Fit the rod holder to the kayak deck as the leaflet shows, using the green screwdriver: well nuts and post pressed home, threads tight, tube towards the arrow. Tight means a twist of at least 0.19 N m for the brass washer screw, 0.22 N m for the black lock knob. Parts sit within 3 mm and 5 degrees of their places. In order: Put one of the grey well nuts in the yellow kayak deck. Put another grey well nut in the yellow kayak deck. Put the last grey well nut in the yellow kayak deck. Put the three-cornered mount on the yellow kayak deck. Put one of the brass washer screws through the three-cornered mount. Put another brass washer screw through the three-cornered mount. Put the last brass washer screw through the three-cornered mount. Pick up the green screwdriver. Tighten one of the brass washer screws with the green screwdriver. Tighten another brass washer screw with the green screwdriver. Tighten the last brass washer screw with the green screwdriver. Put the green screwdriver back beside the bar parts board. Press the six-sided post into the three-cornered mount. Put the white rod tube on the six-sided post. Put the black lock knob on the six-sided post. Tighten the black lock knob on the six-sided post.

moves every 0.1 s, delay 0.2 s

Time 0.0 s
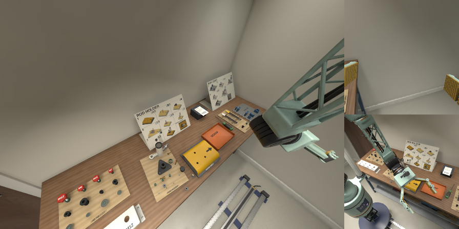C542 R655597332587541528526509404176e570452270 E553543

hold
B498500501
B492500505
B483500511
B474500516
B466501520
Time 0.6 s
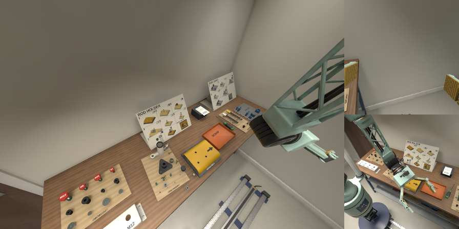C542 R655598332587541528526509404176e570452270 E553543

B458501525
B452502529
B446504532
B442505535
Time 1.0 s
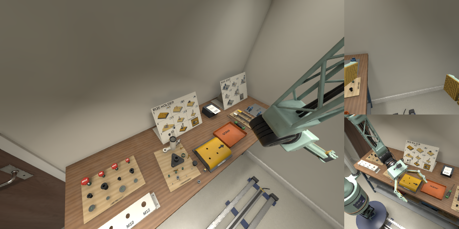C542 R655598332587541527526509404176e573452271 E553543

B438507538
B435510539
B434512540
B434513541
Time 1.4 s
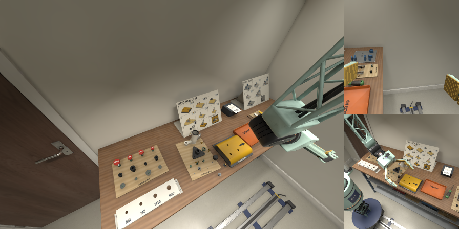C542 R654598332587541527526509404176e574452271 E553543

B435515540
B437517539
B441518537
B445519535
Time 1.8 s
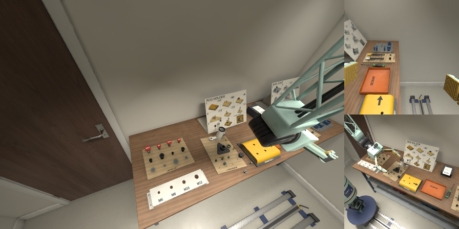C542 R654597332587541527526509404176e574452271 E553543

B451519532
B457517529
B463515525
B470513520
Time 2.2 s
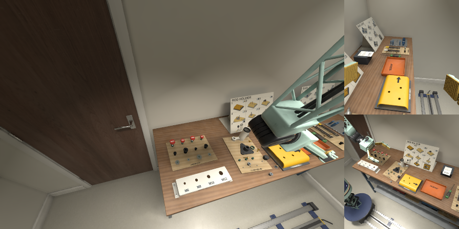C542 R655597332587540527526509404176e573452271 E553543

B478511515
B486508510
B493503504
hold
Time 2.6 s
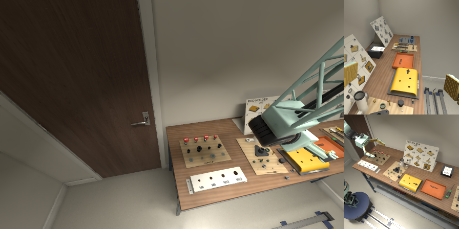C542 R654597332587540527526509404176e571452271 E553543

hold
hold
hold
hold
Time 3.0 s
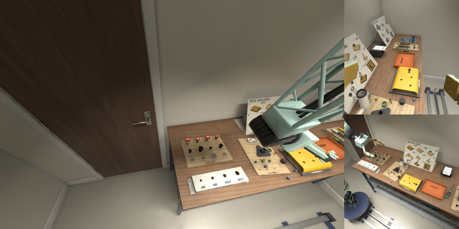C542 R655598332587541528526509404176e570452270 E553543

hold
hold
E496500
E480499
E451499
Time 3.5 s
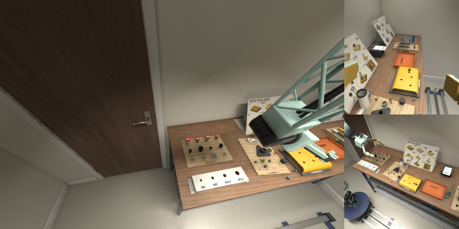C542 R655597332587541528526509404176e570452270 E553543

E417498
E387497
E367496
E358496
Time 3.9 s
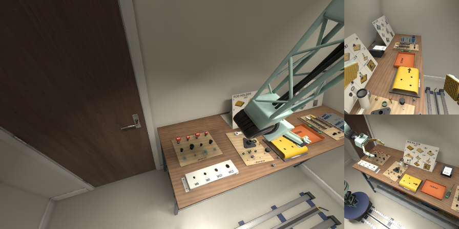C542 R635598356581541542542509410176e562452280 E543543

E361496
E377496
E405497
E440498
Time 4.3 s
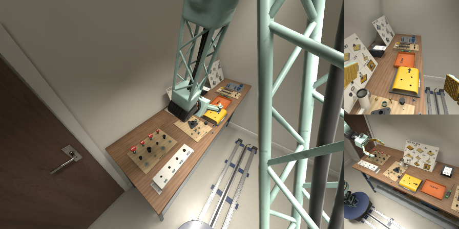C541 R544598406544541580585509449176e525452303 E509542

hold
hold
hold
hold
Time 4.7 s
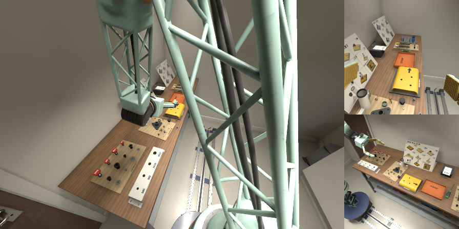C541 R485598409515541590597509479176e500452305 E490541

hold
hold
R497504498499500500500
R492510496497500500500
R485518493495501500500
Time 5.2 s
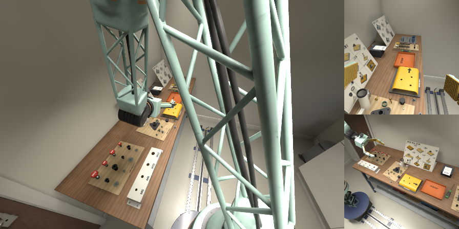C541 R482598408514541590598509481176e499452305 E489541

R479525491493501499500
R472533487491500499500
R468538485489500500500
R466540484488501500500
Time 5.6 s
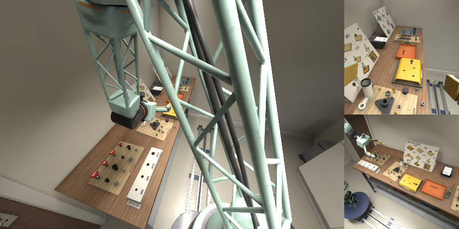C541 R475607405515548586598506479176e494455305 E489541

R466540485488500500500
R470535486489500500500
R476528489490499501500
R483520492492499501500
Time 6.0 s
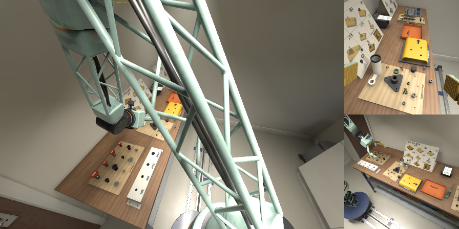C541 R460625398518560578597502477176e480462307 E489541

R490512496495499501500
R496505498
R499501499
hold
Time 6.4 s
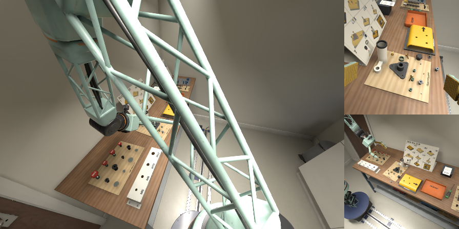C541 R454632395518566573597499476176e474467309 E489541

hold
hold
hold
R505504503500501500476
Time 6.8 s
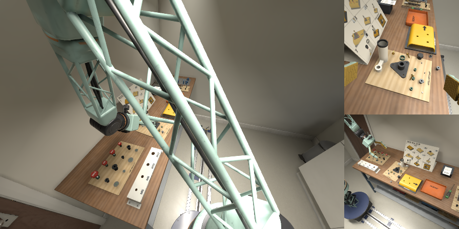C541 R453632395517567573597500477176e474466309 E489541

R511508506500501500460
R519515510501502500460
R527520513502504499460
R534526517502505499460
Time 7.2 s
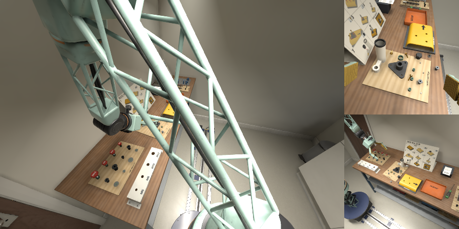C541 R457635397518567572597500476171e474467310 E489541

R540530519502506499460
R543531520503506499460
R542532520503506499460
R542532520503506498460
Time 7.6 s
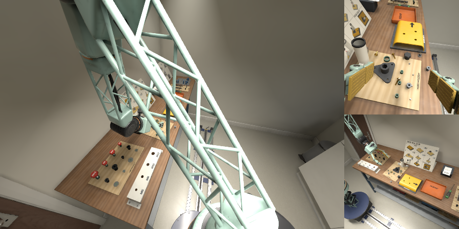C541 R472647404524564573595500468114e472476323 E489541

R542532520503506498460
R541532521504506498460
R541530520504506498468
R536527518503505499500
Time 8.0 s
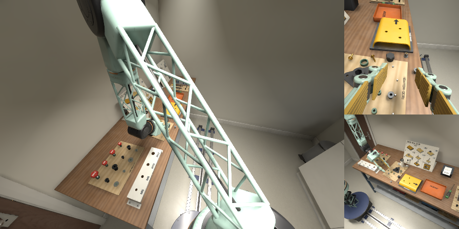C541 R491661413532561572592499460056e471489342 E489541

R531523515503504499500
R522517510502503499500
R513511506
R506503502501501499500
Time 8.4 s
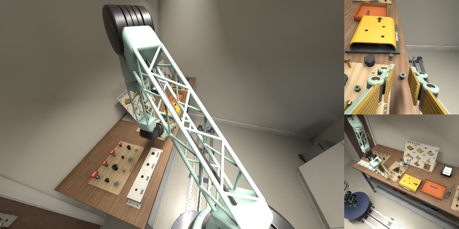C541 R506672421538558572589500454032e473504358 E489541

R502501501
hold
hold
R500498501
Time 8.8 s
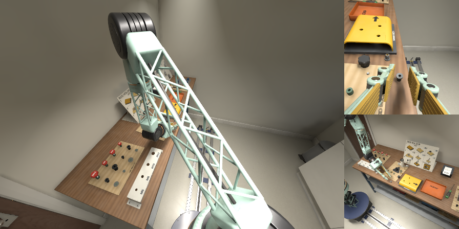C541 R508674422539557573588500453032e474508362 E489541

R500497502
R501499504
R501502506
R503508508
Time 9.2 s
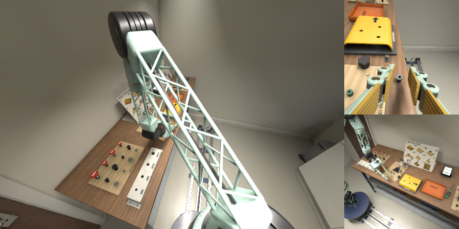C541 R508673423539557573588500453032e474507362 E489541

R504512508
R504514509
R504512508
R503509505
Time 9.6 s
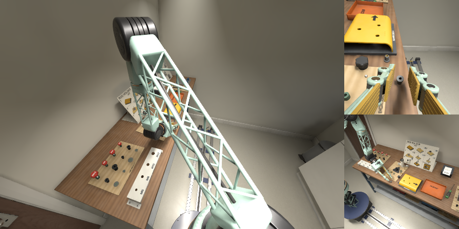C541 R509677426539557572588499452032e475510365 E489541

R502506503
R501502501
hold
hold
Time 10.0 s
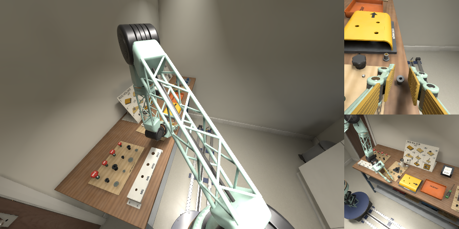C541 R511681428539557572588499452032e476514369 E489541

R500500500501500501482
hold
hold
hold
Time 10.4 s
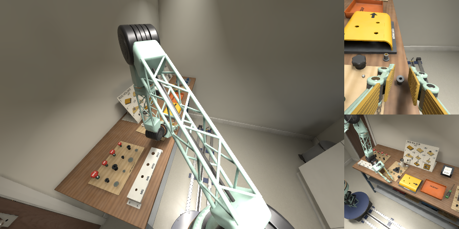C541 R511681428539556573588501452032e476515369 E489541

hold
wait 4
R501500500500500500518
hold
hold
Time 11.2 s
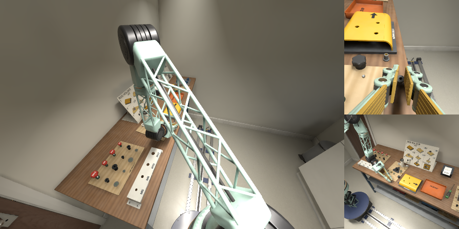C541 R511681428539556573588501453014e476515369 E489541

hold
R499499499
R498496497
R497491495
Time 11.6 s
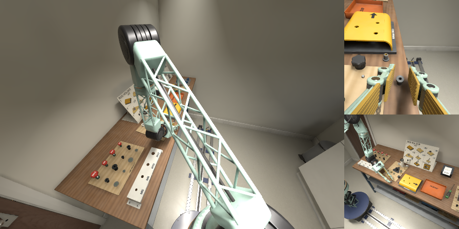C541 R511681428539556573588501453032e476515369 E489541

R496484491
R494480488
R495483490
R496489494
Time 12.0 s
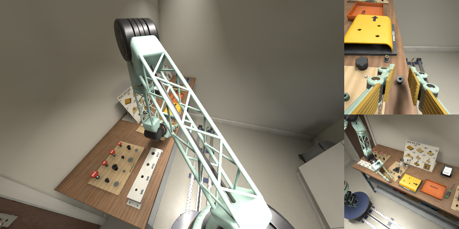C541 R509676425538556573588501453032e476511366 E489541

R498496497
hold
hold
hold
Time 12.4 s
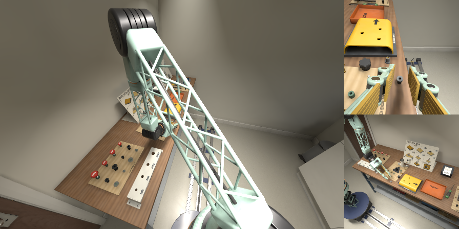C541 R508671423538556573588501453032e475506361 E489541

R500500501499500499500
hold
hold
hold
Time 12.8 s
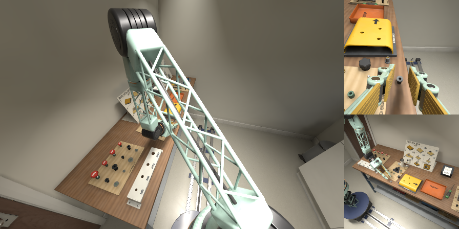C541 R508671423539557573588500453032e475506361 E489541

R500502502
R501505503
R503510506
R504514508
R505516509
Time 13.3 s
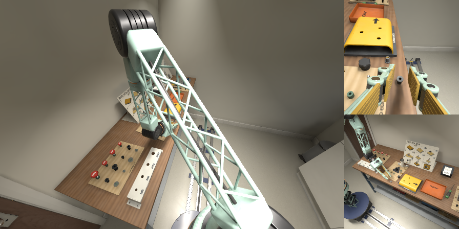C541 R508673424539557572588500453032e475506362 E489541

R504515508
R503511506
R502507504
R501502502
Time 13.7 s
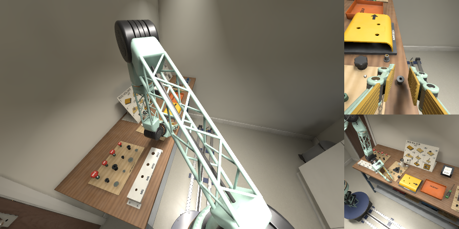C541 R510679427540557572588499452032e475513367 E489541

hold
R500500500
R500500500501500500482
hold
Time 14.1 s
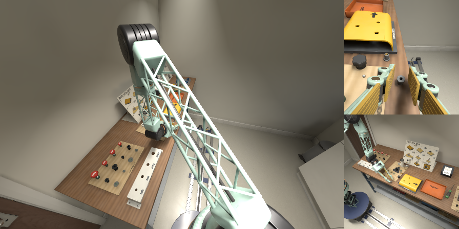C541 R510681428539557572588500453032e476515369 E489541

R500500500500500500500
hold
hold
hold
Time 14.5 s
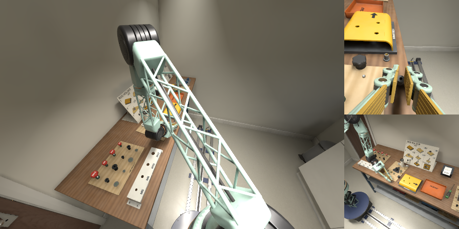C541 R510681428539556573588500453014e476515369 E489541

hold
hold
R500500500500500500518
hold
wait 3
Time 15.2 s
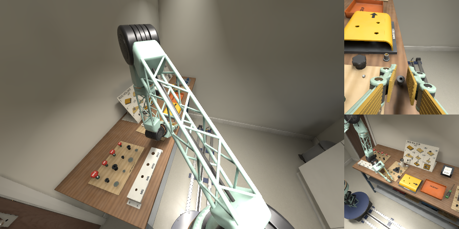C541 R510681428539556573588500453031e476515369 E489541

hold
R499498499
R498494496
R496488493
R494482489
R494481489
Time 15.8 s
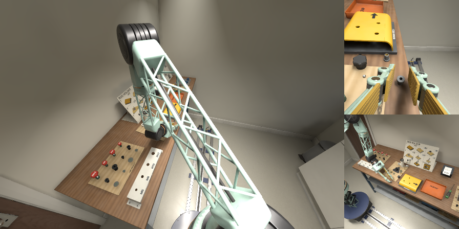C541 R510679428539556573588500453032e476514368 E489541

R496485491
R497492496
hold
R500500500
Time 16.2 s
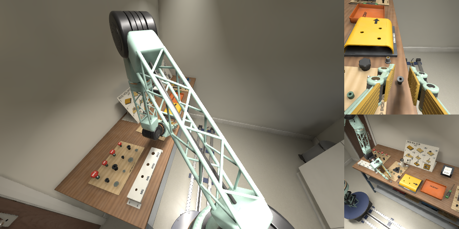C541 R508672423539556573588500453032e475506362 E489541

hold
hold
hold
hold
hold
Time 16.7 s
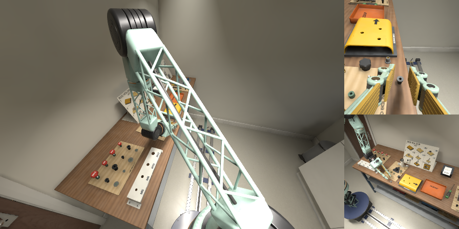C541 R507671423539556573588500453032e475506361 E489541

R501502501
R502505503
R503510506
R504514508
R505516509
R505515509
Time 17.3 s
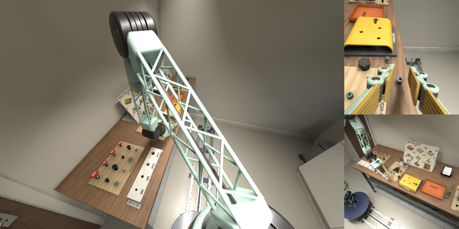C541 R508674424539556573588500452032e475508363 E489541

R504511506
R502507504
hold
hold
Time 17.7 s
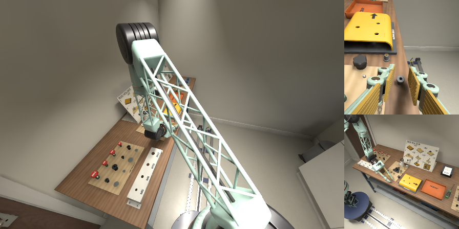C541 R510680428540556572588499452032e475514368 E489541

R500500500500500500482
hold
hold
hold
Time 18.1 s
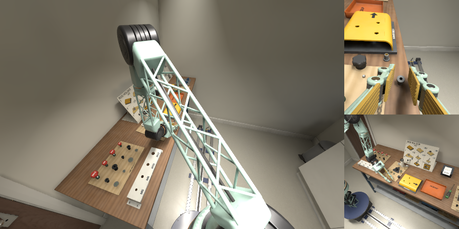C541 R510681428539556573588500452031e476515369 E489541

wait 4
R500500500500500500518
hold
hold
hold
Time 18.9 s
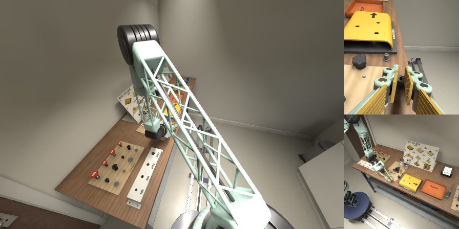C541 R510681428539556573588500452014e476515369 E489541

hold
hold
R500498499
R498494496
R496487493
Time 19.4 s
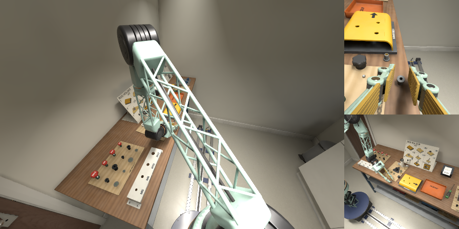C541 R510681428539556573588500452032e476515369 E489541

R494481489
R495481489
R495486491500500500500
R497493496
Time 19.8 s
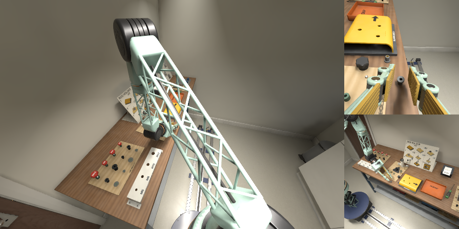C541 R509675425539556573588500453032e475510365 E489541

hold
R500500500
hold
hold
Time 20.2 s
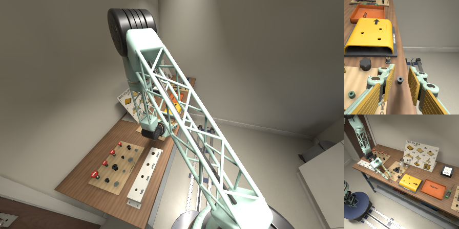C541 R507671423539556573588500453032e475506361 E489541

hold
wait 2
R501502501
R502505503
R503510506
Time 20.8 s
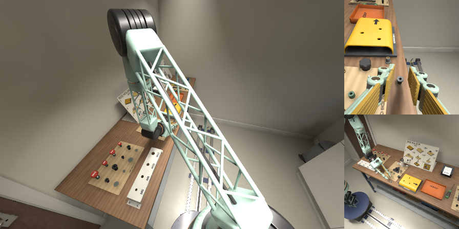C541 R507672423539556573588500453032e474506361 E489541

R504514508
R505515509
R505514509
R504511506
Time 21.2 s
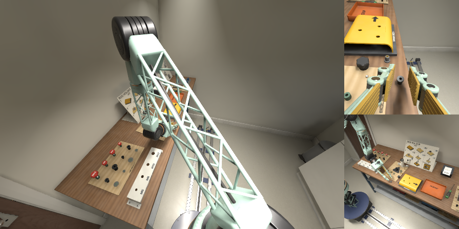C541 R509676426540556573588500452032e475510365 E489541

R502507504
R501502502
hold
hold
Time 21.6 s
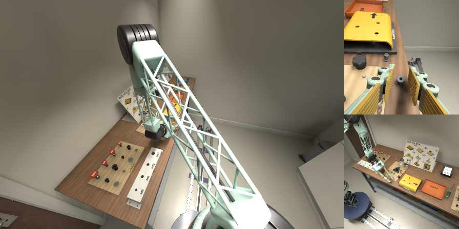C541 R510680428539556573588500452032e475515369 E489541

R499500500500500500482
hold
hold
hold
hold
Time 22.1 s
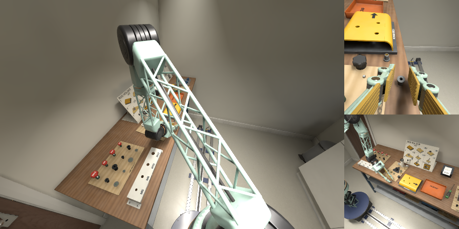C541 R510681428539556573588500453030e476515369 E489541

hold
hold
hold
R500500500500500500518
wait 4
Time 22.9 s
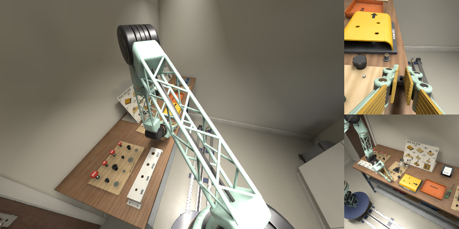C541 R510680428539556573588500453014e476515369 E489541

hold
R500498498
R498494496
R496488493
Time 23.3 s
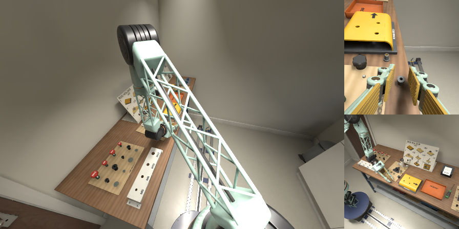C541 R510680428539556573588500453032e476515369 E489541

R494482490
R495481489
R496486491
R497492495
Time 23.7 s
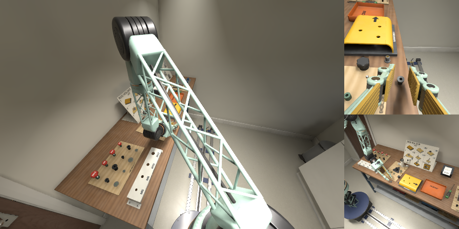C541 R508674425539556573588500453032e475510365 E489541

R499497498500500500500
hold
hold
hold
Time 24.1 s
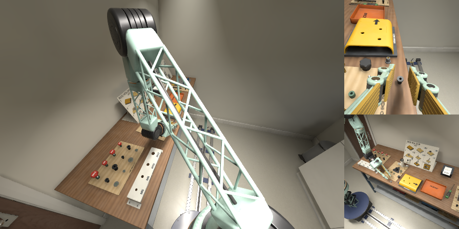C541 R507671423539556573588500453032e475505361 E489541

R500500500
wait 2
R501502502
R502506504
R503511506
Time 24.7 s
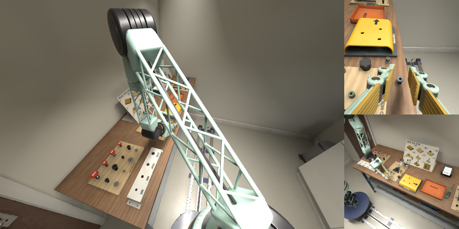C541 R507671423539556573588500453032e475506361 E489541

R504514508
R504515509
R504514509
R504511506
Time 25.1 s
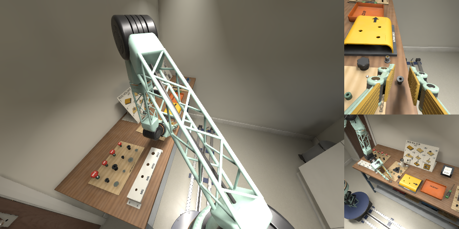C541 R509676425539556573588500453032e475510365 E489541

R503507504
R501503502
hold
hold
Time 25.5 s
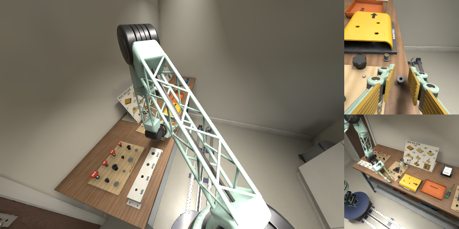C541 R510680428539556573588500453032e476515369 E489541

R499500499500500500482
hold
R500500500
hold
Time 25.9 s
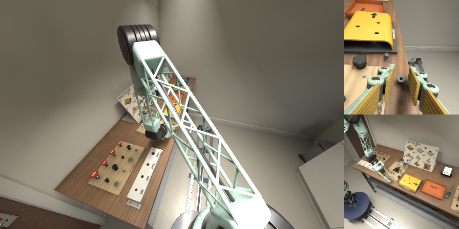C541 R510681428539556573588500453030e476515369 E489541

hold
hold
hold
R500500500500500500518
hold
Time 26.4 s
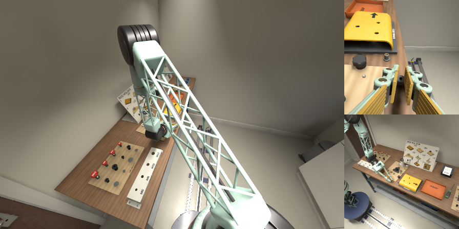C541 R510681428539556573588500453014e476515369 E489541

hold
hold
hold
hold
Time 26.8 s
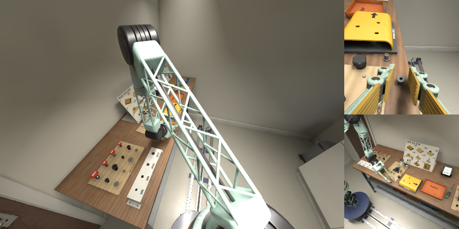C541 R510681428539556573588500453032e476515369 E489541

R499498499
R498494497
R496487493
R494481489
R494481488
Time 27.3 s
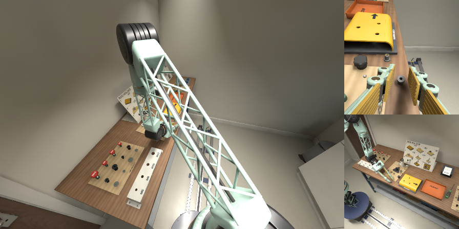C541 R510679427539556573588500453032e476514368 E489541

R496486491
R497493496
R499497499
hold
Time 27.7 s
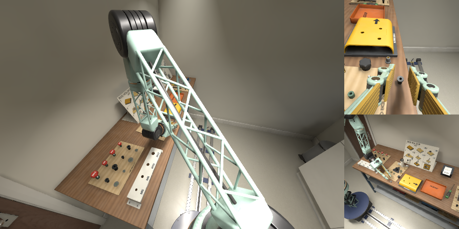C541 R507672423539556573588500453032e475506362 E489541

hold
hold
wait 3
R501503501
R502506503
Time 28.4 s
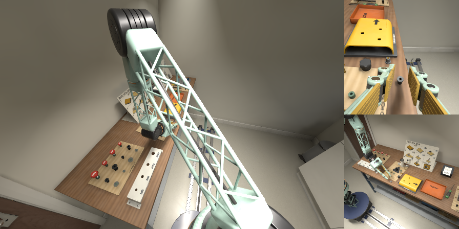C541 R507671423539556573588500453032e475506361 E489541

R504510506
R505514508
R505516509
R504515508
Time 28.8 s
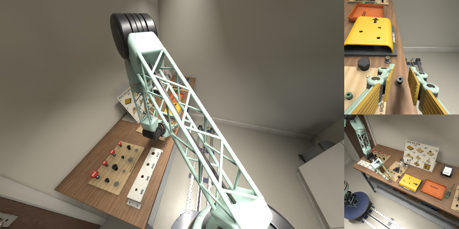C541 R509675425539556573588500452032e475508363 E489541

R503511505
R502507504
hold
hold
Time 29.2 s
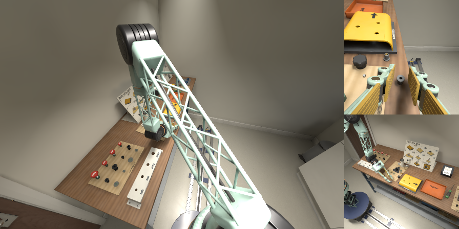C541 R510680428539556573588500452032e475514368 E489541

R500500500499500500482
hold
hold
hold
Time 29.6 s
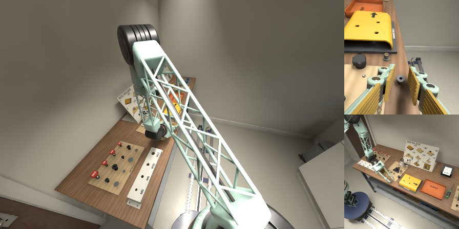C541 R510681428539557572588500453026e476515369 E489541

hold
hold
hold
hold
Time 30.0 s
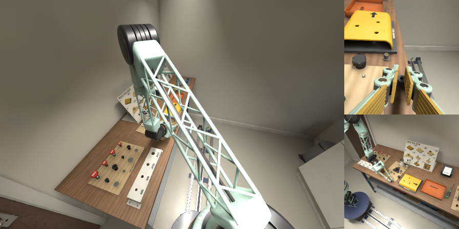C541 R510681428539557572588500452014e476515369 E489541

R500500500500500500518
hold
hold
hold
hold
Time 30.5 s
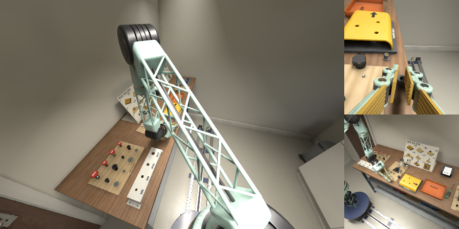C541 R510681428539557572588500452020e476515369 E489541

hold
R499498499
R498494496
R496488493
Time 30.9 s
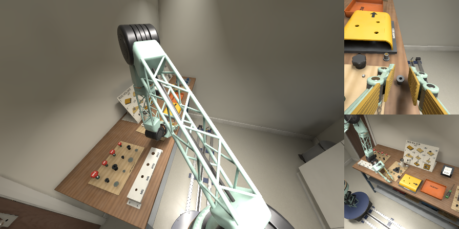C541 R510681428539557572588500452032e476515369 E489541

R494481489
R494481489500500500500
R496486491
R498493496
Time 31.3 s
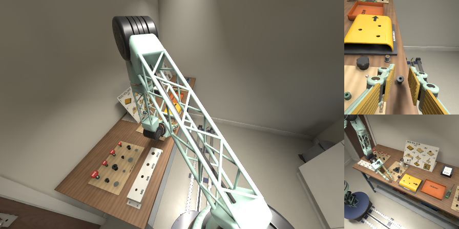C541 R508674425539557573588500453032e475510365 E489541

R499497499
hold
R500500500
hold
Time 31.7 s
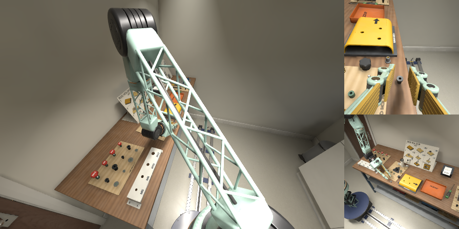C541 R507672423539557573588500453032e475505361 E489541

R500501501
R501504502
R503508505
R504513508
R505517510
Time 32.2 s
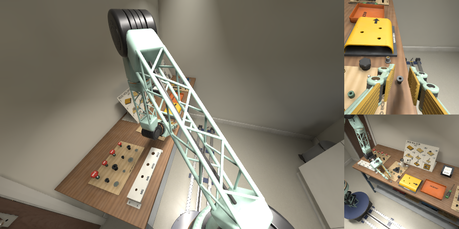C541 R508672423539557572588500453032e475506362 E489541

R505517510
R504514508
R503510505
R501505503
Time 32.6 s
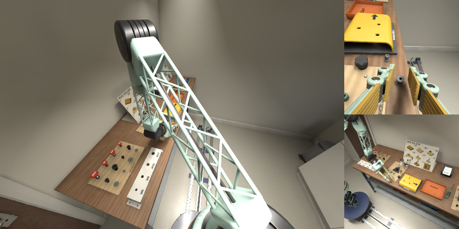C541 R510679427540557572588499452032e475513367 E489541

hold
R500501500
R500500500500500500482
R500500500
hold
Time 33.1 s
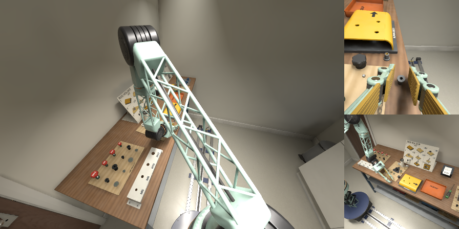C541 R510682429539557572588500453032e476516370 E489541

hold
hold
R500500500500500500497
hold
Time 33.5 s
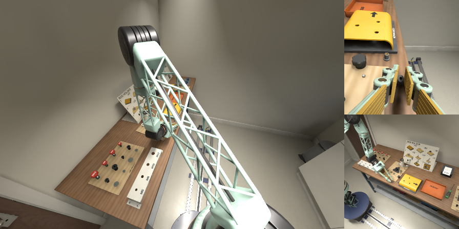C541 R510682429539556573588500453014e476516370 E489541

hold
R500497500
R500491502
R500483507500499500500
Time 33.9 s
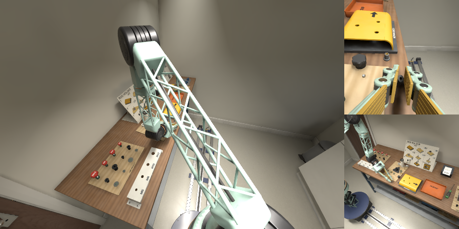C541 R510681429539556573588500453013e476516370 E489541

R499477514500498500500
R498472523499497500500
R497469533499495500500
R497471542499493499500
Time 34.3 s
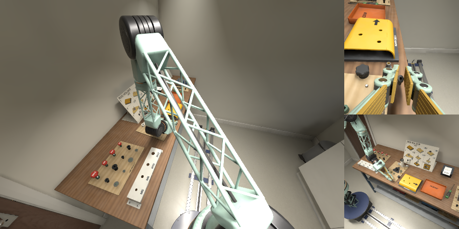C541 R510674433538556573589499454013e479509368 E489541

R496477548499492499500
R496487550499491499500
R497495548500490499500
R497502540501490500500
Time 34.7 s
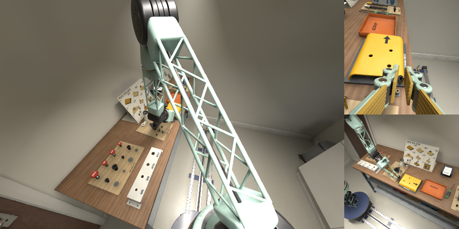C541 R508662452532557575593497463013e491499366 E489541

R498506529501492500500
R499506517501494500500
R498506508
hold
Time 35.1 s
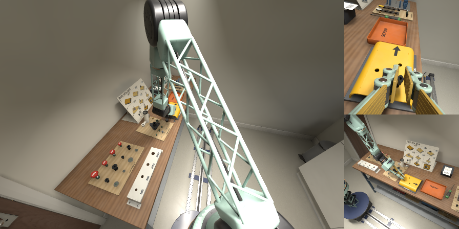C541 R507663468525558578596494473013e499501372 E489541

R500502500500499501500
hold
hold
R499504500
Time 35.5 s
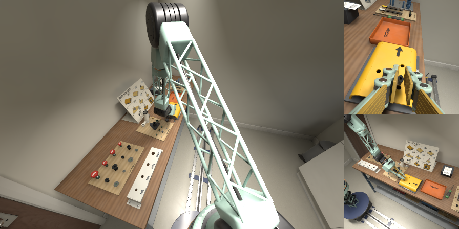C541 R507664469523558578597495475013e500502373 E489541

R500507500
R500508500
R500508500
R500507500
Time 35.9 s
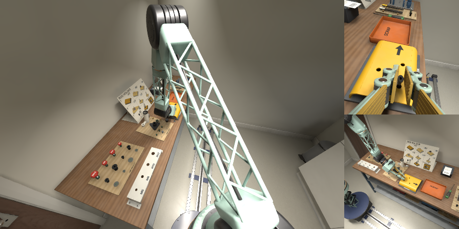C541 R507666469523558578597495475013e500503374 E489541

R500506500500500500493
R501504500500500500497
R500504500
hold
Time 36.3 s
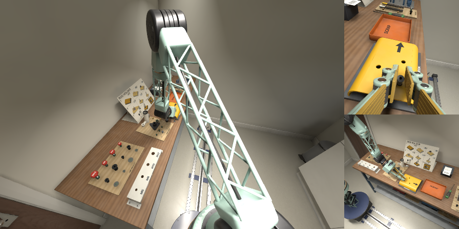C541 R507669469523558579597495475016e499506376 E489541

R500504500500500500506
hold
hold
hold
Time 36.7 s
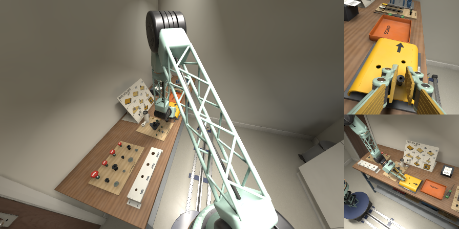C541 R507669469523557579597496475017e499506376 E489541

hold
R500498501
R500493501
R501488501
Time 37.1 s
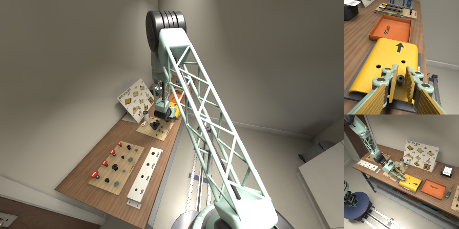C541 R507669469523557579597496475018e499506376 E489541

R500487500
R500492500
hold
hold
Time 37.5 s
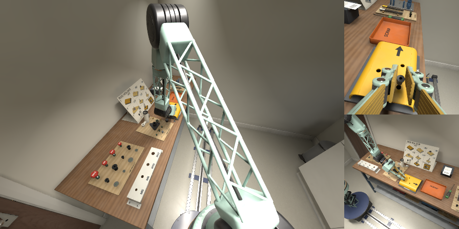C541 R507665469523557579597496475018e500503374 E489541

hold
hold
R500504500
R500507500
R500508501
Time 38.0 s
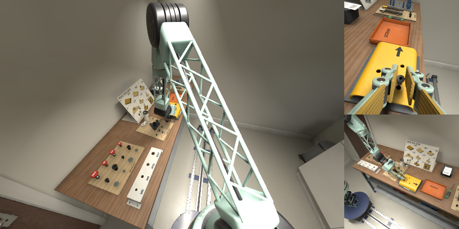C541 R507665469523557579597496475018e501502374 E489541

R500508500
R500507500
R500506500
R500505500
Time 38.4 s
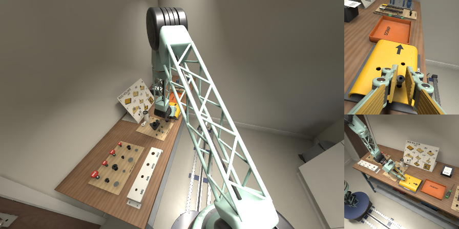C541 R507668469523557579597495475018e500505375 E489541

R500505500
R500505500
hold
hold
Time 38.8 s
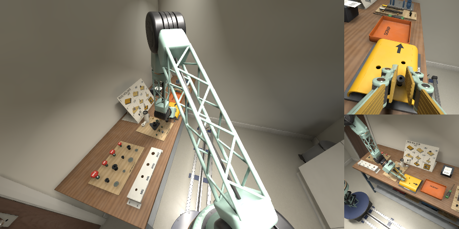C541 R507669469523556580597495475018e499507377 E489541

R500500500
R500494500
R500489501
R500487500
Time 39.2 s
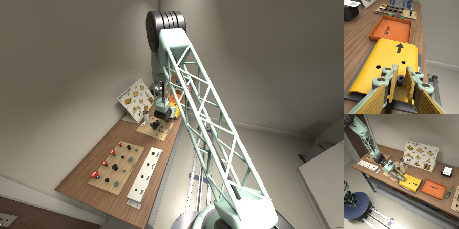C541 R507669469523557579597495475018e499506376 E489541

R500492500
hold
hold
hold
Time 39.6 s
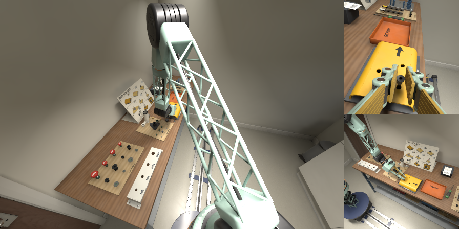C541 R507665469523558579597496475018e501502374 E489541

R500503499
R500507499
R500508500
R500507500
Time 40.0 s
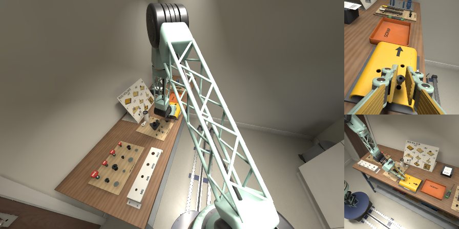C541 R507665469523557579597496475018e500503374 E489541

R500506499
R500506499
R500505500
R500504500
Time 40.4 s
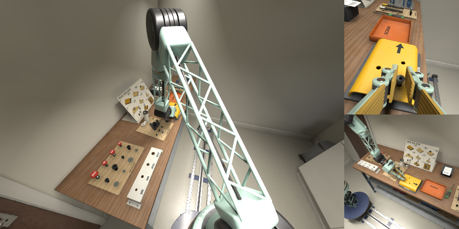C541 R507668468523557579597496475018e500505376 E489541

R500504500
hold
hold
R500498501
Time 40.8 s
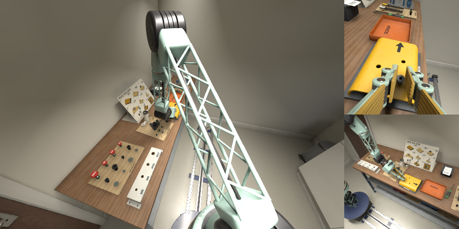C541 R507669468523557579597496475018e499507376 E489541

R500491501
R500486500
R500487500
R500493501
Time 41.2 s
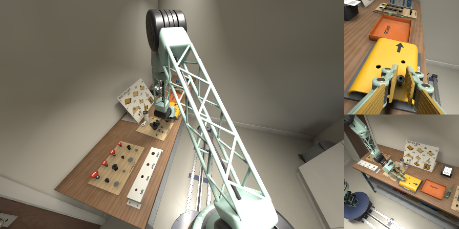C541 R507668468523557579597495475018e499505375 E489541

hold
R500500500
hold
R500500500
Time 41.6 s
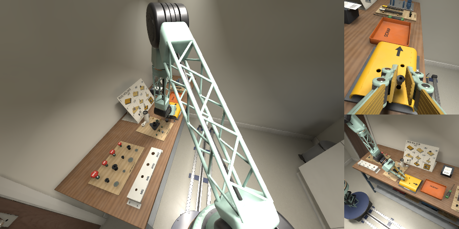C541 R507665469523558579597496475018e501502374 E489541

R500504501
R500507501
R500508500
R501508500
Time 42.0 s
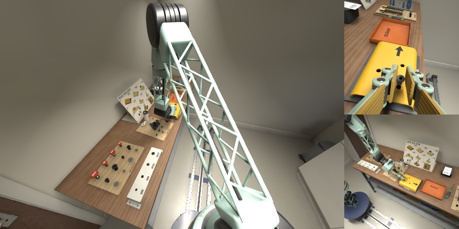C541 R507665469523557579597495475018e500503374 E489541

R501507500
R500506500
R500504500
R500505500
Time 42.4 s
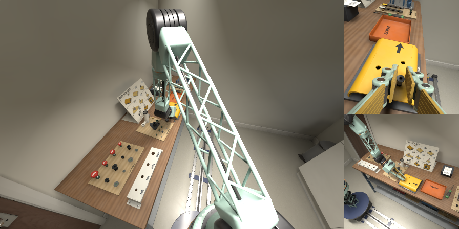C541 R507669469523557579597495475018e500506376 E489541

hold
R500505500
R500505500
hold
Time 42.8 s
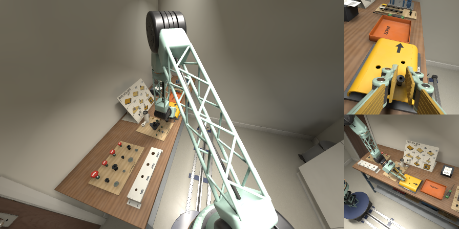C541 R507669469523557579597495475018e499507377 E489541

R500504500
R500499500
R500494500
R500489500
R500487500
R500492500
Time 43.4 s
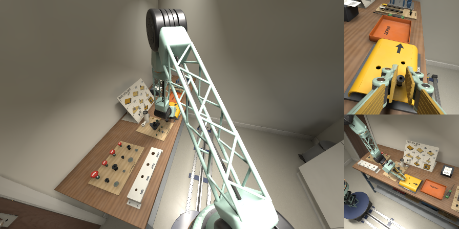C541 R507668468523557579597495475018e500505376 E489541

hold
R500500501
hold
hold
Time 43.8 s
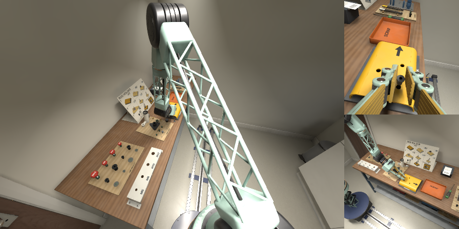C541 R507665468523557579597496475018e501502374 E489541

hold
R500503500
R500507500
R500508500
R500508500
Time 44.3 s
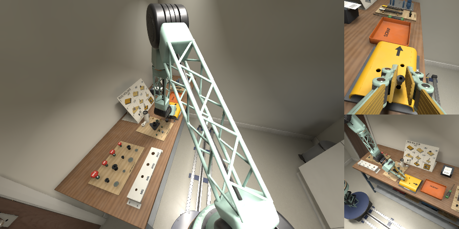C541 R507665469523557579597496475018e500503374 E489541

R500506500
R500506500
R500505500
R500505500
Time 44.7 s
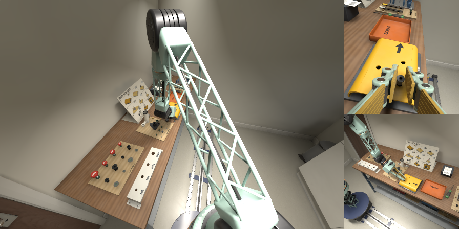C541 R507669469523557579597495475018e500505376 E489541

hold
hold
R500499500
R500494500
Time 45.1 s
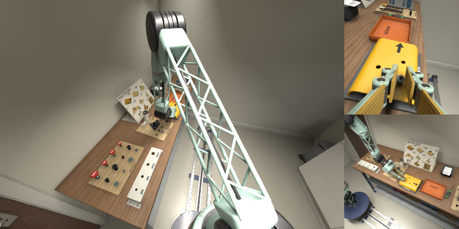C541 R507669469523557579597495475018e499507377 E489541

R500488500
R500487500
R500492500
hold
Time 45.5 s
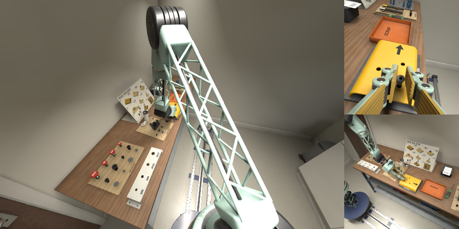C541 R507666469523557579597496475018e500504375 E489541

hold
R500503500
R500506500
R500508501
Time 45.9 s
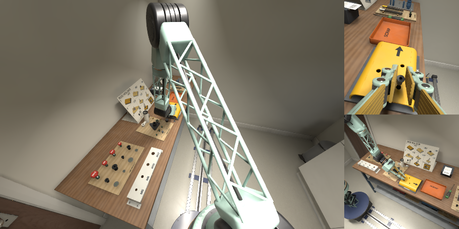C541 R507665469523557579597496475018e501502374 E489541

R500508500
R500507500
R500506500
R500505500
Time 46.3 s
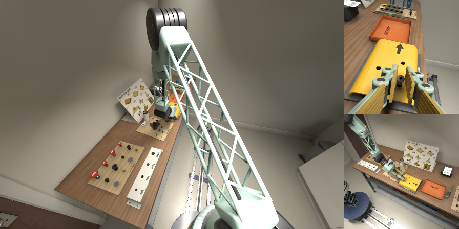C541 R507668469523557579597495475018e500505375 E489541

R500504500
R500505500
hold
hold
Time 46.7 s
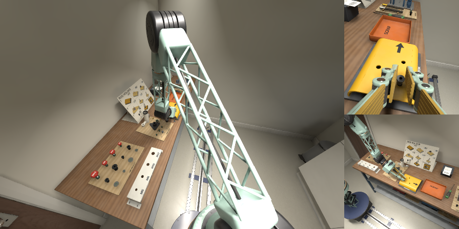C541 R507669469523557579597496475018e499507376 E489541

R500499500
R500493500
R500488500
R500487500
hold
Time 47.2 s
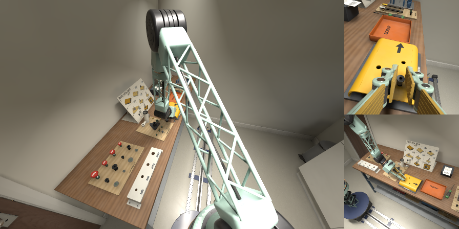C541 R507668469523557579597495475018e500505375 E489541

R500498500
hold
hold
R500503500
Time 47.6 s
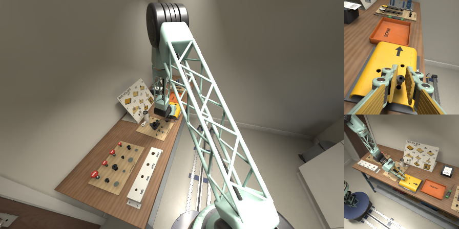C541 R507665469523558579597496475018e501502374 E489541

R500507500
R500508501
R500508500
R500506500
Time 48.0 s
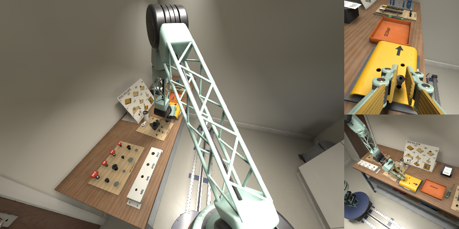C541 R507666469523557579597495475018e500503374 E489541

R500505500
R501505500
R501505500
hold
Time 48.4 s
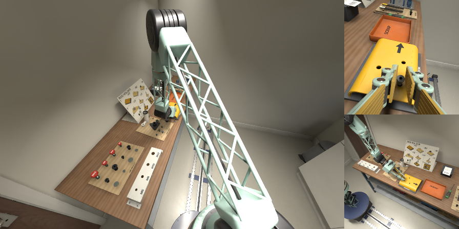C541 R507669469523557579597495475018e499506376 E489541

R500504500
hold
hold
R500499500
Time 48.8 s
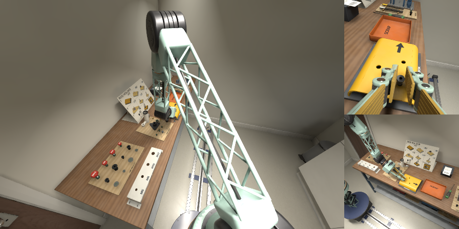C541 R507669469523557579597496475018e499507376 E489541

R500493500
R500488500
R500487500
R500492501
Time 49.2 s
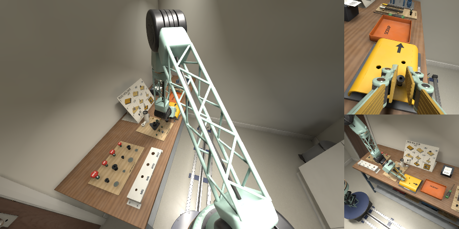C541 R507668468523557579597496475018e500505375 E489541

hold
R500500500
hold
R500501500
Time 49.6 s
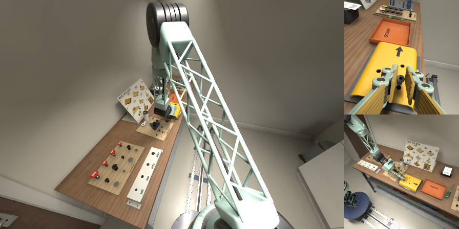C541 R507664469523558579597496475018e501502374 E489541

R500504499
R500506499
R500507499
R500508499
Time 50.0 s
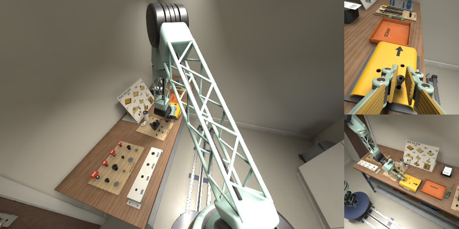C541 R507665468523557579597495475018e500503374 E489541

R500507500
R500506500
R500505500
R500504500
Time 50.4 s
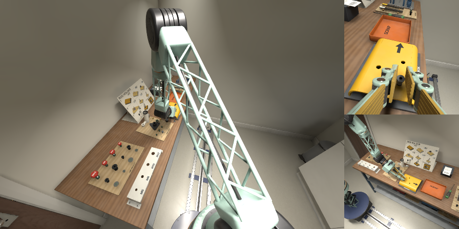C541 R507668468523557579597496475018e499505376 E489541

hold
R500503499
R500501499
hold
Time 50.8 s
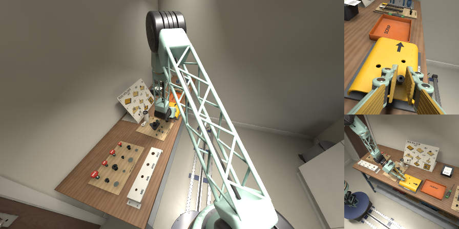C541 R507670468523557579597495475018e499507376 E489541

R500501499499500500490
R500506499
R500511499
R500514499
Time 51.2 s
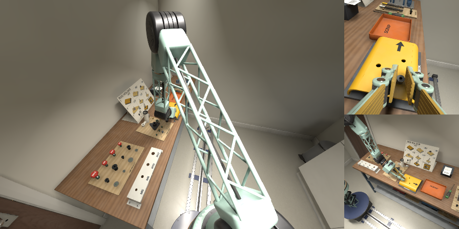C541 R507670468523557579597495475018e499507377 E489541

R500512500
R500510500
hold
hold
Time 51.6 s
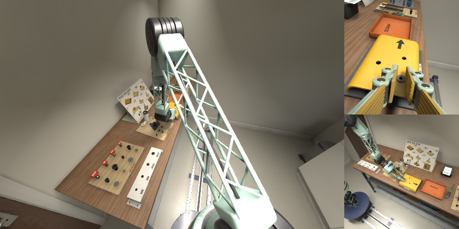C540 R507673469523556580597495475017e498511379 E489541

R500503500
R500498500
R500496500
hold
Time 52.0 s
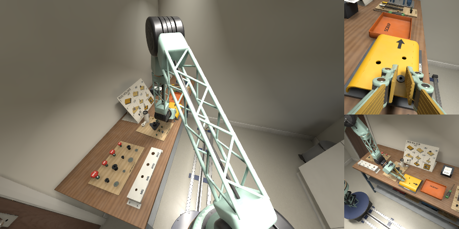C541 R507673468523557579597495475017e498510378 E489541

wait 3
R500498500
R500499500501500500510
R500500500
hold
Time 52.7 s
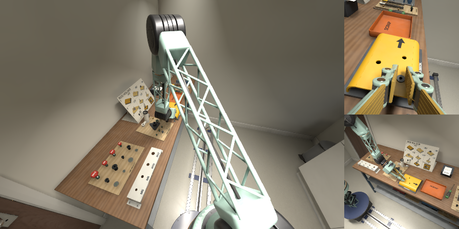C541 R507673468523558578597496475017e499509378 E489541

hold
R500500499
R499494497
R498487494
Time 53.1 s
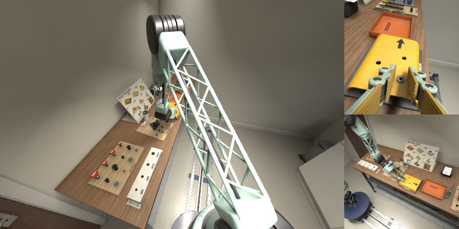C541 R507673468523557579597496475028e499509378 E489541

R498484493
R499486494
R499491497
hold
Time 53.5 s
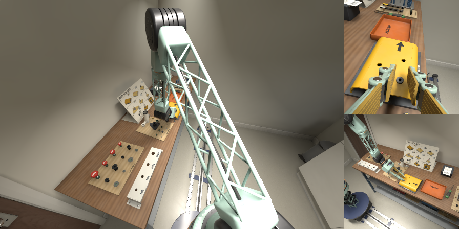C541 R506667466522557579597496476028e499505375 E489541

hold
hold
R498500494
R494501486500500500503
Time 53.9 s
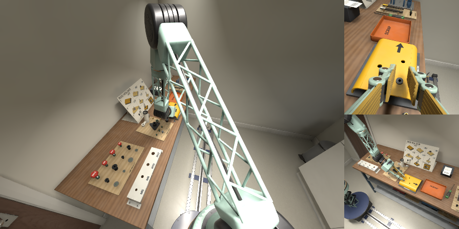C541 R506666465523558579597496475028e499503373 E489541

R489502475
R485503465501501500504
R481503455
R478504448501502501500
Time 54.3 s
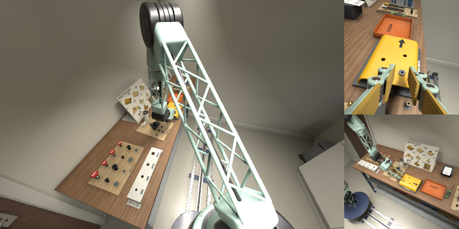C541 R503666457522557579597496476032e496502371 E489541

R477505445
R477505445
R478505446500502500500
R478504447500502501500
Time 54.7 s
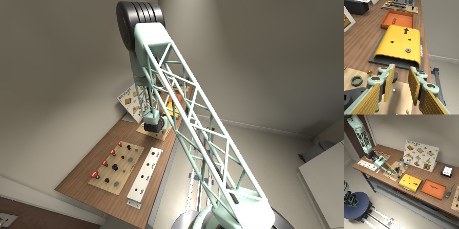C541 R494668435522557580597498475032e481502363 E489541

R480505452
R483504459500502500500
R488503472
R492502483
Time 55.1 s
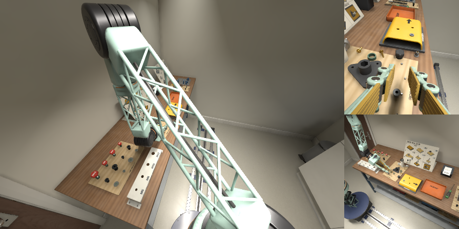C541 R485670413522556580597500474032e464504351 E489541

R497501492
hold
hold
hold
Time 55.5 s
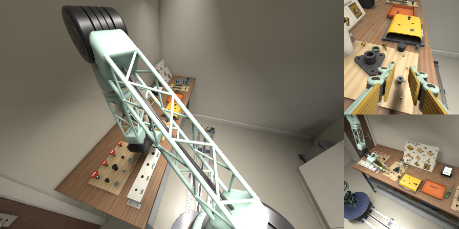C541 R482670406523556580596500473032e457505344 E489541

R501503502
R501506504
R502510507
R503513508
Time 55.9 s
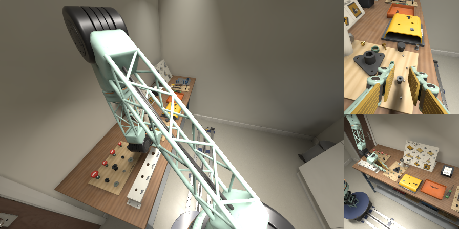C541 R482671406523556579596500472032e456505345 E489541

R503515510
R502515510
R502511507
R502507504
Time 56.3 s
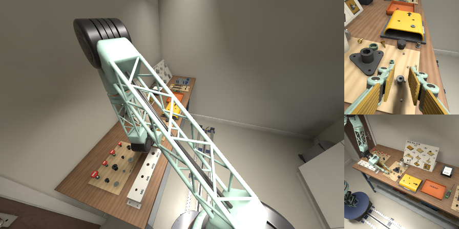C541 R483677410523556579596500472032e456511349 E489541

R501503502
hold
hold
R500500500499500500481
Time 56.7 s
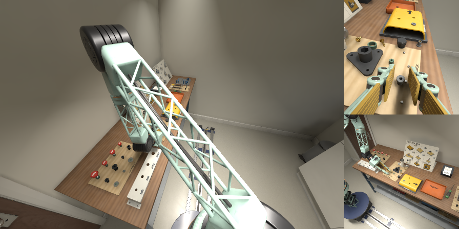C541 R484680412523556579596500472032e456514353 E489541

R500500500
hold
hold
hold
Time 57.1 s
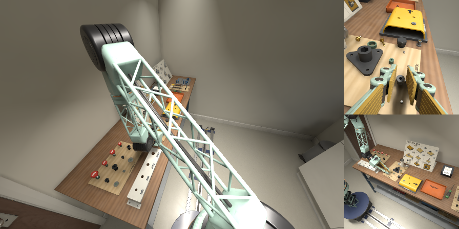C541 R484680412523557579596500472018e457514353 E489541

hold
hold
hold
hold
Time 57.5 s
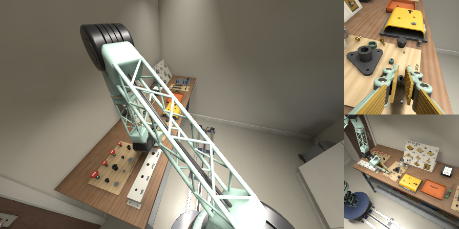C541 R484679412523557579596500472014e457514353 E489541

hold
hold
hold
hold
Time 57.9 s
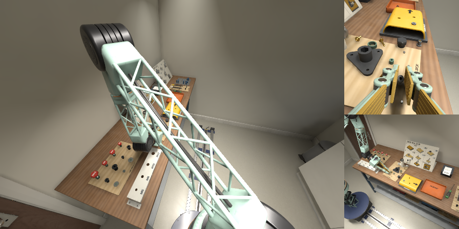C541 R484679412523557579596500472014e457514353 E489541

R500496500
R500492502
R501487508
R503484517
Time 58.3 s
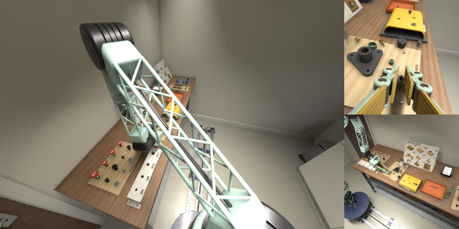C541 R484678412523557579596500472014e457513352 E489541

R506484530
R507485541
R508488550500499500500
R509489555
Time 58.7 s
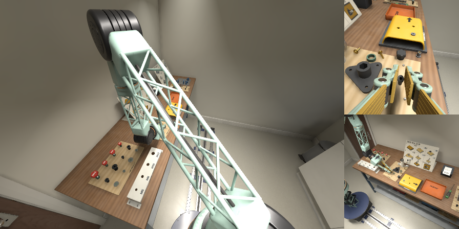C541 R485672422524557579596499472014e464506354 E489541

R510491557500499500500
R510491557
R509490556500498500500
R509491556
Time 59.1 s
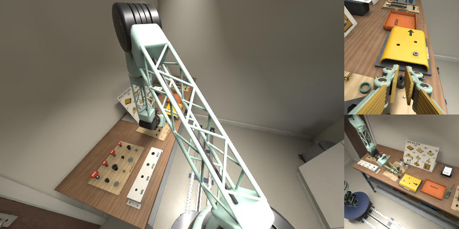C541 R489668446524557578596498472014e479503362 E489541

R509492555
R509494551501498500500
R507497541
R505501530
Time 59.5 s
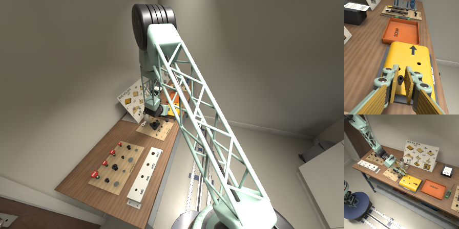C541 R493664470524558578596497472014e490503369 E489541

R503503518
R501503508
R500502502
R500501500
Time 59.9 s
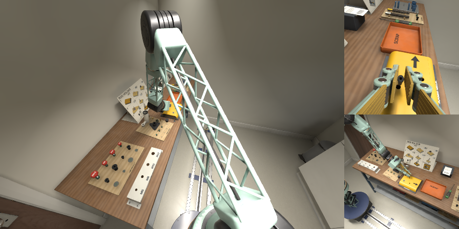C541 R495664482524558578596497473014e495506374 E489541

hold
hold
R500504499
R499508499
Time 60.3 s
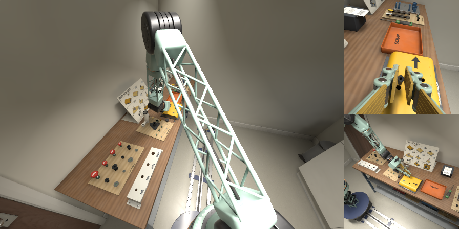C541 R495665482523557579596497474014e495507375 E489541

R499509500
R500508500
R500506500
R500505500
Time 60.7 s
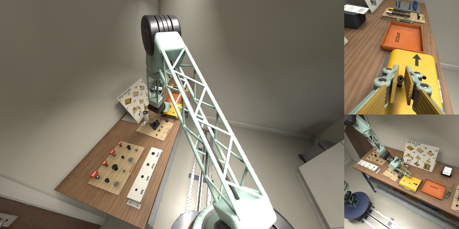C541 R495668482523557579596497474014e495509376 E489541

R500505500
R500505500
hold
R500501500
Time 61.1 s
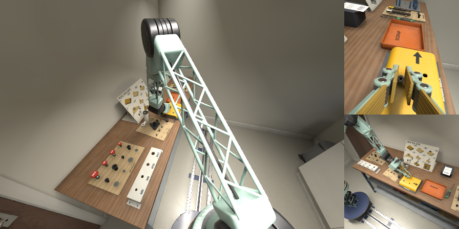C541 R495670482523557579596497474014e494511377 E489541

hold
hold
R500505500500500500493
R500510500500500500493
R500513500500500500493
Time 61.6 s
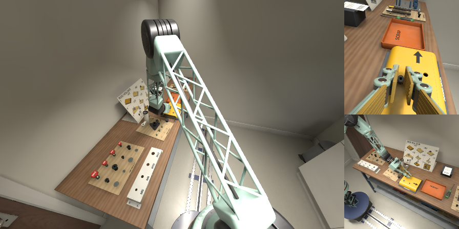C541 R495671482523557579596497474014e494512378 E489541

R500512500500500500494
R500511500499500500493
R500511501498500500493
hold
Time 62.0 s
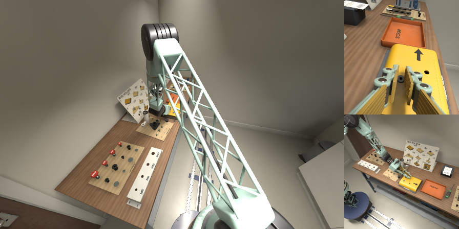C540 R495673482523556580597498474014e493515380 E489541

hold
hold
hold
R500504501
R500498501
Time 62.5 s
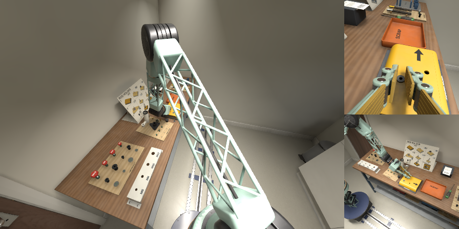C540 R495673482522556580597498475017e493515380 E489541

R500497501
hold
R499497500
hold
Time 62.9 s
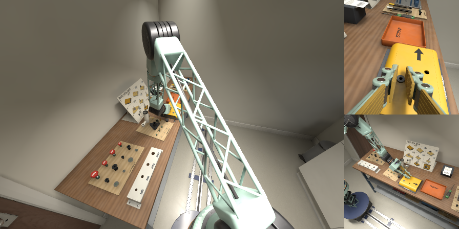C541 R495673482522558578597497474017e494513379 E489541

hold
R500499500
R500500500501501500510
hold
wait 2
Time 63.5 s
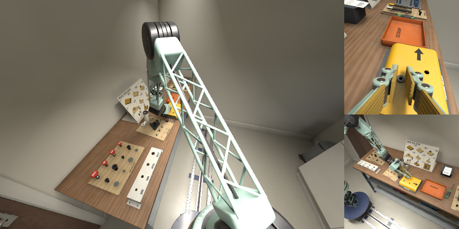C541 R495673482522558579597497474017e494514379 E489541

hold
R499494497
R499487494
R498484493
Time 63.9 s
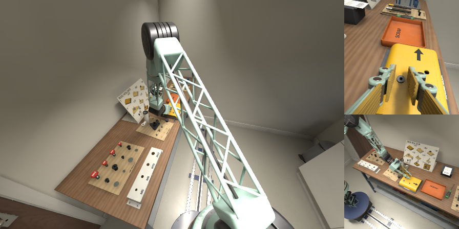C541 R495673482523557579596498474028e494514379 E489541

R498486494
R499491497
hold
R500501500
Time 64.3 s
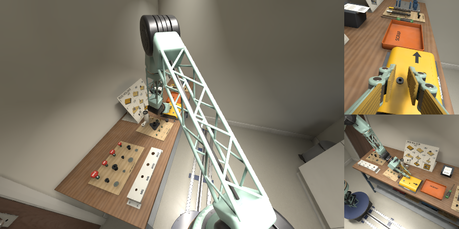C541 R494667479523557579597498474028e494508375 E489541

hold
R500500499
R502500494499500500500
R505500486498500500500
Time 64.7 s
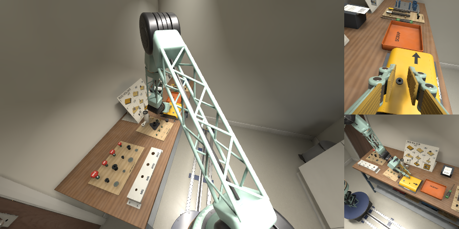C541 R494666479523557579596498474028e494508375 E489541

R511499475497500501500
R515501465495501502500
R519506456493501503500
R520513452492501503500
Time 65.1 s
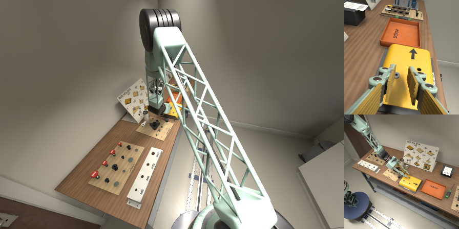C541 R497666473522559577597497474028e495504373 E489541

R519518456493501503500
R517519463494501502500
R512516474495501501500
R508511484496501501500
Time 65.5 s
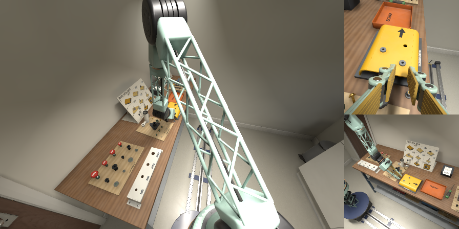C541 R504671454520567572596500474028e499499370 E489541

R504506492
R501502498498501500500
hold
R500500500
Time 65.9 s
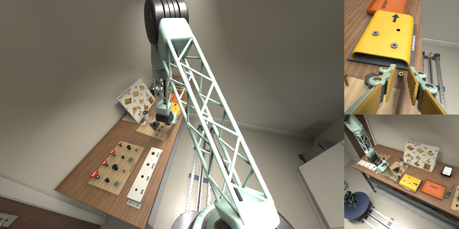C541 R508675446519570569596501473028e500500371 E489541

hold
R500503501
R501506502
R501511503
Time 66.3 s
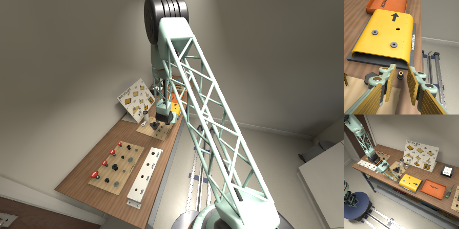C541 R508675446519571568596500472028e500499371 E489541

R501514504
R501516506
R502515506
R502511504
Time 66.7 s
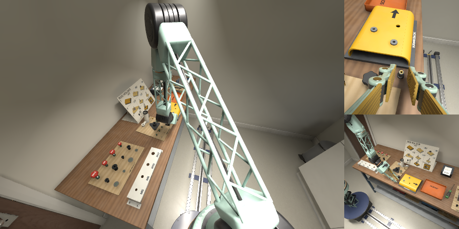C541 R508680447520571568596500472028e499503374 E489541

R501507502
hold
hold
hold
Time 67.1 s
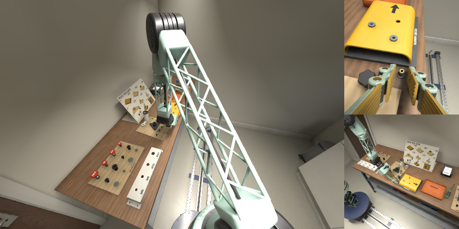C541 R509685449520571568596500472028e499508377 E489541

R500500500500500500481
R500501500
hold
R500500500
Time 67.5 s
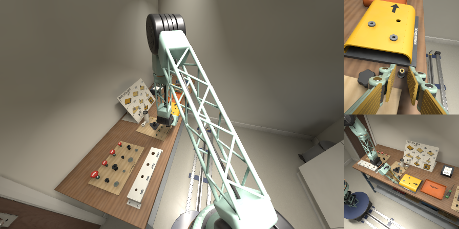C541 R509685449520571568596500472022e499508377 E489541

hold
hold
R500500500500500500496
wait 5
R500498500
R500495500500501500500
R499492499500504502500
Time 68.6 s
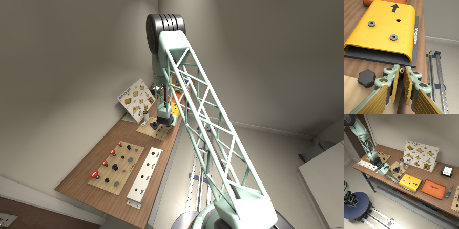C541 R509685449520571568596500472011e499508377 E489541

R498490499501508506500
R497491498502515511500
R496493496503522515500
R495496495504528518500
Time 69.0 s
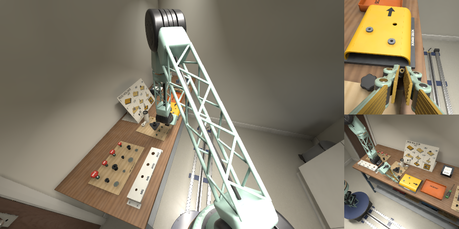C541 R509682448521571567593507464011e499505375 E489541

R494499495505531520500
R494500495505533521500
R494500494506534521500
R494500494507534520500
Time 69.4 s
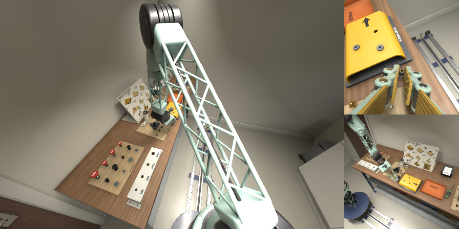C541 R507680446528574562563534431011e495503372 E489541

R494500495508534519500
R494500495508534518500
R494500494509534517500
R494500495510534517500
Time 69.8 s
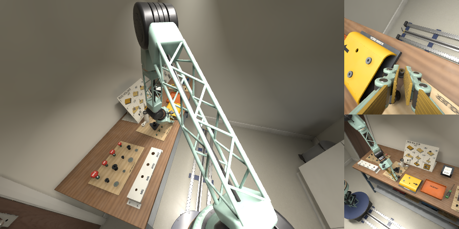C541 R504680444535577554507555417011e491502369 E489541

R494500495511535516500
R495500494511535515500
R494500494511535514500
R494500495512535514500
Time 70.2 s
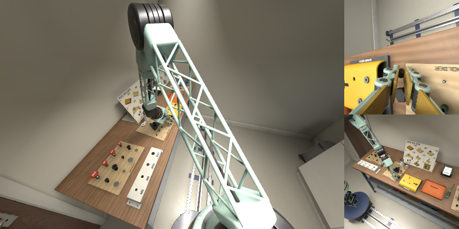C541 R501680441541579546451562438011e488503367 E489541

R494500495513535513500
R495500494513535512500
R494500494514535511500
R494500495515536510500
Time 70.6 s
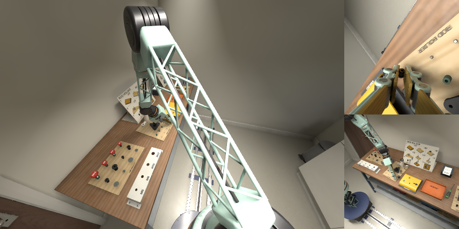C541 R499680439547580538418555487011e484504367 E489541

R494500495515536509500
R494500495516535508500
R494501495516535507500
R494501494517535507500
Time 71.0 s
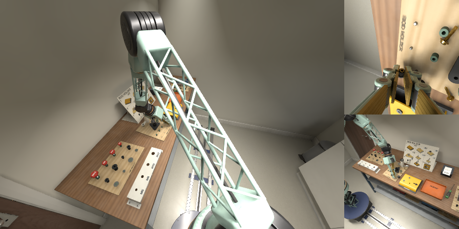C541 R496680436553580528419538545011e481507367 E489541

R495500495517534506500
R495501495516531504500
R495503496513527503500
R497506497509519502500
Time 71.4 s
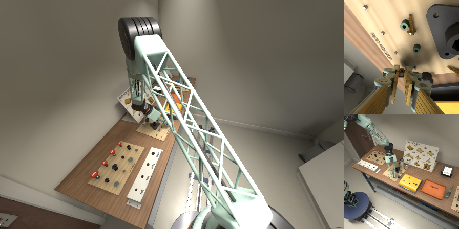C541 R494680434558579520452513587011e478511368 E489541

R499506498506511501500
R499505500503505501500
R499503500
R500502500
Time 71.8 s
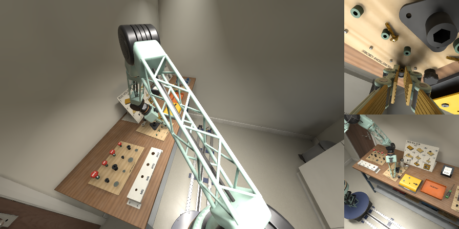C541 R492682433560579515476500597011e476515369 E489541

hold
hold
R500500500500500500514
hold
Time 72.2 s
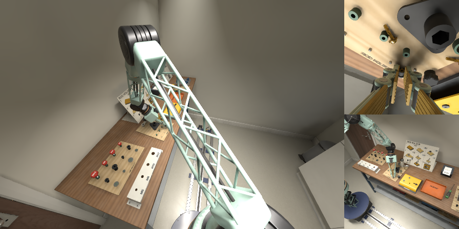C541 R492683433560579515476500597011e476515370 E489541

hold
hold
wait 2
R500499500
R497490499
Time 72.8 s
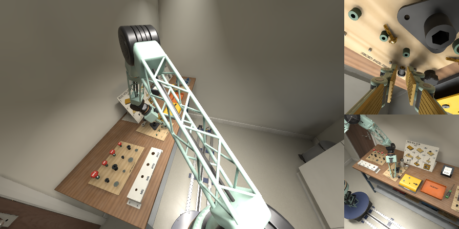C541 R492683433560579515476500597026e476515370 E489541

R495481498
R493476498
R493479499
R496487499
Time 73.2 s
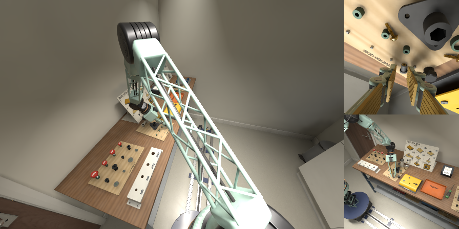C541 R491679433560579515476500597026e476512368 E489541

hold
hold
hold
R501500500498497500500
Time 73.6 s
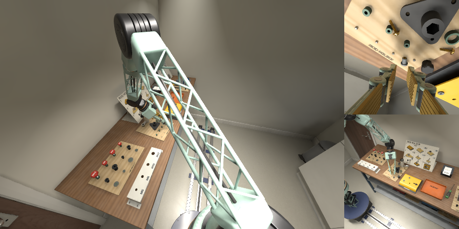C541 R489673432559579515476500597026e477508365 E489541

R501500501495493501500
R502499501490488502500
R503499501486483502500
R504499502484478503500
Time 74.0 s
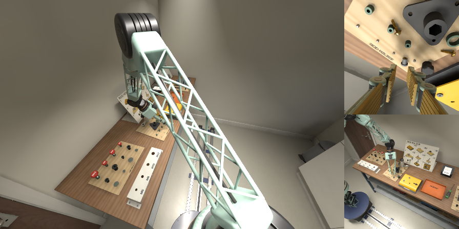C541 R490673432559580515471503596026e478508365 E489541

R504499502482474504503
R505498501481473505500
R505499502482473505500
R504499502484473505500
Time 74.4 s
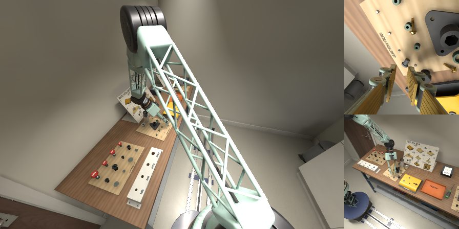C541 R491672433551585513442523578026e483503365 E489541

R505498502485472506500
R505498501485472506500
R505499502486473506500
R504499502488473506500
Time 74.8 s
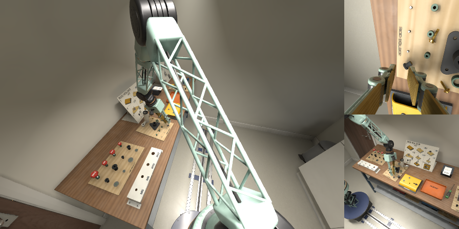C541 R493672434541591511414534539029e492498366 E489541

R504499502489473506500
R504499501489473505500
R504500501490473505500
R504500501491473506500
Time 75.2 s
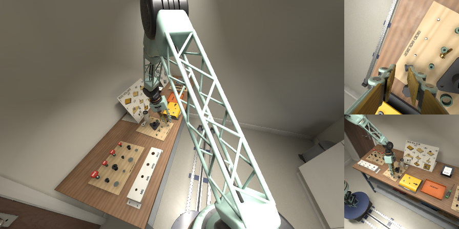C541 R495671434530595508405530494029e499494367 E489541

R505500502492474507500
R504501502493474507500
R504500501494474506500
R504500502495474506500
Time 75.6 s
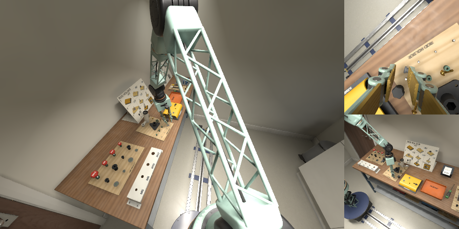C541 R497671435520598504414520453029e507492368 E489541

R504501502495474506500
R504501501495475507500
R503501501496475507500
R504501501497475507500
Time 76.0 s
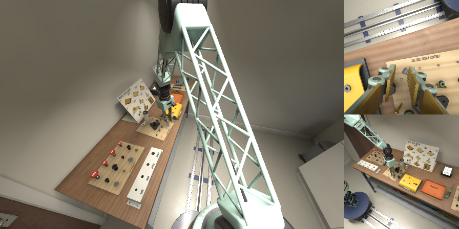C541 R498672436510599502438508422029e513491369 E489541

R504501501497475507500
R504501501498475507500
R504501502499475507500
R503501501500475508500
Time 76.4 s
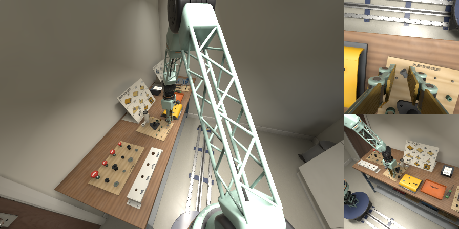C541 R500672436501600499472499404029e519491371 E489541

R503500501500475508500
R504500501500478507500
R503501501500482506500
R502501501501487505500
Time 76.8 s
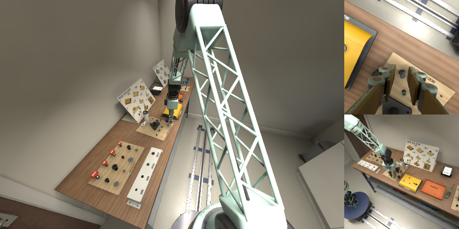C541 R501672437491600497510498401029e525491374 E489541

R501500501501492503500
hold
R500500500500499500500
hold
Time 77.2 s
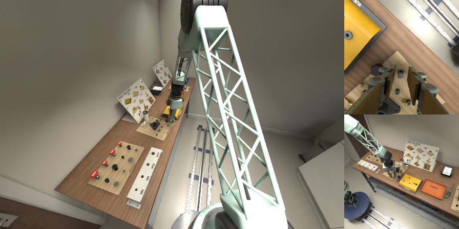C541 R502673437485599495531500405029e529492375 E489541

hold
R500503500
R499507500
R499512500500499501500
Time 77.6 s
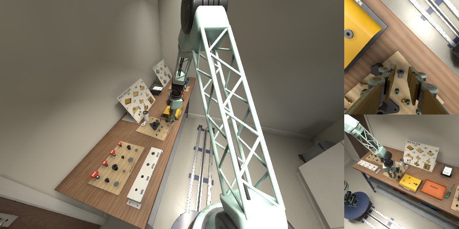C541 R502673437485599495532500405029e529492375 E489541

R499516500
R499518500
R498518500500499500500
R499513500
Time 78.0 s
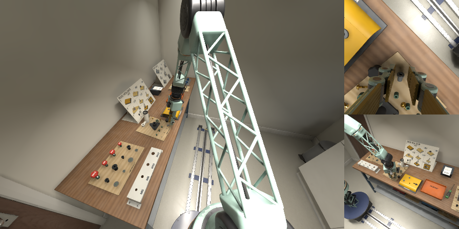C541 R502678437485599495533500406029e528495378 E489541

R499508500
R500504500
hold
R500500500
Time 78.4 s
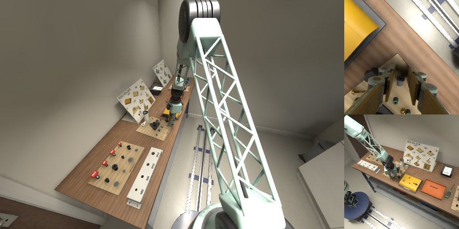C541 R501684437485599494534500406029e527500381 E489541

R500500500500500500485
hold
hold
hold
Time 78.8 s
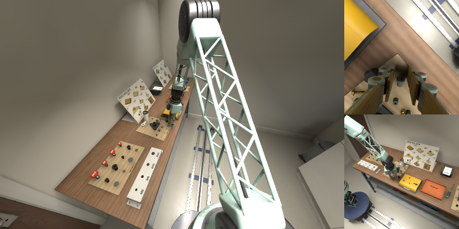C541 R501684437485599495534500406029e527500381 E489541

hold
hold
hold
hold
R500496500
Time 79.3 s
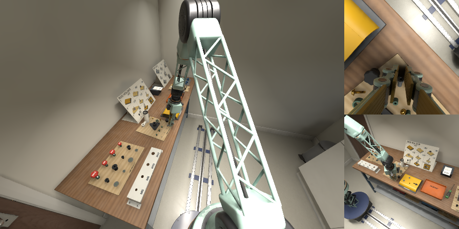C541 R502684437485599495534500406015e527500381 E489541

R500492500500501500500
R500487502500506501500
R501484505500512502500
R503483508500520503500
R504484511500527505500
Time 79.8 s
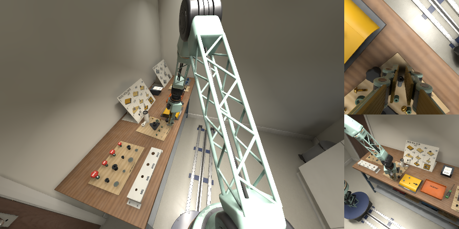C541 R502680437484599495530500405015e528498379 E489541

R504488513500533507500
R504489515499536508500
R504490515498537510500
R505491515498537511500
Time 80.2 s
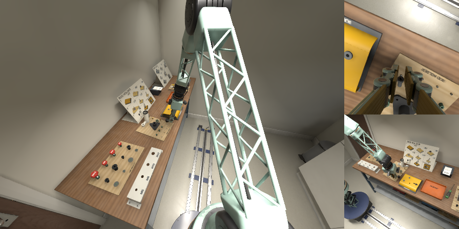C541 R503674442477597503491501400015e533492376 E489541

R505491515497536512500
R505490515496536513500
R505491515495536514500
R504490516495535515500
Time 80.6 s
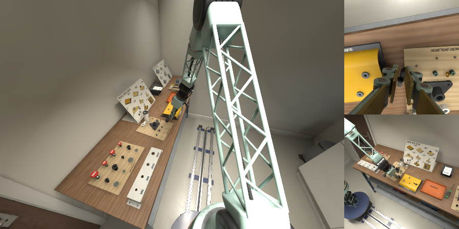C541 R505670449468594515440492421015e540490375 E489541

R505490516494534516500
R505490515493534518500
R504491515492533519500
R504492516492532520500
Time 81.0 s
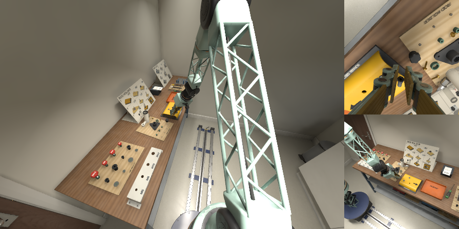C541 R507666455460588526411470465015e545489375 E489541

R504494515491531521500
R505496515491530521500
R505499516490529522500
R504500515489528523500
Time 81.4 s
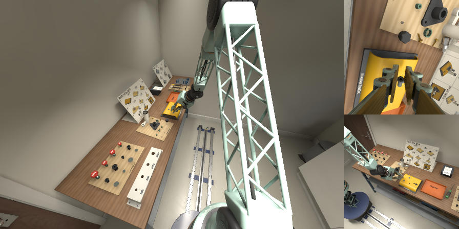C541 R508662462451579537419443515015e551490376 E489541

R505500515489528525500
R505500515489527526500
R504502515488525526500
R504501515487524527500
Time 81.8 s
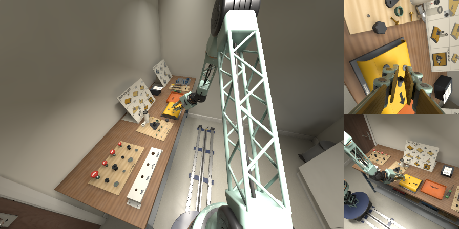C541 R511662469445569547458428556015e557495380 E489541

R504500514487523528500
R505501514487522528500
R505502514486521529500
R504501514486520530500
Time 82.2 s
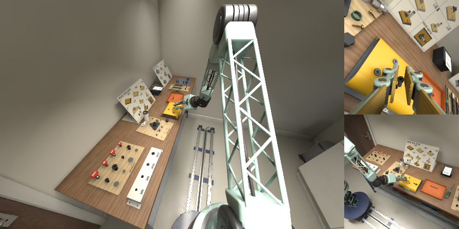C541 R512662475440557556511437577015e561503386 E489541

R504502514486518529500
R503502513487516528500
R503505511490512523500
R502506508493509517500
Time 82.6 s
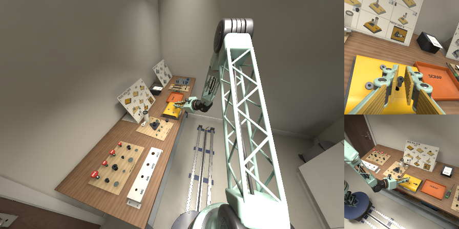C541 R515662481436544563556471577015e566513392 E489541

R501507504496505511500
R500505501499502505500
hold
R500501500
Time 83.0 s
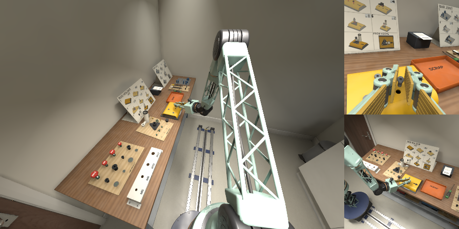C541 R516664485435535567571498570015e568521396 E489541

hold
hold
R500503500
R500506500
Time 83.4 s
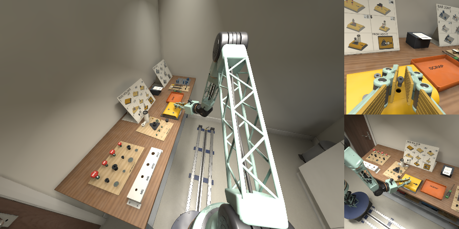C541 R516665485435534568572499570015e568522397 E489541

R500508500
R500508500
R500507500
R500506500
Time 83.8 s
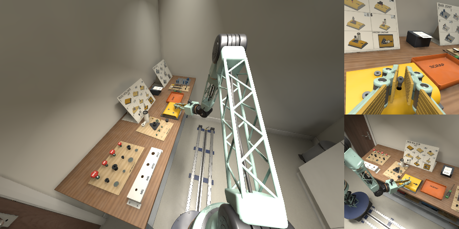C541 R516668485435534568572499570015e568524398 E489541

R500505500
R500505500500500500497
hold
R500501500500500500505
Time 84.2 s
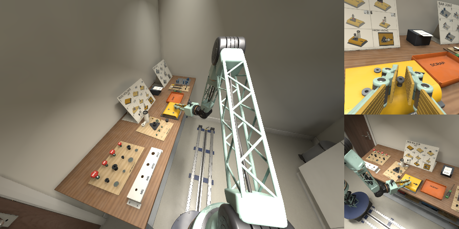C541 R516671485435534568572499570017e568527399 E489541

hold
hold
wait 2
R500505500500500500490
R500510500
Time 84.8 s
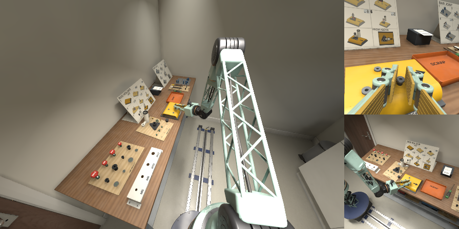C541 R516671485435534567572499570017e568528400 E489541

R500513500
R500512499
R500511500
R500510500
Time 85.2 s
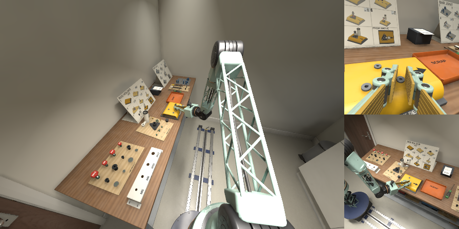C541 R516674486434533568571498570017e569531401 E489541

hold
hold
R500503500
R500498500
R500497500
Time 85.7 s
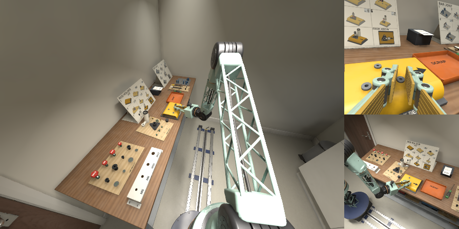C540 R516674486434532568571498570017e569532402 E489541

hold
hold
hold
hold
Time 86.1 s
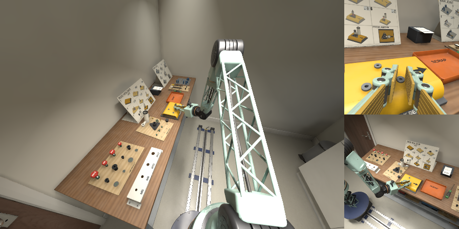C541 R516674485435535567571499570017e568529400 E489541

R500498500
R500500500501500501510
hold
hold
R500500500500501500500
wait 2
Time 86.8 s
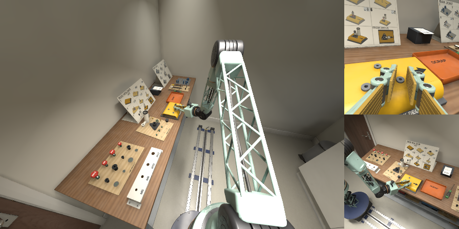C541 R516673486435534567571499570028e568530401 E489541

R500500499
R502494497
R504487496
R505484495
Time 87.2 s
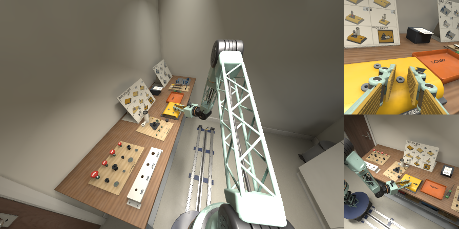C541 R516674485435534568572499569028e568530401 E489541

R504485496
R502491497
hold
hold
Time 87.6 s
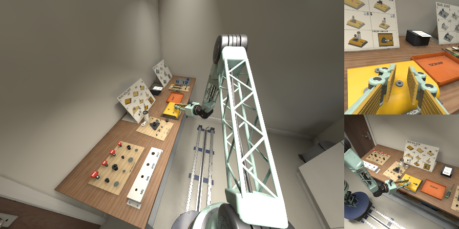C541 R518668483435534568572499569028e569524398 E489541

hold
R496500496500499500507
R491500491499498499513
R484500483498498498500
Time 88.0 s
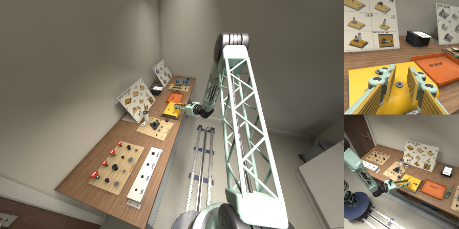C541 R518667483435534568572499569028e570523397 E489541

R477501475498498497518
R470502467497497497500
R465502462496495497503
R463502460496495496500
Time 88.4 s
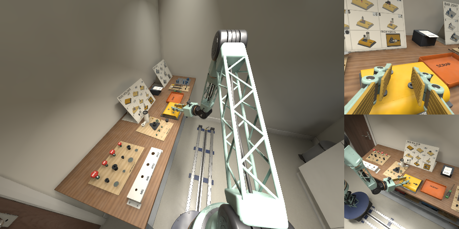C541 R511667476434537566570498571047e565520396 E489541

R462503459496494496500
R462503459495494496500
R462502460495494496500
R461502459496494496500
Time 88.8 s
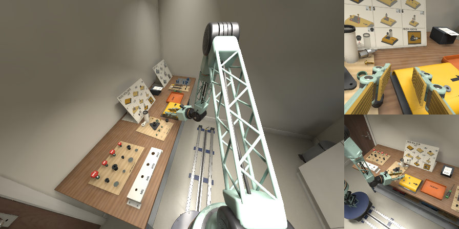C541 R496668459433544560566498575050e553514393 E489541

R463502461496494496500
R468501465496495497500
R474501471496496498500
R482501481497496499500
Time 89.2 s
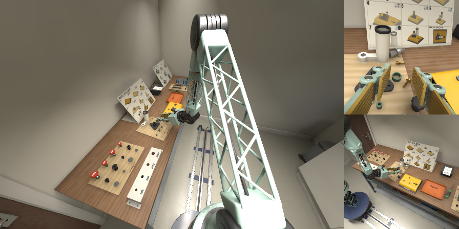C541 R479669441432551552560498580050e538508388 E489541

R489501488498497499500
R495500495
hold
R500500500
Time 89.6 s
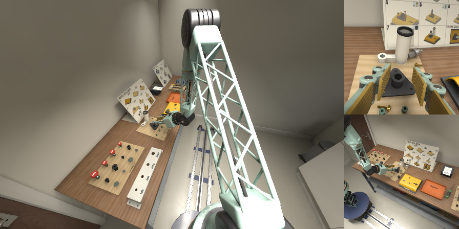C541 R471669431432555548557499582050e530505385 E489541

hold
hold
R499503501
R497507502
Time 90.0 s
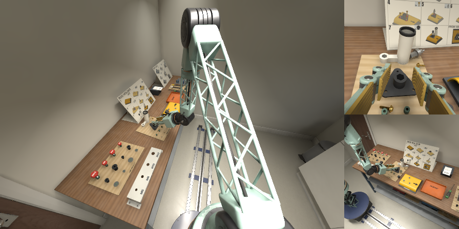C541 R471669431431555547556500583050e530505385 E489541

R495512503
R494516504
R494518505
R494517505
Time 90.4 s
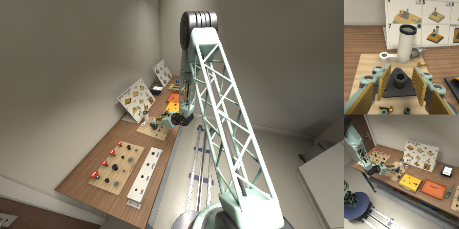C541 R469672432431555547556500583050e529507386 E489541

R495513503
R496509501
R498504501
hold
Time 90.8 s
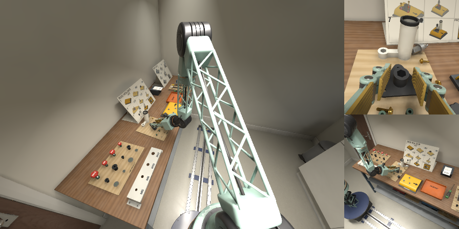C541 R467679434431555547556500583050e526515390 E489541

hold
R500499500500500500460
R500500500500500500460
R500500500500500500460
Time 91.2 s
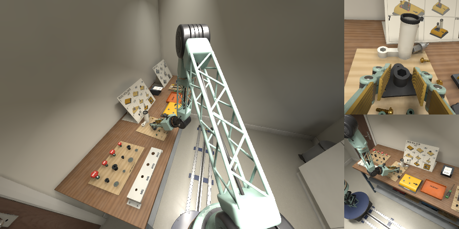C541 R466680434431555547556500583050e525516391 E489541

R500500500500500500463
hold
hold
hold
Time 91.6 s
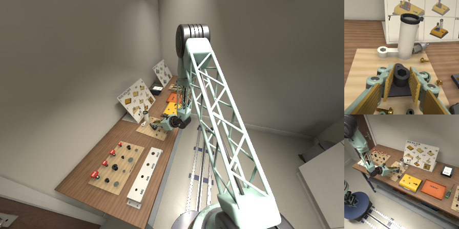C541 R466680434431555547556500583033e525516391 E489541

hold
R500495500
R501490502
R507483507
R514478515500499500500
R523476525500498500500
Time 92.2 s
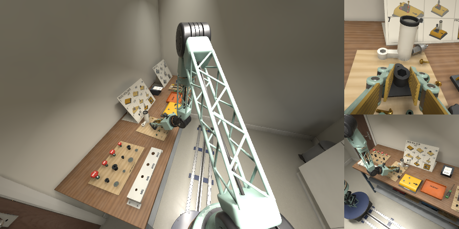C541 R466678434431555547556500583033e526514390 E489541

R531475534500497500500
R537478540499497500500
R540481543500498500500
R541488545500498500500
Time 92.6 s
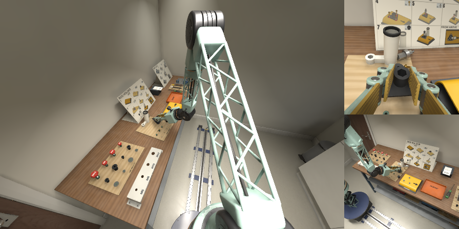C541 R475669444430555545554500584033e537505386 E489541

R541493545501499500500
R540499544
R537503540502500500500
R529506533502500500500
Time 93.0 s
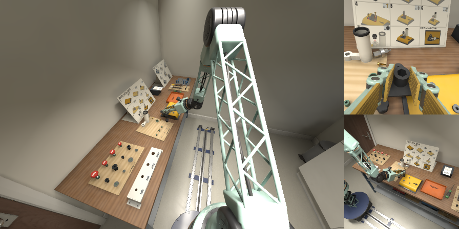C541 R493663464428556541550501587033e554505387 E489541

R521509524501500500500
R511508514
R504506505
R499503500
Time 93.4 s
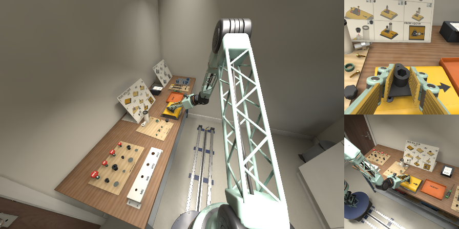C541 R506665478427556539548501588033e565513392 E489541

R499501499
hold
hold
R500503500
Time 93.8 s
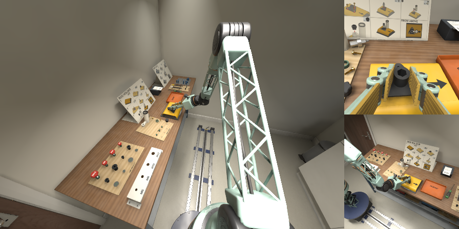C541 R507667480428555541549500587033e565514393 E489541

R500506500
R500507500500500501500
R500505500
R500503500
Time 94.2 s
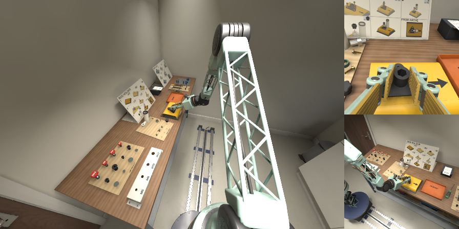C541 R507668480428556541549500587033e565515393 E489541

hold
R500503499
hold
hold
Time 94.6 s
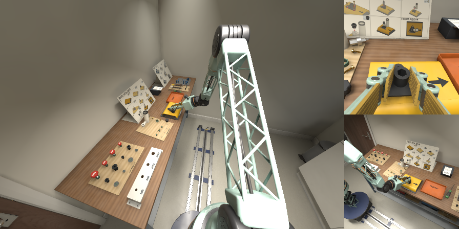C541 R507669480427555540549500587032e565516394 E489541

R500502500
R501502501
R500501501
R499501500501499500500
R498501499
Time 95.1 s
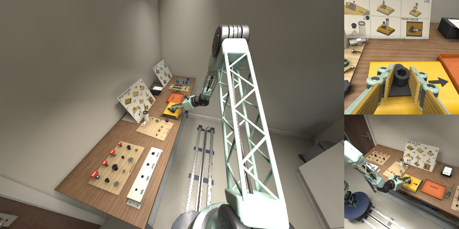C541 R507669480427555540549501587032e565517394 E489541

R498501498500501500500
R499501498500502500500
R500501497
R501502497
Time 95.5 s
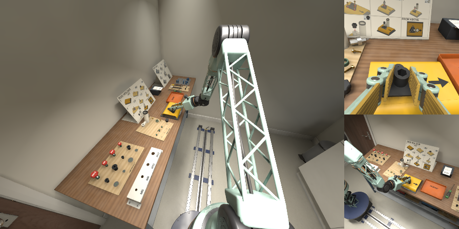C541 R507669480427555541549500587032e565516394 E489541

R502502498
R503502499
R503502500499500500500
R501501501
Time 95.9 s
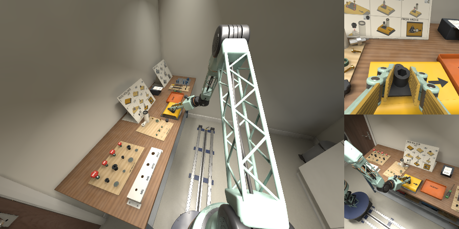C541 R507669480427555541549499587032e565516394 E489541

R500501501
R499501501
R498501501500502499500
R498501500
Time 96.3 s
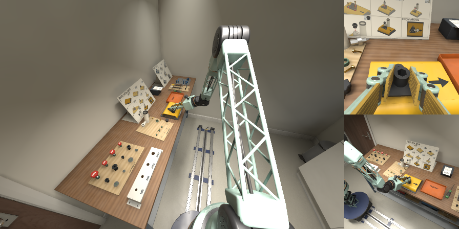C541 R507669480427555540548500588032e566517394 E489541

R498501498500503500500
R499501497500502500500
R500501496500501500500
R501501497500500500500
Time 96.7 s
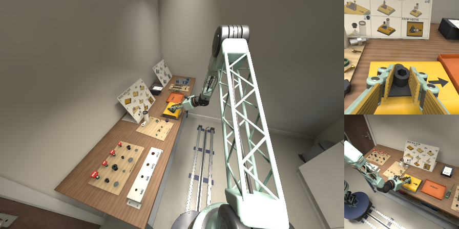C541 R507669480427555540548500588032e565517394 E489541

R503501497
R503501499
R503501500498502500500
R502501500
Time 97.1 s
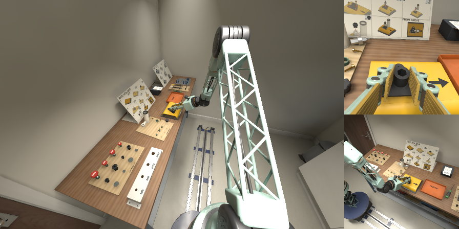C541 R508669480426554540547499588032e566517394 E489541

R501501500
R500502499
R500502499
R500502499
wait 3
R500503499
hold
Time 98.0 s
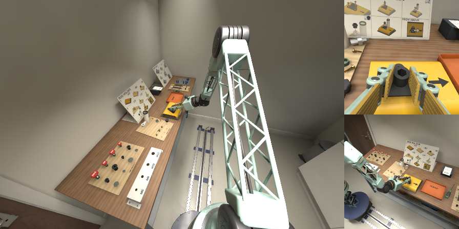C541 R508670480426555540548500588032e566517395 E489541

R500503500
R501503500
R501503499
R500503498
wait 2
R499503499
hold
R499503500
R499503501
hold
R500503501
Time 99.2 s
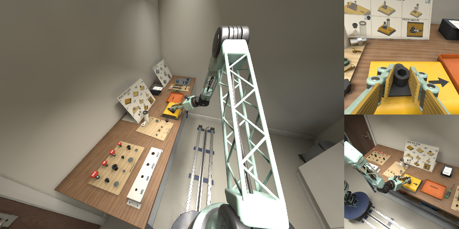C541 R507670480426554540548500588032e566517395 E489541

R500503502
R501503502
R501503501
hold
R502503501
R502503500
R502503499
hold
R502503498
hold
R501503497
R500503497
hold
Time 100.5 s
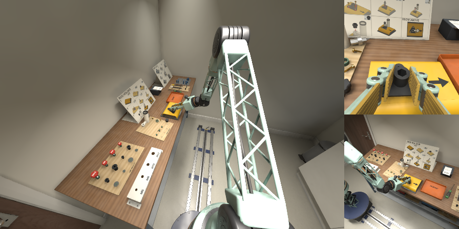C541 R507670480426554540548500588032e566517395 E489541

R500503498
R499503498
R498503498
hold
R497503500
hold
R497503501
R497503502
R496504503
R497503503
R498503503
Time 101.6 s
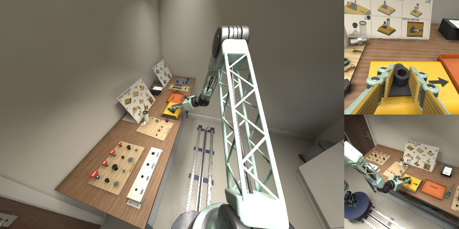C541 R507670480427555540548500588032e566517395 E489541

R499503502
R500503501
R501503500
R501503499500502500500
R501503498
hold
R501503499
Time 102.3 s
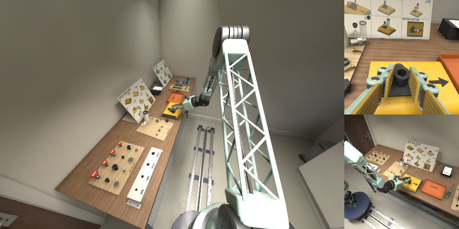C541 R508670480427555540548500588032e566517394 E489541

hold
R502503498
R503503498
R504503498
R504503497
R500500500500500500500
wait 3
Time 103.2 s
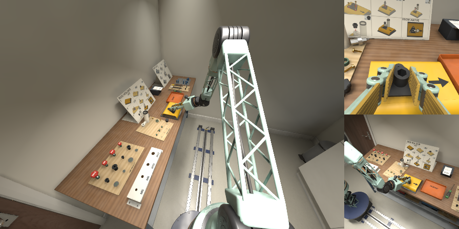C541 R507670480426554540547500588032e566517395 E489541

hold
R501495500
R501491500
R501492500
hold
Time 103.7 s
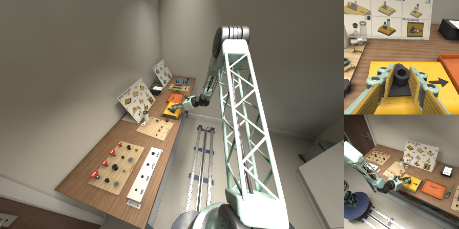C541 R508669480426554540548500588032e566517394 E489541

hold
hold
R500502500
R499506500
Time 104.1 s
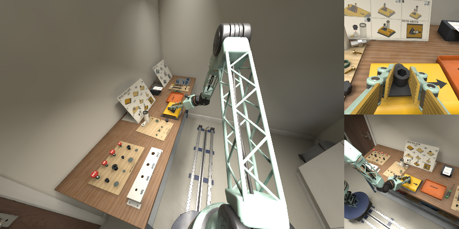C541 R508667480426555540548500588032e566515393 E489541

R499507500500499500500
R500506500
hold
hold
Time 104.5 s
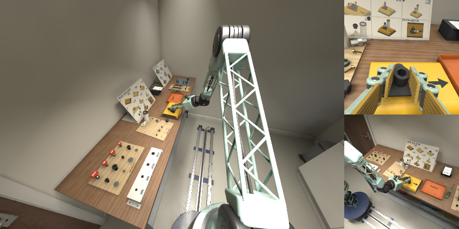C541 R508669480426554540547500588032e566517394 E489541

R501502500
R501501501
R500501501
R499501501500500500500
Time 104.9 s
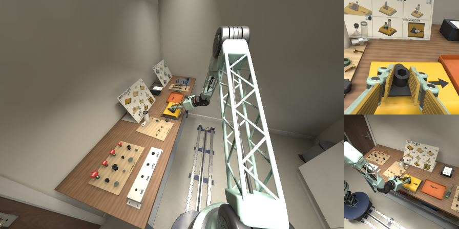C541 R508669480426554539546500589032e566517395 E489541

R499501500
R499501499
R499501498501502500500
R500501497500503500500
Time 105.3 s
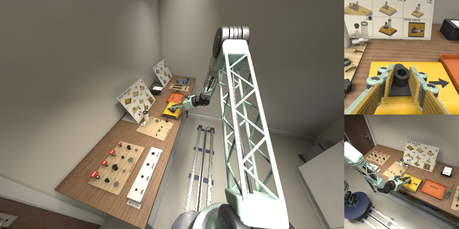C541 R507669480425555538546501589032e566518395 E489541

R501501498
R502501498500502500500
R503501499500501500500
R503501500
R502501501500500500500
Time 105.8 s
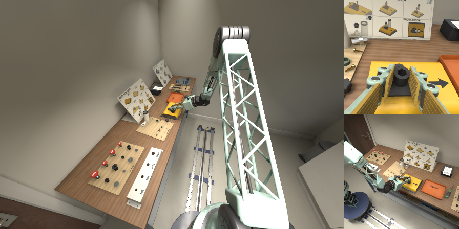C541 R508669480426555539546500589032e566517394 E489541

R501501502
R499501502500502500500
R498501501
R498501500501503499500
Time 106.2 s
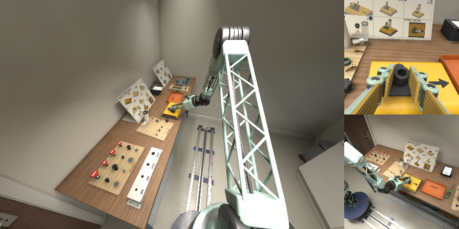C541 R508669480425555538545501589032e567518395 E489541

R498501499
R499501498
R500501497500502500500
R502501497500501500500
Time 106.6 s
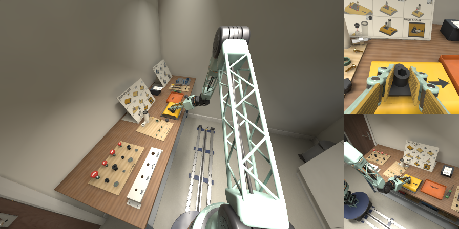C541 R507669480425555538546500589032e566518395 E489541

R503501498
R503501499
R503501500500502500500
hold
R501502500
hold
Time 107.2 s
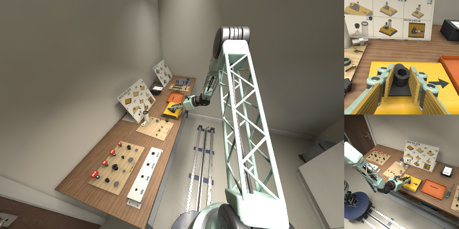C541 R508669480425554538546500589032e567518395 E489541

R500502499
hold
hold
R501503500
hold
R500503499
R500502500
R500502500500503499500
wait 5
R501503500
R500502499
hold
R499502499
R499503500
hold
R499502501
R500502501
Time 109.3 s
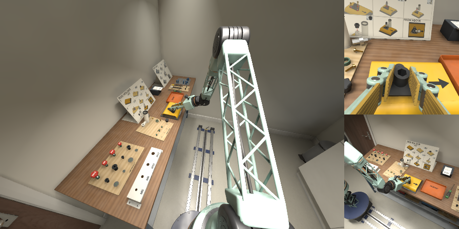C541 R507669480425555538546500589032e566518395 E489541

R500502502
hold
R501503502
R502502502
R502502501
hold
R503502500
hold
R503502499
R503502498
R502502497
hold
R501502499500502499500
R501502500500501499500
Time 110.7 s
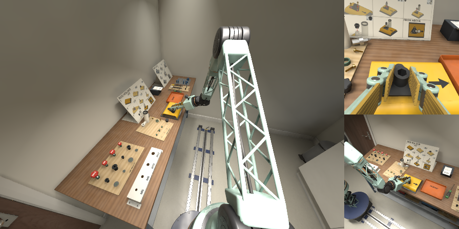C541 R508669480425554538546500589032e567518395 E489541

R500502501500500499500
R499502502
R499502502500502500500
R499502502500505500500
R499502501501507500500
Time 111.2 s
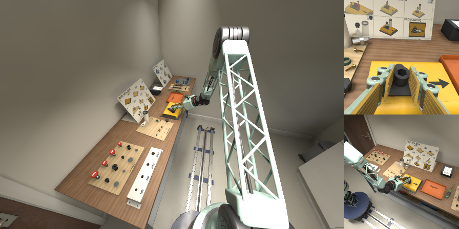C541 R507669480425555537545501589032e566518395 E489541

R500502501
R500502501500502500500
R500502501499499500500
R500503500500499499500
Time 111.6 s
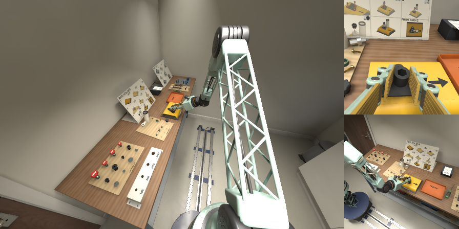C541 R508669480427554541548500588033e566517395 E489541

hold
R499503501500501500500
R499503501500503500500
R500503501500504500500
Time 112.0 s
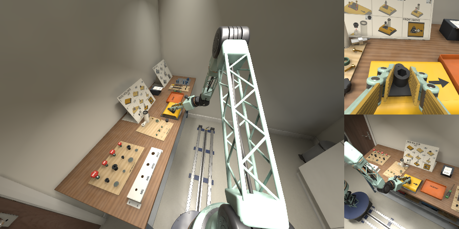C541 R508670480426555539547500588032e566518395 E489541

R499502501
R500502502
hold
R500503501
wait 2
R499502501
R498502501
R498502502
R499503503
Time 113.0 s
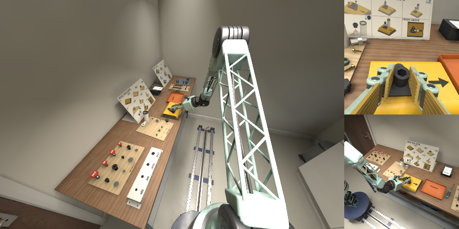C541 R507670480426554540547500588032e566517395 E489541

hold
R499502503
R499502504
R500503504
R501502504
hold
R501503502500502500500
R500502501500500500500
R500502499500499500500
R500502498500500500500
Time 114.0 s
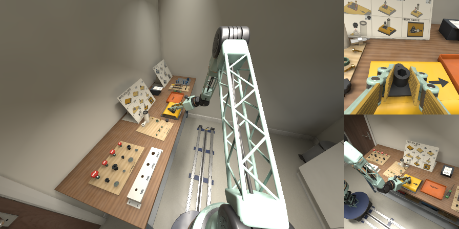C541 R508670480426554540547500588032e566518395 E489541

R500503498500503500500
R500503498500506500500
R500502499
R500502498499505499500
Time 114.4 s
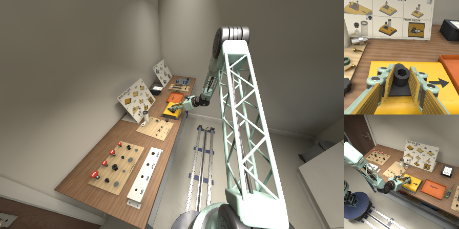C541 R507670480426554539546499589032e566518395 E489541

R500502497
hold
R500503496
R500500500500500500500
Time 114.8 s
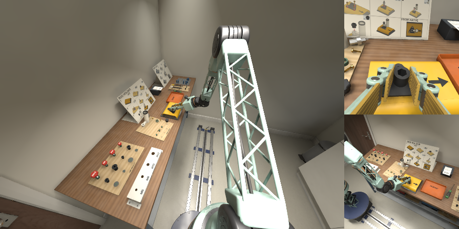C541 R508670479427554542549499587032e566517394 E489541

hold
hold
hold
hold
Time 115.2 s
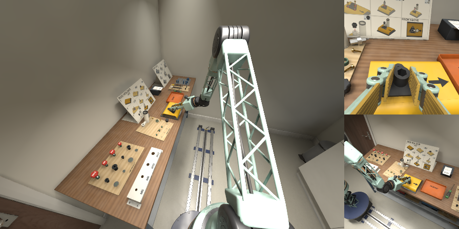C541 R508670480427554541549499587032e566517394 E489541

R500500500500500500513
hold
hold
hold
hold
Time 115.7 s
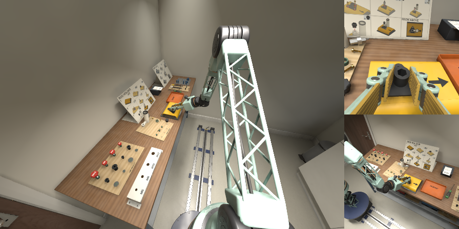C541 R508670480427554541548499587036e566517394 E489541

hold
R500498499
R502493498
R504486498
R507479497
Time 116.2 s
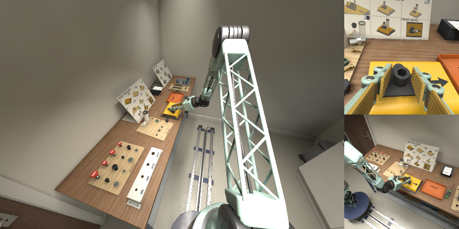C541 R508669479427554541549499587046e566517394 E489541

R507477496
R506481497
R503490498
hold
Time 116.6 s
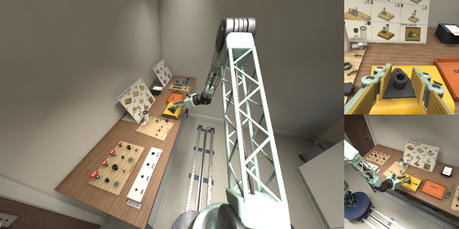C541 R510661478427554542549499587046e567510390 E489541

R500499500
hold
hold
R499501498503498498497
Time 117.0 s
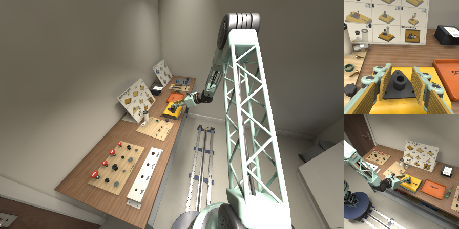C541 R511659477427554542549499587046e568508389 E489541

R497502496506495494496
R495502493510490489500
R493502490514485485496
R492503487519480481500
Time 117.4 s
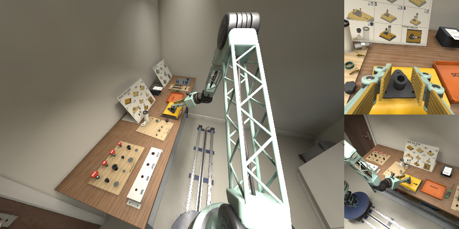C541 R510659477427555542545493589043e567507388 E489541

R490504485521476478500
R489504484521475477500
R490504484520474477496
R490504483519473478500
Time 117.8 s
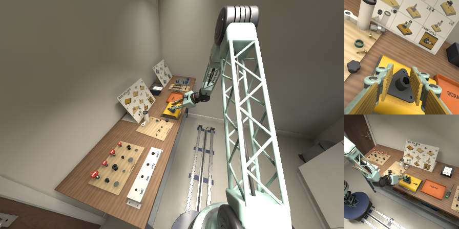C541 R507660471432563538512459590039e562502385 E489541

R490505484518472479497
R490505484518471479500
R490504484517470479500
R490504484516470480500
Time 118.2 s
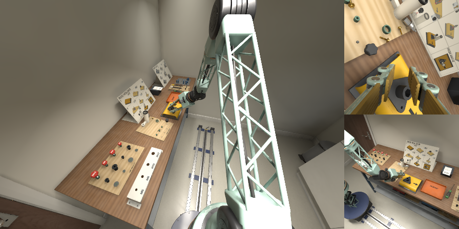C541 R503662464439573533462438568032e554497381 E489541

R489505484515469481496
R490504484514468482500
R490504484514468482500
R490505484513467482500
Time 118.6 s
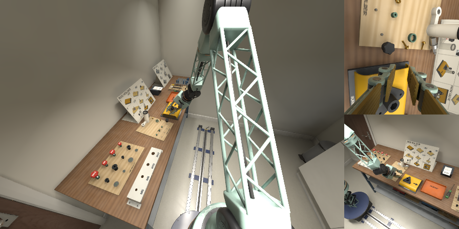C541 R498664457448581527422442523028e546492377 E489541

R489505483512466483500
R490504484510466483500
R491504484509466484497
R489504484509464485500
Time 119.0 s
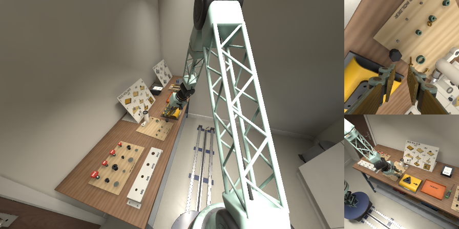C541 R494666450458588522412465469028e538489374 E489541

R490505484508464486500
R490505483507464486500
R490505483506463487500
R490505483504463487500
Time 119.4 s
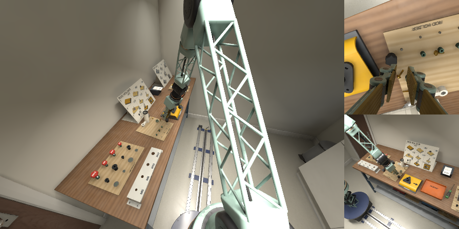C541 R490668444468594515437491423025e530488371 E489541

R490505484503463488500
R490505485503462489500
R490504484502462489500
R490504484500462490500
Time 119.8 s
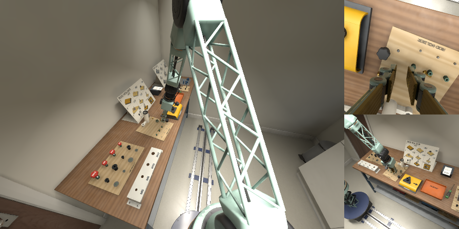C541 R486670436479597508489506401025e521487369 E489541

R490505484499463491500
R492504486499466492500
R493503488499471494500
R495502491499480496500
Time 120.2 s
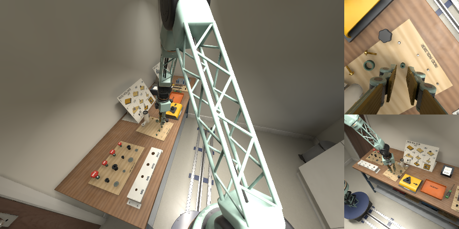C541 R481672430491600501547506412025e512489367 E489541

R497502495499488497500
R498501497499494498500
hold
R500500500
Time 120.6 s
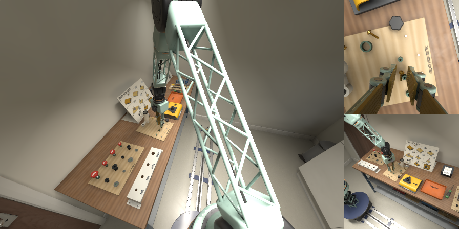C541 R479673426498600499574501433025e507490366 E489541

hold
hold
R500500499503500501500
R500500498506500501500
R501501497509500501500
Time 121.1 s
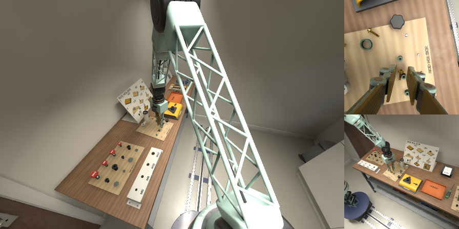C541 R479673425498600498575500434025e506490366 E489541

R500505498510500501500
R500511498508500501500
R499516499
R500518500502500500500
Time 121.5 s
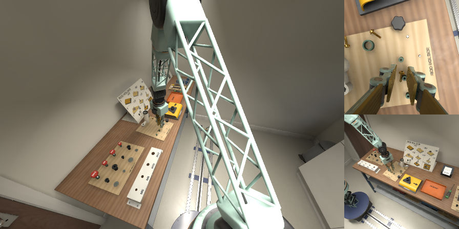C541 R479674425497599509575509434025e506487363 E489541

R500517501
R500512500
R500509500
hold
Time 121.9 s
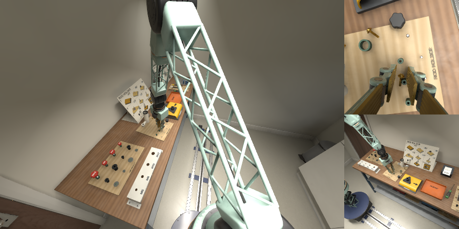C541 R479681425496599514575512435025e504491366 E489541

hold
hold
R500500500500500500475
hold
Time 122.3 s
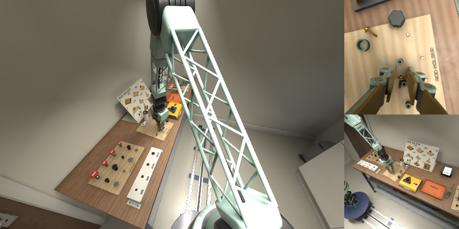C541 R479683424496599514575512435025e503493367 E489541

hold
hold
hold
hold
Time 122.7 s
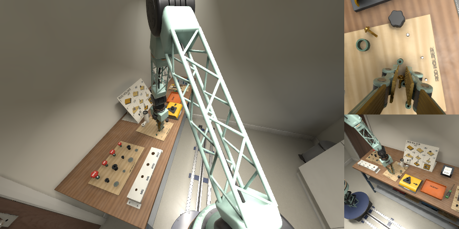C541 R479683424496599514575512435015e503493367 E489541

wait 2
R500496500
R500491501500502500500
R502485502499506502500
R504482505497511504500
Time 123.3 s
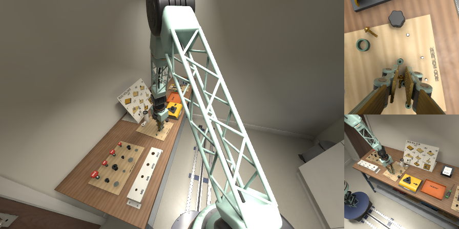C541 R479683424496599514575512435014e503492366 E489541

R506480509496519507500
R508480513494526509500
R510482516492531510500
R511484518491534511500
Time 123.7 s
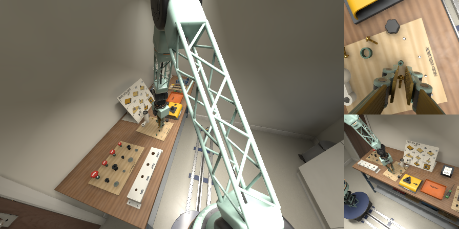C541 R480675427493599512561514422014e508488364 E489541

R511485519490536511500
R512484518490536511500
R511485518489535510500
R511484518488535510500
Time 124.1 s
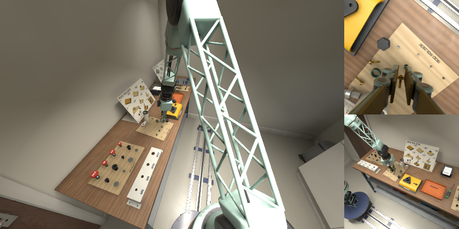C541 R485668434483598505513508401014e519486367 E489541

R512485518486535509500
R512485518485535509500
R511487519485534509500
R511489518486534509500
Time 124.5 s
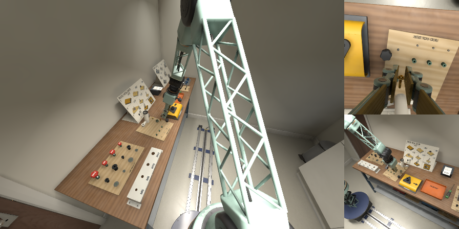C541 R490660442471596500460488409014e529487370 E489541

R512492517488535511500
R512495517490535512500
R512498517491535513500
R511500517491535514500
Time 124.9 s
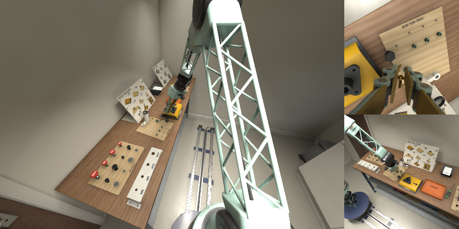C541 R495655450458591498423464447014e540489374 E489541

R511500517490534516500
R512500517489533517500
R512501518488532518500
R511501517487531520500
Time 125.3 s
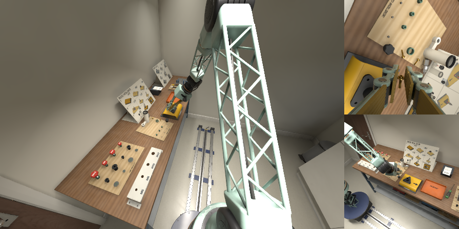C541 R499654457443582511418443498014e550491377 E489541

R512500517486530521500
R512500517485529522500
R511501516484527523500
R511501517484525525500
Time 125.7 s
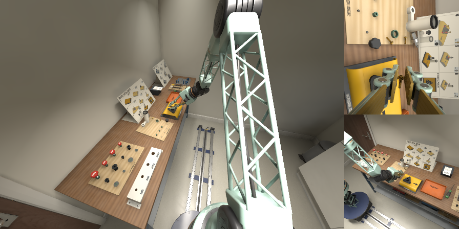C541 R504654465431568525447429546014e560497381 E489541

R511501517483523526500
R511501516482522527500
R511501516482520528500
R511501516482519529500
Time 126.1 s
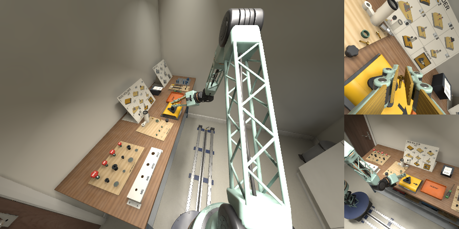C541 R509654473422550538496436577014e569506388 E489541

R511502516481517530500
R510504515482514529500
R509511513485511525500
R506519509489509520500
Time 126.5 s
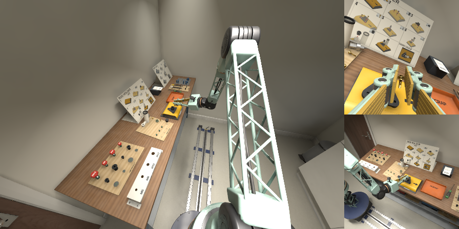C541 R514654480418530549540470586014e576519394 E489541

R502524505494506513500
R501525502497503507500
R500519500498501503500
R499511499
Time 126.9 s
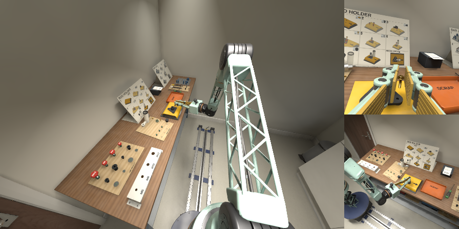C541 R517660485418516555555499583014e580535401 E489541

R499505499
hold
hold
hold
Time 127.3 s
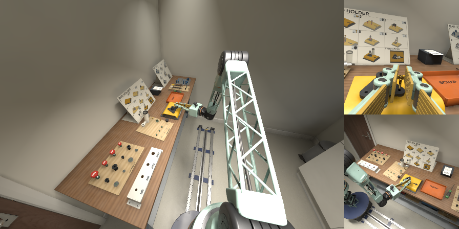C541 R517666485418514556556502583014e581541404 E489541

hold
hold
R500502500
R500503500
R500504500
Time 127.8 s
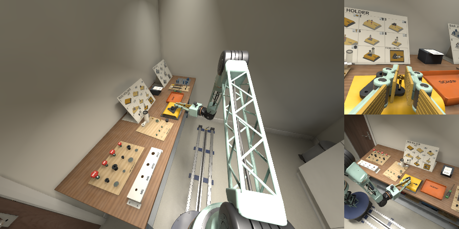C541 R517666485418514555556502583014e580541404 E489541

R500504500
R500503500
hold
hold
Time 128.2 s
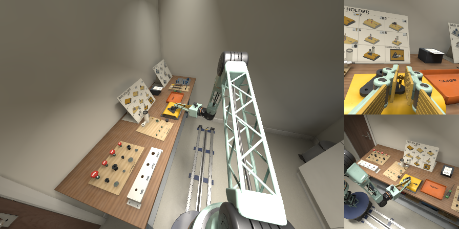C541 R517668485418514555556502583014e581543404 E489541

R500503500
R500505500
R500507500
R500507499
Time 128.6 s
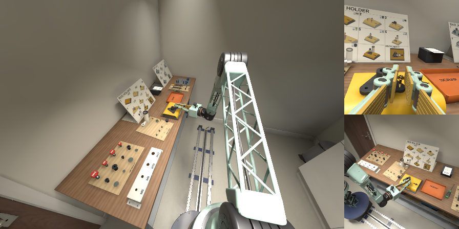C541 R517669485418514555556502583014e581543404 E489541

R500507500
R500506500
hold
R500501500
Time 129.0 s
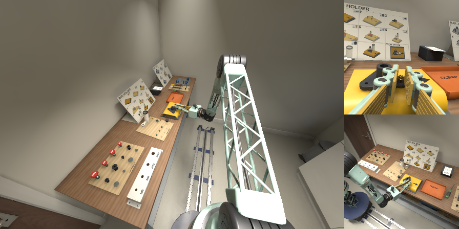C541 R517672485418514555556502583014e581546405 E489541

hold
hold
hold
R500500500500500500510
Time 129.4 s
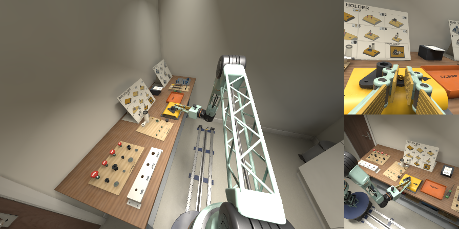C541 R517672485418514556556502582014e581547406 E489541

R499500500500500500506
hold
R500500500
R501499500
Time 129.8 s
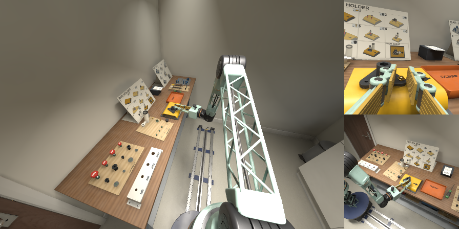C541 R517672485418514555556502583024e581547406 E489541

R501495499
R502489498
R505480497
R506475496
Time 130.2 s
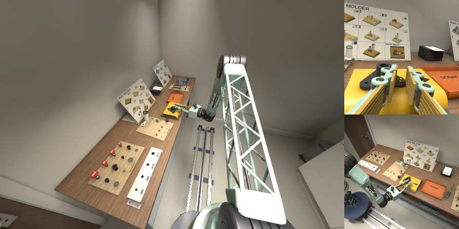C541 R517671485418514555556502583021e581546405 E489541

R505478497
R503486498
R502493499
hold
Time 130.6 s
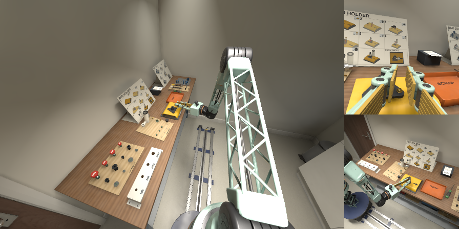C541 R519662484418515556557502582021e582537402 E489541

hold
hold
R496499499501499497500
R491498497502498492503
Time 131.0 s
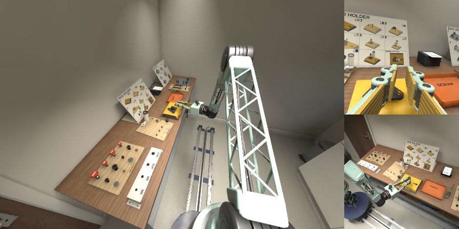C541 R520660483418515555556502583021e582535401 E489541

R484497494504495485500
R478495492506492478500
R470494489507488471500
R465492487508485467500
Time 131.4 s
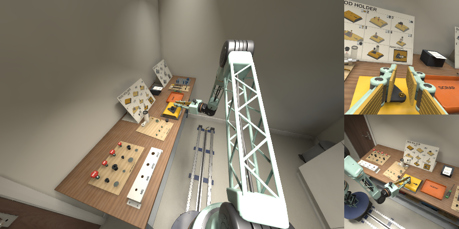C541 R515660482418524552551489585024e579530399 E489541

R463492486507483466500
R464492486506481467500
R465493487505479468500
R467496488504479470500
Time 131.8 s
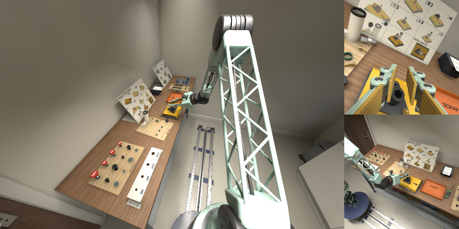C541 R500657476425554539519460590024e563509390 E489541

R470500489503480474500
R474505490502481478500
R476508492501481481500
R476512491500481483500
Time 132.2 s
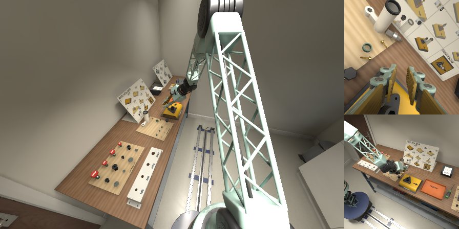C541 R486656471442578524473454585024e544496380 E489541

R476514491499481483500
R475515491498480484500
R474515490497479484500
R471518488496475483500
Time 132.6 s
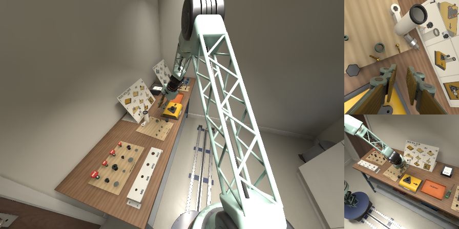C541 R476660467458590510439464571024e530498380 E489541

R468520487494472483500
R470520488494474484500
R475517490494477487500
R482511492495483491500
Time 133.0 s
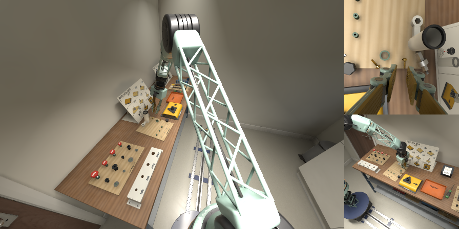C541 R463668462481598491411486543024e512508383 E489541

R489508495496490494500
R496504496498496497500
hold
hold
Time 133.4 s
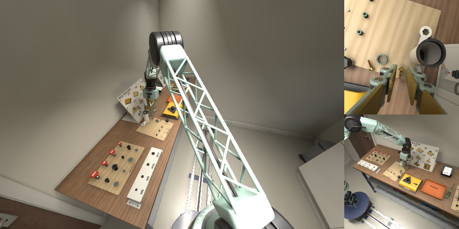C541 R456672460496598482403500523024e499521385 E489541

R499500500500500501500
hold
hold
R500501499502501500500
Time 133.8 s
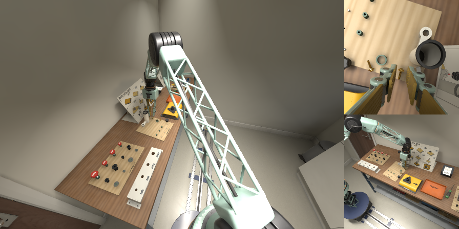C541 R456672459496598482403500522024e498521385 E489541

R501501498505503501500
R501500497509505502500
R501500497513507503500
R501502496513507503500
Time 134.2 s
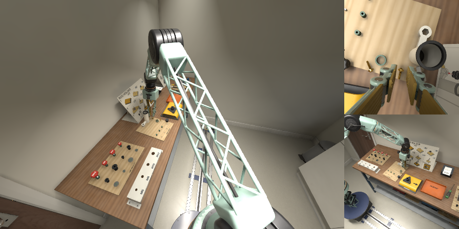C541 R456673459494599487403498525024e498519384 E489541

R501506497511506503500
R501512499506504502500
R500516500503501500500
R499518500
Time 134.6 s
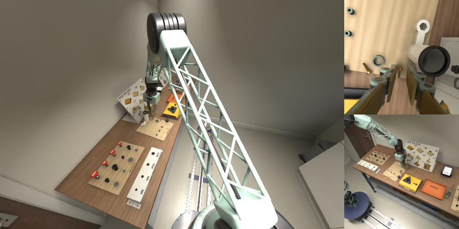C541 R457675458489599505406488533024e500508377 E489541

R499517500500500500500
R500511500
R500507500
R500503500
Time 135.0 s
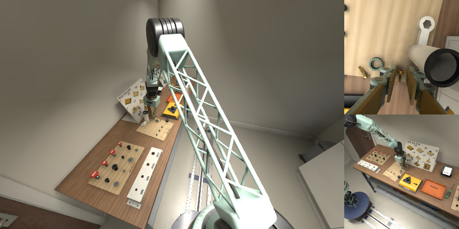C541 R456682458489599506407488534024e498511379 E489541

hold
hold
R500500500500500500476
hold
hold
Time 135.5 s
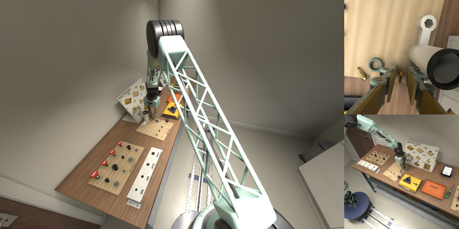C541 R456683458489599506407488534024e498512380 E489541

hold
hold
hold
hold
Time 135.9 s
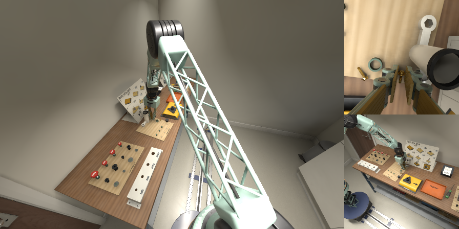C541 R456683458489599506407488534015e498512380 E489541

hold
R500496500
R501491500501499499500
R503486501503494498500
R505484503505488496500
R509485505509481492500
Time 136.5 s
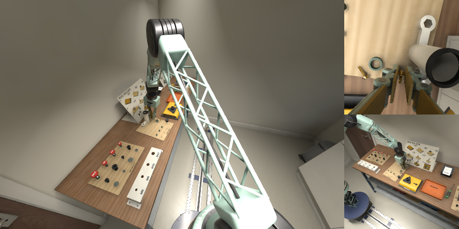C541 R456682458490599507406488533014e498511379 E489541

R511488507511475489500
R512493507512472487500
R511495507512473486500
R510496506511476486500
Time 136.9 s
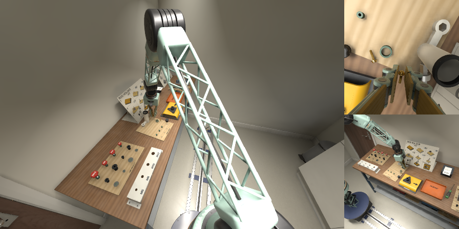C541 R460676460495599516400494505014e498505375 E489541

R510496506509478486500
R509496507508479486500
R509497506508480485500
R509496506508480484500
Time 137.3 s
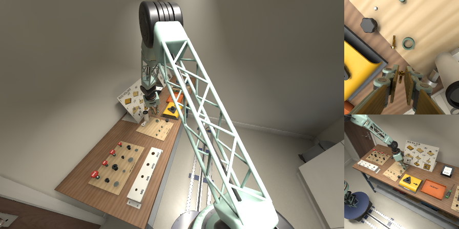C541 R465674463504595531407515467014e495501371 E489541

R510496506507479483500
R511496507507478481500
R512496508507477478500
R512495509507475475500
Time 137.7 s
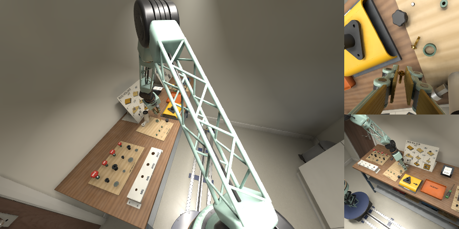C541 R470672465512589543427538443014e492501368 E489541

R514494509507474471500
R515494510506474469500
R514494510505475467500
R514495510504476466500
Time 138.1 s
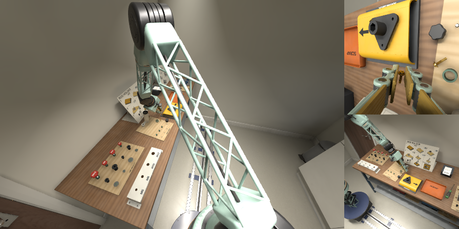C541 R475670469523579557471562427014e487503367 E489541

R515495510504478465500
R516495509503480464500
R515495509502482462500
R514494509501484461500
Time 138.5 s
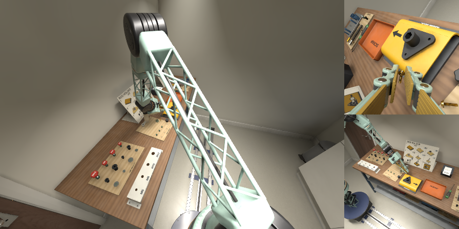C541 R482668473533562571531564429014e482509369 E489541

R514495509501486461500
R514497508501488463500
R513500507501490467500
R510504506500493474500
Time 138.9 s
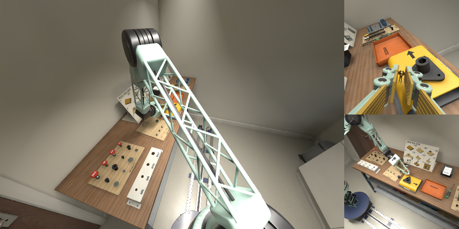C541 R489665477542542580576532443014e477520373 E489541

R506507504501496482500
R503508502501499491500
R501507500501500497500
R500503500500500499500
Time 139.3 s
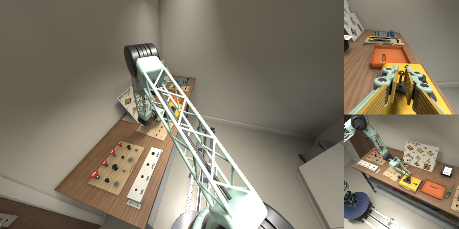C541 R493666480545526585588500453014e474532378 E489541

R500501500
hold
hold
hold
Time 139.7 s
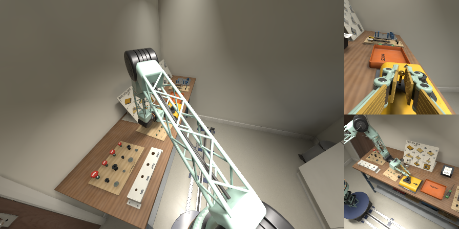C541 R493668480546524585588497453014e473535379 E489541

hold
R501502500
R501504500
R500505500
R499505500
hold
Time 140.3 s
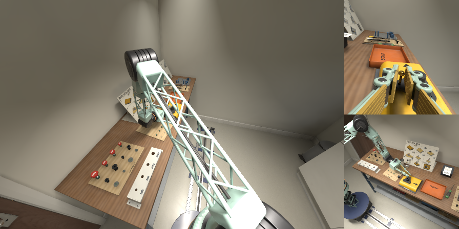C541 R493669480546524585588497453014e473535379 E489541

hold
hold
R501502500
R501504500
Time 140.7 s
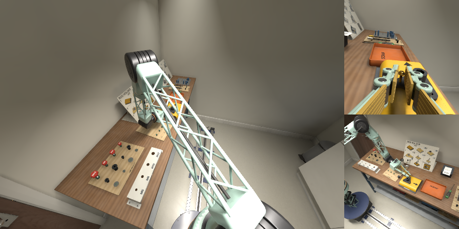C541 R493670480546524585588497453014e472537379 E489541

R500504500
R499503500
R500502500
R500501500
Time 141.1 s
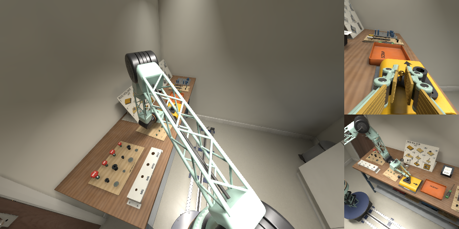C541 R493671480546524585588497453014e472538380 E489541

hold
hold
R500500500500500500510
R500500500500500500506
hold
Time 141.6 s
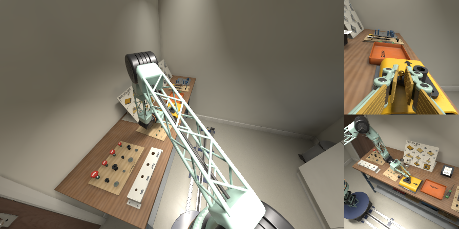C541 R493672480546524585588497453014e472538380 E489541

hold
R500497499
R499492498
R498485496
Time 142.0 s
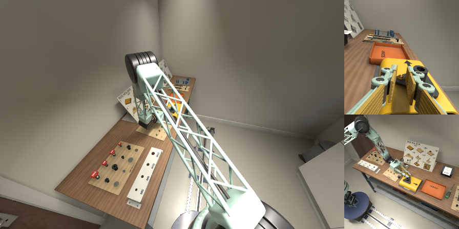C541 R493672480546524585588497453021e472538380 E489541

R497477494
R497476494
R497481496
R498490497
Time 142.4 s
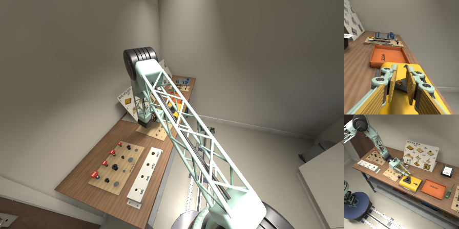C541 R493667478546524586588497454021e473532377 E489541

hold
R500499500
hold
hold
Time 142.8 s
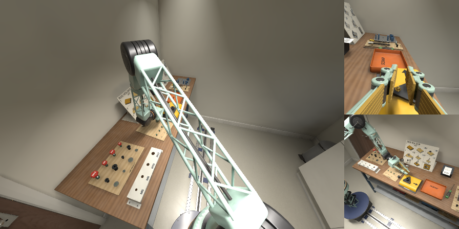C541 R492660477546524586588497453021e473527375 E489541

R499500499501501505500
R498500498501502510500
R496499496501505518500
R495500495500508526500
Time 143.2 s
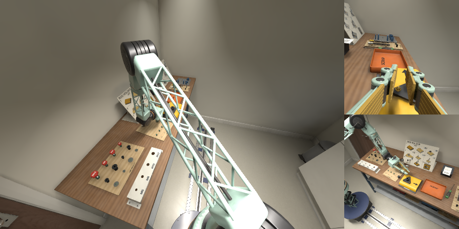C541 R492660476546525585588500453021e473527374 E489541

R494499493500511532500
R493499492500513536500
R492499492499515537500
R494499492498517537500
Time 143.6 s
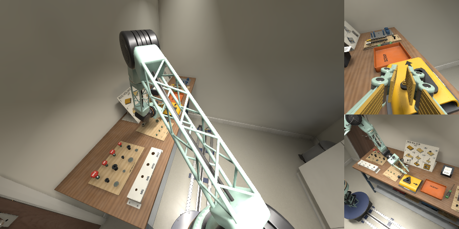C541 R490660474544539581576531444021e476517371 E489541

R494499492497519536500
R493499492496521535500
R492501492495523534500
R493504491494525532500
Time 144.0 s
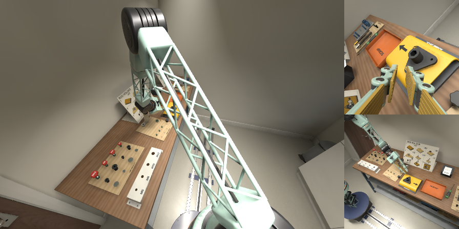C541 R486660471536560571533563430021e484504366 E489541

R493508491494526531500
R492510492493526529500
R494513492492525525500
R495514493492524522500
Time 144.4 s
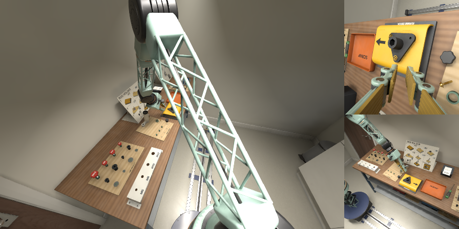C541 R483662467527579556474562426021e492496364 E489541

R494514493493522519500
R495512494493521517500
R495512493492521516500
R496512494491522515500
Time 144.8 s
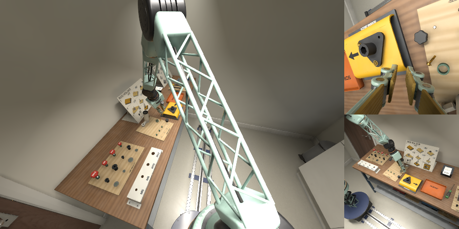C541 R480667464517590540431540439021e497496367 E489541

R496512493491522514500
R495512493490523513500
R495512493490523512500
R496511495492518510500
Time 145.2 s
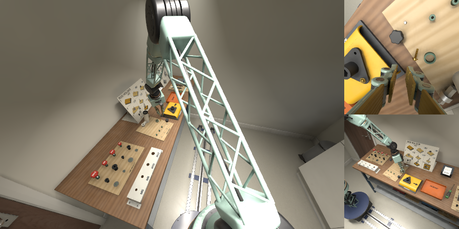C541 R477672461508596526408517464021e501499371 E489541

R497508496494511507500
R499503497496506504500
hold
hold
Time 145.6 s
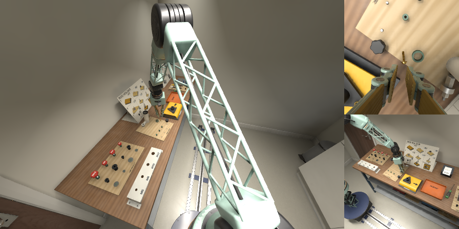C541 R475676459501599514400502490020e504503376 E489541

hold
R500504500
R500508500
R500513501
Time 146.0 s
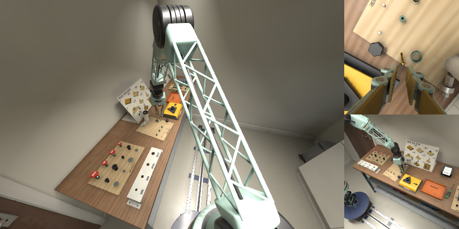C541 R476676458499599512400500492021e505503376 E489541

R500516500
R500514500
R500509500
R500504500
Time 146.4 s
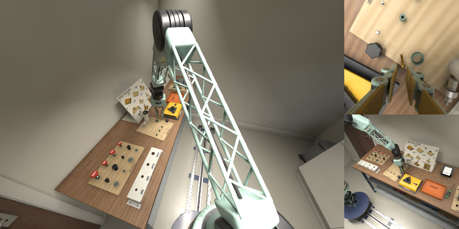C541 R476681459499599512400500492021e504507378 E489541

hold
hold
R500500500500500501479
hold
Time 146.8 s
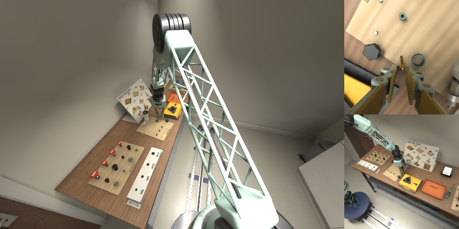C541 R476684459499599512400500492020e504508379 E489541

R500500500
hold
hold
hold
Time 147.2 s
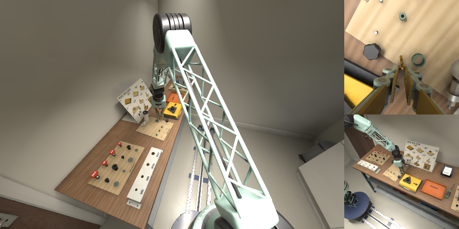C541 R476684459499599512400500492014e504508380 E489541

R500497500
R500493500500499500500
R500487499500498499500
R499482498500495499500
R498480496499489499500
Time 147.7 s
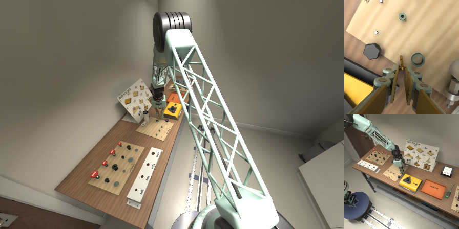C541 R475682459498599512400499492014e505507379 E489541

R498482494498482499500
R498489491497475498500
R497495489497470498500
R497499488497468499500
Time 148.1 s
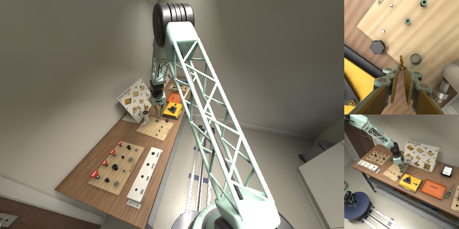C541 R475674457498599511403501475014e506502375 E489541

R497500488498467500500
R496500489498466500500
R496500489498466500500
R496501488498466500500
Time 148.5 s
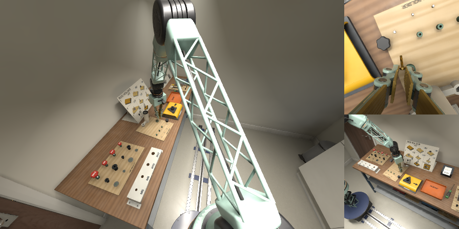C541 R474673452496600507426502433014e506500374 E489541

R497500488498466501500
R496499488498466501500
R497500488498466501500
R496500488499466502500
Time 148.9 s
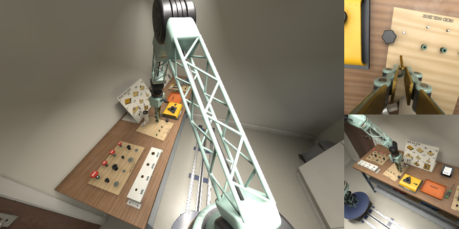C541 R472673447494600502470500405014e506499374 E489541

R497501488499466503500
R497504488499468503500
R497508490499471503500
R497513492499477502500
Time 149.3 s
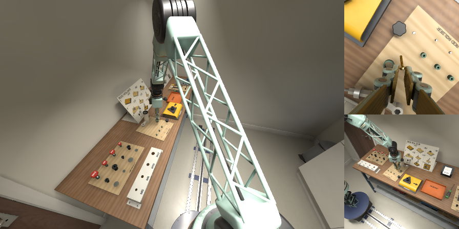C541 R470673441492600497522499402014e506499373 E489541

R498517495499484501500
R499519498500492501500
R500516499
R500510499
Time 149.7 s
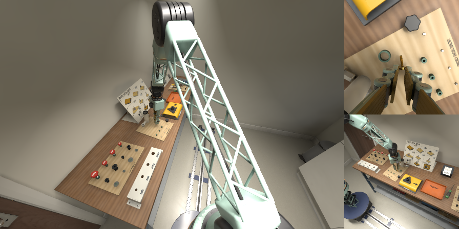C541 R469678438491599493555499416014e505502375 E489541

R500505500
hold
R500500500500499500500
R500500500
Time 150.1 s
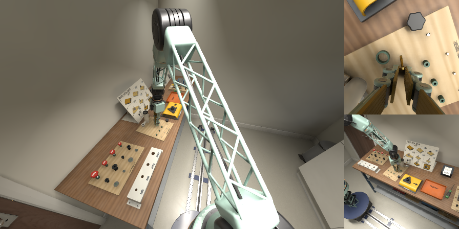C541 R469683437490599493556500417014e504505377 E489541

hold
R500500500500500500510
R500500500500500500508
hold
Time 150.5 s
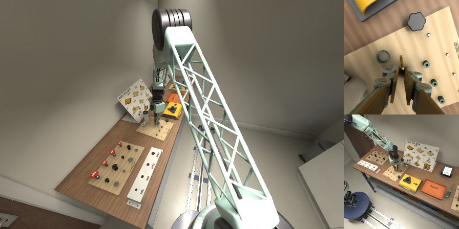C541 R469684437490599493557500418014e504505378 E489541

R500500500
R500498500
R500492500
R500486500
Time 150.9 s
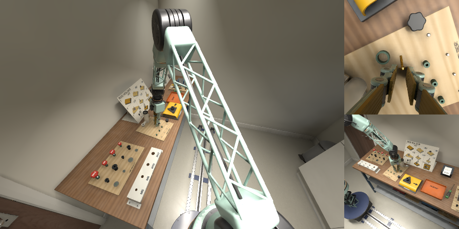C541 R469684437490599493557500418022e504505378 E489541

R500483500
R500485500
R500491500
hold
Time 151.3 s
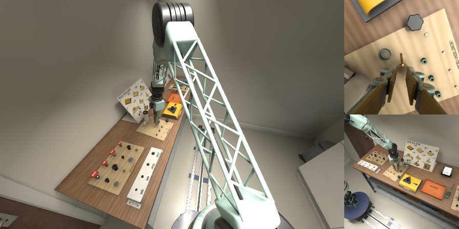C541 R469678437490599493557500418022e505502375 E489541

hold
hold
R500500500502500498500
R500500500505499496500
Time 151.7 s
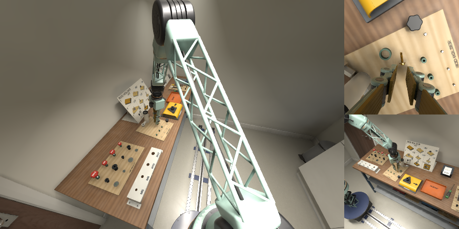C541 R469676437490599493557500418022e505500374 E489541

R499499498508497493500
R500499498510497491500
R499500498512497490500
R499499498512496489500
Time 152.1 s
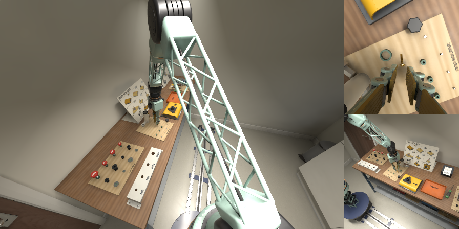C541 R469676437497600501559502419022e502498371 E489541

R498498498512497489500
R498499499511497489500
R498500498511497489500
R498500499511497488500
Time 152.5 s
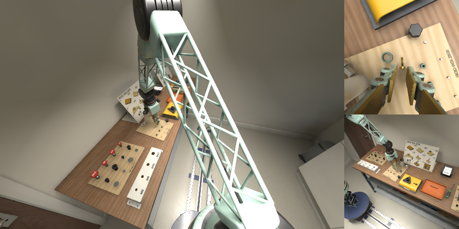C541 R469676437510598518563507423022e494495365 E489541

R498499498511497488500
R499499499512497486500
R499499498514496484500
R497499498516496482500
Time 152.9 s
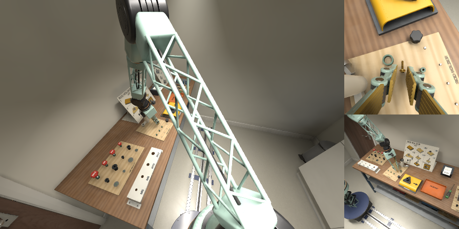C541 R469675436524592533568508427022e484496359 E489541

R497498498518496479500
R497499498519496477500
R497499498519496478500
R498498498516497482500
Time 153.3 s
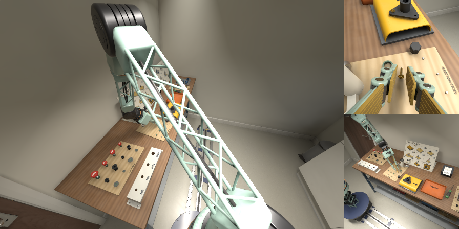C541 R468675435542574553574505433022e468503354 E489541

R499499498511498487500
R499500498507499491500
hold
R499500500502500498500
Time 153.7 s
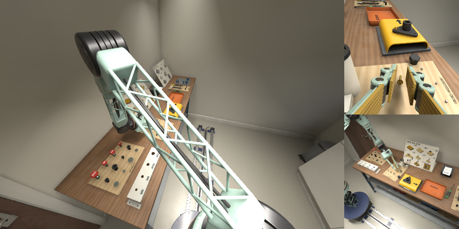C541 R468674435553552566578501437022e452518351 E489541

hold
hold
R501503500
R502505501
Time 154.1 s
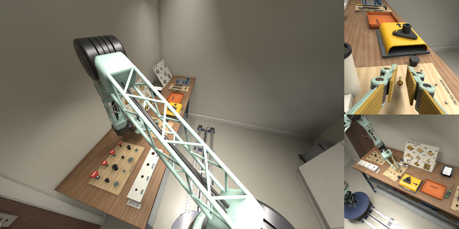C541 R467674434554549568578500437022e450521351 E489541

R502510503
R503514504500501500500
R503516504
R503515504500501500500
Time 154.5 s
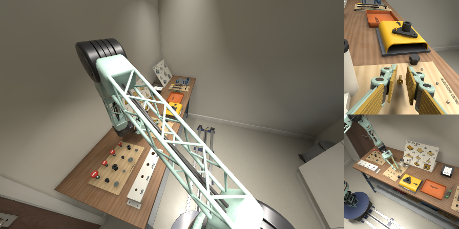C541 R468678435555549568578500437022e449523352 E489541

R503511503
R502507502
hold
R500501500
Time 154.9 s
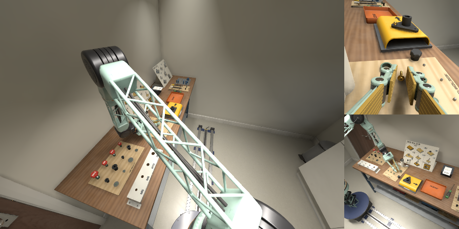C541 R469683437556549567577500436022e448529355 E489541

hold
R500500500500500500478
hold
hold
hold
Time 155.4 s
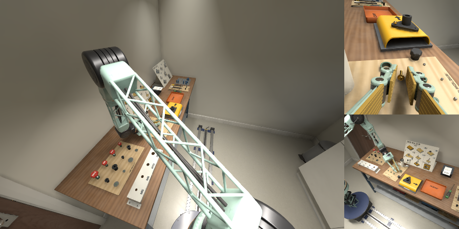C541 R470684437556549567577500436022e448530355 E489541

hold
hold
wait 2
R500496500
R500491501501501501500
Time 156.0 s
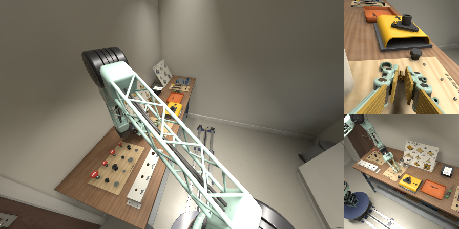C541 R470684437556549567577500436014e448530356 E489541

R502487502502503505500
R505485504504506510500
R509485507507511516500
R512487510509515522500
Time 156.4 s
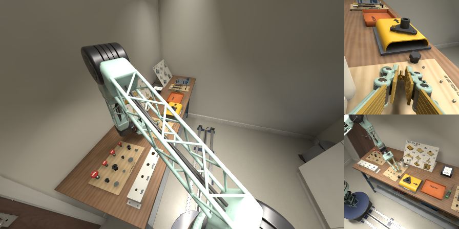C541 R470680438555550567575506434014e450526355 E489541

R514489512510518527500
R517491512511520529500
R516493513511522530500
R516494514511523529500
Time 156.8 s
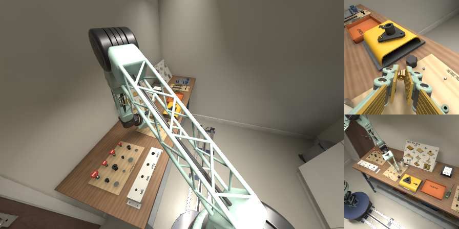C541 R475674442552559562549539422014e459516357 E489541

R517493513510524528500
R516493513509525528500
R516493513508526528500
R516493513508527527500
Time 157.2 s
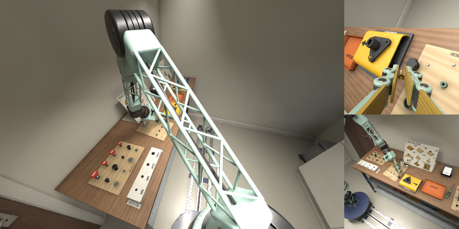C541 R483671448545570555497563422014e473506360 E489541

R517493513507528526500
R516493513507528525500
R516494513506529524500
R516493514505530523500
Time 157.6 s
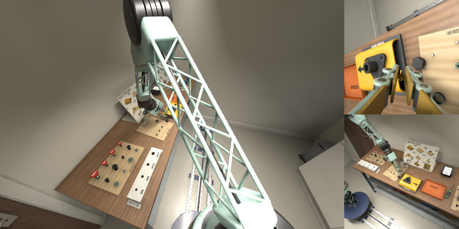C541 R490668454537580547442559444014e487499363 E489541

R517493513504531523500
R517493513503532522500
R516493513502532521500
R515494513502532520500
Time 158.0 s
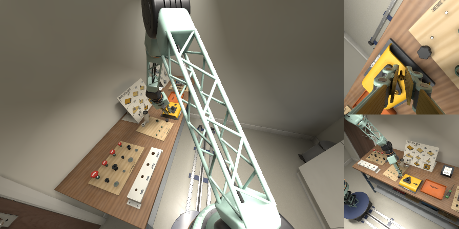C541 R497666459528588538408536485014e500494366 E489541

R515496512501531518500
R514499511500528516500
R511502509500521512500
R507505506500514508500
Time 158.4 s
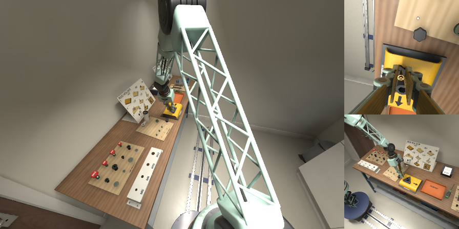C541 R503663465518594529406508533014e511492370 E489541

R504507503500508504500
R501506501
R500504500
hold
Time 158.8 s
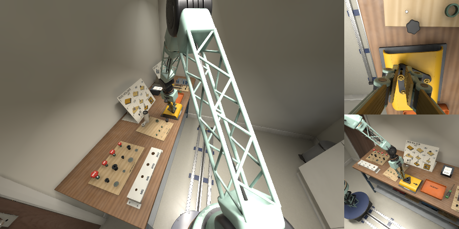C541 R506666467514596525413499550014e517494373 E489541

hold
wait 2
R499500500
R499501500
R500503500
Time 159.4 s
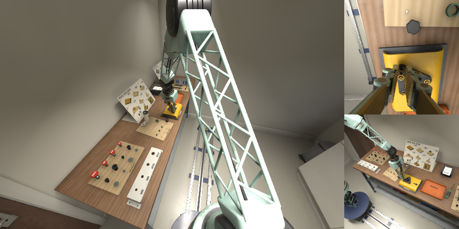C541 R506666467514596526413499550014e517494374 E489541

R500505500
R500504500
R500502500
hold
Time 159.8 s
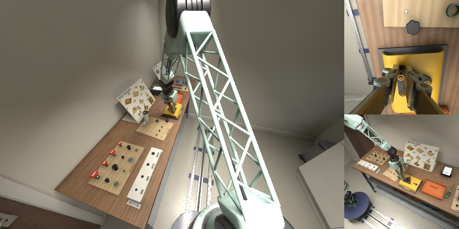C541 R506668467514596526413499550014e517495374 E489541

hold
R500502500
R500504500
R500505501
R500504500
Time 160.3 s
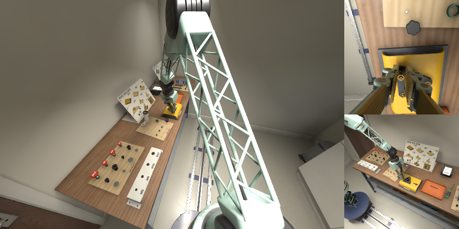C541 R506668467514596526413499550014e516496375 E489541

R500502500
hold
hold
R500500500500500500510
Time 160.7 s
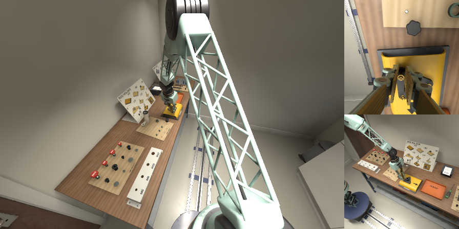C541 R506670467514596526413499550014e516497375 E489541

R500500500500500500506
hold
hold
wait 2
R499496500
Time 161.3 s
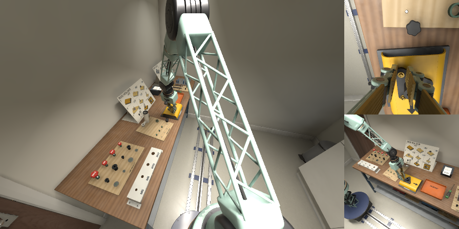C541 R506670467514596526413499550020e516497375 E489541

R499490499
R499485497
R499484497
R499488498
hold
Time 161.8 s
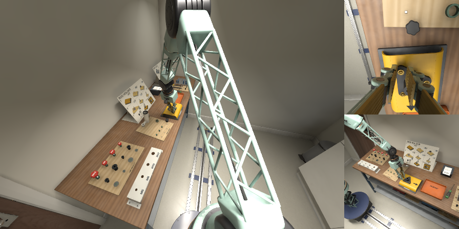C541 R505666467514596526413499550020e517494373 E489541

hold
hold
hold
R500485500
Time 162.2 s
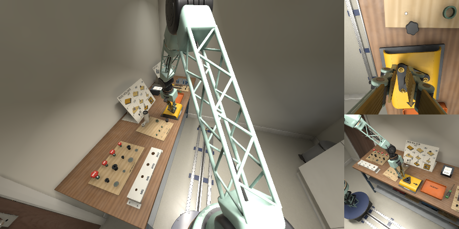C541 R505663466514596526413499550020e517492372 E489541

R500473500
R500478499
hold
hold
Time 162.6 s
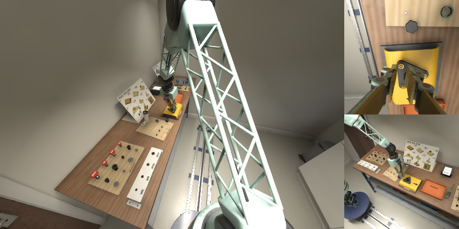C541 R505657466514596526413499550020e518489369 E489541

R500500500
hold
hold
B503499500
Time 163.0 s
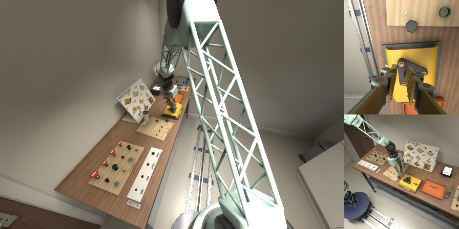C541 R505655466514596526413499550020e518488368 E489541

B511494500
B523488500
B535483500
B544478500
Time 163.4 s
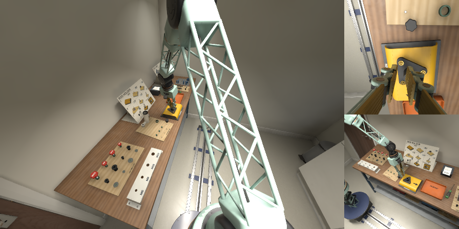C540 R505655466514596526413499550020e518488369 E489541

B550474500
B554472500
B556471500
B554472500
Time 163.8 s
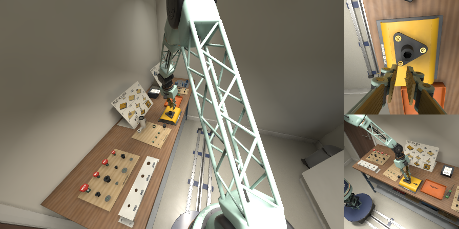C541 R505655466514596526413499550020e518488368 E489541

B549475500
B542478500
B533483500
B523489500
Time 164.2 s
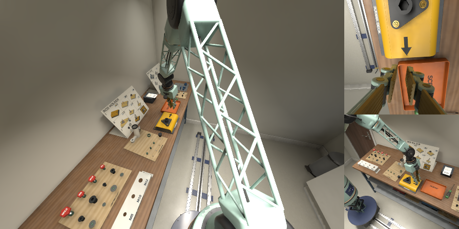C541 R505656466514596525413499550020e518488368 E489541

B511494500
hold
hold
hold
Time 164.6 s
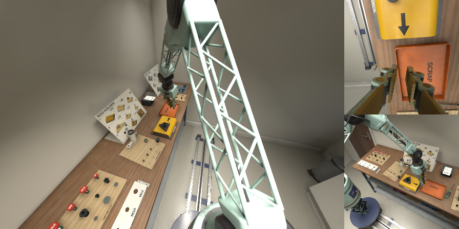C541 R505656466514596525413500550020e518488368 E489541

hold
hold
hold
R500501506500503502504
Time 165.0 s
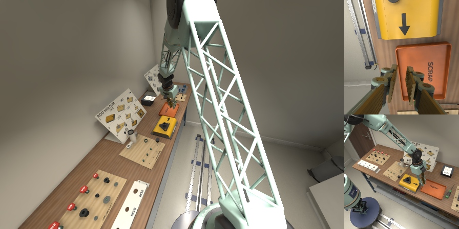C541 R505655466514596526413499550020e518488368 E489541

R500503513501508505509
R500507525501514510500
R499509535501520514506
R500512546500526518500
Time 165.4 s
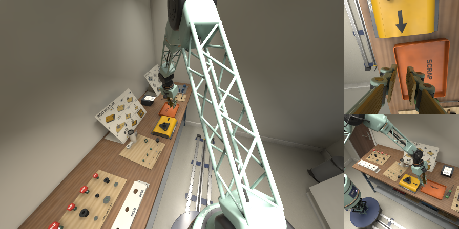C541 R505656469512596525416496555028e519489370 E489541

R499514552499531520500
R499514556498532522500
R499514556498532522500
R499514556497532522500
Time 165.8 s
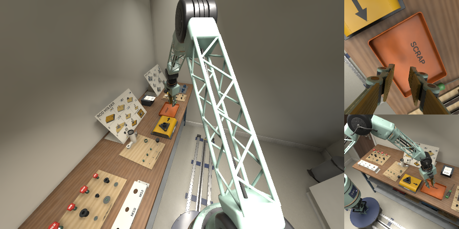C541 R504661487499598521446482582034e525502382 E489541

R498514556496532522503
R499514554495530521500
R499513550494528520500
R498511543495524517500
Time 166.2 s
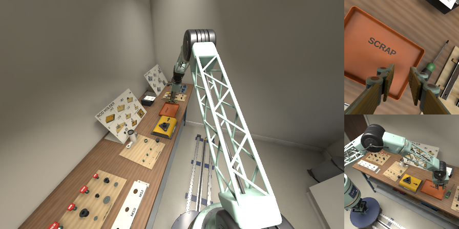C541 R504667511481597518498481598034e534523396 E489541

R498509535496519514500
R499506524498513510500
R500504515500508507500
R499502507
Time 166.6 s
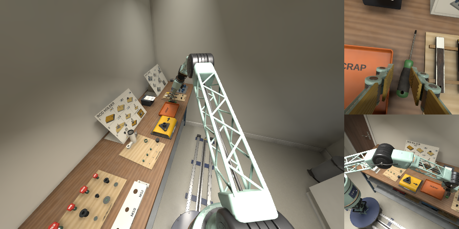C541 R503671529466593516536497593037e541547407 E489541

hold
hold
hold
R500501500500501501500
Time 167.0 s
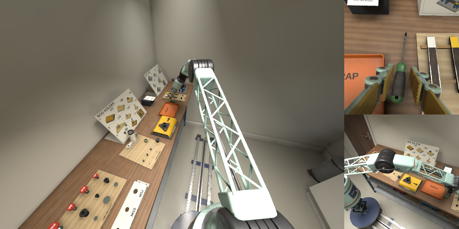C541 R503672533462591517542500591037e543552409 E489541

R499504500
R499508501
R498512501501500500500
R498516501
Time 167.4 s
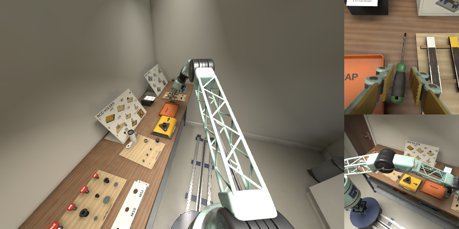C541 R503673533462591518543500590037e543552409 E489541

R498518500
R498518500
R498514501
R499509501
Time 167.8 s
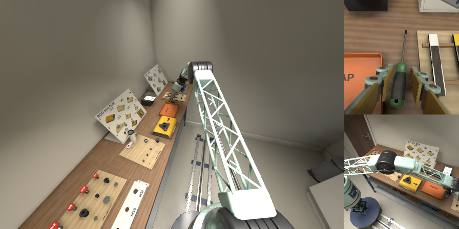C541 R502678534462590518543500590037e543556410 E489541

R499506501
R499503500
hold
hold
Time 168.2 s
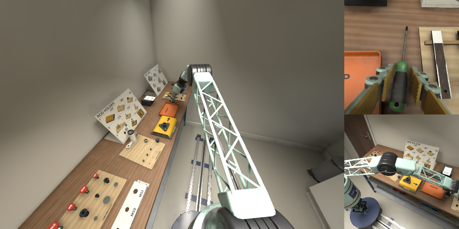C541 R501684534461590518543500590037e542560411 E489541

R500500500500500500463
hold
hold
hold
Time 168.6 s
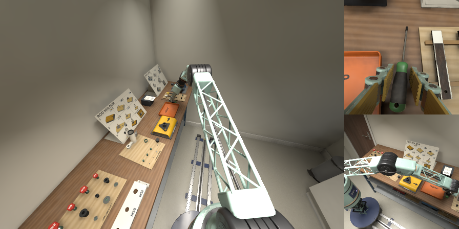C541 R501684534462590519543500590037e542559411 E489541

hold
hold
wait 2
R504499500
R510498499
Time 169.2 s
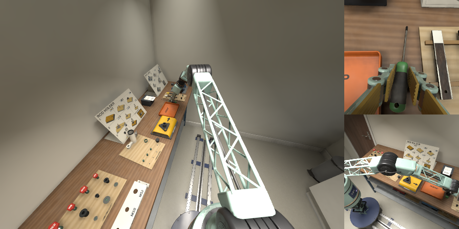C541 R501684534462590519543500590029e542560411 E489541

R519497497
R526498495
R529499495
R527500495
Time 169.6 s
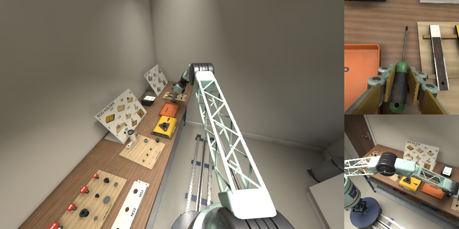C541 R507684533462590519543499590029e545558410 E489541

R520501497
R511501498
R504502499
hold
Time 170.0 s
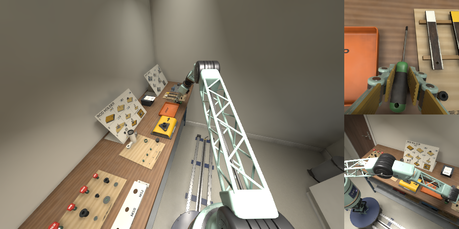C541 R517684531461590519543500590029e552555410 E489541

hold
hold
R500499500500500500510
R500500500500500500506
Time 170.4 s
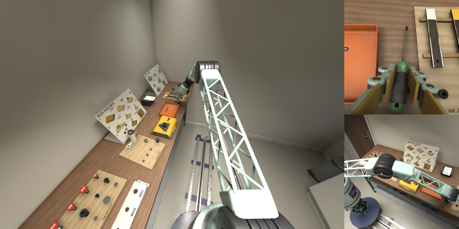C541 R518684531462590519543500590029e552555410 E489541

hold
hold
R500499500
R501494499
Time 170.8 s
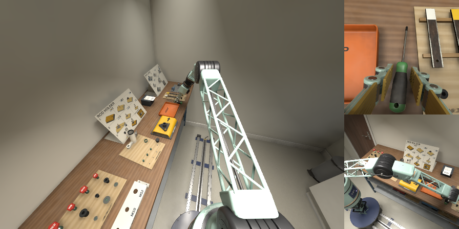C541 R518684531462590519543500590037e552555410 E489541

R501488499
R502479499
R503474499
R503476499
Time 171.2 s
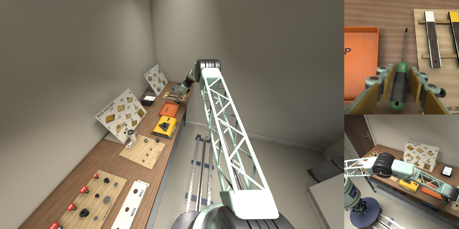C541 R518681531461590519543500590036e552553409 E489541

R502485499
R501495500
hold
R500500500
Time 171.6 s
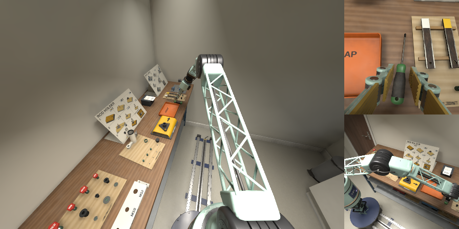C541 R519672530462590519543499590036e553546407 E489541

hold
hold
hold
R502499499501500502503
R504497498502500505505
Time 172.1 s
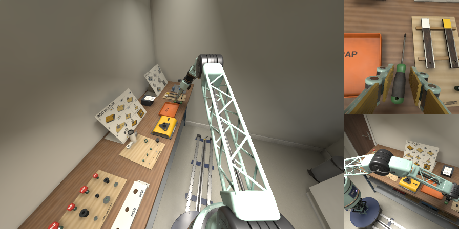C541 R519672530462590519543500590036e553546407 E489541

R508497496504500509500
R511498494506500513500
R515498492508500518500
R518498492509500520500
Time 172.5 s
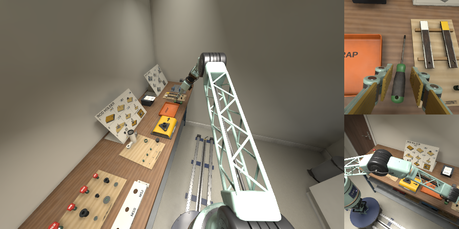C541 R521671530456587522543500590041e557543406 E489541

R520499492510500522500
R520500490511499525500
R522500490511499527500
R523501490512499527500
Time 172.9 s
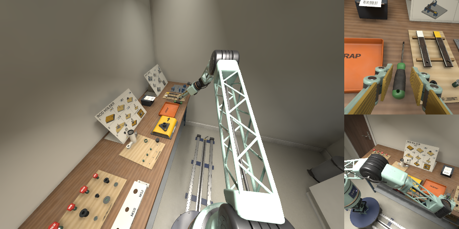C541 R528671526435569532544499590041e572541405 E489541

R520504491511499524500
R517508493509499521500
R511509495507499515500
R506511497504500509500
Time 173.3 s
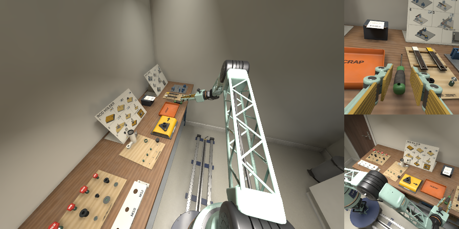C541 R537671522417538540544500590041e589555406 E489541

R502506498502500505500
hold
R500501500
hold
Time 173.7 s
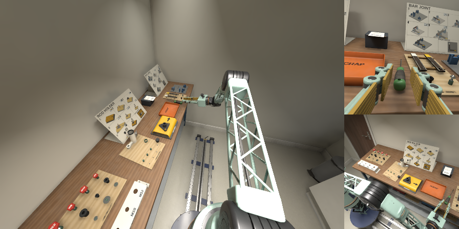C541 R540675520412523542543500590041e595568408 E489541

hold
hold
hold
hold
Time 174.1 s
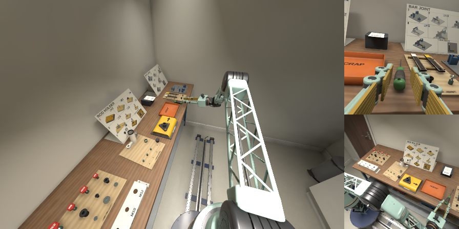C541 R540675520412522542543500590041e595569408 E489541

R500500499
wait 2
R499500501
R498503501501500502500
R496507502502500504500
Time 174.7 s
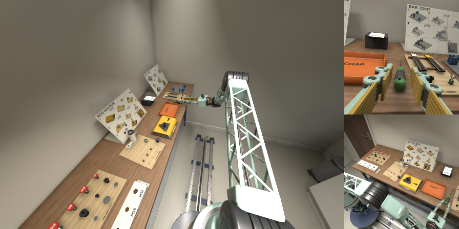C541 R540675520412522542543500590041e595568408 E489541

R493514504503500507500
R489517506505500509500
R486519507504500508500
R485517507503500506500
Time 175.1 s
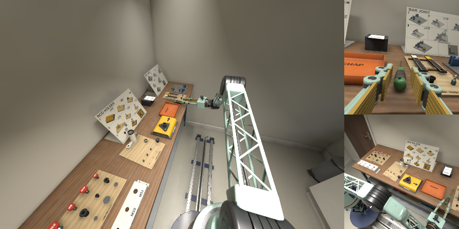C541 R538679522410515542542500591041e594576409 E489541

R486513507502501504500
R487512506
R489508504
R493505503
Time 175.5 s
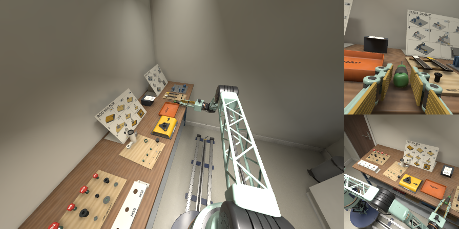C541 R531686524409507541541500591041e591592411 E489541

hold
R500501501
hold
R500500500500500500460
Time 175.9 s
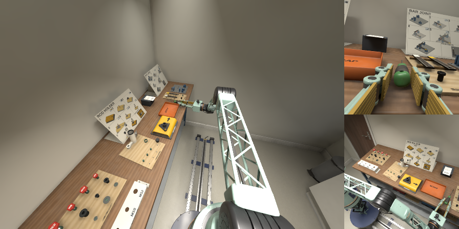C541 R529688526410507542542500591041e589595412 E489541

hold
hold
hold
hold
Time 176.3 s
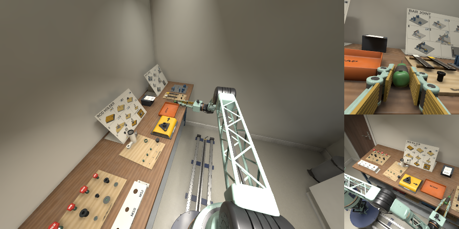C541 R529688526410507542542500591033e589595412 E489541

hold
R500496500
R500489500
R500476500
R500464500
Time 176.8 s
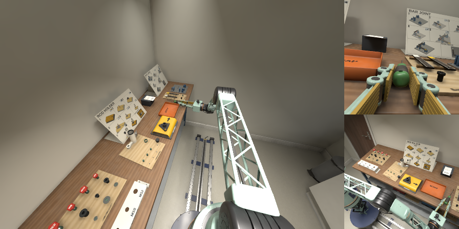C541 R529687526410507542543500591032e589594412 E489541

R500452500
R500444500
R500440500
R500439501
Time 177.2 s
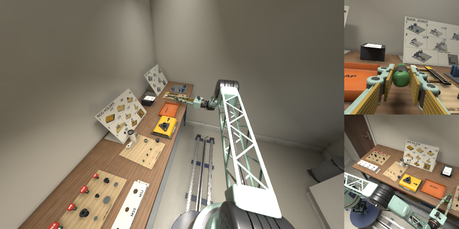C541 R529673526410507544544500590032e588580411 E489541

R500440501
R500441500
R499444498502499498500
R498450496505498496500
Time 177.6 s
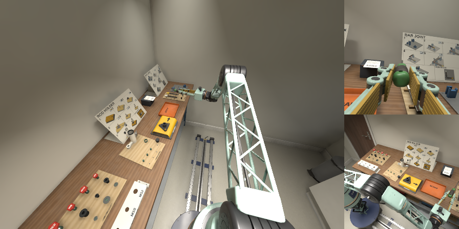C541 R529650526410508543543500590032e588557407 E489541

R497461492511497491500
R496473487517496486500
R493486482522495481500
R491495478526493477500
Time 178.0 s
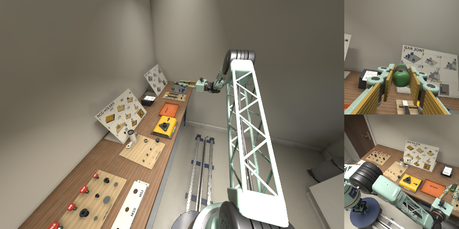C541 R528627524410510543542493590032e586538401 E489541

R491499477527491475500
R491500476527489474500
R490500476527487473500
R490500476526486474500
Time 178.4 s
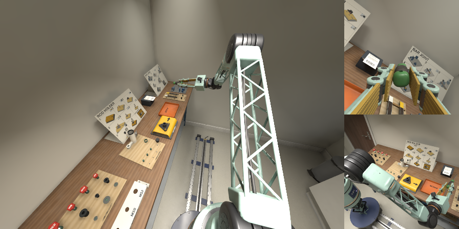C541 R525622515412522542524444580032e583522395 E489541

R491500476525485474500
R492501476525484474500
R491500476525482475500
R491500477524481475500
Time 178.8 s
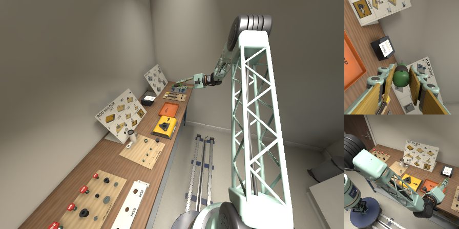C541 R521622504416538539484415549032e578507387 E489541

R491500477523480475500
R491500476523479476500
R491499476522477477500
R491500476521476477500
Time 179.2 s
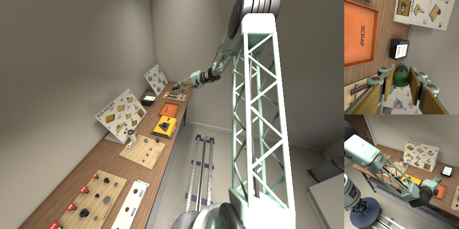C541 R518622494423554536444417505032e572495379 E489541

R491500476520475477500
R490500476519474477500
R491500476518473478500
R491500476518472479500
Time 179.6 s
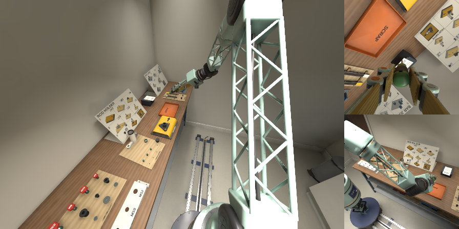C541 R514622483432567531427446457032e564485371 E489541

R491500476517471480500
R491500476515470480500
R491500476514470480500
R491500476513469480500
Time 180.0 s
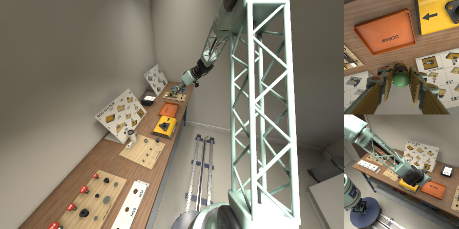C541 R510622473443578526444486418032e557477363 E489541

R491500476512468481500
R491500476510467482500
R491500476509466483500
R491500476508465483500
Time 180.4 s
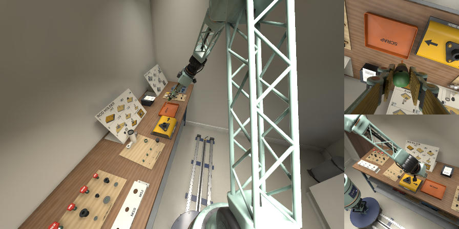C541 R507622462456587521488517402032e549471356 E489541

R491500477507465484500
R491500477505465484500
R491501476504464485500
R490501476503463486500
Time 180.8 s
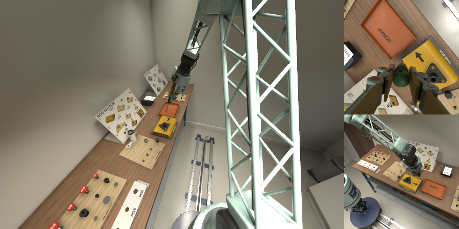C541 R503622452470594514544527414032e542466350 E489541

R491500475501463487500
R491500476500464487500
R492502477499465488500
R492504479498467489500
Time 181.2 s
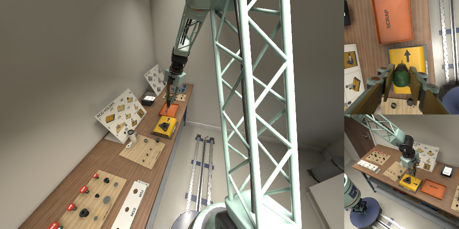C541 R500622441484598508587518454032e534464346 E489541

R494507483497473492500
R495509487497481494500
R497509493498490497500
R498506497499496499500
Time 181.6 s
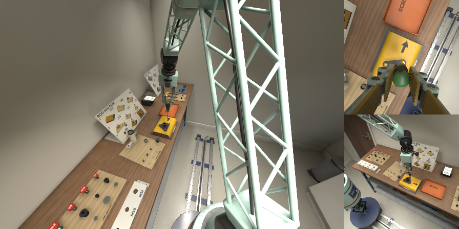C541 R497624432497600502600503501032e527464344 E489541

R500503499
hold
hold
hold
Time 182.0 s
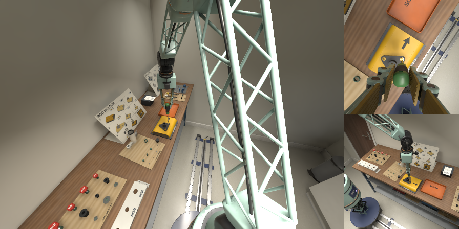C541 R496627430500600500599500511032e524466345 E489541

R499501501
R499504501
R500507500
R500508500
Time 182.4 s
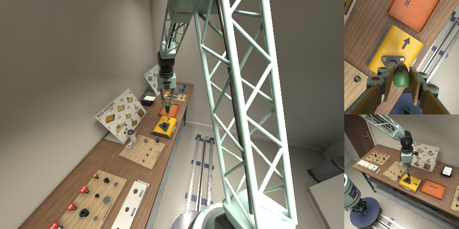C541 R496627430500600500599500510032e524466345 E489541

R500507500501502500500
R500505500500517500500
R500505500500533500500
R500505501500539501500
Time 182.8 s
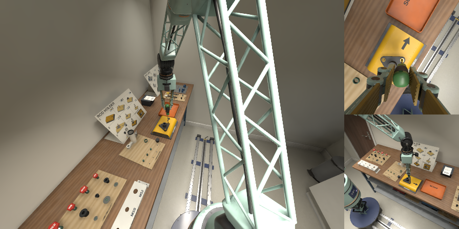C541 R496629430500600500600500506032e524467346 E489541

R500505500500540501500
R500505499500541501500
R500505499500541501500
R500505499500540501500
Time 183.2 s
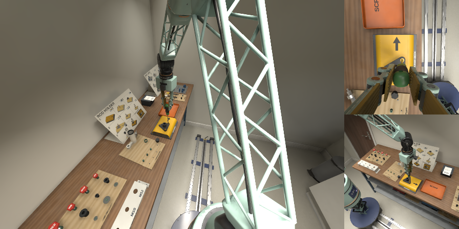C541 R496629431501600500586500449032e523467346 E489541

R501504499500540501500
R501504499500540501500
R501504500500541501500
R500504500499541501500
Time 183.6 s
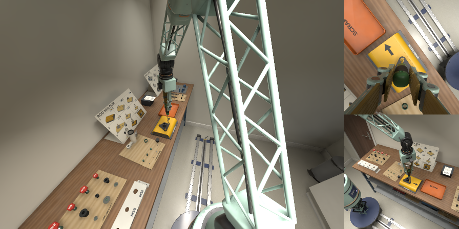C541 R496630430501600501541500409032e524467346 E489541

R500504500499540501500
R500504499500540501500
R500504499500541501500
R500504500499541501500
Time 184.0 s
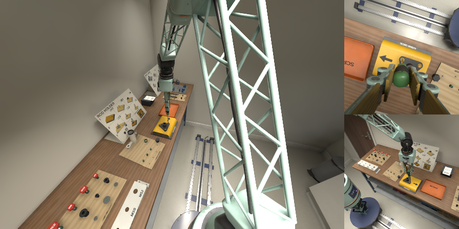C541 R496630430501600500481501402032e524467346 E489541

R500504500499541501500
R501504499499540501500
R501504499500540501500
R500504499500541501500
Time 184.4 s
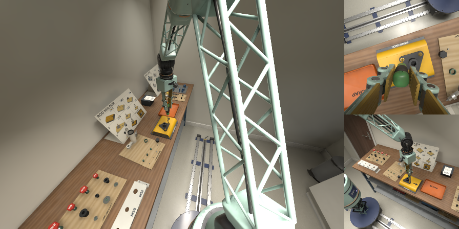C541 R496630430501600500427501432032e524467346 E489541

R500504499499541501500
R499504499500537501500
R500504499500527501500
R499504500500517501500
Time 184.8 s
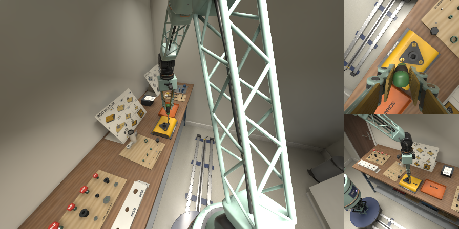C541 R497630430501600500401501486032e524467346 E489541

R500504500499514501500
R500504500500514501500
R500504499500513501500
R499504500500513501500
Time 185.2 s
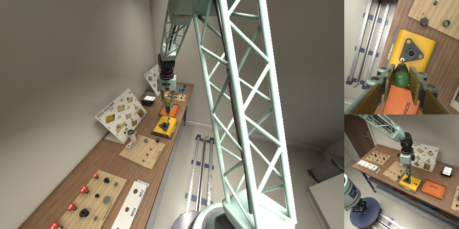C541 R497630430501600500401501514032e524467346 E489541

R499504500500514500500
R499504500500514501500
R500504499500513501500
R500504500500513501500
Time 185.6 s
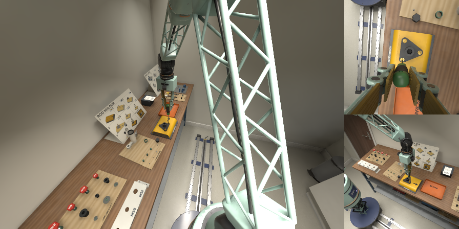C541 R497630430501600500406501534032e524467346 E489541

R499504500500514501500
R499504500500514501500
R499504500500513501500
R499504500500513501500
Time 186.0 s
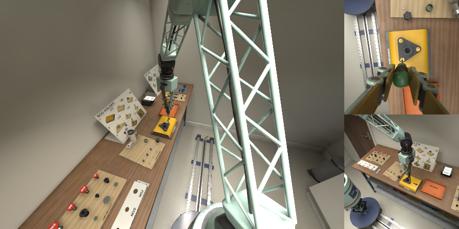C541 R497630430500600500415500552032e524467346 E489541

R499504500500514501500
R500504499500514501500
R500504499500513501500
R499504500500513501500
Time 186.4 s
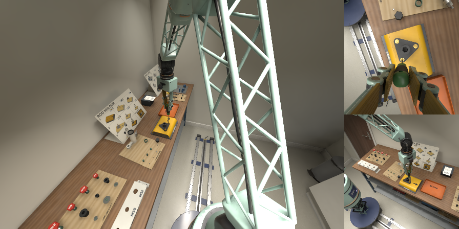C541 R497630430500600500427501569032e524467346 E489541

R499504500500513500500
R499504500500513500500
R500504500500514501500
R500504500500514501500
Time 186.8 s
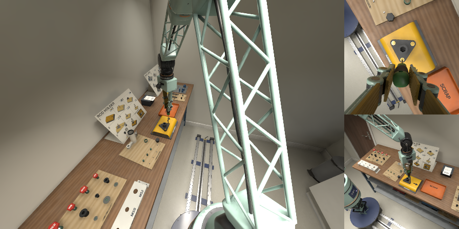C541 R496630429501600500442501582032e524467346 E489541

R500504500500514501500
R499504499500521500500
R499504500500532500500
R499504500500539501500
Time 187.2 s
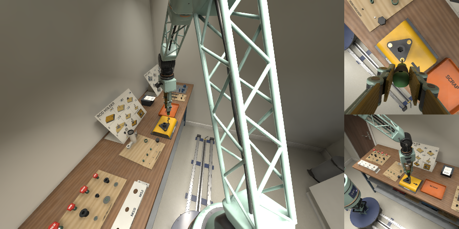C541 R496630429500600500462500592032e524467346 E489541

R499504500500541501500
R499504500500540501500
R499504500500540500500
R499504500500541500500
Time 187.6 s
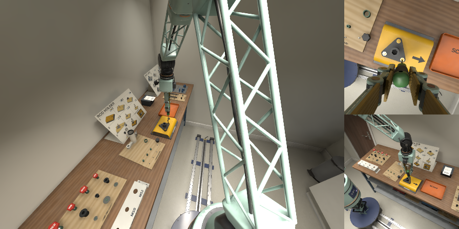C541 R496630429500600500519500598032e524467346 E489541

R500504500500539500500
R500501500500525501500
R500497500500507500500
R500496500500486500500
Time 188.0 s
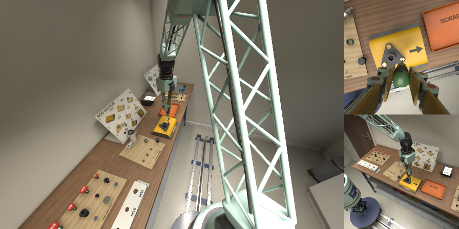C541 R496630429500600500569500572032e524467346 E489541

R500497499500470500500
R501500500500463500500
R501500500500461500500
R501500500500461500500
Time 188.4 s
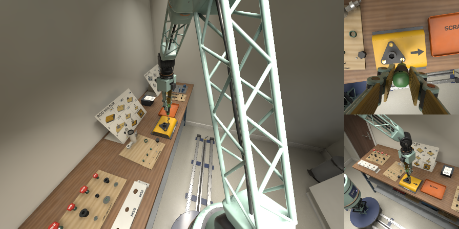C541 R496629429500600500547500588032e524466345 E489541

R501499499500461500500
R500500500500461500500
R501500500500462500500
R501500500500470500500
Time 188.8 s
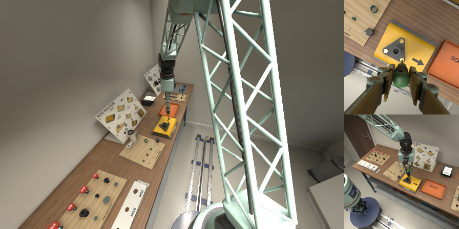C541 R496629429500600500489500599032e524466345 E489541

R500499500500481500500
R500499500500486500500
R500500500500487500500
R500500500500487500500
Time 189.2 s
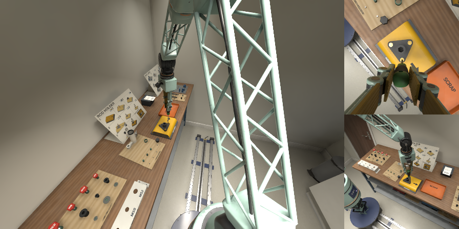C541 R496629429499600500451500587032e525466345 E489541

R500500500500487500500
R500500500500487500500
R500500501500487500500
R500500501500487500500
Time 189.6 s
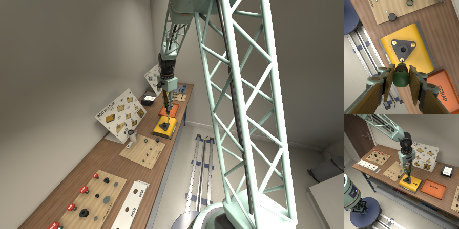C541 R496629429499600500434500575032e525466345 E489541

R501500500500487500500
R501500500500487500500
R500499500500487500500
R500500500500487499500
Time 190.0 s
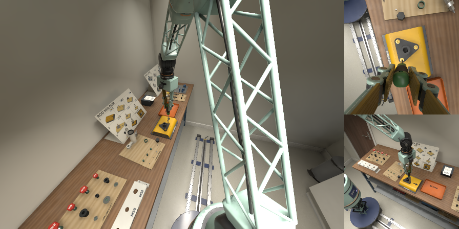C541 R497629429499600500420500560032e525466345 E489541

R500500500500486499500
R500500501500487500500
R500499500500486500500
R500500500500478500500
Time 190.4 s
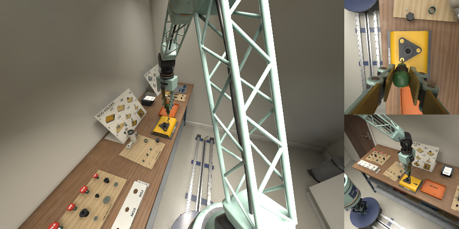C541 R497629429500600500409500542032e524466346 E489541

R500500501500468500500
R500500501500462500500
R500500501500461500500
R500500501500460500500
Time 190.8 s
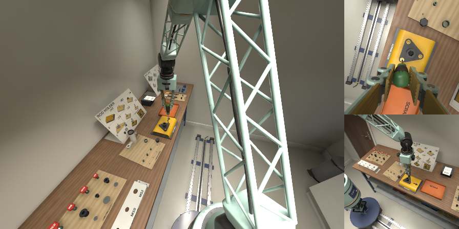C541 R497629430500600500400500503032e524466346 E489541

R500500501500459500500
R499499500500460500500
R499499500500460500500
R500500500500459500500
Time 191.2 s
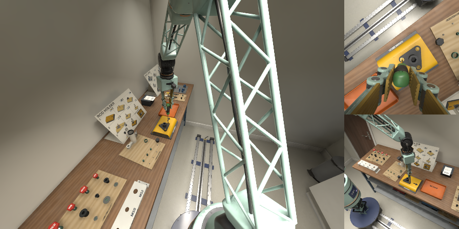C541 R497629430500600500417500444032e524466346 E489541

R500500501500459500500
R499500501500460500500
R499500500500460500500
R500500500500459500500
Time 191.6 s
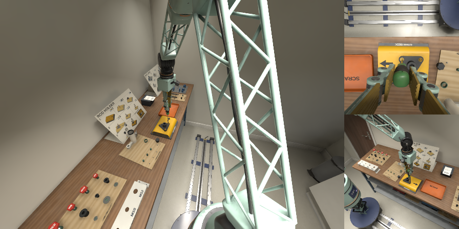C541 R496629430500600500465500406032e524466346 E489541

R500500500500460500500
R499499500500461500500
R499500499500461500500
R500500499500461500500
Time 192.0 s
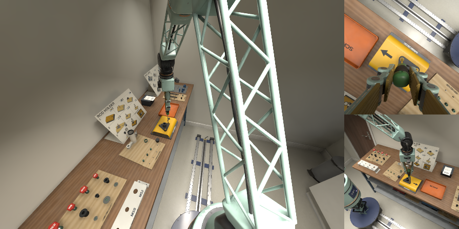C541 R496629430501600500526500403032e524467346 E489541

R500500500500461500500
R499499500500467500500
R499499500500482500500
R500500500
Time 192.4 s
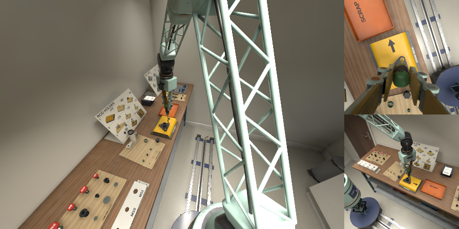C541 R496629430501600500576500435032e524466346 E489541

hold
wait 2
R499500500
R499503500500499500500
R500506500500502500500
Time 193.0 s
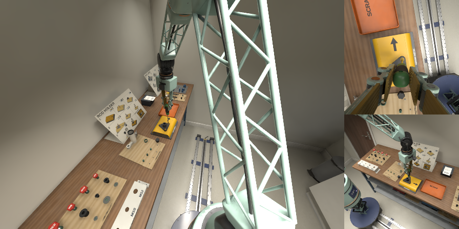C541 R496629430500600500581500442032e524466346 E489541

R501505501500517500500
R501505500500532501500
R501504500500538500500
R501504500500540500500
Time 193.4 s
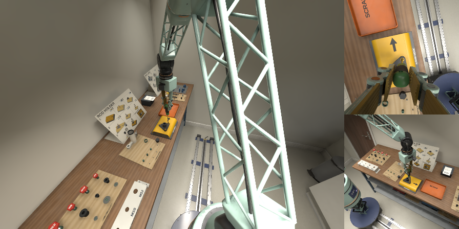C541 R496630430501600500575500434032e523467346 E489541

R501504500500541500500
R501504500500541500500
R501504500500541500500
R501504499500541500500
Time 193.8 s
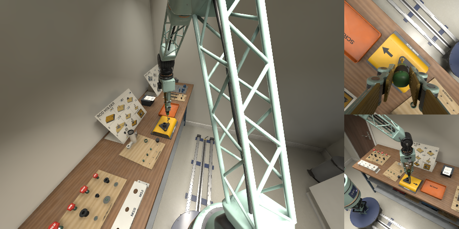C541 R496630430501600500524500403032e524467347 E489541

R501504499500541500500
R501504499500542500500
R501504499499542500500
R501504499499541500500
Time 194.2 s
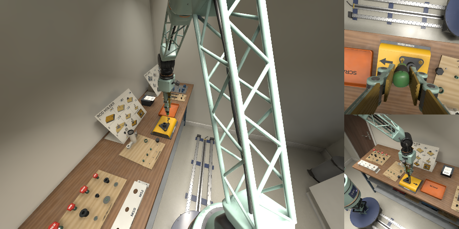C541 R496630430500600500463501407032e524467346 E489541

R501504499499541500500
R500504499500541500500
R500504498500541500500
R500504498500537500500
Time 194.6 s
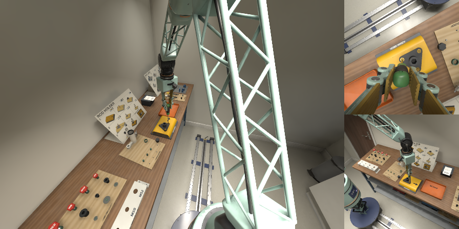C541 R497630430500600500415500447032e524467346 E489541

R500504499499526500500
R500504500499517501500
R500504499499514501500
R500504499500514500500
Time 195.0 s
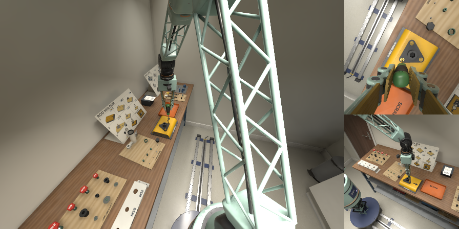C541 R497630430500600500400500496032e524467346 E489541

R499504499499513500500
R499504499499513500500
R500504499499514501500
R500504499500514501500
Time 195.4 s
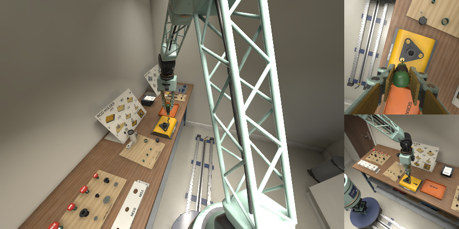C541 R497630430500600500401500517032e524467346 E489541

R499504499499513500500
R499504499499513500500
R499504499499514500500
R500504499500514501500
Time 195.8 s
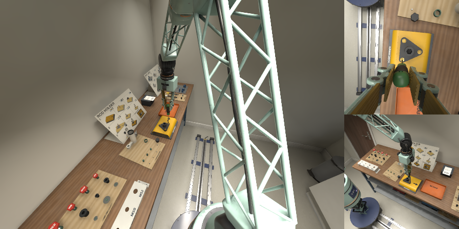C541 R497630430500600500407500537032e524466346 E489541

R500504499499513501500
R500504499499513500500
R499504499499514500500
R499504499500519500500
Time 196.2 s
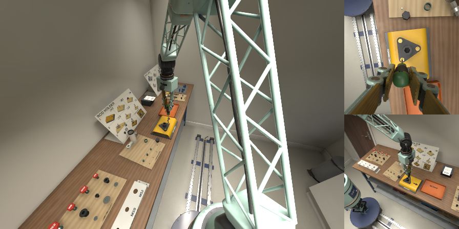C541 R497630429500600500416500555032e524466346 E489541

R499504499500529501500
R499504499499536501500
R499504499499531501500
R499504499499521501500
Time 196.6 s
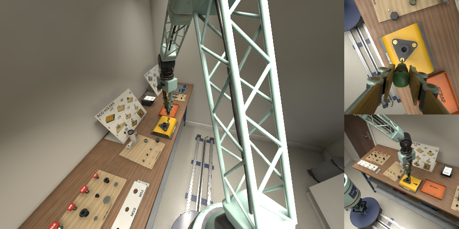C541 R497630429500600501438500578032e524466346 E489541

R499504499500515501500
R499504499499513501500
R499504500499513501500
R500504500499514501500
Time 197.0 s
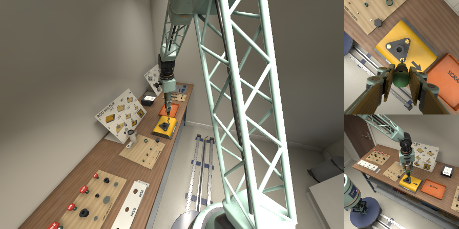C541 R496630429500600501469499595032e524466346 E489541

R500504499500514501500
R499504499500514500500
R499504499499521500500
R499504500499532500500
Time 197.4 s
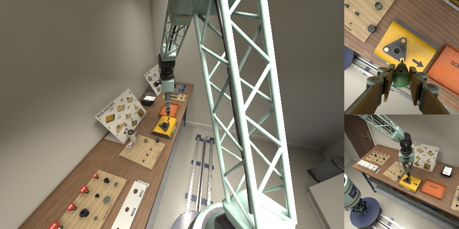C541 R496630429500600500489500599032e524466346 E489541

R499504499500538501500
R499504499500540501500
R499504500499540501500
R499503501499533501500
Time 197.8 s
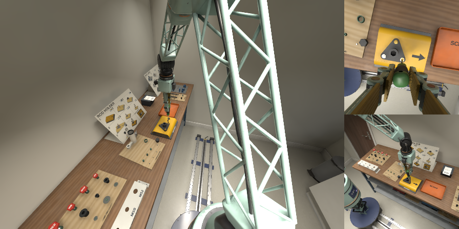C541 R496630429500600501533499595032e524466345 E489541

R500499500499518501500
R500496499500499501500
R500496499500479501500
R500498499500466500500
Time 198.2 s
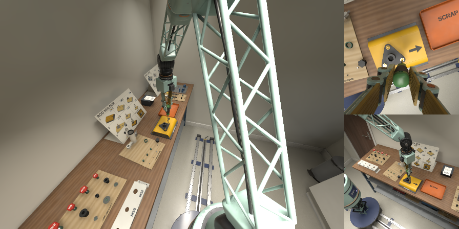C541 R496630429500600501571499571032e524466345 E489541

R501500500499461500500
R501500500499461500500
R501500500500461500500
R501500500500461500500
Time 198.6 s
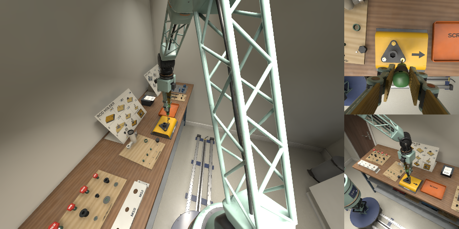C541 R496629429500600500534500594032e524466345 E489541

R501499500500461500500
R501500500500465500500
R501500500500475500500
R501500500500483500500
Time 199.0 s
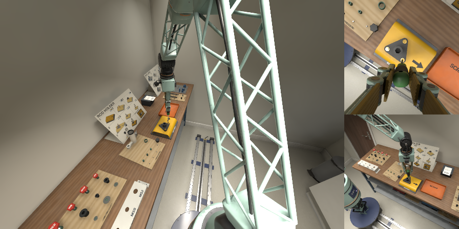C541 R496629429499600500474500597032e524466345 E489541

R500500500500486500500
R500500500500487500500
R500500500500487500500
R500499500500487500500
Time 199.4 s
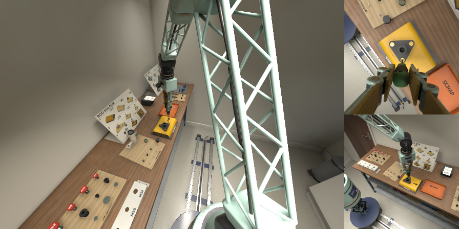C541 R496629429499600500445500584032e525466345 E489541

R500500501500487500500
R500500501500487500500
R501500500500487500500
R501499500500487500500
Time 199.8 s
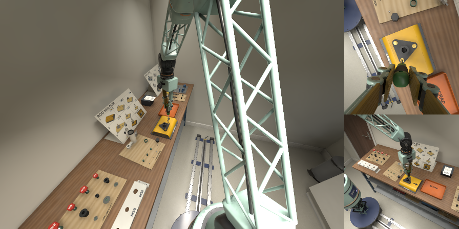C541 R497629429500600499430500571032e525466346 E489541

R500499500501487500500
R500500500500487500500
R500500500500487500500
R500500501500487500500
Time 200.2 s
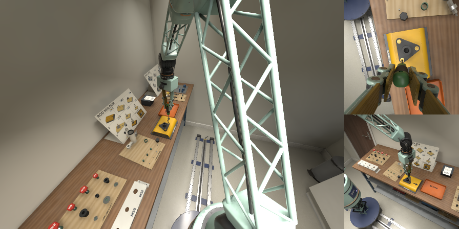C541 R497629429500600500417500555032e525466345 E489541

R500500500500487500500
R500500500500487500500
R500500500500487500500
R500500501500487500500
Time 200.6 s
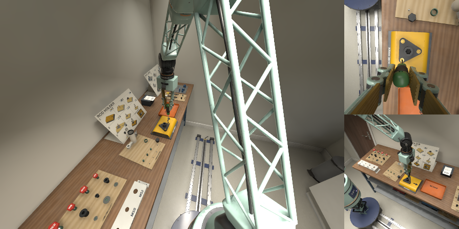C541 R497629429500600500407500537032e525466346 E489541

R500500501500487500500
R500499500500487500500
R500499500500487500500
R500500500500487500500
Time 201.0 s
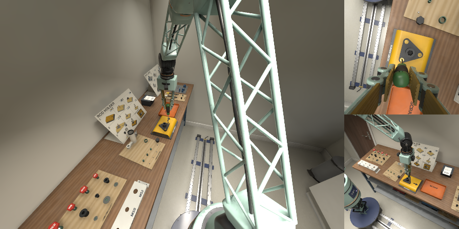C541 R497629429500600499402500518032e525466346 E489541

R500500501500487500500
R500500501500483500500
R500500501500473500500
R500500501500463500500
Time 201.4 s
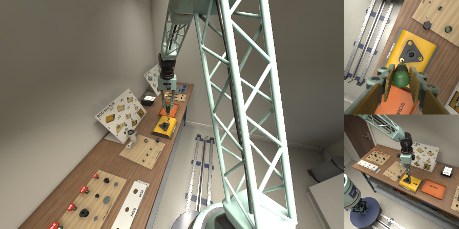C541 R497629429500600499400500497032e525466346 E489541

R500500501500460500500
R499500501501460500500
R499500501501460500500
R499499500500459500500
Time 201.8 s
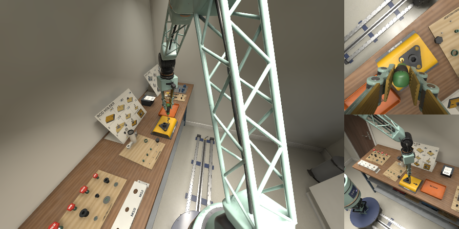C541 R497629430500600499414500449032e524467346 E489541

R499499500500459500500
R499500500500460500500
R499500500500460500500
R499500500500460500500
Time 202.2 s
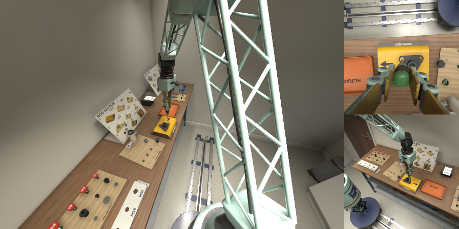C541 R496629430500600500461500408032e524467346 E489541

R499500500500460500500
R499500500500460500500
R500500500500461500500
R500499499500461500500
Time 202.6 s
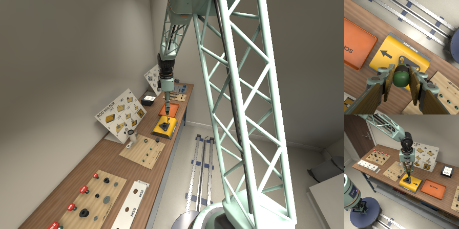C541 R496629430500600500521500402032e524467346 E489541

R499499499500461500500
R499500499500469500500
R500500500500484500500
hold
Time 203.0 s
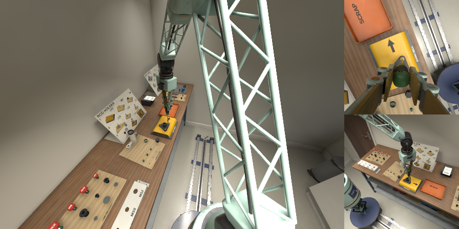C541 R495629430500600500573500432032e524466346 E489541

hold
hold
R500500501500500500500
R500501501
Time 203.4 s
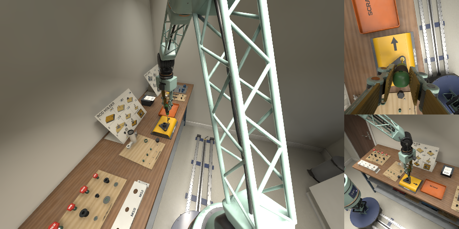C541 R496629430500600500582500443032e524466346 E489541

R500504501
R500507500500502500500
R500505500500516500500
R501505500500532500500
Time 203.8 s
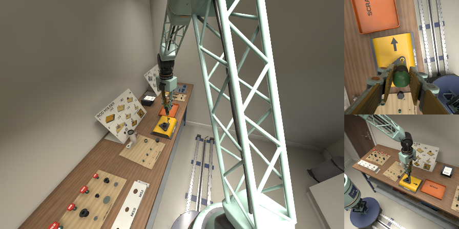C541 R496630430501600500582500443032e523467346 E489541

R501505501500539501500
R501504500500540501500
R500504500500540500500
R500504499500539500500
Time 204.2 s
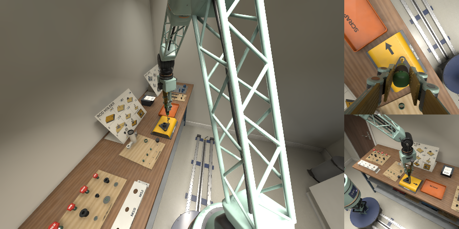C541 R496630431500600500547500412032e523467347 E489541

R500504499500539500500
R501504499500540501500
R501504499500541501500
R501504500500541501500
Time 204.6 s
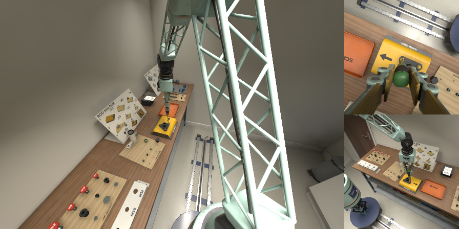C541 R496630431501600500489500401032e523467347 E489541

R500504499500541500500
R500504499500541500500
R500504499500541501500
R501504499500541501500
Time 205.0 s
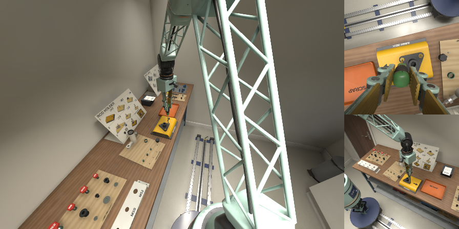C541 R496630430501600500433501426032e524467347 E489541

R501504500499541501500
R500504499499539501500
R500504499500529501500
R499504499500518500500
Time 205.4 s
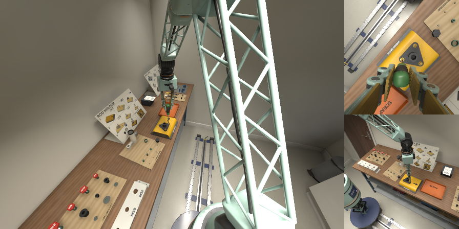C541 R497630430501600500402501479032e524467347 E489541

R499504500499514500500
R500504499499513501500
R500504499500513501500
R500504499500514501500
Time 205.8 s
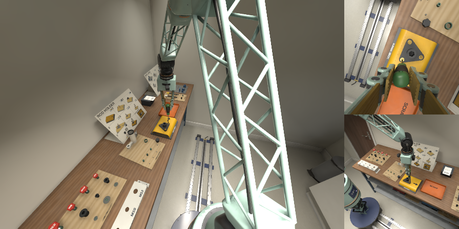C541 R497630430501600500400501508032e524467346 E489541

R499504500499514500500
R499504499500513501500
R500504499500513501500
R499504499500513501500
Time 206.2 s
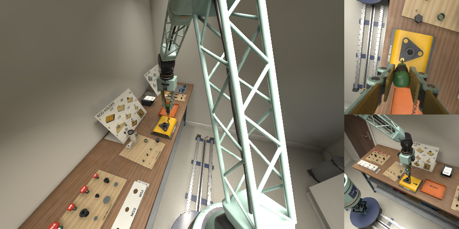C541 R497630430501600500404501528032e524467346 E489541

R499504500499514501500
R499504499500514501500
R500504499500513501500
R499504499500513501500
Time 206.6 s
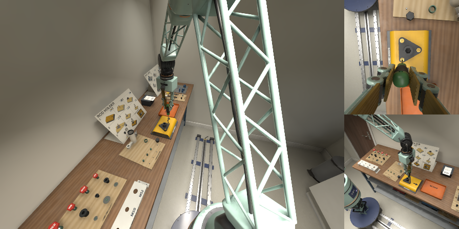C541 R497630430501600500412500547032e524467346 E489541

R499504500499513501500
R499504500499514501500
R500504499500514501500
R500504499500513501500
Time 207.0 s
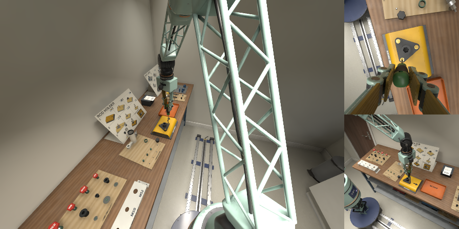C541 R496630429501600500423501564032e524467346 E489541

R499504500500513501500
R499504500499513501500
R499504499500514501500
R499505499500514501500
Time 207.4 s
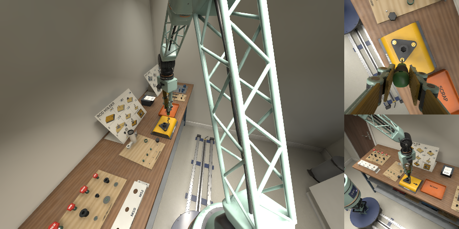C541 R496630429500600500438500578032e524467346 E489541

R499505500500513501500
R499504500499516501500
R499505499500526501500
R499505499500535501500
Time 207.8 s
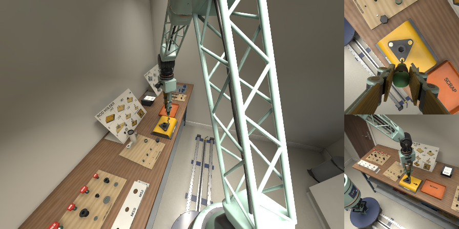C541 R496630429500600500455500589032e524467346 E489541

R499505500500539501500
R499505500499539501500
R499505500500540501500
R499505500500540501500
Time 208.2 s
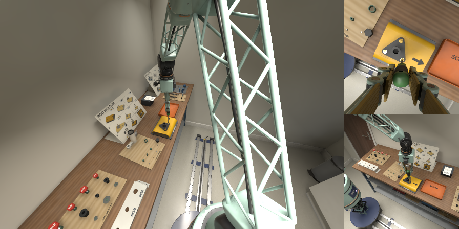C541 R496630429500600500506500600032e524467346 E489541

R499505500500540501500
R499504500500537501500
R499501500500523501500
R499497500500505501500
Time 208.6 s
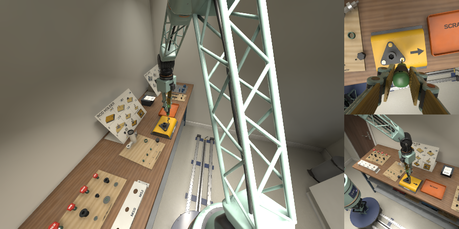C541 R496630429500600500562500579032e524467346 E489541

R500497500500484501500
R500497499500468501500
R501499499500462500500
R501500500499462500500
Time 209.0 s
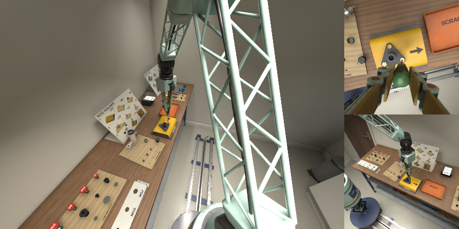C541 R496629429500600501558500582032e524466345 E489541

R501500500499462500500
R501500500500461500500
R501500500500461500500
R501499500500461500500
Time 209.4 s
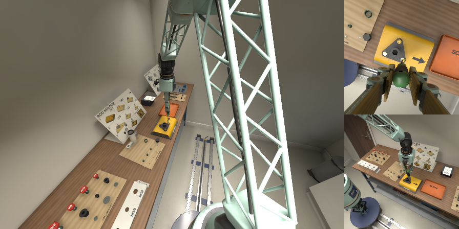C541 R496629429499600500502500600032e524466345 E489541

R501500500500461500500
R501500500500461500500
R500500501500464500500
R500500501500474500500
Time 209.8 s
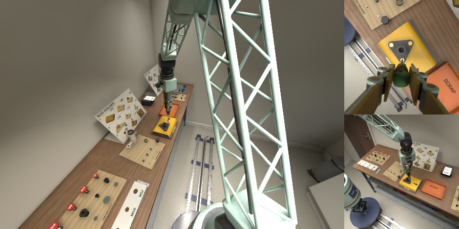C541 R496629429499600500445500583032e524466346 E489541

R500500500500483500500
R500500500501487500500
R500500500500487500500
R500499500500487500500
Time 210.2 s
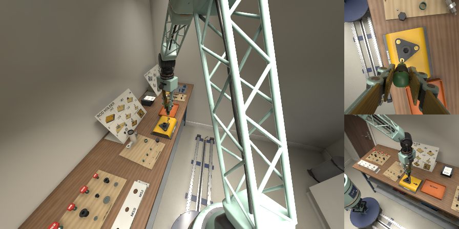C541 R496629429500600499418500558032e524466346 E489541

R501500501500487500500
R500500500500487500500
R500500500500487500500
R500499500500487500500
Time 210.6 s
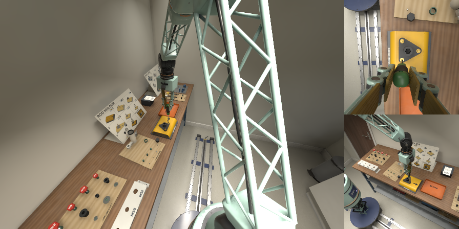C541 R497629429500600500408500540032e524466346 E489541

R500499501500487500500
R500500501500487500500
R500501500500487500500
R500500500500487500500
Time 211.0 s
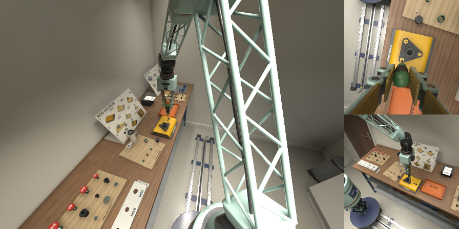C541 R497629430500600500402500521032e524466346 E489541

R500499500500487500500
R500499501500487500500
R500500501500483500500
R500500501500473500500
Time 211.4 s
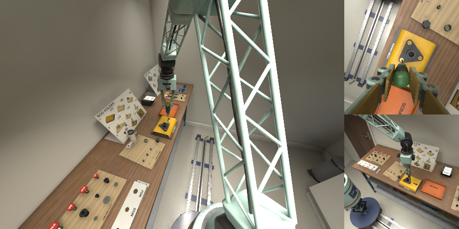C541 R497629430500600499400500500032e524466346 E489541

R500500500500464500500
R500500500500460500500
R499500501501459500500
R499500501500460500500
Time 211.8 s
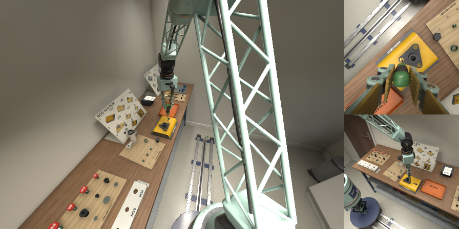C541 R497629430500600499410500456032e524467346 E489541

R499499500500460500500
R500500501500459500500
R500500500500459500500
R499500500500460500500
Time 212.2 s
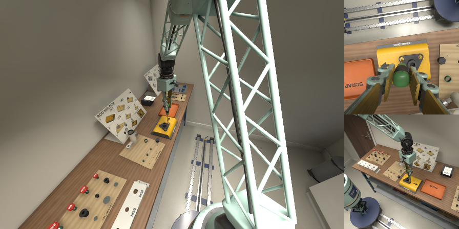C541 R496629430500600500453500412032e524467346 E489541

R499500500500460500500
R499499500500460500500
R499500500500461500500
R499500500500461500500
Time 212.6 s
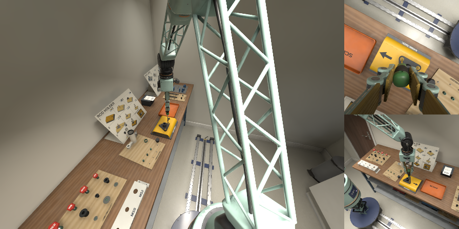C541 R496629430501600500514500401032e524467346 E489541

R499500500500461500500
R500500499500461500500
R500499499500468500500
R500499500500484501500
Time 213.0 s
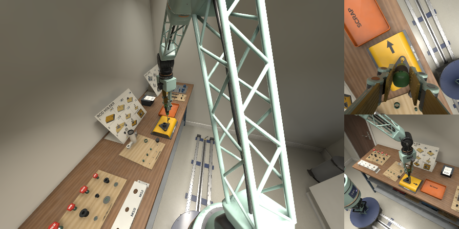C541 R495629430501600500567500426032e523467346 E489541

hold
R500500500500500500500
hold
hold
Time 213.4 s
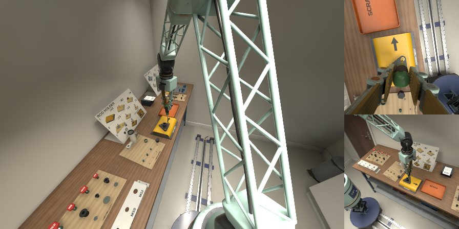C541 R495629430500600500582500443032e524467346 E489541

R501500501
hold
R501504501
R501506500500502500500
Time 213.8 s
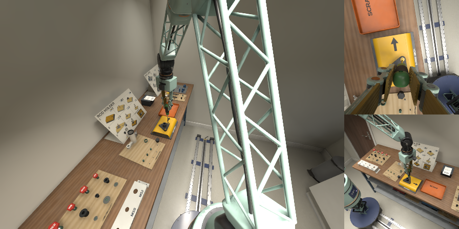C541 R496629430500600500582500443032e524467346 E489541

R501505500500516500500
R501505501500532500500
R500505501500539500500
R500504500500539500500
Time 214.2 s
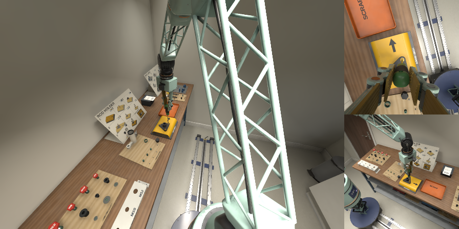C541 R496630431500600500571500429032e524467347 E489541

R500504499501539500500
R501504499501540500500
R501504500500540500500
R500504500500540500500
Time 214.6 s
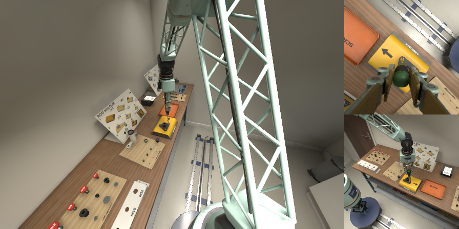C541 R496630431501600500519500402032e523467347 E489541

R500504499500540500500
R501504499500541500500
R501504499500541501500
R501504499500541501500
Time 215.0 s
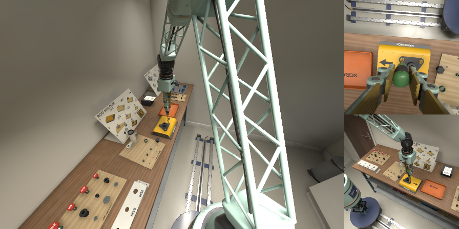C541 R496630430501600500459501409032e524467347 E489541

R501504499500541500500
R500504499500541500500
R500504499500541500500
R500504499500539500500
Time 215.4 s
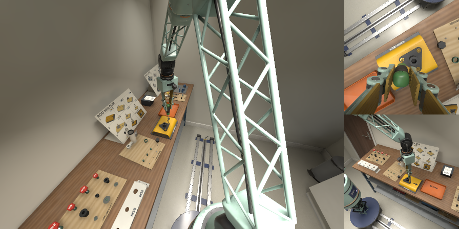C541 R497630430500600500413500451032e524467347 E489541

R500504500499529500500
R500504500500518500500
R500504499500514500500
R500504499500513500500
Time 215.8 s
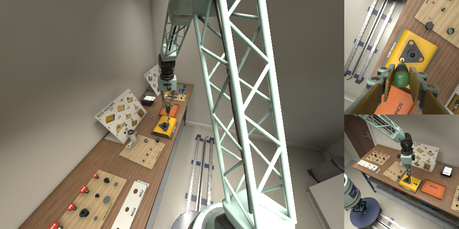C541 R497630430500600500400500498032e524467347 E489541

R500504500500513500500
R500504499500513500500
R499504499500514500500
R499504499500516500500
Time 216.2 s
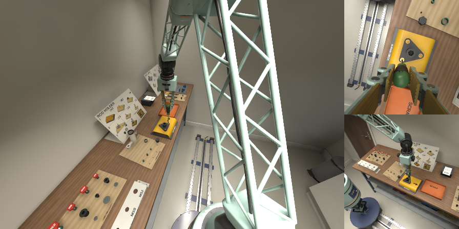C541 R497630430500600500402500518032e524467346 E489541

R499504500499525500500
R499504499500535500500
R500504499500534500500
R500504499500524500500
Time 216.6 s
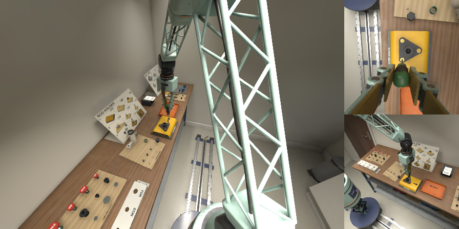C541 R497630430500600500413500549032e524467346 E489541

R500504500499517500500
R499504499499514500500
R499504499500513500500
R500504499500513500500
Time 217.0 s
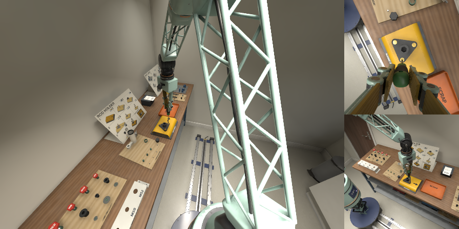C541 R497630429500600500435500576032e524467346 E489541

R500504500499514500500
R500504500499514501500
R499504499500518500500
R499504499500529500500
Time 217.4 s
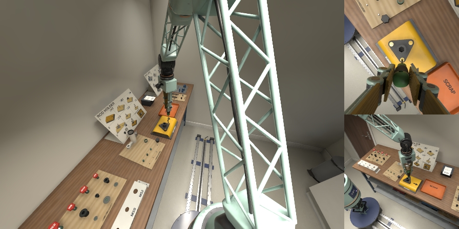C541 R497630429500600500452500588032e524467346 E489541

R498504499500537500500
R499504500500539501500
R499504500500539501500
R499504500500540501500
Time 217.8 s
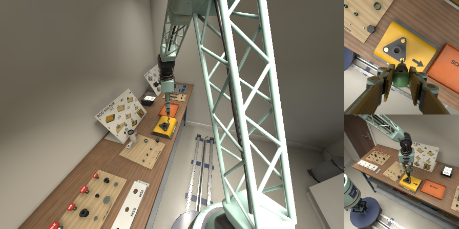C541 R496630429500600500496500600032e524466346 E489541

R499504500500540501500
R499504500500540500500
R499503500500533500500
R499499500500518501500
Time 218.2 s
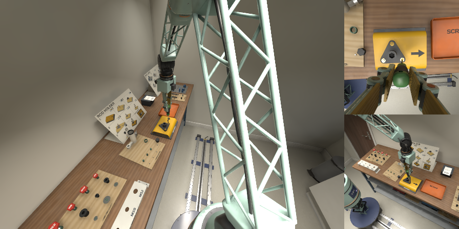C541 R496630429500600501553499584032e524466346 E489541

R500497500500499501500
R501497500499479501500
R500498499499465500500
R501499499500461500500
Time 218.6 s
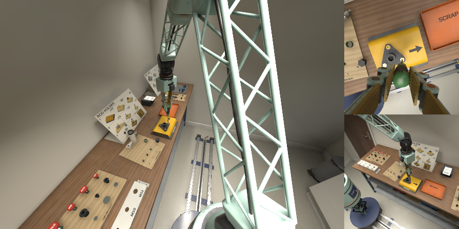C541 R496630429500600501566500576032e524466345 E489541

R501500500500461500500
R501500500500462500500
R501500500500462500500
R501500500500461500500
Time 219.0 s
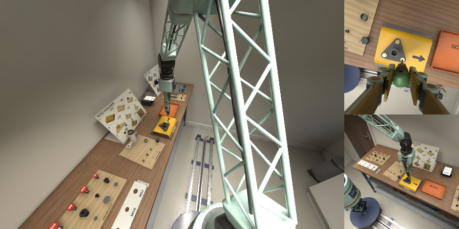C541 R496629429500600500512500599032e524466345 E489541

R501500500500464500500
R501500500500474500500
R500499500500483500500
R500499500500487500500
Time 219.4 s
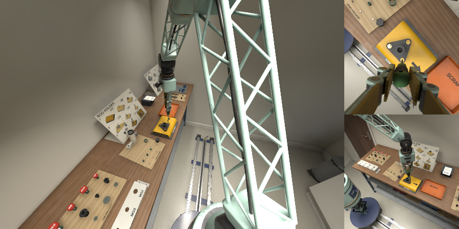C541 R496630429500600500458500591032e524466345 E489541

R500500500500487500500
R500500500500487500500
R500500500500487500500
R501500500500487500500
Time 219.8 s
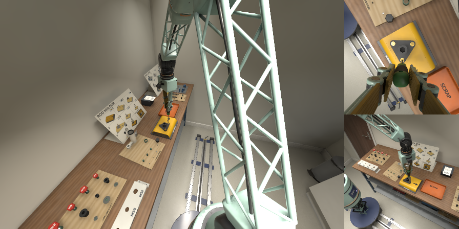C541 R497629429500600500440500580032e524466345 E489541

R501500501500487500500
R500500501500487500500
R500500500500487500500
R500500500500487500500
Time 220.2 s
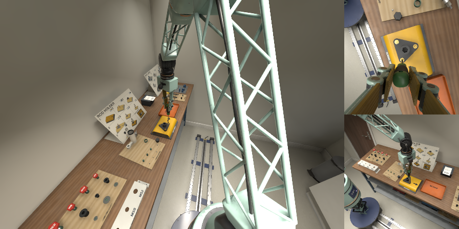C541 R497629429499600500425500566032e525466346 E489541

R500499500500487500500
R500500500500487500500
R500500500500487500500
R500500501500487500500
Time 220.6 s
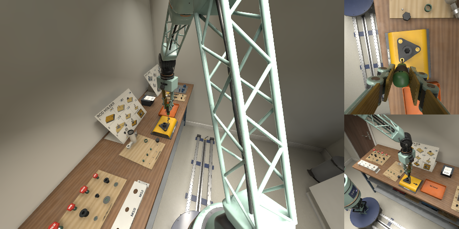C541 R497629429500600500413500549032e525466346 E489541

R500499501500487500500
R500500500500487500500
R500500500500487500500
R500500500500487500500
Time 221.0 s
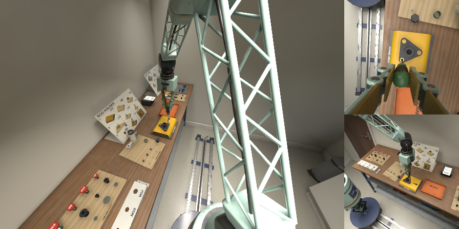C541 R497629429500600499405500531032e525466346 E489541

R500499500500487500500
R500500501500486500500
R500500501500487500500
R500500501500487500500
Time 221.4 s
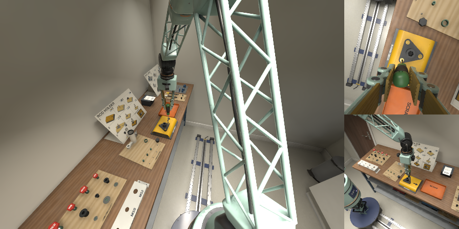C541 R497629429500600499401500511032e525466346 E489541

R500499500500483500500
R500500500501473500500
R500500501501464500500
R500499501500460500500
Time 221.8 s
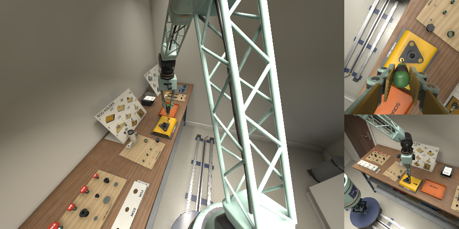C541 R497629430500600499401500485032e524467346 E489541

R500499501500460500500
R499500501500460500500
R499500501500459500500
R499500500500459499500
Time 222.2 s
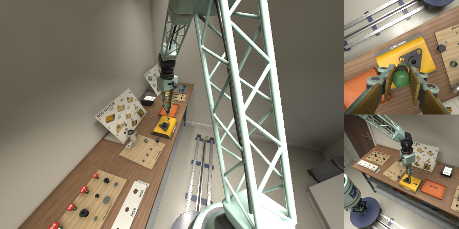C541 R497629430500600500428500431032e524467346 E489541

R499500500500460500500
R499500500500460500500
R500500500500459500500
R499500500500460500500
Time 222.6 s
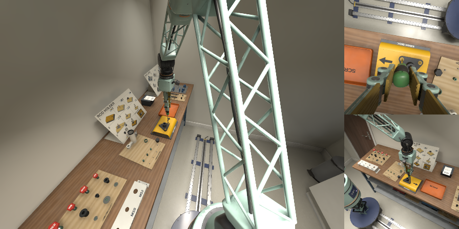C541 R496629430500600500482500402032e524467346 E489541

R499499500500461500500
R499500500500461500500
R499500499500461500500
R499500499500461500500
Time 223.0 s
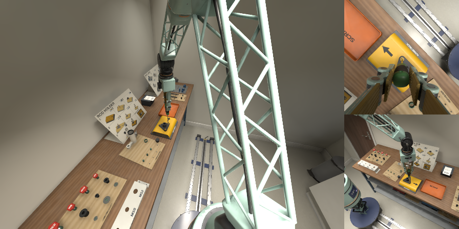C541 R496629430501600500542500409032e524467346 E489541

R500499500500468500500
R500499500500484500500
R500500500
hold
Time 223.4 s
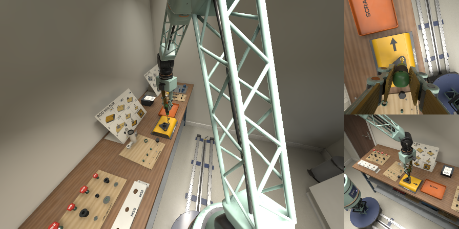C541 R496629430501600500581500442032e523467346 E489541

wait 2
R500500501
R500503501500499500500
R500506500500502500500
R500505500500517500500
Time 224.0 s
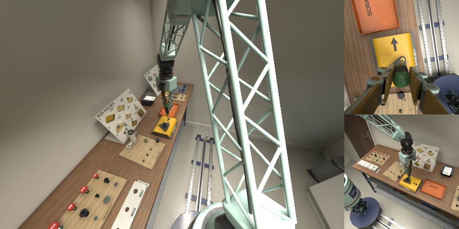C541 R495630430501600500582500442032e523467346 E489541

R500505500500532501500
R501504500500538501500
R501504500500540501500
R500504500500541500500
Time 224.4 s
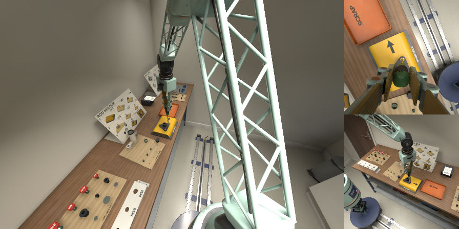C541 R496630431501600500559500420032e523467347 E489541

R500504500500542500500
R501504500500542501500
R502504499500541501500
R501504499500541501500
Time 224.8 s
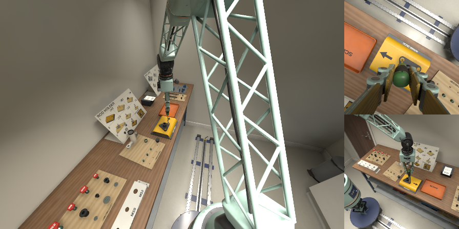C541 R496630431501600500501500400032e523467347 E489541

R500504499500541500500
R500504499500541500500
R501504499499541501500
R501504499500540501500
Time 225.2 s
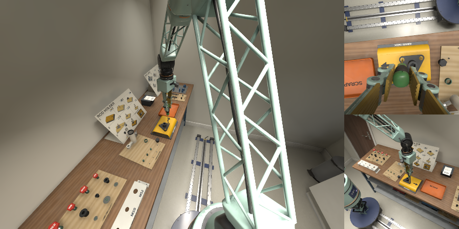C541 R496630430501600500442501418032e524467347 E489541

R500504499500531501500
R499504499499520500500
R500504500499515500500
R500504499499514501500
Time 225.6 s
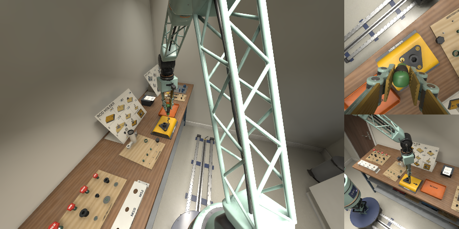C541 R497630430501600500410501457032e524467347 E489541

R500504499500514501500
R500504499500513500500
R499504500499513500500
R500504500499514501500
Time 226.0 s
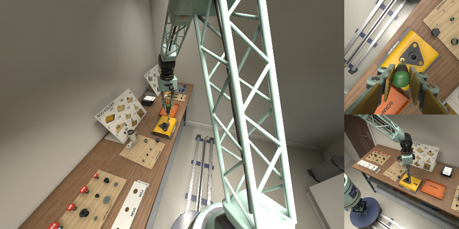C541 R497630430500600500403500477032e524467347 E489541

R500504499500514501500
R500504498500514500500
R499504499500513500500
R499504500499513500500
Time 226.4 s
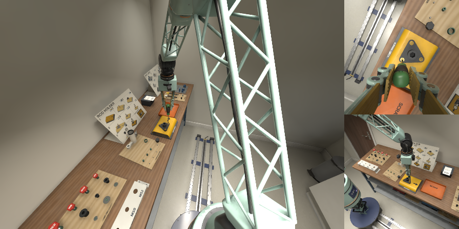C541 R497630430500600500400500497032e524467347 E489541

R500504499499514501500
R500504499500514501500
R499504499500514500500
R499504500499516500500
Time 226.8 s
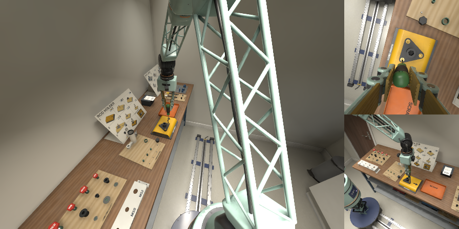C541 R497630430500600500402500518032e524467346 E489541

R499504499499525500500
R500504498500535501500
R499504498500540501500
R498504499499540501500
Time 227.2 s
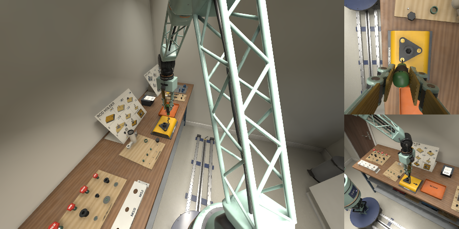C541 R497630429500600500413500549032e524467346 E489541

R498504499499539501500
R499504499500539501500
R499504499500540501500
R499504500499540501500
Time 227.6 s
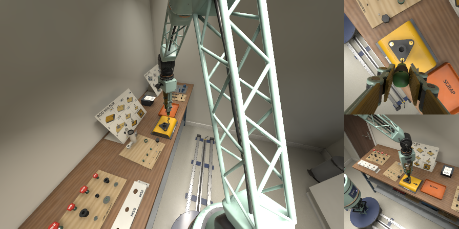C541 R496630429500600500456500590032e524467346 E489541

R498504500499540501500
R498504500500540501500
R498504499500540501500
R499504500500539501500
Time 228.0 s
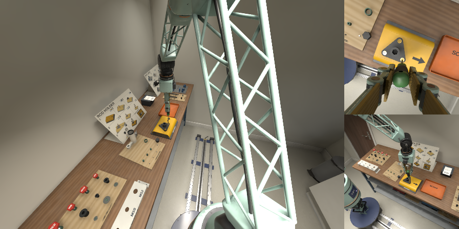C541 R496630429500600500515500599032e524467346 E489541

R499504500500539501500
R499504500500526501500
R500503500500504501500
R500500500499493501500
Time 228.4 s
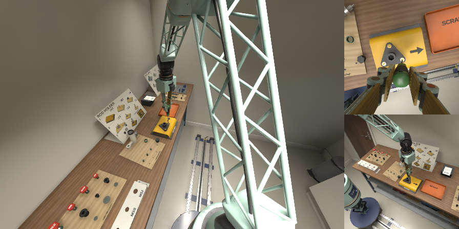C541 R495631429501600501566499575032e523467346 E489541

R500498500
R500496499500489501500
R500496499500473501500
R501499499500465500500
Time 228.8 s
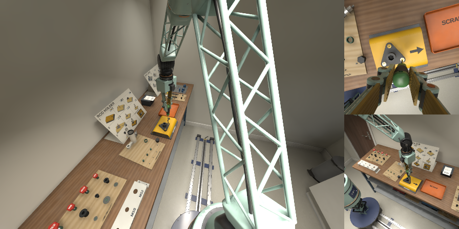C541 R496630429500600500561500579032e524467346 E489541

R501501500499472500500
R500500500499482500500
R500499500500487500500
R500500500500487500500
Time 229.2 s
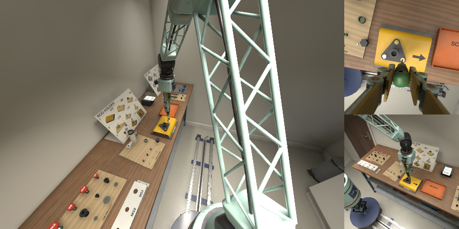C541 R496630429500600500522500598032e524466345 E489541

R501500500500487500500
R501500500500487500500
R500500500500487500500
R500499500500487500500
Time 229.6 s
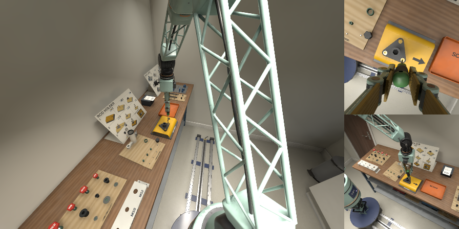C541 R496630429500600500502500600032e524466346 E489541

R500500500500487500500
R500500500500487500500
R500500500500487500500
R501500500500487500500
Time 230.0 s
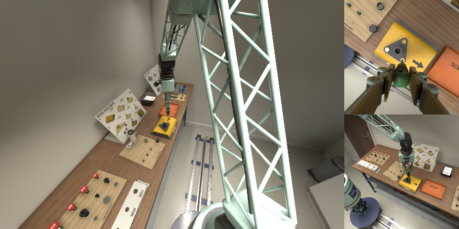C541 R496630429500600500482500598032e524466346 E489541

R501500500500487500500
R500499500500487500500
R500499500500487500500
R500500500500487500500
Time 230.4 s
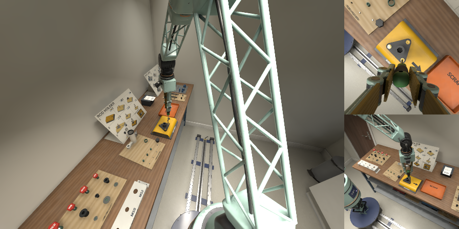C541 R496630429500600500462500593032e524466346 E489541

R501500500500487500500
R501500500500487500500
R500500500500487500500
R500500501500487500500
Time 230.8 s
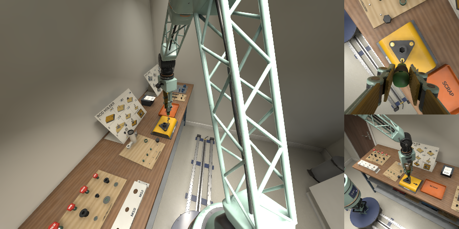C541 R497630429500600499444500583032e524466346 E489541

R500500501500487500500
R500499500500487500500
R500500500500487500500
R500500500500487500500
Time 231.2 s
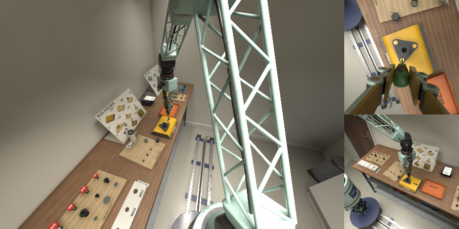C541 R497630429500600499429500570032e524466346 E489541

R500500500500487500500
R500499500500487500500
R501499501500487500500
R501500501500487500500
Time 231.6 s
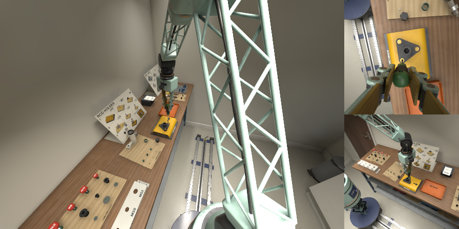C541 R497630429500600499416500554032e524466346 E489541

R500500500500487500500
R500500500500487500500
R500500500501486500500
R500500501500478500500
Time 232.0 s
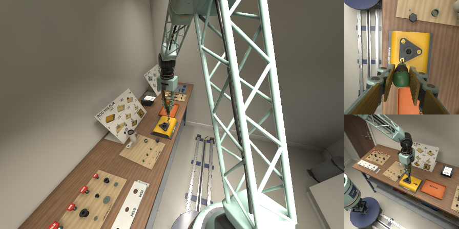C541 R497630429500600499407500536032e524467346 E489541

R500499501500468500500
R500500501500465500500
R500500500500473500500
R500500500500483500500
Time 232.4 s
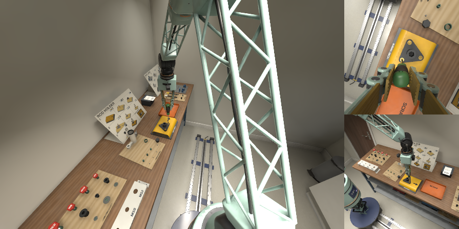C541 R497630430500600500400500497032e524467346 E489541

R500500501500487500500
R500500501500487500500
R500500500500487500500
R500499500500487500500
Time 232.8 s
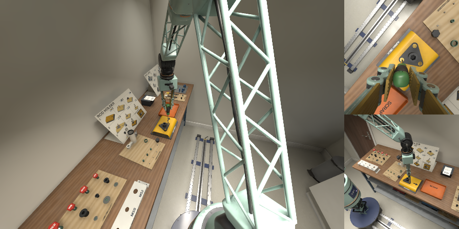C541 R497630430500600500405500469032e524467346 E489541

R500499500500487500500
R499500501500483500500
R499500501500472500500
R499500501500463500500
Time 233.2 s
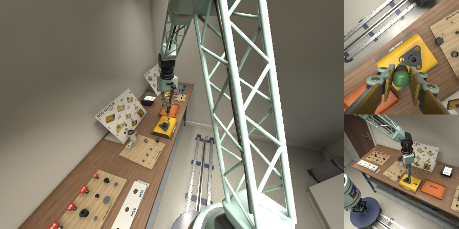C541 R497630430500600499413500450032e524467346 E489541

R499500500500461500500
R499500500500461500500
R500499500500461500500
R500499501500461500500
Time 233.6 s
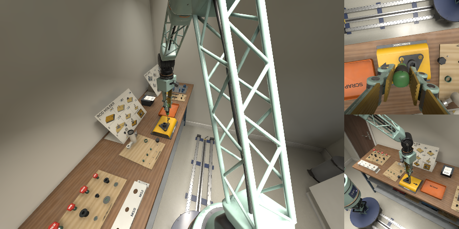C541 R496630430501600499452500412032e524467347 E489541

R499500501500460500500
R499500500500460500500
R499500499500461500500
R499499499500461501500
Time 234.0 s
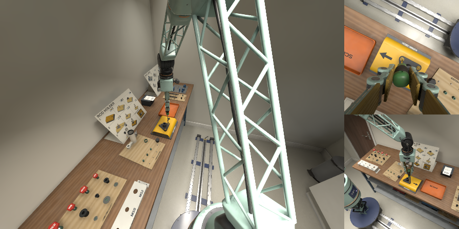C541 R496630430501600500512500401032e524467347 E489541

R499500500500460501500
R499500499500460500500
R499500499500467500500
R500499500500483500500
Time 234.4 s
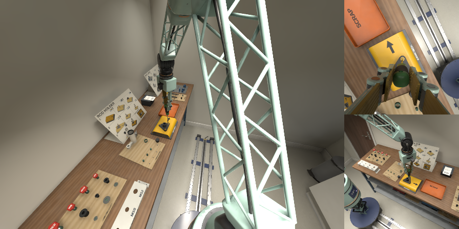C541 R495630430500600500567500425032e524467346 E489541

R501499500500495500500
R500500500
hold
R500500500500500500500
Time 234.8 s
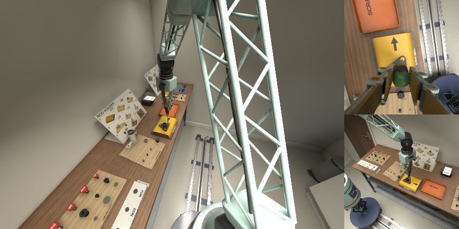C541 R495629430500600500582500443032e524467346 E489541

R500500501
R500501501
R500505501
R501507500500506500500
R500505501500521500500
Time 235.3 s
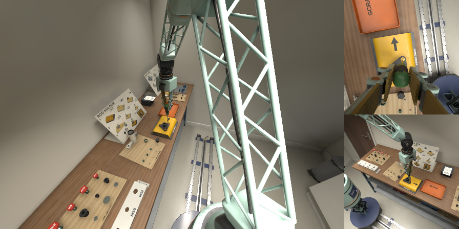C541 R495630430500600500582500443032e523467346 E489541

R501504501500534500500
R501504500501539500500
R501504500501540501500
R501504500501540500500
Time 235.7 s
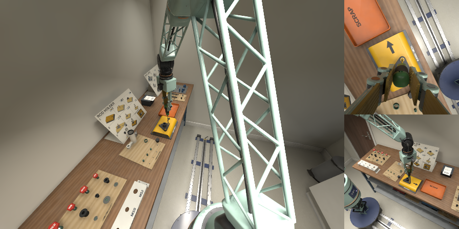C541 R496631431501600499557499418032e523468347 E489541

R501504501500540500500
R501504500500541500500
R501504499500541501500
R501504499500541500500
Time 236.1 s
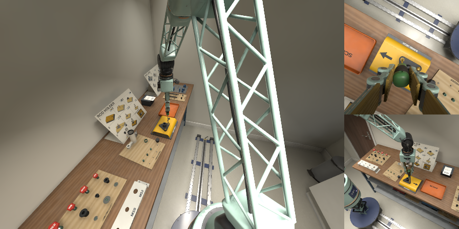C541 R496631431501600500499500400032e523468347 E489541

R501504499500542500500
R501505499500542500500
R501505499500541501500
R500505499500539500500
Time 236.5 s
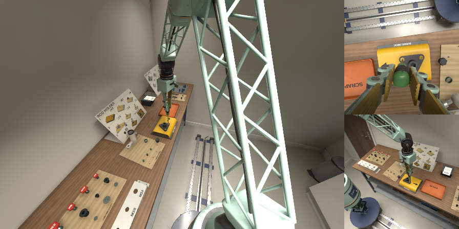C541 R497631431501600500440500420032e524467347 E489541

R500505499500529500500
R500505499500519500500
R500505499500515501500
R500505500499515501500
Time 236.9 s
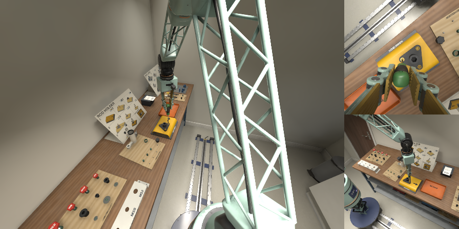C541 R497631430501600500410501457032e524467347 E489541

R499505500499515500500
R499505499500515500500
R500500500500495500500
hold
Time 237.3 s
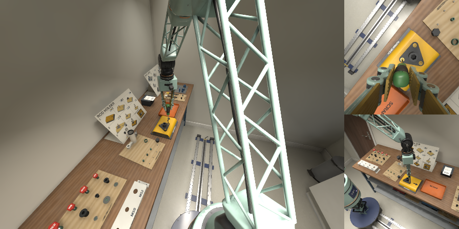C541 R497631430501600500403501477032e524467347 E489541

hold
hold
hold
R500502500
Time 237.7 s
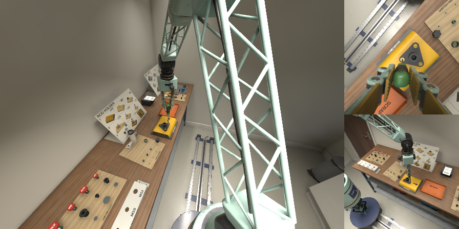C541 R497630430500600499405500470032e524467347 E489541

R500503500500501500500
R500503500500505500500
R500503500500510500500
R500503500500512500500
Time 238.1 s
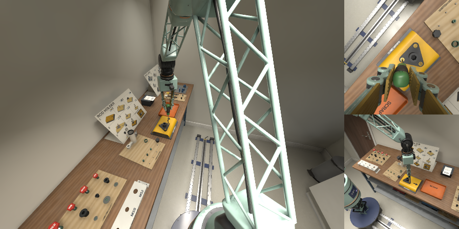C541 R497631430500600500404500472032e524467347 E489541

R500503500500512500500
R500503500501512500500
R500503500501512500500
R500503500500508500500
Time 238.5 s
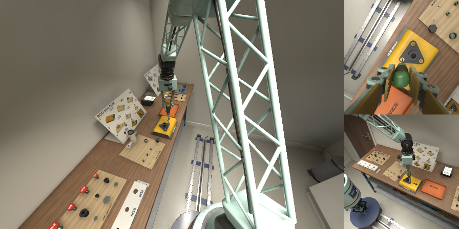C541 R497631430500600499401500487032e524467347 E489541

R500503501500504500500
hold
hold
R500502500501495500500
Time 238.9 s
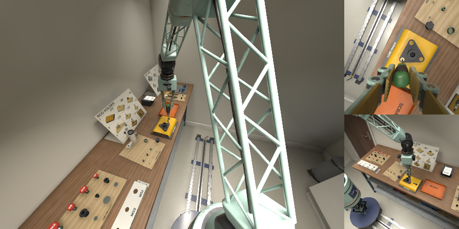C541 R497631430500600499400500496032e524467347 E489541

R500501500501490500500
R499498500500493500500
R499496500
R500496500
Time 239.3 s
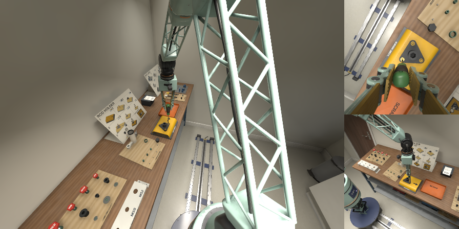C541 R497630430500600500401500487032e524467347 E489541

hold
hold
R500500500500499500500
hold
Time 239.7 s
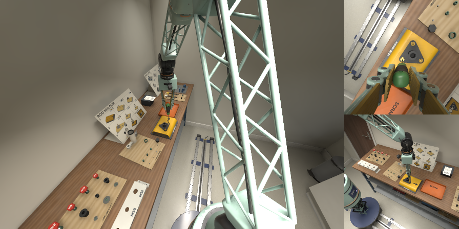C541 R497629430500600500401500487032e524467346 E489541

hold
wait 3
R500500501
hold
hold
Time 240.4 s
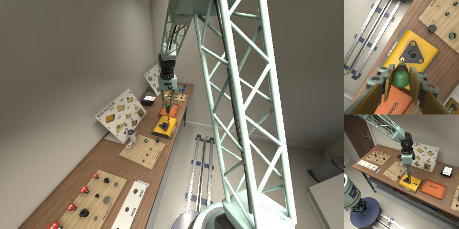C541 R497629430500600500401500486032e524467346 E489541

hold
R500496500
R500493500500497500500
R498490499500491500500
R496489499500484500500
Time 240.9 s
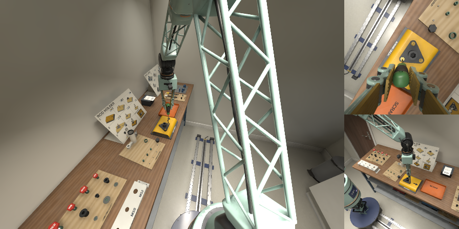C541 R497629430500600500401500486032e525467346 E489541

R495488499500476500500
R494489499500469500500
R493492498500465500500
R492494498500463500500
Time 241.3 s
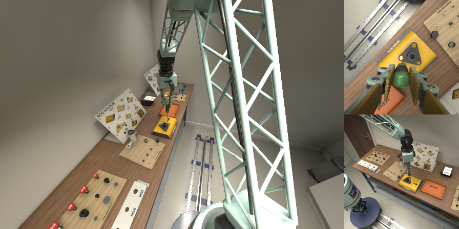C541 R496624430500600500407500462032e524465344 E489541

R492494499500462501500
R492493499499462501500
R492493498499462501500
R492494498500462500500
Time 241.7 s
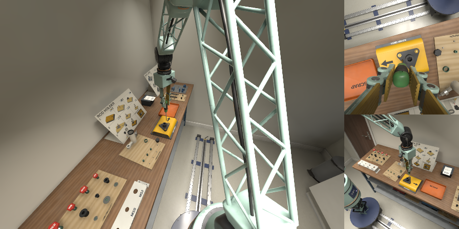C541 R492621429500600500442500419032e524464342 E489541

R493495498501462500500
R493496498500462500500
R492499498500462501500
R492502498500462501500
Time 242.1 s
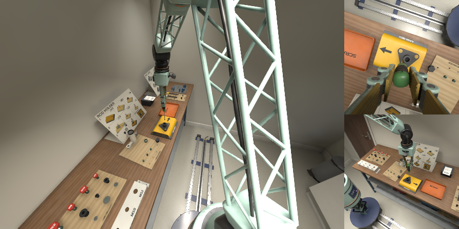C541 R489618429500600500497500400032e522463340 E489541

R492504498500462500500
R492505498500463500500
R491506498500463500500
R492506498500462501500
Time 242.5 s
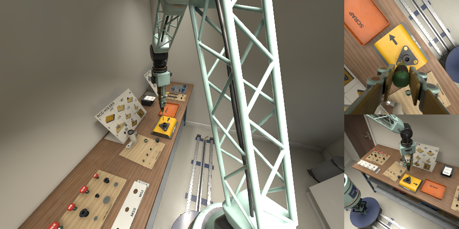C541 R485619428500600500553500415032e520463340 E489541

R492506499500462501500
R492506499500462501500
R492507498500463500500
R493507498501466500500
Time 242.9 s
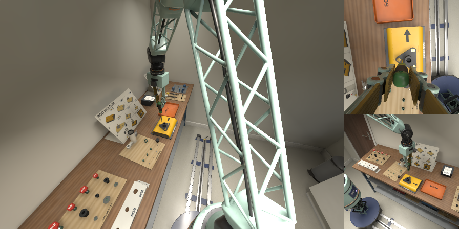C541 R482622427500600499591500458032e518465341 E489541

R494508498501473500500
R495509498500480501500
R497508500500488501500
R499506500500495500500
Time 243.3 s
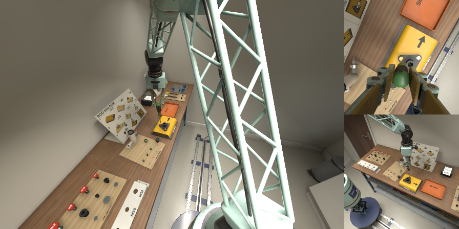C541 R479625426500600500600500508032e516466342 E489541

R500502500500498500500
hold
hold
hold
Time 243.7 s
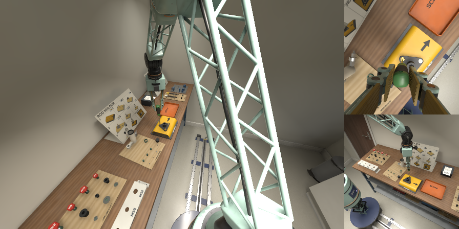C541 R478628426500600500598500520032e515467343 E489541

R500500499
hold
R500502499
R500505499
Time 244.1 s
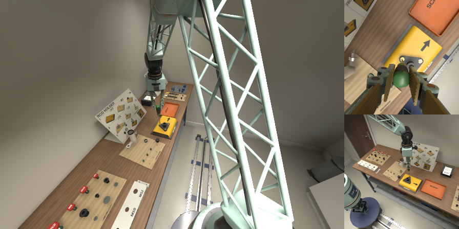C541 R478628426500600500598500520032e515467343 E489541

R500507500
R500506500500502500500
R500504501500517500500
R500504501500533500500
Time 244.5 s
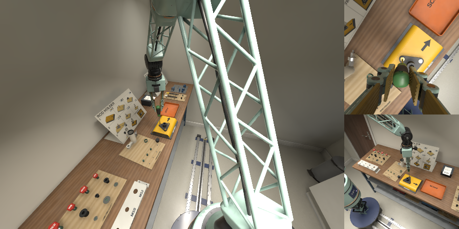C541 R478629426500600500598500519032e514468344 E489541

R500504501500539500500
R500503501500540500500
R501503501500541500500
R501503501500541500500
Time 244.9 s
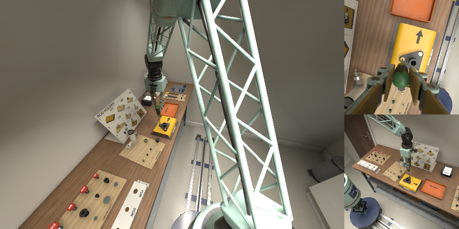C541 R478630426500600500596500472032e514468344 E489541

R501503501500540500500
R501503501500540500500
R501503501499540500500
R501503501500541500500
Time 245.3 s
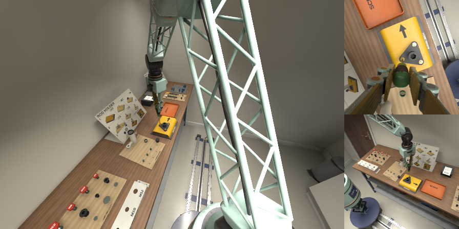C541 R478630427499600500562500422032e515468345 E489541

R501503500500541500500
R501503500500540499500
R501503500500540500500
R501503500500540500500
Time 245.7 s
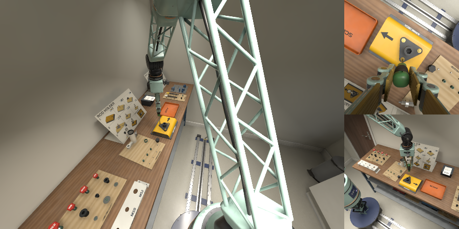C541 R479630427499600500505500400032e515468345 E489541

R501503500500541500500
R501503500499541500500
R501503499500540500500
R501503498500540500500
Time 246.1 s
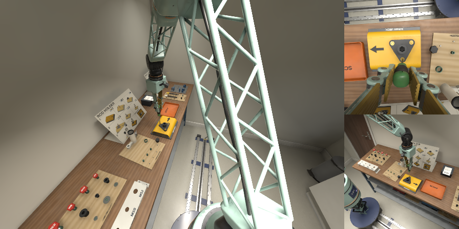C541 R479630427499600500446500416032e515468345 E489541

R500503499500540499500
R500503499499541499500
R500503499499537500500
R501503498500527500500
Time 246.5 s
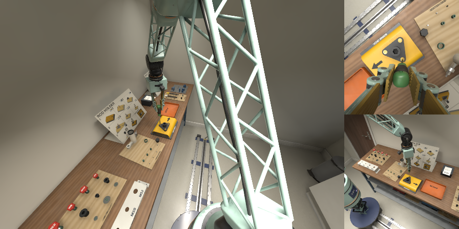C541 R479630426500600501407500462032e515468344 E489541

R500503499500517500500
R500503499500514500500
R500503499499513500500
R500503499500513500500
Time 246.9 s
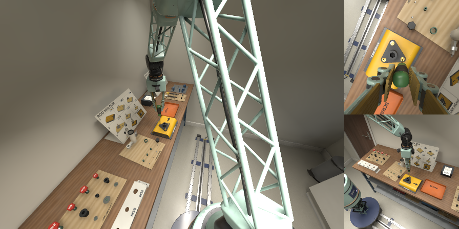C541 R479630426500600501400500499032e515468344 E489541

R500503499500513500500
R500503499500514500500
R500503500499514500500
R500503500499513500500
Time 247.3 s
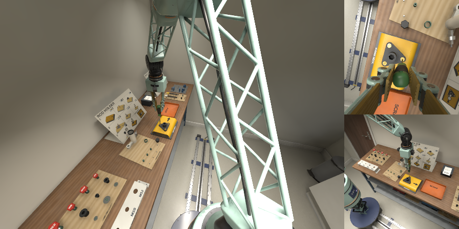C541 R479630426500600501402500519032e515467344 E489541

R500503499500513500500
R500503498500513500500
R499503499500513500500
R500503500499513500500
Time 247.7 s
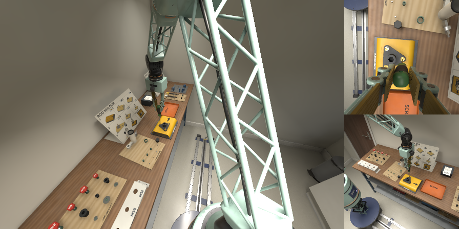C541 R479630426500600501408500539032e515468344 E489541

R500503500499513500500
R500503499500514501500
R500503499500514500500
R500503499500513500500
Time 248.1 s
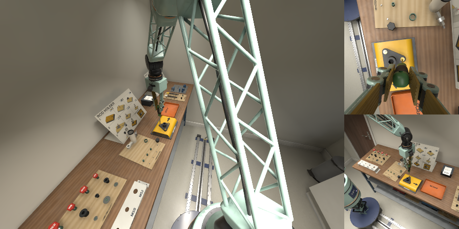C541 R479630426500600500417500556032e515468344 E489541

R500503500500513500500
R500503499500513500500
R500503500500513500500
R500503500500513500500
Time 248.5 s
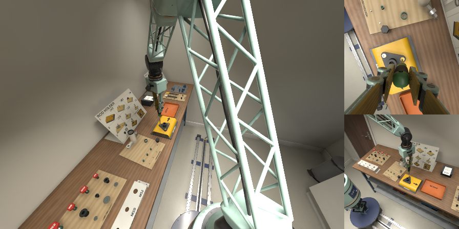C541 R479630426500600501431500572032e515468344 E489541

R500503499500513500500
R500503499500514500500
R499503499500520500500
R499503500500530500500
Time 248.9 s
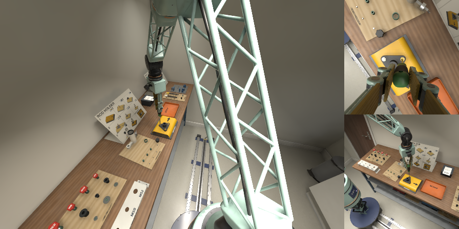C541 R479630425501600500446500584032e515468344 E489541

R499503500500538501500
R500503500500540501500
R500504500500540501500
R499504500500540500500
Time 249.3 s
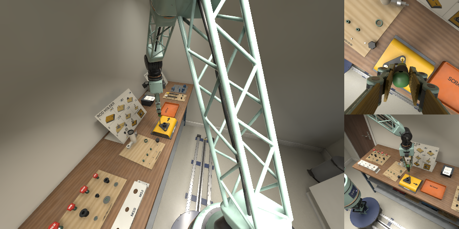C541 R479630425501600500492500600032e514468344 E489541

R499504500500541500500
R499503500500540500500
R500501501500528501500
R500497500
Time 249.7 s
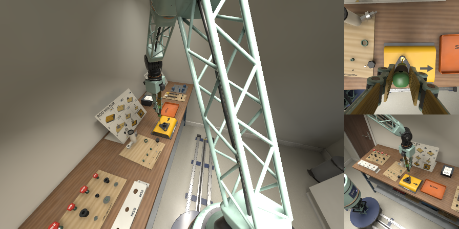C541 R478630425501600500551500586032e514468344 E489541

R500496500500490500500
R499496500500471500500
R500499501500462500500
R500500500500461500500
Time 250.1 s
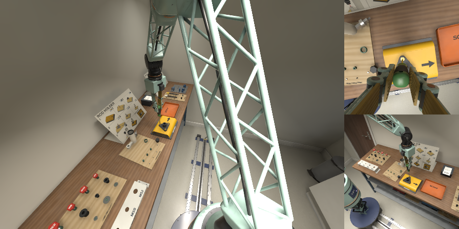C541 R478629425500600500554500584032e515468344 E489541

R500499500500461500500
R500499500500461500500
R500500500500461500500
R500500500500462500500
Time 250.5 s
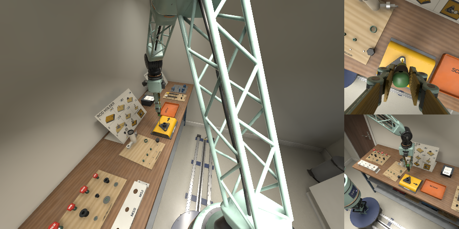C541 R478629425500600500496500600032e515467343 E489541

R500500500500469500500
R500500500500480500500
R500500500500486500500
R500500500500487500500
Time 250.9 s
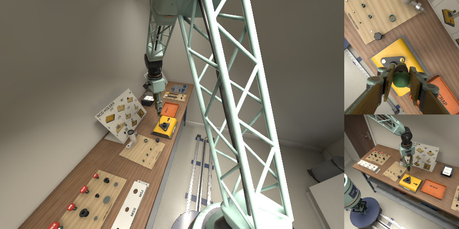C541 R478629425500600500447500585032e514467343 E489541

R500500500500487500500
R500500500500487500500
R500500500500487500500
R500499500500487500500
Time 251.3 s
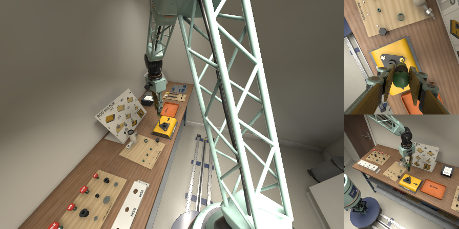C541 R478629425500600500431500573032e515467343 E489541

R500499500500486500500
R500500500500487500500
R500500500500487500500
R500500500500487500500
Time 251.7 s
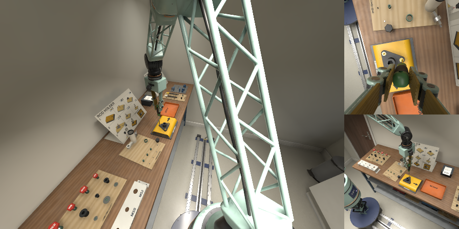C541 R478629425500600500418500557032e515467343 E489541

R500500500500487500500
R500500500500487500500
R500500500500487500500
R500499500500487500500
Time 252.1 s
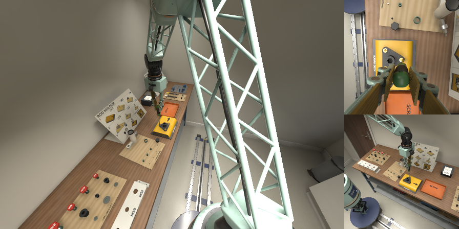C541 R478629425500600500408500539032e515467343 E489541

R500500500500479500500
R500500500500468500500
R500500500500462500500
R500499500500461500500
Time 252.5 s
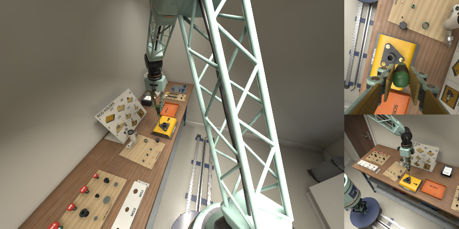C541 R478629425500600500401500510032e515467343 E489541

R500500500500462500500
R500500500500462500500
R500500500500461500500
R500499500500461500500
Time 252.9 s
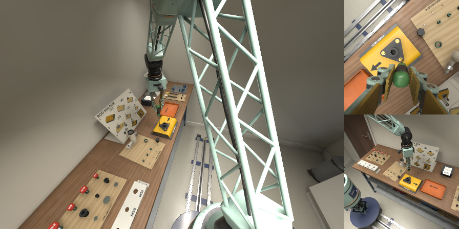C541 R478629425500600500412500453032e515467343 E489541

R500500500500461500500
R500500500500461500500
R500500500500461500500
R500499500500461500500
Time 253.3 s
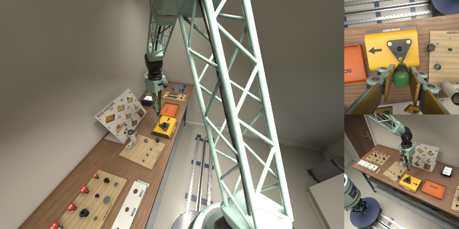C541 R478629425500600500454500411032e515467343 E489541

R500499500500461500500
R500500500500461500500
R500500500500461500500
R500500500500461501500
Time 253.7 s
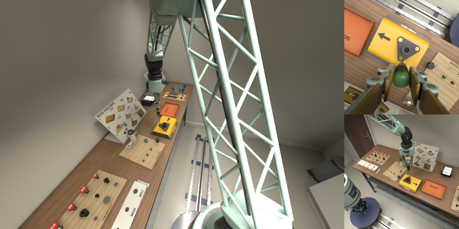C541 R478629425500600500513500401032e515467343 E489541

R500499501500461501500
R500500502500461500500
R500500503500462500500
R500500502500474500500
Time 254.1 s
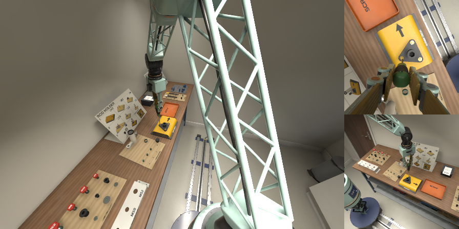C541 R478629426499600500567500426032e515467344 E489541

hold
R500500500501499500500
hold
R500499500500499500500
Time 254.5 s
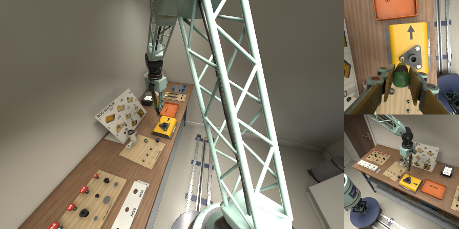C541 R478629426500600499586500449032e515468344 E489541

hold
hold
R499500499
R499501499
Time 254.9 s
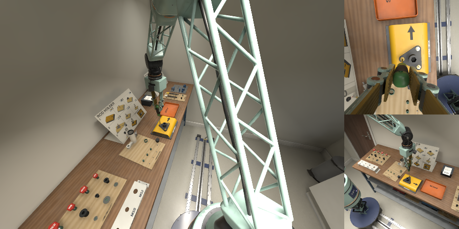C541 R478629426500600500587500450032e515468344 E489541

R499504500
R500506500500503500500
R500505500500517500500
R501503500500532500500
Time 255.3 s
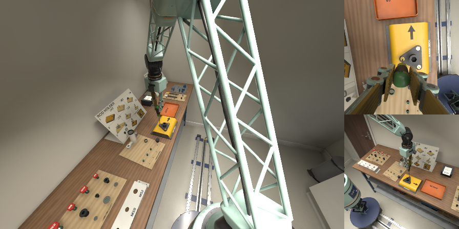C541 R478630426500600500586500450032e514468344 E489541

R501503501500538500500
R501503501500539500500
R501503501500540500500
R502503501500540500500
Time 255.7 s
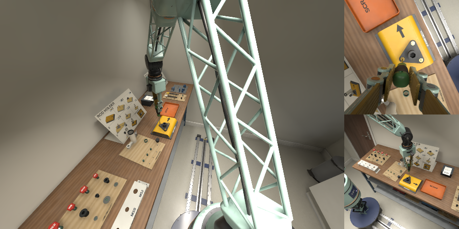C541 R478630426500600500555500416032e514468345 E489541

R502503501500540500500
R502503500500540500500
R501503500500540499500
R501503500500540499500
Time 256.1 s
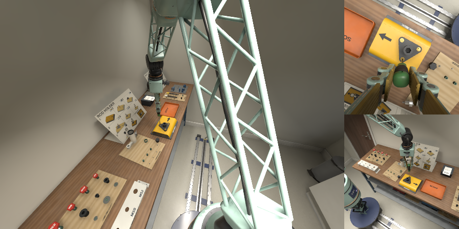C541 R478630427499600500497500400032e515468345 E489541

R501503500500540500500
R501503499500539500500
R501503499500539500500
R501503499500540499500
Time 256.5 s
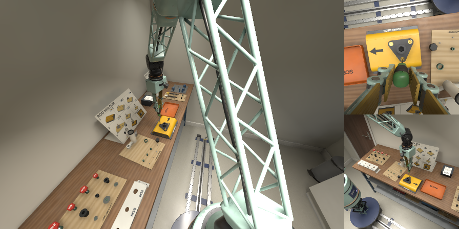C541 R479630427499600501440500420032e515468345 E489541

R501503499500540500500
R501503499499540500500
R500503499499540500500
R500503498500540500500
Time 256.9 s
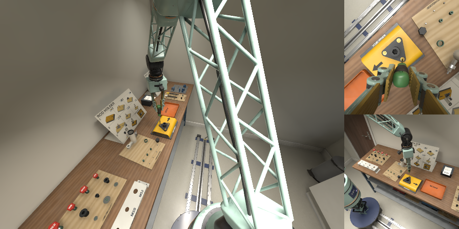C541 R479630426500600501405500468032e515468344 E489541

R500503498500537500500
R500503498500527500500
R499503499499518500500
R500503499499514500500
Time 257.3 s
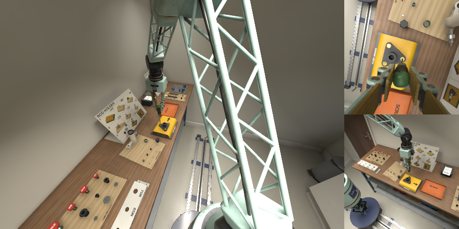C541 R479630426500600501403500524032e515468344 E489541

R500503499499513500500
R500503499500513501500
R500503499500513500500
R500503499499513500500
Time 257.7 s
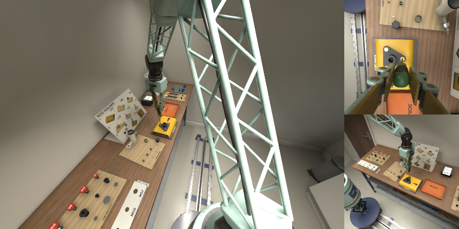C541 R479630426501600501410500544032e515468344 E489541

R500503499499514501500
R500503499500514501500
R500503499500513500500
R499503500499513500500
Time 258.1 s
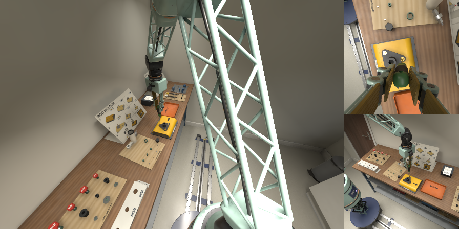C541 R479630426500600501421500562032e515468344 E489541

R500503499499514501500
R500503499500514501500
R500503499500513501500
R499503500500513500500
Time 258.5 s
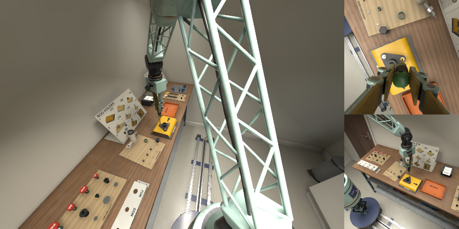C541 R479630425501600500435500576032e514468344 E489541

R500503500499515501500
R500503499500525501500
R499503499500535501500
R499503499500535500500
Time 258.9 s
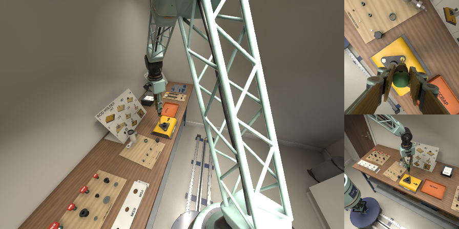C541 R479630425501600500455500589032e514468344 E489541

R499503500500525500500
R500503500500516501500
R500503500500514501500
R499503500500514500500
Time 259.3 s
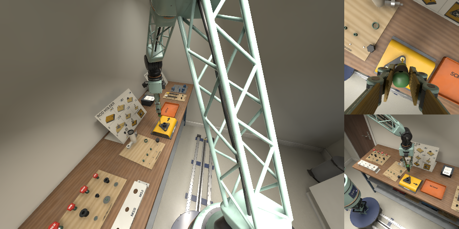C541 R478630425501600500497500600032e514468344 E489541

R499503500500513500500
R500503500500513501500
R500503500500514501500
R500503500500518501500
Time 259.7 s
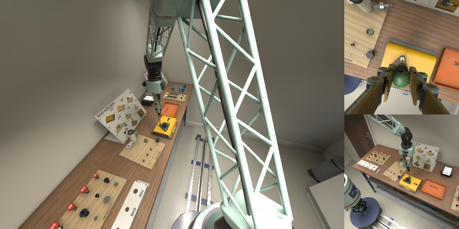C541 R478630425501600500517500598032e514468344 E489541

R499504500500528500500
R499504501500536500500
R499501500500529501500
R500497500
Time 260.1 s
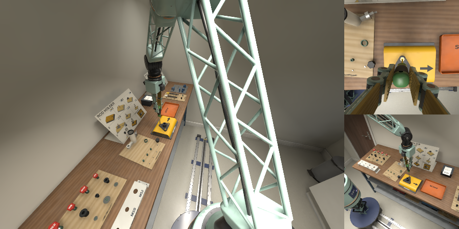C541 R478630425501600500551500586032e514468344 E489541

R500496500500492501500
R500496500500473500500
R500499500500462500500
R500500500500460500500
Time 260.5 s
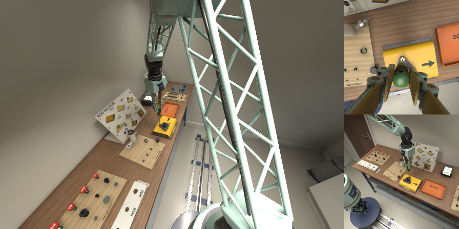C541 R478629425500600500556500583032e514468344 E489541

R500500500500461500500
R500500500500462500500
R500500500500462500500
R500500500500461500500
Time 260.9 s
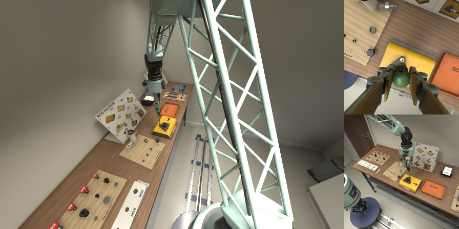C541 R478629425500600500498500600032e515467343 E489541

R500500500500468500500
R500499500500479500500
R500500500500485500500
R500500500500487500500
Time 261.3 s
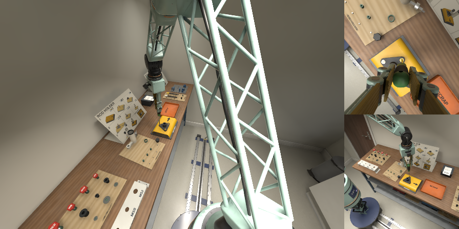C541 R478629425500600500449500586032e515467343 E489541

R500500500500487500500
R500499500500487500500
R500500500500487500500
R500500500500487499500
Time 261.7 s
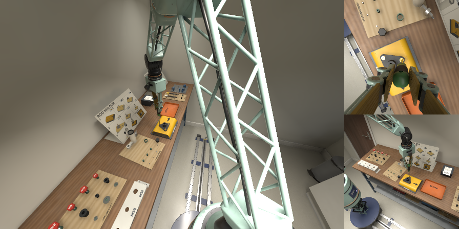C541 R478629425500600500432500573032e515467343 E489541

R500500500500487500500
R500500500500486500500
R501500500500486500500
R500500500500487500500
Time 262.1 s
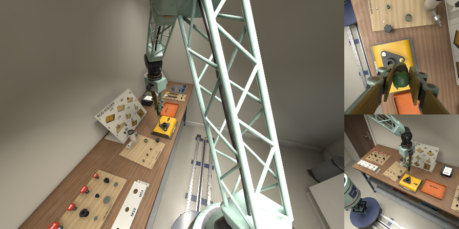C541 R478629425500600500419500558032e514467343 E489541

R500499500500488500500
R500499500500487500500
R500500500500487500500
R500500500500487500500
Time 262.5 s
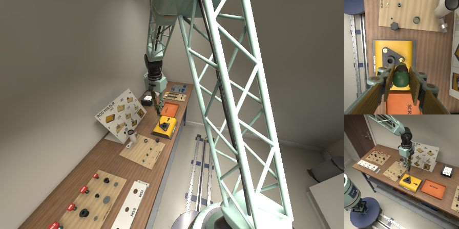C541 R478629425500600500409500540032e515467343 E489541

R500500500500480500500
R500500500500469500500
R500500500500464500500
R500500500500472500500
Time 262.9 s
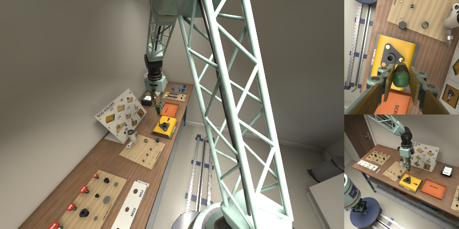C541 R478629425500600500401500513032e515467343 E489541

R500499500500482500500
R500499500500486500500
R500500500500487500500
R500500500500487500500
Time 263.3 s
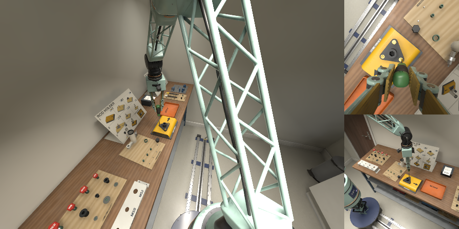C541 R478629425500600500403500474032e515467343 E489541

R500500500500487500500
R500500500500487500500
R500500500500486500500
R500500500500477500500
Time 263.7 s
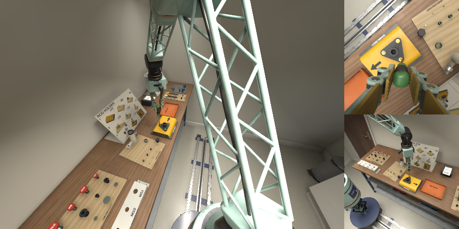C541 R478629425500600500411500455032e515467343 E489541

R500499500500466500500
R500499500500462500500
R500500500500461500500
R500500500500461500500
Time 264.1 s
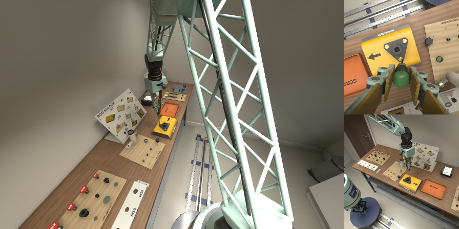C541 R478629425500600500436500423032e515467343 E489541

R500500500500461500500
R500499500500461500500
R500500500500461500500
R500500500500461500500
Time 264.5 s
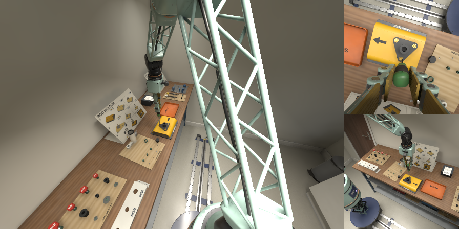C541 R478629425500600500492500400032e515467344 E489541

R500500500500461500500
R500499500500461501500
R500499502500461501500
R500500503500461500500
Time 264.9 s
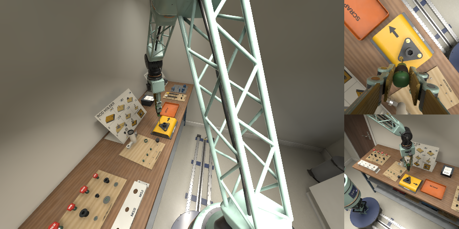C541 R478629425500600500550500413032e515468344 E489541

R499500503500469500500
R499500502500485500500
R500499500500496500500
hold
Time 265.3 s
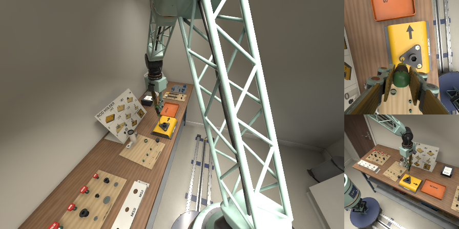C541 R478629426500600499585500448032e515468344 E489541

hold
R501500500
R501501500
R501503500
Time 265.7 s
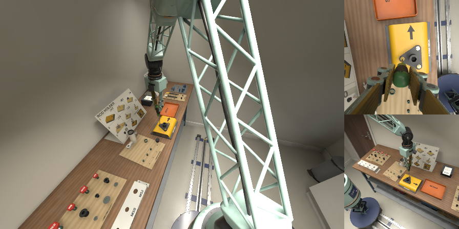C541 R478629426500600499586500449032e515468344 E489541

R500506500500502500500
R500505500500517500500
R500504500500533500500
R501503501500540500500
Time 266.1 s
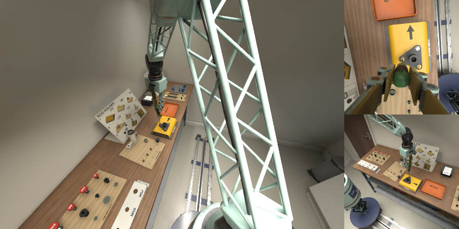C541 R478630426499600500584500445032e515468345 E489541

R501503501500541500500
R501503501500541500500
R501503501500541500500
R501503501500540500500
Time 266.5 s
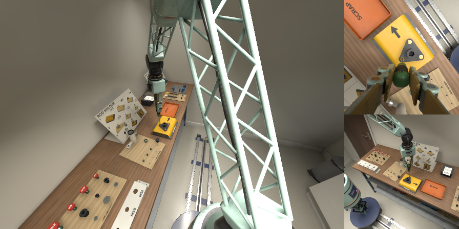C541 R478630427499600500538500408032e515468345 E489541

R501503501500540499500
R501503500500540499500
R501503500500539499500
R501503499500539500500
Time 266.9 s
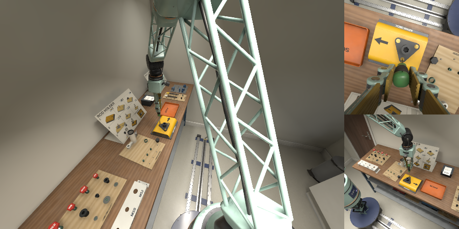C541 R479630427499600500478500403032e515468345 E489541

R501503500500540500500
R500503499500540499500
R500503499500539499500
R500503499500539500500
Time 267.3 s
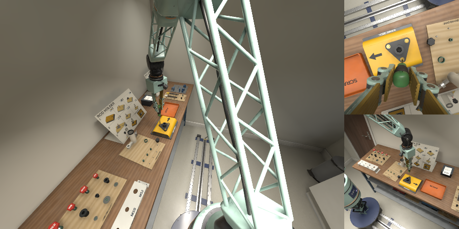C541 R479630427499600500426499432032e515468345 E489541

R501503499500540500500
R500503499500540500500
R500503499500540499500
R500503499500535500500
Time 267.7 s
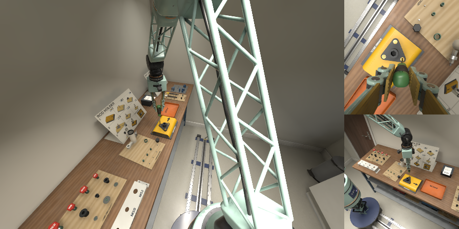C541 R479630426500600500401500486032e515468344 E489541

R500503500500525500500
R500503500500517500500
R500503500500514500500
R500503499500514500500
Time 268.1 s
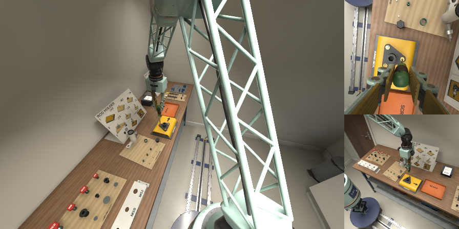C541 R479630426500600500405500531032e515468344 E489541

R500503499500513500500
R499503499500513499500
R499503500500514499500
R500503500500514500500
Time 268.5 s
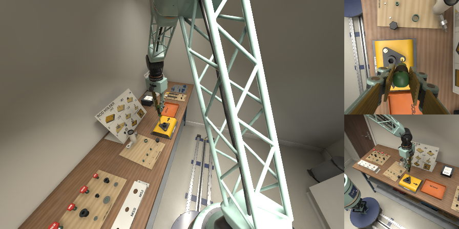C541 R479630426500600500413500550032e515468344 E489541

R501503500500513500500
R500503499500513500500
R499503499500513500500
R500503499500513500500
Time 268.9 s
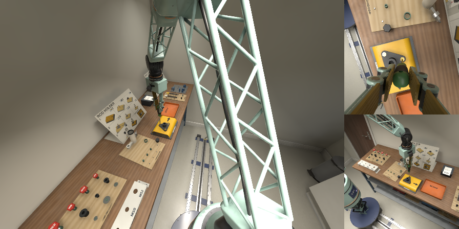C541 R479630426500600500425500566032e515468344 E489541

R500503500500514500500
R500503500500514500500
R500503500500513500500
R500503500500517500500
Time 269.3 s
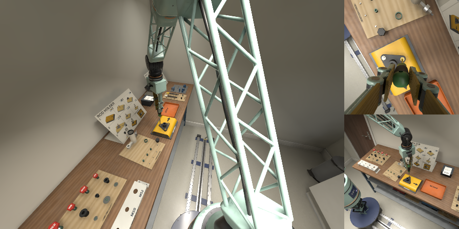C541 R479630426500600500440500580032e515468344 E489541

R499503500500528500500
R499503500500536500500
R499503499500532500500
R499503500500522500500
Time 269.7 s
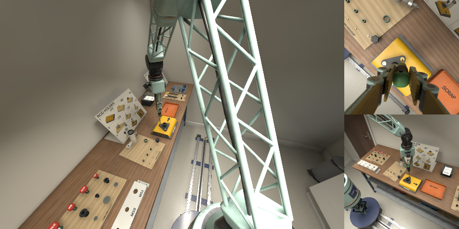C541 R479630426500600500471500596032e515468344 E489541

R499503500500516500500
R500503500500514500500
R500503500500513500500
R500503500500513500500
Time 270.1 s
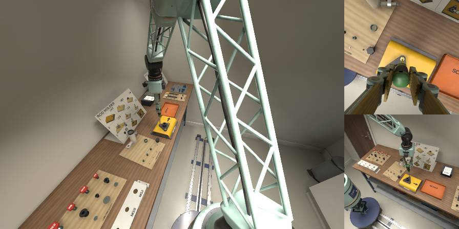C541 R479630425501600500504500600032e514468344 E489541

R500503500500514500500
R500503500500514500500
R499503501500521500500
R499503501500532500500
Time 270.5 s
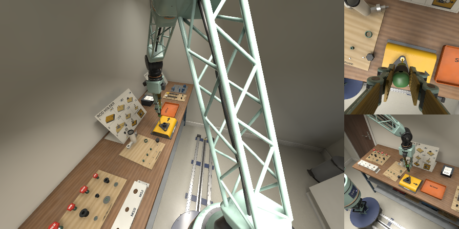C541 R479630425500600500524500597032e514468344 E489541

R499503501500536500500
R500502500501524500500
R500501500
R500499500
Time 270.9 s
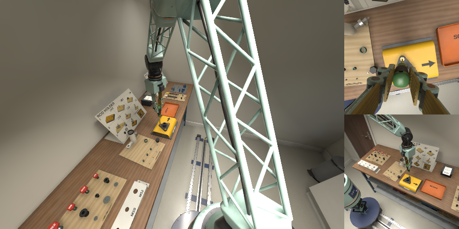C541 R478630426500600499563500577032e514468345 E489541

R500498501500500500500
R500497501
R500497500500497500500
R500497500500482500500
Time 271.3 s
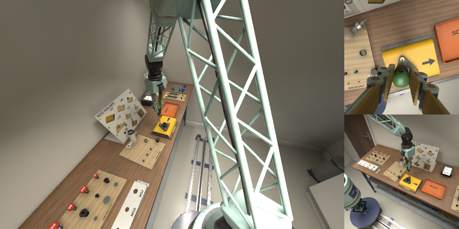C541 R478630426500600499566500576032e514468344 E489541

R500499500500467500500
R500500500500461500500
R500500500500461500500
R500499500500461500500
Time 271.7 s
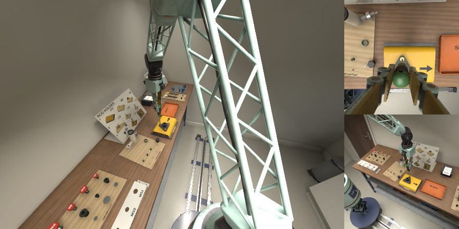C541 R478629426500600500536500593032e515468344 E489541

R500500500500461500500
R500500500500462500500
R500500500500462500500
R500499500500461500500
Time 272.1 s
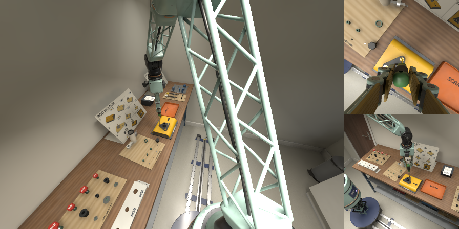C541 R478629426501600500477500597032e514468344 E489541

R500500500500461500500
R500500500500465500500
R500500500500475500500
R500500500500484500500
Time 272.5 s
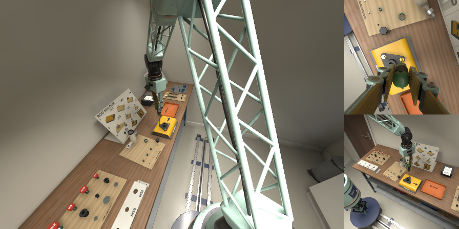C541 R478629426500600500427500568032e514467344 E489541

R500500500500487500500
R500500500500487500500
R500499500500487500500
R500499500500487500500
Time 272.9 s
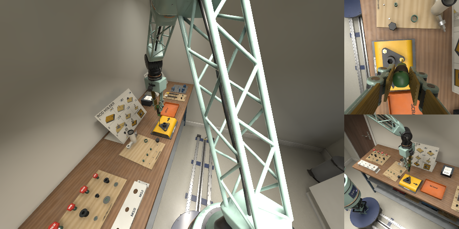C541 R478629426500600500411500546032e515467343 E489541

R500500500500487500500
R500500500500487500500
R500500500500487500500
R500500500500487500500
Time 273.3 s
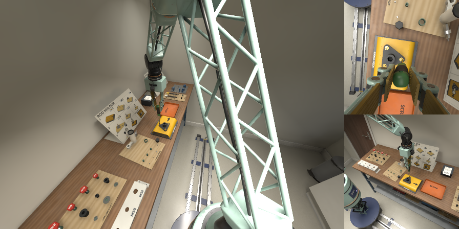C541 R478629426500600500404500527032e515467343 E489541

R500500500500486500500
R500500500500487500500
R500499500500487500500
R500500500500487500500
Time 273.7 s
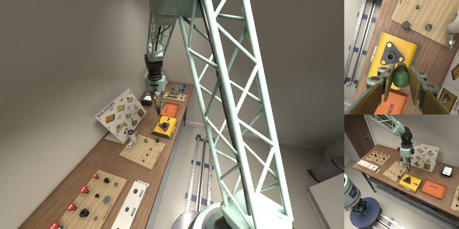C541 R478629426500600500400500506032e515467343 E489541

R500500500500487500500
R500500500500483500500
R500499500500473500500
R500499500500464500500
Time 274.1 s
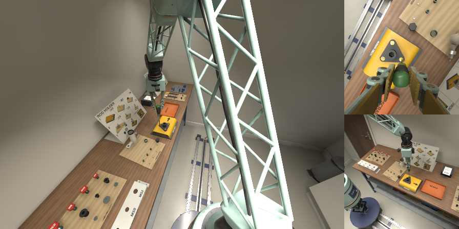C541 R478629426500600500401500486032e515467343 E489541

R500500500500461500500
R500500500500461500500
R500500500500461500500
R500500500500461500500
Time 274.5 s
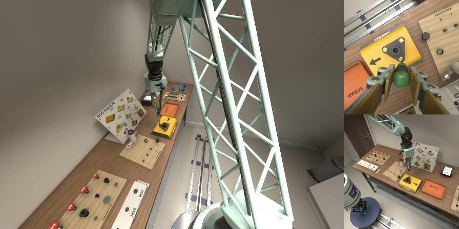C541 R478629426500600500423500436032e515467343 E489541

R500500500500461500500
R500500500500461500500
R500499500500462500500
R500499500500461500500
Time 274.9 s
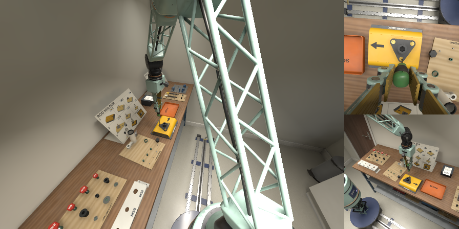C541 R478629426500600500473500404032e515467344 E489541

R500500500500461500500
R500500500500461500500
R500500500500461500500
R500499501500461500500
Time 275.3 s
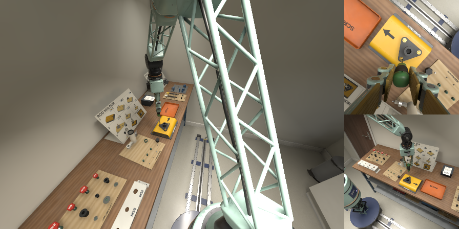C541 R478629426500600500532500405032e515468344 E489541

R500500502500461500500
R500500503500465500500
R500500502500479501500
hold
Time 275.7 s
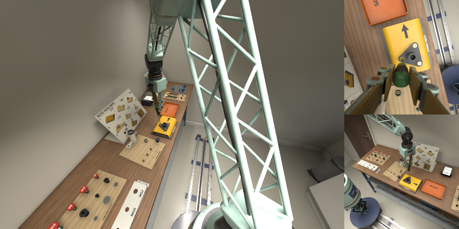C541 R478629426500600500580500439032e515468344 E489541

hold
R500499500500500500500
R499499499
R499500499
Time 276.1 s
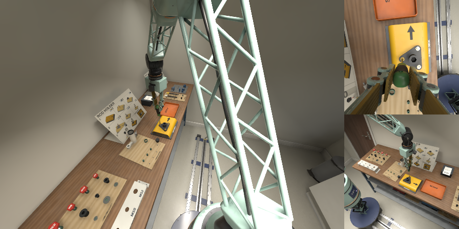C541 R478629426499600500586500449032e515468344 E489541

R499504499
R500506500500502500500
R500505501500517500500
R501502501500533500500
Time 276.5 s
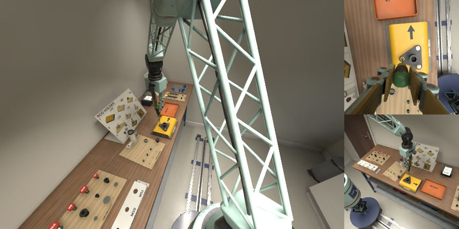C541 R478630426499600500586500449032e515468345 E489541

R501502501500540500500
R501502500500540500500
R501502501500540499500
R501502501500540499500
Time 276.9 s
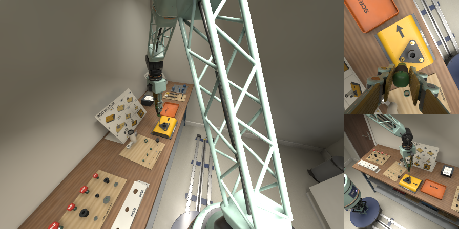C541 R478630427499600500553500415032e515468345 E489541

R501502501500540500500
R502502500500540500500
R501502500500540500500
R501502500500540499500
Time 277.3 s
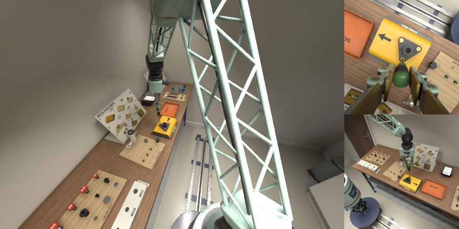C541 R479630427499600500495500400032e515468345 E489541

R501502499500539499500
R501503499500539500500
R501503499500540500500
R501503500499540500500
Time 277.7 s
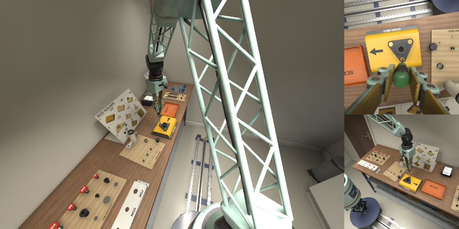C541 R479630427500600501439500421032e515468345 E489541

R500503499499540500500
R500503498500540500500
R500503498500540500500
R500503499500540500500
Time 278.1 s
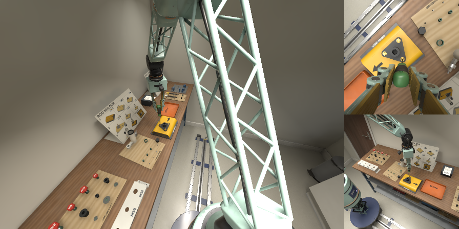C541 R479630426500600500405500470032e515468345 E489541

R500503499499536500500
R500503499500526500500
R500503499500518500500
R500503499500514501500
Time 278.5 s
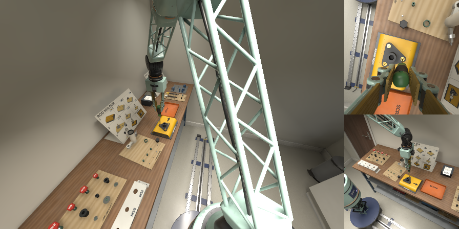C541 R479630426500600500403500524032e515468344 E489541

R500503500500513501500
R500503500500514500500
R500503500500514500500
R500503499500513501500
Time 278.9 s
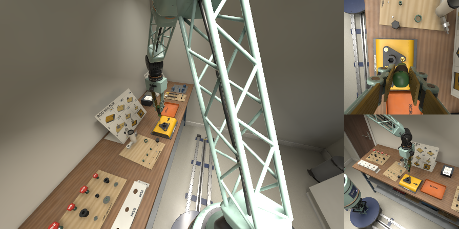C541 R479630426500600500411500545032e515468344 E489541

R500503499500513501500
R499503500500514500500
R499503500500514500500
R500503500500513501500
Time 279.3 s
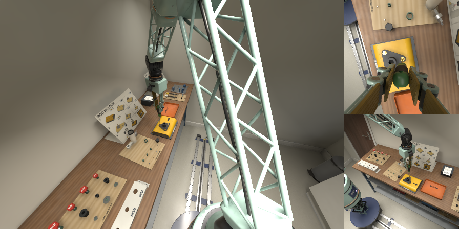C541 R479630426501600500422500562032e515468344 E489541

R501503500500513501500
R500503500500514501500
R499503499500514500500
R499503499500513500500
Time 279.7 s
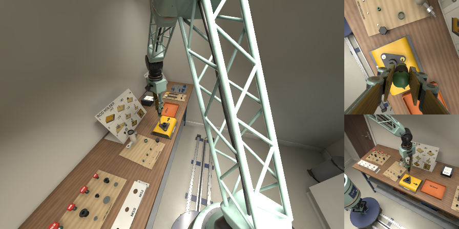C541 R479630426501600500436500577032e515468344 E489541

R499503500500516500500
R500503500500527501500
R500503500500536501500
R499503500500539501500
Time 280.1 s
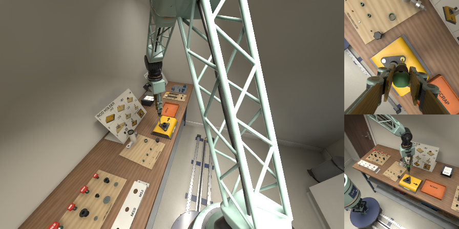C541 R479630426501600500457500590032e514468344 E489541

R499503500500540500500
R499503500500540500500
R499503500501540501500
R499503501501540501500
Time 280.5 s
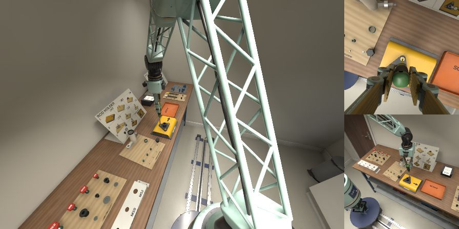C541 R478630425501600499515500599032e514468345 E489541

R499502501500536500500
R500498501500521500500
R500495500501503501500
R501495500501482501500
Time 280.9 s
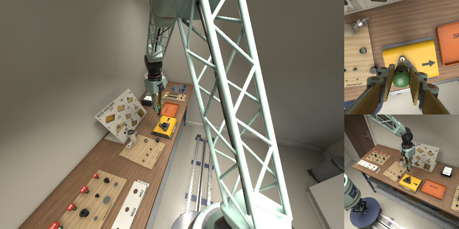C541 R478630426501600499564500577032e514468345 E489541

R500498500500466500500
R500500500499461499500
R500500500500461499500
R500500500500461500500
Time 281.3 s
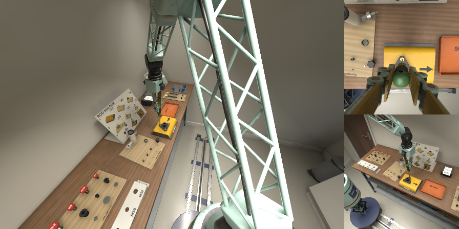C541 R478629425500600500535500594032e515467344 E489541

R500500500500461500500
R500499500500462500500
R500499500500464500500
R500500500500473500500
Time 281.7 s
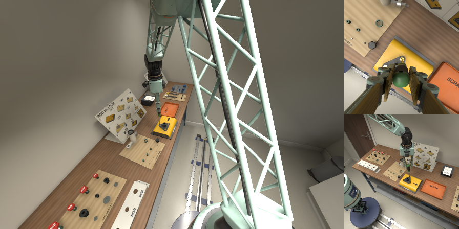C541 R478629425501600500476500597032e514468344 E489541

R500500500500483500500
R500500500500487500500
R500500500500487500500
R500500500500486500500
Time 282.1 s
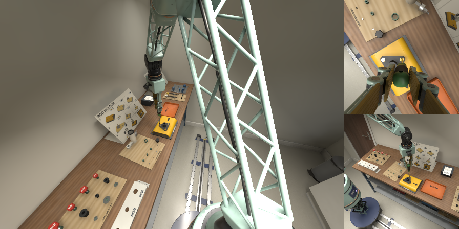C541 R478629425501600500442500582032e514467343 E489541

R500500500500486500500
R500500500500487500500
R500500500500487500500
R500500500500487500500
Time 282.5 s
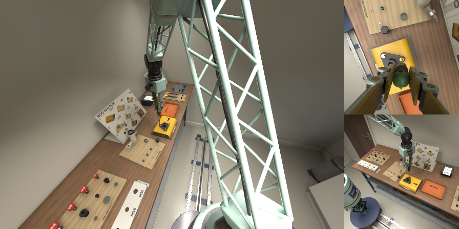C541 R478629426500600501426500568032e514467343 E489541

R500499500500487500500
R500499500500487500500
R500500500500487500500
R500500500500487500500
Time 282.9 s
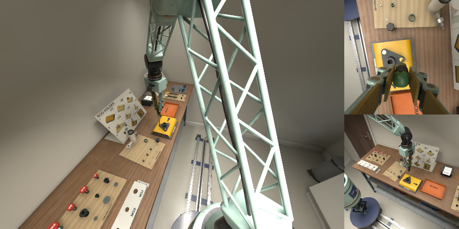C541 R478629426500600501414500551032e514467343 E489541

R500500500500487500500
R500500500500487500500
R500500500500487500500
R500500500500487500500
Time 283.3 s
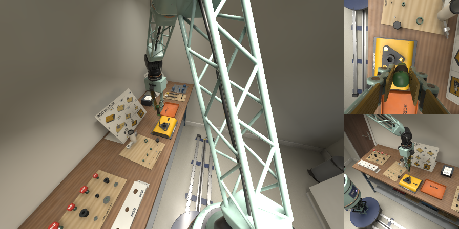C541 R478629426500600501406500533032e514467343 E489541

R500499500500487500500
R500499500500487500500
R500500500500487500500
R500500500500487500500
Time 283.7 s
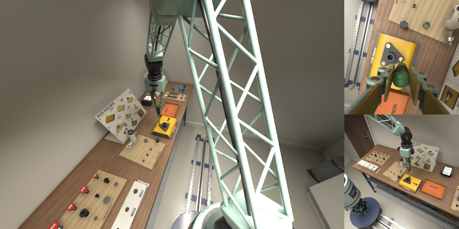C541 R478629426500600501401500513032e515467343 E489541

R500500500500487500500
R500500500500487500500
R500500500500485500500
R500500500500475500500
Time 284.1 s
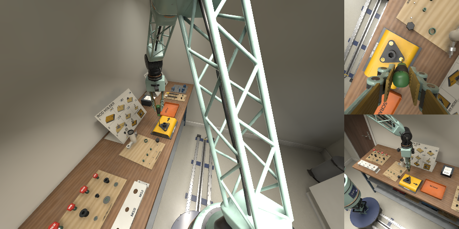C541 R478629426500600501400500493032e515467343 E489541

R500499500500465500500
R500499500500462500500
R500500500500462500500
R500500500500461500500
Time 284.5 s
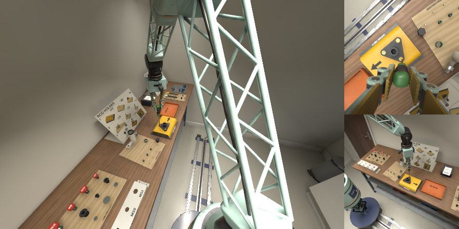C541 R478629426500600501412500452032e515467343 E489541

R500500500500461500500
R500500500500461500500
R500500500500461500500
R500500500500461500500
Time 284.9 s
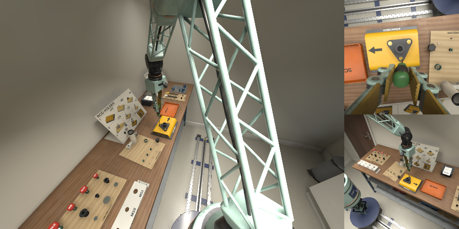C541 R478629426499600500455500411032e515467344 E489541

R500499500500461500500
R500499500500461500500
R500500500500461500500
R500500500501461500500
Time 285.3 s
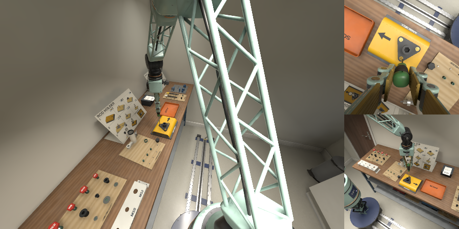C541 R478629426499600500514500401032e515468344 E489541

R500500501501461500500
R500499502500461500500
R500500503500463500500
R500500502500476500500
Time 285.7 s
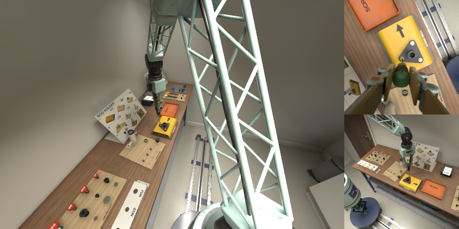C541 R478629426500600500568500426032e515468344 E489541

hold
R500499500500499500500
hold
hold
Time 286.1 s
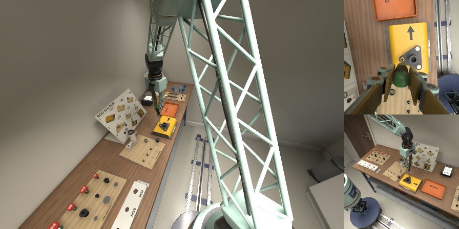C541 R478629426500600500586500449032e515468344 E489541

R499500499
R499501498
R499504499500499500500
R500507500500502500500
R500506501500517500500
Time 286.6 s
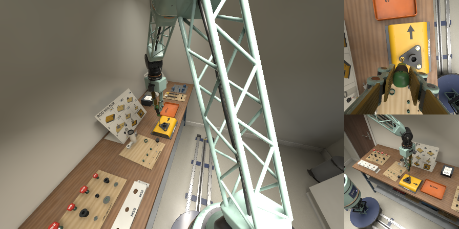C541 R478629426500600500586500449032e514468344 E489541

R501503500500533500500
R501503500500540500500
R501503501500541500500
R501503501499542500500
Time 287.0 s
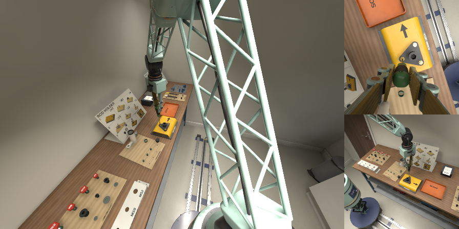C541 R478630426500600500565500424032e514468345 E489541

R502503501500541500500
R502503500500540500500
R501503500500540500500
R501503500499540499500
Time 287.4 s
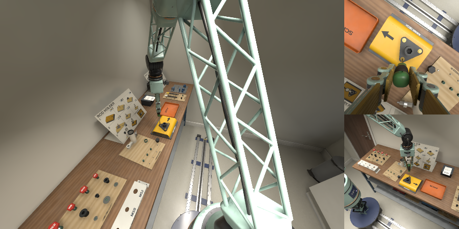C541 R478630427499600500508500400032e515468345 E489541

R501503499500540499500
R501503499500539500500
R501503499500539500500
R501503499499540500500
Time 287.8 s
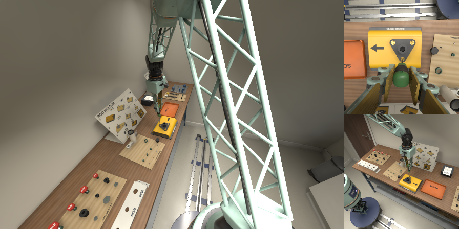C541 R479630427499600501450500413032e515468345 E489541

R501503499499540500500
R501503498500540500500
R500503498500538500500
R500503499499528500500
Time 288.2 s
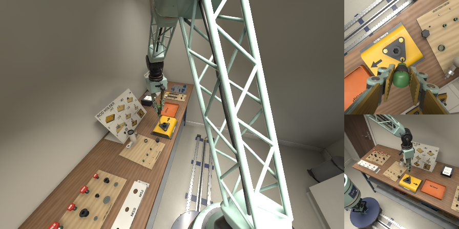C541 R479630427500600501410500457032e515468345 E489541

R500503500499519500500
R500503499499515500500
R500503498500513500500
R500503499500513500500
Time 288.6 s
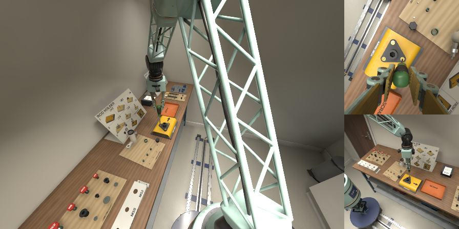C541 R479630426500600500400500495032e515468344 E489541

R500503499499514500500
R500503499499514501500
R501503499500513501500
R500503499500513500500
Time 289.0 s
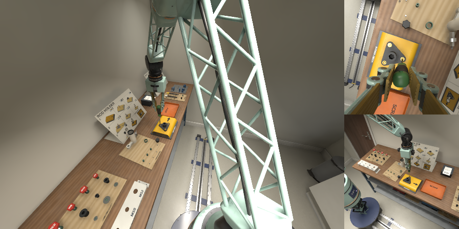C541 R479630426501600501401500515032e514468344 E489541

R500503499499514500500
R500503499499514500500
R500503499500513501500
R500503499500513501500
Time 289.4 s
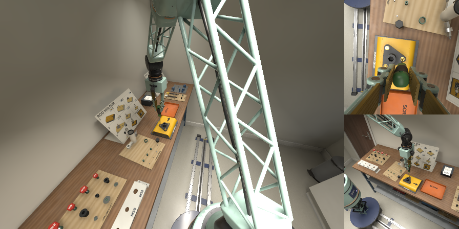C541 R479630426501600501406501535032e515468344 E489541

R500503499499513500500
R500503499499514500500
R500503499500514501500
R500503499500513501500
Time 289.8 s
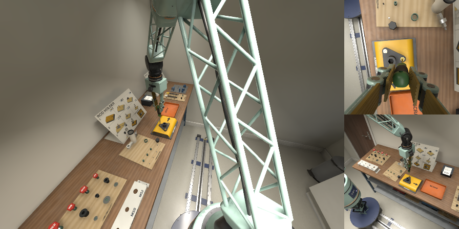C541 R479630426501600500415500553032e514468344 E489541

R500503500499513500500
R499503500499514500500
R500503499500514501500
R500503499500513501500
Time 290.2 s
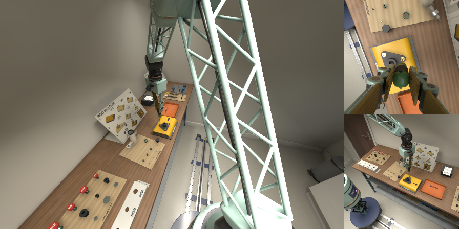C541 R479630426501600500427501569032e514468344 E489541

R500503499500513501500
R499503499500514500500
R500503499500515501500
R500503500500524501500
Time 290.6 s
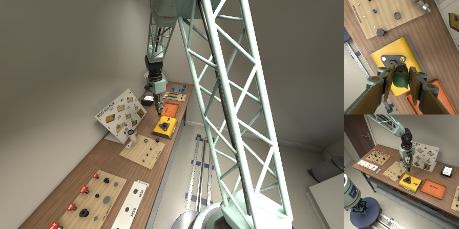C541 R479631425501600500443500582032e514468344 E489541

R500503500500535501500
R499504499500539500500
R499504500500539500500
R499504500500540501500
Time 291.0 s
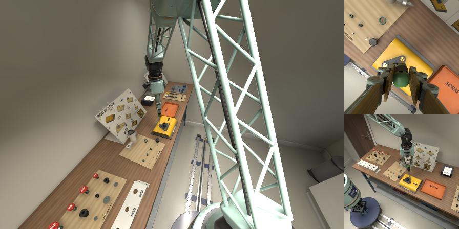C541 R479631425501600500482500598032e514468344 E489541

R499504500500541501500
R499504500500541501500
R499503500500537500500
R500503500500517501500
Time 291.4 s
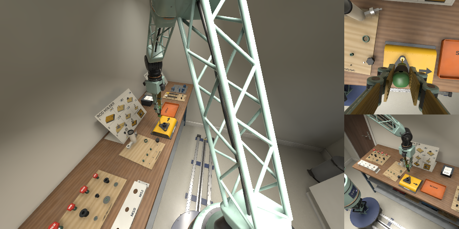C541 R478631425501600500541500591032e514468345 E489541

R500501500500498501500
R500499500500494501500
R499496501500494500500
R499495500500482500500
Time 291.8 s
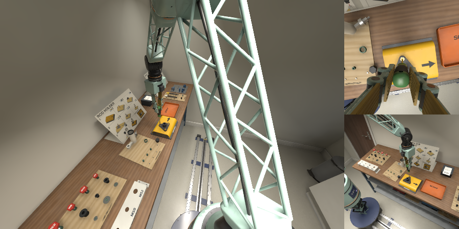C541 R478631425500600500558500582032e514468344 E489541

R500497500500468501500
R501500500500462501500
R501500500500461500500
R500500500500461500500
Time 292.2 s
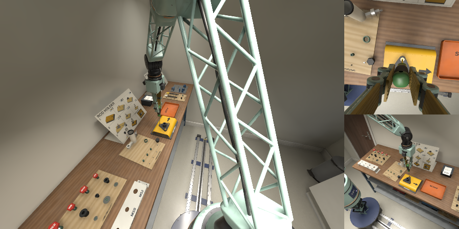C541 R478629425500600500526500596032e514468344 E489541

R499500500500461500500
R500500500500461500500
R500500500500464500500
R500500500500474500500
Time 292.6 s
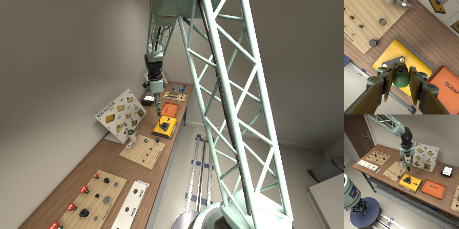C541 R478630425500600500467500594032e514468344 E489541

R500500500500483500500
R500499500500486500500
R500499500500487500500
R500500500500487500500
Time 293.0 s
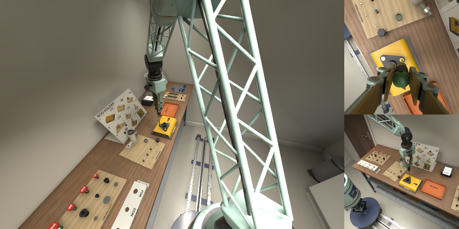C541 R478630425500600500435500576032e514468344 E489541

R500500500500487500500
R500500500500487500500
R500500500500487500500
R500500500500487500500
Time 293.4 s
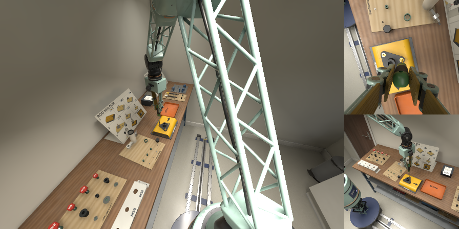C541 R478629425500600500421500561032e514468344 E489541

R500500500500487500500
R500500500500487500500
R500500500500487500500
R500499500500487500500
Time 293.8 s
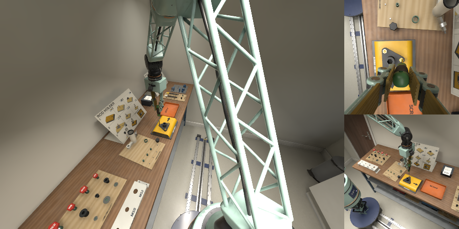C541 R478630425500600500410500543032e514468344 E489541

R500499500500487500500
R500500500500487500500
R500500500500487500500
R500500500500487500500
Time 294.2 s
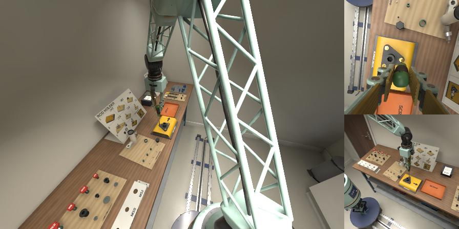C541 R478629425500600500403500524032e514468344 E489541

R500499500500487500500
R500500500500486500500
R500500500500487500500
R500500500501487500500
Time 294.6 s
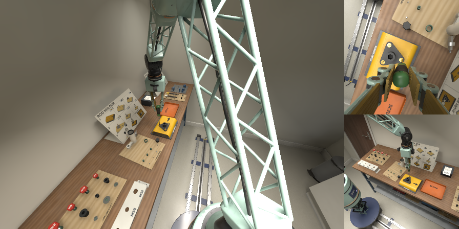C541 R478629425500600500400500504032e514468344 E489541

R500500500500487500500
R500499500500486500500
R500500500500478500500
R500500499500467500500
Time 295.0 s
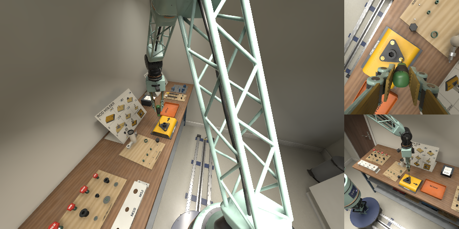C541 R478629425500600500401500483032e514468344 E489541

R500500500500462500500
R500500500500461500500
R501499500500460500500
R501499500500460500500
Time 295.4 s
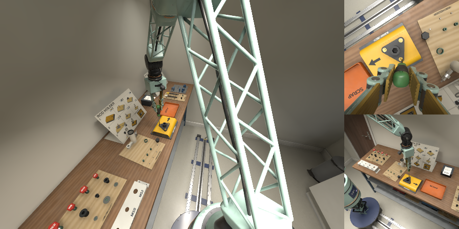C541 R478629425500600500422500438032e515468344 E489541

R500500500500461500500
R499500500500461500500
R500500500500460500500
R500500500500460500500
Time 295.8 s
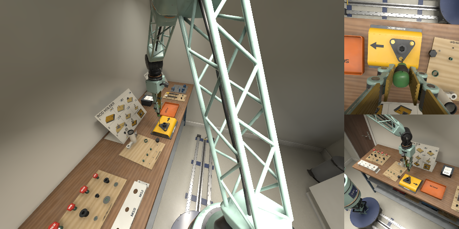C541 R478630425500600500472500404032e515468344 E489541

R500500500500461500500
R500499500500461500500
R500499500500460500500
R500500501500460500500
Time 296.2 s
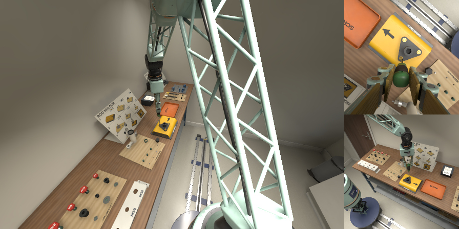C541 R478630425500600500525500403032e515468344 E489541

R500500503500461500500
R500500503500466500500
R500500502500480501500
hold
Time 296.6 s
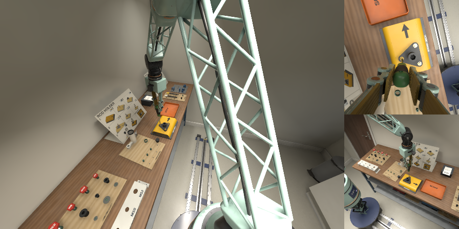C541 R478629426500600499580500440032e514468344 E489541

R500499500
hold
hold
R500500499
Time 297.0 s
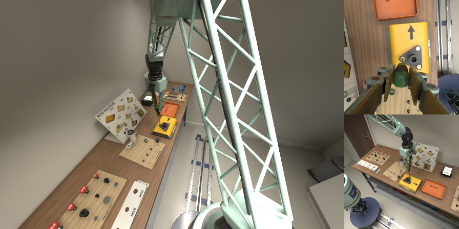C541 R478629426499600499586500449032e515468345 E489541

R499501499500499500500
R499504499
R500505500500505499500
R501504501500520500500
R501502501500534500500
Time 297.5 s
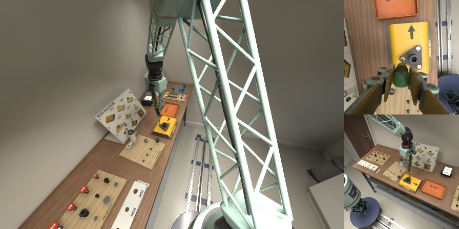C541 R478630426499600499587500450032e514468345 E489541

R501502501500539500500
R501502501500539499500
R501502501500540499500
R502502501500540499500
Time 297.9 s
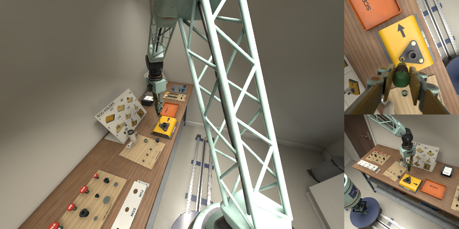C541 R478631426499600499558500418032e515469345 E489541

R502502500500540499500
R502502500500540499500
R502502500500540499500
R501502500500540499500
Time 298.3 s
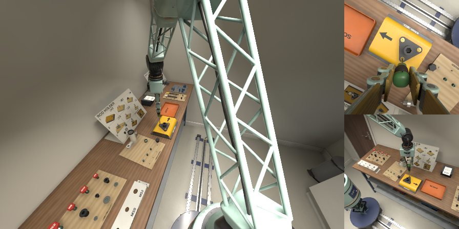C541 R478631427499600500501500400032e515469345 E489541

R501502499500535499500
R501502499500524499500
R501502500500517499500
R501502500500515499500
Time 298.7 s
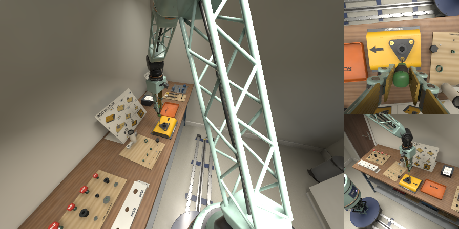C541 R479631427499600500447500415032e515468345 E489541

R501502499500514499500
R501502499500514499500
R500503499500515499500
R500500500500497500500
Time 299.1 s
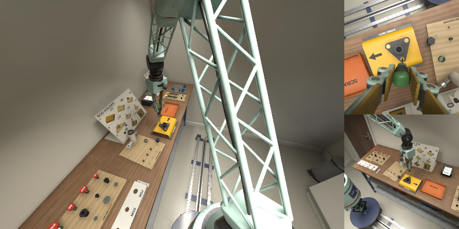C541 R479631427499600501429500429032e515468345 E489541

hold
hold
hold
hold
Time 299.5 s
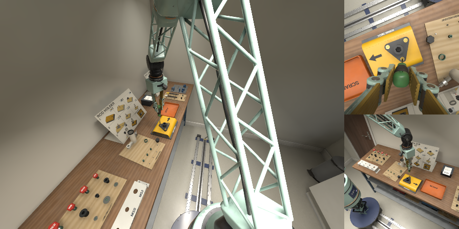C541 R479631427499600501428500431032e515468345 E489541

R500501500
R500503500500501500500
R500503500500505500500
R500503500500510500500
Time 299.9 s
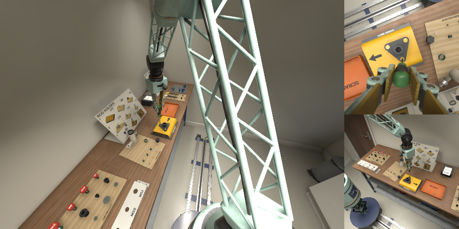C541 R479631427499600501428500431032e515468345 E489541

R500503500500512500500
R500503500500512500500
R500503500500513500500
R500503500500512500500
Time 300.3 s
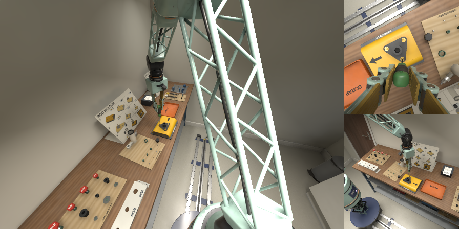C541 R479631427499600500420500440032e515468345 E489541

R500503500500508500500
hold
hold
R500502500500496500500
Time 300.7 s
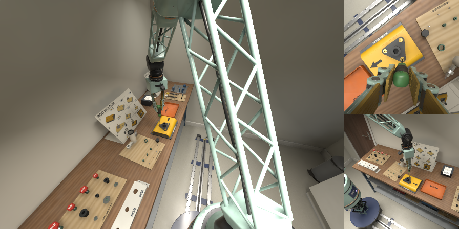C541 R479631427499600500413500451032e515468345 E489541

R500501500500491500500
R500498500500492500500
R500495500
hold
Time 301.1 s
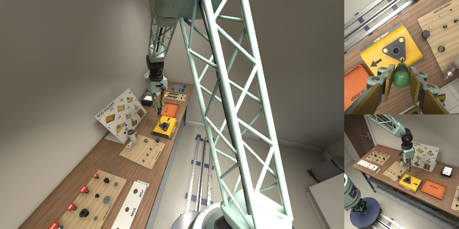C541 R479631427499600500416499446032e515468345 E489541

hold
hold
hold
R500496500501499500500
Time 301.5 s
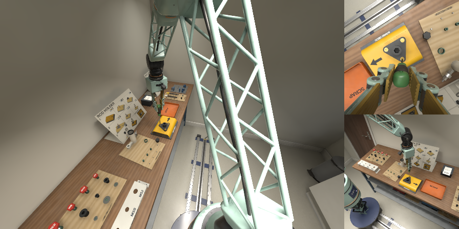C541 R479629427499600500417500444032e515468344 E489541

R500492500501496500500
R501489498500490500500
R502488497500483500500
R504488495500475500500
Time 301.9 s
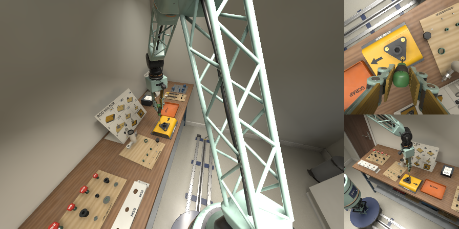C541 R479628427499600501418500442032e516467343 E489541

R505489493500467500500
R505491493499463499500
R505492493499462499500
R505492493500461499500
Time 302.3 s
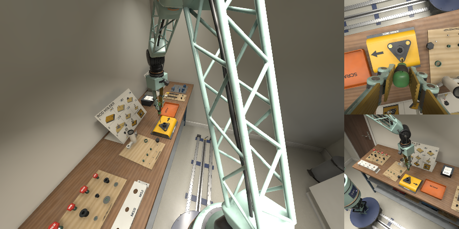C541 R481623425499600501446500416032e518464339 E489541

R506492493500461500500
R505493493500461500500
R505496493500461499500
R506499492500461499500
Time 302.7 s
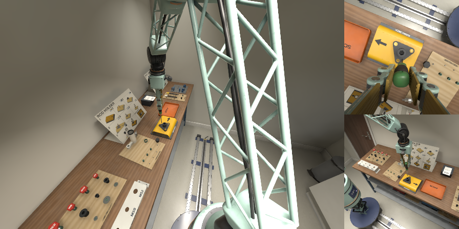C541 R483619422499600501503501400032e520461336 E489541

R506501492499461499500
R506504493499461500500
R505506493499462500500
R506507492500462500500
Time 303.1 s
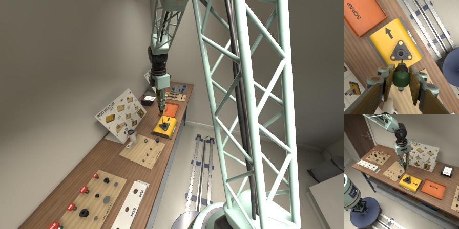C541 R485619418500600501559501420032e521459334 E489541

R506507492500461500500
R506508493500462500500
R506509493500464500500
R504510495500471500500
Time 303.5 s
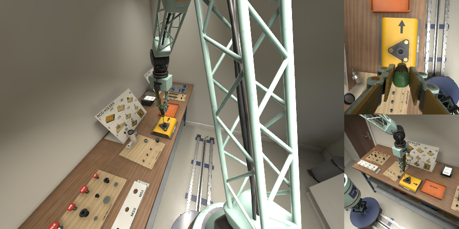C541 R488622415499600500594501467032e522459333 E489541

R503509496500479499500
R502508497500487499500
R501505499500494500500
R500503500
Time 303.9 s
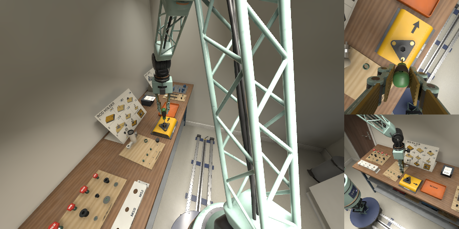C541 R490626412500600500599500511032e522459334 E489541

hold
R500500500500500500500
hold
hold
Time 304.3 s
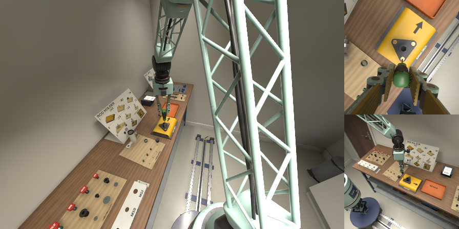C541 R490628412500600500599500517032e522460335 E489541

R501499500
R501500500500499500500
R501502500
R500505500
R500506500
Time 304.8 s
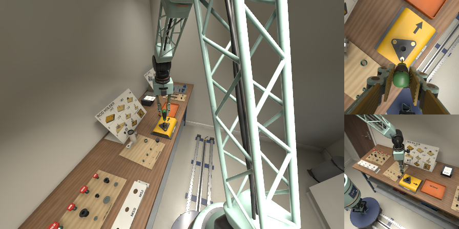C541 R490628412500600500598500518032e522460335 E489541

R500506500500503500500
R500504500500517500500
R500503500500533500500
R500503500500540500500
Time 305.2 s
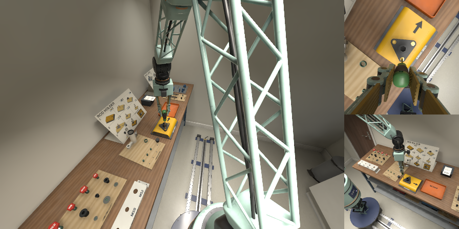C541 R490629412500600500599500512032e522461336 E489541

R500503501500540500500
R501503501500540500500
R501503501500541500500
R501503501500541499500
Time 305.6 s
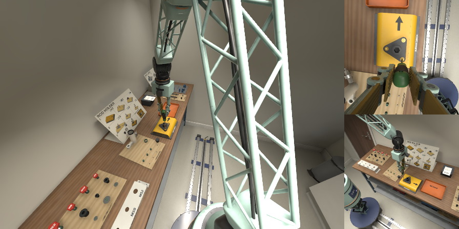C541 R490629413499600500589500455032e522460336 E489541

R500503501500541499500
R500504501500540499500
R501503500501540500500
R501503500501541500500
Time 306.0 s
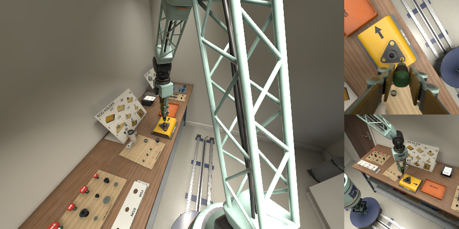C541 R491630413500600500546500411032e522461336 E489541

R501503500500541500500
R500503501500540499500
R500503500500540499500
R501503499500540500500
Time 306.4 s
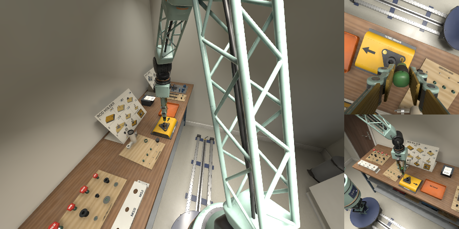C541 R491630413499600500486500401032e522461336 E489541

R501503499500541500500
R501503500500541500500
R500503500500540499500
R500503499500540500500
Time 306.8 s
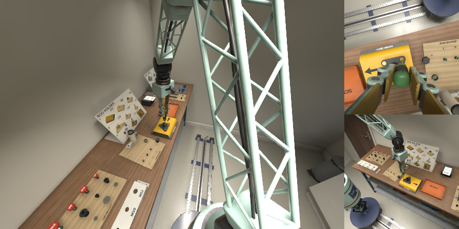C541 R491630413500600500432500427032e522461336 E489541

R501503499500541500500
R500503499500537500500
R500503500500527500500
R500503500500517500500
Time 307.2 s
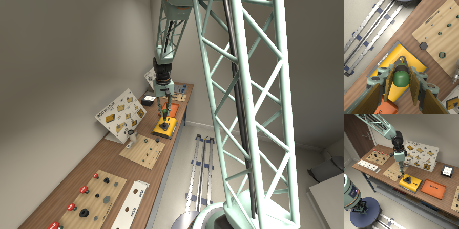C541 R491630413500600500402500480032e522460336 E489541

R500503500500514500500
R500503500500514500500
R500503499500513500500
R500503499500513500500
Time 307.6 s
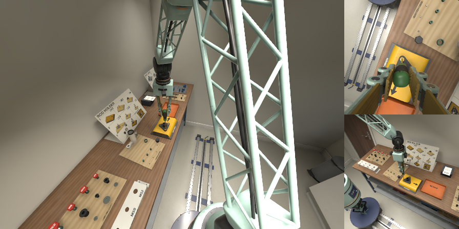C541 R491630413500600500400500507032e522461336 E489541

R500503499500513500500
R500503500500513500500
R500503500500513500500
R499503500500514500500
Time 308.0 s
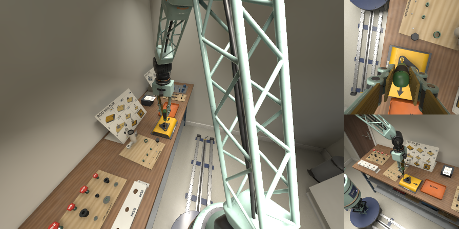C541 R491630413500600500404500527032e522460336 E489541

R499503499500514500500
R500503499500513500500
R500503500500513500500
R500503500500513500500
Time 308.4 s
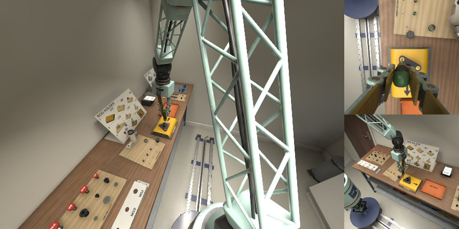C541 R491630412500600500411500546032e522460336 E489541

R500503500500513500500
R500503499500519500500
R500503499500530500500
R499503500500537500500
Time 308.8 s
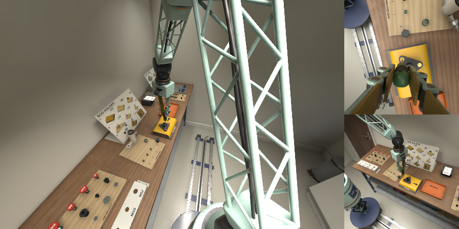C541 R491630412500600500423500564032e522461336 E489541

R499503500500540500500
R499503500500541500500
R500503500500541500500
R500503500500540500500
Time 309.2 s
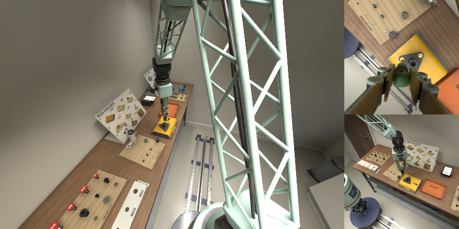C541 R491630412501600500469501595032e521461336 E489541

R500503500500540500500
R499503500501541500500
R499503500501541500500
R500502500500537500500
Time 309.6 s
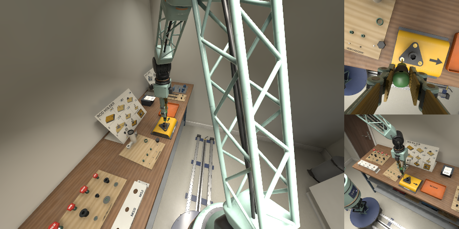C541 R491630412500600499529501596032e521461336 E489541

R500499500500523500500
R500496500501506500500
R500495500501485500500
R500497500500468500500
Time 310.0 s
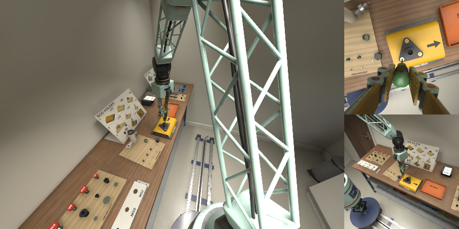C541 R491629412500600499567500574032e521461336 E489541

R500500500499461500500
R500500500499460500500
R500500500500460500500
R500500500500460500500
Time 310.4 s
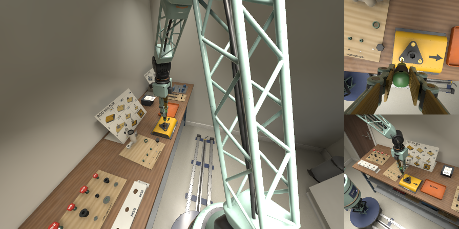C541 R491629412500600499525501597032e522460335 E489541

R500500500500460500500
R500499500500463500500
R500499500500473500500
R500500500500482500500
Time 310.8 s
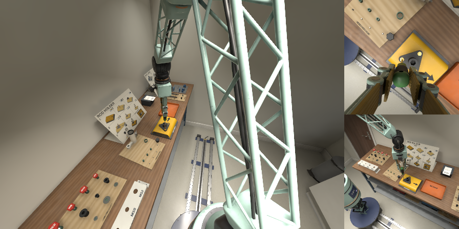C541 R491629412500600500465501594032e522460335 E489541

R500500500500486500500
R500500500500487500500
R500500500500487500500
R500500500500487500500
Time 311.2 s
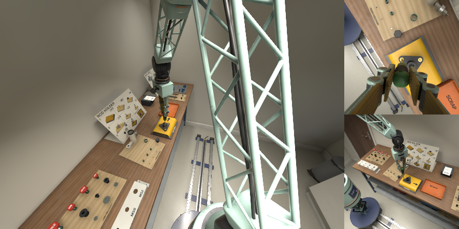C541 R491628412500600500440500580032e522460335 E489541

R500500500500487500500
R500499500500487500500
R500500500500487500500
R500500500500487500500
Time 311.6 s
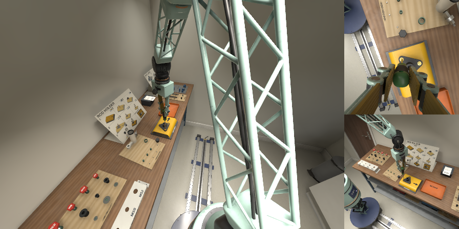C541 R491629412500600500425500566032e522460335 E489541

R500500500500487500500
R500499500500487500500
R500499500500487500500
R500500500500487500500
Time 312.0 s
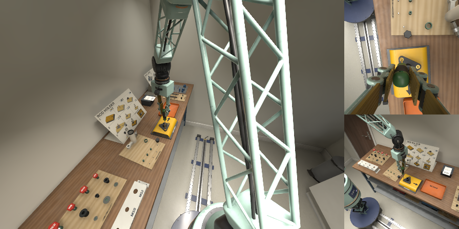C541 R491629412500600500413500549032e522460335 E489541

R500500500500487500500
R500500500500484500500
R500500500500475500500
R500500500500465500500
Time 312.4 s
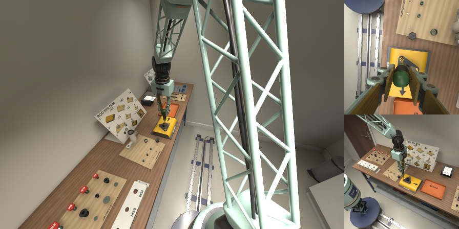C541 R491628412500600500405500530032e522460335 E489541

R501500500500466500500
R501500500500477500500
R500500500500485500500
R499499500500487500500
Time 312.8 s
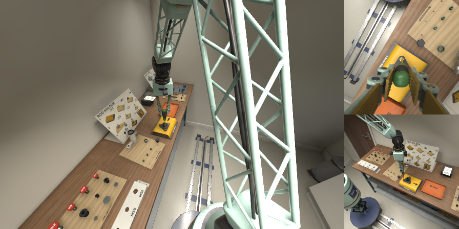C541 R491629412500600500401500484032e522460335 E489541

R500499500500487500500
R500500500500487500500
R500500500500487500500
R500500500500487500500
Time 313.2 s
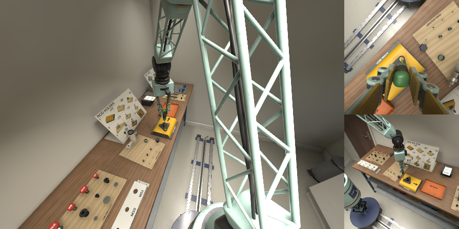C541 R491628412500600500407500464032e522460335 E489541

R500500500500482500500
R500500500500472500500
R500500500500464500500
R500499500500469500500
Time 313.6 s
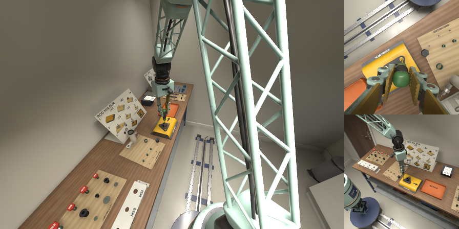C541 R491629412500600500420500440032e522460335 E489541

R500499500500480500500
R500500499500486500500
R500500500500487500500
R500500500500487500500
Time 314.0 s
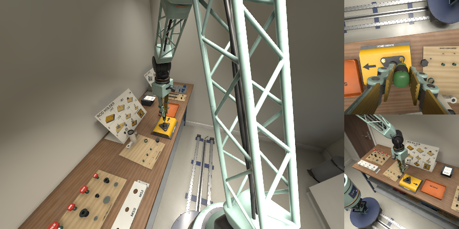C541 R491628412500600500450500413032e522460335 E489541

R500500500500487500500
R500500500500487500500
R500499500500486500500
R500499500500479500500
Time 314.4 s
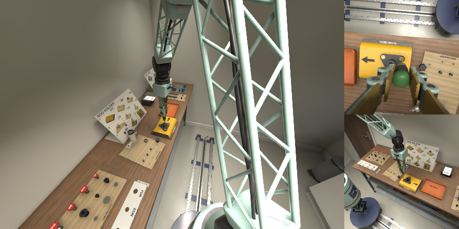C541 R491629412500600500469500405032e522460335 E489541

R500500500500469500500
R500500500500462500500
R500500500500461500500
R500500500500461500500
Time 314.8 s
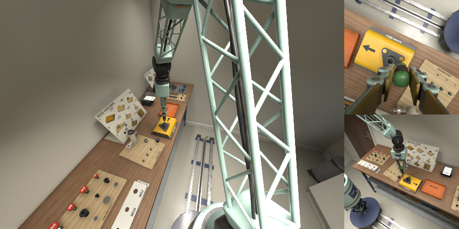C541 R491629412500600500507500400032e522460335 E489541

R500500500500461500500
R500500501500461500500
R500499502500462500500
R500500501500472500500
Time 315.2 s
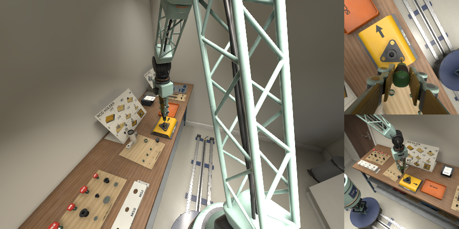C541 R491629412500600500563500422032e522460335 E489541

R500500500500488500500
hold
R500499500500500500500
hold
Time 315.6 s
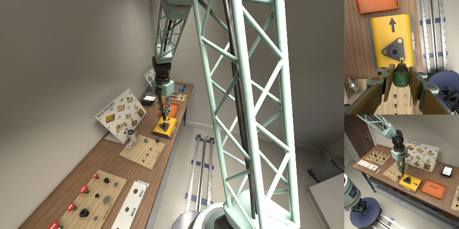C541 R491629413500600500585500447032e522460336 E489541

R500500500500499500500
hold
R499500500
R498502500
R499506500
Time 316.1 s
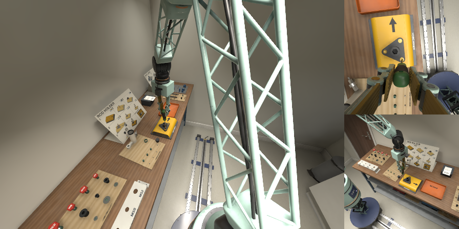C541 R491629413500600500585500448032e522460336 E489541

R500506500500511500500
R501503501500527501500
R501503500500537500500
R500503501500539500500
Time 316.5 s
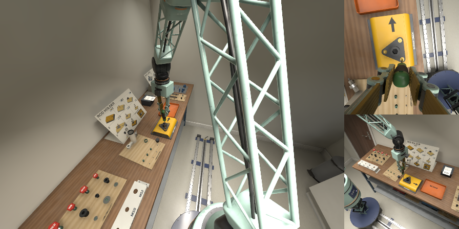C541 R490630413500600500582500442032e521461336 E489541

R500503500500539500500
R501503500500539500500
R501503500500540500500
R501503500500540500500
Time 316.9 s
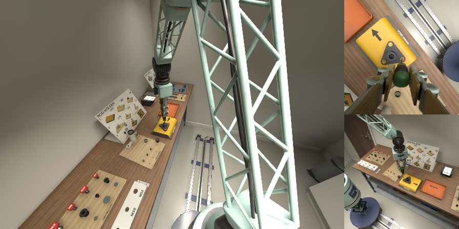C541 R490630413500600500537500407032e521461337 E489541

R501503500500540500500
R501503500500539500500
R501503500500539500500
R500503500500540500500
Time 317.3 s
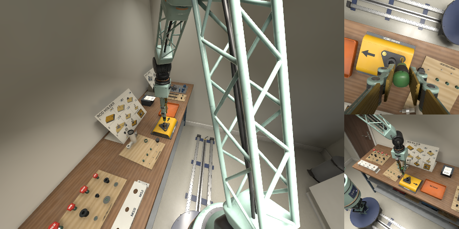C541 R491630413500600500477500403032e522461336 E489541

R500503499500540500500
R500503499500539500500
R500503499500539500500
R501503500499540500500
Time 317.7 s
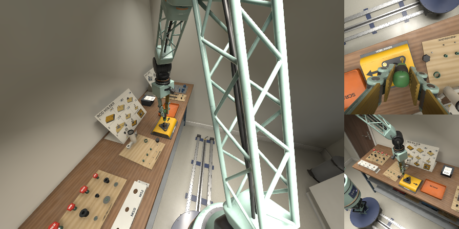C541 R491630413500600500426500433032e522461336 E489541

R501503500499540500500
R500503499500540500500
R500503498500539500500
R500503499500531500500
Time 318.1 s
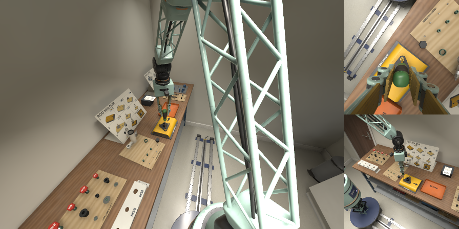C541 R491630413500600500401500487032e522461336 E489541

R500503500499521500500
R500503500499515501500
R500503499500514501500
R500503499500513500500
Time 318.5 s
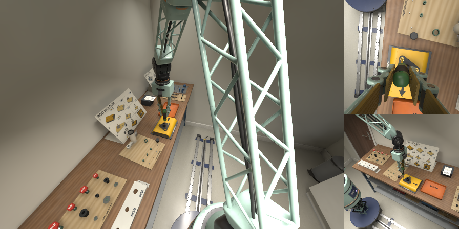C541 R491630413501600500406501533032e521461336 E489541

R499503499500513500500
R499503500499513500500
R500503500500513501500
R500503499500514501500
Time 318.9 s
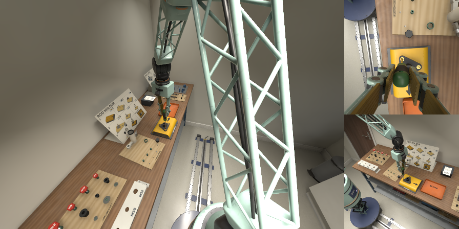C541 R491630412501600500414501551032e521461336 E489541

R500503499500514501500
R500503500500513501500
R500503500499513501500
R500503500499513501500
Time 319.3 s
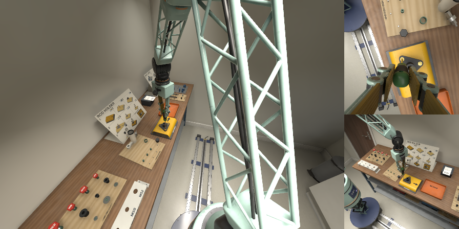C541 R491630412501600500427500568032e521461336 E489541

R500503499500513501500
R499503499500514500500
R499503500500514500500
R499503500499521501500
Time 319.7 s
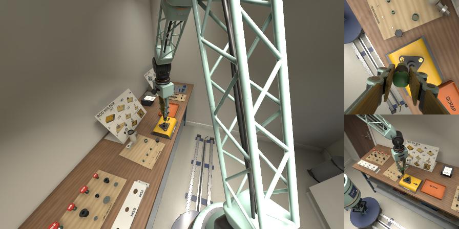C541 R491630412500600500442500581032e521461336 E489541

R500503500500532501500
R500503499500538501500
R499503500500539500500
R499503500500539501500
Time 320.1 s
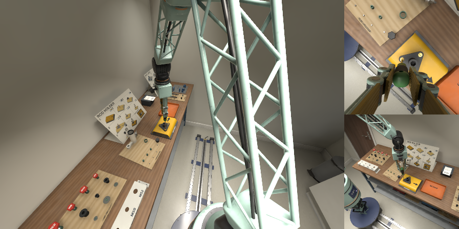C541 R491630412500600500472500596032e521461336 E489541

R499503500500540501500
R500503500500540501500
R499503500500539501500
R499501500500529501500
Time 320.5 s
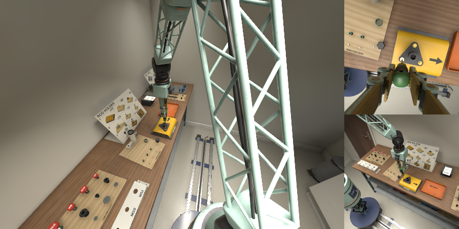C541 R490630412500600500532500595032e521461336 E489541

R500497500500513500500
R500495500500493501500
R500496500500474501500
R500499500500463500500
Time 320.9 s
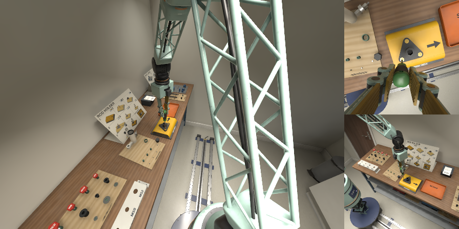C541 R490630412500600500567500574032e521461336 E489541

R500500500500460500500
R500500500500460500500
R500500500500460500500
R500500500500460500500
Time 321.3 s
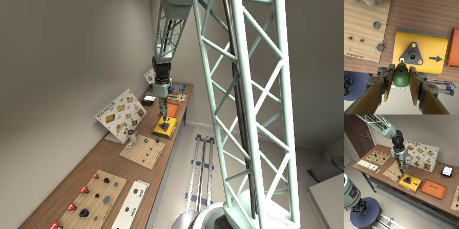C541 R490629412500600500523500597032e522460335 E489541

R500499500500460500500
R500499500500460500500
R500500500500460500500
R500500500500461500500
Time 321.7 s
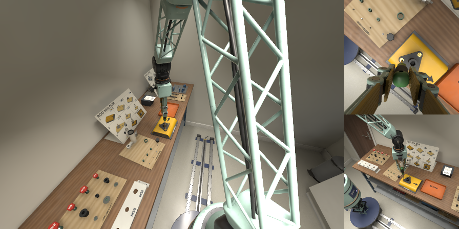C541 R490629412500600500463500593032e522460336 E489541

R500500500500461500500
R500500500500461500500
R500500500500465500500
R500500500500475500500
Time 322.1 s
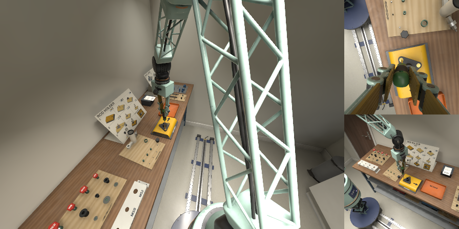C541 R490629412500600500416500555032e522460336 E489541

R500500500500484500500
R500500500500487500500
R500500500500487500500
R500499500500487500500
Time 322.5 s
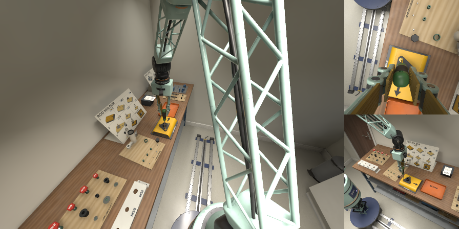C541 R490629412500600500401500517032e521460336 E489541

R500499500500487500500
R500500500501487500500
R500500500501483500500
R500500499500472500500
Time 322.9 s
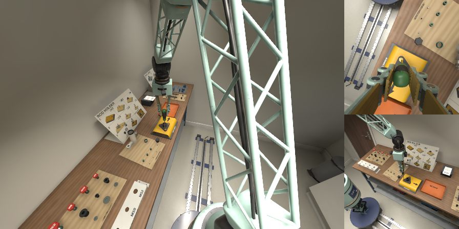C541 R490629412500600500400500496032e521460336 E489541

R500500500500464500500
R500500500500462500500
R500499500500461500500
R500499500500461500500
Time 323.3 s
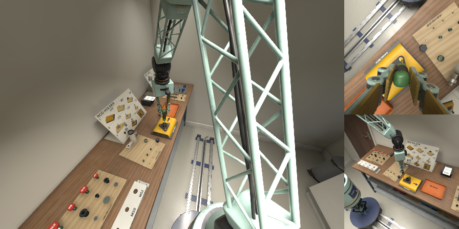C541 R490629412500600500410500457032e521460335 E489541

R500500500500461500500
R501500500500461500500
R501500500500461500500
R500500500500461500500
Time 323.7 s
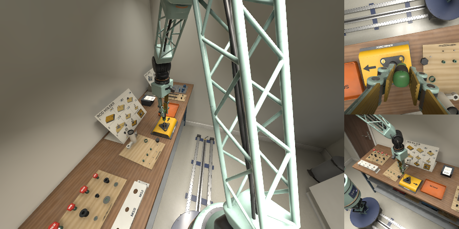C541 R490629412500600500450500414032e522460335 E489541

R499500500500461500500
R500500500500461500500
R500500500500461500500
R500500500500461500500
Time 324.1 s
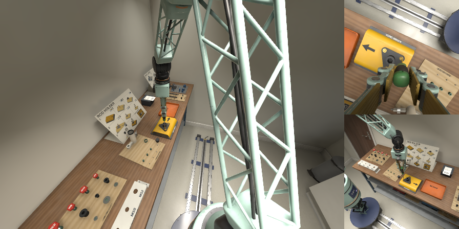C541 R490629412500600500508500400032e522460335 E489541

R500499501500461500500
R500499502500461500500
R500500502500465500500
R500500501500480500500
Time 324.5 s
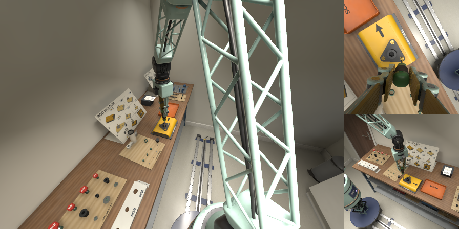C541 R490629412500600500563500422032e522460336 E489541

R500500500501494500500
R500500500501499500500
hold
hold
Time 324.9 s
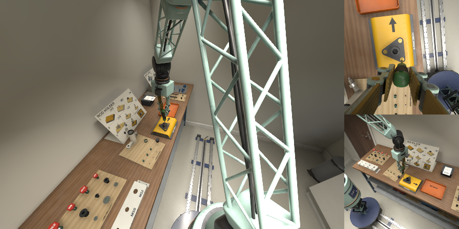C541 R490629413500600500585500447032e521460336 E489541

R500499500
R500500500
R500504500
R500506500500503500500
R500504500500518500500
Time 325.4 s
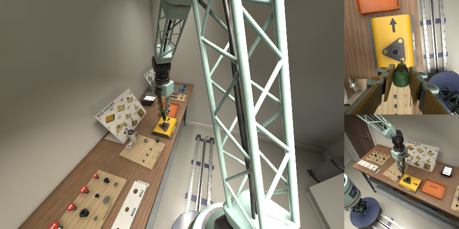C541 R490629413500600500585500447032e521460336 E489541

R501502500500532501500
R501503500500539501500
R500503500500540500500
R499503500500540500500
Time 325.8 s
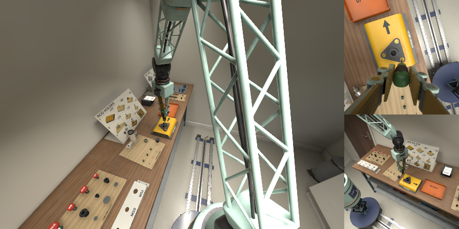C541 R490630413500600500569500428032e521461336 E489541

R500503500500539500500
R501503500500540501500
R500503500500540501500
R500503500500540500500
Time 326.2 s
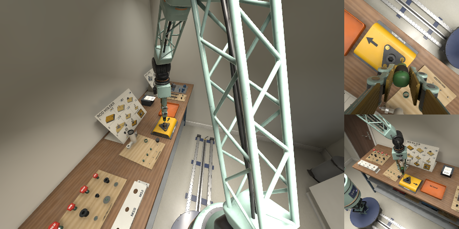C541 R491630413500600500516500401032e521461336 E489541

R500503500500540500500
R500503500500540501500
R501503499500539501500
R500503499500539500500
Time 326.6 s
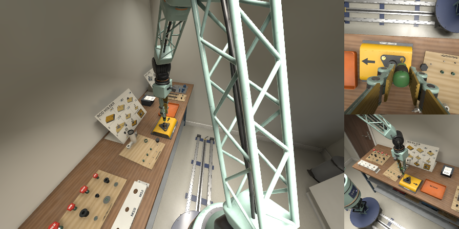C541 R491630413501600500456501410032e521461336 E489541

R500503499500540500500
R500503500500540500500
R501503500500538501500
R500503500500530501500
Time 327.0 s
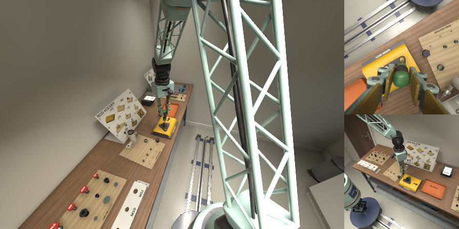C541 R491630413501600500413501451032e521461336 E489541

R500503499500520501500
R499503500500514500500
R500503500500513500500
R500503500500514501500
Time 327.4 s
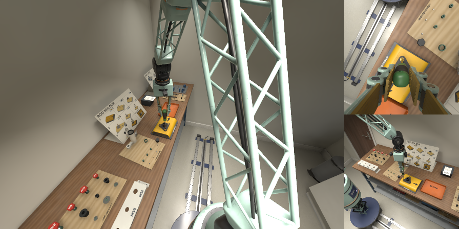C541 R491630413500600500400500494032e521461336 E489541

R500503499500514501500
R500503499500513500500
R499503500500513500500
R500503500500513501500
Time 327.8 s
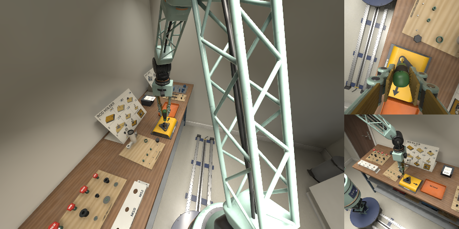C541 R491630413500600500401500514032e521461336 E489541

R500503500500514501500
R500503500500514501500
R499503499500513500500
R500503499500513500500
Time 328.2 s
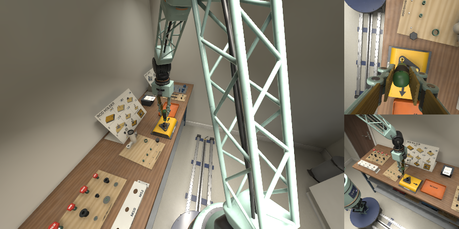C541 R491630412500600500406500534032e521461336 E489541

R500503500500513501500
R500503500500514501500
R500503500500515501500
R499503499500523500500
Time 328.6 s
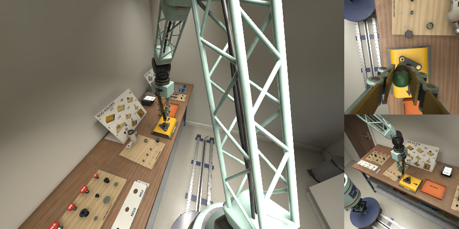C541 R491630412501600500414501552032e521461336 E489541

R499503500500534500500
R500503500500536501500
R500503500500526501500
R500503499500517501500
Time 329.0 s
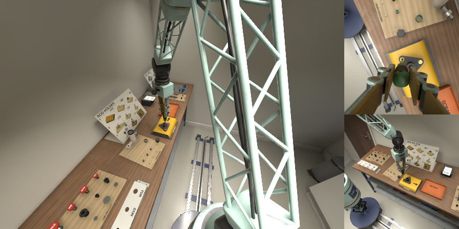C541 R491630412501600500438501579032e521461336 E489541

R499503500500514500500
R500503500500514500500
R500503500500513501500
R500503499500513501500
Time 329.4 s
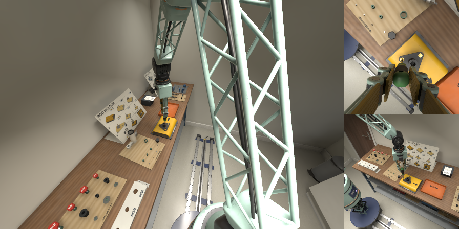C541 R491630412501600500466500594032e521461336 E489541

R500503499500514500500
R499503500500517500500
R500503500500526500500
R500503500500536501500
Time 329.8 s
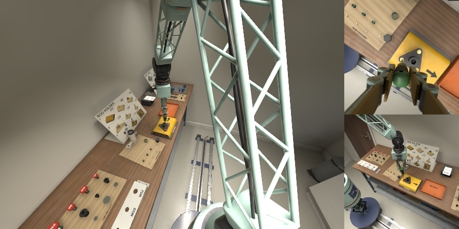C541 R491630412500600500486500599032e521461336 E489541

R500503500500534501500
R500503500500523500500
R499503500500516500500
R499503499500514500500
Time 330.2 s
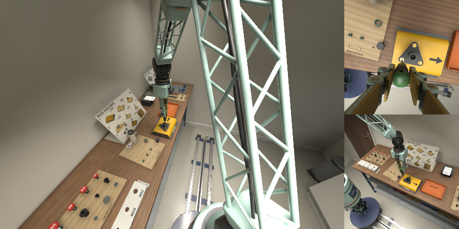C541 R490630412500600500531500595032e521461336 E489541

R500503500500513500500
R500503500500513501500
R500503500500513501500
R500503500500514500500
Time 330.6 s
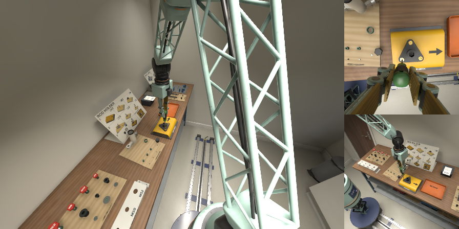C541 R490630412500600500551500586032e521461336 E489541

R499501500500511500500
R500497500
R501495499500492501500
R500496499500475501500
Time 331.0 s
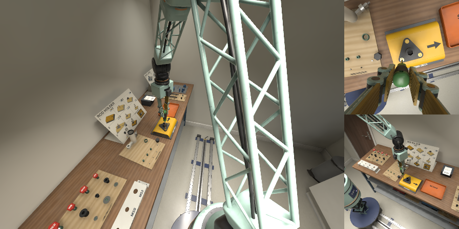C541 R490630412501600500566500575032e521461336 E489541

R500499500500464500500
R500500500500461499500
R500500500500460500500
R500500500500463500500
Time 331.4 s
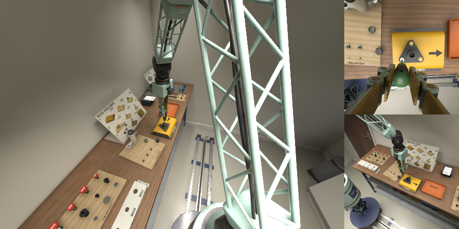C541 R490629412500600500539500592032e522460335 E489541

R500500500500474500500
R500500500500483500500
R500500500500487500500
R500499500500487500500
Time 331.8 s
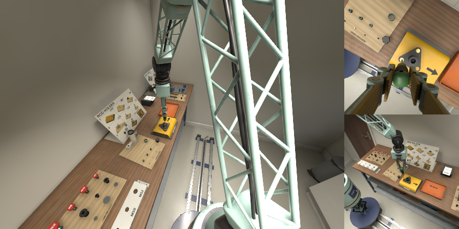C541 R490629412500600500488500599032e522460335 E489541

R500499500500487500500
R500500500500487500500
R500500500500486500500
R500500500500486500500
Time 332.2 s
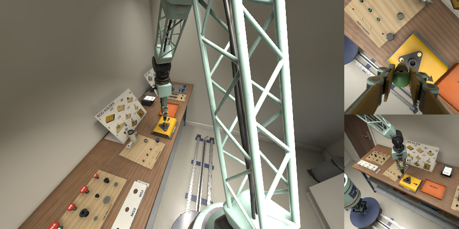C541 R490629412500600500468500595032e522460335 E489541

R500500500500487500500
R500500500500487500500
R500500500500487500500
R500499500500487500500
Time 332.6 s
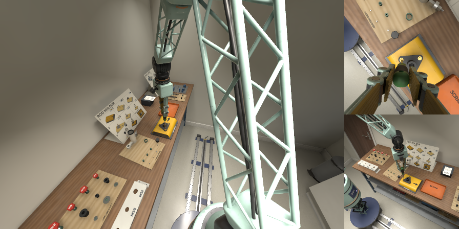C541 R490629412500600500448500586032e522460335 E489541

R500500500500487500500
R500500500500487500500
R500500500500487500500
R500499500500483500500
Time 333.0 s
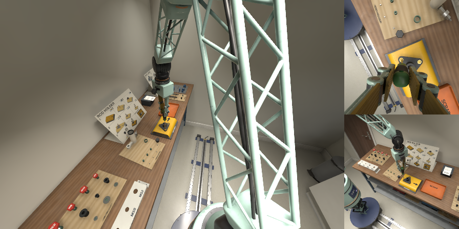C541 R490629412500600500432500573032e522460335 E489541

R500500500500473500500
R500500500500464500500
R500500500500468500500
R500499500500479500500
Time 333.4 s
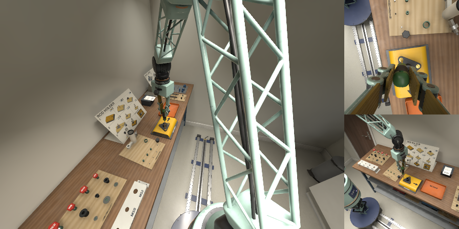C541 R490629412500600500413500550032e522460335 E489541

R500500500500486500500
R500500500500487500500
R500500500500487500500
R500499500500487500500
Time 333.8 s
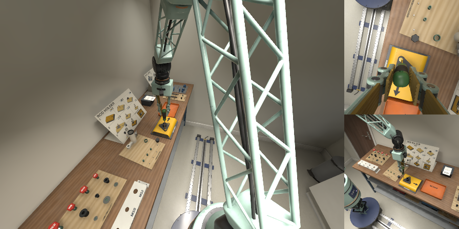C541 R490629412500600500401500515032e522460335 E489541

R500500500500487500500
R500500500500487500500
R500500500500480500500
R500500500500469500500
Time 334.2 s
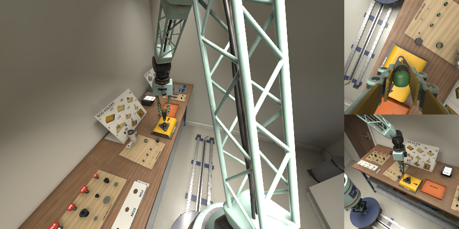C541 R490629412500600500400500494032e522460336 E489541

R500500500500464500500
R500500500500472500500
R500499500501482500500
R500499500501486500500
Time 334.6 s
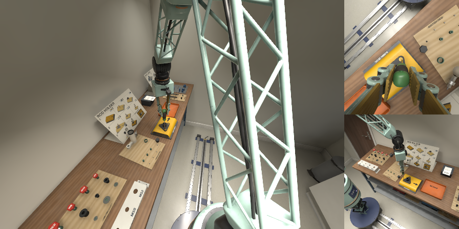C541 R490629412500600500408500460032e522460336 E489541

R500500500500487500500
R500500500500487500500
R500500500500487500500
R500499500500487500500
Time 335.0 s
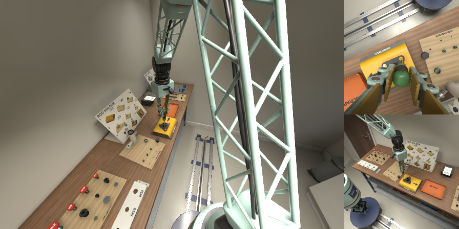C541 R490629412500600500426500433032e522460335 E489541

R500500500500485500500
R500500500500477500500
R500500500500467500500
R500500500500462500500
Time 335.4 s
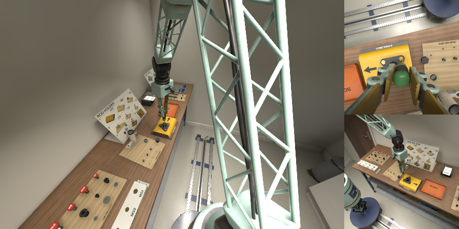C541 R490629412500600500442500419032e522460335 E489541

R500500500500461500500
R500499500500461500500
R500499500500461500500
R500500500500461500500
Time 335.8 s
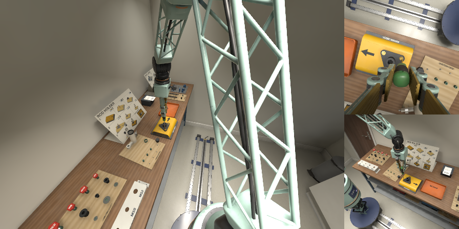C541 R490629412500600500493500400032e522460335 E489541

R500500500500461500500
R500500501500461500500
R500500501500461500500
R500500501500465500500
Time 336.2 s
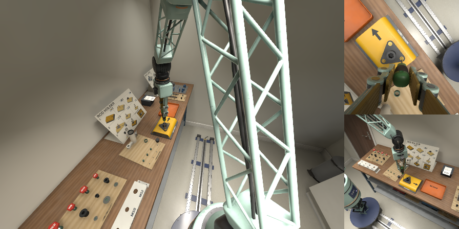C541 R490629412500600500551500414032e522460336 E489541

R500500501500480500500
R500499500501494500500
hold
R500499500500500500500
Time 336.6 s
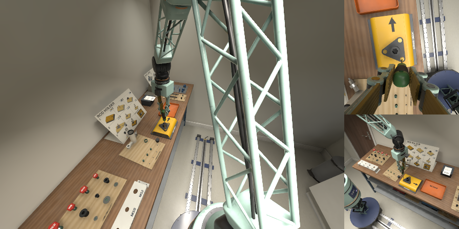C541 R490629413500600500585500447032e521461336 E489541

hold
hold
R501500500
R501501500
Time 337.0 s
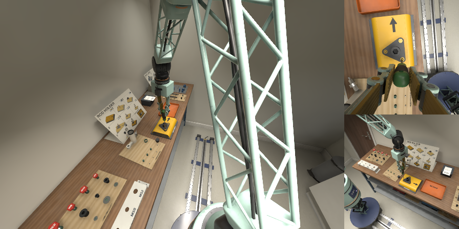C541 R490629413500600500585500448032e521460336 E489541

R500504500
R500507500500502500500
R500506500500516500500
R501504500500531500500
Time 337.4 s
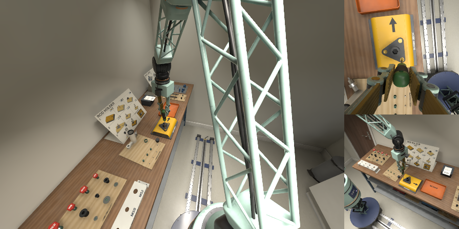C541 R490630413500600500585500448032e521461336 E489541

R501503500500538500500
R500503500500540500500
R500503500500540500500
R500503500500540500500
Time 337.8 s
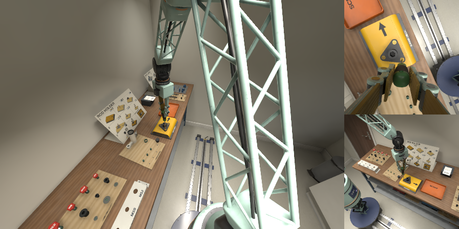C541 R491630413500600500559500419032e521461337 E489541

R501503500500540500500
R501503500500539500500
R501503500500539500500
R501503500500540500500
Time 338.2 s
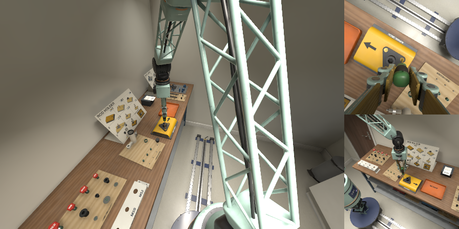C541 R491630413500600500502500400032e521461337 E489541

R501503500500540500500
R500503499500540500500
R500503499500540500500
R500503499500533500500
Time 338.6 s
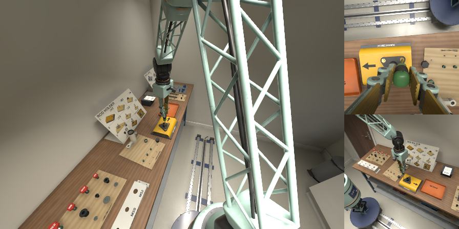C541 R491630413500600500445500417032e522461337 E489541

R500503500500523500500
R500503500500516500500
R500503500500514500500
R500503499500513500500
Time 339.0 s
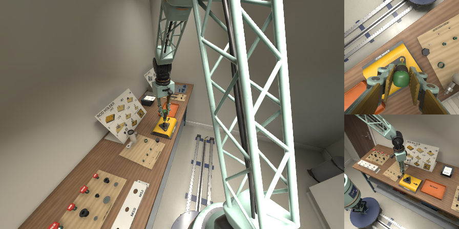C541 R491630413500600500412500452032e522461336 E489541

R500503499500513500500
R500503499500513500500
R500504500500514500500
R500504500500514500500
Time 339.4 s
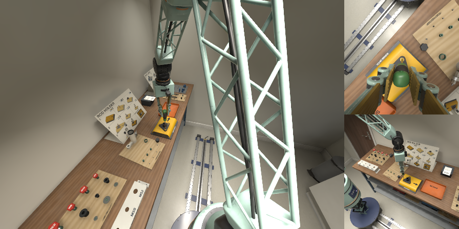C541 R491630413500600500404500471032e522461336 E489541

R500503500500513500500
R500504500500513500500
R500504499500513500500
R500504499500514500500
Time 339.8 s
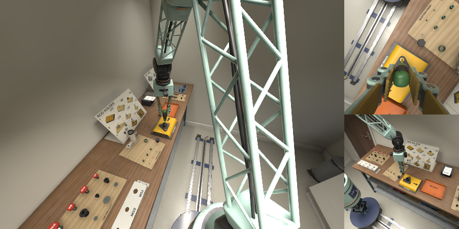C541 R491630413500600500400500491032e522461336 E489541

R500504499500514500500
R500504500500513500500
R500504500499513500500
R500504500500513500500
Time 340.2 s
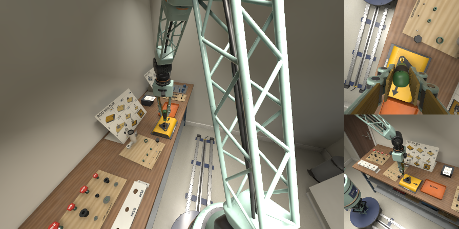C541 R491630412500600500401500512032e522461336 E489541

R500504499500513499500
R500504499500513499500
R500504499500514500500
R500504499500514500500
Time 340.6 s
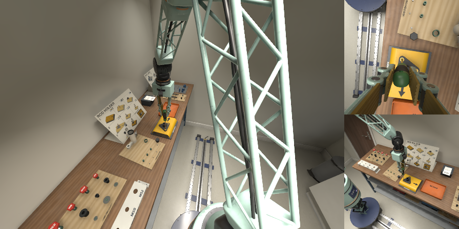C541 R491630412500600500405500531032e522461336 E489541

R500504499499513500500
R499504500499513500500
R500504500499513500500
R500504499500514500500
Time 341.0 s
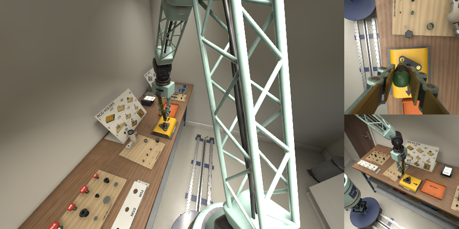C541 R491630412500600500414500550032e522460336 E489541

R500504499500514500500
R500504499500513500500
R500504500499513500500
R500504500499513500500
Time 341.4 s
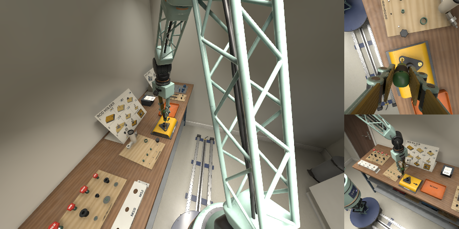C541 R491630412500600501426500567032e522460336 E489541

R500504499500513500500
R500504499500514500500
R499504499500514500500
R499504500499519500500
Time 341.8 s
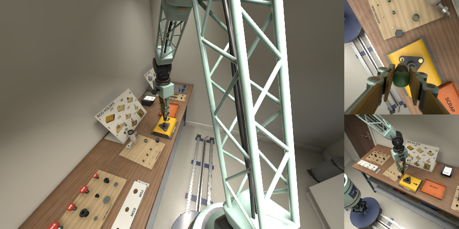C541 R491630412500600500440500580032e522461336 E489541

R499504499499530500500
R500504499499537500500
R500504499500539501500
R500504499500540501500
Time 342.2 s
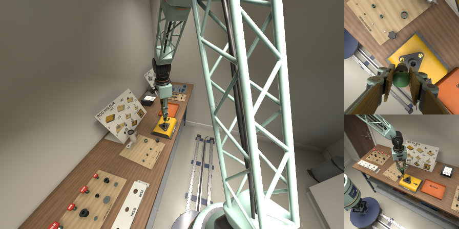C541 R491630412500600500469500595032e521461336 E489541

R499504500499540500500
R499504501499540500500
R499504500499540500500
R500502499500532501500
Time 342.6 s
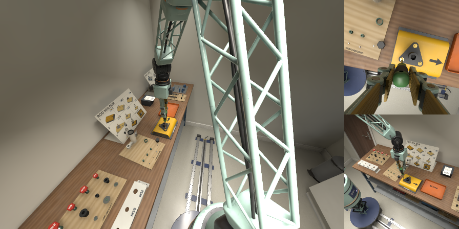C541 R491630412500600500529500596032e521461336 E489541

R500498499500516501500
R500496500500497500500
R500496500499477500500
R500499500499465500500
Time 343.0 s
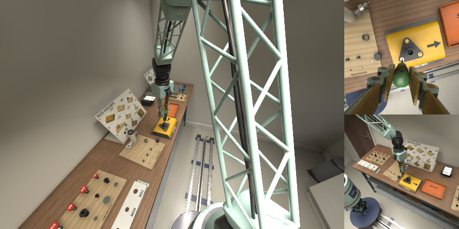C541 R491630412500600500567500574032e521460336 E489541

R500500500500461500500
R500500500500460500500
R500499500500459500500
R500500500500460500500
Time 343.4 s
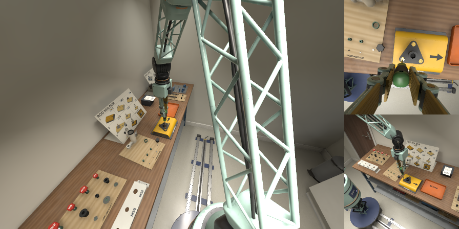C541 R490629412500600500527500596032e521460336 E489541

R500500500500460500500
R500500500500466500500
R500500500500477500500
R500500500500485500500
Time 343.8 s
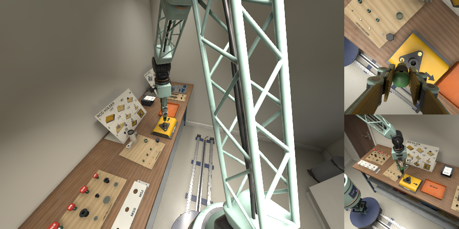C541 R490629412500600500465500594032e521460336 E489541

R500500500500487500500
R500500500500487500500
R500499500500487500500
R500499500500487500500
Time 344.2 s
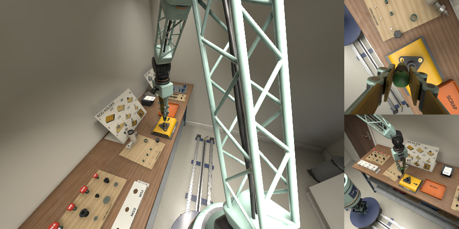C541 R490629412500600500440500580032e521460336 E489541

R500500500500487500500
R500500500500486500500
R500500500500487500500
R500500500500487500500
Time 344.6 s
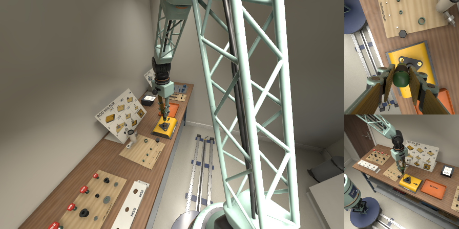C541 R490629412500600500425500566032e521460335 E489541

R500500500500487500500
R500500500500487500500
R500499500500487500500
R500500500500487500500
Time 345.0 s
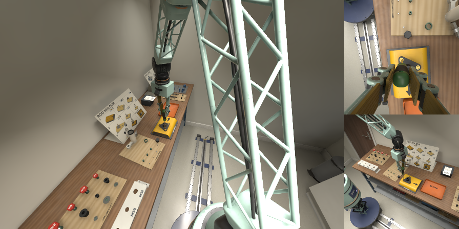C541 R490629412500600500413500549032e521460335 E489541

R500500500500487500500
R500500500500481500500
R500500500500470500500
R500500500500463500500
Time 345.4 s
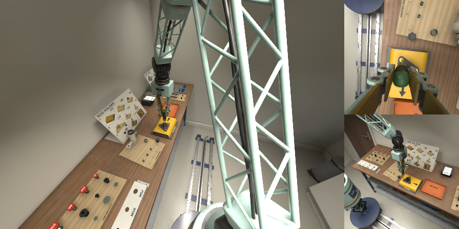C541 R490629412500600500405500530032e521460335 E489541

R500500500500462500500
R500499500500462500500
R500499500500461500500
R500500500500461500500
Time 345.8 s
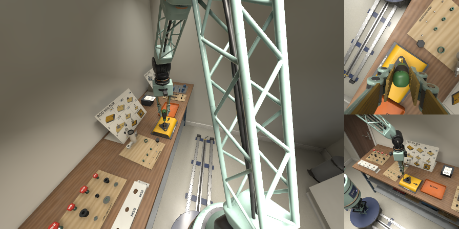C541 R490629412500600500402500479032e521460336 E489541

R500500500500461500500
R500500500500461500500
R500500500500461500500
R500500500500461500500
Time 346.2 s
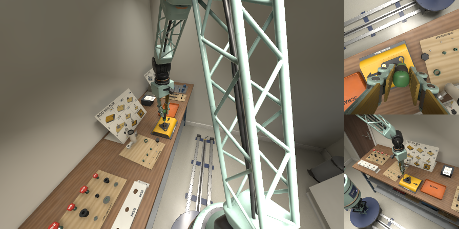C541 R490629412500600500431500427032e521460335 E489541

R500500500500461500500
R500499500500461500500
R500499500500461500500
R500500500500461500500
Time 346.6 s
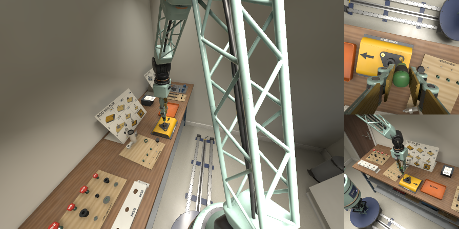C541 R490629412500600500485500401032e521460336 E489541

R500500500500461500500
R500500500500461500500
R500500501500461500500
R500500502500461501500
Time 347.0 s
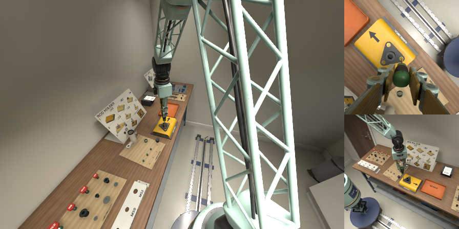C541 R490629412500600500544500410032e521460336 E489541

R500500502500472501500
R500499501500488500500
hold
hold
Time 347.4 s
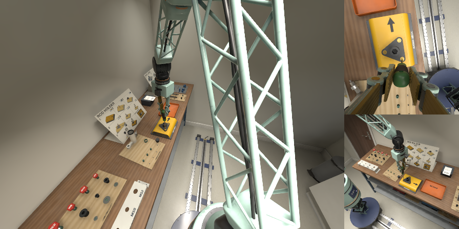C541 R490629413499600500584500445032e522461336 E489541

R500500500500500500500
R501500500500499500500
R501501500
R501503500
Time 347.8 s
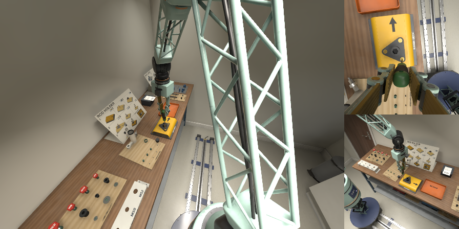C541 R490629413500600500585500447032e521461336 E489541

R500506500500503500500
R500505500500517500500
R500504500500532500500
R500503500500538500500
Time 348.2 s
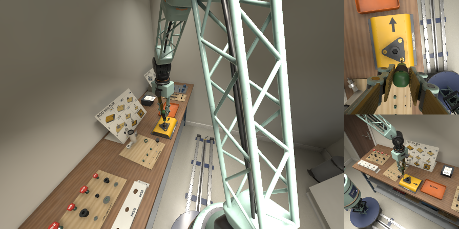C541 R490630413500600500584500446032e521461337 E489541

R501503500500539500500
R501503500500540500500
R501503501500540500500
R500503501500540500500
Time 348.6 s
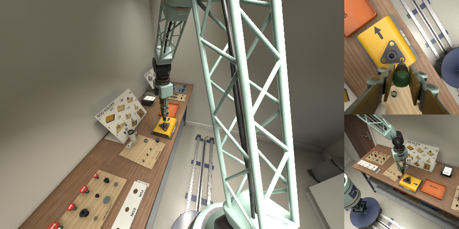C541 R491630413500600500546500411032e521461337 E489541

R500503500500539500500
R501503500500539500500
R501503500500540500500
R500503500500540500500
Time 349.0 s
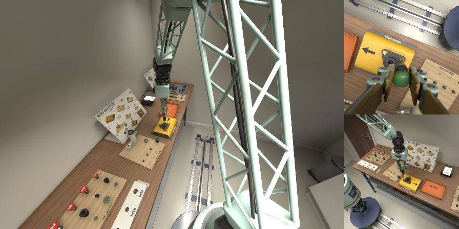C541 R491630413500600500487500401032e521461337 E489541

R500503499500540499500
R500503499500539500500
R501503499500539500500
R501503500500540500500
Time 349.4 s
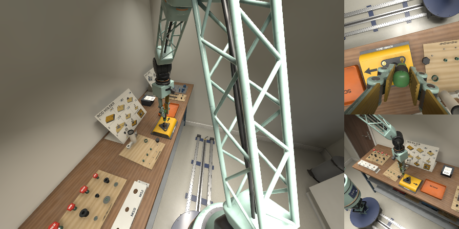C541 R491630413500600500432500426032e522461337 E489541

R500503500500540500500
R500503499500540500500
R500503499500540500500
R499503500500537499500
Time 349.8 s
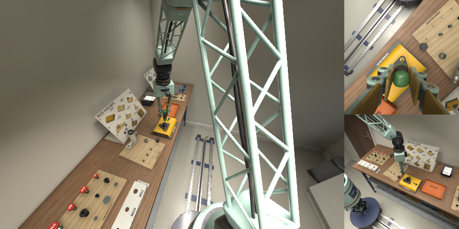C541 R491630413500600500402500478032e522461337 E489541

R499503500500527500500
R500503500500518500500
R501503499500514500500
R500503500500513500500
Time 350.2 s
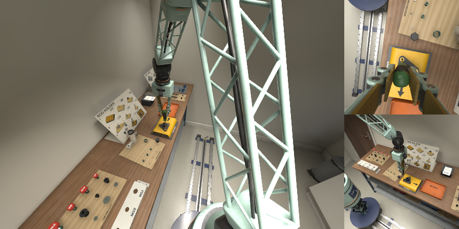C541 R491630412500600500404500530032e521461337 E489541

R500503500500513500500
R500503500500513500500
R500503500500514500500
R500503499500514500500
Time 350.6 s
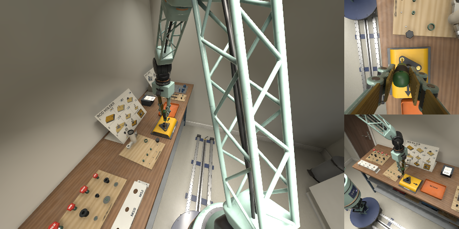C541 R491630412500600500413500549032e522461337 E489541

R500503499500513500500
R499503500500513500500
R499503500500513500500
R499503500500513500500
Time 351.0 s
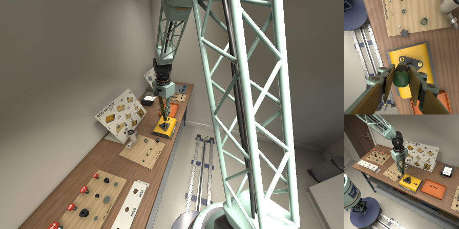C541 R491630412500600500424500566032e522461336 E489541

R500503499500514500500
R500503500500514500500
R500503500500513500500
R500503500500516500500
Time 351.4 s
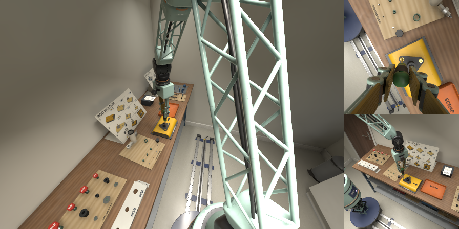C541 R491630412500600500439500580032e521461336 E489541

R500503500500526500500
R499503500500535500500
R499503500500539500500
R499504500500540500500
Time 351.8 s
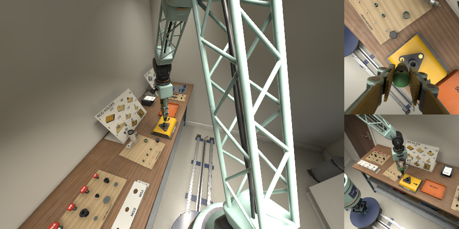C541 R491630412500600500464500593032e521461337 E489541

R500504500500539500500
R500504500500539500500
R500504500500540500500
R500503500500536500500
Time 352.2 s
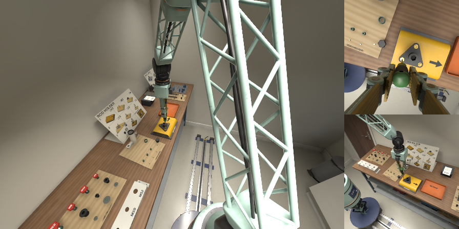C541 R491631412500600500523500597032e521461337 E489541

R500503500500517500500
R500501500500498500500
R500499500500493500500
R500496500500494500500
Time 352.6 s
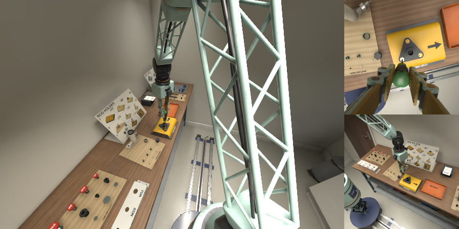C541 R491631412500600499564501577032e521461337 E489541

R500495500500482500500
R500497499500468500500
R499500500500462500500
R500500500500461500500
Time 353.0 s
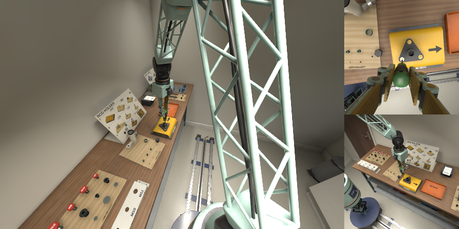C541 R491629412500600500549501587032e522460336 E489541

R500500500500460500500
R500500500500460500500
R500500500500461500500
R500500500500464500500
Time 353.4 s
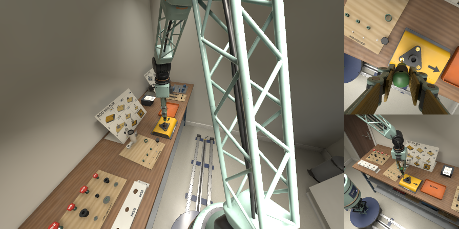C541 R491629412500600500491500600032e521460336 E489541

R500500500500474500500
R500500500500483500500
R500500500500487500500
R500500500500487500500
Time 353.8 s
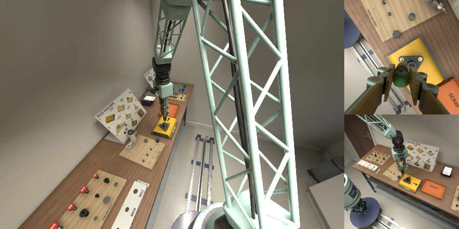C541 R491629412500600500443500582032e521460336 E489541

R500500500500487500500
R500499500500487500500
R500499500500487500500
R500500500500487500500
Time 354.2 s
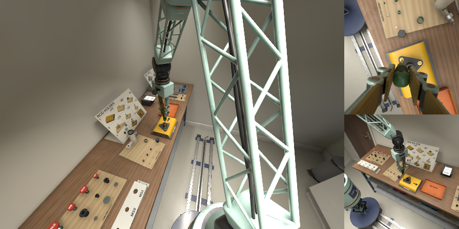C541 R491630412500600500427500569032e521461336 E489541

R500500500500487500500
R500500500500487500500
R500500500500487500500
R500500500500487500500
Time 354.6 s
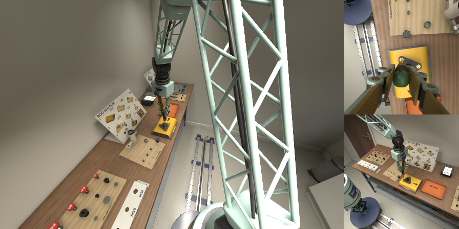C541 R491629412500600500415500553032e521460336 E489541

R500500500500487500500
R500499500500487500500
R500500500500486500500
R500500500500479500500
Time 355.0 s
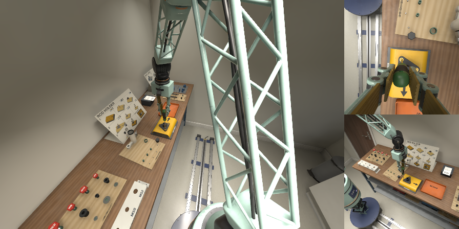C541 R491629412500600500406500534032e521460336 E489541

R500500500500469500500
R500499500500465500500
R500499500500472500500
R500500500500482500500
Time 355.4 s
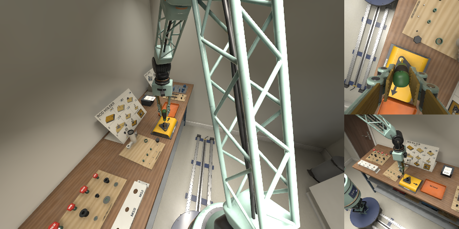C541 R491630412500600500400500501032e521460336 E489541

R500500500500487500500
R500500500500487500500
R500500500500487500500
R500500500500487500500
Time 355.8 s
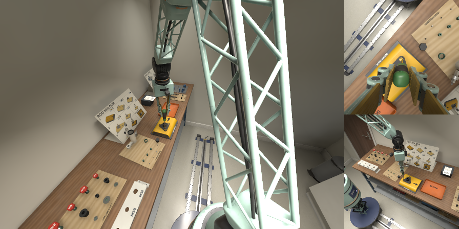C541 R490629412500600500405500468032e521460336 E489541

R500500500500487500500
R500499500500483500500
R500500500500473500500
R500500500500464500500
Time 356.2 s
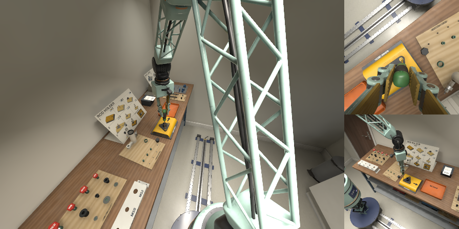C541 R490629412500600500414500449032e521460336 E489541

R500500500500461500500
R500499500500461500500
R500500500500461500500
R500500500500461500500
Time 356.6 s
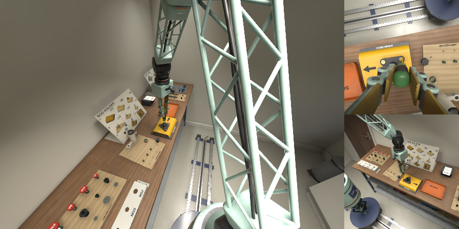C541 R490629412500600500449500414032e521460336 E489541

R500500500500460500500
R501499500500460500500
R500500500500461500500
R500500500500461501500
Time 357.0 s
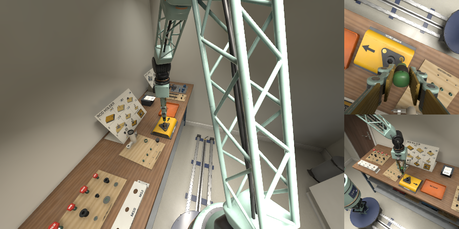C541 R490629412500600500507500400032e521460336 E489541

R500500500500460500500
R500499501500460500500
R499500502500465500500
R500500501500481500500
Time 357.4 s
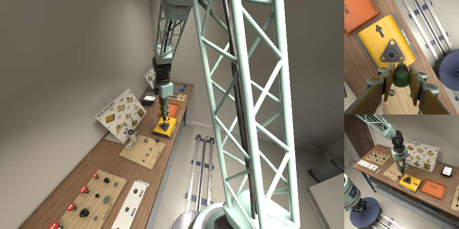C541 R491629412500600500563500423032e521460336 E489541

hold
hold
R500500500500499500500
hold
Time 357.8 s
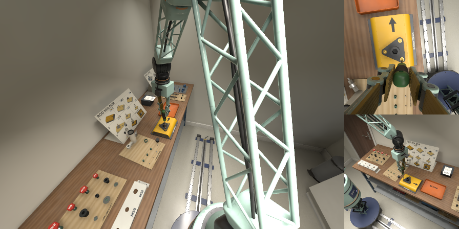C541 R490629413500600500585500447032e521461336 E489541

hold
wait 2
R500503500
R500506500500503500500
R500505501500517500500
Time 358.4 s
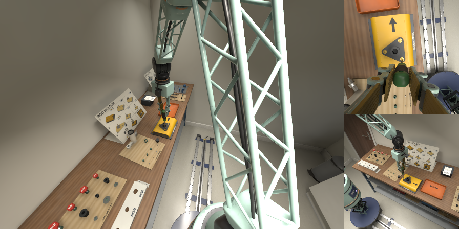C541 R490630413500600500585500447032e521461336 E489541

R500502500500531500500
R500502500500538500500
R500502501500540500500
R501503501500540500500
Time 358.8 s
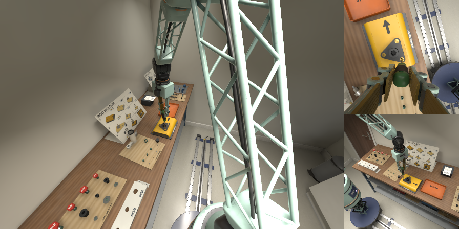C541 R490631413500600500570500428032e521461337 E489541

R501503500500540500500
R501503500501540500500
R501503500500539500500
R501503501500540500500
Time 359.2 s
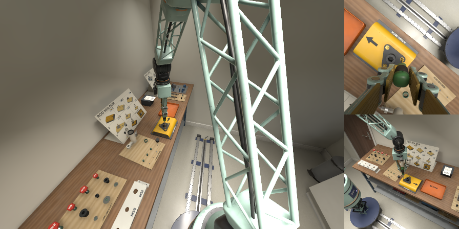C541 R491631413500600500516500401032e521461337 E489541

R501503500500540500500
R500503499500540499500
R500503499500540499500
R500503500500539500500
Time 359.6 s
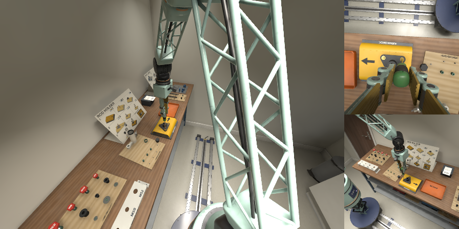C541 R491631413499600500457500410032e522461337 E489541

R501503500500534500500
R501503500500524500500
R500503500500516500500
R500503499500514500500
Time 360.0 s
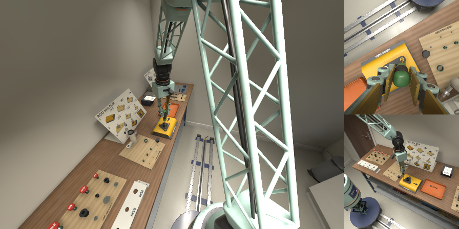C541 R491631413500600500415500447032e521461337 E489541

R500503499500514500500
R500503499500514500500
R500503500500514500500
R500503500500514500500
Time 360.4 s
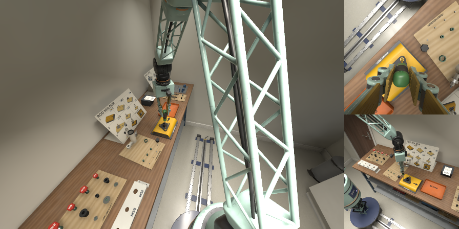C541 R491631413500600500406500467032e522461337 E489541

R500503500500514500500
R500500500500497500500
hold
hold
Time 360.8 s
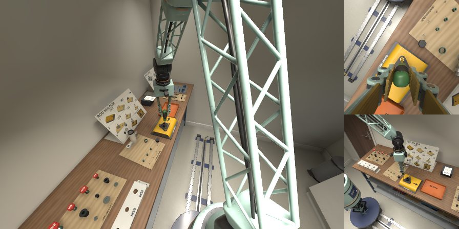C541 R491631413500600500401500486032e522461337 E489541

hold
hold
R500501500
R500503500
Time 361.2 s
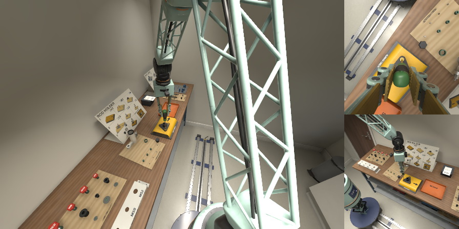C541 R491631413500600500402500479032e522461337 E489541

R500503500500506500500
R500503500500511499500
R500503500500513499500
R500503500500513500500
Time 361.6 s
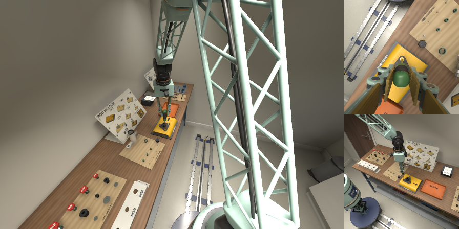C541 R491631413500600500401500484031e522461337 E489541

R501503500500509500500
hold
hold
R500502500500495499500
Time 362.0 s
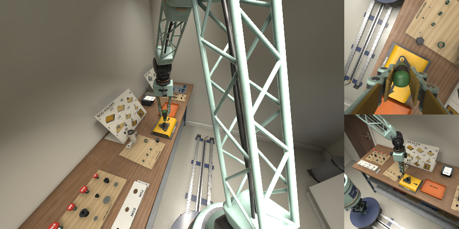C541 R491631413500600500400500498031e522461337 E489541

R500501500500490500500
R500498500500493500500
R500495500
hold
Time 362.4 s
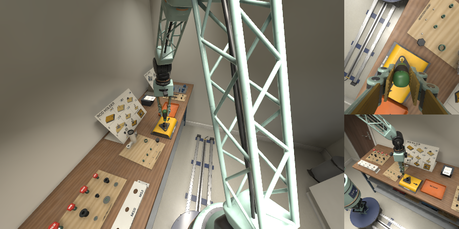C541 R491631413500600500401500489031e522461337 E489541

hold
R500500500
hold
hold
R500496500
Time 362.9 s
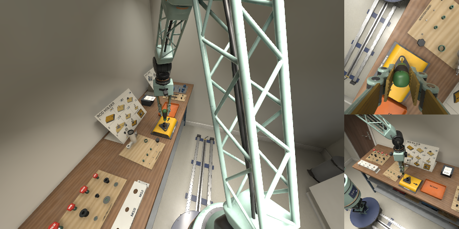C541 R491629413500600500401500489031e522460336 E489541

R500490500
R501480502500501501500
R502473506501503502500
R506472516502508506500
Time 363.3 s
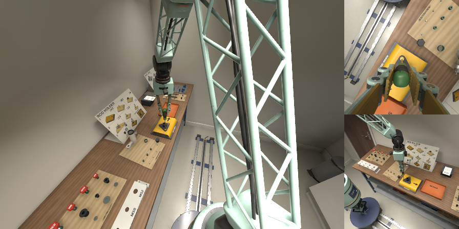C541 R491626413500600500401500489031e522460335 E489541

R509477527502514510500
R514486540503521515500
R516493549504526519500
R519498553503527522500
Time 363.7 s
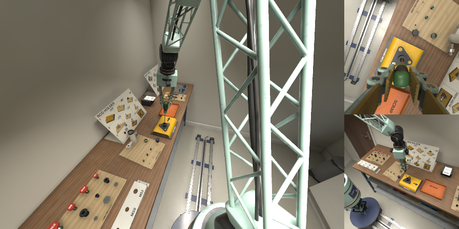C541 R494615422490599504401489505031e529456331 E489541

R519499554502527523500
R519500555501527523500
R519499555500527524500
R520499556497527526500
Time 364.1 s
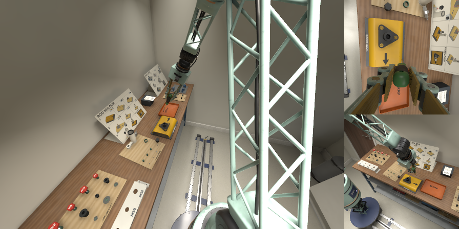C541 R501614444463592513418461543031e542460341 E489541

R521500558495526528500
R521500559494525529500
R520500559493524531500
R520500558491522532500
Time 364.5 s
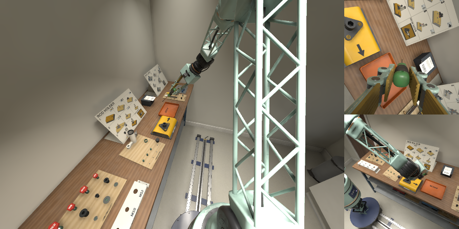C541 R509614468440576525459444572031e556470356 E489541

R520500558489520532500
R520500557488517532500
R520500554488515532500
R519501552488513531500
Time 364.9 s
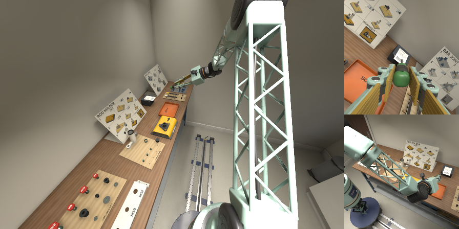C541 R518613493421551533506453588031e571489374 E489541

R517503548488511530500
R515508544489510528500
R513518537491508524500
R510530528493506519500
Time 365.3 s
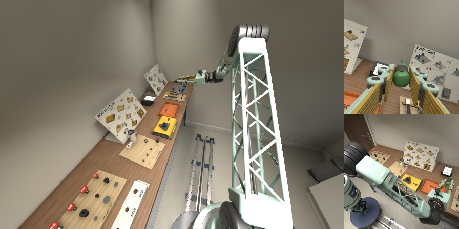C541 R525614515411525538534482592031e582515391 E489541

R506545517496505512500
R502555507499504506500
R500560502500503503500
R500562500
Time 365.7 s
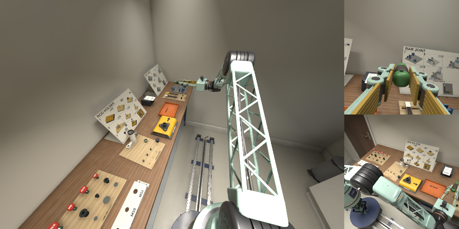C541 R529628526409509541541499591031e587541402 E489541

R500562500
R500560500
R500558500
R500554499
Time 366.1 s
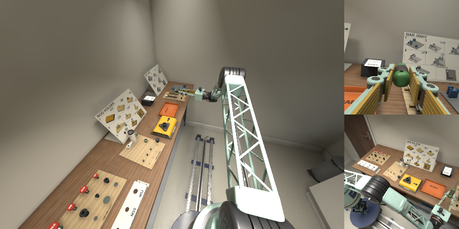C541 R529655526409507542542500591031e588563408 E489541

R500547499
R500538500
R500528500
R500521500
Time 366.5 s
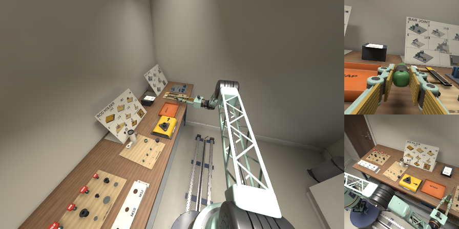C541 R529677526409507542542500591031e589583411 E489541

R500516500
R500513500
R500508499
R500505499
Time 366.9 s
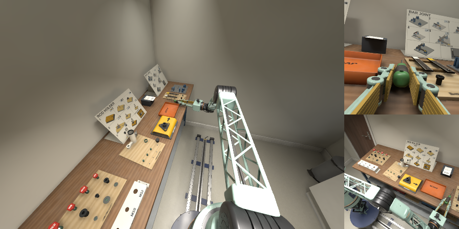C541 R529686526410507542542500591031e589592412 E489541

hold
hold
R500501500500500500510
R500501500500500500508
hold
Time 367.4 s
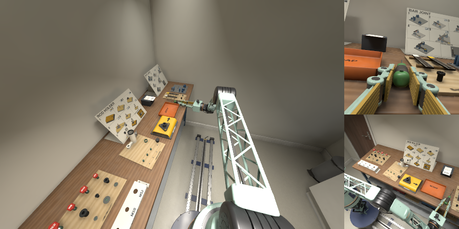C541 R529688526410507543543500590031e589594412 E489541

hold
R501500500
R504500499
R508499496
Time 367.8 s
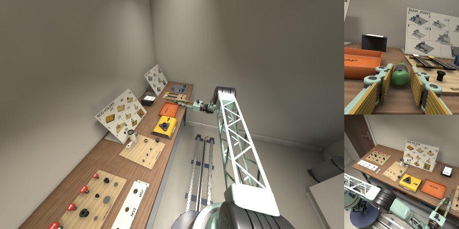C541 R529688526410507543543500590040e589594412 E489541

R513499493
R517499492
R519499491
R518499492
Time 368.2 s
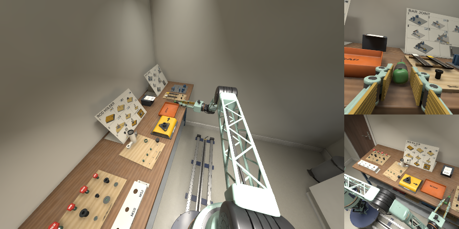C541 R532688524410507543543500590040e591593411 E489541

R514499494
R508499497
hold
R500500500
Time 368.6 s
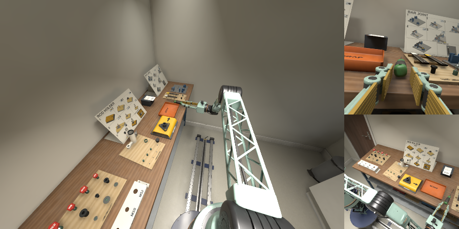C541 R540687521410507543543500590040e596591410 E489541

hold
hold
R499500499500500500473
R499500498
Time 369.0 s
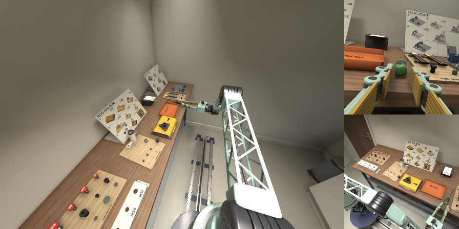C541 R540687520410507543543500590040e597592410 E489541

R499500498
R499500500
R494500502
R489500505
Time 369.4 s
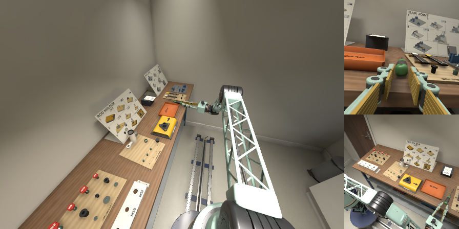C541 R540687520410507543543500590027e597591410 E489541

R485500507
R484500508
R484500509
R485500508
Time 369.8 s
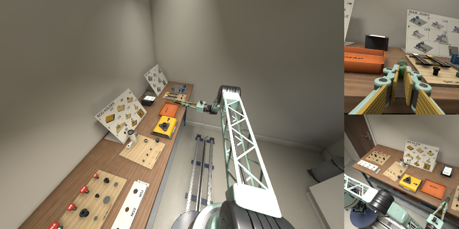C541 R536687522410507542542500591013e594592411 E489541

R486500507
R488500506
R493501503
hold
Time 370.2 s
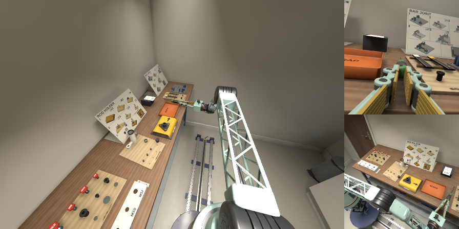C541 R529687525410507542542500591013e589594412 E489541

R500500500500500500500
R500500500
hold
hold
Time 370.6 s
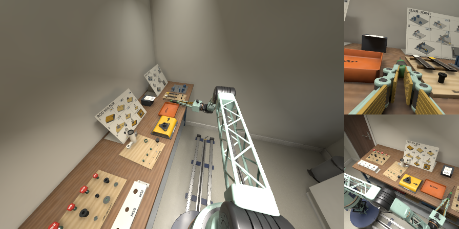C541 R527687526410507542542500591013e588594412 E489541

R504498498500500500507
R509494496500500500515
R515487493
R517482492
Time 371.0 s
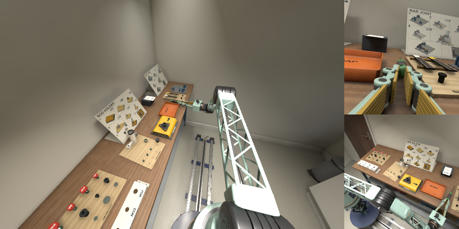C541 R529687525410507542542500591019e588594412 E489541

R514481493
R508486496
R503492498
hold
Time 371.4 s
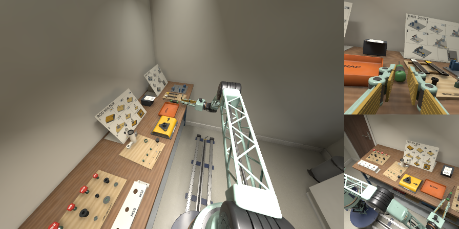C541 R535680522410507543543500590028e593585411 E489541

hold
hold
R500486500
R500474500
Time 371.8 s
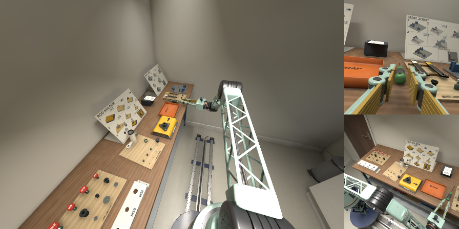C541 R535679522410508542542500591028e593583410 E489541

R500478500
hold
R500501501
R500499500
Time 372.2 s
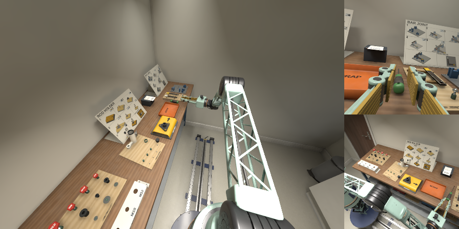C541 R535671522410508543543500590028e593577410 E489541

hold
hold
B497502500
B488506500
B476512500
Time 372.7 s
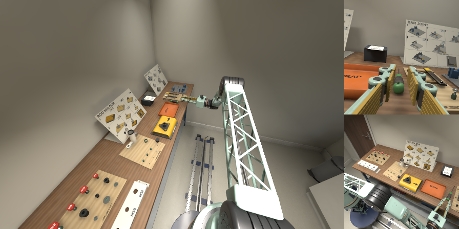C541 R535671522410507542542500591028e593577410 E489541

B464519500
B455524500
B448526500
B446527500
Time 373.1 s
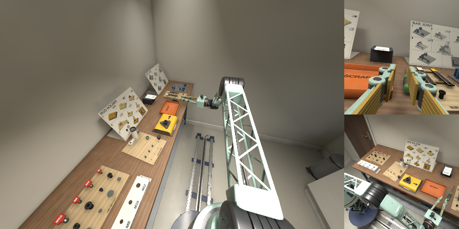C541 R535671522409507542542500591028e593577409 E489541

B447528500
B452525500
B459521500
B469516500
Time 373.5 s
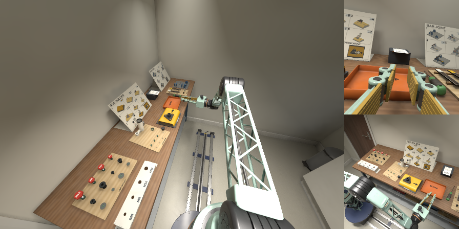C541 R536671522410507542542500591028e593577410 E489541

B481510500
B493503500
hold
hold
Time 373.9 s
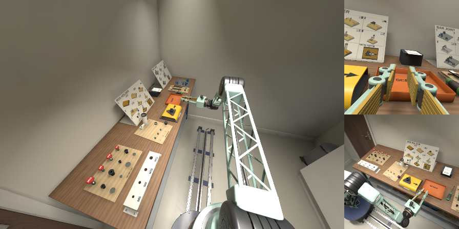C540 R535671522410507543543499590028e593577410 E489541

hold
hold
hold
hold
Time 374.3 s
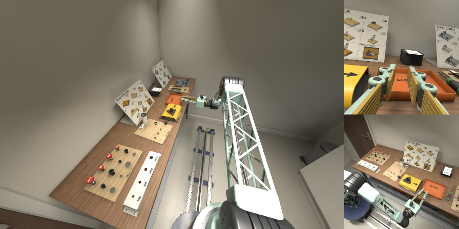C541 R535671522410507542542500591028e593577410 E489541

R497499498503500497500
R494498496507499493500
R488495493513498488500
R483494490519497482500
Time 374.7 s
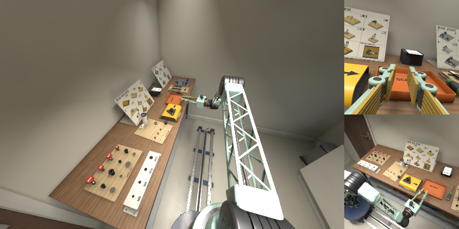C541 R535671522410509542542495591028e593576410 E489541

R477492487524495477500
R474490485527493474500
R474491485527491472500
R473491484527489471500
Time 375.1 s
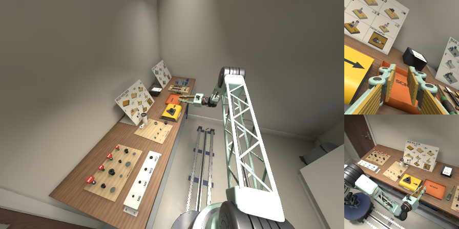C541 R527668517412519543532456584028e588562408 E489541

R474493485527487471500
R474495486526486471500
R475497486525485472500
R475498485524483472500
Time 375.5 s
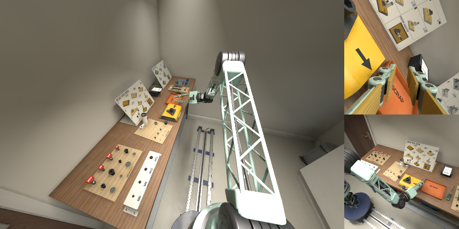C541 R515665510417536542494418558028e577542404 E489541

R477500486523481472500
R476499486523480472500
R476501486522479473500
R476500486521478473500
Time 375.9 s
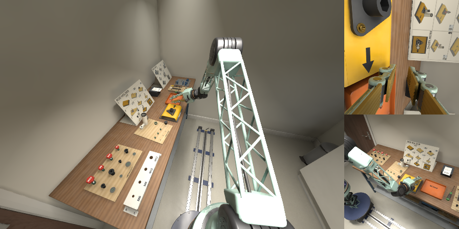C541 R505664504425552540450415516028e566527400 E489541

R476500486520477474500
R476500485519475474500
R476501486518474474500
R476500486517473475500
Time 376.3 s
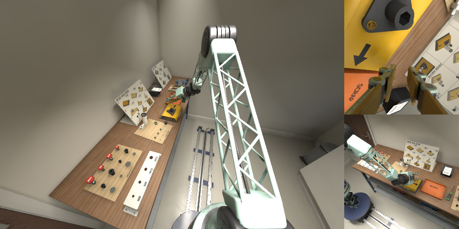C541 R495664498435567536424443468028e553517395 E489541

R476500486516472476500
R476500486515471476500
R476500486514470477500
R476500485512470477500
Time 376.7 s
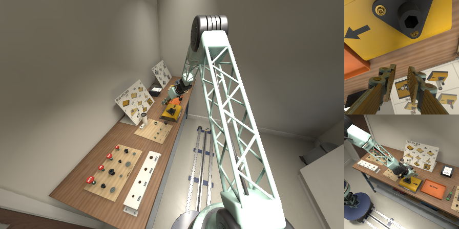C541 R484665492447579531434484427028e540509389 E489541

R476501485511469477500
R475500486510467478500
R477500486508467479500
R477501486506467479500
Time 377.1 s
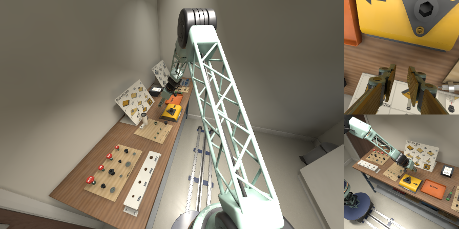C541 R474664485461588526476518404028e527505384 E489541

R476502485505466480500
R476502485504465481500
R476503485502464481500
R476504485501464482500
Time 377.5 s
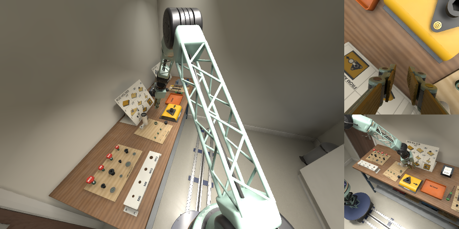C541 R464665479477595519534527410028e513505380 E489541

R475507484500464483500
R475510484498464484500
R474512484496463484500
R474511484495464485500
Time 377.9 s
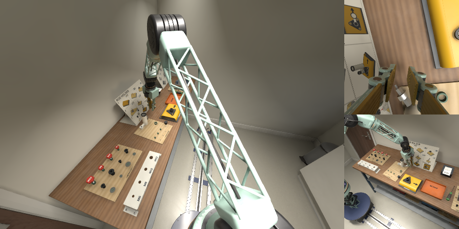C541 R453666473493599513582513444028e499509378 E489541

R477510485495467487500
R480508488495472490500
R486507492495481493500
R492504495497488495500
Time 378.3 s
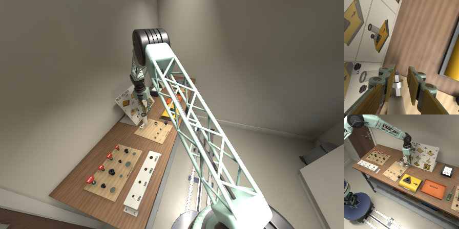C541 R443671466509599506599492494028e485518377 E489541

R496502497
R499500499500499500500
hold
hold
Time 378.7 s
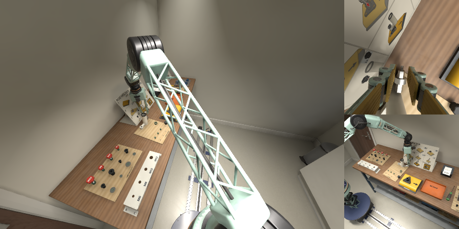C541 R439672464514599504598486510028e479524377 E489541

R500502500
R501505500499500500500
R502511499
R503515499
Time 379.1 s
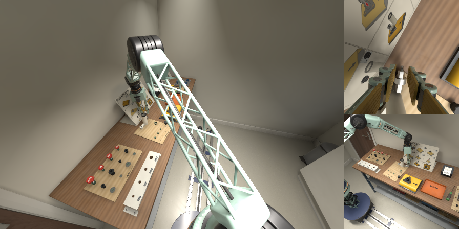C541 R439673464514599504599486510028e479524377 E489541

R503517498
R503517499
R502512499
R501507499
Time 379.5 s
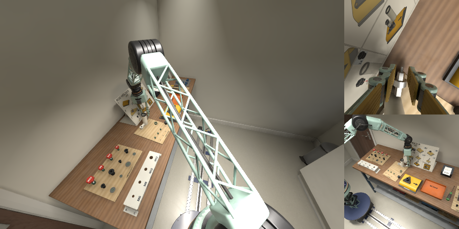C541 R441679464514599503599486510028e479527378 E489541

hold
R500501500
hold
R500500500500501500472
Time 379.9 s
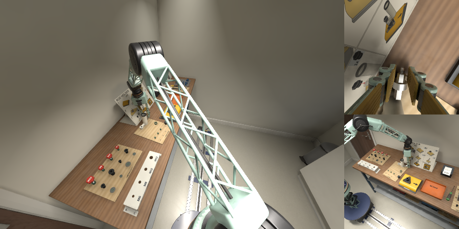C541 R441682463514599503599486510028e479529379 E489541

hold
hold
hold
hold
hold
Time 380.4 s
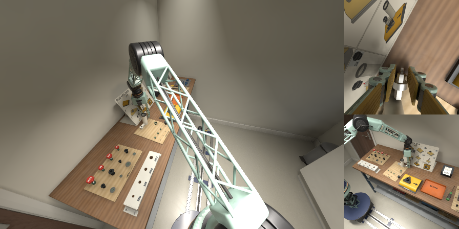C541 R441682464514599503599486509028e479529379 E489541

hold
hold
hold
hold
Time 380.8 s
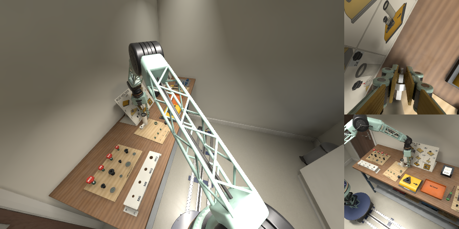C541 R441682464514599503599486509017e479529379 E489541

R501496500
R502490500
R505482500503500499500
R511477501508502498500
R518472502513503496500
R524470502517504495500
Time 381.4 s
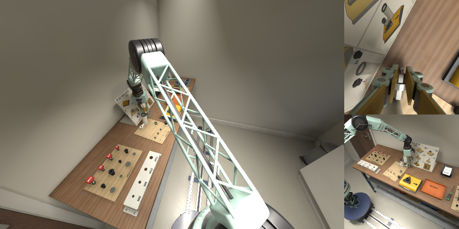C541 R442678463514599505599486509017e480525377 E489541

R525472502518504495500
R525476502518504494500
R523479502517504494500
R521480502517504495500
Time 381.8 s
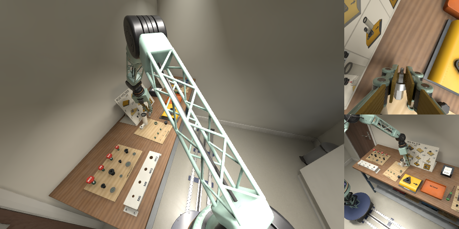C541 R452666465518595527598481499017e483507368 E489541

R521480502517504496500
R521481502516504496500
R521482502516504496500
R521483502516503497500
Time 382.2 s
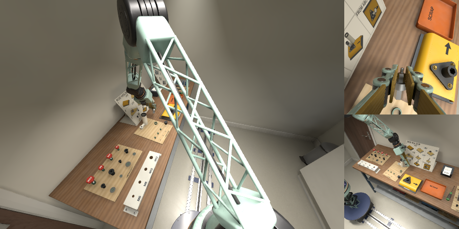C541 R462658466524584548597478489017e484497360 E489541

R522486502518503497500
R523490502519503497500
R524494503520503497500
R527497503522503498500
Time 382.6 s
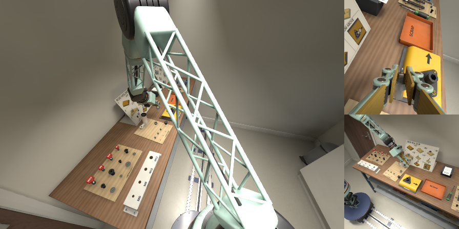C541 R471650466529570565596479480017e484493357 E489541

R529499503524502498500
R532500504527501498500
R534501504529501499500
R534504503529501499500
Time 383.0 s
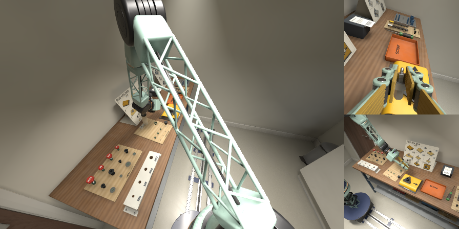C541 R483649468531548582595486472017e482499361 E489541

R531506503528500499500
R523509502523500499500
R516510501517500499500
R509510500
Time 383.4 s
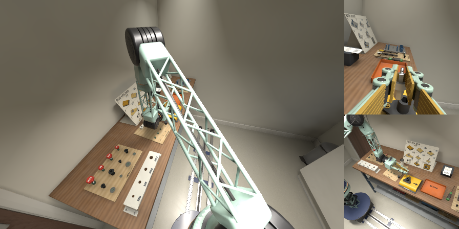C541 R497650469531515594595498469017e480520375 E489541

R503508500504500499500
R500504500
R500502500
hold
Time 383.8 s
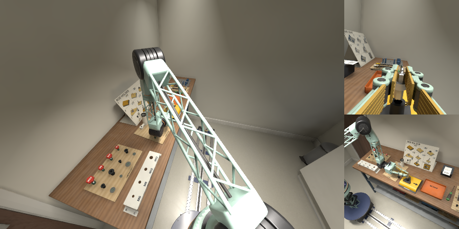C541 R502653469530500595595502470017e479536383 E489541

hold
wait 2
R500501499
R500503499
R500504500
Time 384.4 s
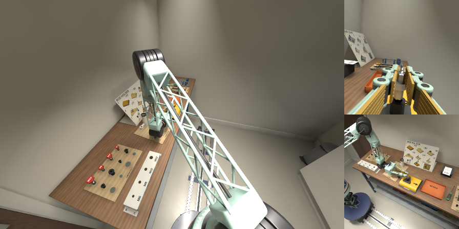C541 R502654469530500595595502470017e479536384 E489541

R500504501
R500504500
R500503500
R500503500
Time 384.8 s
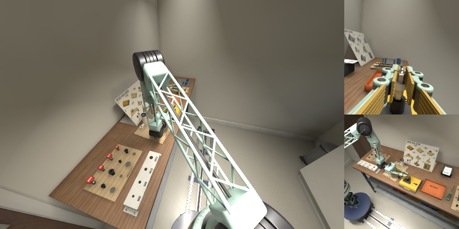C541 R502655469530499595595502470017e479538384 E489541

hold
hold
hold
R500505500
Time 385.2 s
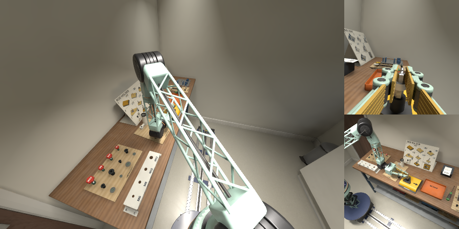C541 R502656469530499595595502470017e479539384 E489541

R500510500
R499513500
R500512499
R500512500
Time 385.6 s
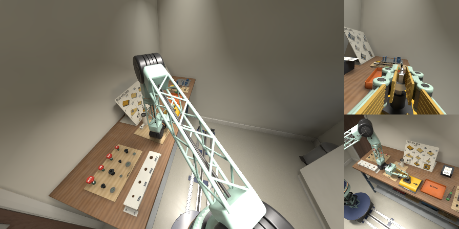C541 R502659469530500595595502470017e479541385 E489541

R500511500
R500512500
hold
hold
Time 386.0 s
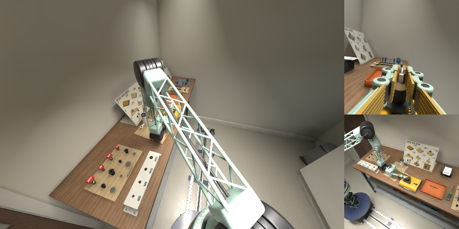C541 R502662469531497595595502469017e477546387 E489541

R500503500
R500498500
R500497500
hold
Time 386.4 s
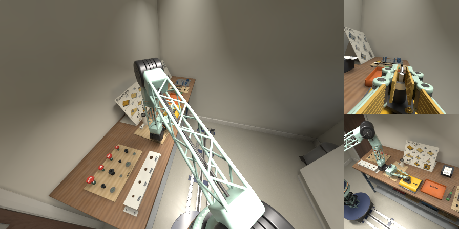C541 R502662469530498595595502470017e478546387 E489541

R500497500
hold
hold
R500498500
R500499500501500500511
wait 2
R500500500
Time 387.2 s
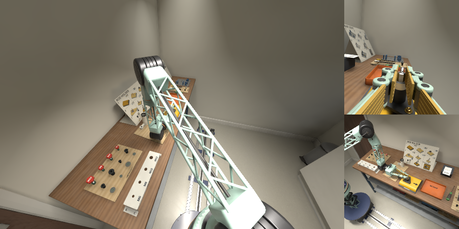C541 R502662469530500595595501470017e478544386 E489541

hold
hold
R500500499
R498496494
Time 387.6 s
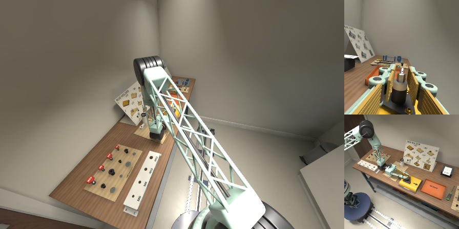C541 R502662469530499595595502470028e478544386 E489541

R496491489
R495488486
R496489488
R498493493
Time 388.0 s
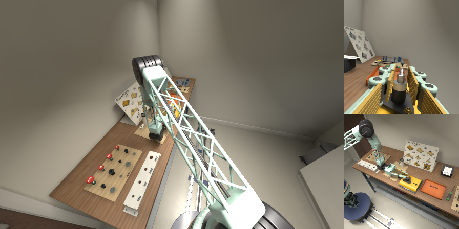C541 R501661467530499595595502470028e477542385 E489541

hold
hold
R500500500
hold
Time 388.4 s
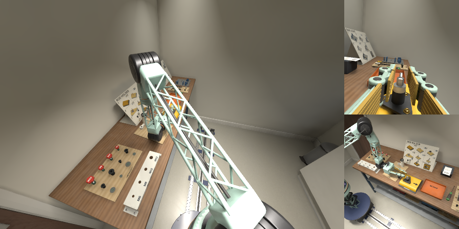C541 R500657463530500595595502470028e475539382 E489541

R500497500
R500491500
R498483499499500501508
R494475497498500501500
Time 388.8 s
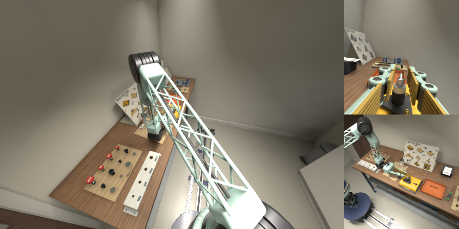C541 R500656463530499595595502470028e475539382 E489541

R486472492496500501518
R476475486493499501500
R465482481490499502510
R456492476487499503500
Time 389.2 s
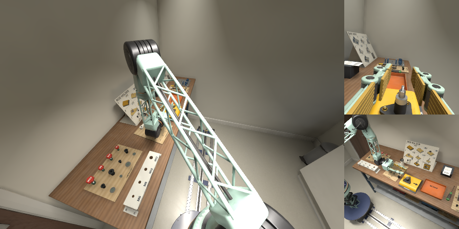C541 R496646461529504596596502471046e475527376 E489541

R450498473485498504505
R448499472484498504500
R449500472484498504500
R448501472483497504500
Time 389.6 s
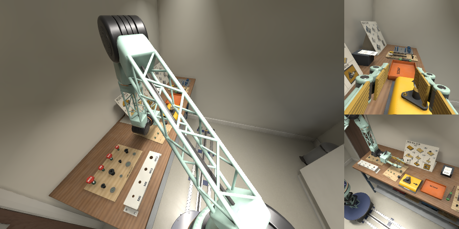C541 R476642450526522594596500474060e468509359 E489541

R449501472483497504500
R450501473484496504500
R455509477485496504500
R464518481487497504500
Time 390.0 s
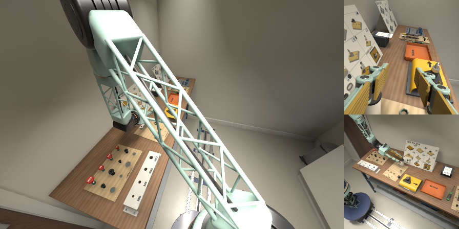C541 R454642437521542588597499477060e462495341 E489541

R475527487491498503500
R486532494494498502500
R495530498
R499522500
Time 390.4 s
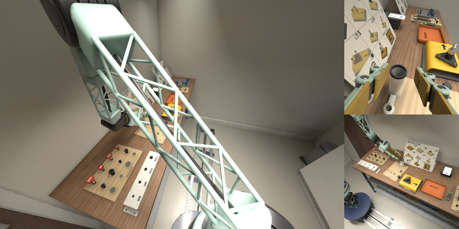C541 R440651430518556581598499479060e459493333 E489541

R500513500
R501506500
hold
hold
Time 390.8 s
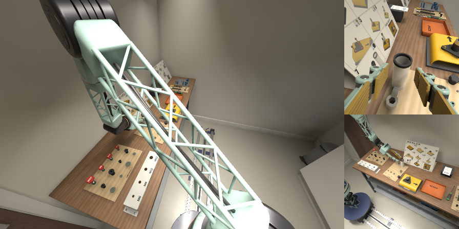C541 R439660429516557581598500480060e455500336 E489541

hold
hold
R501502503
R501505505
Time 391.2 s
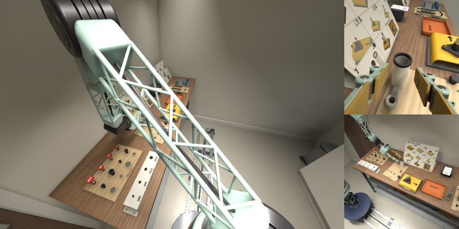C541 R439660429516557580598500481060e455500337 E489541

R502509510
R502512513
R503514516
R503514516
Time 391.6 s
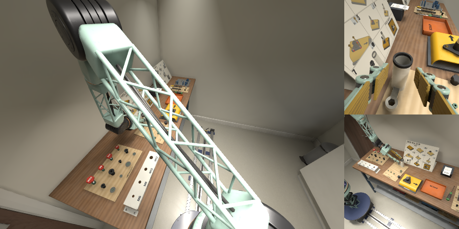C541 R440663432516557580598500481060e455502339 E489541

R503514515
R502513514
R502510510
R501506506
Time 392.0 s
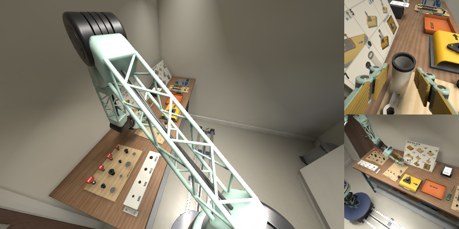C541 R441669439516558580598500480060e455508345 E489541

R500501503
hold
R500500500
R500500499500499500460
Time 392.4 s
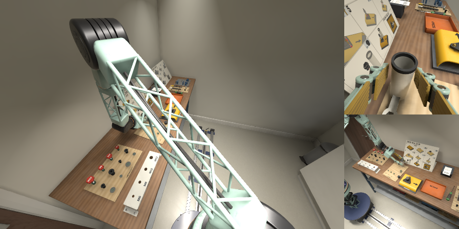C541 R441671442516557580598500481060e455511348 E489541

R500500500500499500460
R500500500500500500460
R500500500500500500460
R500500500500500500460
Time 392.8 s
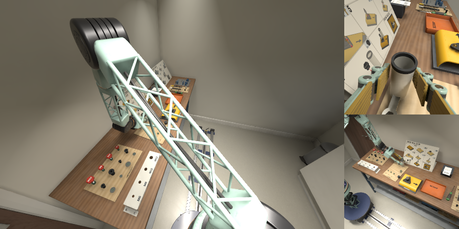C541 R441671442515557580598500481047e455510348 E489541

R500500500500500500490
R500500500500500500490
R500500500500500500490
hold
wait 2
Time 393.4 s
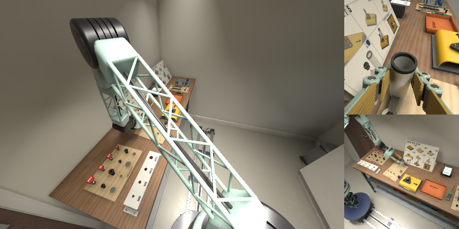C541 R441671442515557580598500481042e455510348 E489541

hold
R500496500
R500489500
R500477500
R500466500
R501455500
R501447500
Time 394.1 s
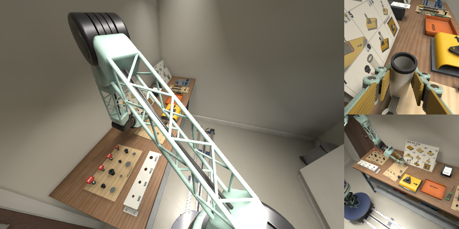C541 R441666442515557581598500482042e457506346 E489541

R502443501
R505445503
R513456509
R523467517500500500500
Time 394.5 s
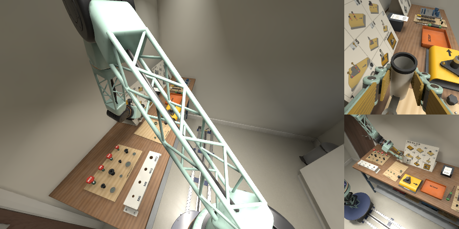C541 R442644442515558580598500482042e467489338 E489541

R534481525501499500500
R543491530501498500500
R548497533501498500500
R550499534501498500500
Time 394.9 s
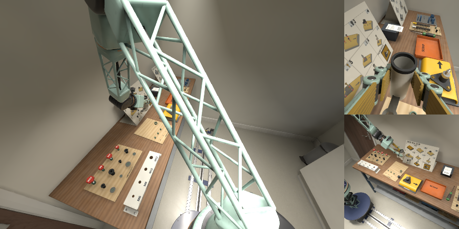C541 R451629449515558580598500482042e479479336 E489541

R550499533501498500500
R550500534500498500500
R550500534
R551500534501499500500
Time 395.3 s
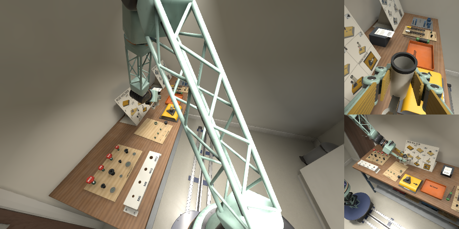C541 R472628463512558581599500485042e494477346 E489541

R549501533501498500500
R546504531501498500500
R538511525
R529519520501499500500
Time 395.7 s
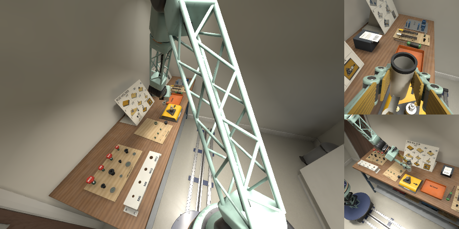C541 R494629478510558581599500487042e510478355 E489541

R517524512
R508524505
R502518501
R500511500
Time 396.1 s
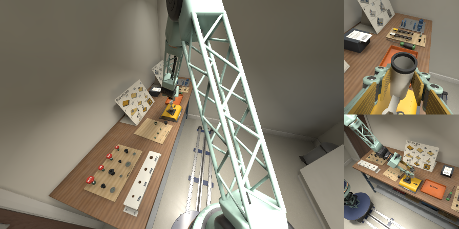C541 R507636487509558581599500489042e518484364 E489541

R499505499
hold
hold
hold
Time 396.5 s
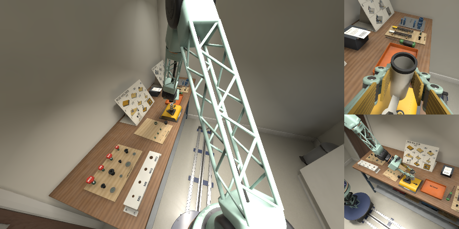C541 R508641488509557582599500489042e517488368 E489541

hold
R499500499
R499501499500499500500
R500502500
R501504500
R500504500
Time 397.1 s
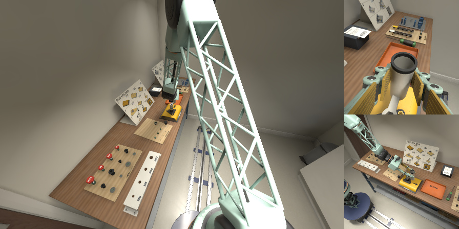C541 R508642487509557582599500490042e517488368 E489541

R500503500
R500502500
R500501500
hold
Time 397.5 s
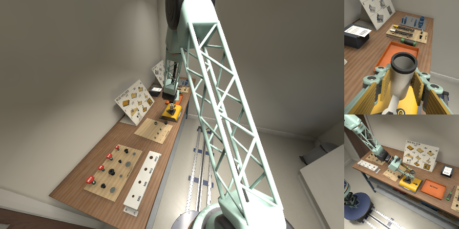C541 R508643488508557582599500490042e517489369 E489541

hold
R500502500
R500505500
R500507500
R500506500
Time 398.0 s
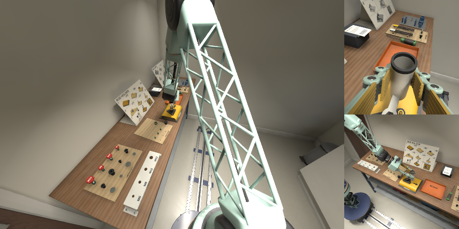C541 R508644488508557582599500490042e517489369 E489541

R500506500
R500506500
hold
hold
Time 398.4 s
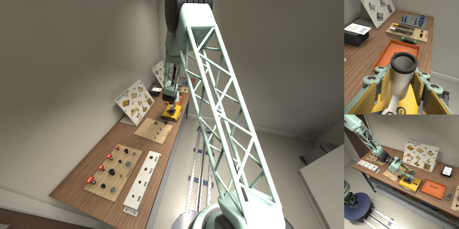C541 R508647488508557582599500490042e516491371 E489541

hold
R500501500
R500500500500500500514
hold
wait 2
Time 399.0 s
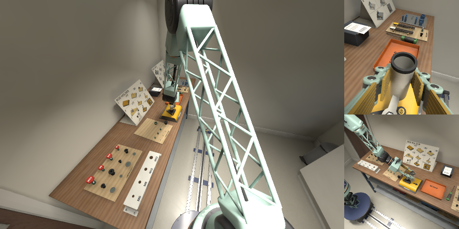C541 R508647488508557581600500490042e516492371 E489541

R500499500
R500497497
R499493492
R498487486
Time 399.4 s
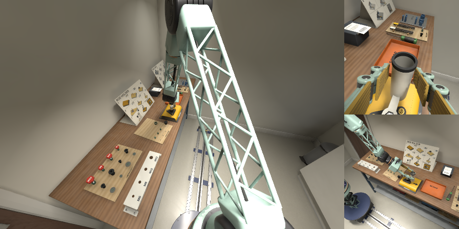C541 R508647488508557582600500490056e516492371 E489541

R498483481
R498481478
R498482479
R498486485
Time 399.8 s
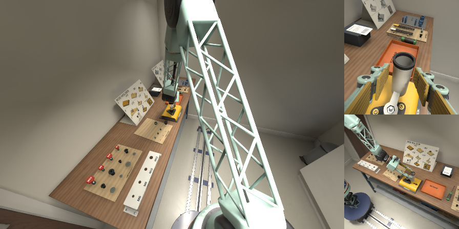C541 R507642482508557582600500490056e516486366 E489541

R499492490
R499497496
hold
hold
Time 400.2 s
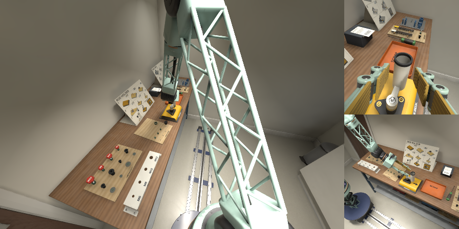C541 R507636475508557582600500490056e516480360 E489541

hold
R499501499499503503500
R499503497498506507497
R497506494497510513500
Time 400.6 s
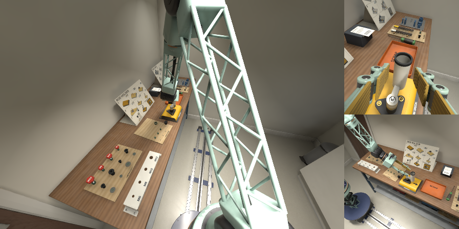C541 R506636475508557582600500490056e516480359 E489541

R496509492495515519496
R494512490493519524500
R494513488492523527500
R494513487492525528500
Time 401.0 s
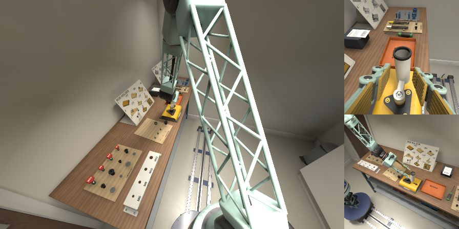C541 R505638472509563578595518475052e516479359 E489541

R493513487492526527497
R494514487491527525500
R494514487491527524500
R494513488492526522500
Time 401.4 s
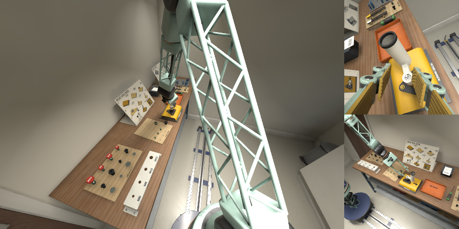C541 R502644467508574567565547440049e516478357 E489541

R495512489492525519497
R495511490492522516500
R496509492493520514500
R497509492494519512500
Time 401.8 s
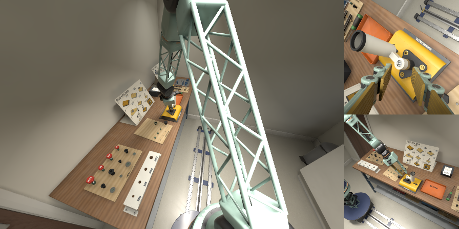C541 R500650461507583555517553417046e516478358 E489541

R496509492495517511500
R496509492495517510500
R498508492494518509500
R497509492494518509500
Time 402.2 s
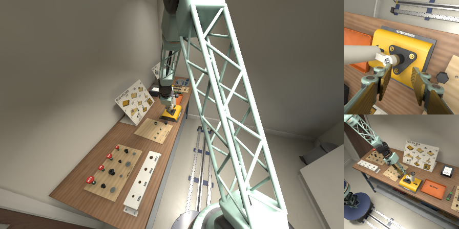C541 R498653458505589546482546413046e516479359 E489541

R496509492494519509500
R496509491494521509500
R495511490493525510500
R494512489491530511500
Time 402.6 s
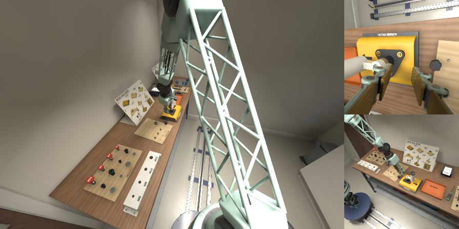C541 R496657455504593537452535419046e515481361 E489541

R494514488490533511500
R493514487490534510500
R493514486490535509500
R493514487489536507500
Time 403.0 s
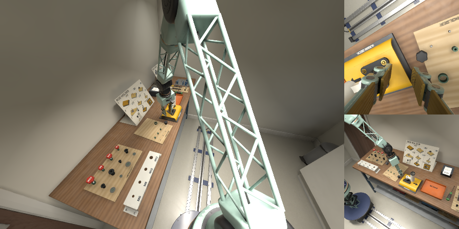C541 R494662451504597524417517446046e515485364 E489541

R494514487490534506500
R494512490491529504500
R496508492493522503500
R497506495495515502500
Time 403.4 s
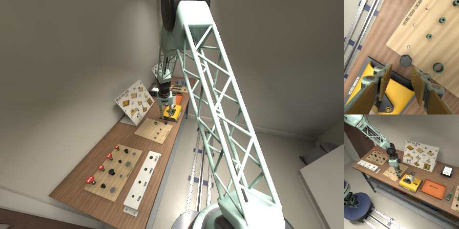C541 R491668444502600508400502495046e514490369 E489541

R499503497497508501500
R500500499499503501500
hold
hold
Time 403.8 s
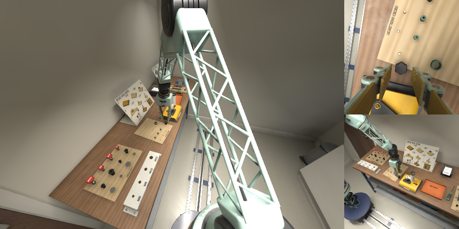C541 R490671442501600500402500521046e513494372 E489541

hold
R501501501497499501500
R501501501494499502500
R502502502489499505500
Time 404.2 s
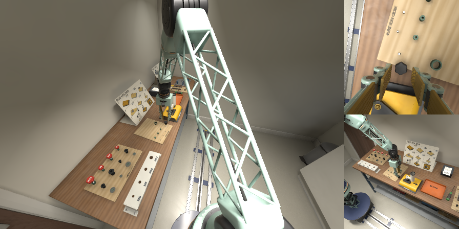C541 R490671442500600500402500521046e514494372 E489541

R502502503484498507500
R502502505482497508500
R501503504483498509500
R501502503487499507500
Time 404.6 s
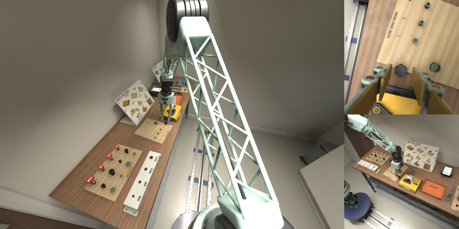C541 R490671443495599486402498519046e517500379 E489541

R502501502491499505500
hold
R501501500
hold
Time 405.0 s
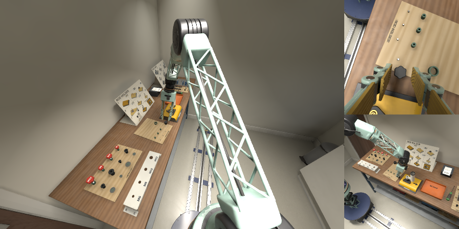C541 R491671444487593466402492518046e522512388 E489541

hold
hold
R500500499502500499500
R499499499506500498500
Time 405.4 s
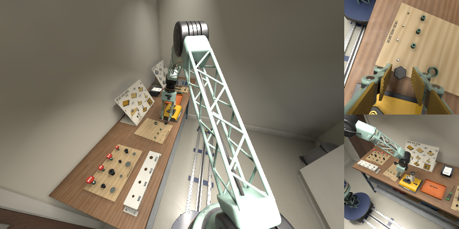C541 R491672444486593465402492518046e523513389 E489541

R498498497511500496500
R499498496516499493500
R498498496518499492500
R498497496518499492500
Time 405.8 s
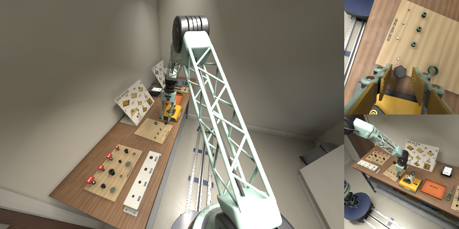C541 R491672444488596473402493517046e521508385 E489541

R499497497514499494500
R499498498509499496500
hold
R499500500501500498500
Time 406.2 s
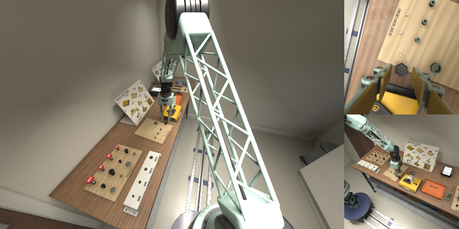C541 R490671442498600497401498515046e516495374 E489541

hold
hold
R501501500497500501500
R501501501494500503500
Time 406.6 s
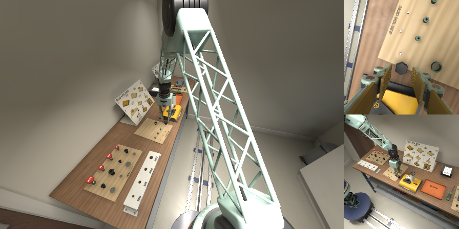C541 R490671442500600500401500515046e514494372 E489541

R501502503489500505500
R501502504484501506500
R501503505482501507500
R501502504482500508500
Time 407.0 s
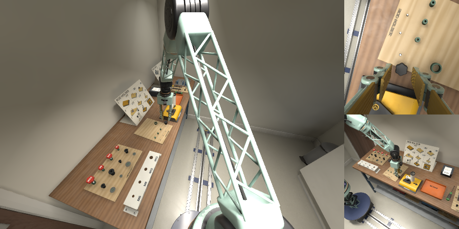C541 R490671443497600492401498515046e516497376 E489541

R501501502486500507500
R501502501491500505500
R500501500
hold
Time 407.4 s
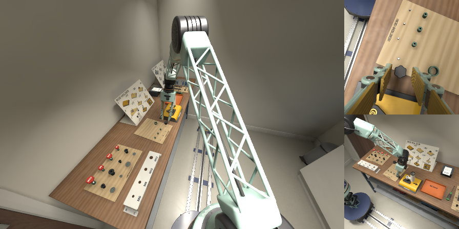C541 R491671444488594469402493516046e521511387 E489541

hold
hold
hold
hold
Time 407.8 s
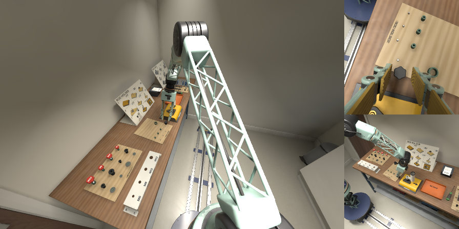C541 R491672444486593465402492517046e523514389 E489541

R500499499502500499500
R499499499506500498500
R499499497511500496500
R499499496515499493500
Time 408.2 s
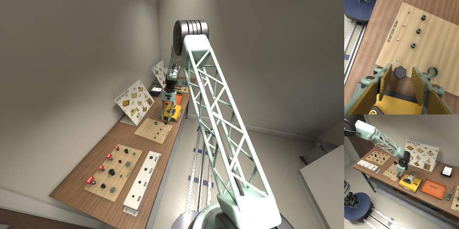C541 R491672444487594467402492517046e522513388 E489541

R498498496518499492500
R498497496518499492500
R499497497514499494500
R498498498509499496500
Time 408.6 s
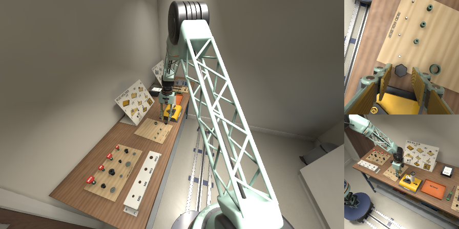C541 R490672443495599488401497515046e518501379 E489541

hold
R500500500501500499500
hold
hold
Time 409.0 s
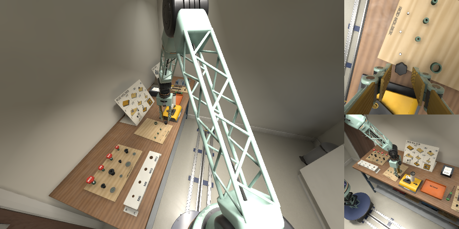C541 R490671442499600500401499514046e514494373 E489541

R500500500497500500500
R501501501494500502500
R501502503489501504500
R502502504485501506500
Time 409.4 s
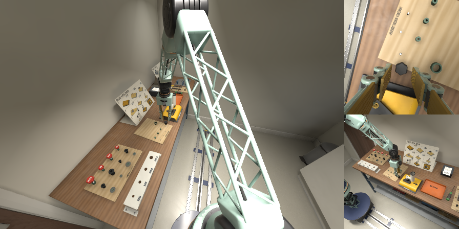C541 R490671442499600497401500514046e514495373 E489541

R501502504482500508500
R501502504482501508500
R500502503486501506500
R500502502491500505500
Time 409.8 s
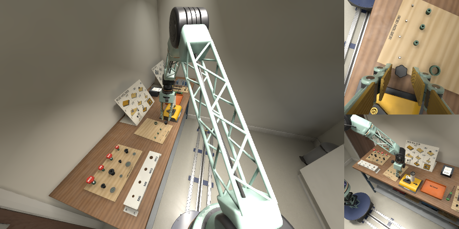C541 R491671444491597476401495515046e519504382 E489541

R500500500496500503500
hold
hold
hold
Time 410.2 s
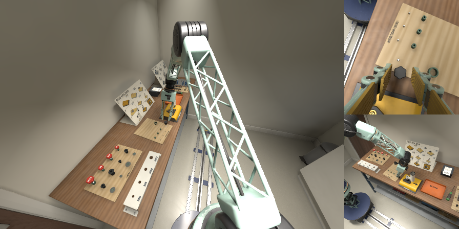C541 R491672444487593465402492516046e522514389 E489541

hold
hold
R500500500503500499500
R500500499507500497500
R499499497513500495500
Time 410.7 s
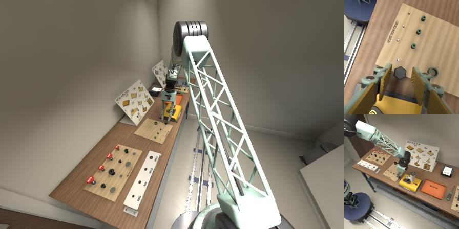C541 R491672444486593465402492516046e523513389 E489541

R498499496518500493500
R498500495519500492500
R498502496517500492500
R498508498512500494500
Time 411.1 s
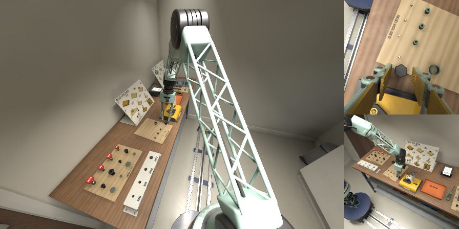C541 R491672443492598481401495515046e519503381 E489541

R498513499507500497500
R500517500
R501516500
R500511500
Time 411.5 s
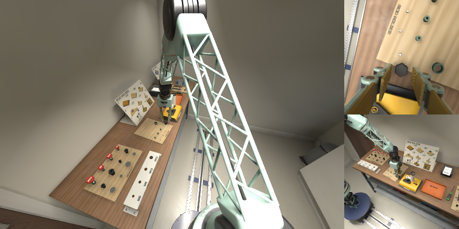C541 R490675443499600499401499515046e514497375 E489541

R500507500500500499460
R500504500500500499460
R500501500500500500460
R500500500500500500463
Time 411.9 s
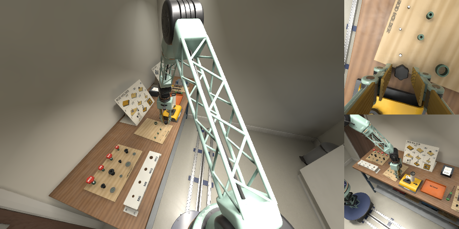C541 R490680442499600500401500515046e513500377 E489541

hold
hold
hold
hold
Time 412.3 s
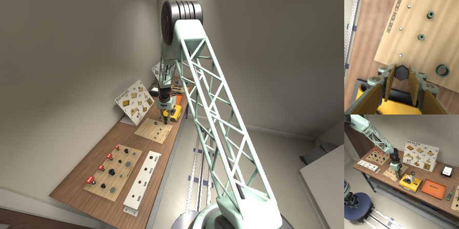C541 R490681443500600500401500515030e512501377 E489541

hold
R500495500
R500490500500499500500
R502481503500497500500
R503473507500495500500
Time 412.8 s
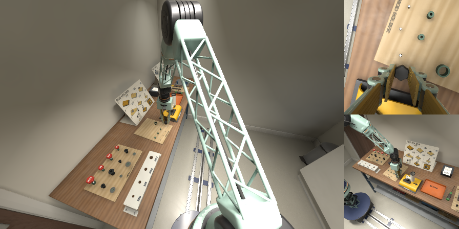C541 R490680442500600500401500515030e513500377 E489541

R506462512500492500500
R508455517500489500500
R509452521499486500500
R510454525499484500500
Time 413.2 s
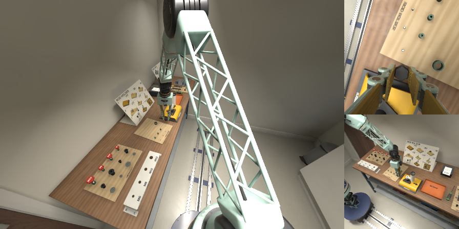C541 R491668445500600501400500507030e516494372 E489541

R513460530499482499500
R515469533499481499500
R515484536500481500500
R515497535501482500500
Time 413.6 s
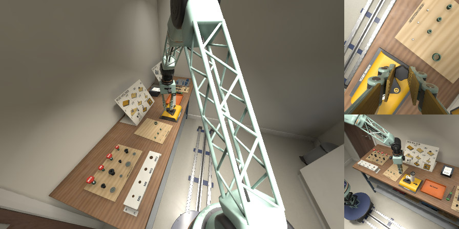C541 R496648456500600500401500483030e521488370 E489541

R513506528501485500500
R508511520502490500500
R504510511502495499500
R502508504
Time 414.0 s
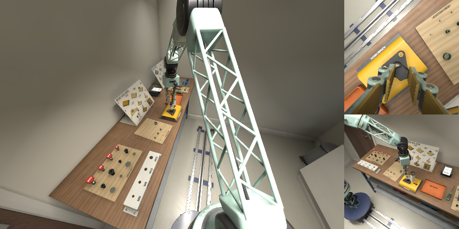C541 R502645470500600498409499458030e525495376 E489541

R500504500
hold
R500500500
hold
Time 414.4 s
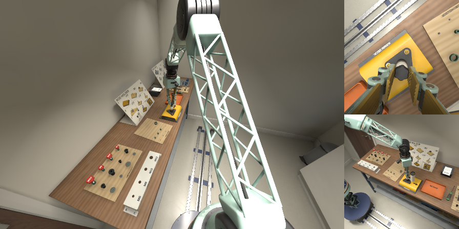C541 R503648473500600499411500454030e525497378 E489541

hold
hold
hold
R500501501
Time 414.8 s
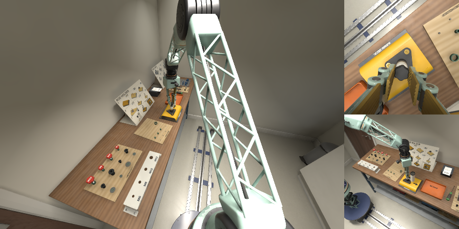C541 R503648473501600500411500454030e525497378 E489541

R500502501
R500504500
R500504500
R500504500
R500504500
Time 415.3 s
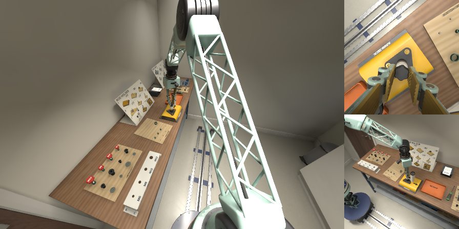C541 R503649473501600499411500454030e525498379 E489541

R500505500
hold
hold
R501501500500517500500
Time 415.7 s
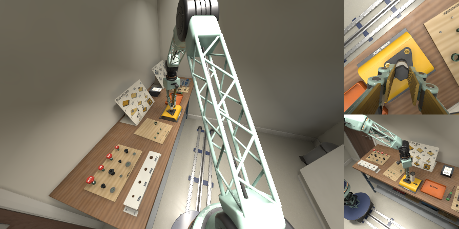C541 R503651473500600500411500454030e525498379 E489541

R501501499500535500500
R501501500499541500500
R500501500499541500500
R501501499500542500500
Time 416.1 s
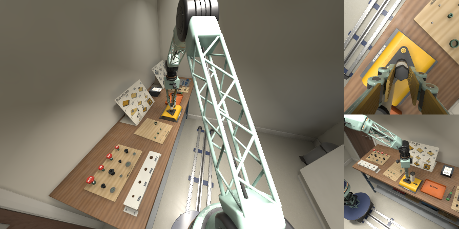C541 R503651473500600500401500486030e525498379 E489541

R500501499500541500500
R500501500499541500500
R500501500499541500500
R501501499500541500500
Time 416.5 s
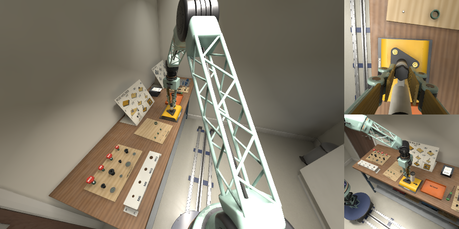C541 R503651473500600500412500547030e525498379 E489541

R500501500500535500510
R500501500499506500500
R500501500500475500500
R500500500500460500500
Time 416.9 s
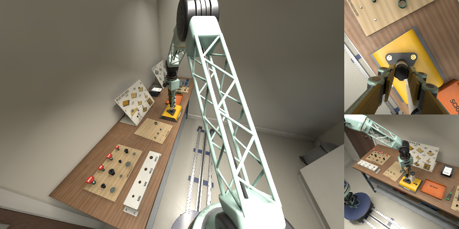C541 R503651473500600500447500585033e525498379 E489541

R500499500500458500500
R500500500500459500500
R500500500500459500500
R500500500500459500500
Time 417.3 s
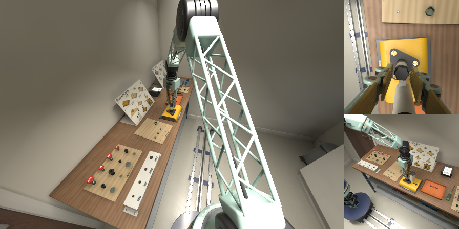C541 R503651473500600500409500542040e525499379 E489541

R500500500500459500500
R500500500500460500500
R500500500500465500487
R500500500500494500500
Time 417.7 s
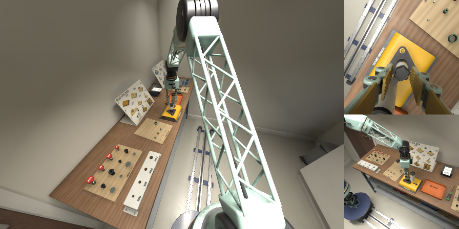C541 R503651473500600500402500481040e525499379 E489541

R500500500500526500500
R500500500500540500500
R500500500500541500500
R500500500500541500500
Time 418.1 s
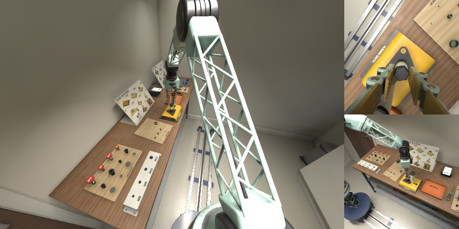C541 R503651473500600500401500486033e525499379 E489541

R501500500500541500493
R501500500500541500504
R501500500500540500500
R500500500500540500500
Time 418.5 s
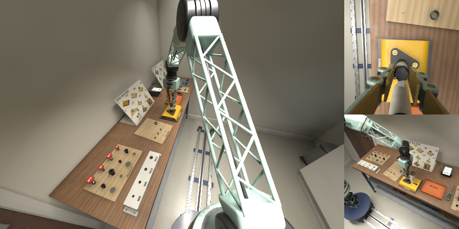C541 R503651473500600500412500547032e526498379 E489541

R501500500500535500510
R501500500500506500508
R500500501500475500500
R499500500500461500500
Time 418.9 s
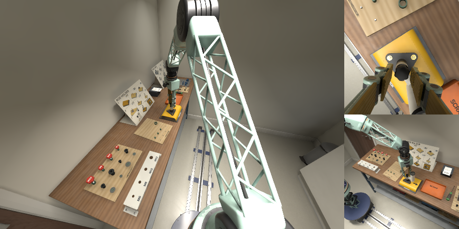C541 R503651473500600500447500585042e526498379 E489541

R500500500500458500500
R500500500500458500500
R500500500500459500500
R500500500500460500500
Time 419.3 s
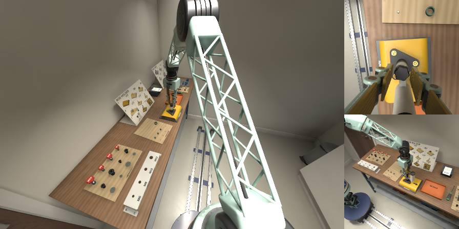C541 R503651473500600500409500542040e526498379 E489541

R500499500500460500500
R500500500500459499500
R500500500500465499487
R500500500500494500500
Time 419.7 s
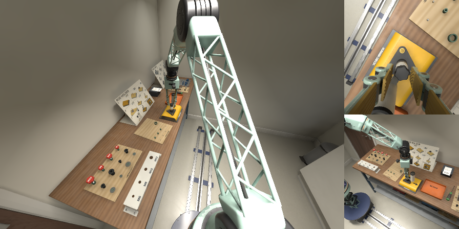C541 R503651473500600500402500481040e525498379 E489541

R500500500500525500500
R500500500500540500500
R500500500500542500500
R501500500500542500492
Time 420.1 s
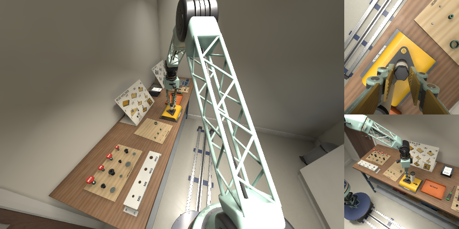C541 R503651473501600500401501485033e525499379 E489541

R501500500500541500500
R501500500500541500500
R500500500500541500500
R500500500500541500500
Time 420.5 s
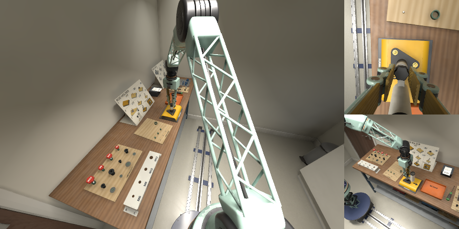C541 R503651473500600499412500547032e525499379 E489541

R500500500500538500500
R501500500500523500500
hold
hold
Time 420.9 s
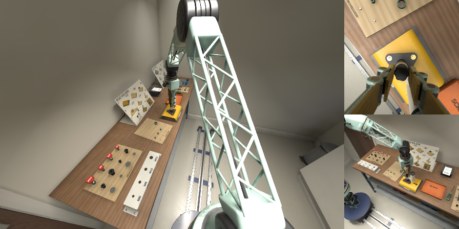C541 R503651473500600499452501588032e525499380 E489541

R500500500500500500500
hold
R500500500500497500510
R501500500501482500507
R501500500501467500500
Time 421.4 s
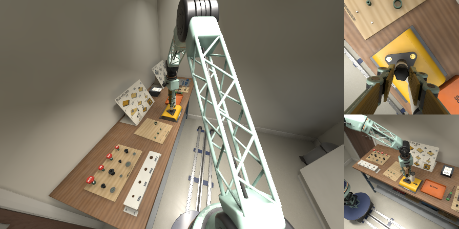C541 R503651473500600499454501589032e526499380 E489541

R500500500500460500500
R499500500500459500500
R500500500500459500500
R500499500500459500500
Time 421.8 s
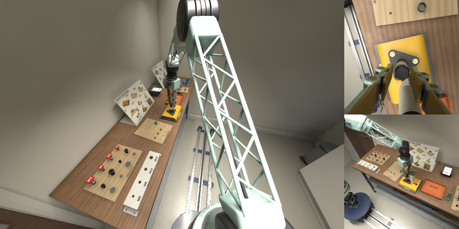C541 R503651473500600500417500556040e526498379 E489541

R500500500500459500500
R500500500500459500500
R500500500500460500500
R500500500500466500487
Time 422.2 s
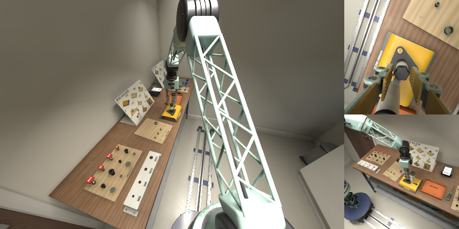C541 R503651473500600500400500496040e525498379 E489541

R500500500500494500500
R500500500500525500500
R500500500500539500500
R500500500500542500500
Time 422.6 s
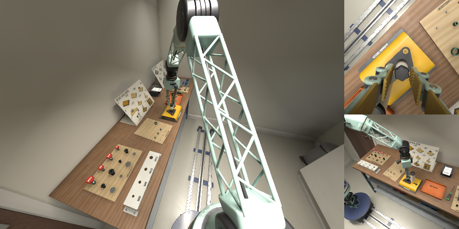C541 R503651473500600500405500470034e525498379 E489541

R500500500500542500500
R500500500500541500493
R501500500500541500504
R501500500500541500500
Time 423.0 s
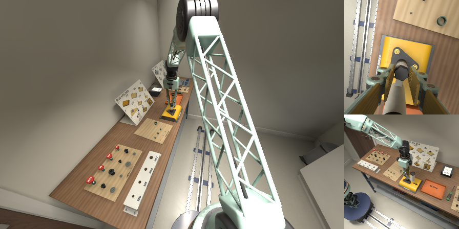C541 R503651473500600500405500533032e525498379 E489541

R501500500500541500500
R500500500500535500510
R501500500500506500507
R500500500500475500500
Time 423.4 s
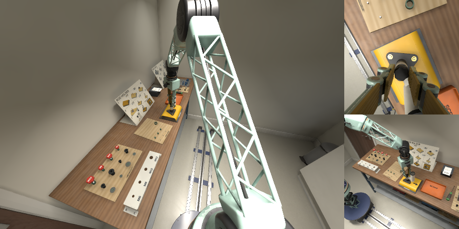C541 R503651473500600500442500582036e526498379 E489541

R500500500500460500500
R500500500500458500500
R500500500500459500500
R500500500500459500500
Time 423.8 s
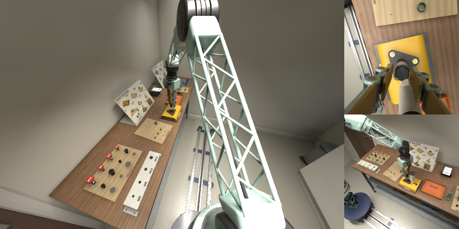C541 R503651473500600500417500556039e526498379 E489541

R500500500500459500500
R500500500500459500500
R500500500500459500500
R500500500500465499487
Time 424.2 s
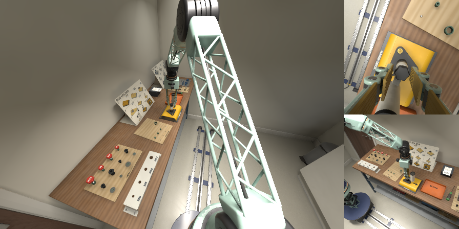C541 R503651473500600500400500496039e526498379 E489541

R500500500500495499500
R499500500500526500500
R500500500500539500500
R501500500500541500500
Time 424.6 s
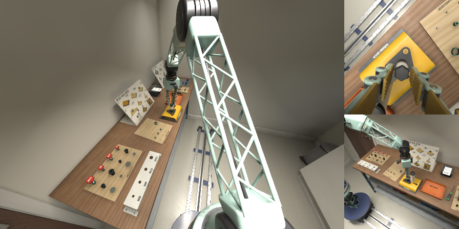C541 R503651473501600500404501471034e525498379 E489541

R501500500500541500500
R501500500500541500494
R500500500500541500500
R500500500500541500500
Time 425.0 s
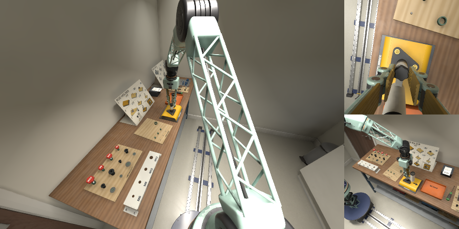C541 R503651473500600499405501532031e525499379 E489541

R501500500500541500500
R501500500500535500510
R501500500500506500508
R501500500500475500500
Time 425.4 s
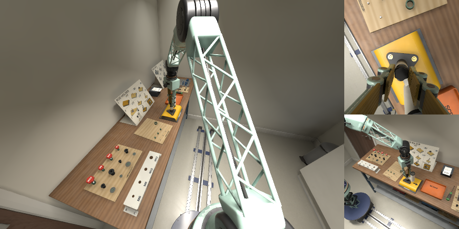C541 R503651473500600499442501581031e525499379 E489541

R501500500500460500500
R500500500500458500500
R499500500500458500500
R499500500500459500500
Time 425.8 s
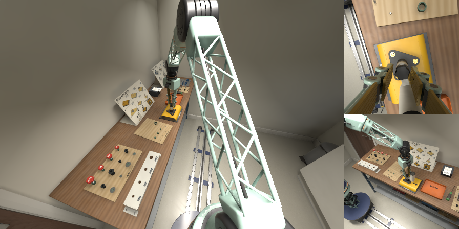C541 R504651473500600499417501556040e526499380 E489541

R500500500500459500500
R500500500500459500500
R500500500500460500500
R500500500500465500487
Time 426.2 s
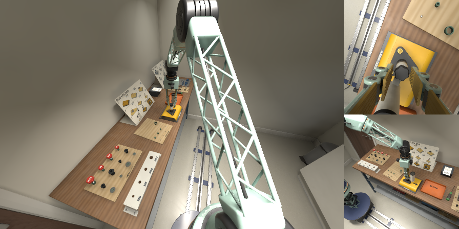C541 R503651473500600499400500496040e525499379 E489541

R500500500500494500500
R500500500500525500500
R501500500500540500500
R501500500500542500500
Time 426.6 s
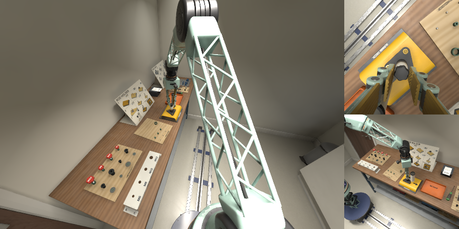C541 R503651473501600499405500470032e525499379 E489541

R500500500500542500493
R500500500500541500504
R501500500500541500500
R501500500500541500500
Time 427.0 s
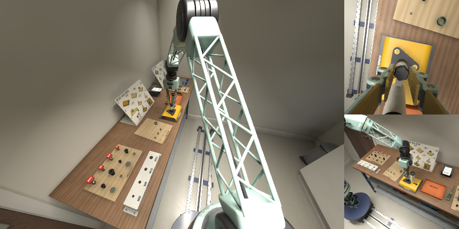C541 R503651473500600499406500533032e525499379 E489541

R501500500500541500500
R500500500500538500500
R501500500500523500500
hold
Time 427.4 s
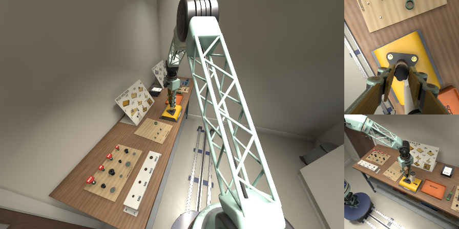C541 R503651473499600499443500582032e526499379 E489541

hold
R500500500500500499500
hold
hold
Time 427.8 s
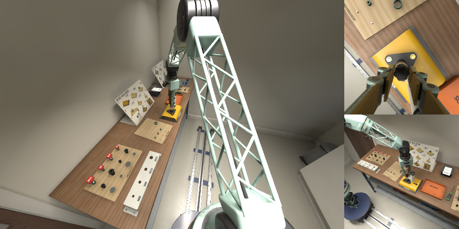C541 R503651473499600499454500589032e526499379 E489541

R501500500500482500510
R501500500500465500508
R501500500500459500500
R500500500500459500500
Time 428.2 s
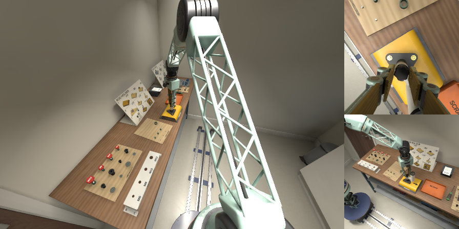C541 R503651473500600499439500579039e526499379 E489541

R499500500500459500500
R500500500500459500500
R500500500500459500500
R500500500500460500500
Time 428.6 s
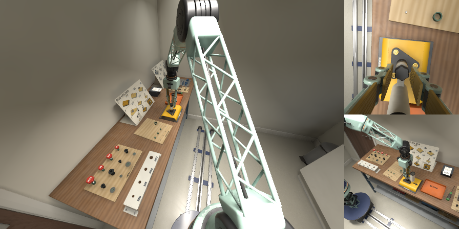C541 R503651473500600499404500528040e525499379 E489541

R500500500500460500500
R500500500500465500487
R500500500500494500500
R500500500500525500500
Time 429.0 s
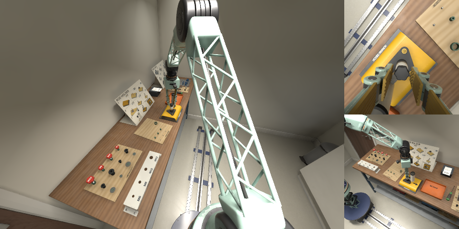C541 R503651473500600499406500467040e525499379 E489541

R500500500500540500500
R500500500500542500500
R500500500500541500492
R501500500500541500500
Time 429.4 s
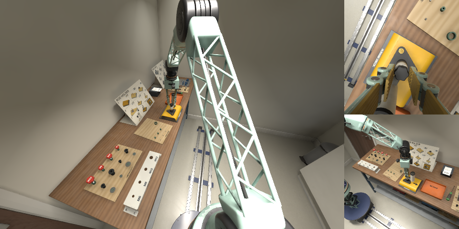C541 R503651473500600499400500502033e525499379 E489541

R501500500500541500500
R501500500500541500500
R500500500500540499500
R501500500500535499510
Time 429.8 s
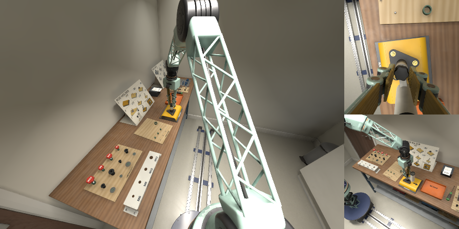C541 R503651473499600499420500560032e526499379 E489541

R501500500500506500507
R501500500500475500500
R500500500500460500500
R499500500500458500500
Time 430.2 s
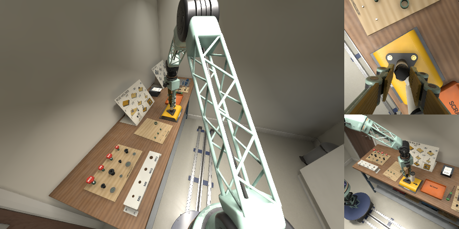C541 R503651473499600499439500579041e526499379 E489541

R500500500500459500500
R500500500500459500500
R500501500500459500500
R500500500500459500500
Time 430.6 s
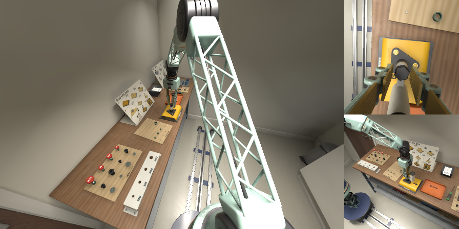C541 R503651473500600499404500528040e526499379 E489541

R500500500500460500500
R500500500500465500487
R500500500500494500500
R500500500500525500500
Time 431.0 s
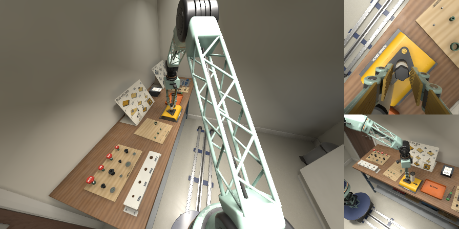C541 R503651473500600499406500467040e525499380 E489541

R500500500500540500500
R500500500500542500500
R500500500500542500500
R501500500500541500494
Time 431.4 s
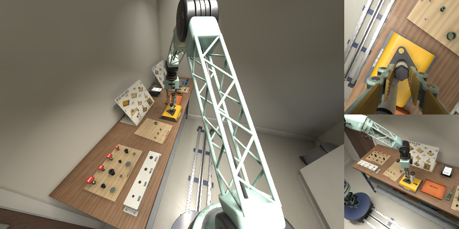C541 R503651473500600499400500501032e525499379 E489541

R501500500500541500500
R500500500500541499500
R500500500500541499500
R501500500500535500510
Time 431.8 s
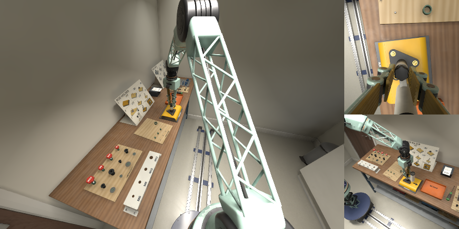C541 R503651473499600499420500561031e526499379 E489541

R501500500500506500508
R501500500500474500500
R499500500500460500500
R500500500500458500500
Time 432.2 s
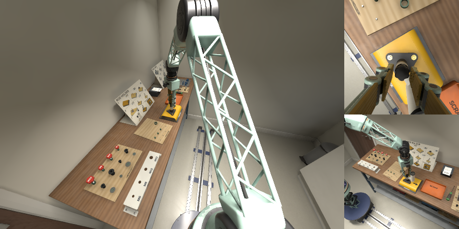C541 R503651473500600500439500579042e526499379 E489541

R500500500500459500500
R500500500500459500500
R500500500500459500500
R500500500500459500500
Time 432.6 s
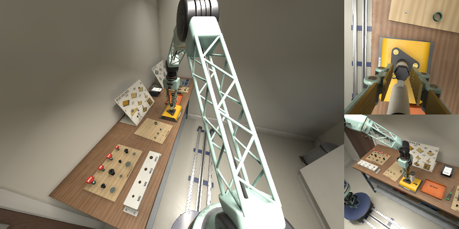C541 R503651473500600500404500528040e525499379 E489541

R500500500500460500500
R500500500500466500487
R500500500500494500500
R500500500500525500500
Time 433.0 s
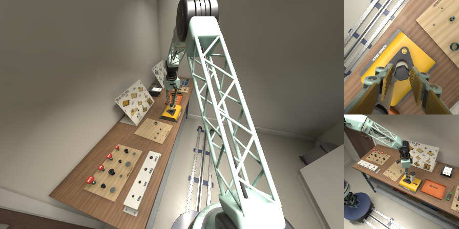C541 R503651473500600499406500467040e525499379 E489541

R500500500500540500500
R500500500500541499500
R500500500500541500500
R500500500500541500494
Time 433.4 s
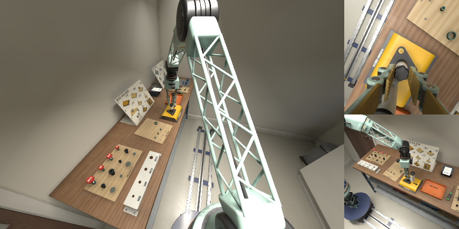C541 R503651473500600500400500502031e525499379 E489541

R501500501500541500500
R501500501500541499500
R501500500500541500500
R501500500500537500500
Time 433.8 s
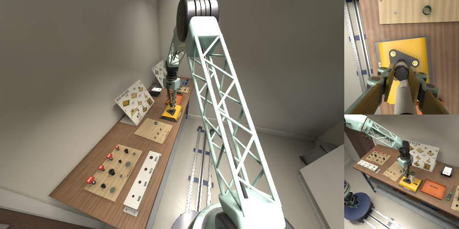C541 R503651473500600499420500561031e526499379 E489541

R501500500500523500500
hold
hold
hold
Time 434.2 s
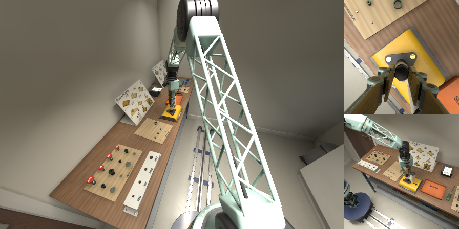C541 R503651473499600500454500589031e526498379 E489541

R500500500500500500500
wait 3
R501500500500483499510
R501500501500466499509
R501500501500460500500
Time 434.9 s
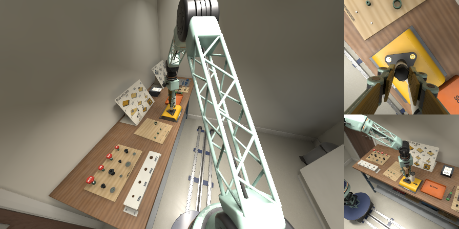C541 R503651473499600500454500589031e526499379 E489541

R501500500500459500500
R500500500500459500500
R499500500500459500500
R500501500500459500500
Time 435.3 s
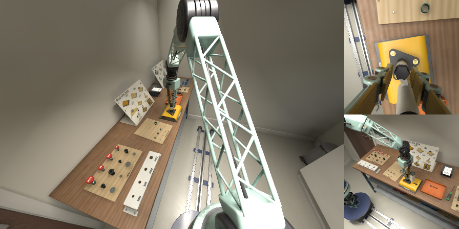C541 R503651473500600499418500557040e525499380 E489541

R500501499500460500500
R500500500500460500500
R500500500500463500487
R500500500500490500500
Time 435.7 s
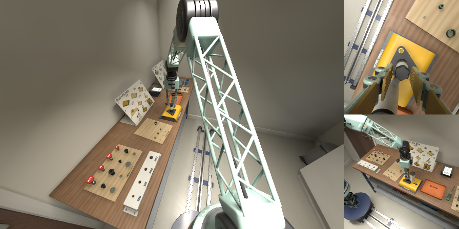C541 R503651473500600499400500490040e525499380 E489541

R500500500500523500500
R500500500500539500500
R501500501500541500500
R501500501500541500500
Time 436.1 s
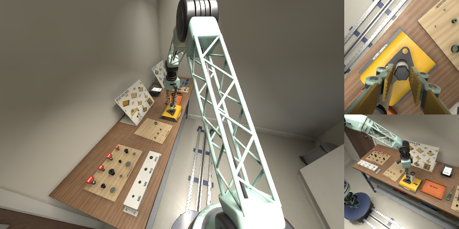C541 R503651473500600499403500477033e525499379 E489541

R501500501500541500493
R501500501500541500500
R501500501500541500504
R501500500500541500500
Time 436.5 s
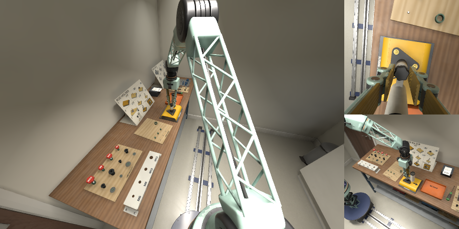C541 R503651473500600499407500538032e525499380 E489541

R501500500500538500510
R501500501500510500507
R500500501500477500500
R500500500500461500500
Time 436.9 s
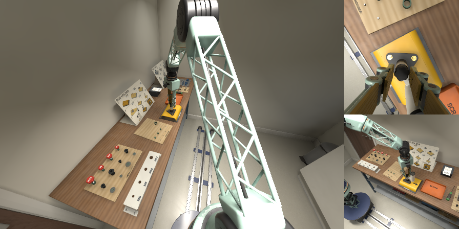C541 R503651473500600499446500584042e526499380 E489541

R500500499500458500500
R500500500500459500500
R499500500500459500500
R500500500500459500500
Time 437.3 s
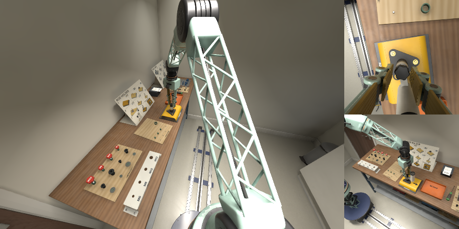C541 R504651473500600499414500551040e526499380 E489541

R500500500500459500500
R500500500500460500500
R500500500500464500487
R500500500500491500500
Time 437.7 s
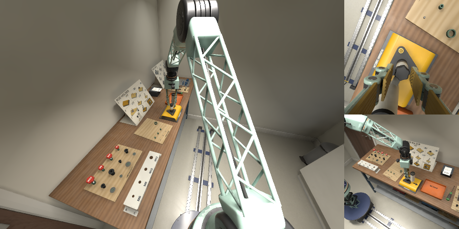C541 R503651473500600499401500490040e525499380 E489541

R500500500500523500500
R500500500500539500500
R501500500500542500500
R501500500500541500500
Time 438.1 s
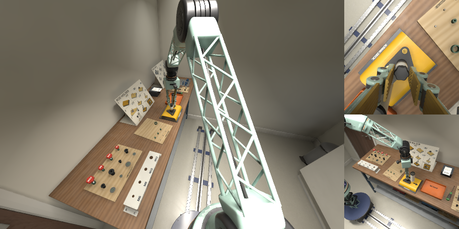C541 R503651473500600499403500476033e525499380 E489541

R501500500500541500493
R501500500500541500500
R501500500500541499500
R501500500500541499500
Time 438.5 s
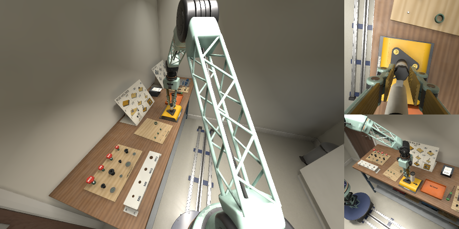C541 R503651473500600499408500538032e526499380 E489541

R501500500500537500510
R501500500500510500507
R501500500500477499500
R500500500500461499500
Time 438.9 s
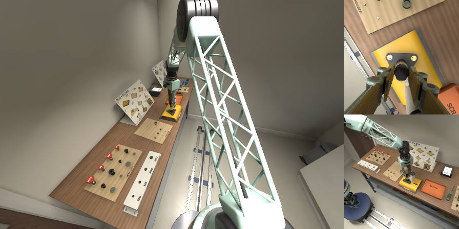C541 R503651473499600500446500584032e526499379 E489541

R500500500500458500500
R500500500500459500500
R500500500500460500500
R499500500500459500500
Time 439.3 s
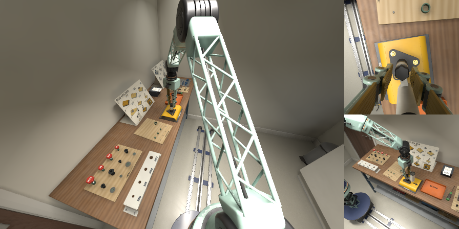C541 R503651473500600499414500550040e526499380 E489541

R500501500500459500500
R500500500500459500500
R500500500500463500487
R500500500500491500500
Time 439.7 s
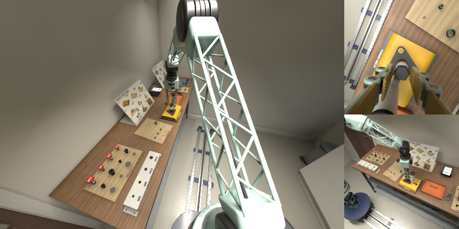C541 R503651473500600500400500490040e525499380 E489541

R500500500500523500500
R501500501500539500500
R501500501500542500500
R501500501500542500493
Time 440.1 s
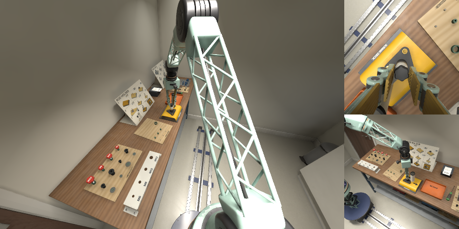C541 R503651473500600500403500476032e525499380 E489541

R500500501500542500504
R501500501500541500500
R501500501500541500500
R501500501500541500500
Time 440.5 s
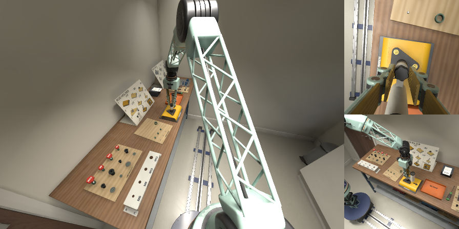C541 R503652473500600499408500539032e525499380 E489541

R501500501500539500500
R501500501500525500500
R501500501500510500500
hold
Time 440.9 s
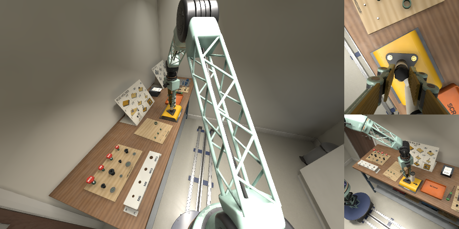C541 R503652473499600499447500585032e526499380 E489541

hold
R500500500
hold
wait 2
R501500500500483500510
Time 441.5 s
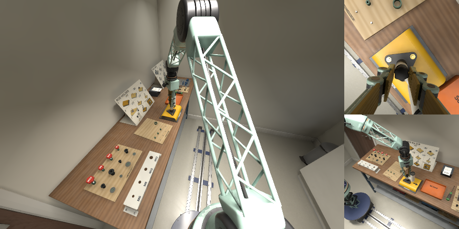C541 R503652473499600499454500589032e526499380 E489541

R501500501500466500508
R501500501500460500500
R501500500500459500500
R500500499500459500500
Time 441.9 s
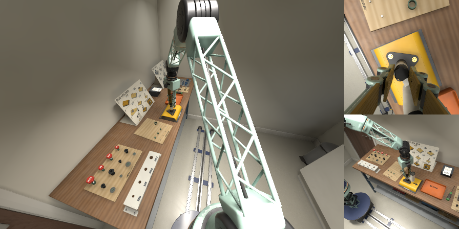C541 R503651473499600499428500569039e526499380 E489541

R500500500500460500500
R500500500500460500500
R500500500500459500500
R499500500501459500500
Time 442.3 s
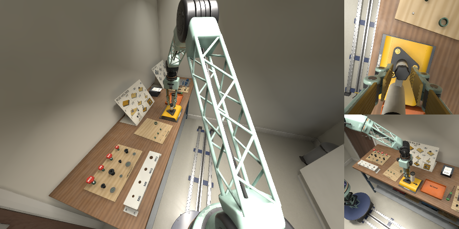C541 R504652473500600499401500514040e526499380 E489541

R500500500501463500487
R500500500500491500500
R500500500500523500500
R500500501500539500500
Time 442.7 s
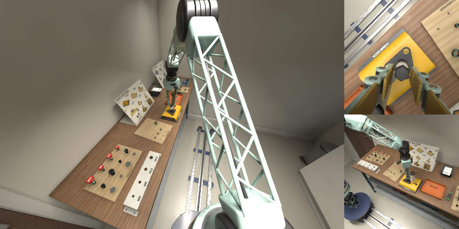C541 R503652473500600500408500460033e525499380 E489541

R500500501500543500500
R501500501500542500495
R501500501500542500500
R501500501500542500500
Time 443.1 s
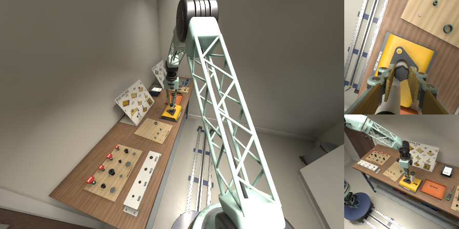C541 R503652473500600499401500515030e525499380 E489541

R501500501500541500500
R501500501500541500500
R501500501500537500510
R501499501500510500500
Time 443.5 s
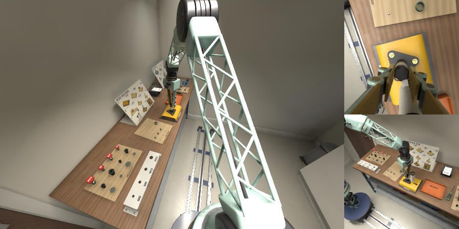C541 R503652473500600500429500571030e526499380 E489541

R501499501500478500500
R501499501500461500500
R501499501500458500500
R501500500500458500500
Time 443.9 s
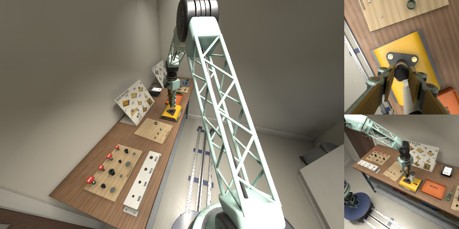C541 R503652473500600499429500570030e526499380 E489541

R500501499500459500500
R500500500500459500500
R500500500500459500500
R500500500500459500500
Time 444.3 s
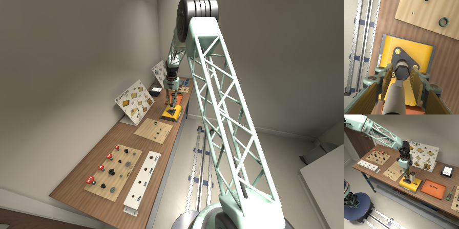C541 R503652473500600499401500514041e526499380 E489541

R500500500500463500486
R500500500500491500500
R500500500500524500500
R500500500500539500500
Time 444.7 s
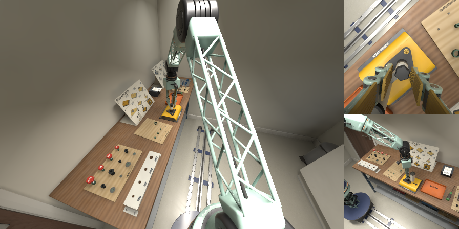C541 R503651473500600499408500460040e525499380 E489541

R500500501500542499500
R500500501500542499500
R501500501500542500495
R501500501501541500500
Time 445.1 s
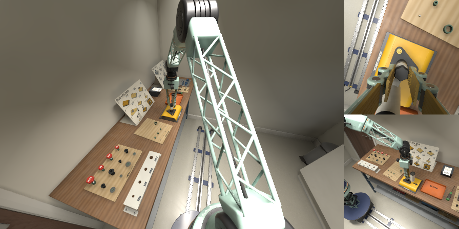C541 R503652473500600499401500515030e525499380 E489541

R501500501500541499500
R501500501500542500500
R501500501500538500510
R501500501500510499500
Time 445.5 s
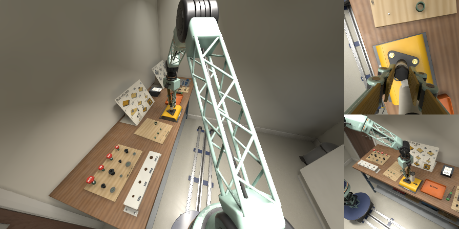C541 R503652473500600499429500571030e525499380 E489541

R501500501500477499500
R501500500501461500500
R500500500500459500500
R500499500500459500500
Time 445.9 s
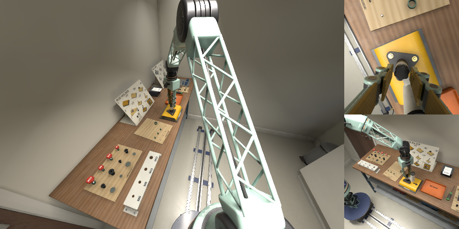C541 R503652473500600499428500570041e525499380 E489541

R499500500500459500500
R500500499500459500500
R500500500500459500500
R500500501500459500500
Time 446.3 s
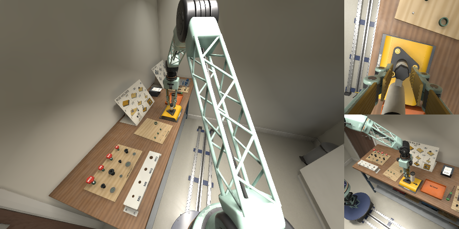C541 R503651473500600499401500514041e525499380 E489541

R500500500500463500486
R500500500500491500500
R500500500500523500500
R501500500500539500500
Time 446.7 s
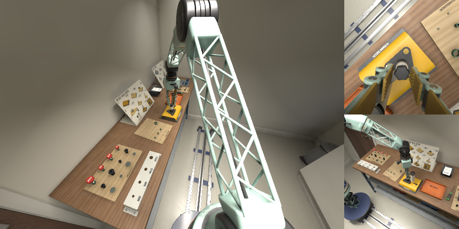C541 R503651473500600500408500460035e525499380 E489541

R501500500500542500500
R501500500500542500493
R500500500500542500500
R500500500500541500500
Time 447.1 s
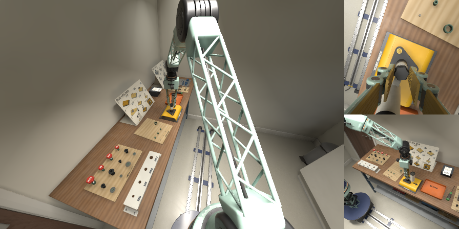C541 R503651473500600499401500515032e525499380 E489541

R501500501500541500500
R501500501500541500500
R501500500500538500500
R501500500500524500500
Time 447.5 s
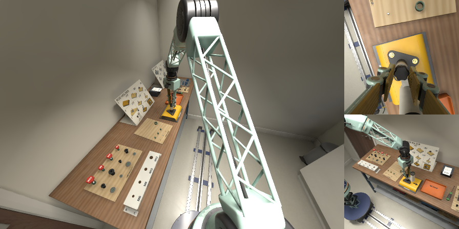C541 R503651473500600499430500571032e526499380 E489541

R501500500500509500500
hold
hold
R501500501500482500510
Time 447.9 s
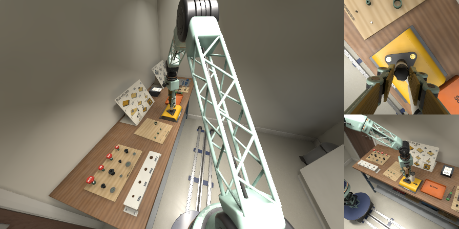C541 R503652473499600500454500589032e526499380 E489541

R501500501500465500507
R501500500500458500500
R500500500500458500500
R499500500500459500500
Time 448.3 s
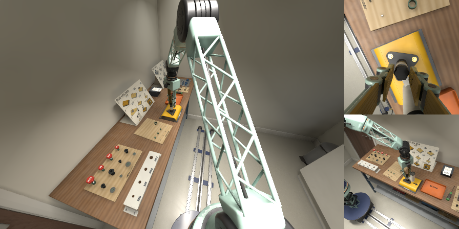C541 R503651473500600499428500569040e526499380 E489541

R500500500500459500500
R500500500500459500500
R500500500500459500500
R500500500500459500500
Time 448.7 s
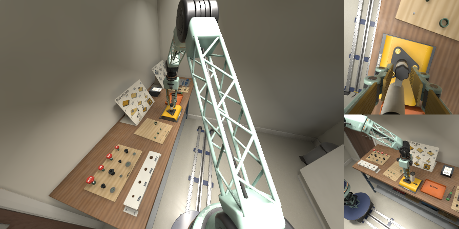C541 R503651473500600499401500512040e525499380 E489541

R500500500500465500487
R500500500500495500500
R500501500500526500500
R500500500500539500500
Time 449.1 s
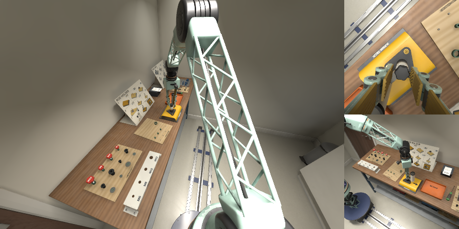C541 R503651473500600499408500460040e525499380 E489541

R501500500500541500500
R501500500500541500500
R500500500500541499493
R500500500500541499500
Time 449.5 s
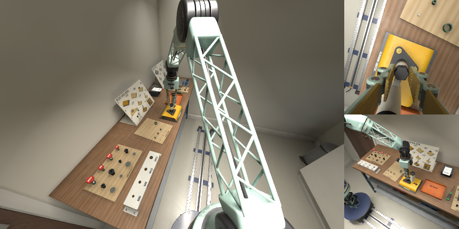C541 R503652473500600499402500517033e525499380 E489541

R501500500500541500500
R501500500500541500500
R500500500500535499510
R500500500500505500507
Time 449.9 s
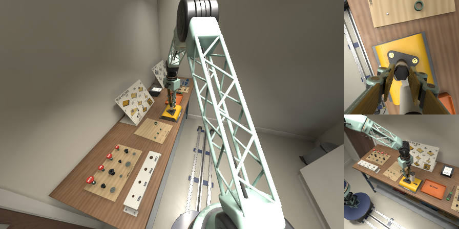C541 R503652473499600499431500572032e526499380 E489541

R500500500500474500500
R500500500500461500500
R499500500500459500500
R500500500500459500500
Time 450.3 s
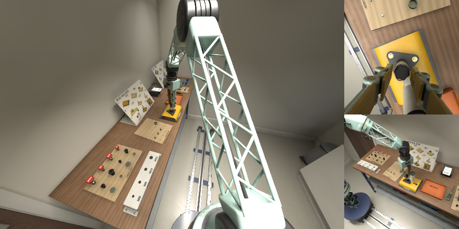C541 R503652473500600500427500569040e525499380 E489541

R501500500500459500500
R500500500500459500500
R500500500500459500500
R500500500500459500500
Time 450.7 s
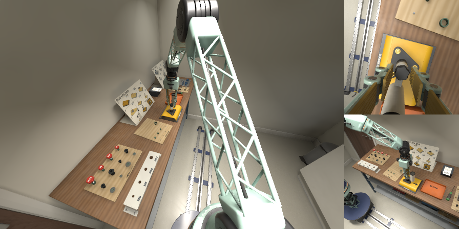C541 R503652473500600500401500512040e525499380 E489541

R500500500500465500487
R500500500500495500500
R500500500500526500500
R501500500500539499500
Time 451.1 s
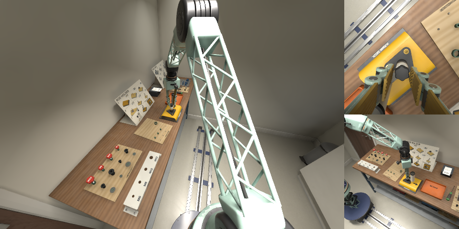C541 R503652473500600499408500460033e525499380 E489541

R500500500500542499500
R500500500500542500493
R501500500500541500504
R501500501500541499500
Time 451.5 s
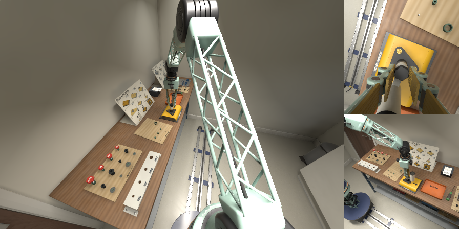C541 R503652473500600499402500517032e525499380 E489541

R501500501500541500500
R501500500500540500500
R500500500500535500510
R500500500500506499508
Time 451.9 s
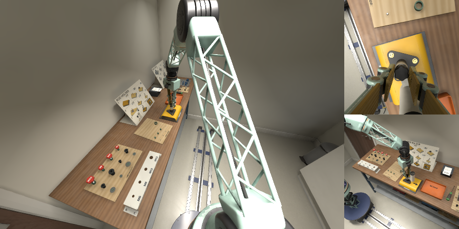C541 R503652473499600500431500572032e526499380 E489541

R501500500500475500500
R500501501500460500500
R500500500500458500500
R499500500500459500500
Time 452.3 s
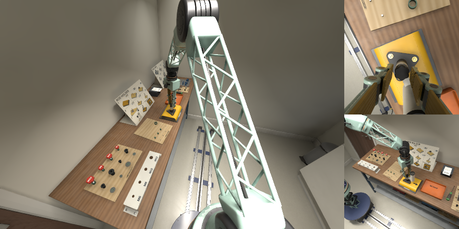C541 R504652473500600500428500569040e526499380 E489541

R500500500500459500500
R500500500500459500500
R500500500500459500500
R500500500500459500500
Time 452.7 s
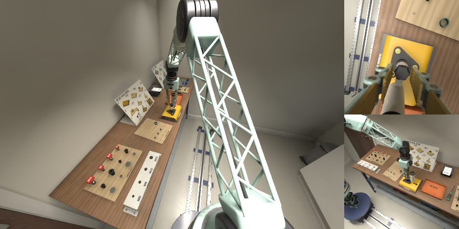C541 R503652473500600500401500512040e525499380 E489541

R500500500500465500487
R500500500500495500500
R500500500500526500500
R500500500500539500500
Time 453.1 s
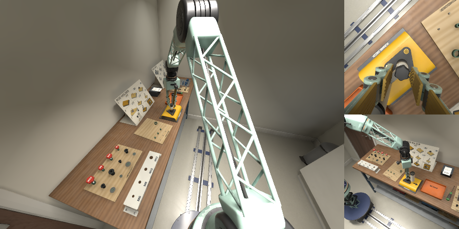C541 R503652473500600500408500460039e525499380 E489541

R501500500500542500500
R501500500500542500500
R500500500500541500495
R500500500500541500500
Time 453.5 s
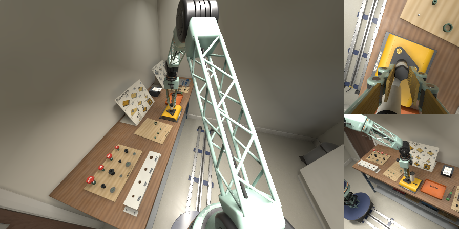C541 R503652473500600500401500517030e525499380 E489541

R501500500500541500500
R501500500500541500500
R500500500500538500500
R500500500500523500500
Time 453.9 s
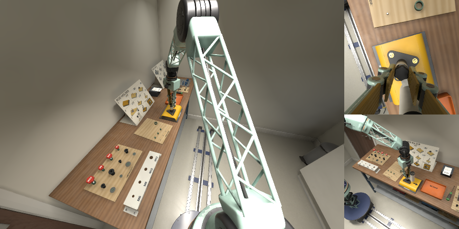C541 R503652473500600500431500572030e526499380 E489541

hold
hold
R501500500500500500500
R501500500500497500510
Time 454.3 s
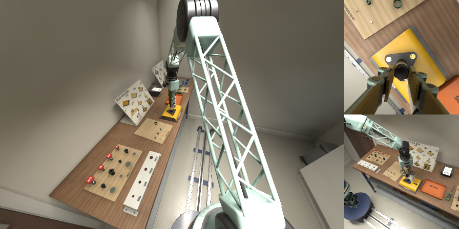C541 R503652473500600500454500589030e526499380 E489541

R500500500500483500500
R500500500500467500500
R500500500500460500500
R501500500500459500500
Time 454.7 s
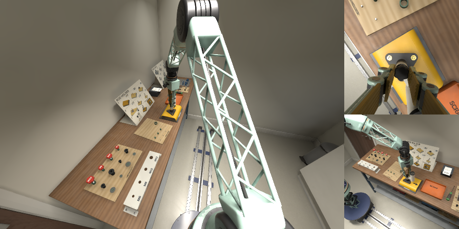C541 R503652473500600500439500579030e526499380 E489541

R501500500500459500500
R501500500500459500500
R500500500500459500500
R499500500500459500500
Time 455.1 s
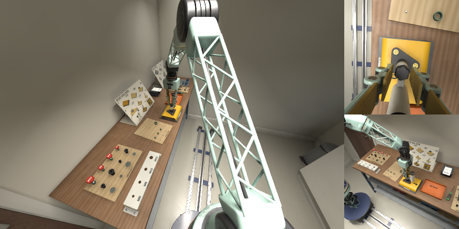C541 R503652473500600500404500528041e525499380 E489541

R499500500500459500500
R500500500500465500486
R500500500500495500500
R500500500500526500500
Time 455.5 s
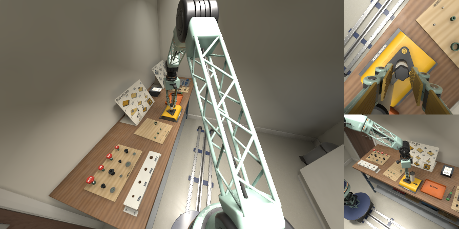C541 R503652473500600499406500466041e525499380 E489541

R500500500500539500500
R501500500500541499500
R501500500500541499500
R501500500500541500493
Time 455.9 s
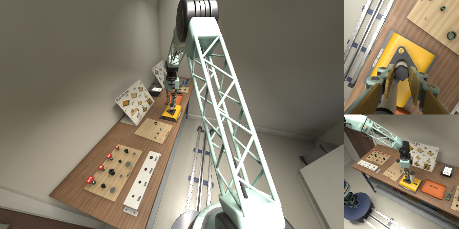C541 R503652473500600499400500502032e525499380 E489541

R501500500500541500504
R500500500500541499500
R500500500500540500500
R501500500500537500500
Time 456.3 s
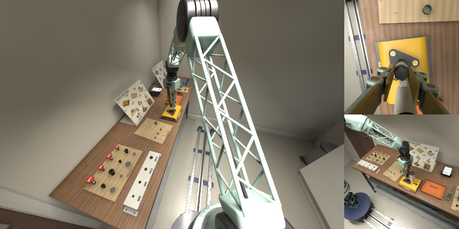C541 R503652473500600500420500560032e526499380 E489541

R501500501499523500500
R500500500500508500500
hold
hold
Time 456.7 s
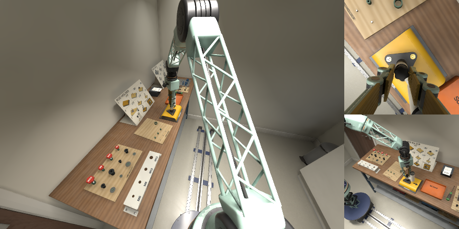C541 R503652473499600500454500589032e526499380 E489541

R501500501500500500510
R501500500500500500507
hold
hold
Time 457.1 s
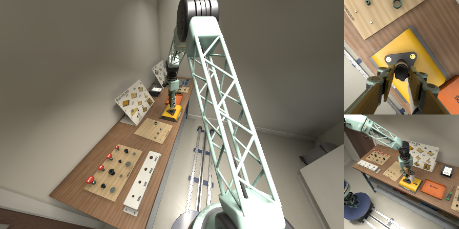C541 R503652473499600500454500589035e526499380 E489541

R499500500500497500500
R499500500500483500500
R500500500500468499500
R500500500500461500500
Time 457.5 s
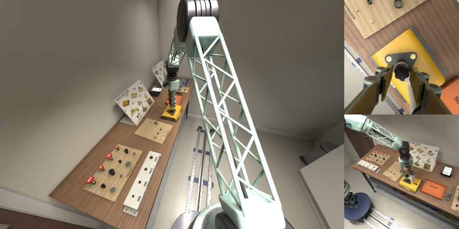C541 R503652473499600500450500587040e526499380 E489541

R500500500500461500500
R501500500500461500500
R500500500500459500500
R500500500500459500500
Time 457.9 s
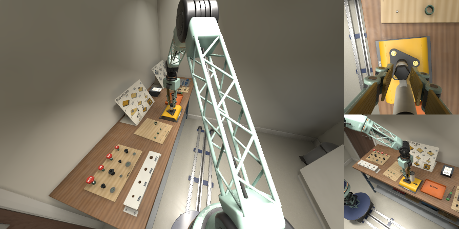C541 R503652473500600500411500545040e525499380 E489541

R500500500500460500500
R500500500500467500460
R500500500500483500500
hold
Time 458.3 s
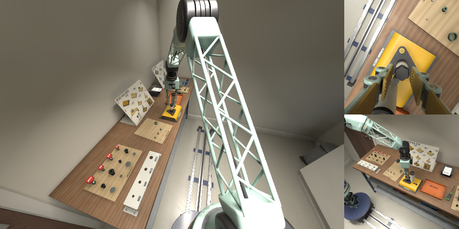C541 R503652473500600500401500485040e525499380 E489541

hold
hold
hold
R501500500500501500500
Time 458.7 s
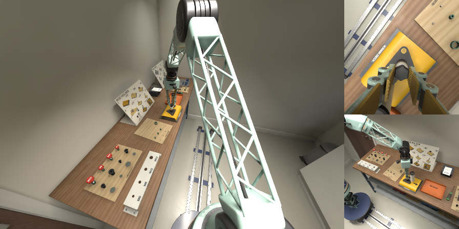C541 R503652473500600500403500476030e525499380 E489541

R501500500500504500500
R501500500500507500500
R501500500500508500500
R501500500500507500500
R501500500500504500500
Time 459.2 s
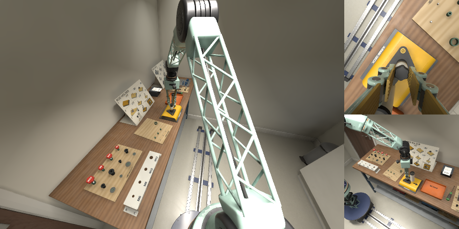C541 R503652473500600500401500483030e525499380 E489541

hold
hold
R501500500500506500500
R501500500500510500500
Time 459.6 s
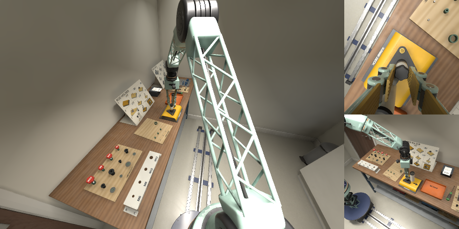C541 R503652473500600500401500488030e525499380 E489541

R501500500500507500500
hold
hold
R501500500500488500510
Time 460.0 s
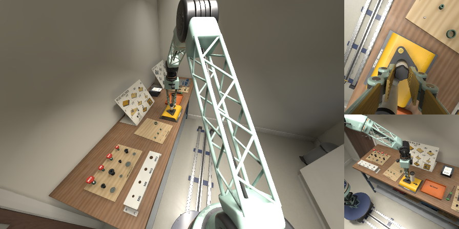C541 R503652473500600500400500497030e525499380 E489541

R501500500500475500500
R500500500500471500500
R500500500500476500487
R500500500500501500500
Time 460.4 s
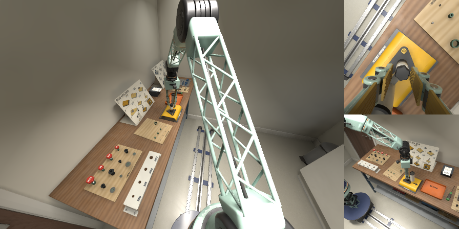C541 R503652473500600500404500473040e525499380 E489541

R500500500500527500500
R500500501500539499500
R500500501500542499500
R500500501500542500500
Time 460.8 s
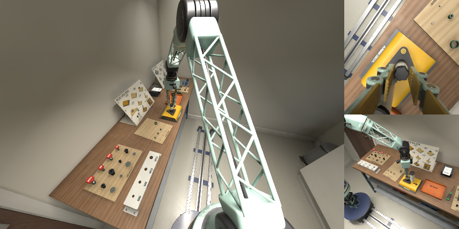C541 R503652473500600499401500485032e525499380 E489541

R501500501501542500493
R501500501500541499500
R501500501500541500504
R501500501500542500500
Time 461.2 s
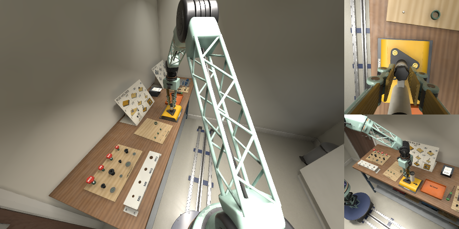C541 R503652473500600499411500546032e525499380 E489541

R501500500500540500500
R500500500500525499504
hold
R500500500
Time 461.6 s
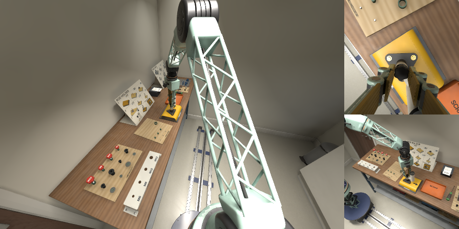C541 R503652473499600499450500587031e526499380 E489541

R500500500500502500500
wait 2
R500500500500502500510
R500500500500502500509
hold
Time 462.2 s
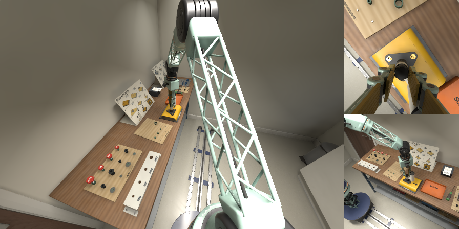C541 R503652473500600499452501588031e525499380 E489541

hold
R500500500500492500500
R500500500500475500500
R500500500500463500500
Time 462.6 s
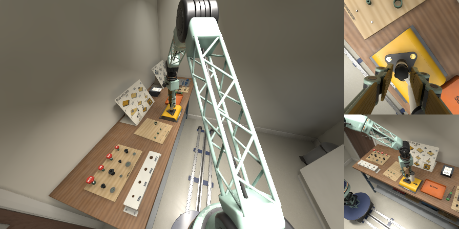C541 R503652473500600499452501588040e525499380 E489541

R500500500500460500500
R500500500500459500500
R500500500500460500500
R500500500500460500500
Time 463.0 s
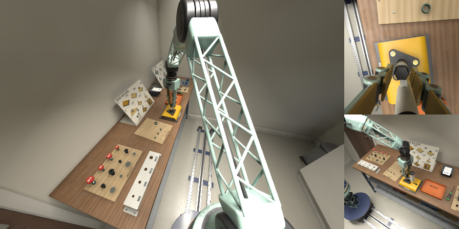C541 R503652473500600499413500550040e525499380 E489541

R500500500500466500460
R500500500500482500500
hold
hold
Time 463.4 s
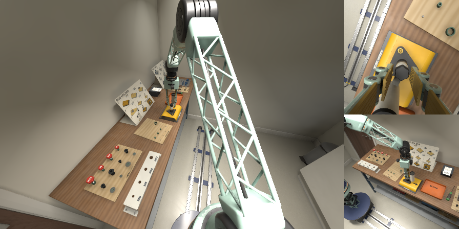C541 R503652473500600499400500498035e525499380 E489541

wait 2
R501500500500502500500
R501500500500505500500
R501500500500508500500
R500500500500510500500
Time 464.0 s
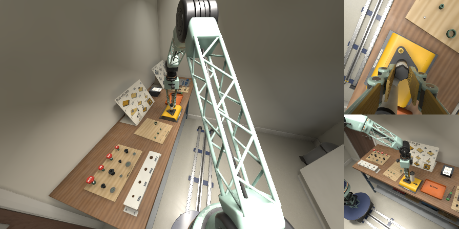C541 R503652473500600499400500497030e525499380 E489541

R501500500500509500500
hold
hold
hold
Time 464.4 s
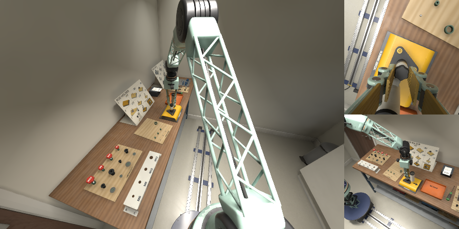C541 R503652473500600499400500506030e525499380 E489541

R500501500
R500501500500503500512
hold
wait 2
R500499500
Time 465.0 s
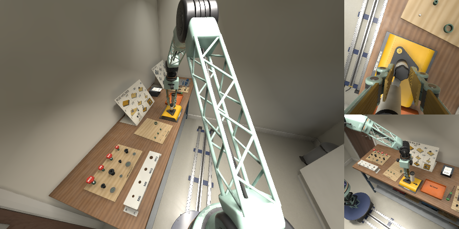C541 R503652473500600499400500508042e525499380 E489541

R500492500
R500481500
R500464500
R500452500
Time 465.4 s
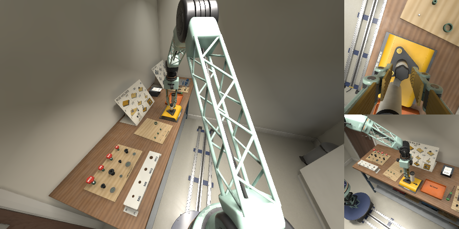C541 R503651473500600499400500509042e525499379 E489541

R500446500
R500448501
R500461501
R500475501
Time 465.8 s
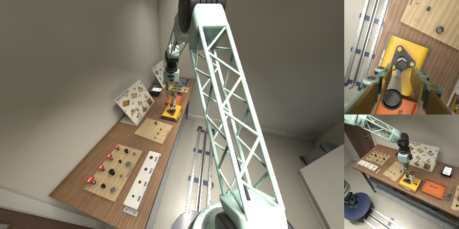C541 R503632473500600500400500510042e527490373 E489541

R499490500
R500497500
hold
hold
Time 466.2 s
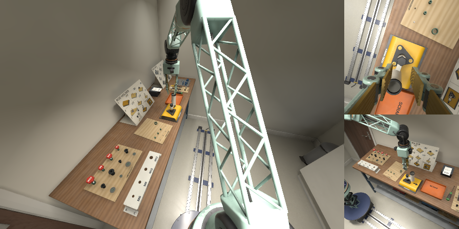C541 R503620473500600500400500510042e528486369 E489541

hold
hold
hold
hold
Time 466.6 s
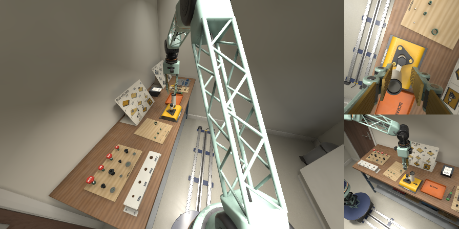C541 R503620473500600499400500510042e528486369 E489541

hold
hold
hold
hold
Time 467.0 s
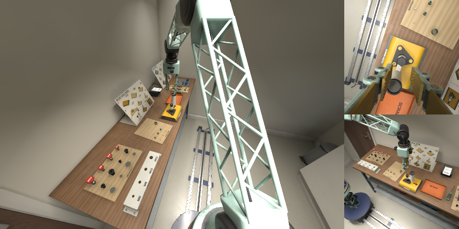C541 R503620473500600499400500510042e528486369 E489541

hold
hold
hold
hold
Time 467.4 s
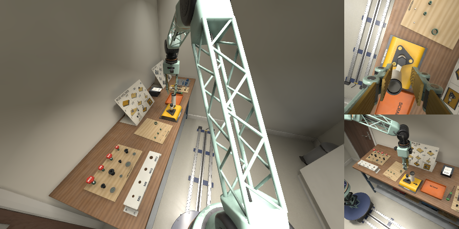C541 R503620473500600499400500510042e528486369 E489541

done
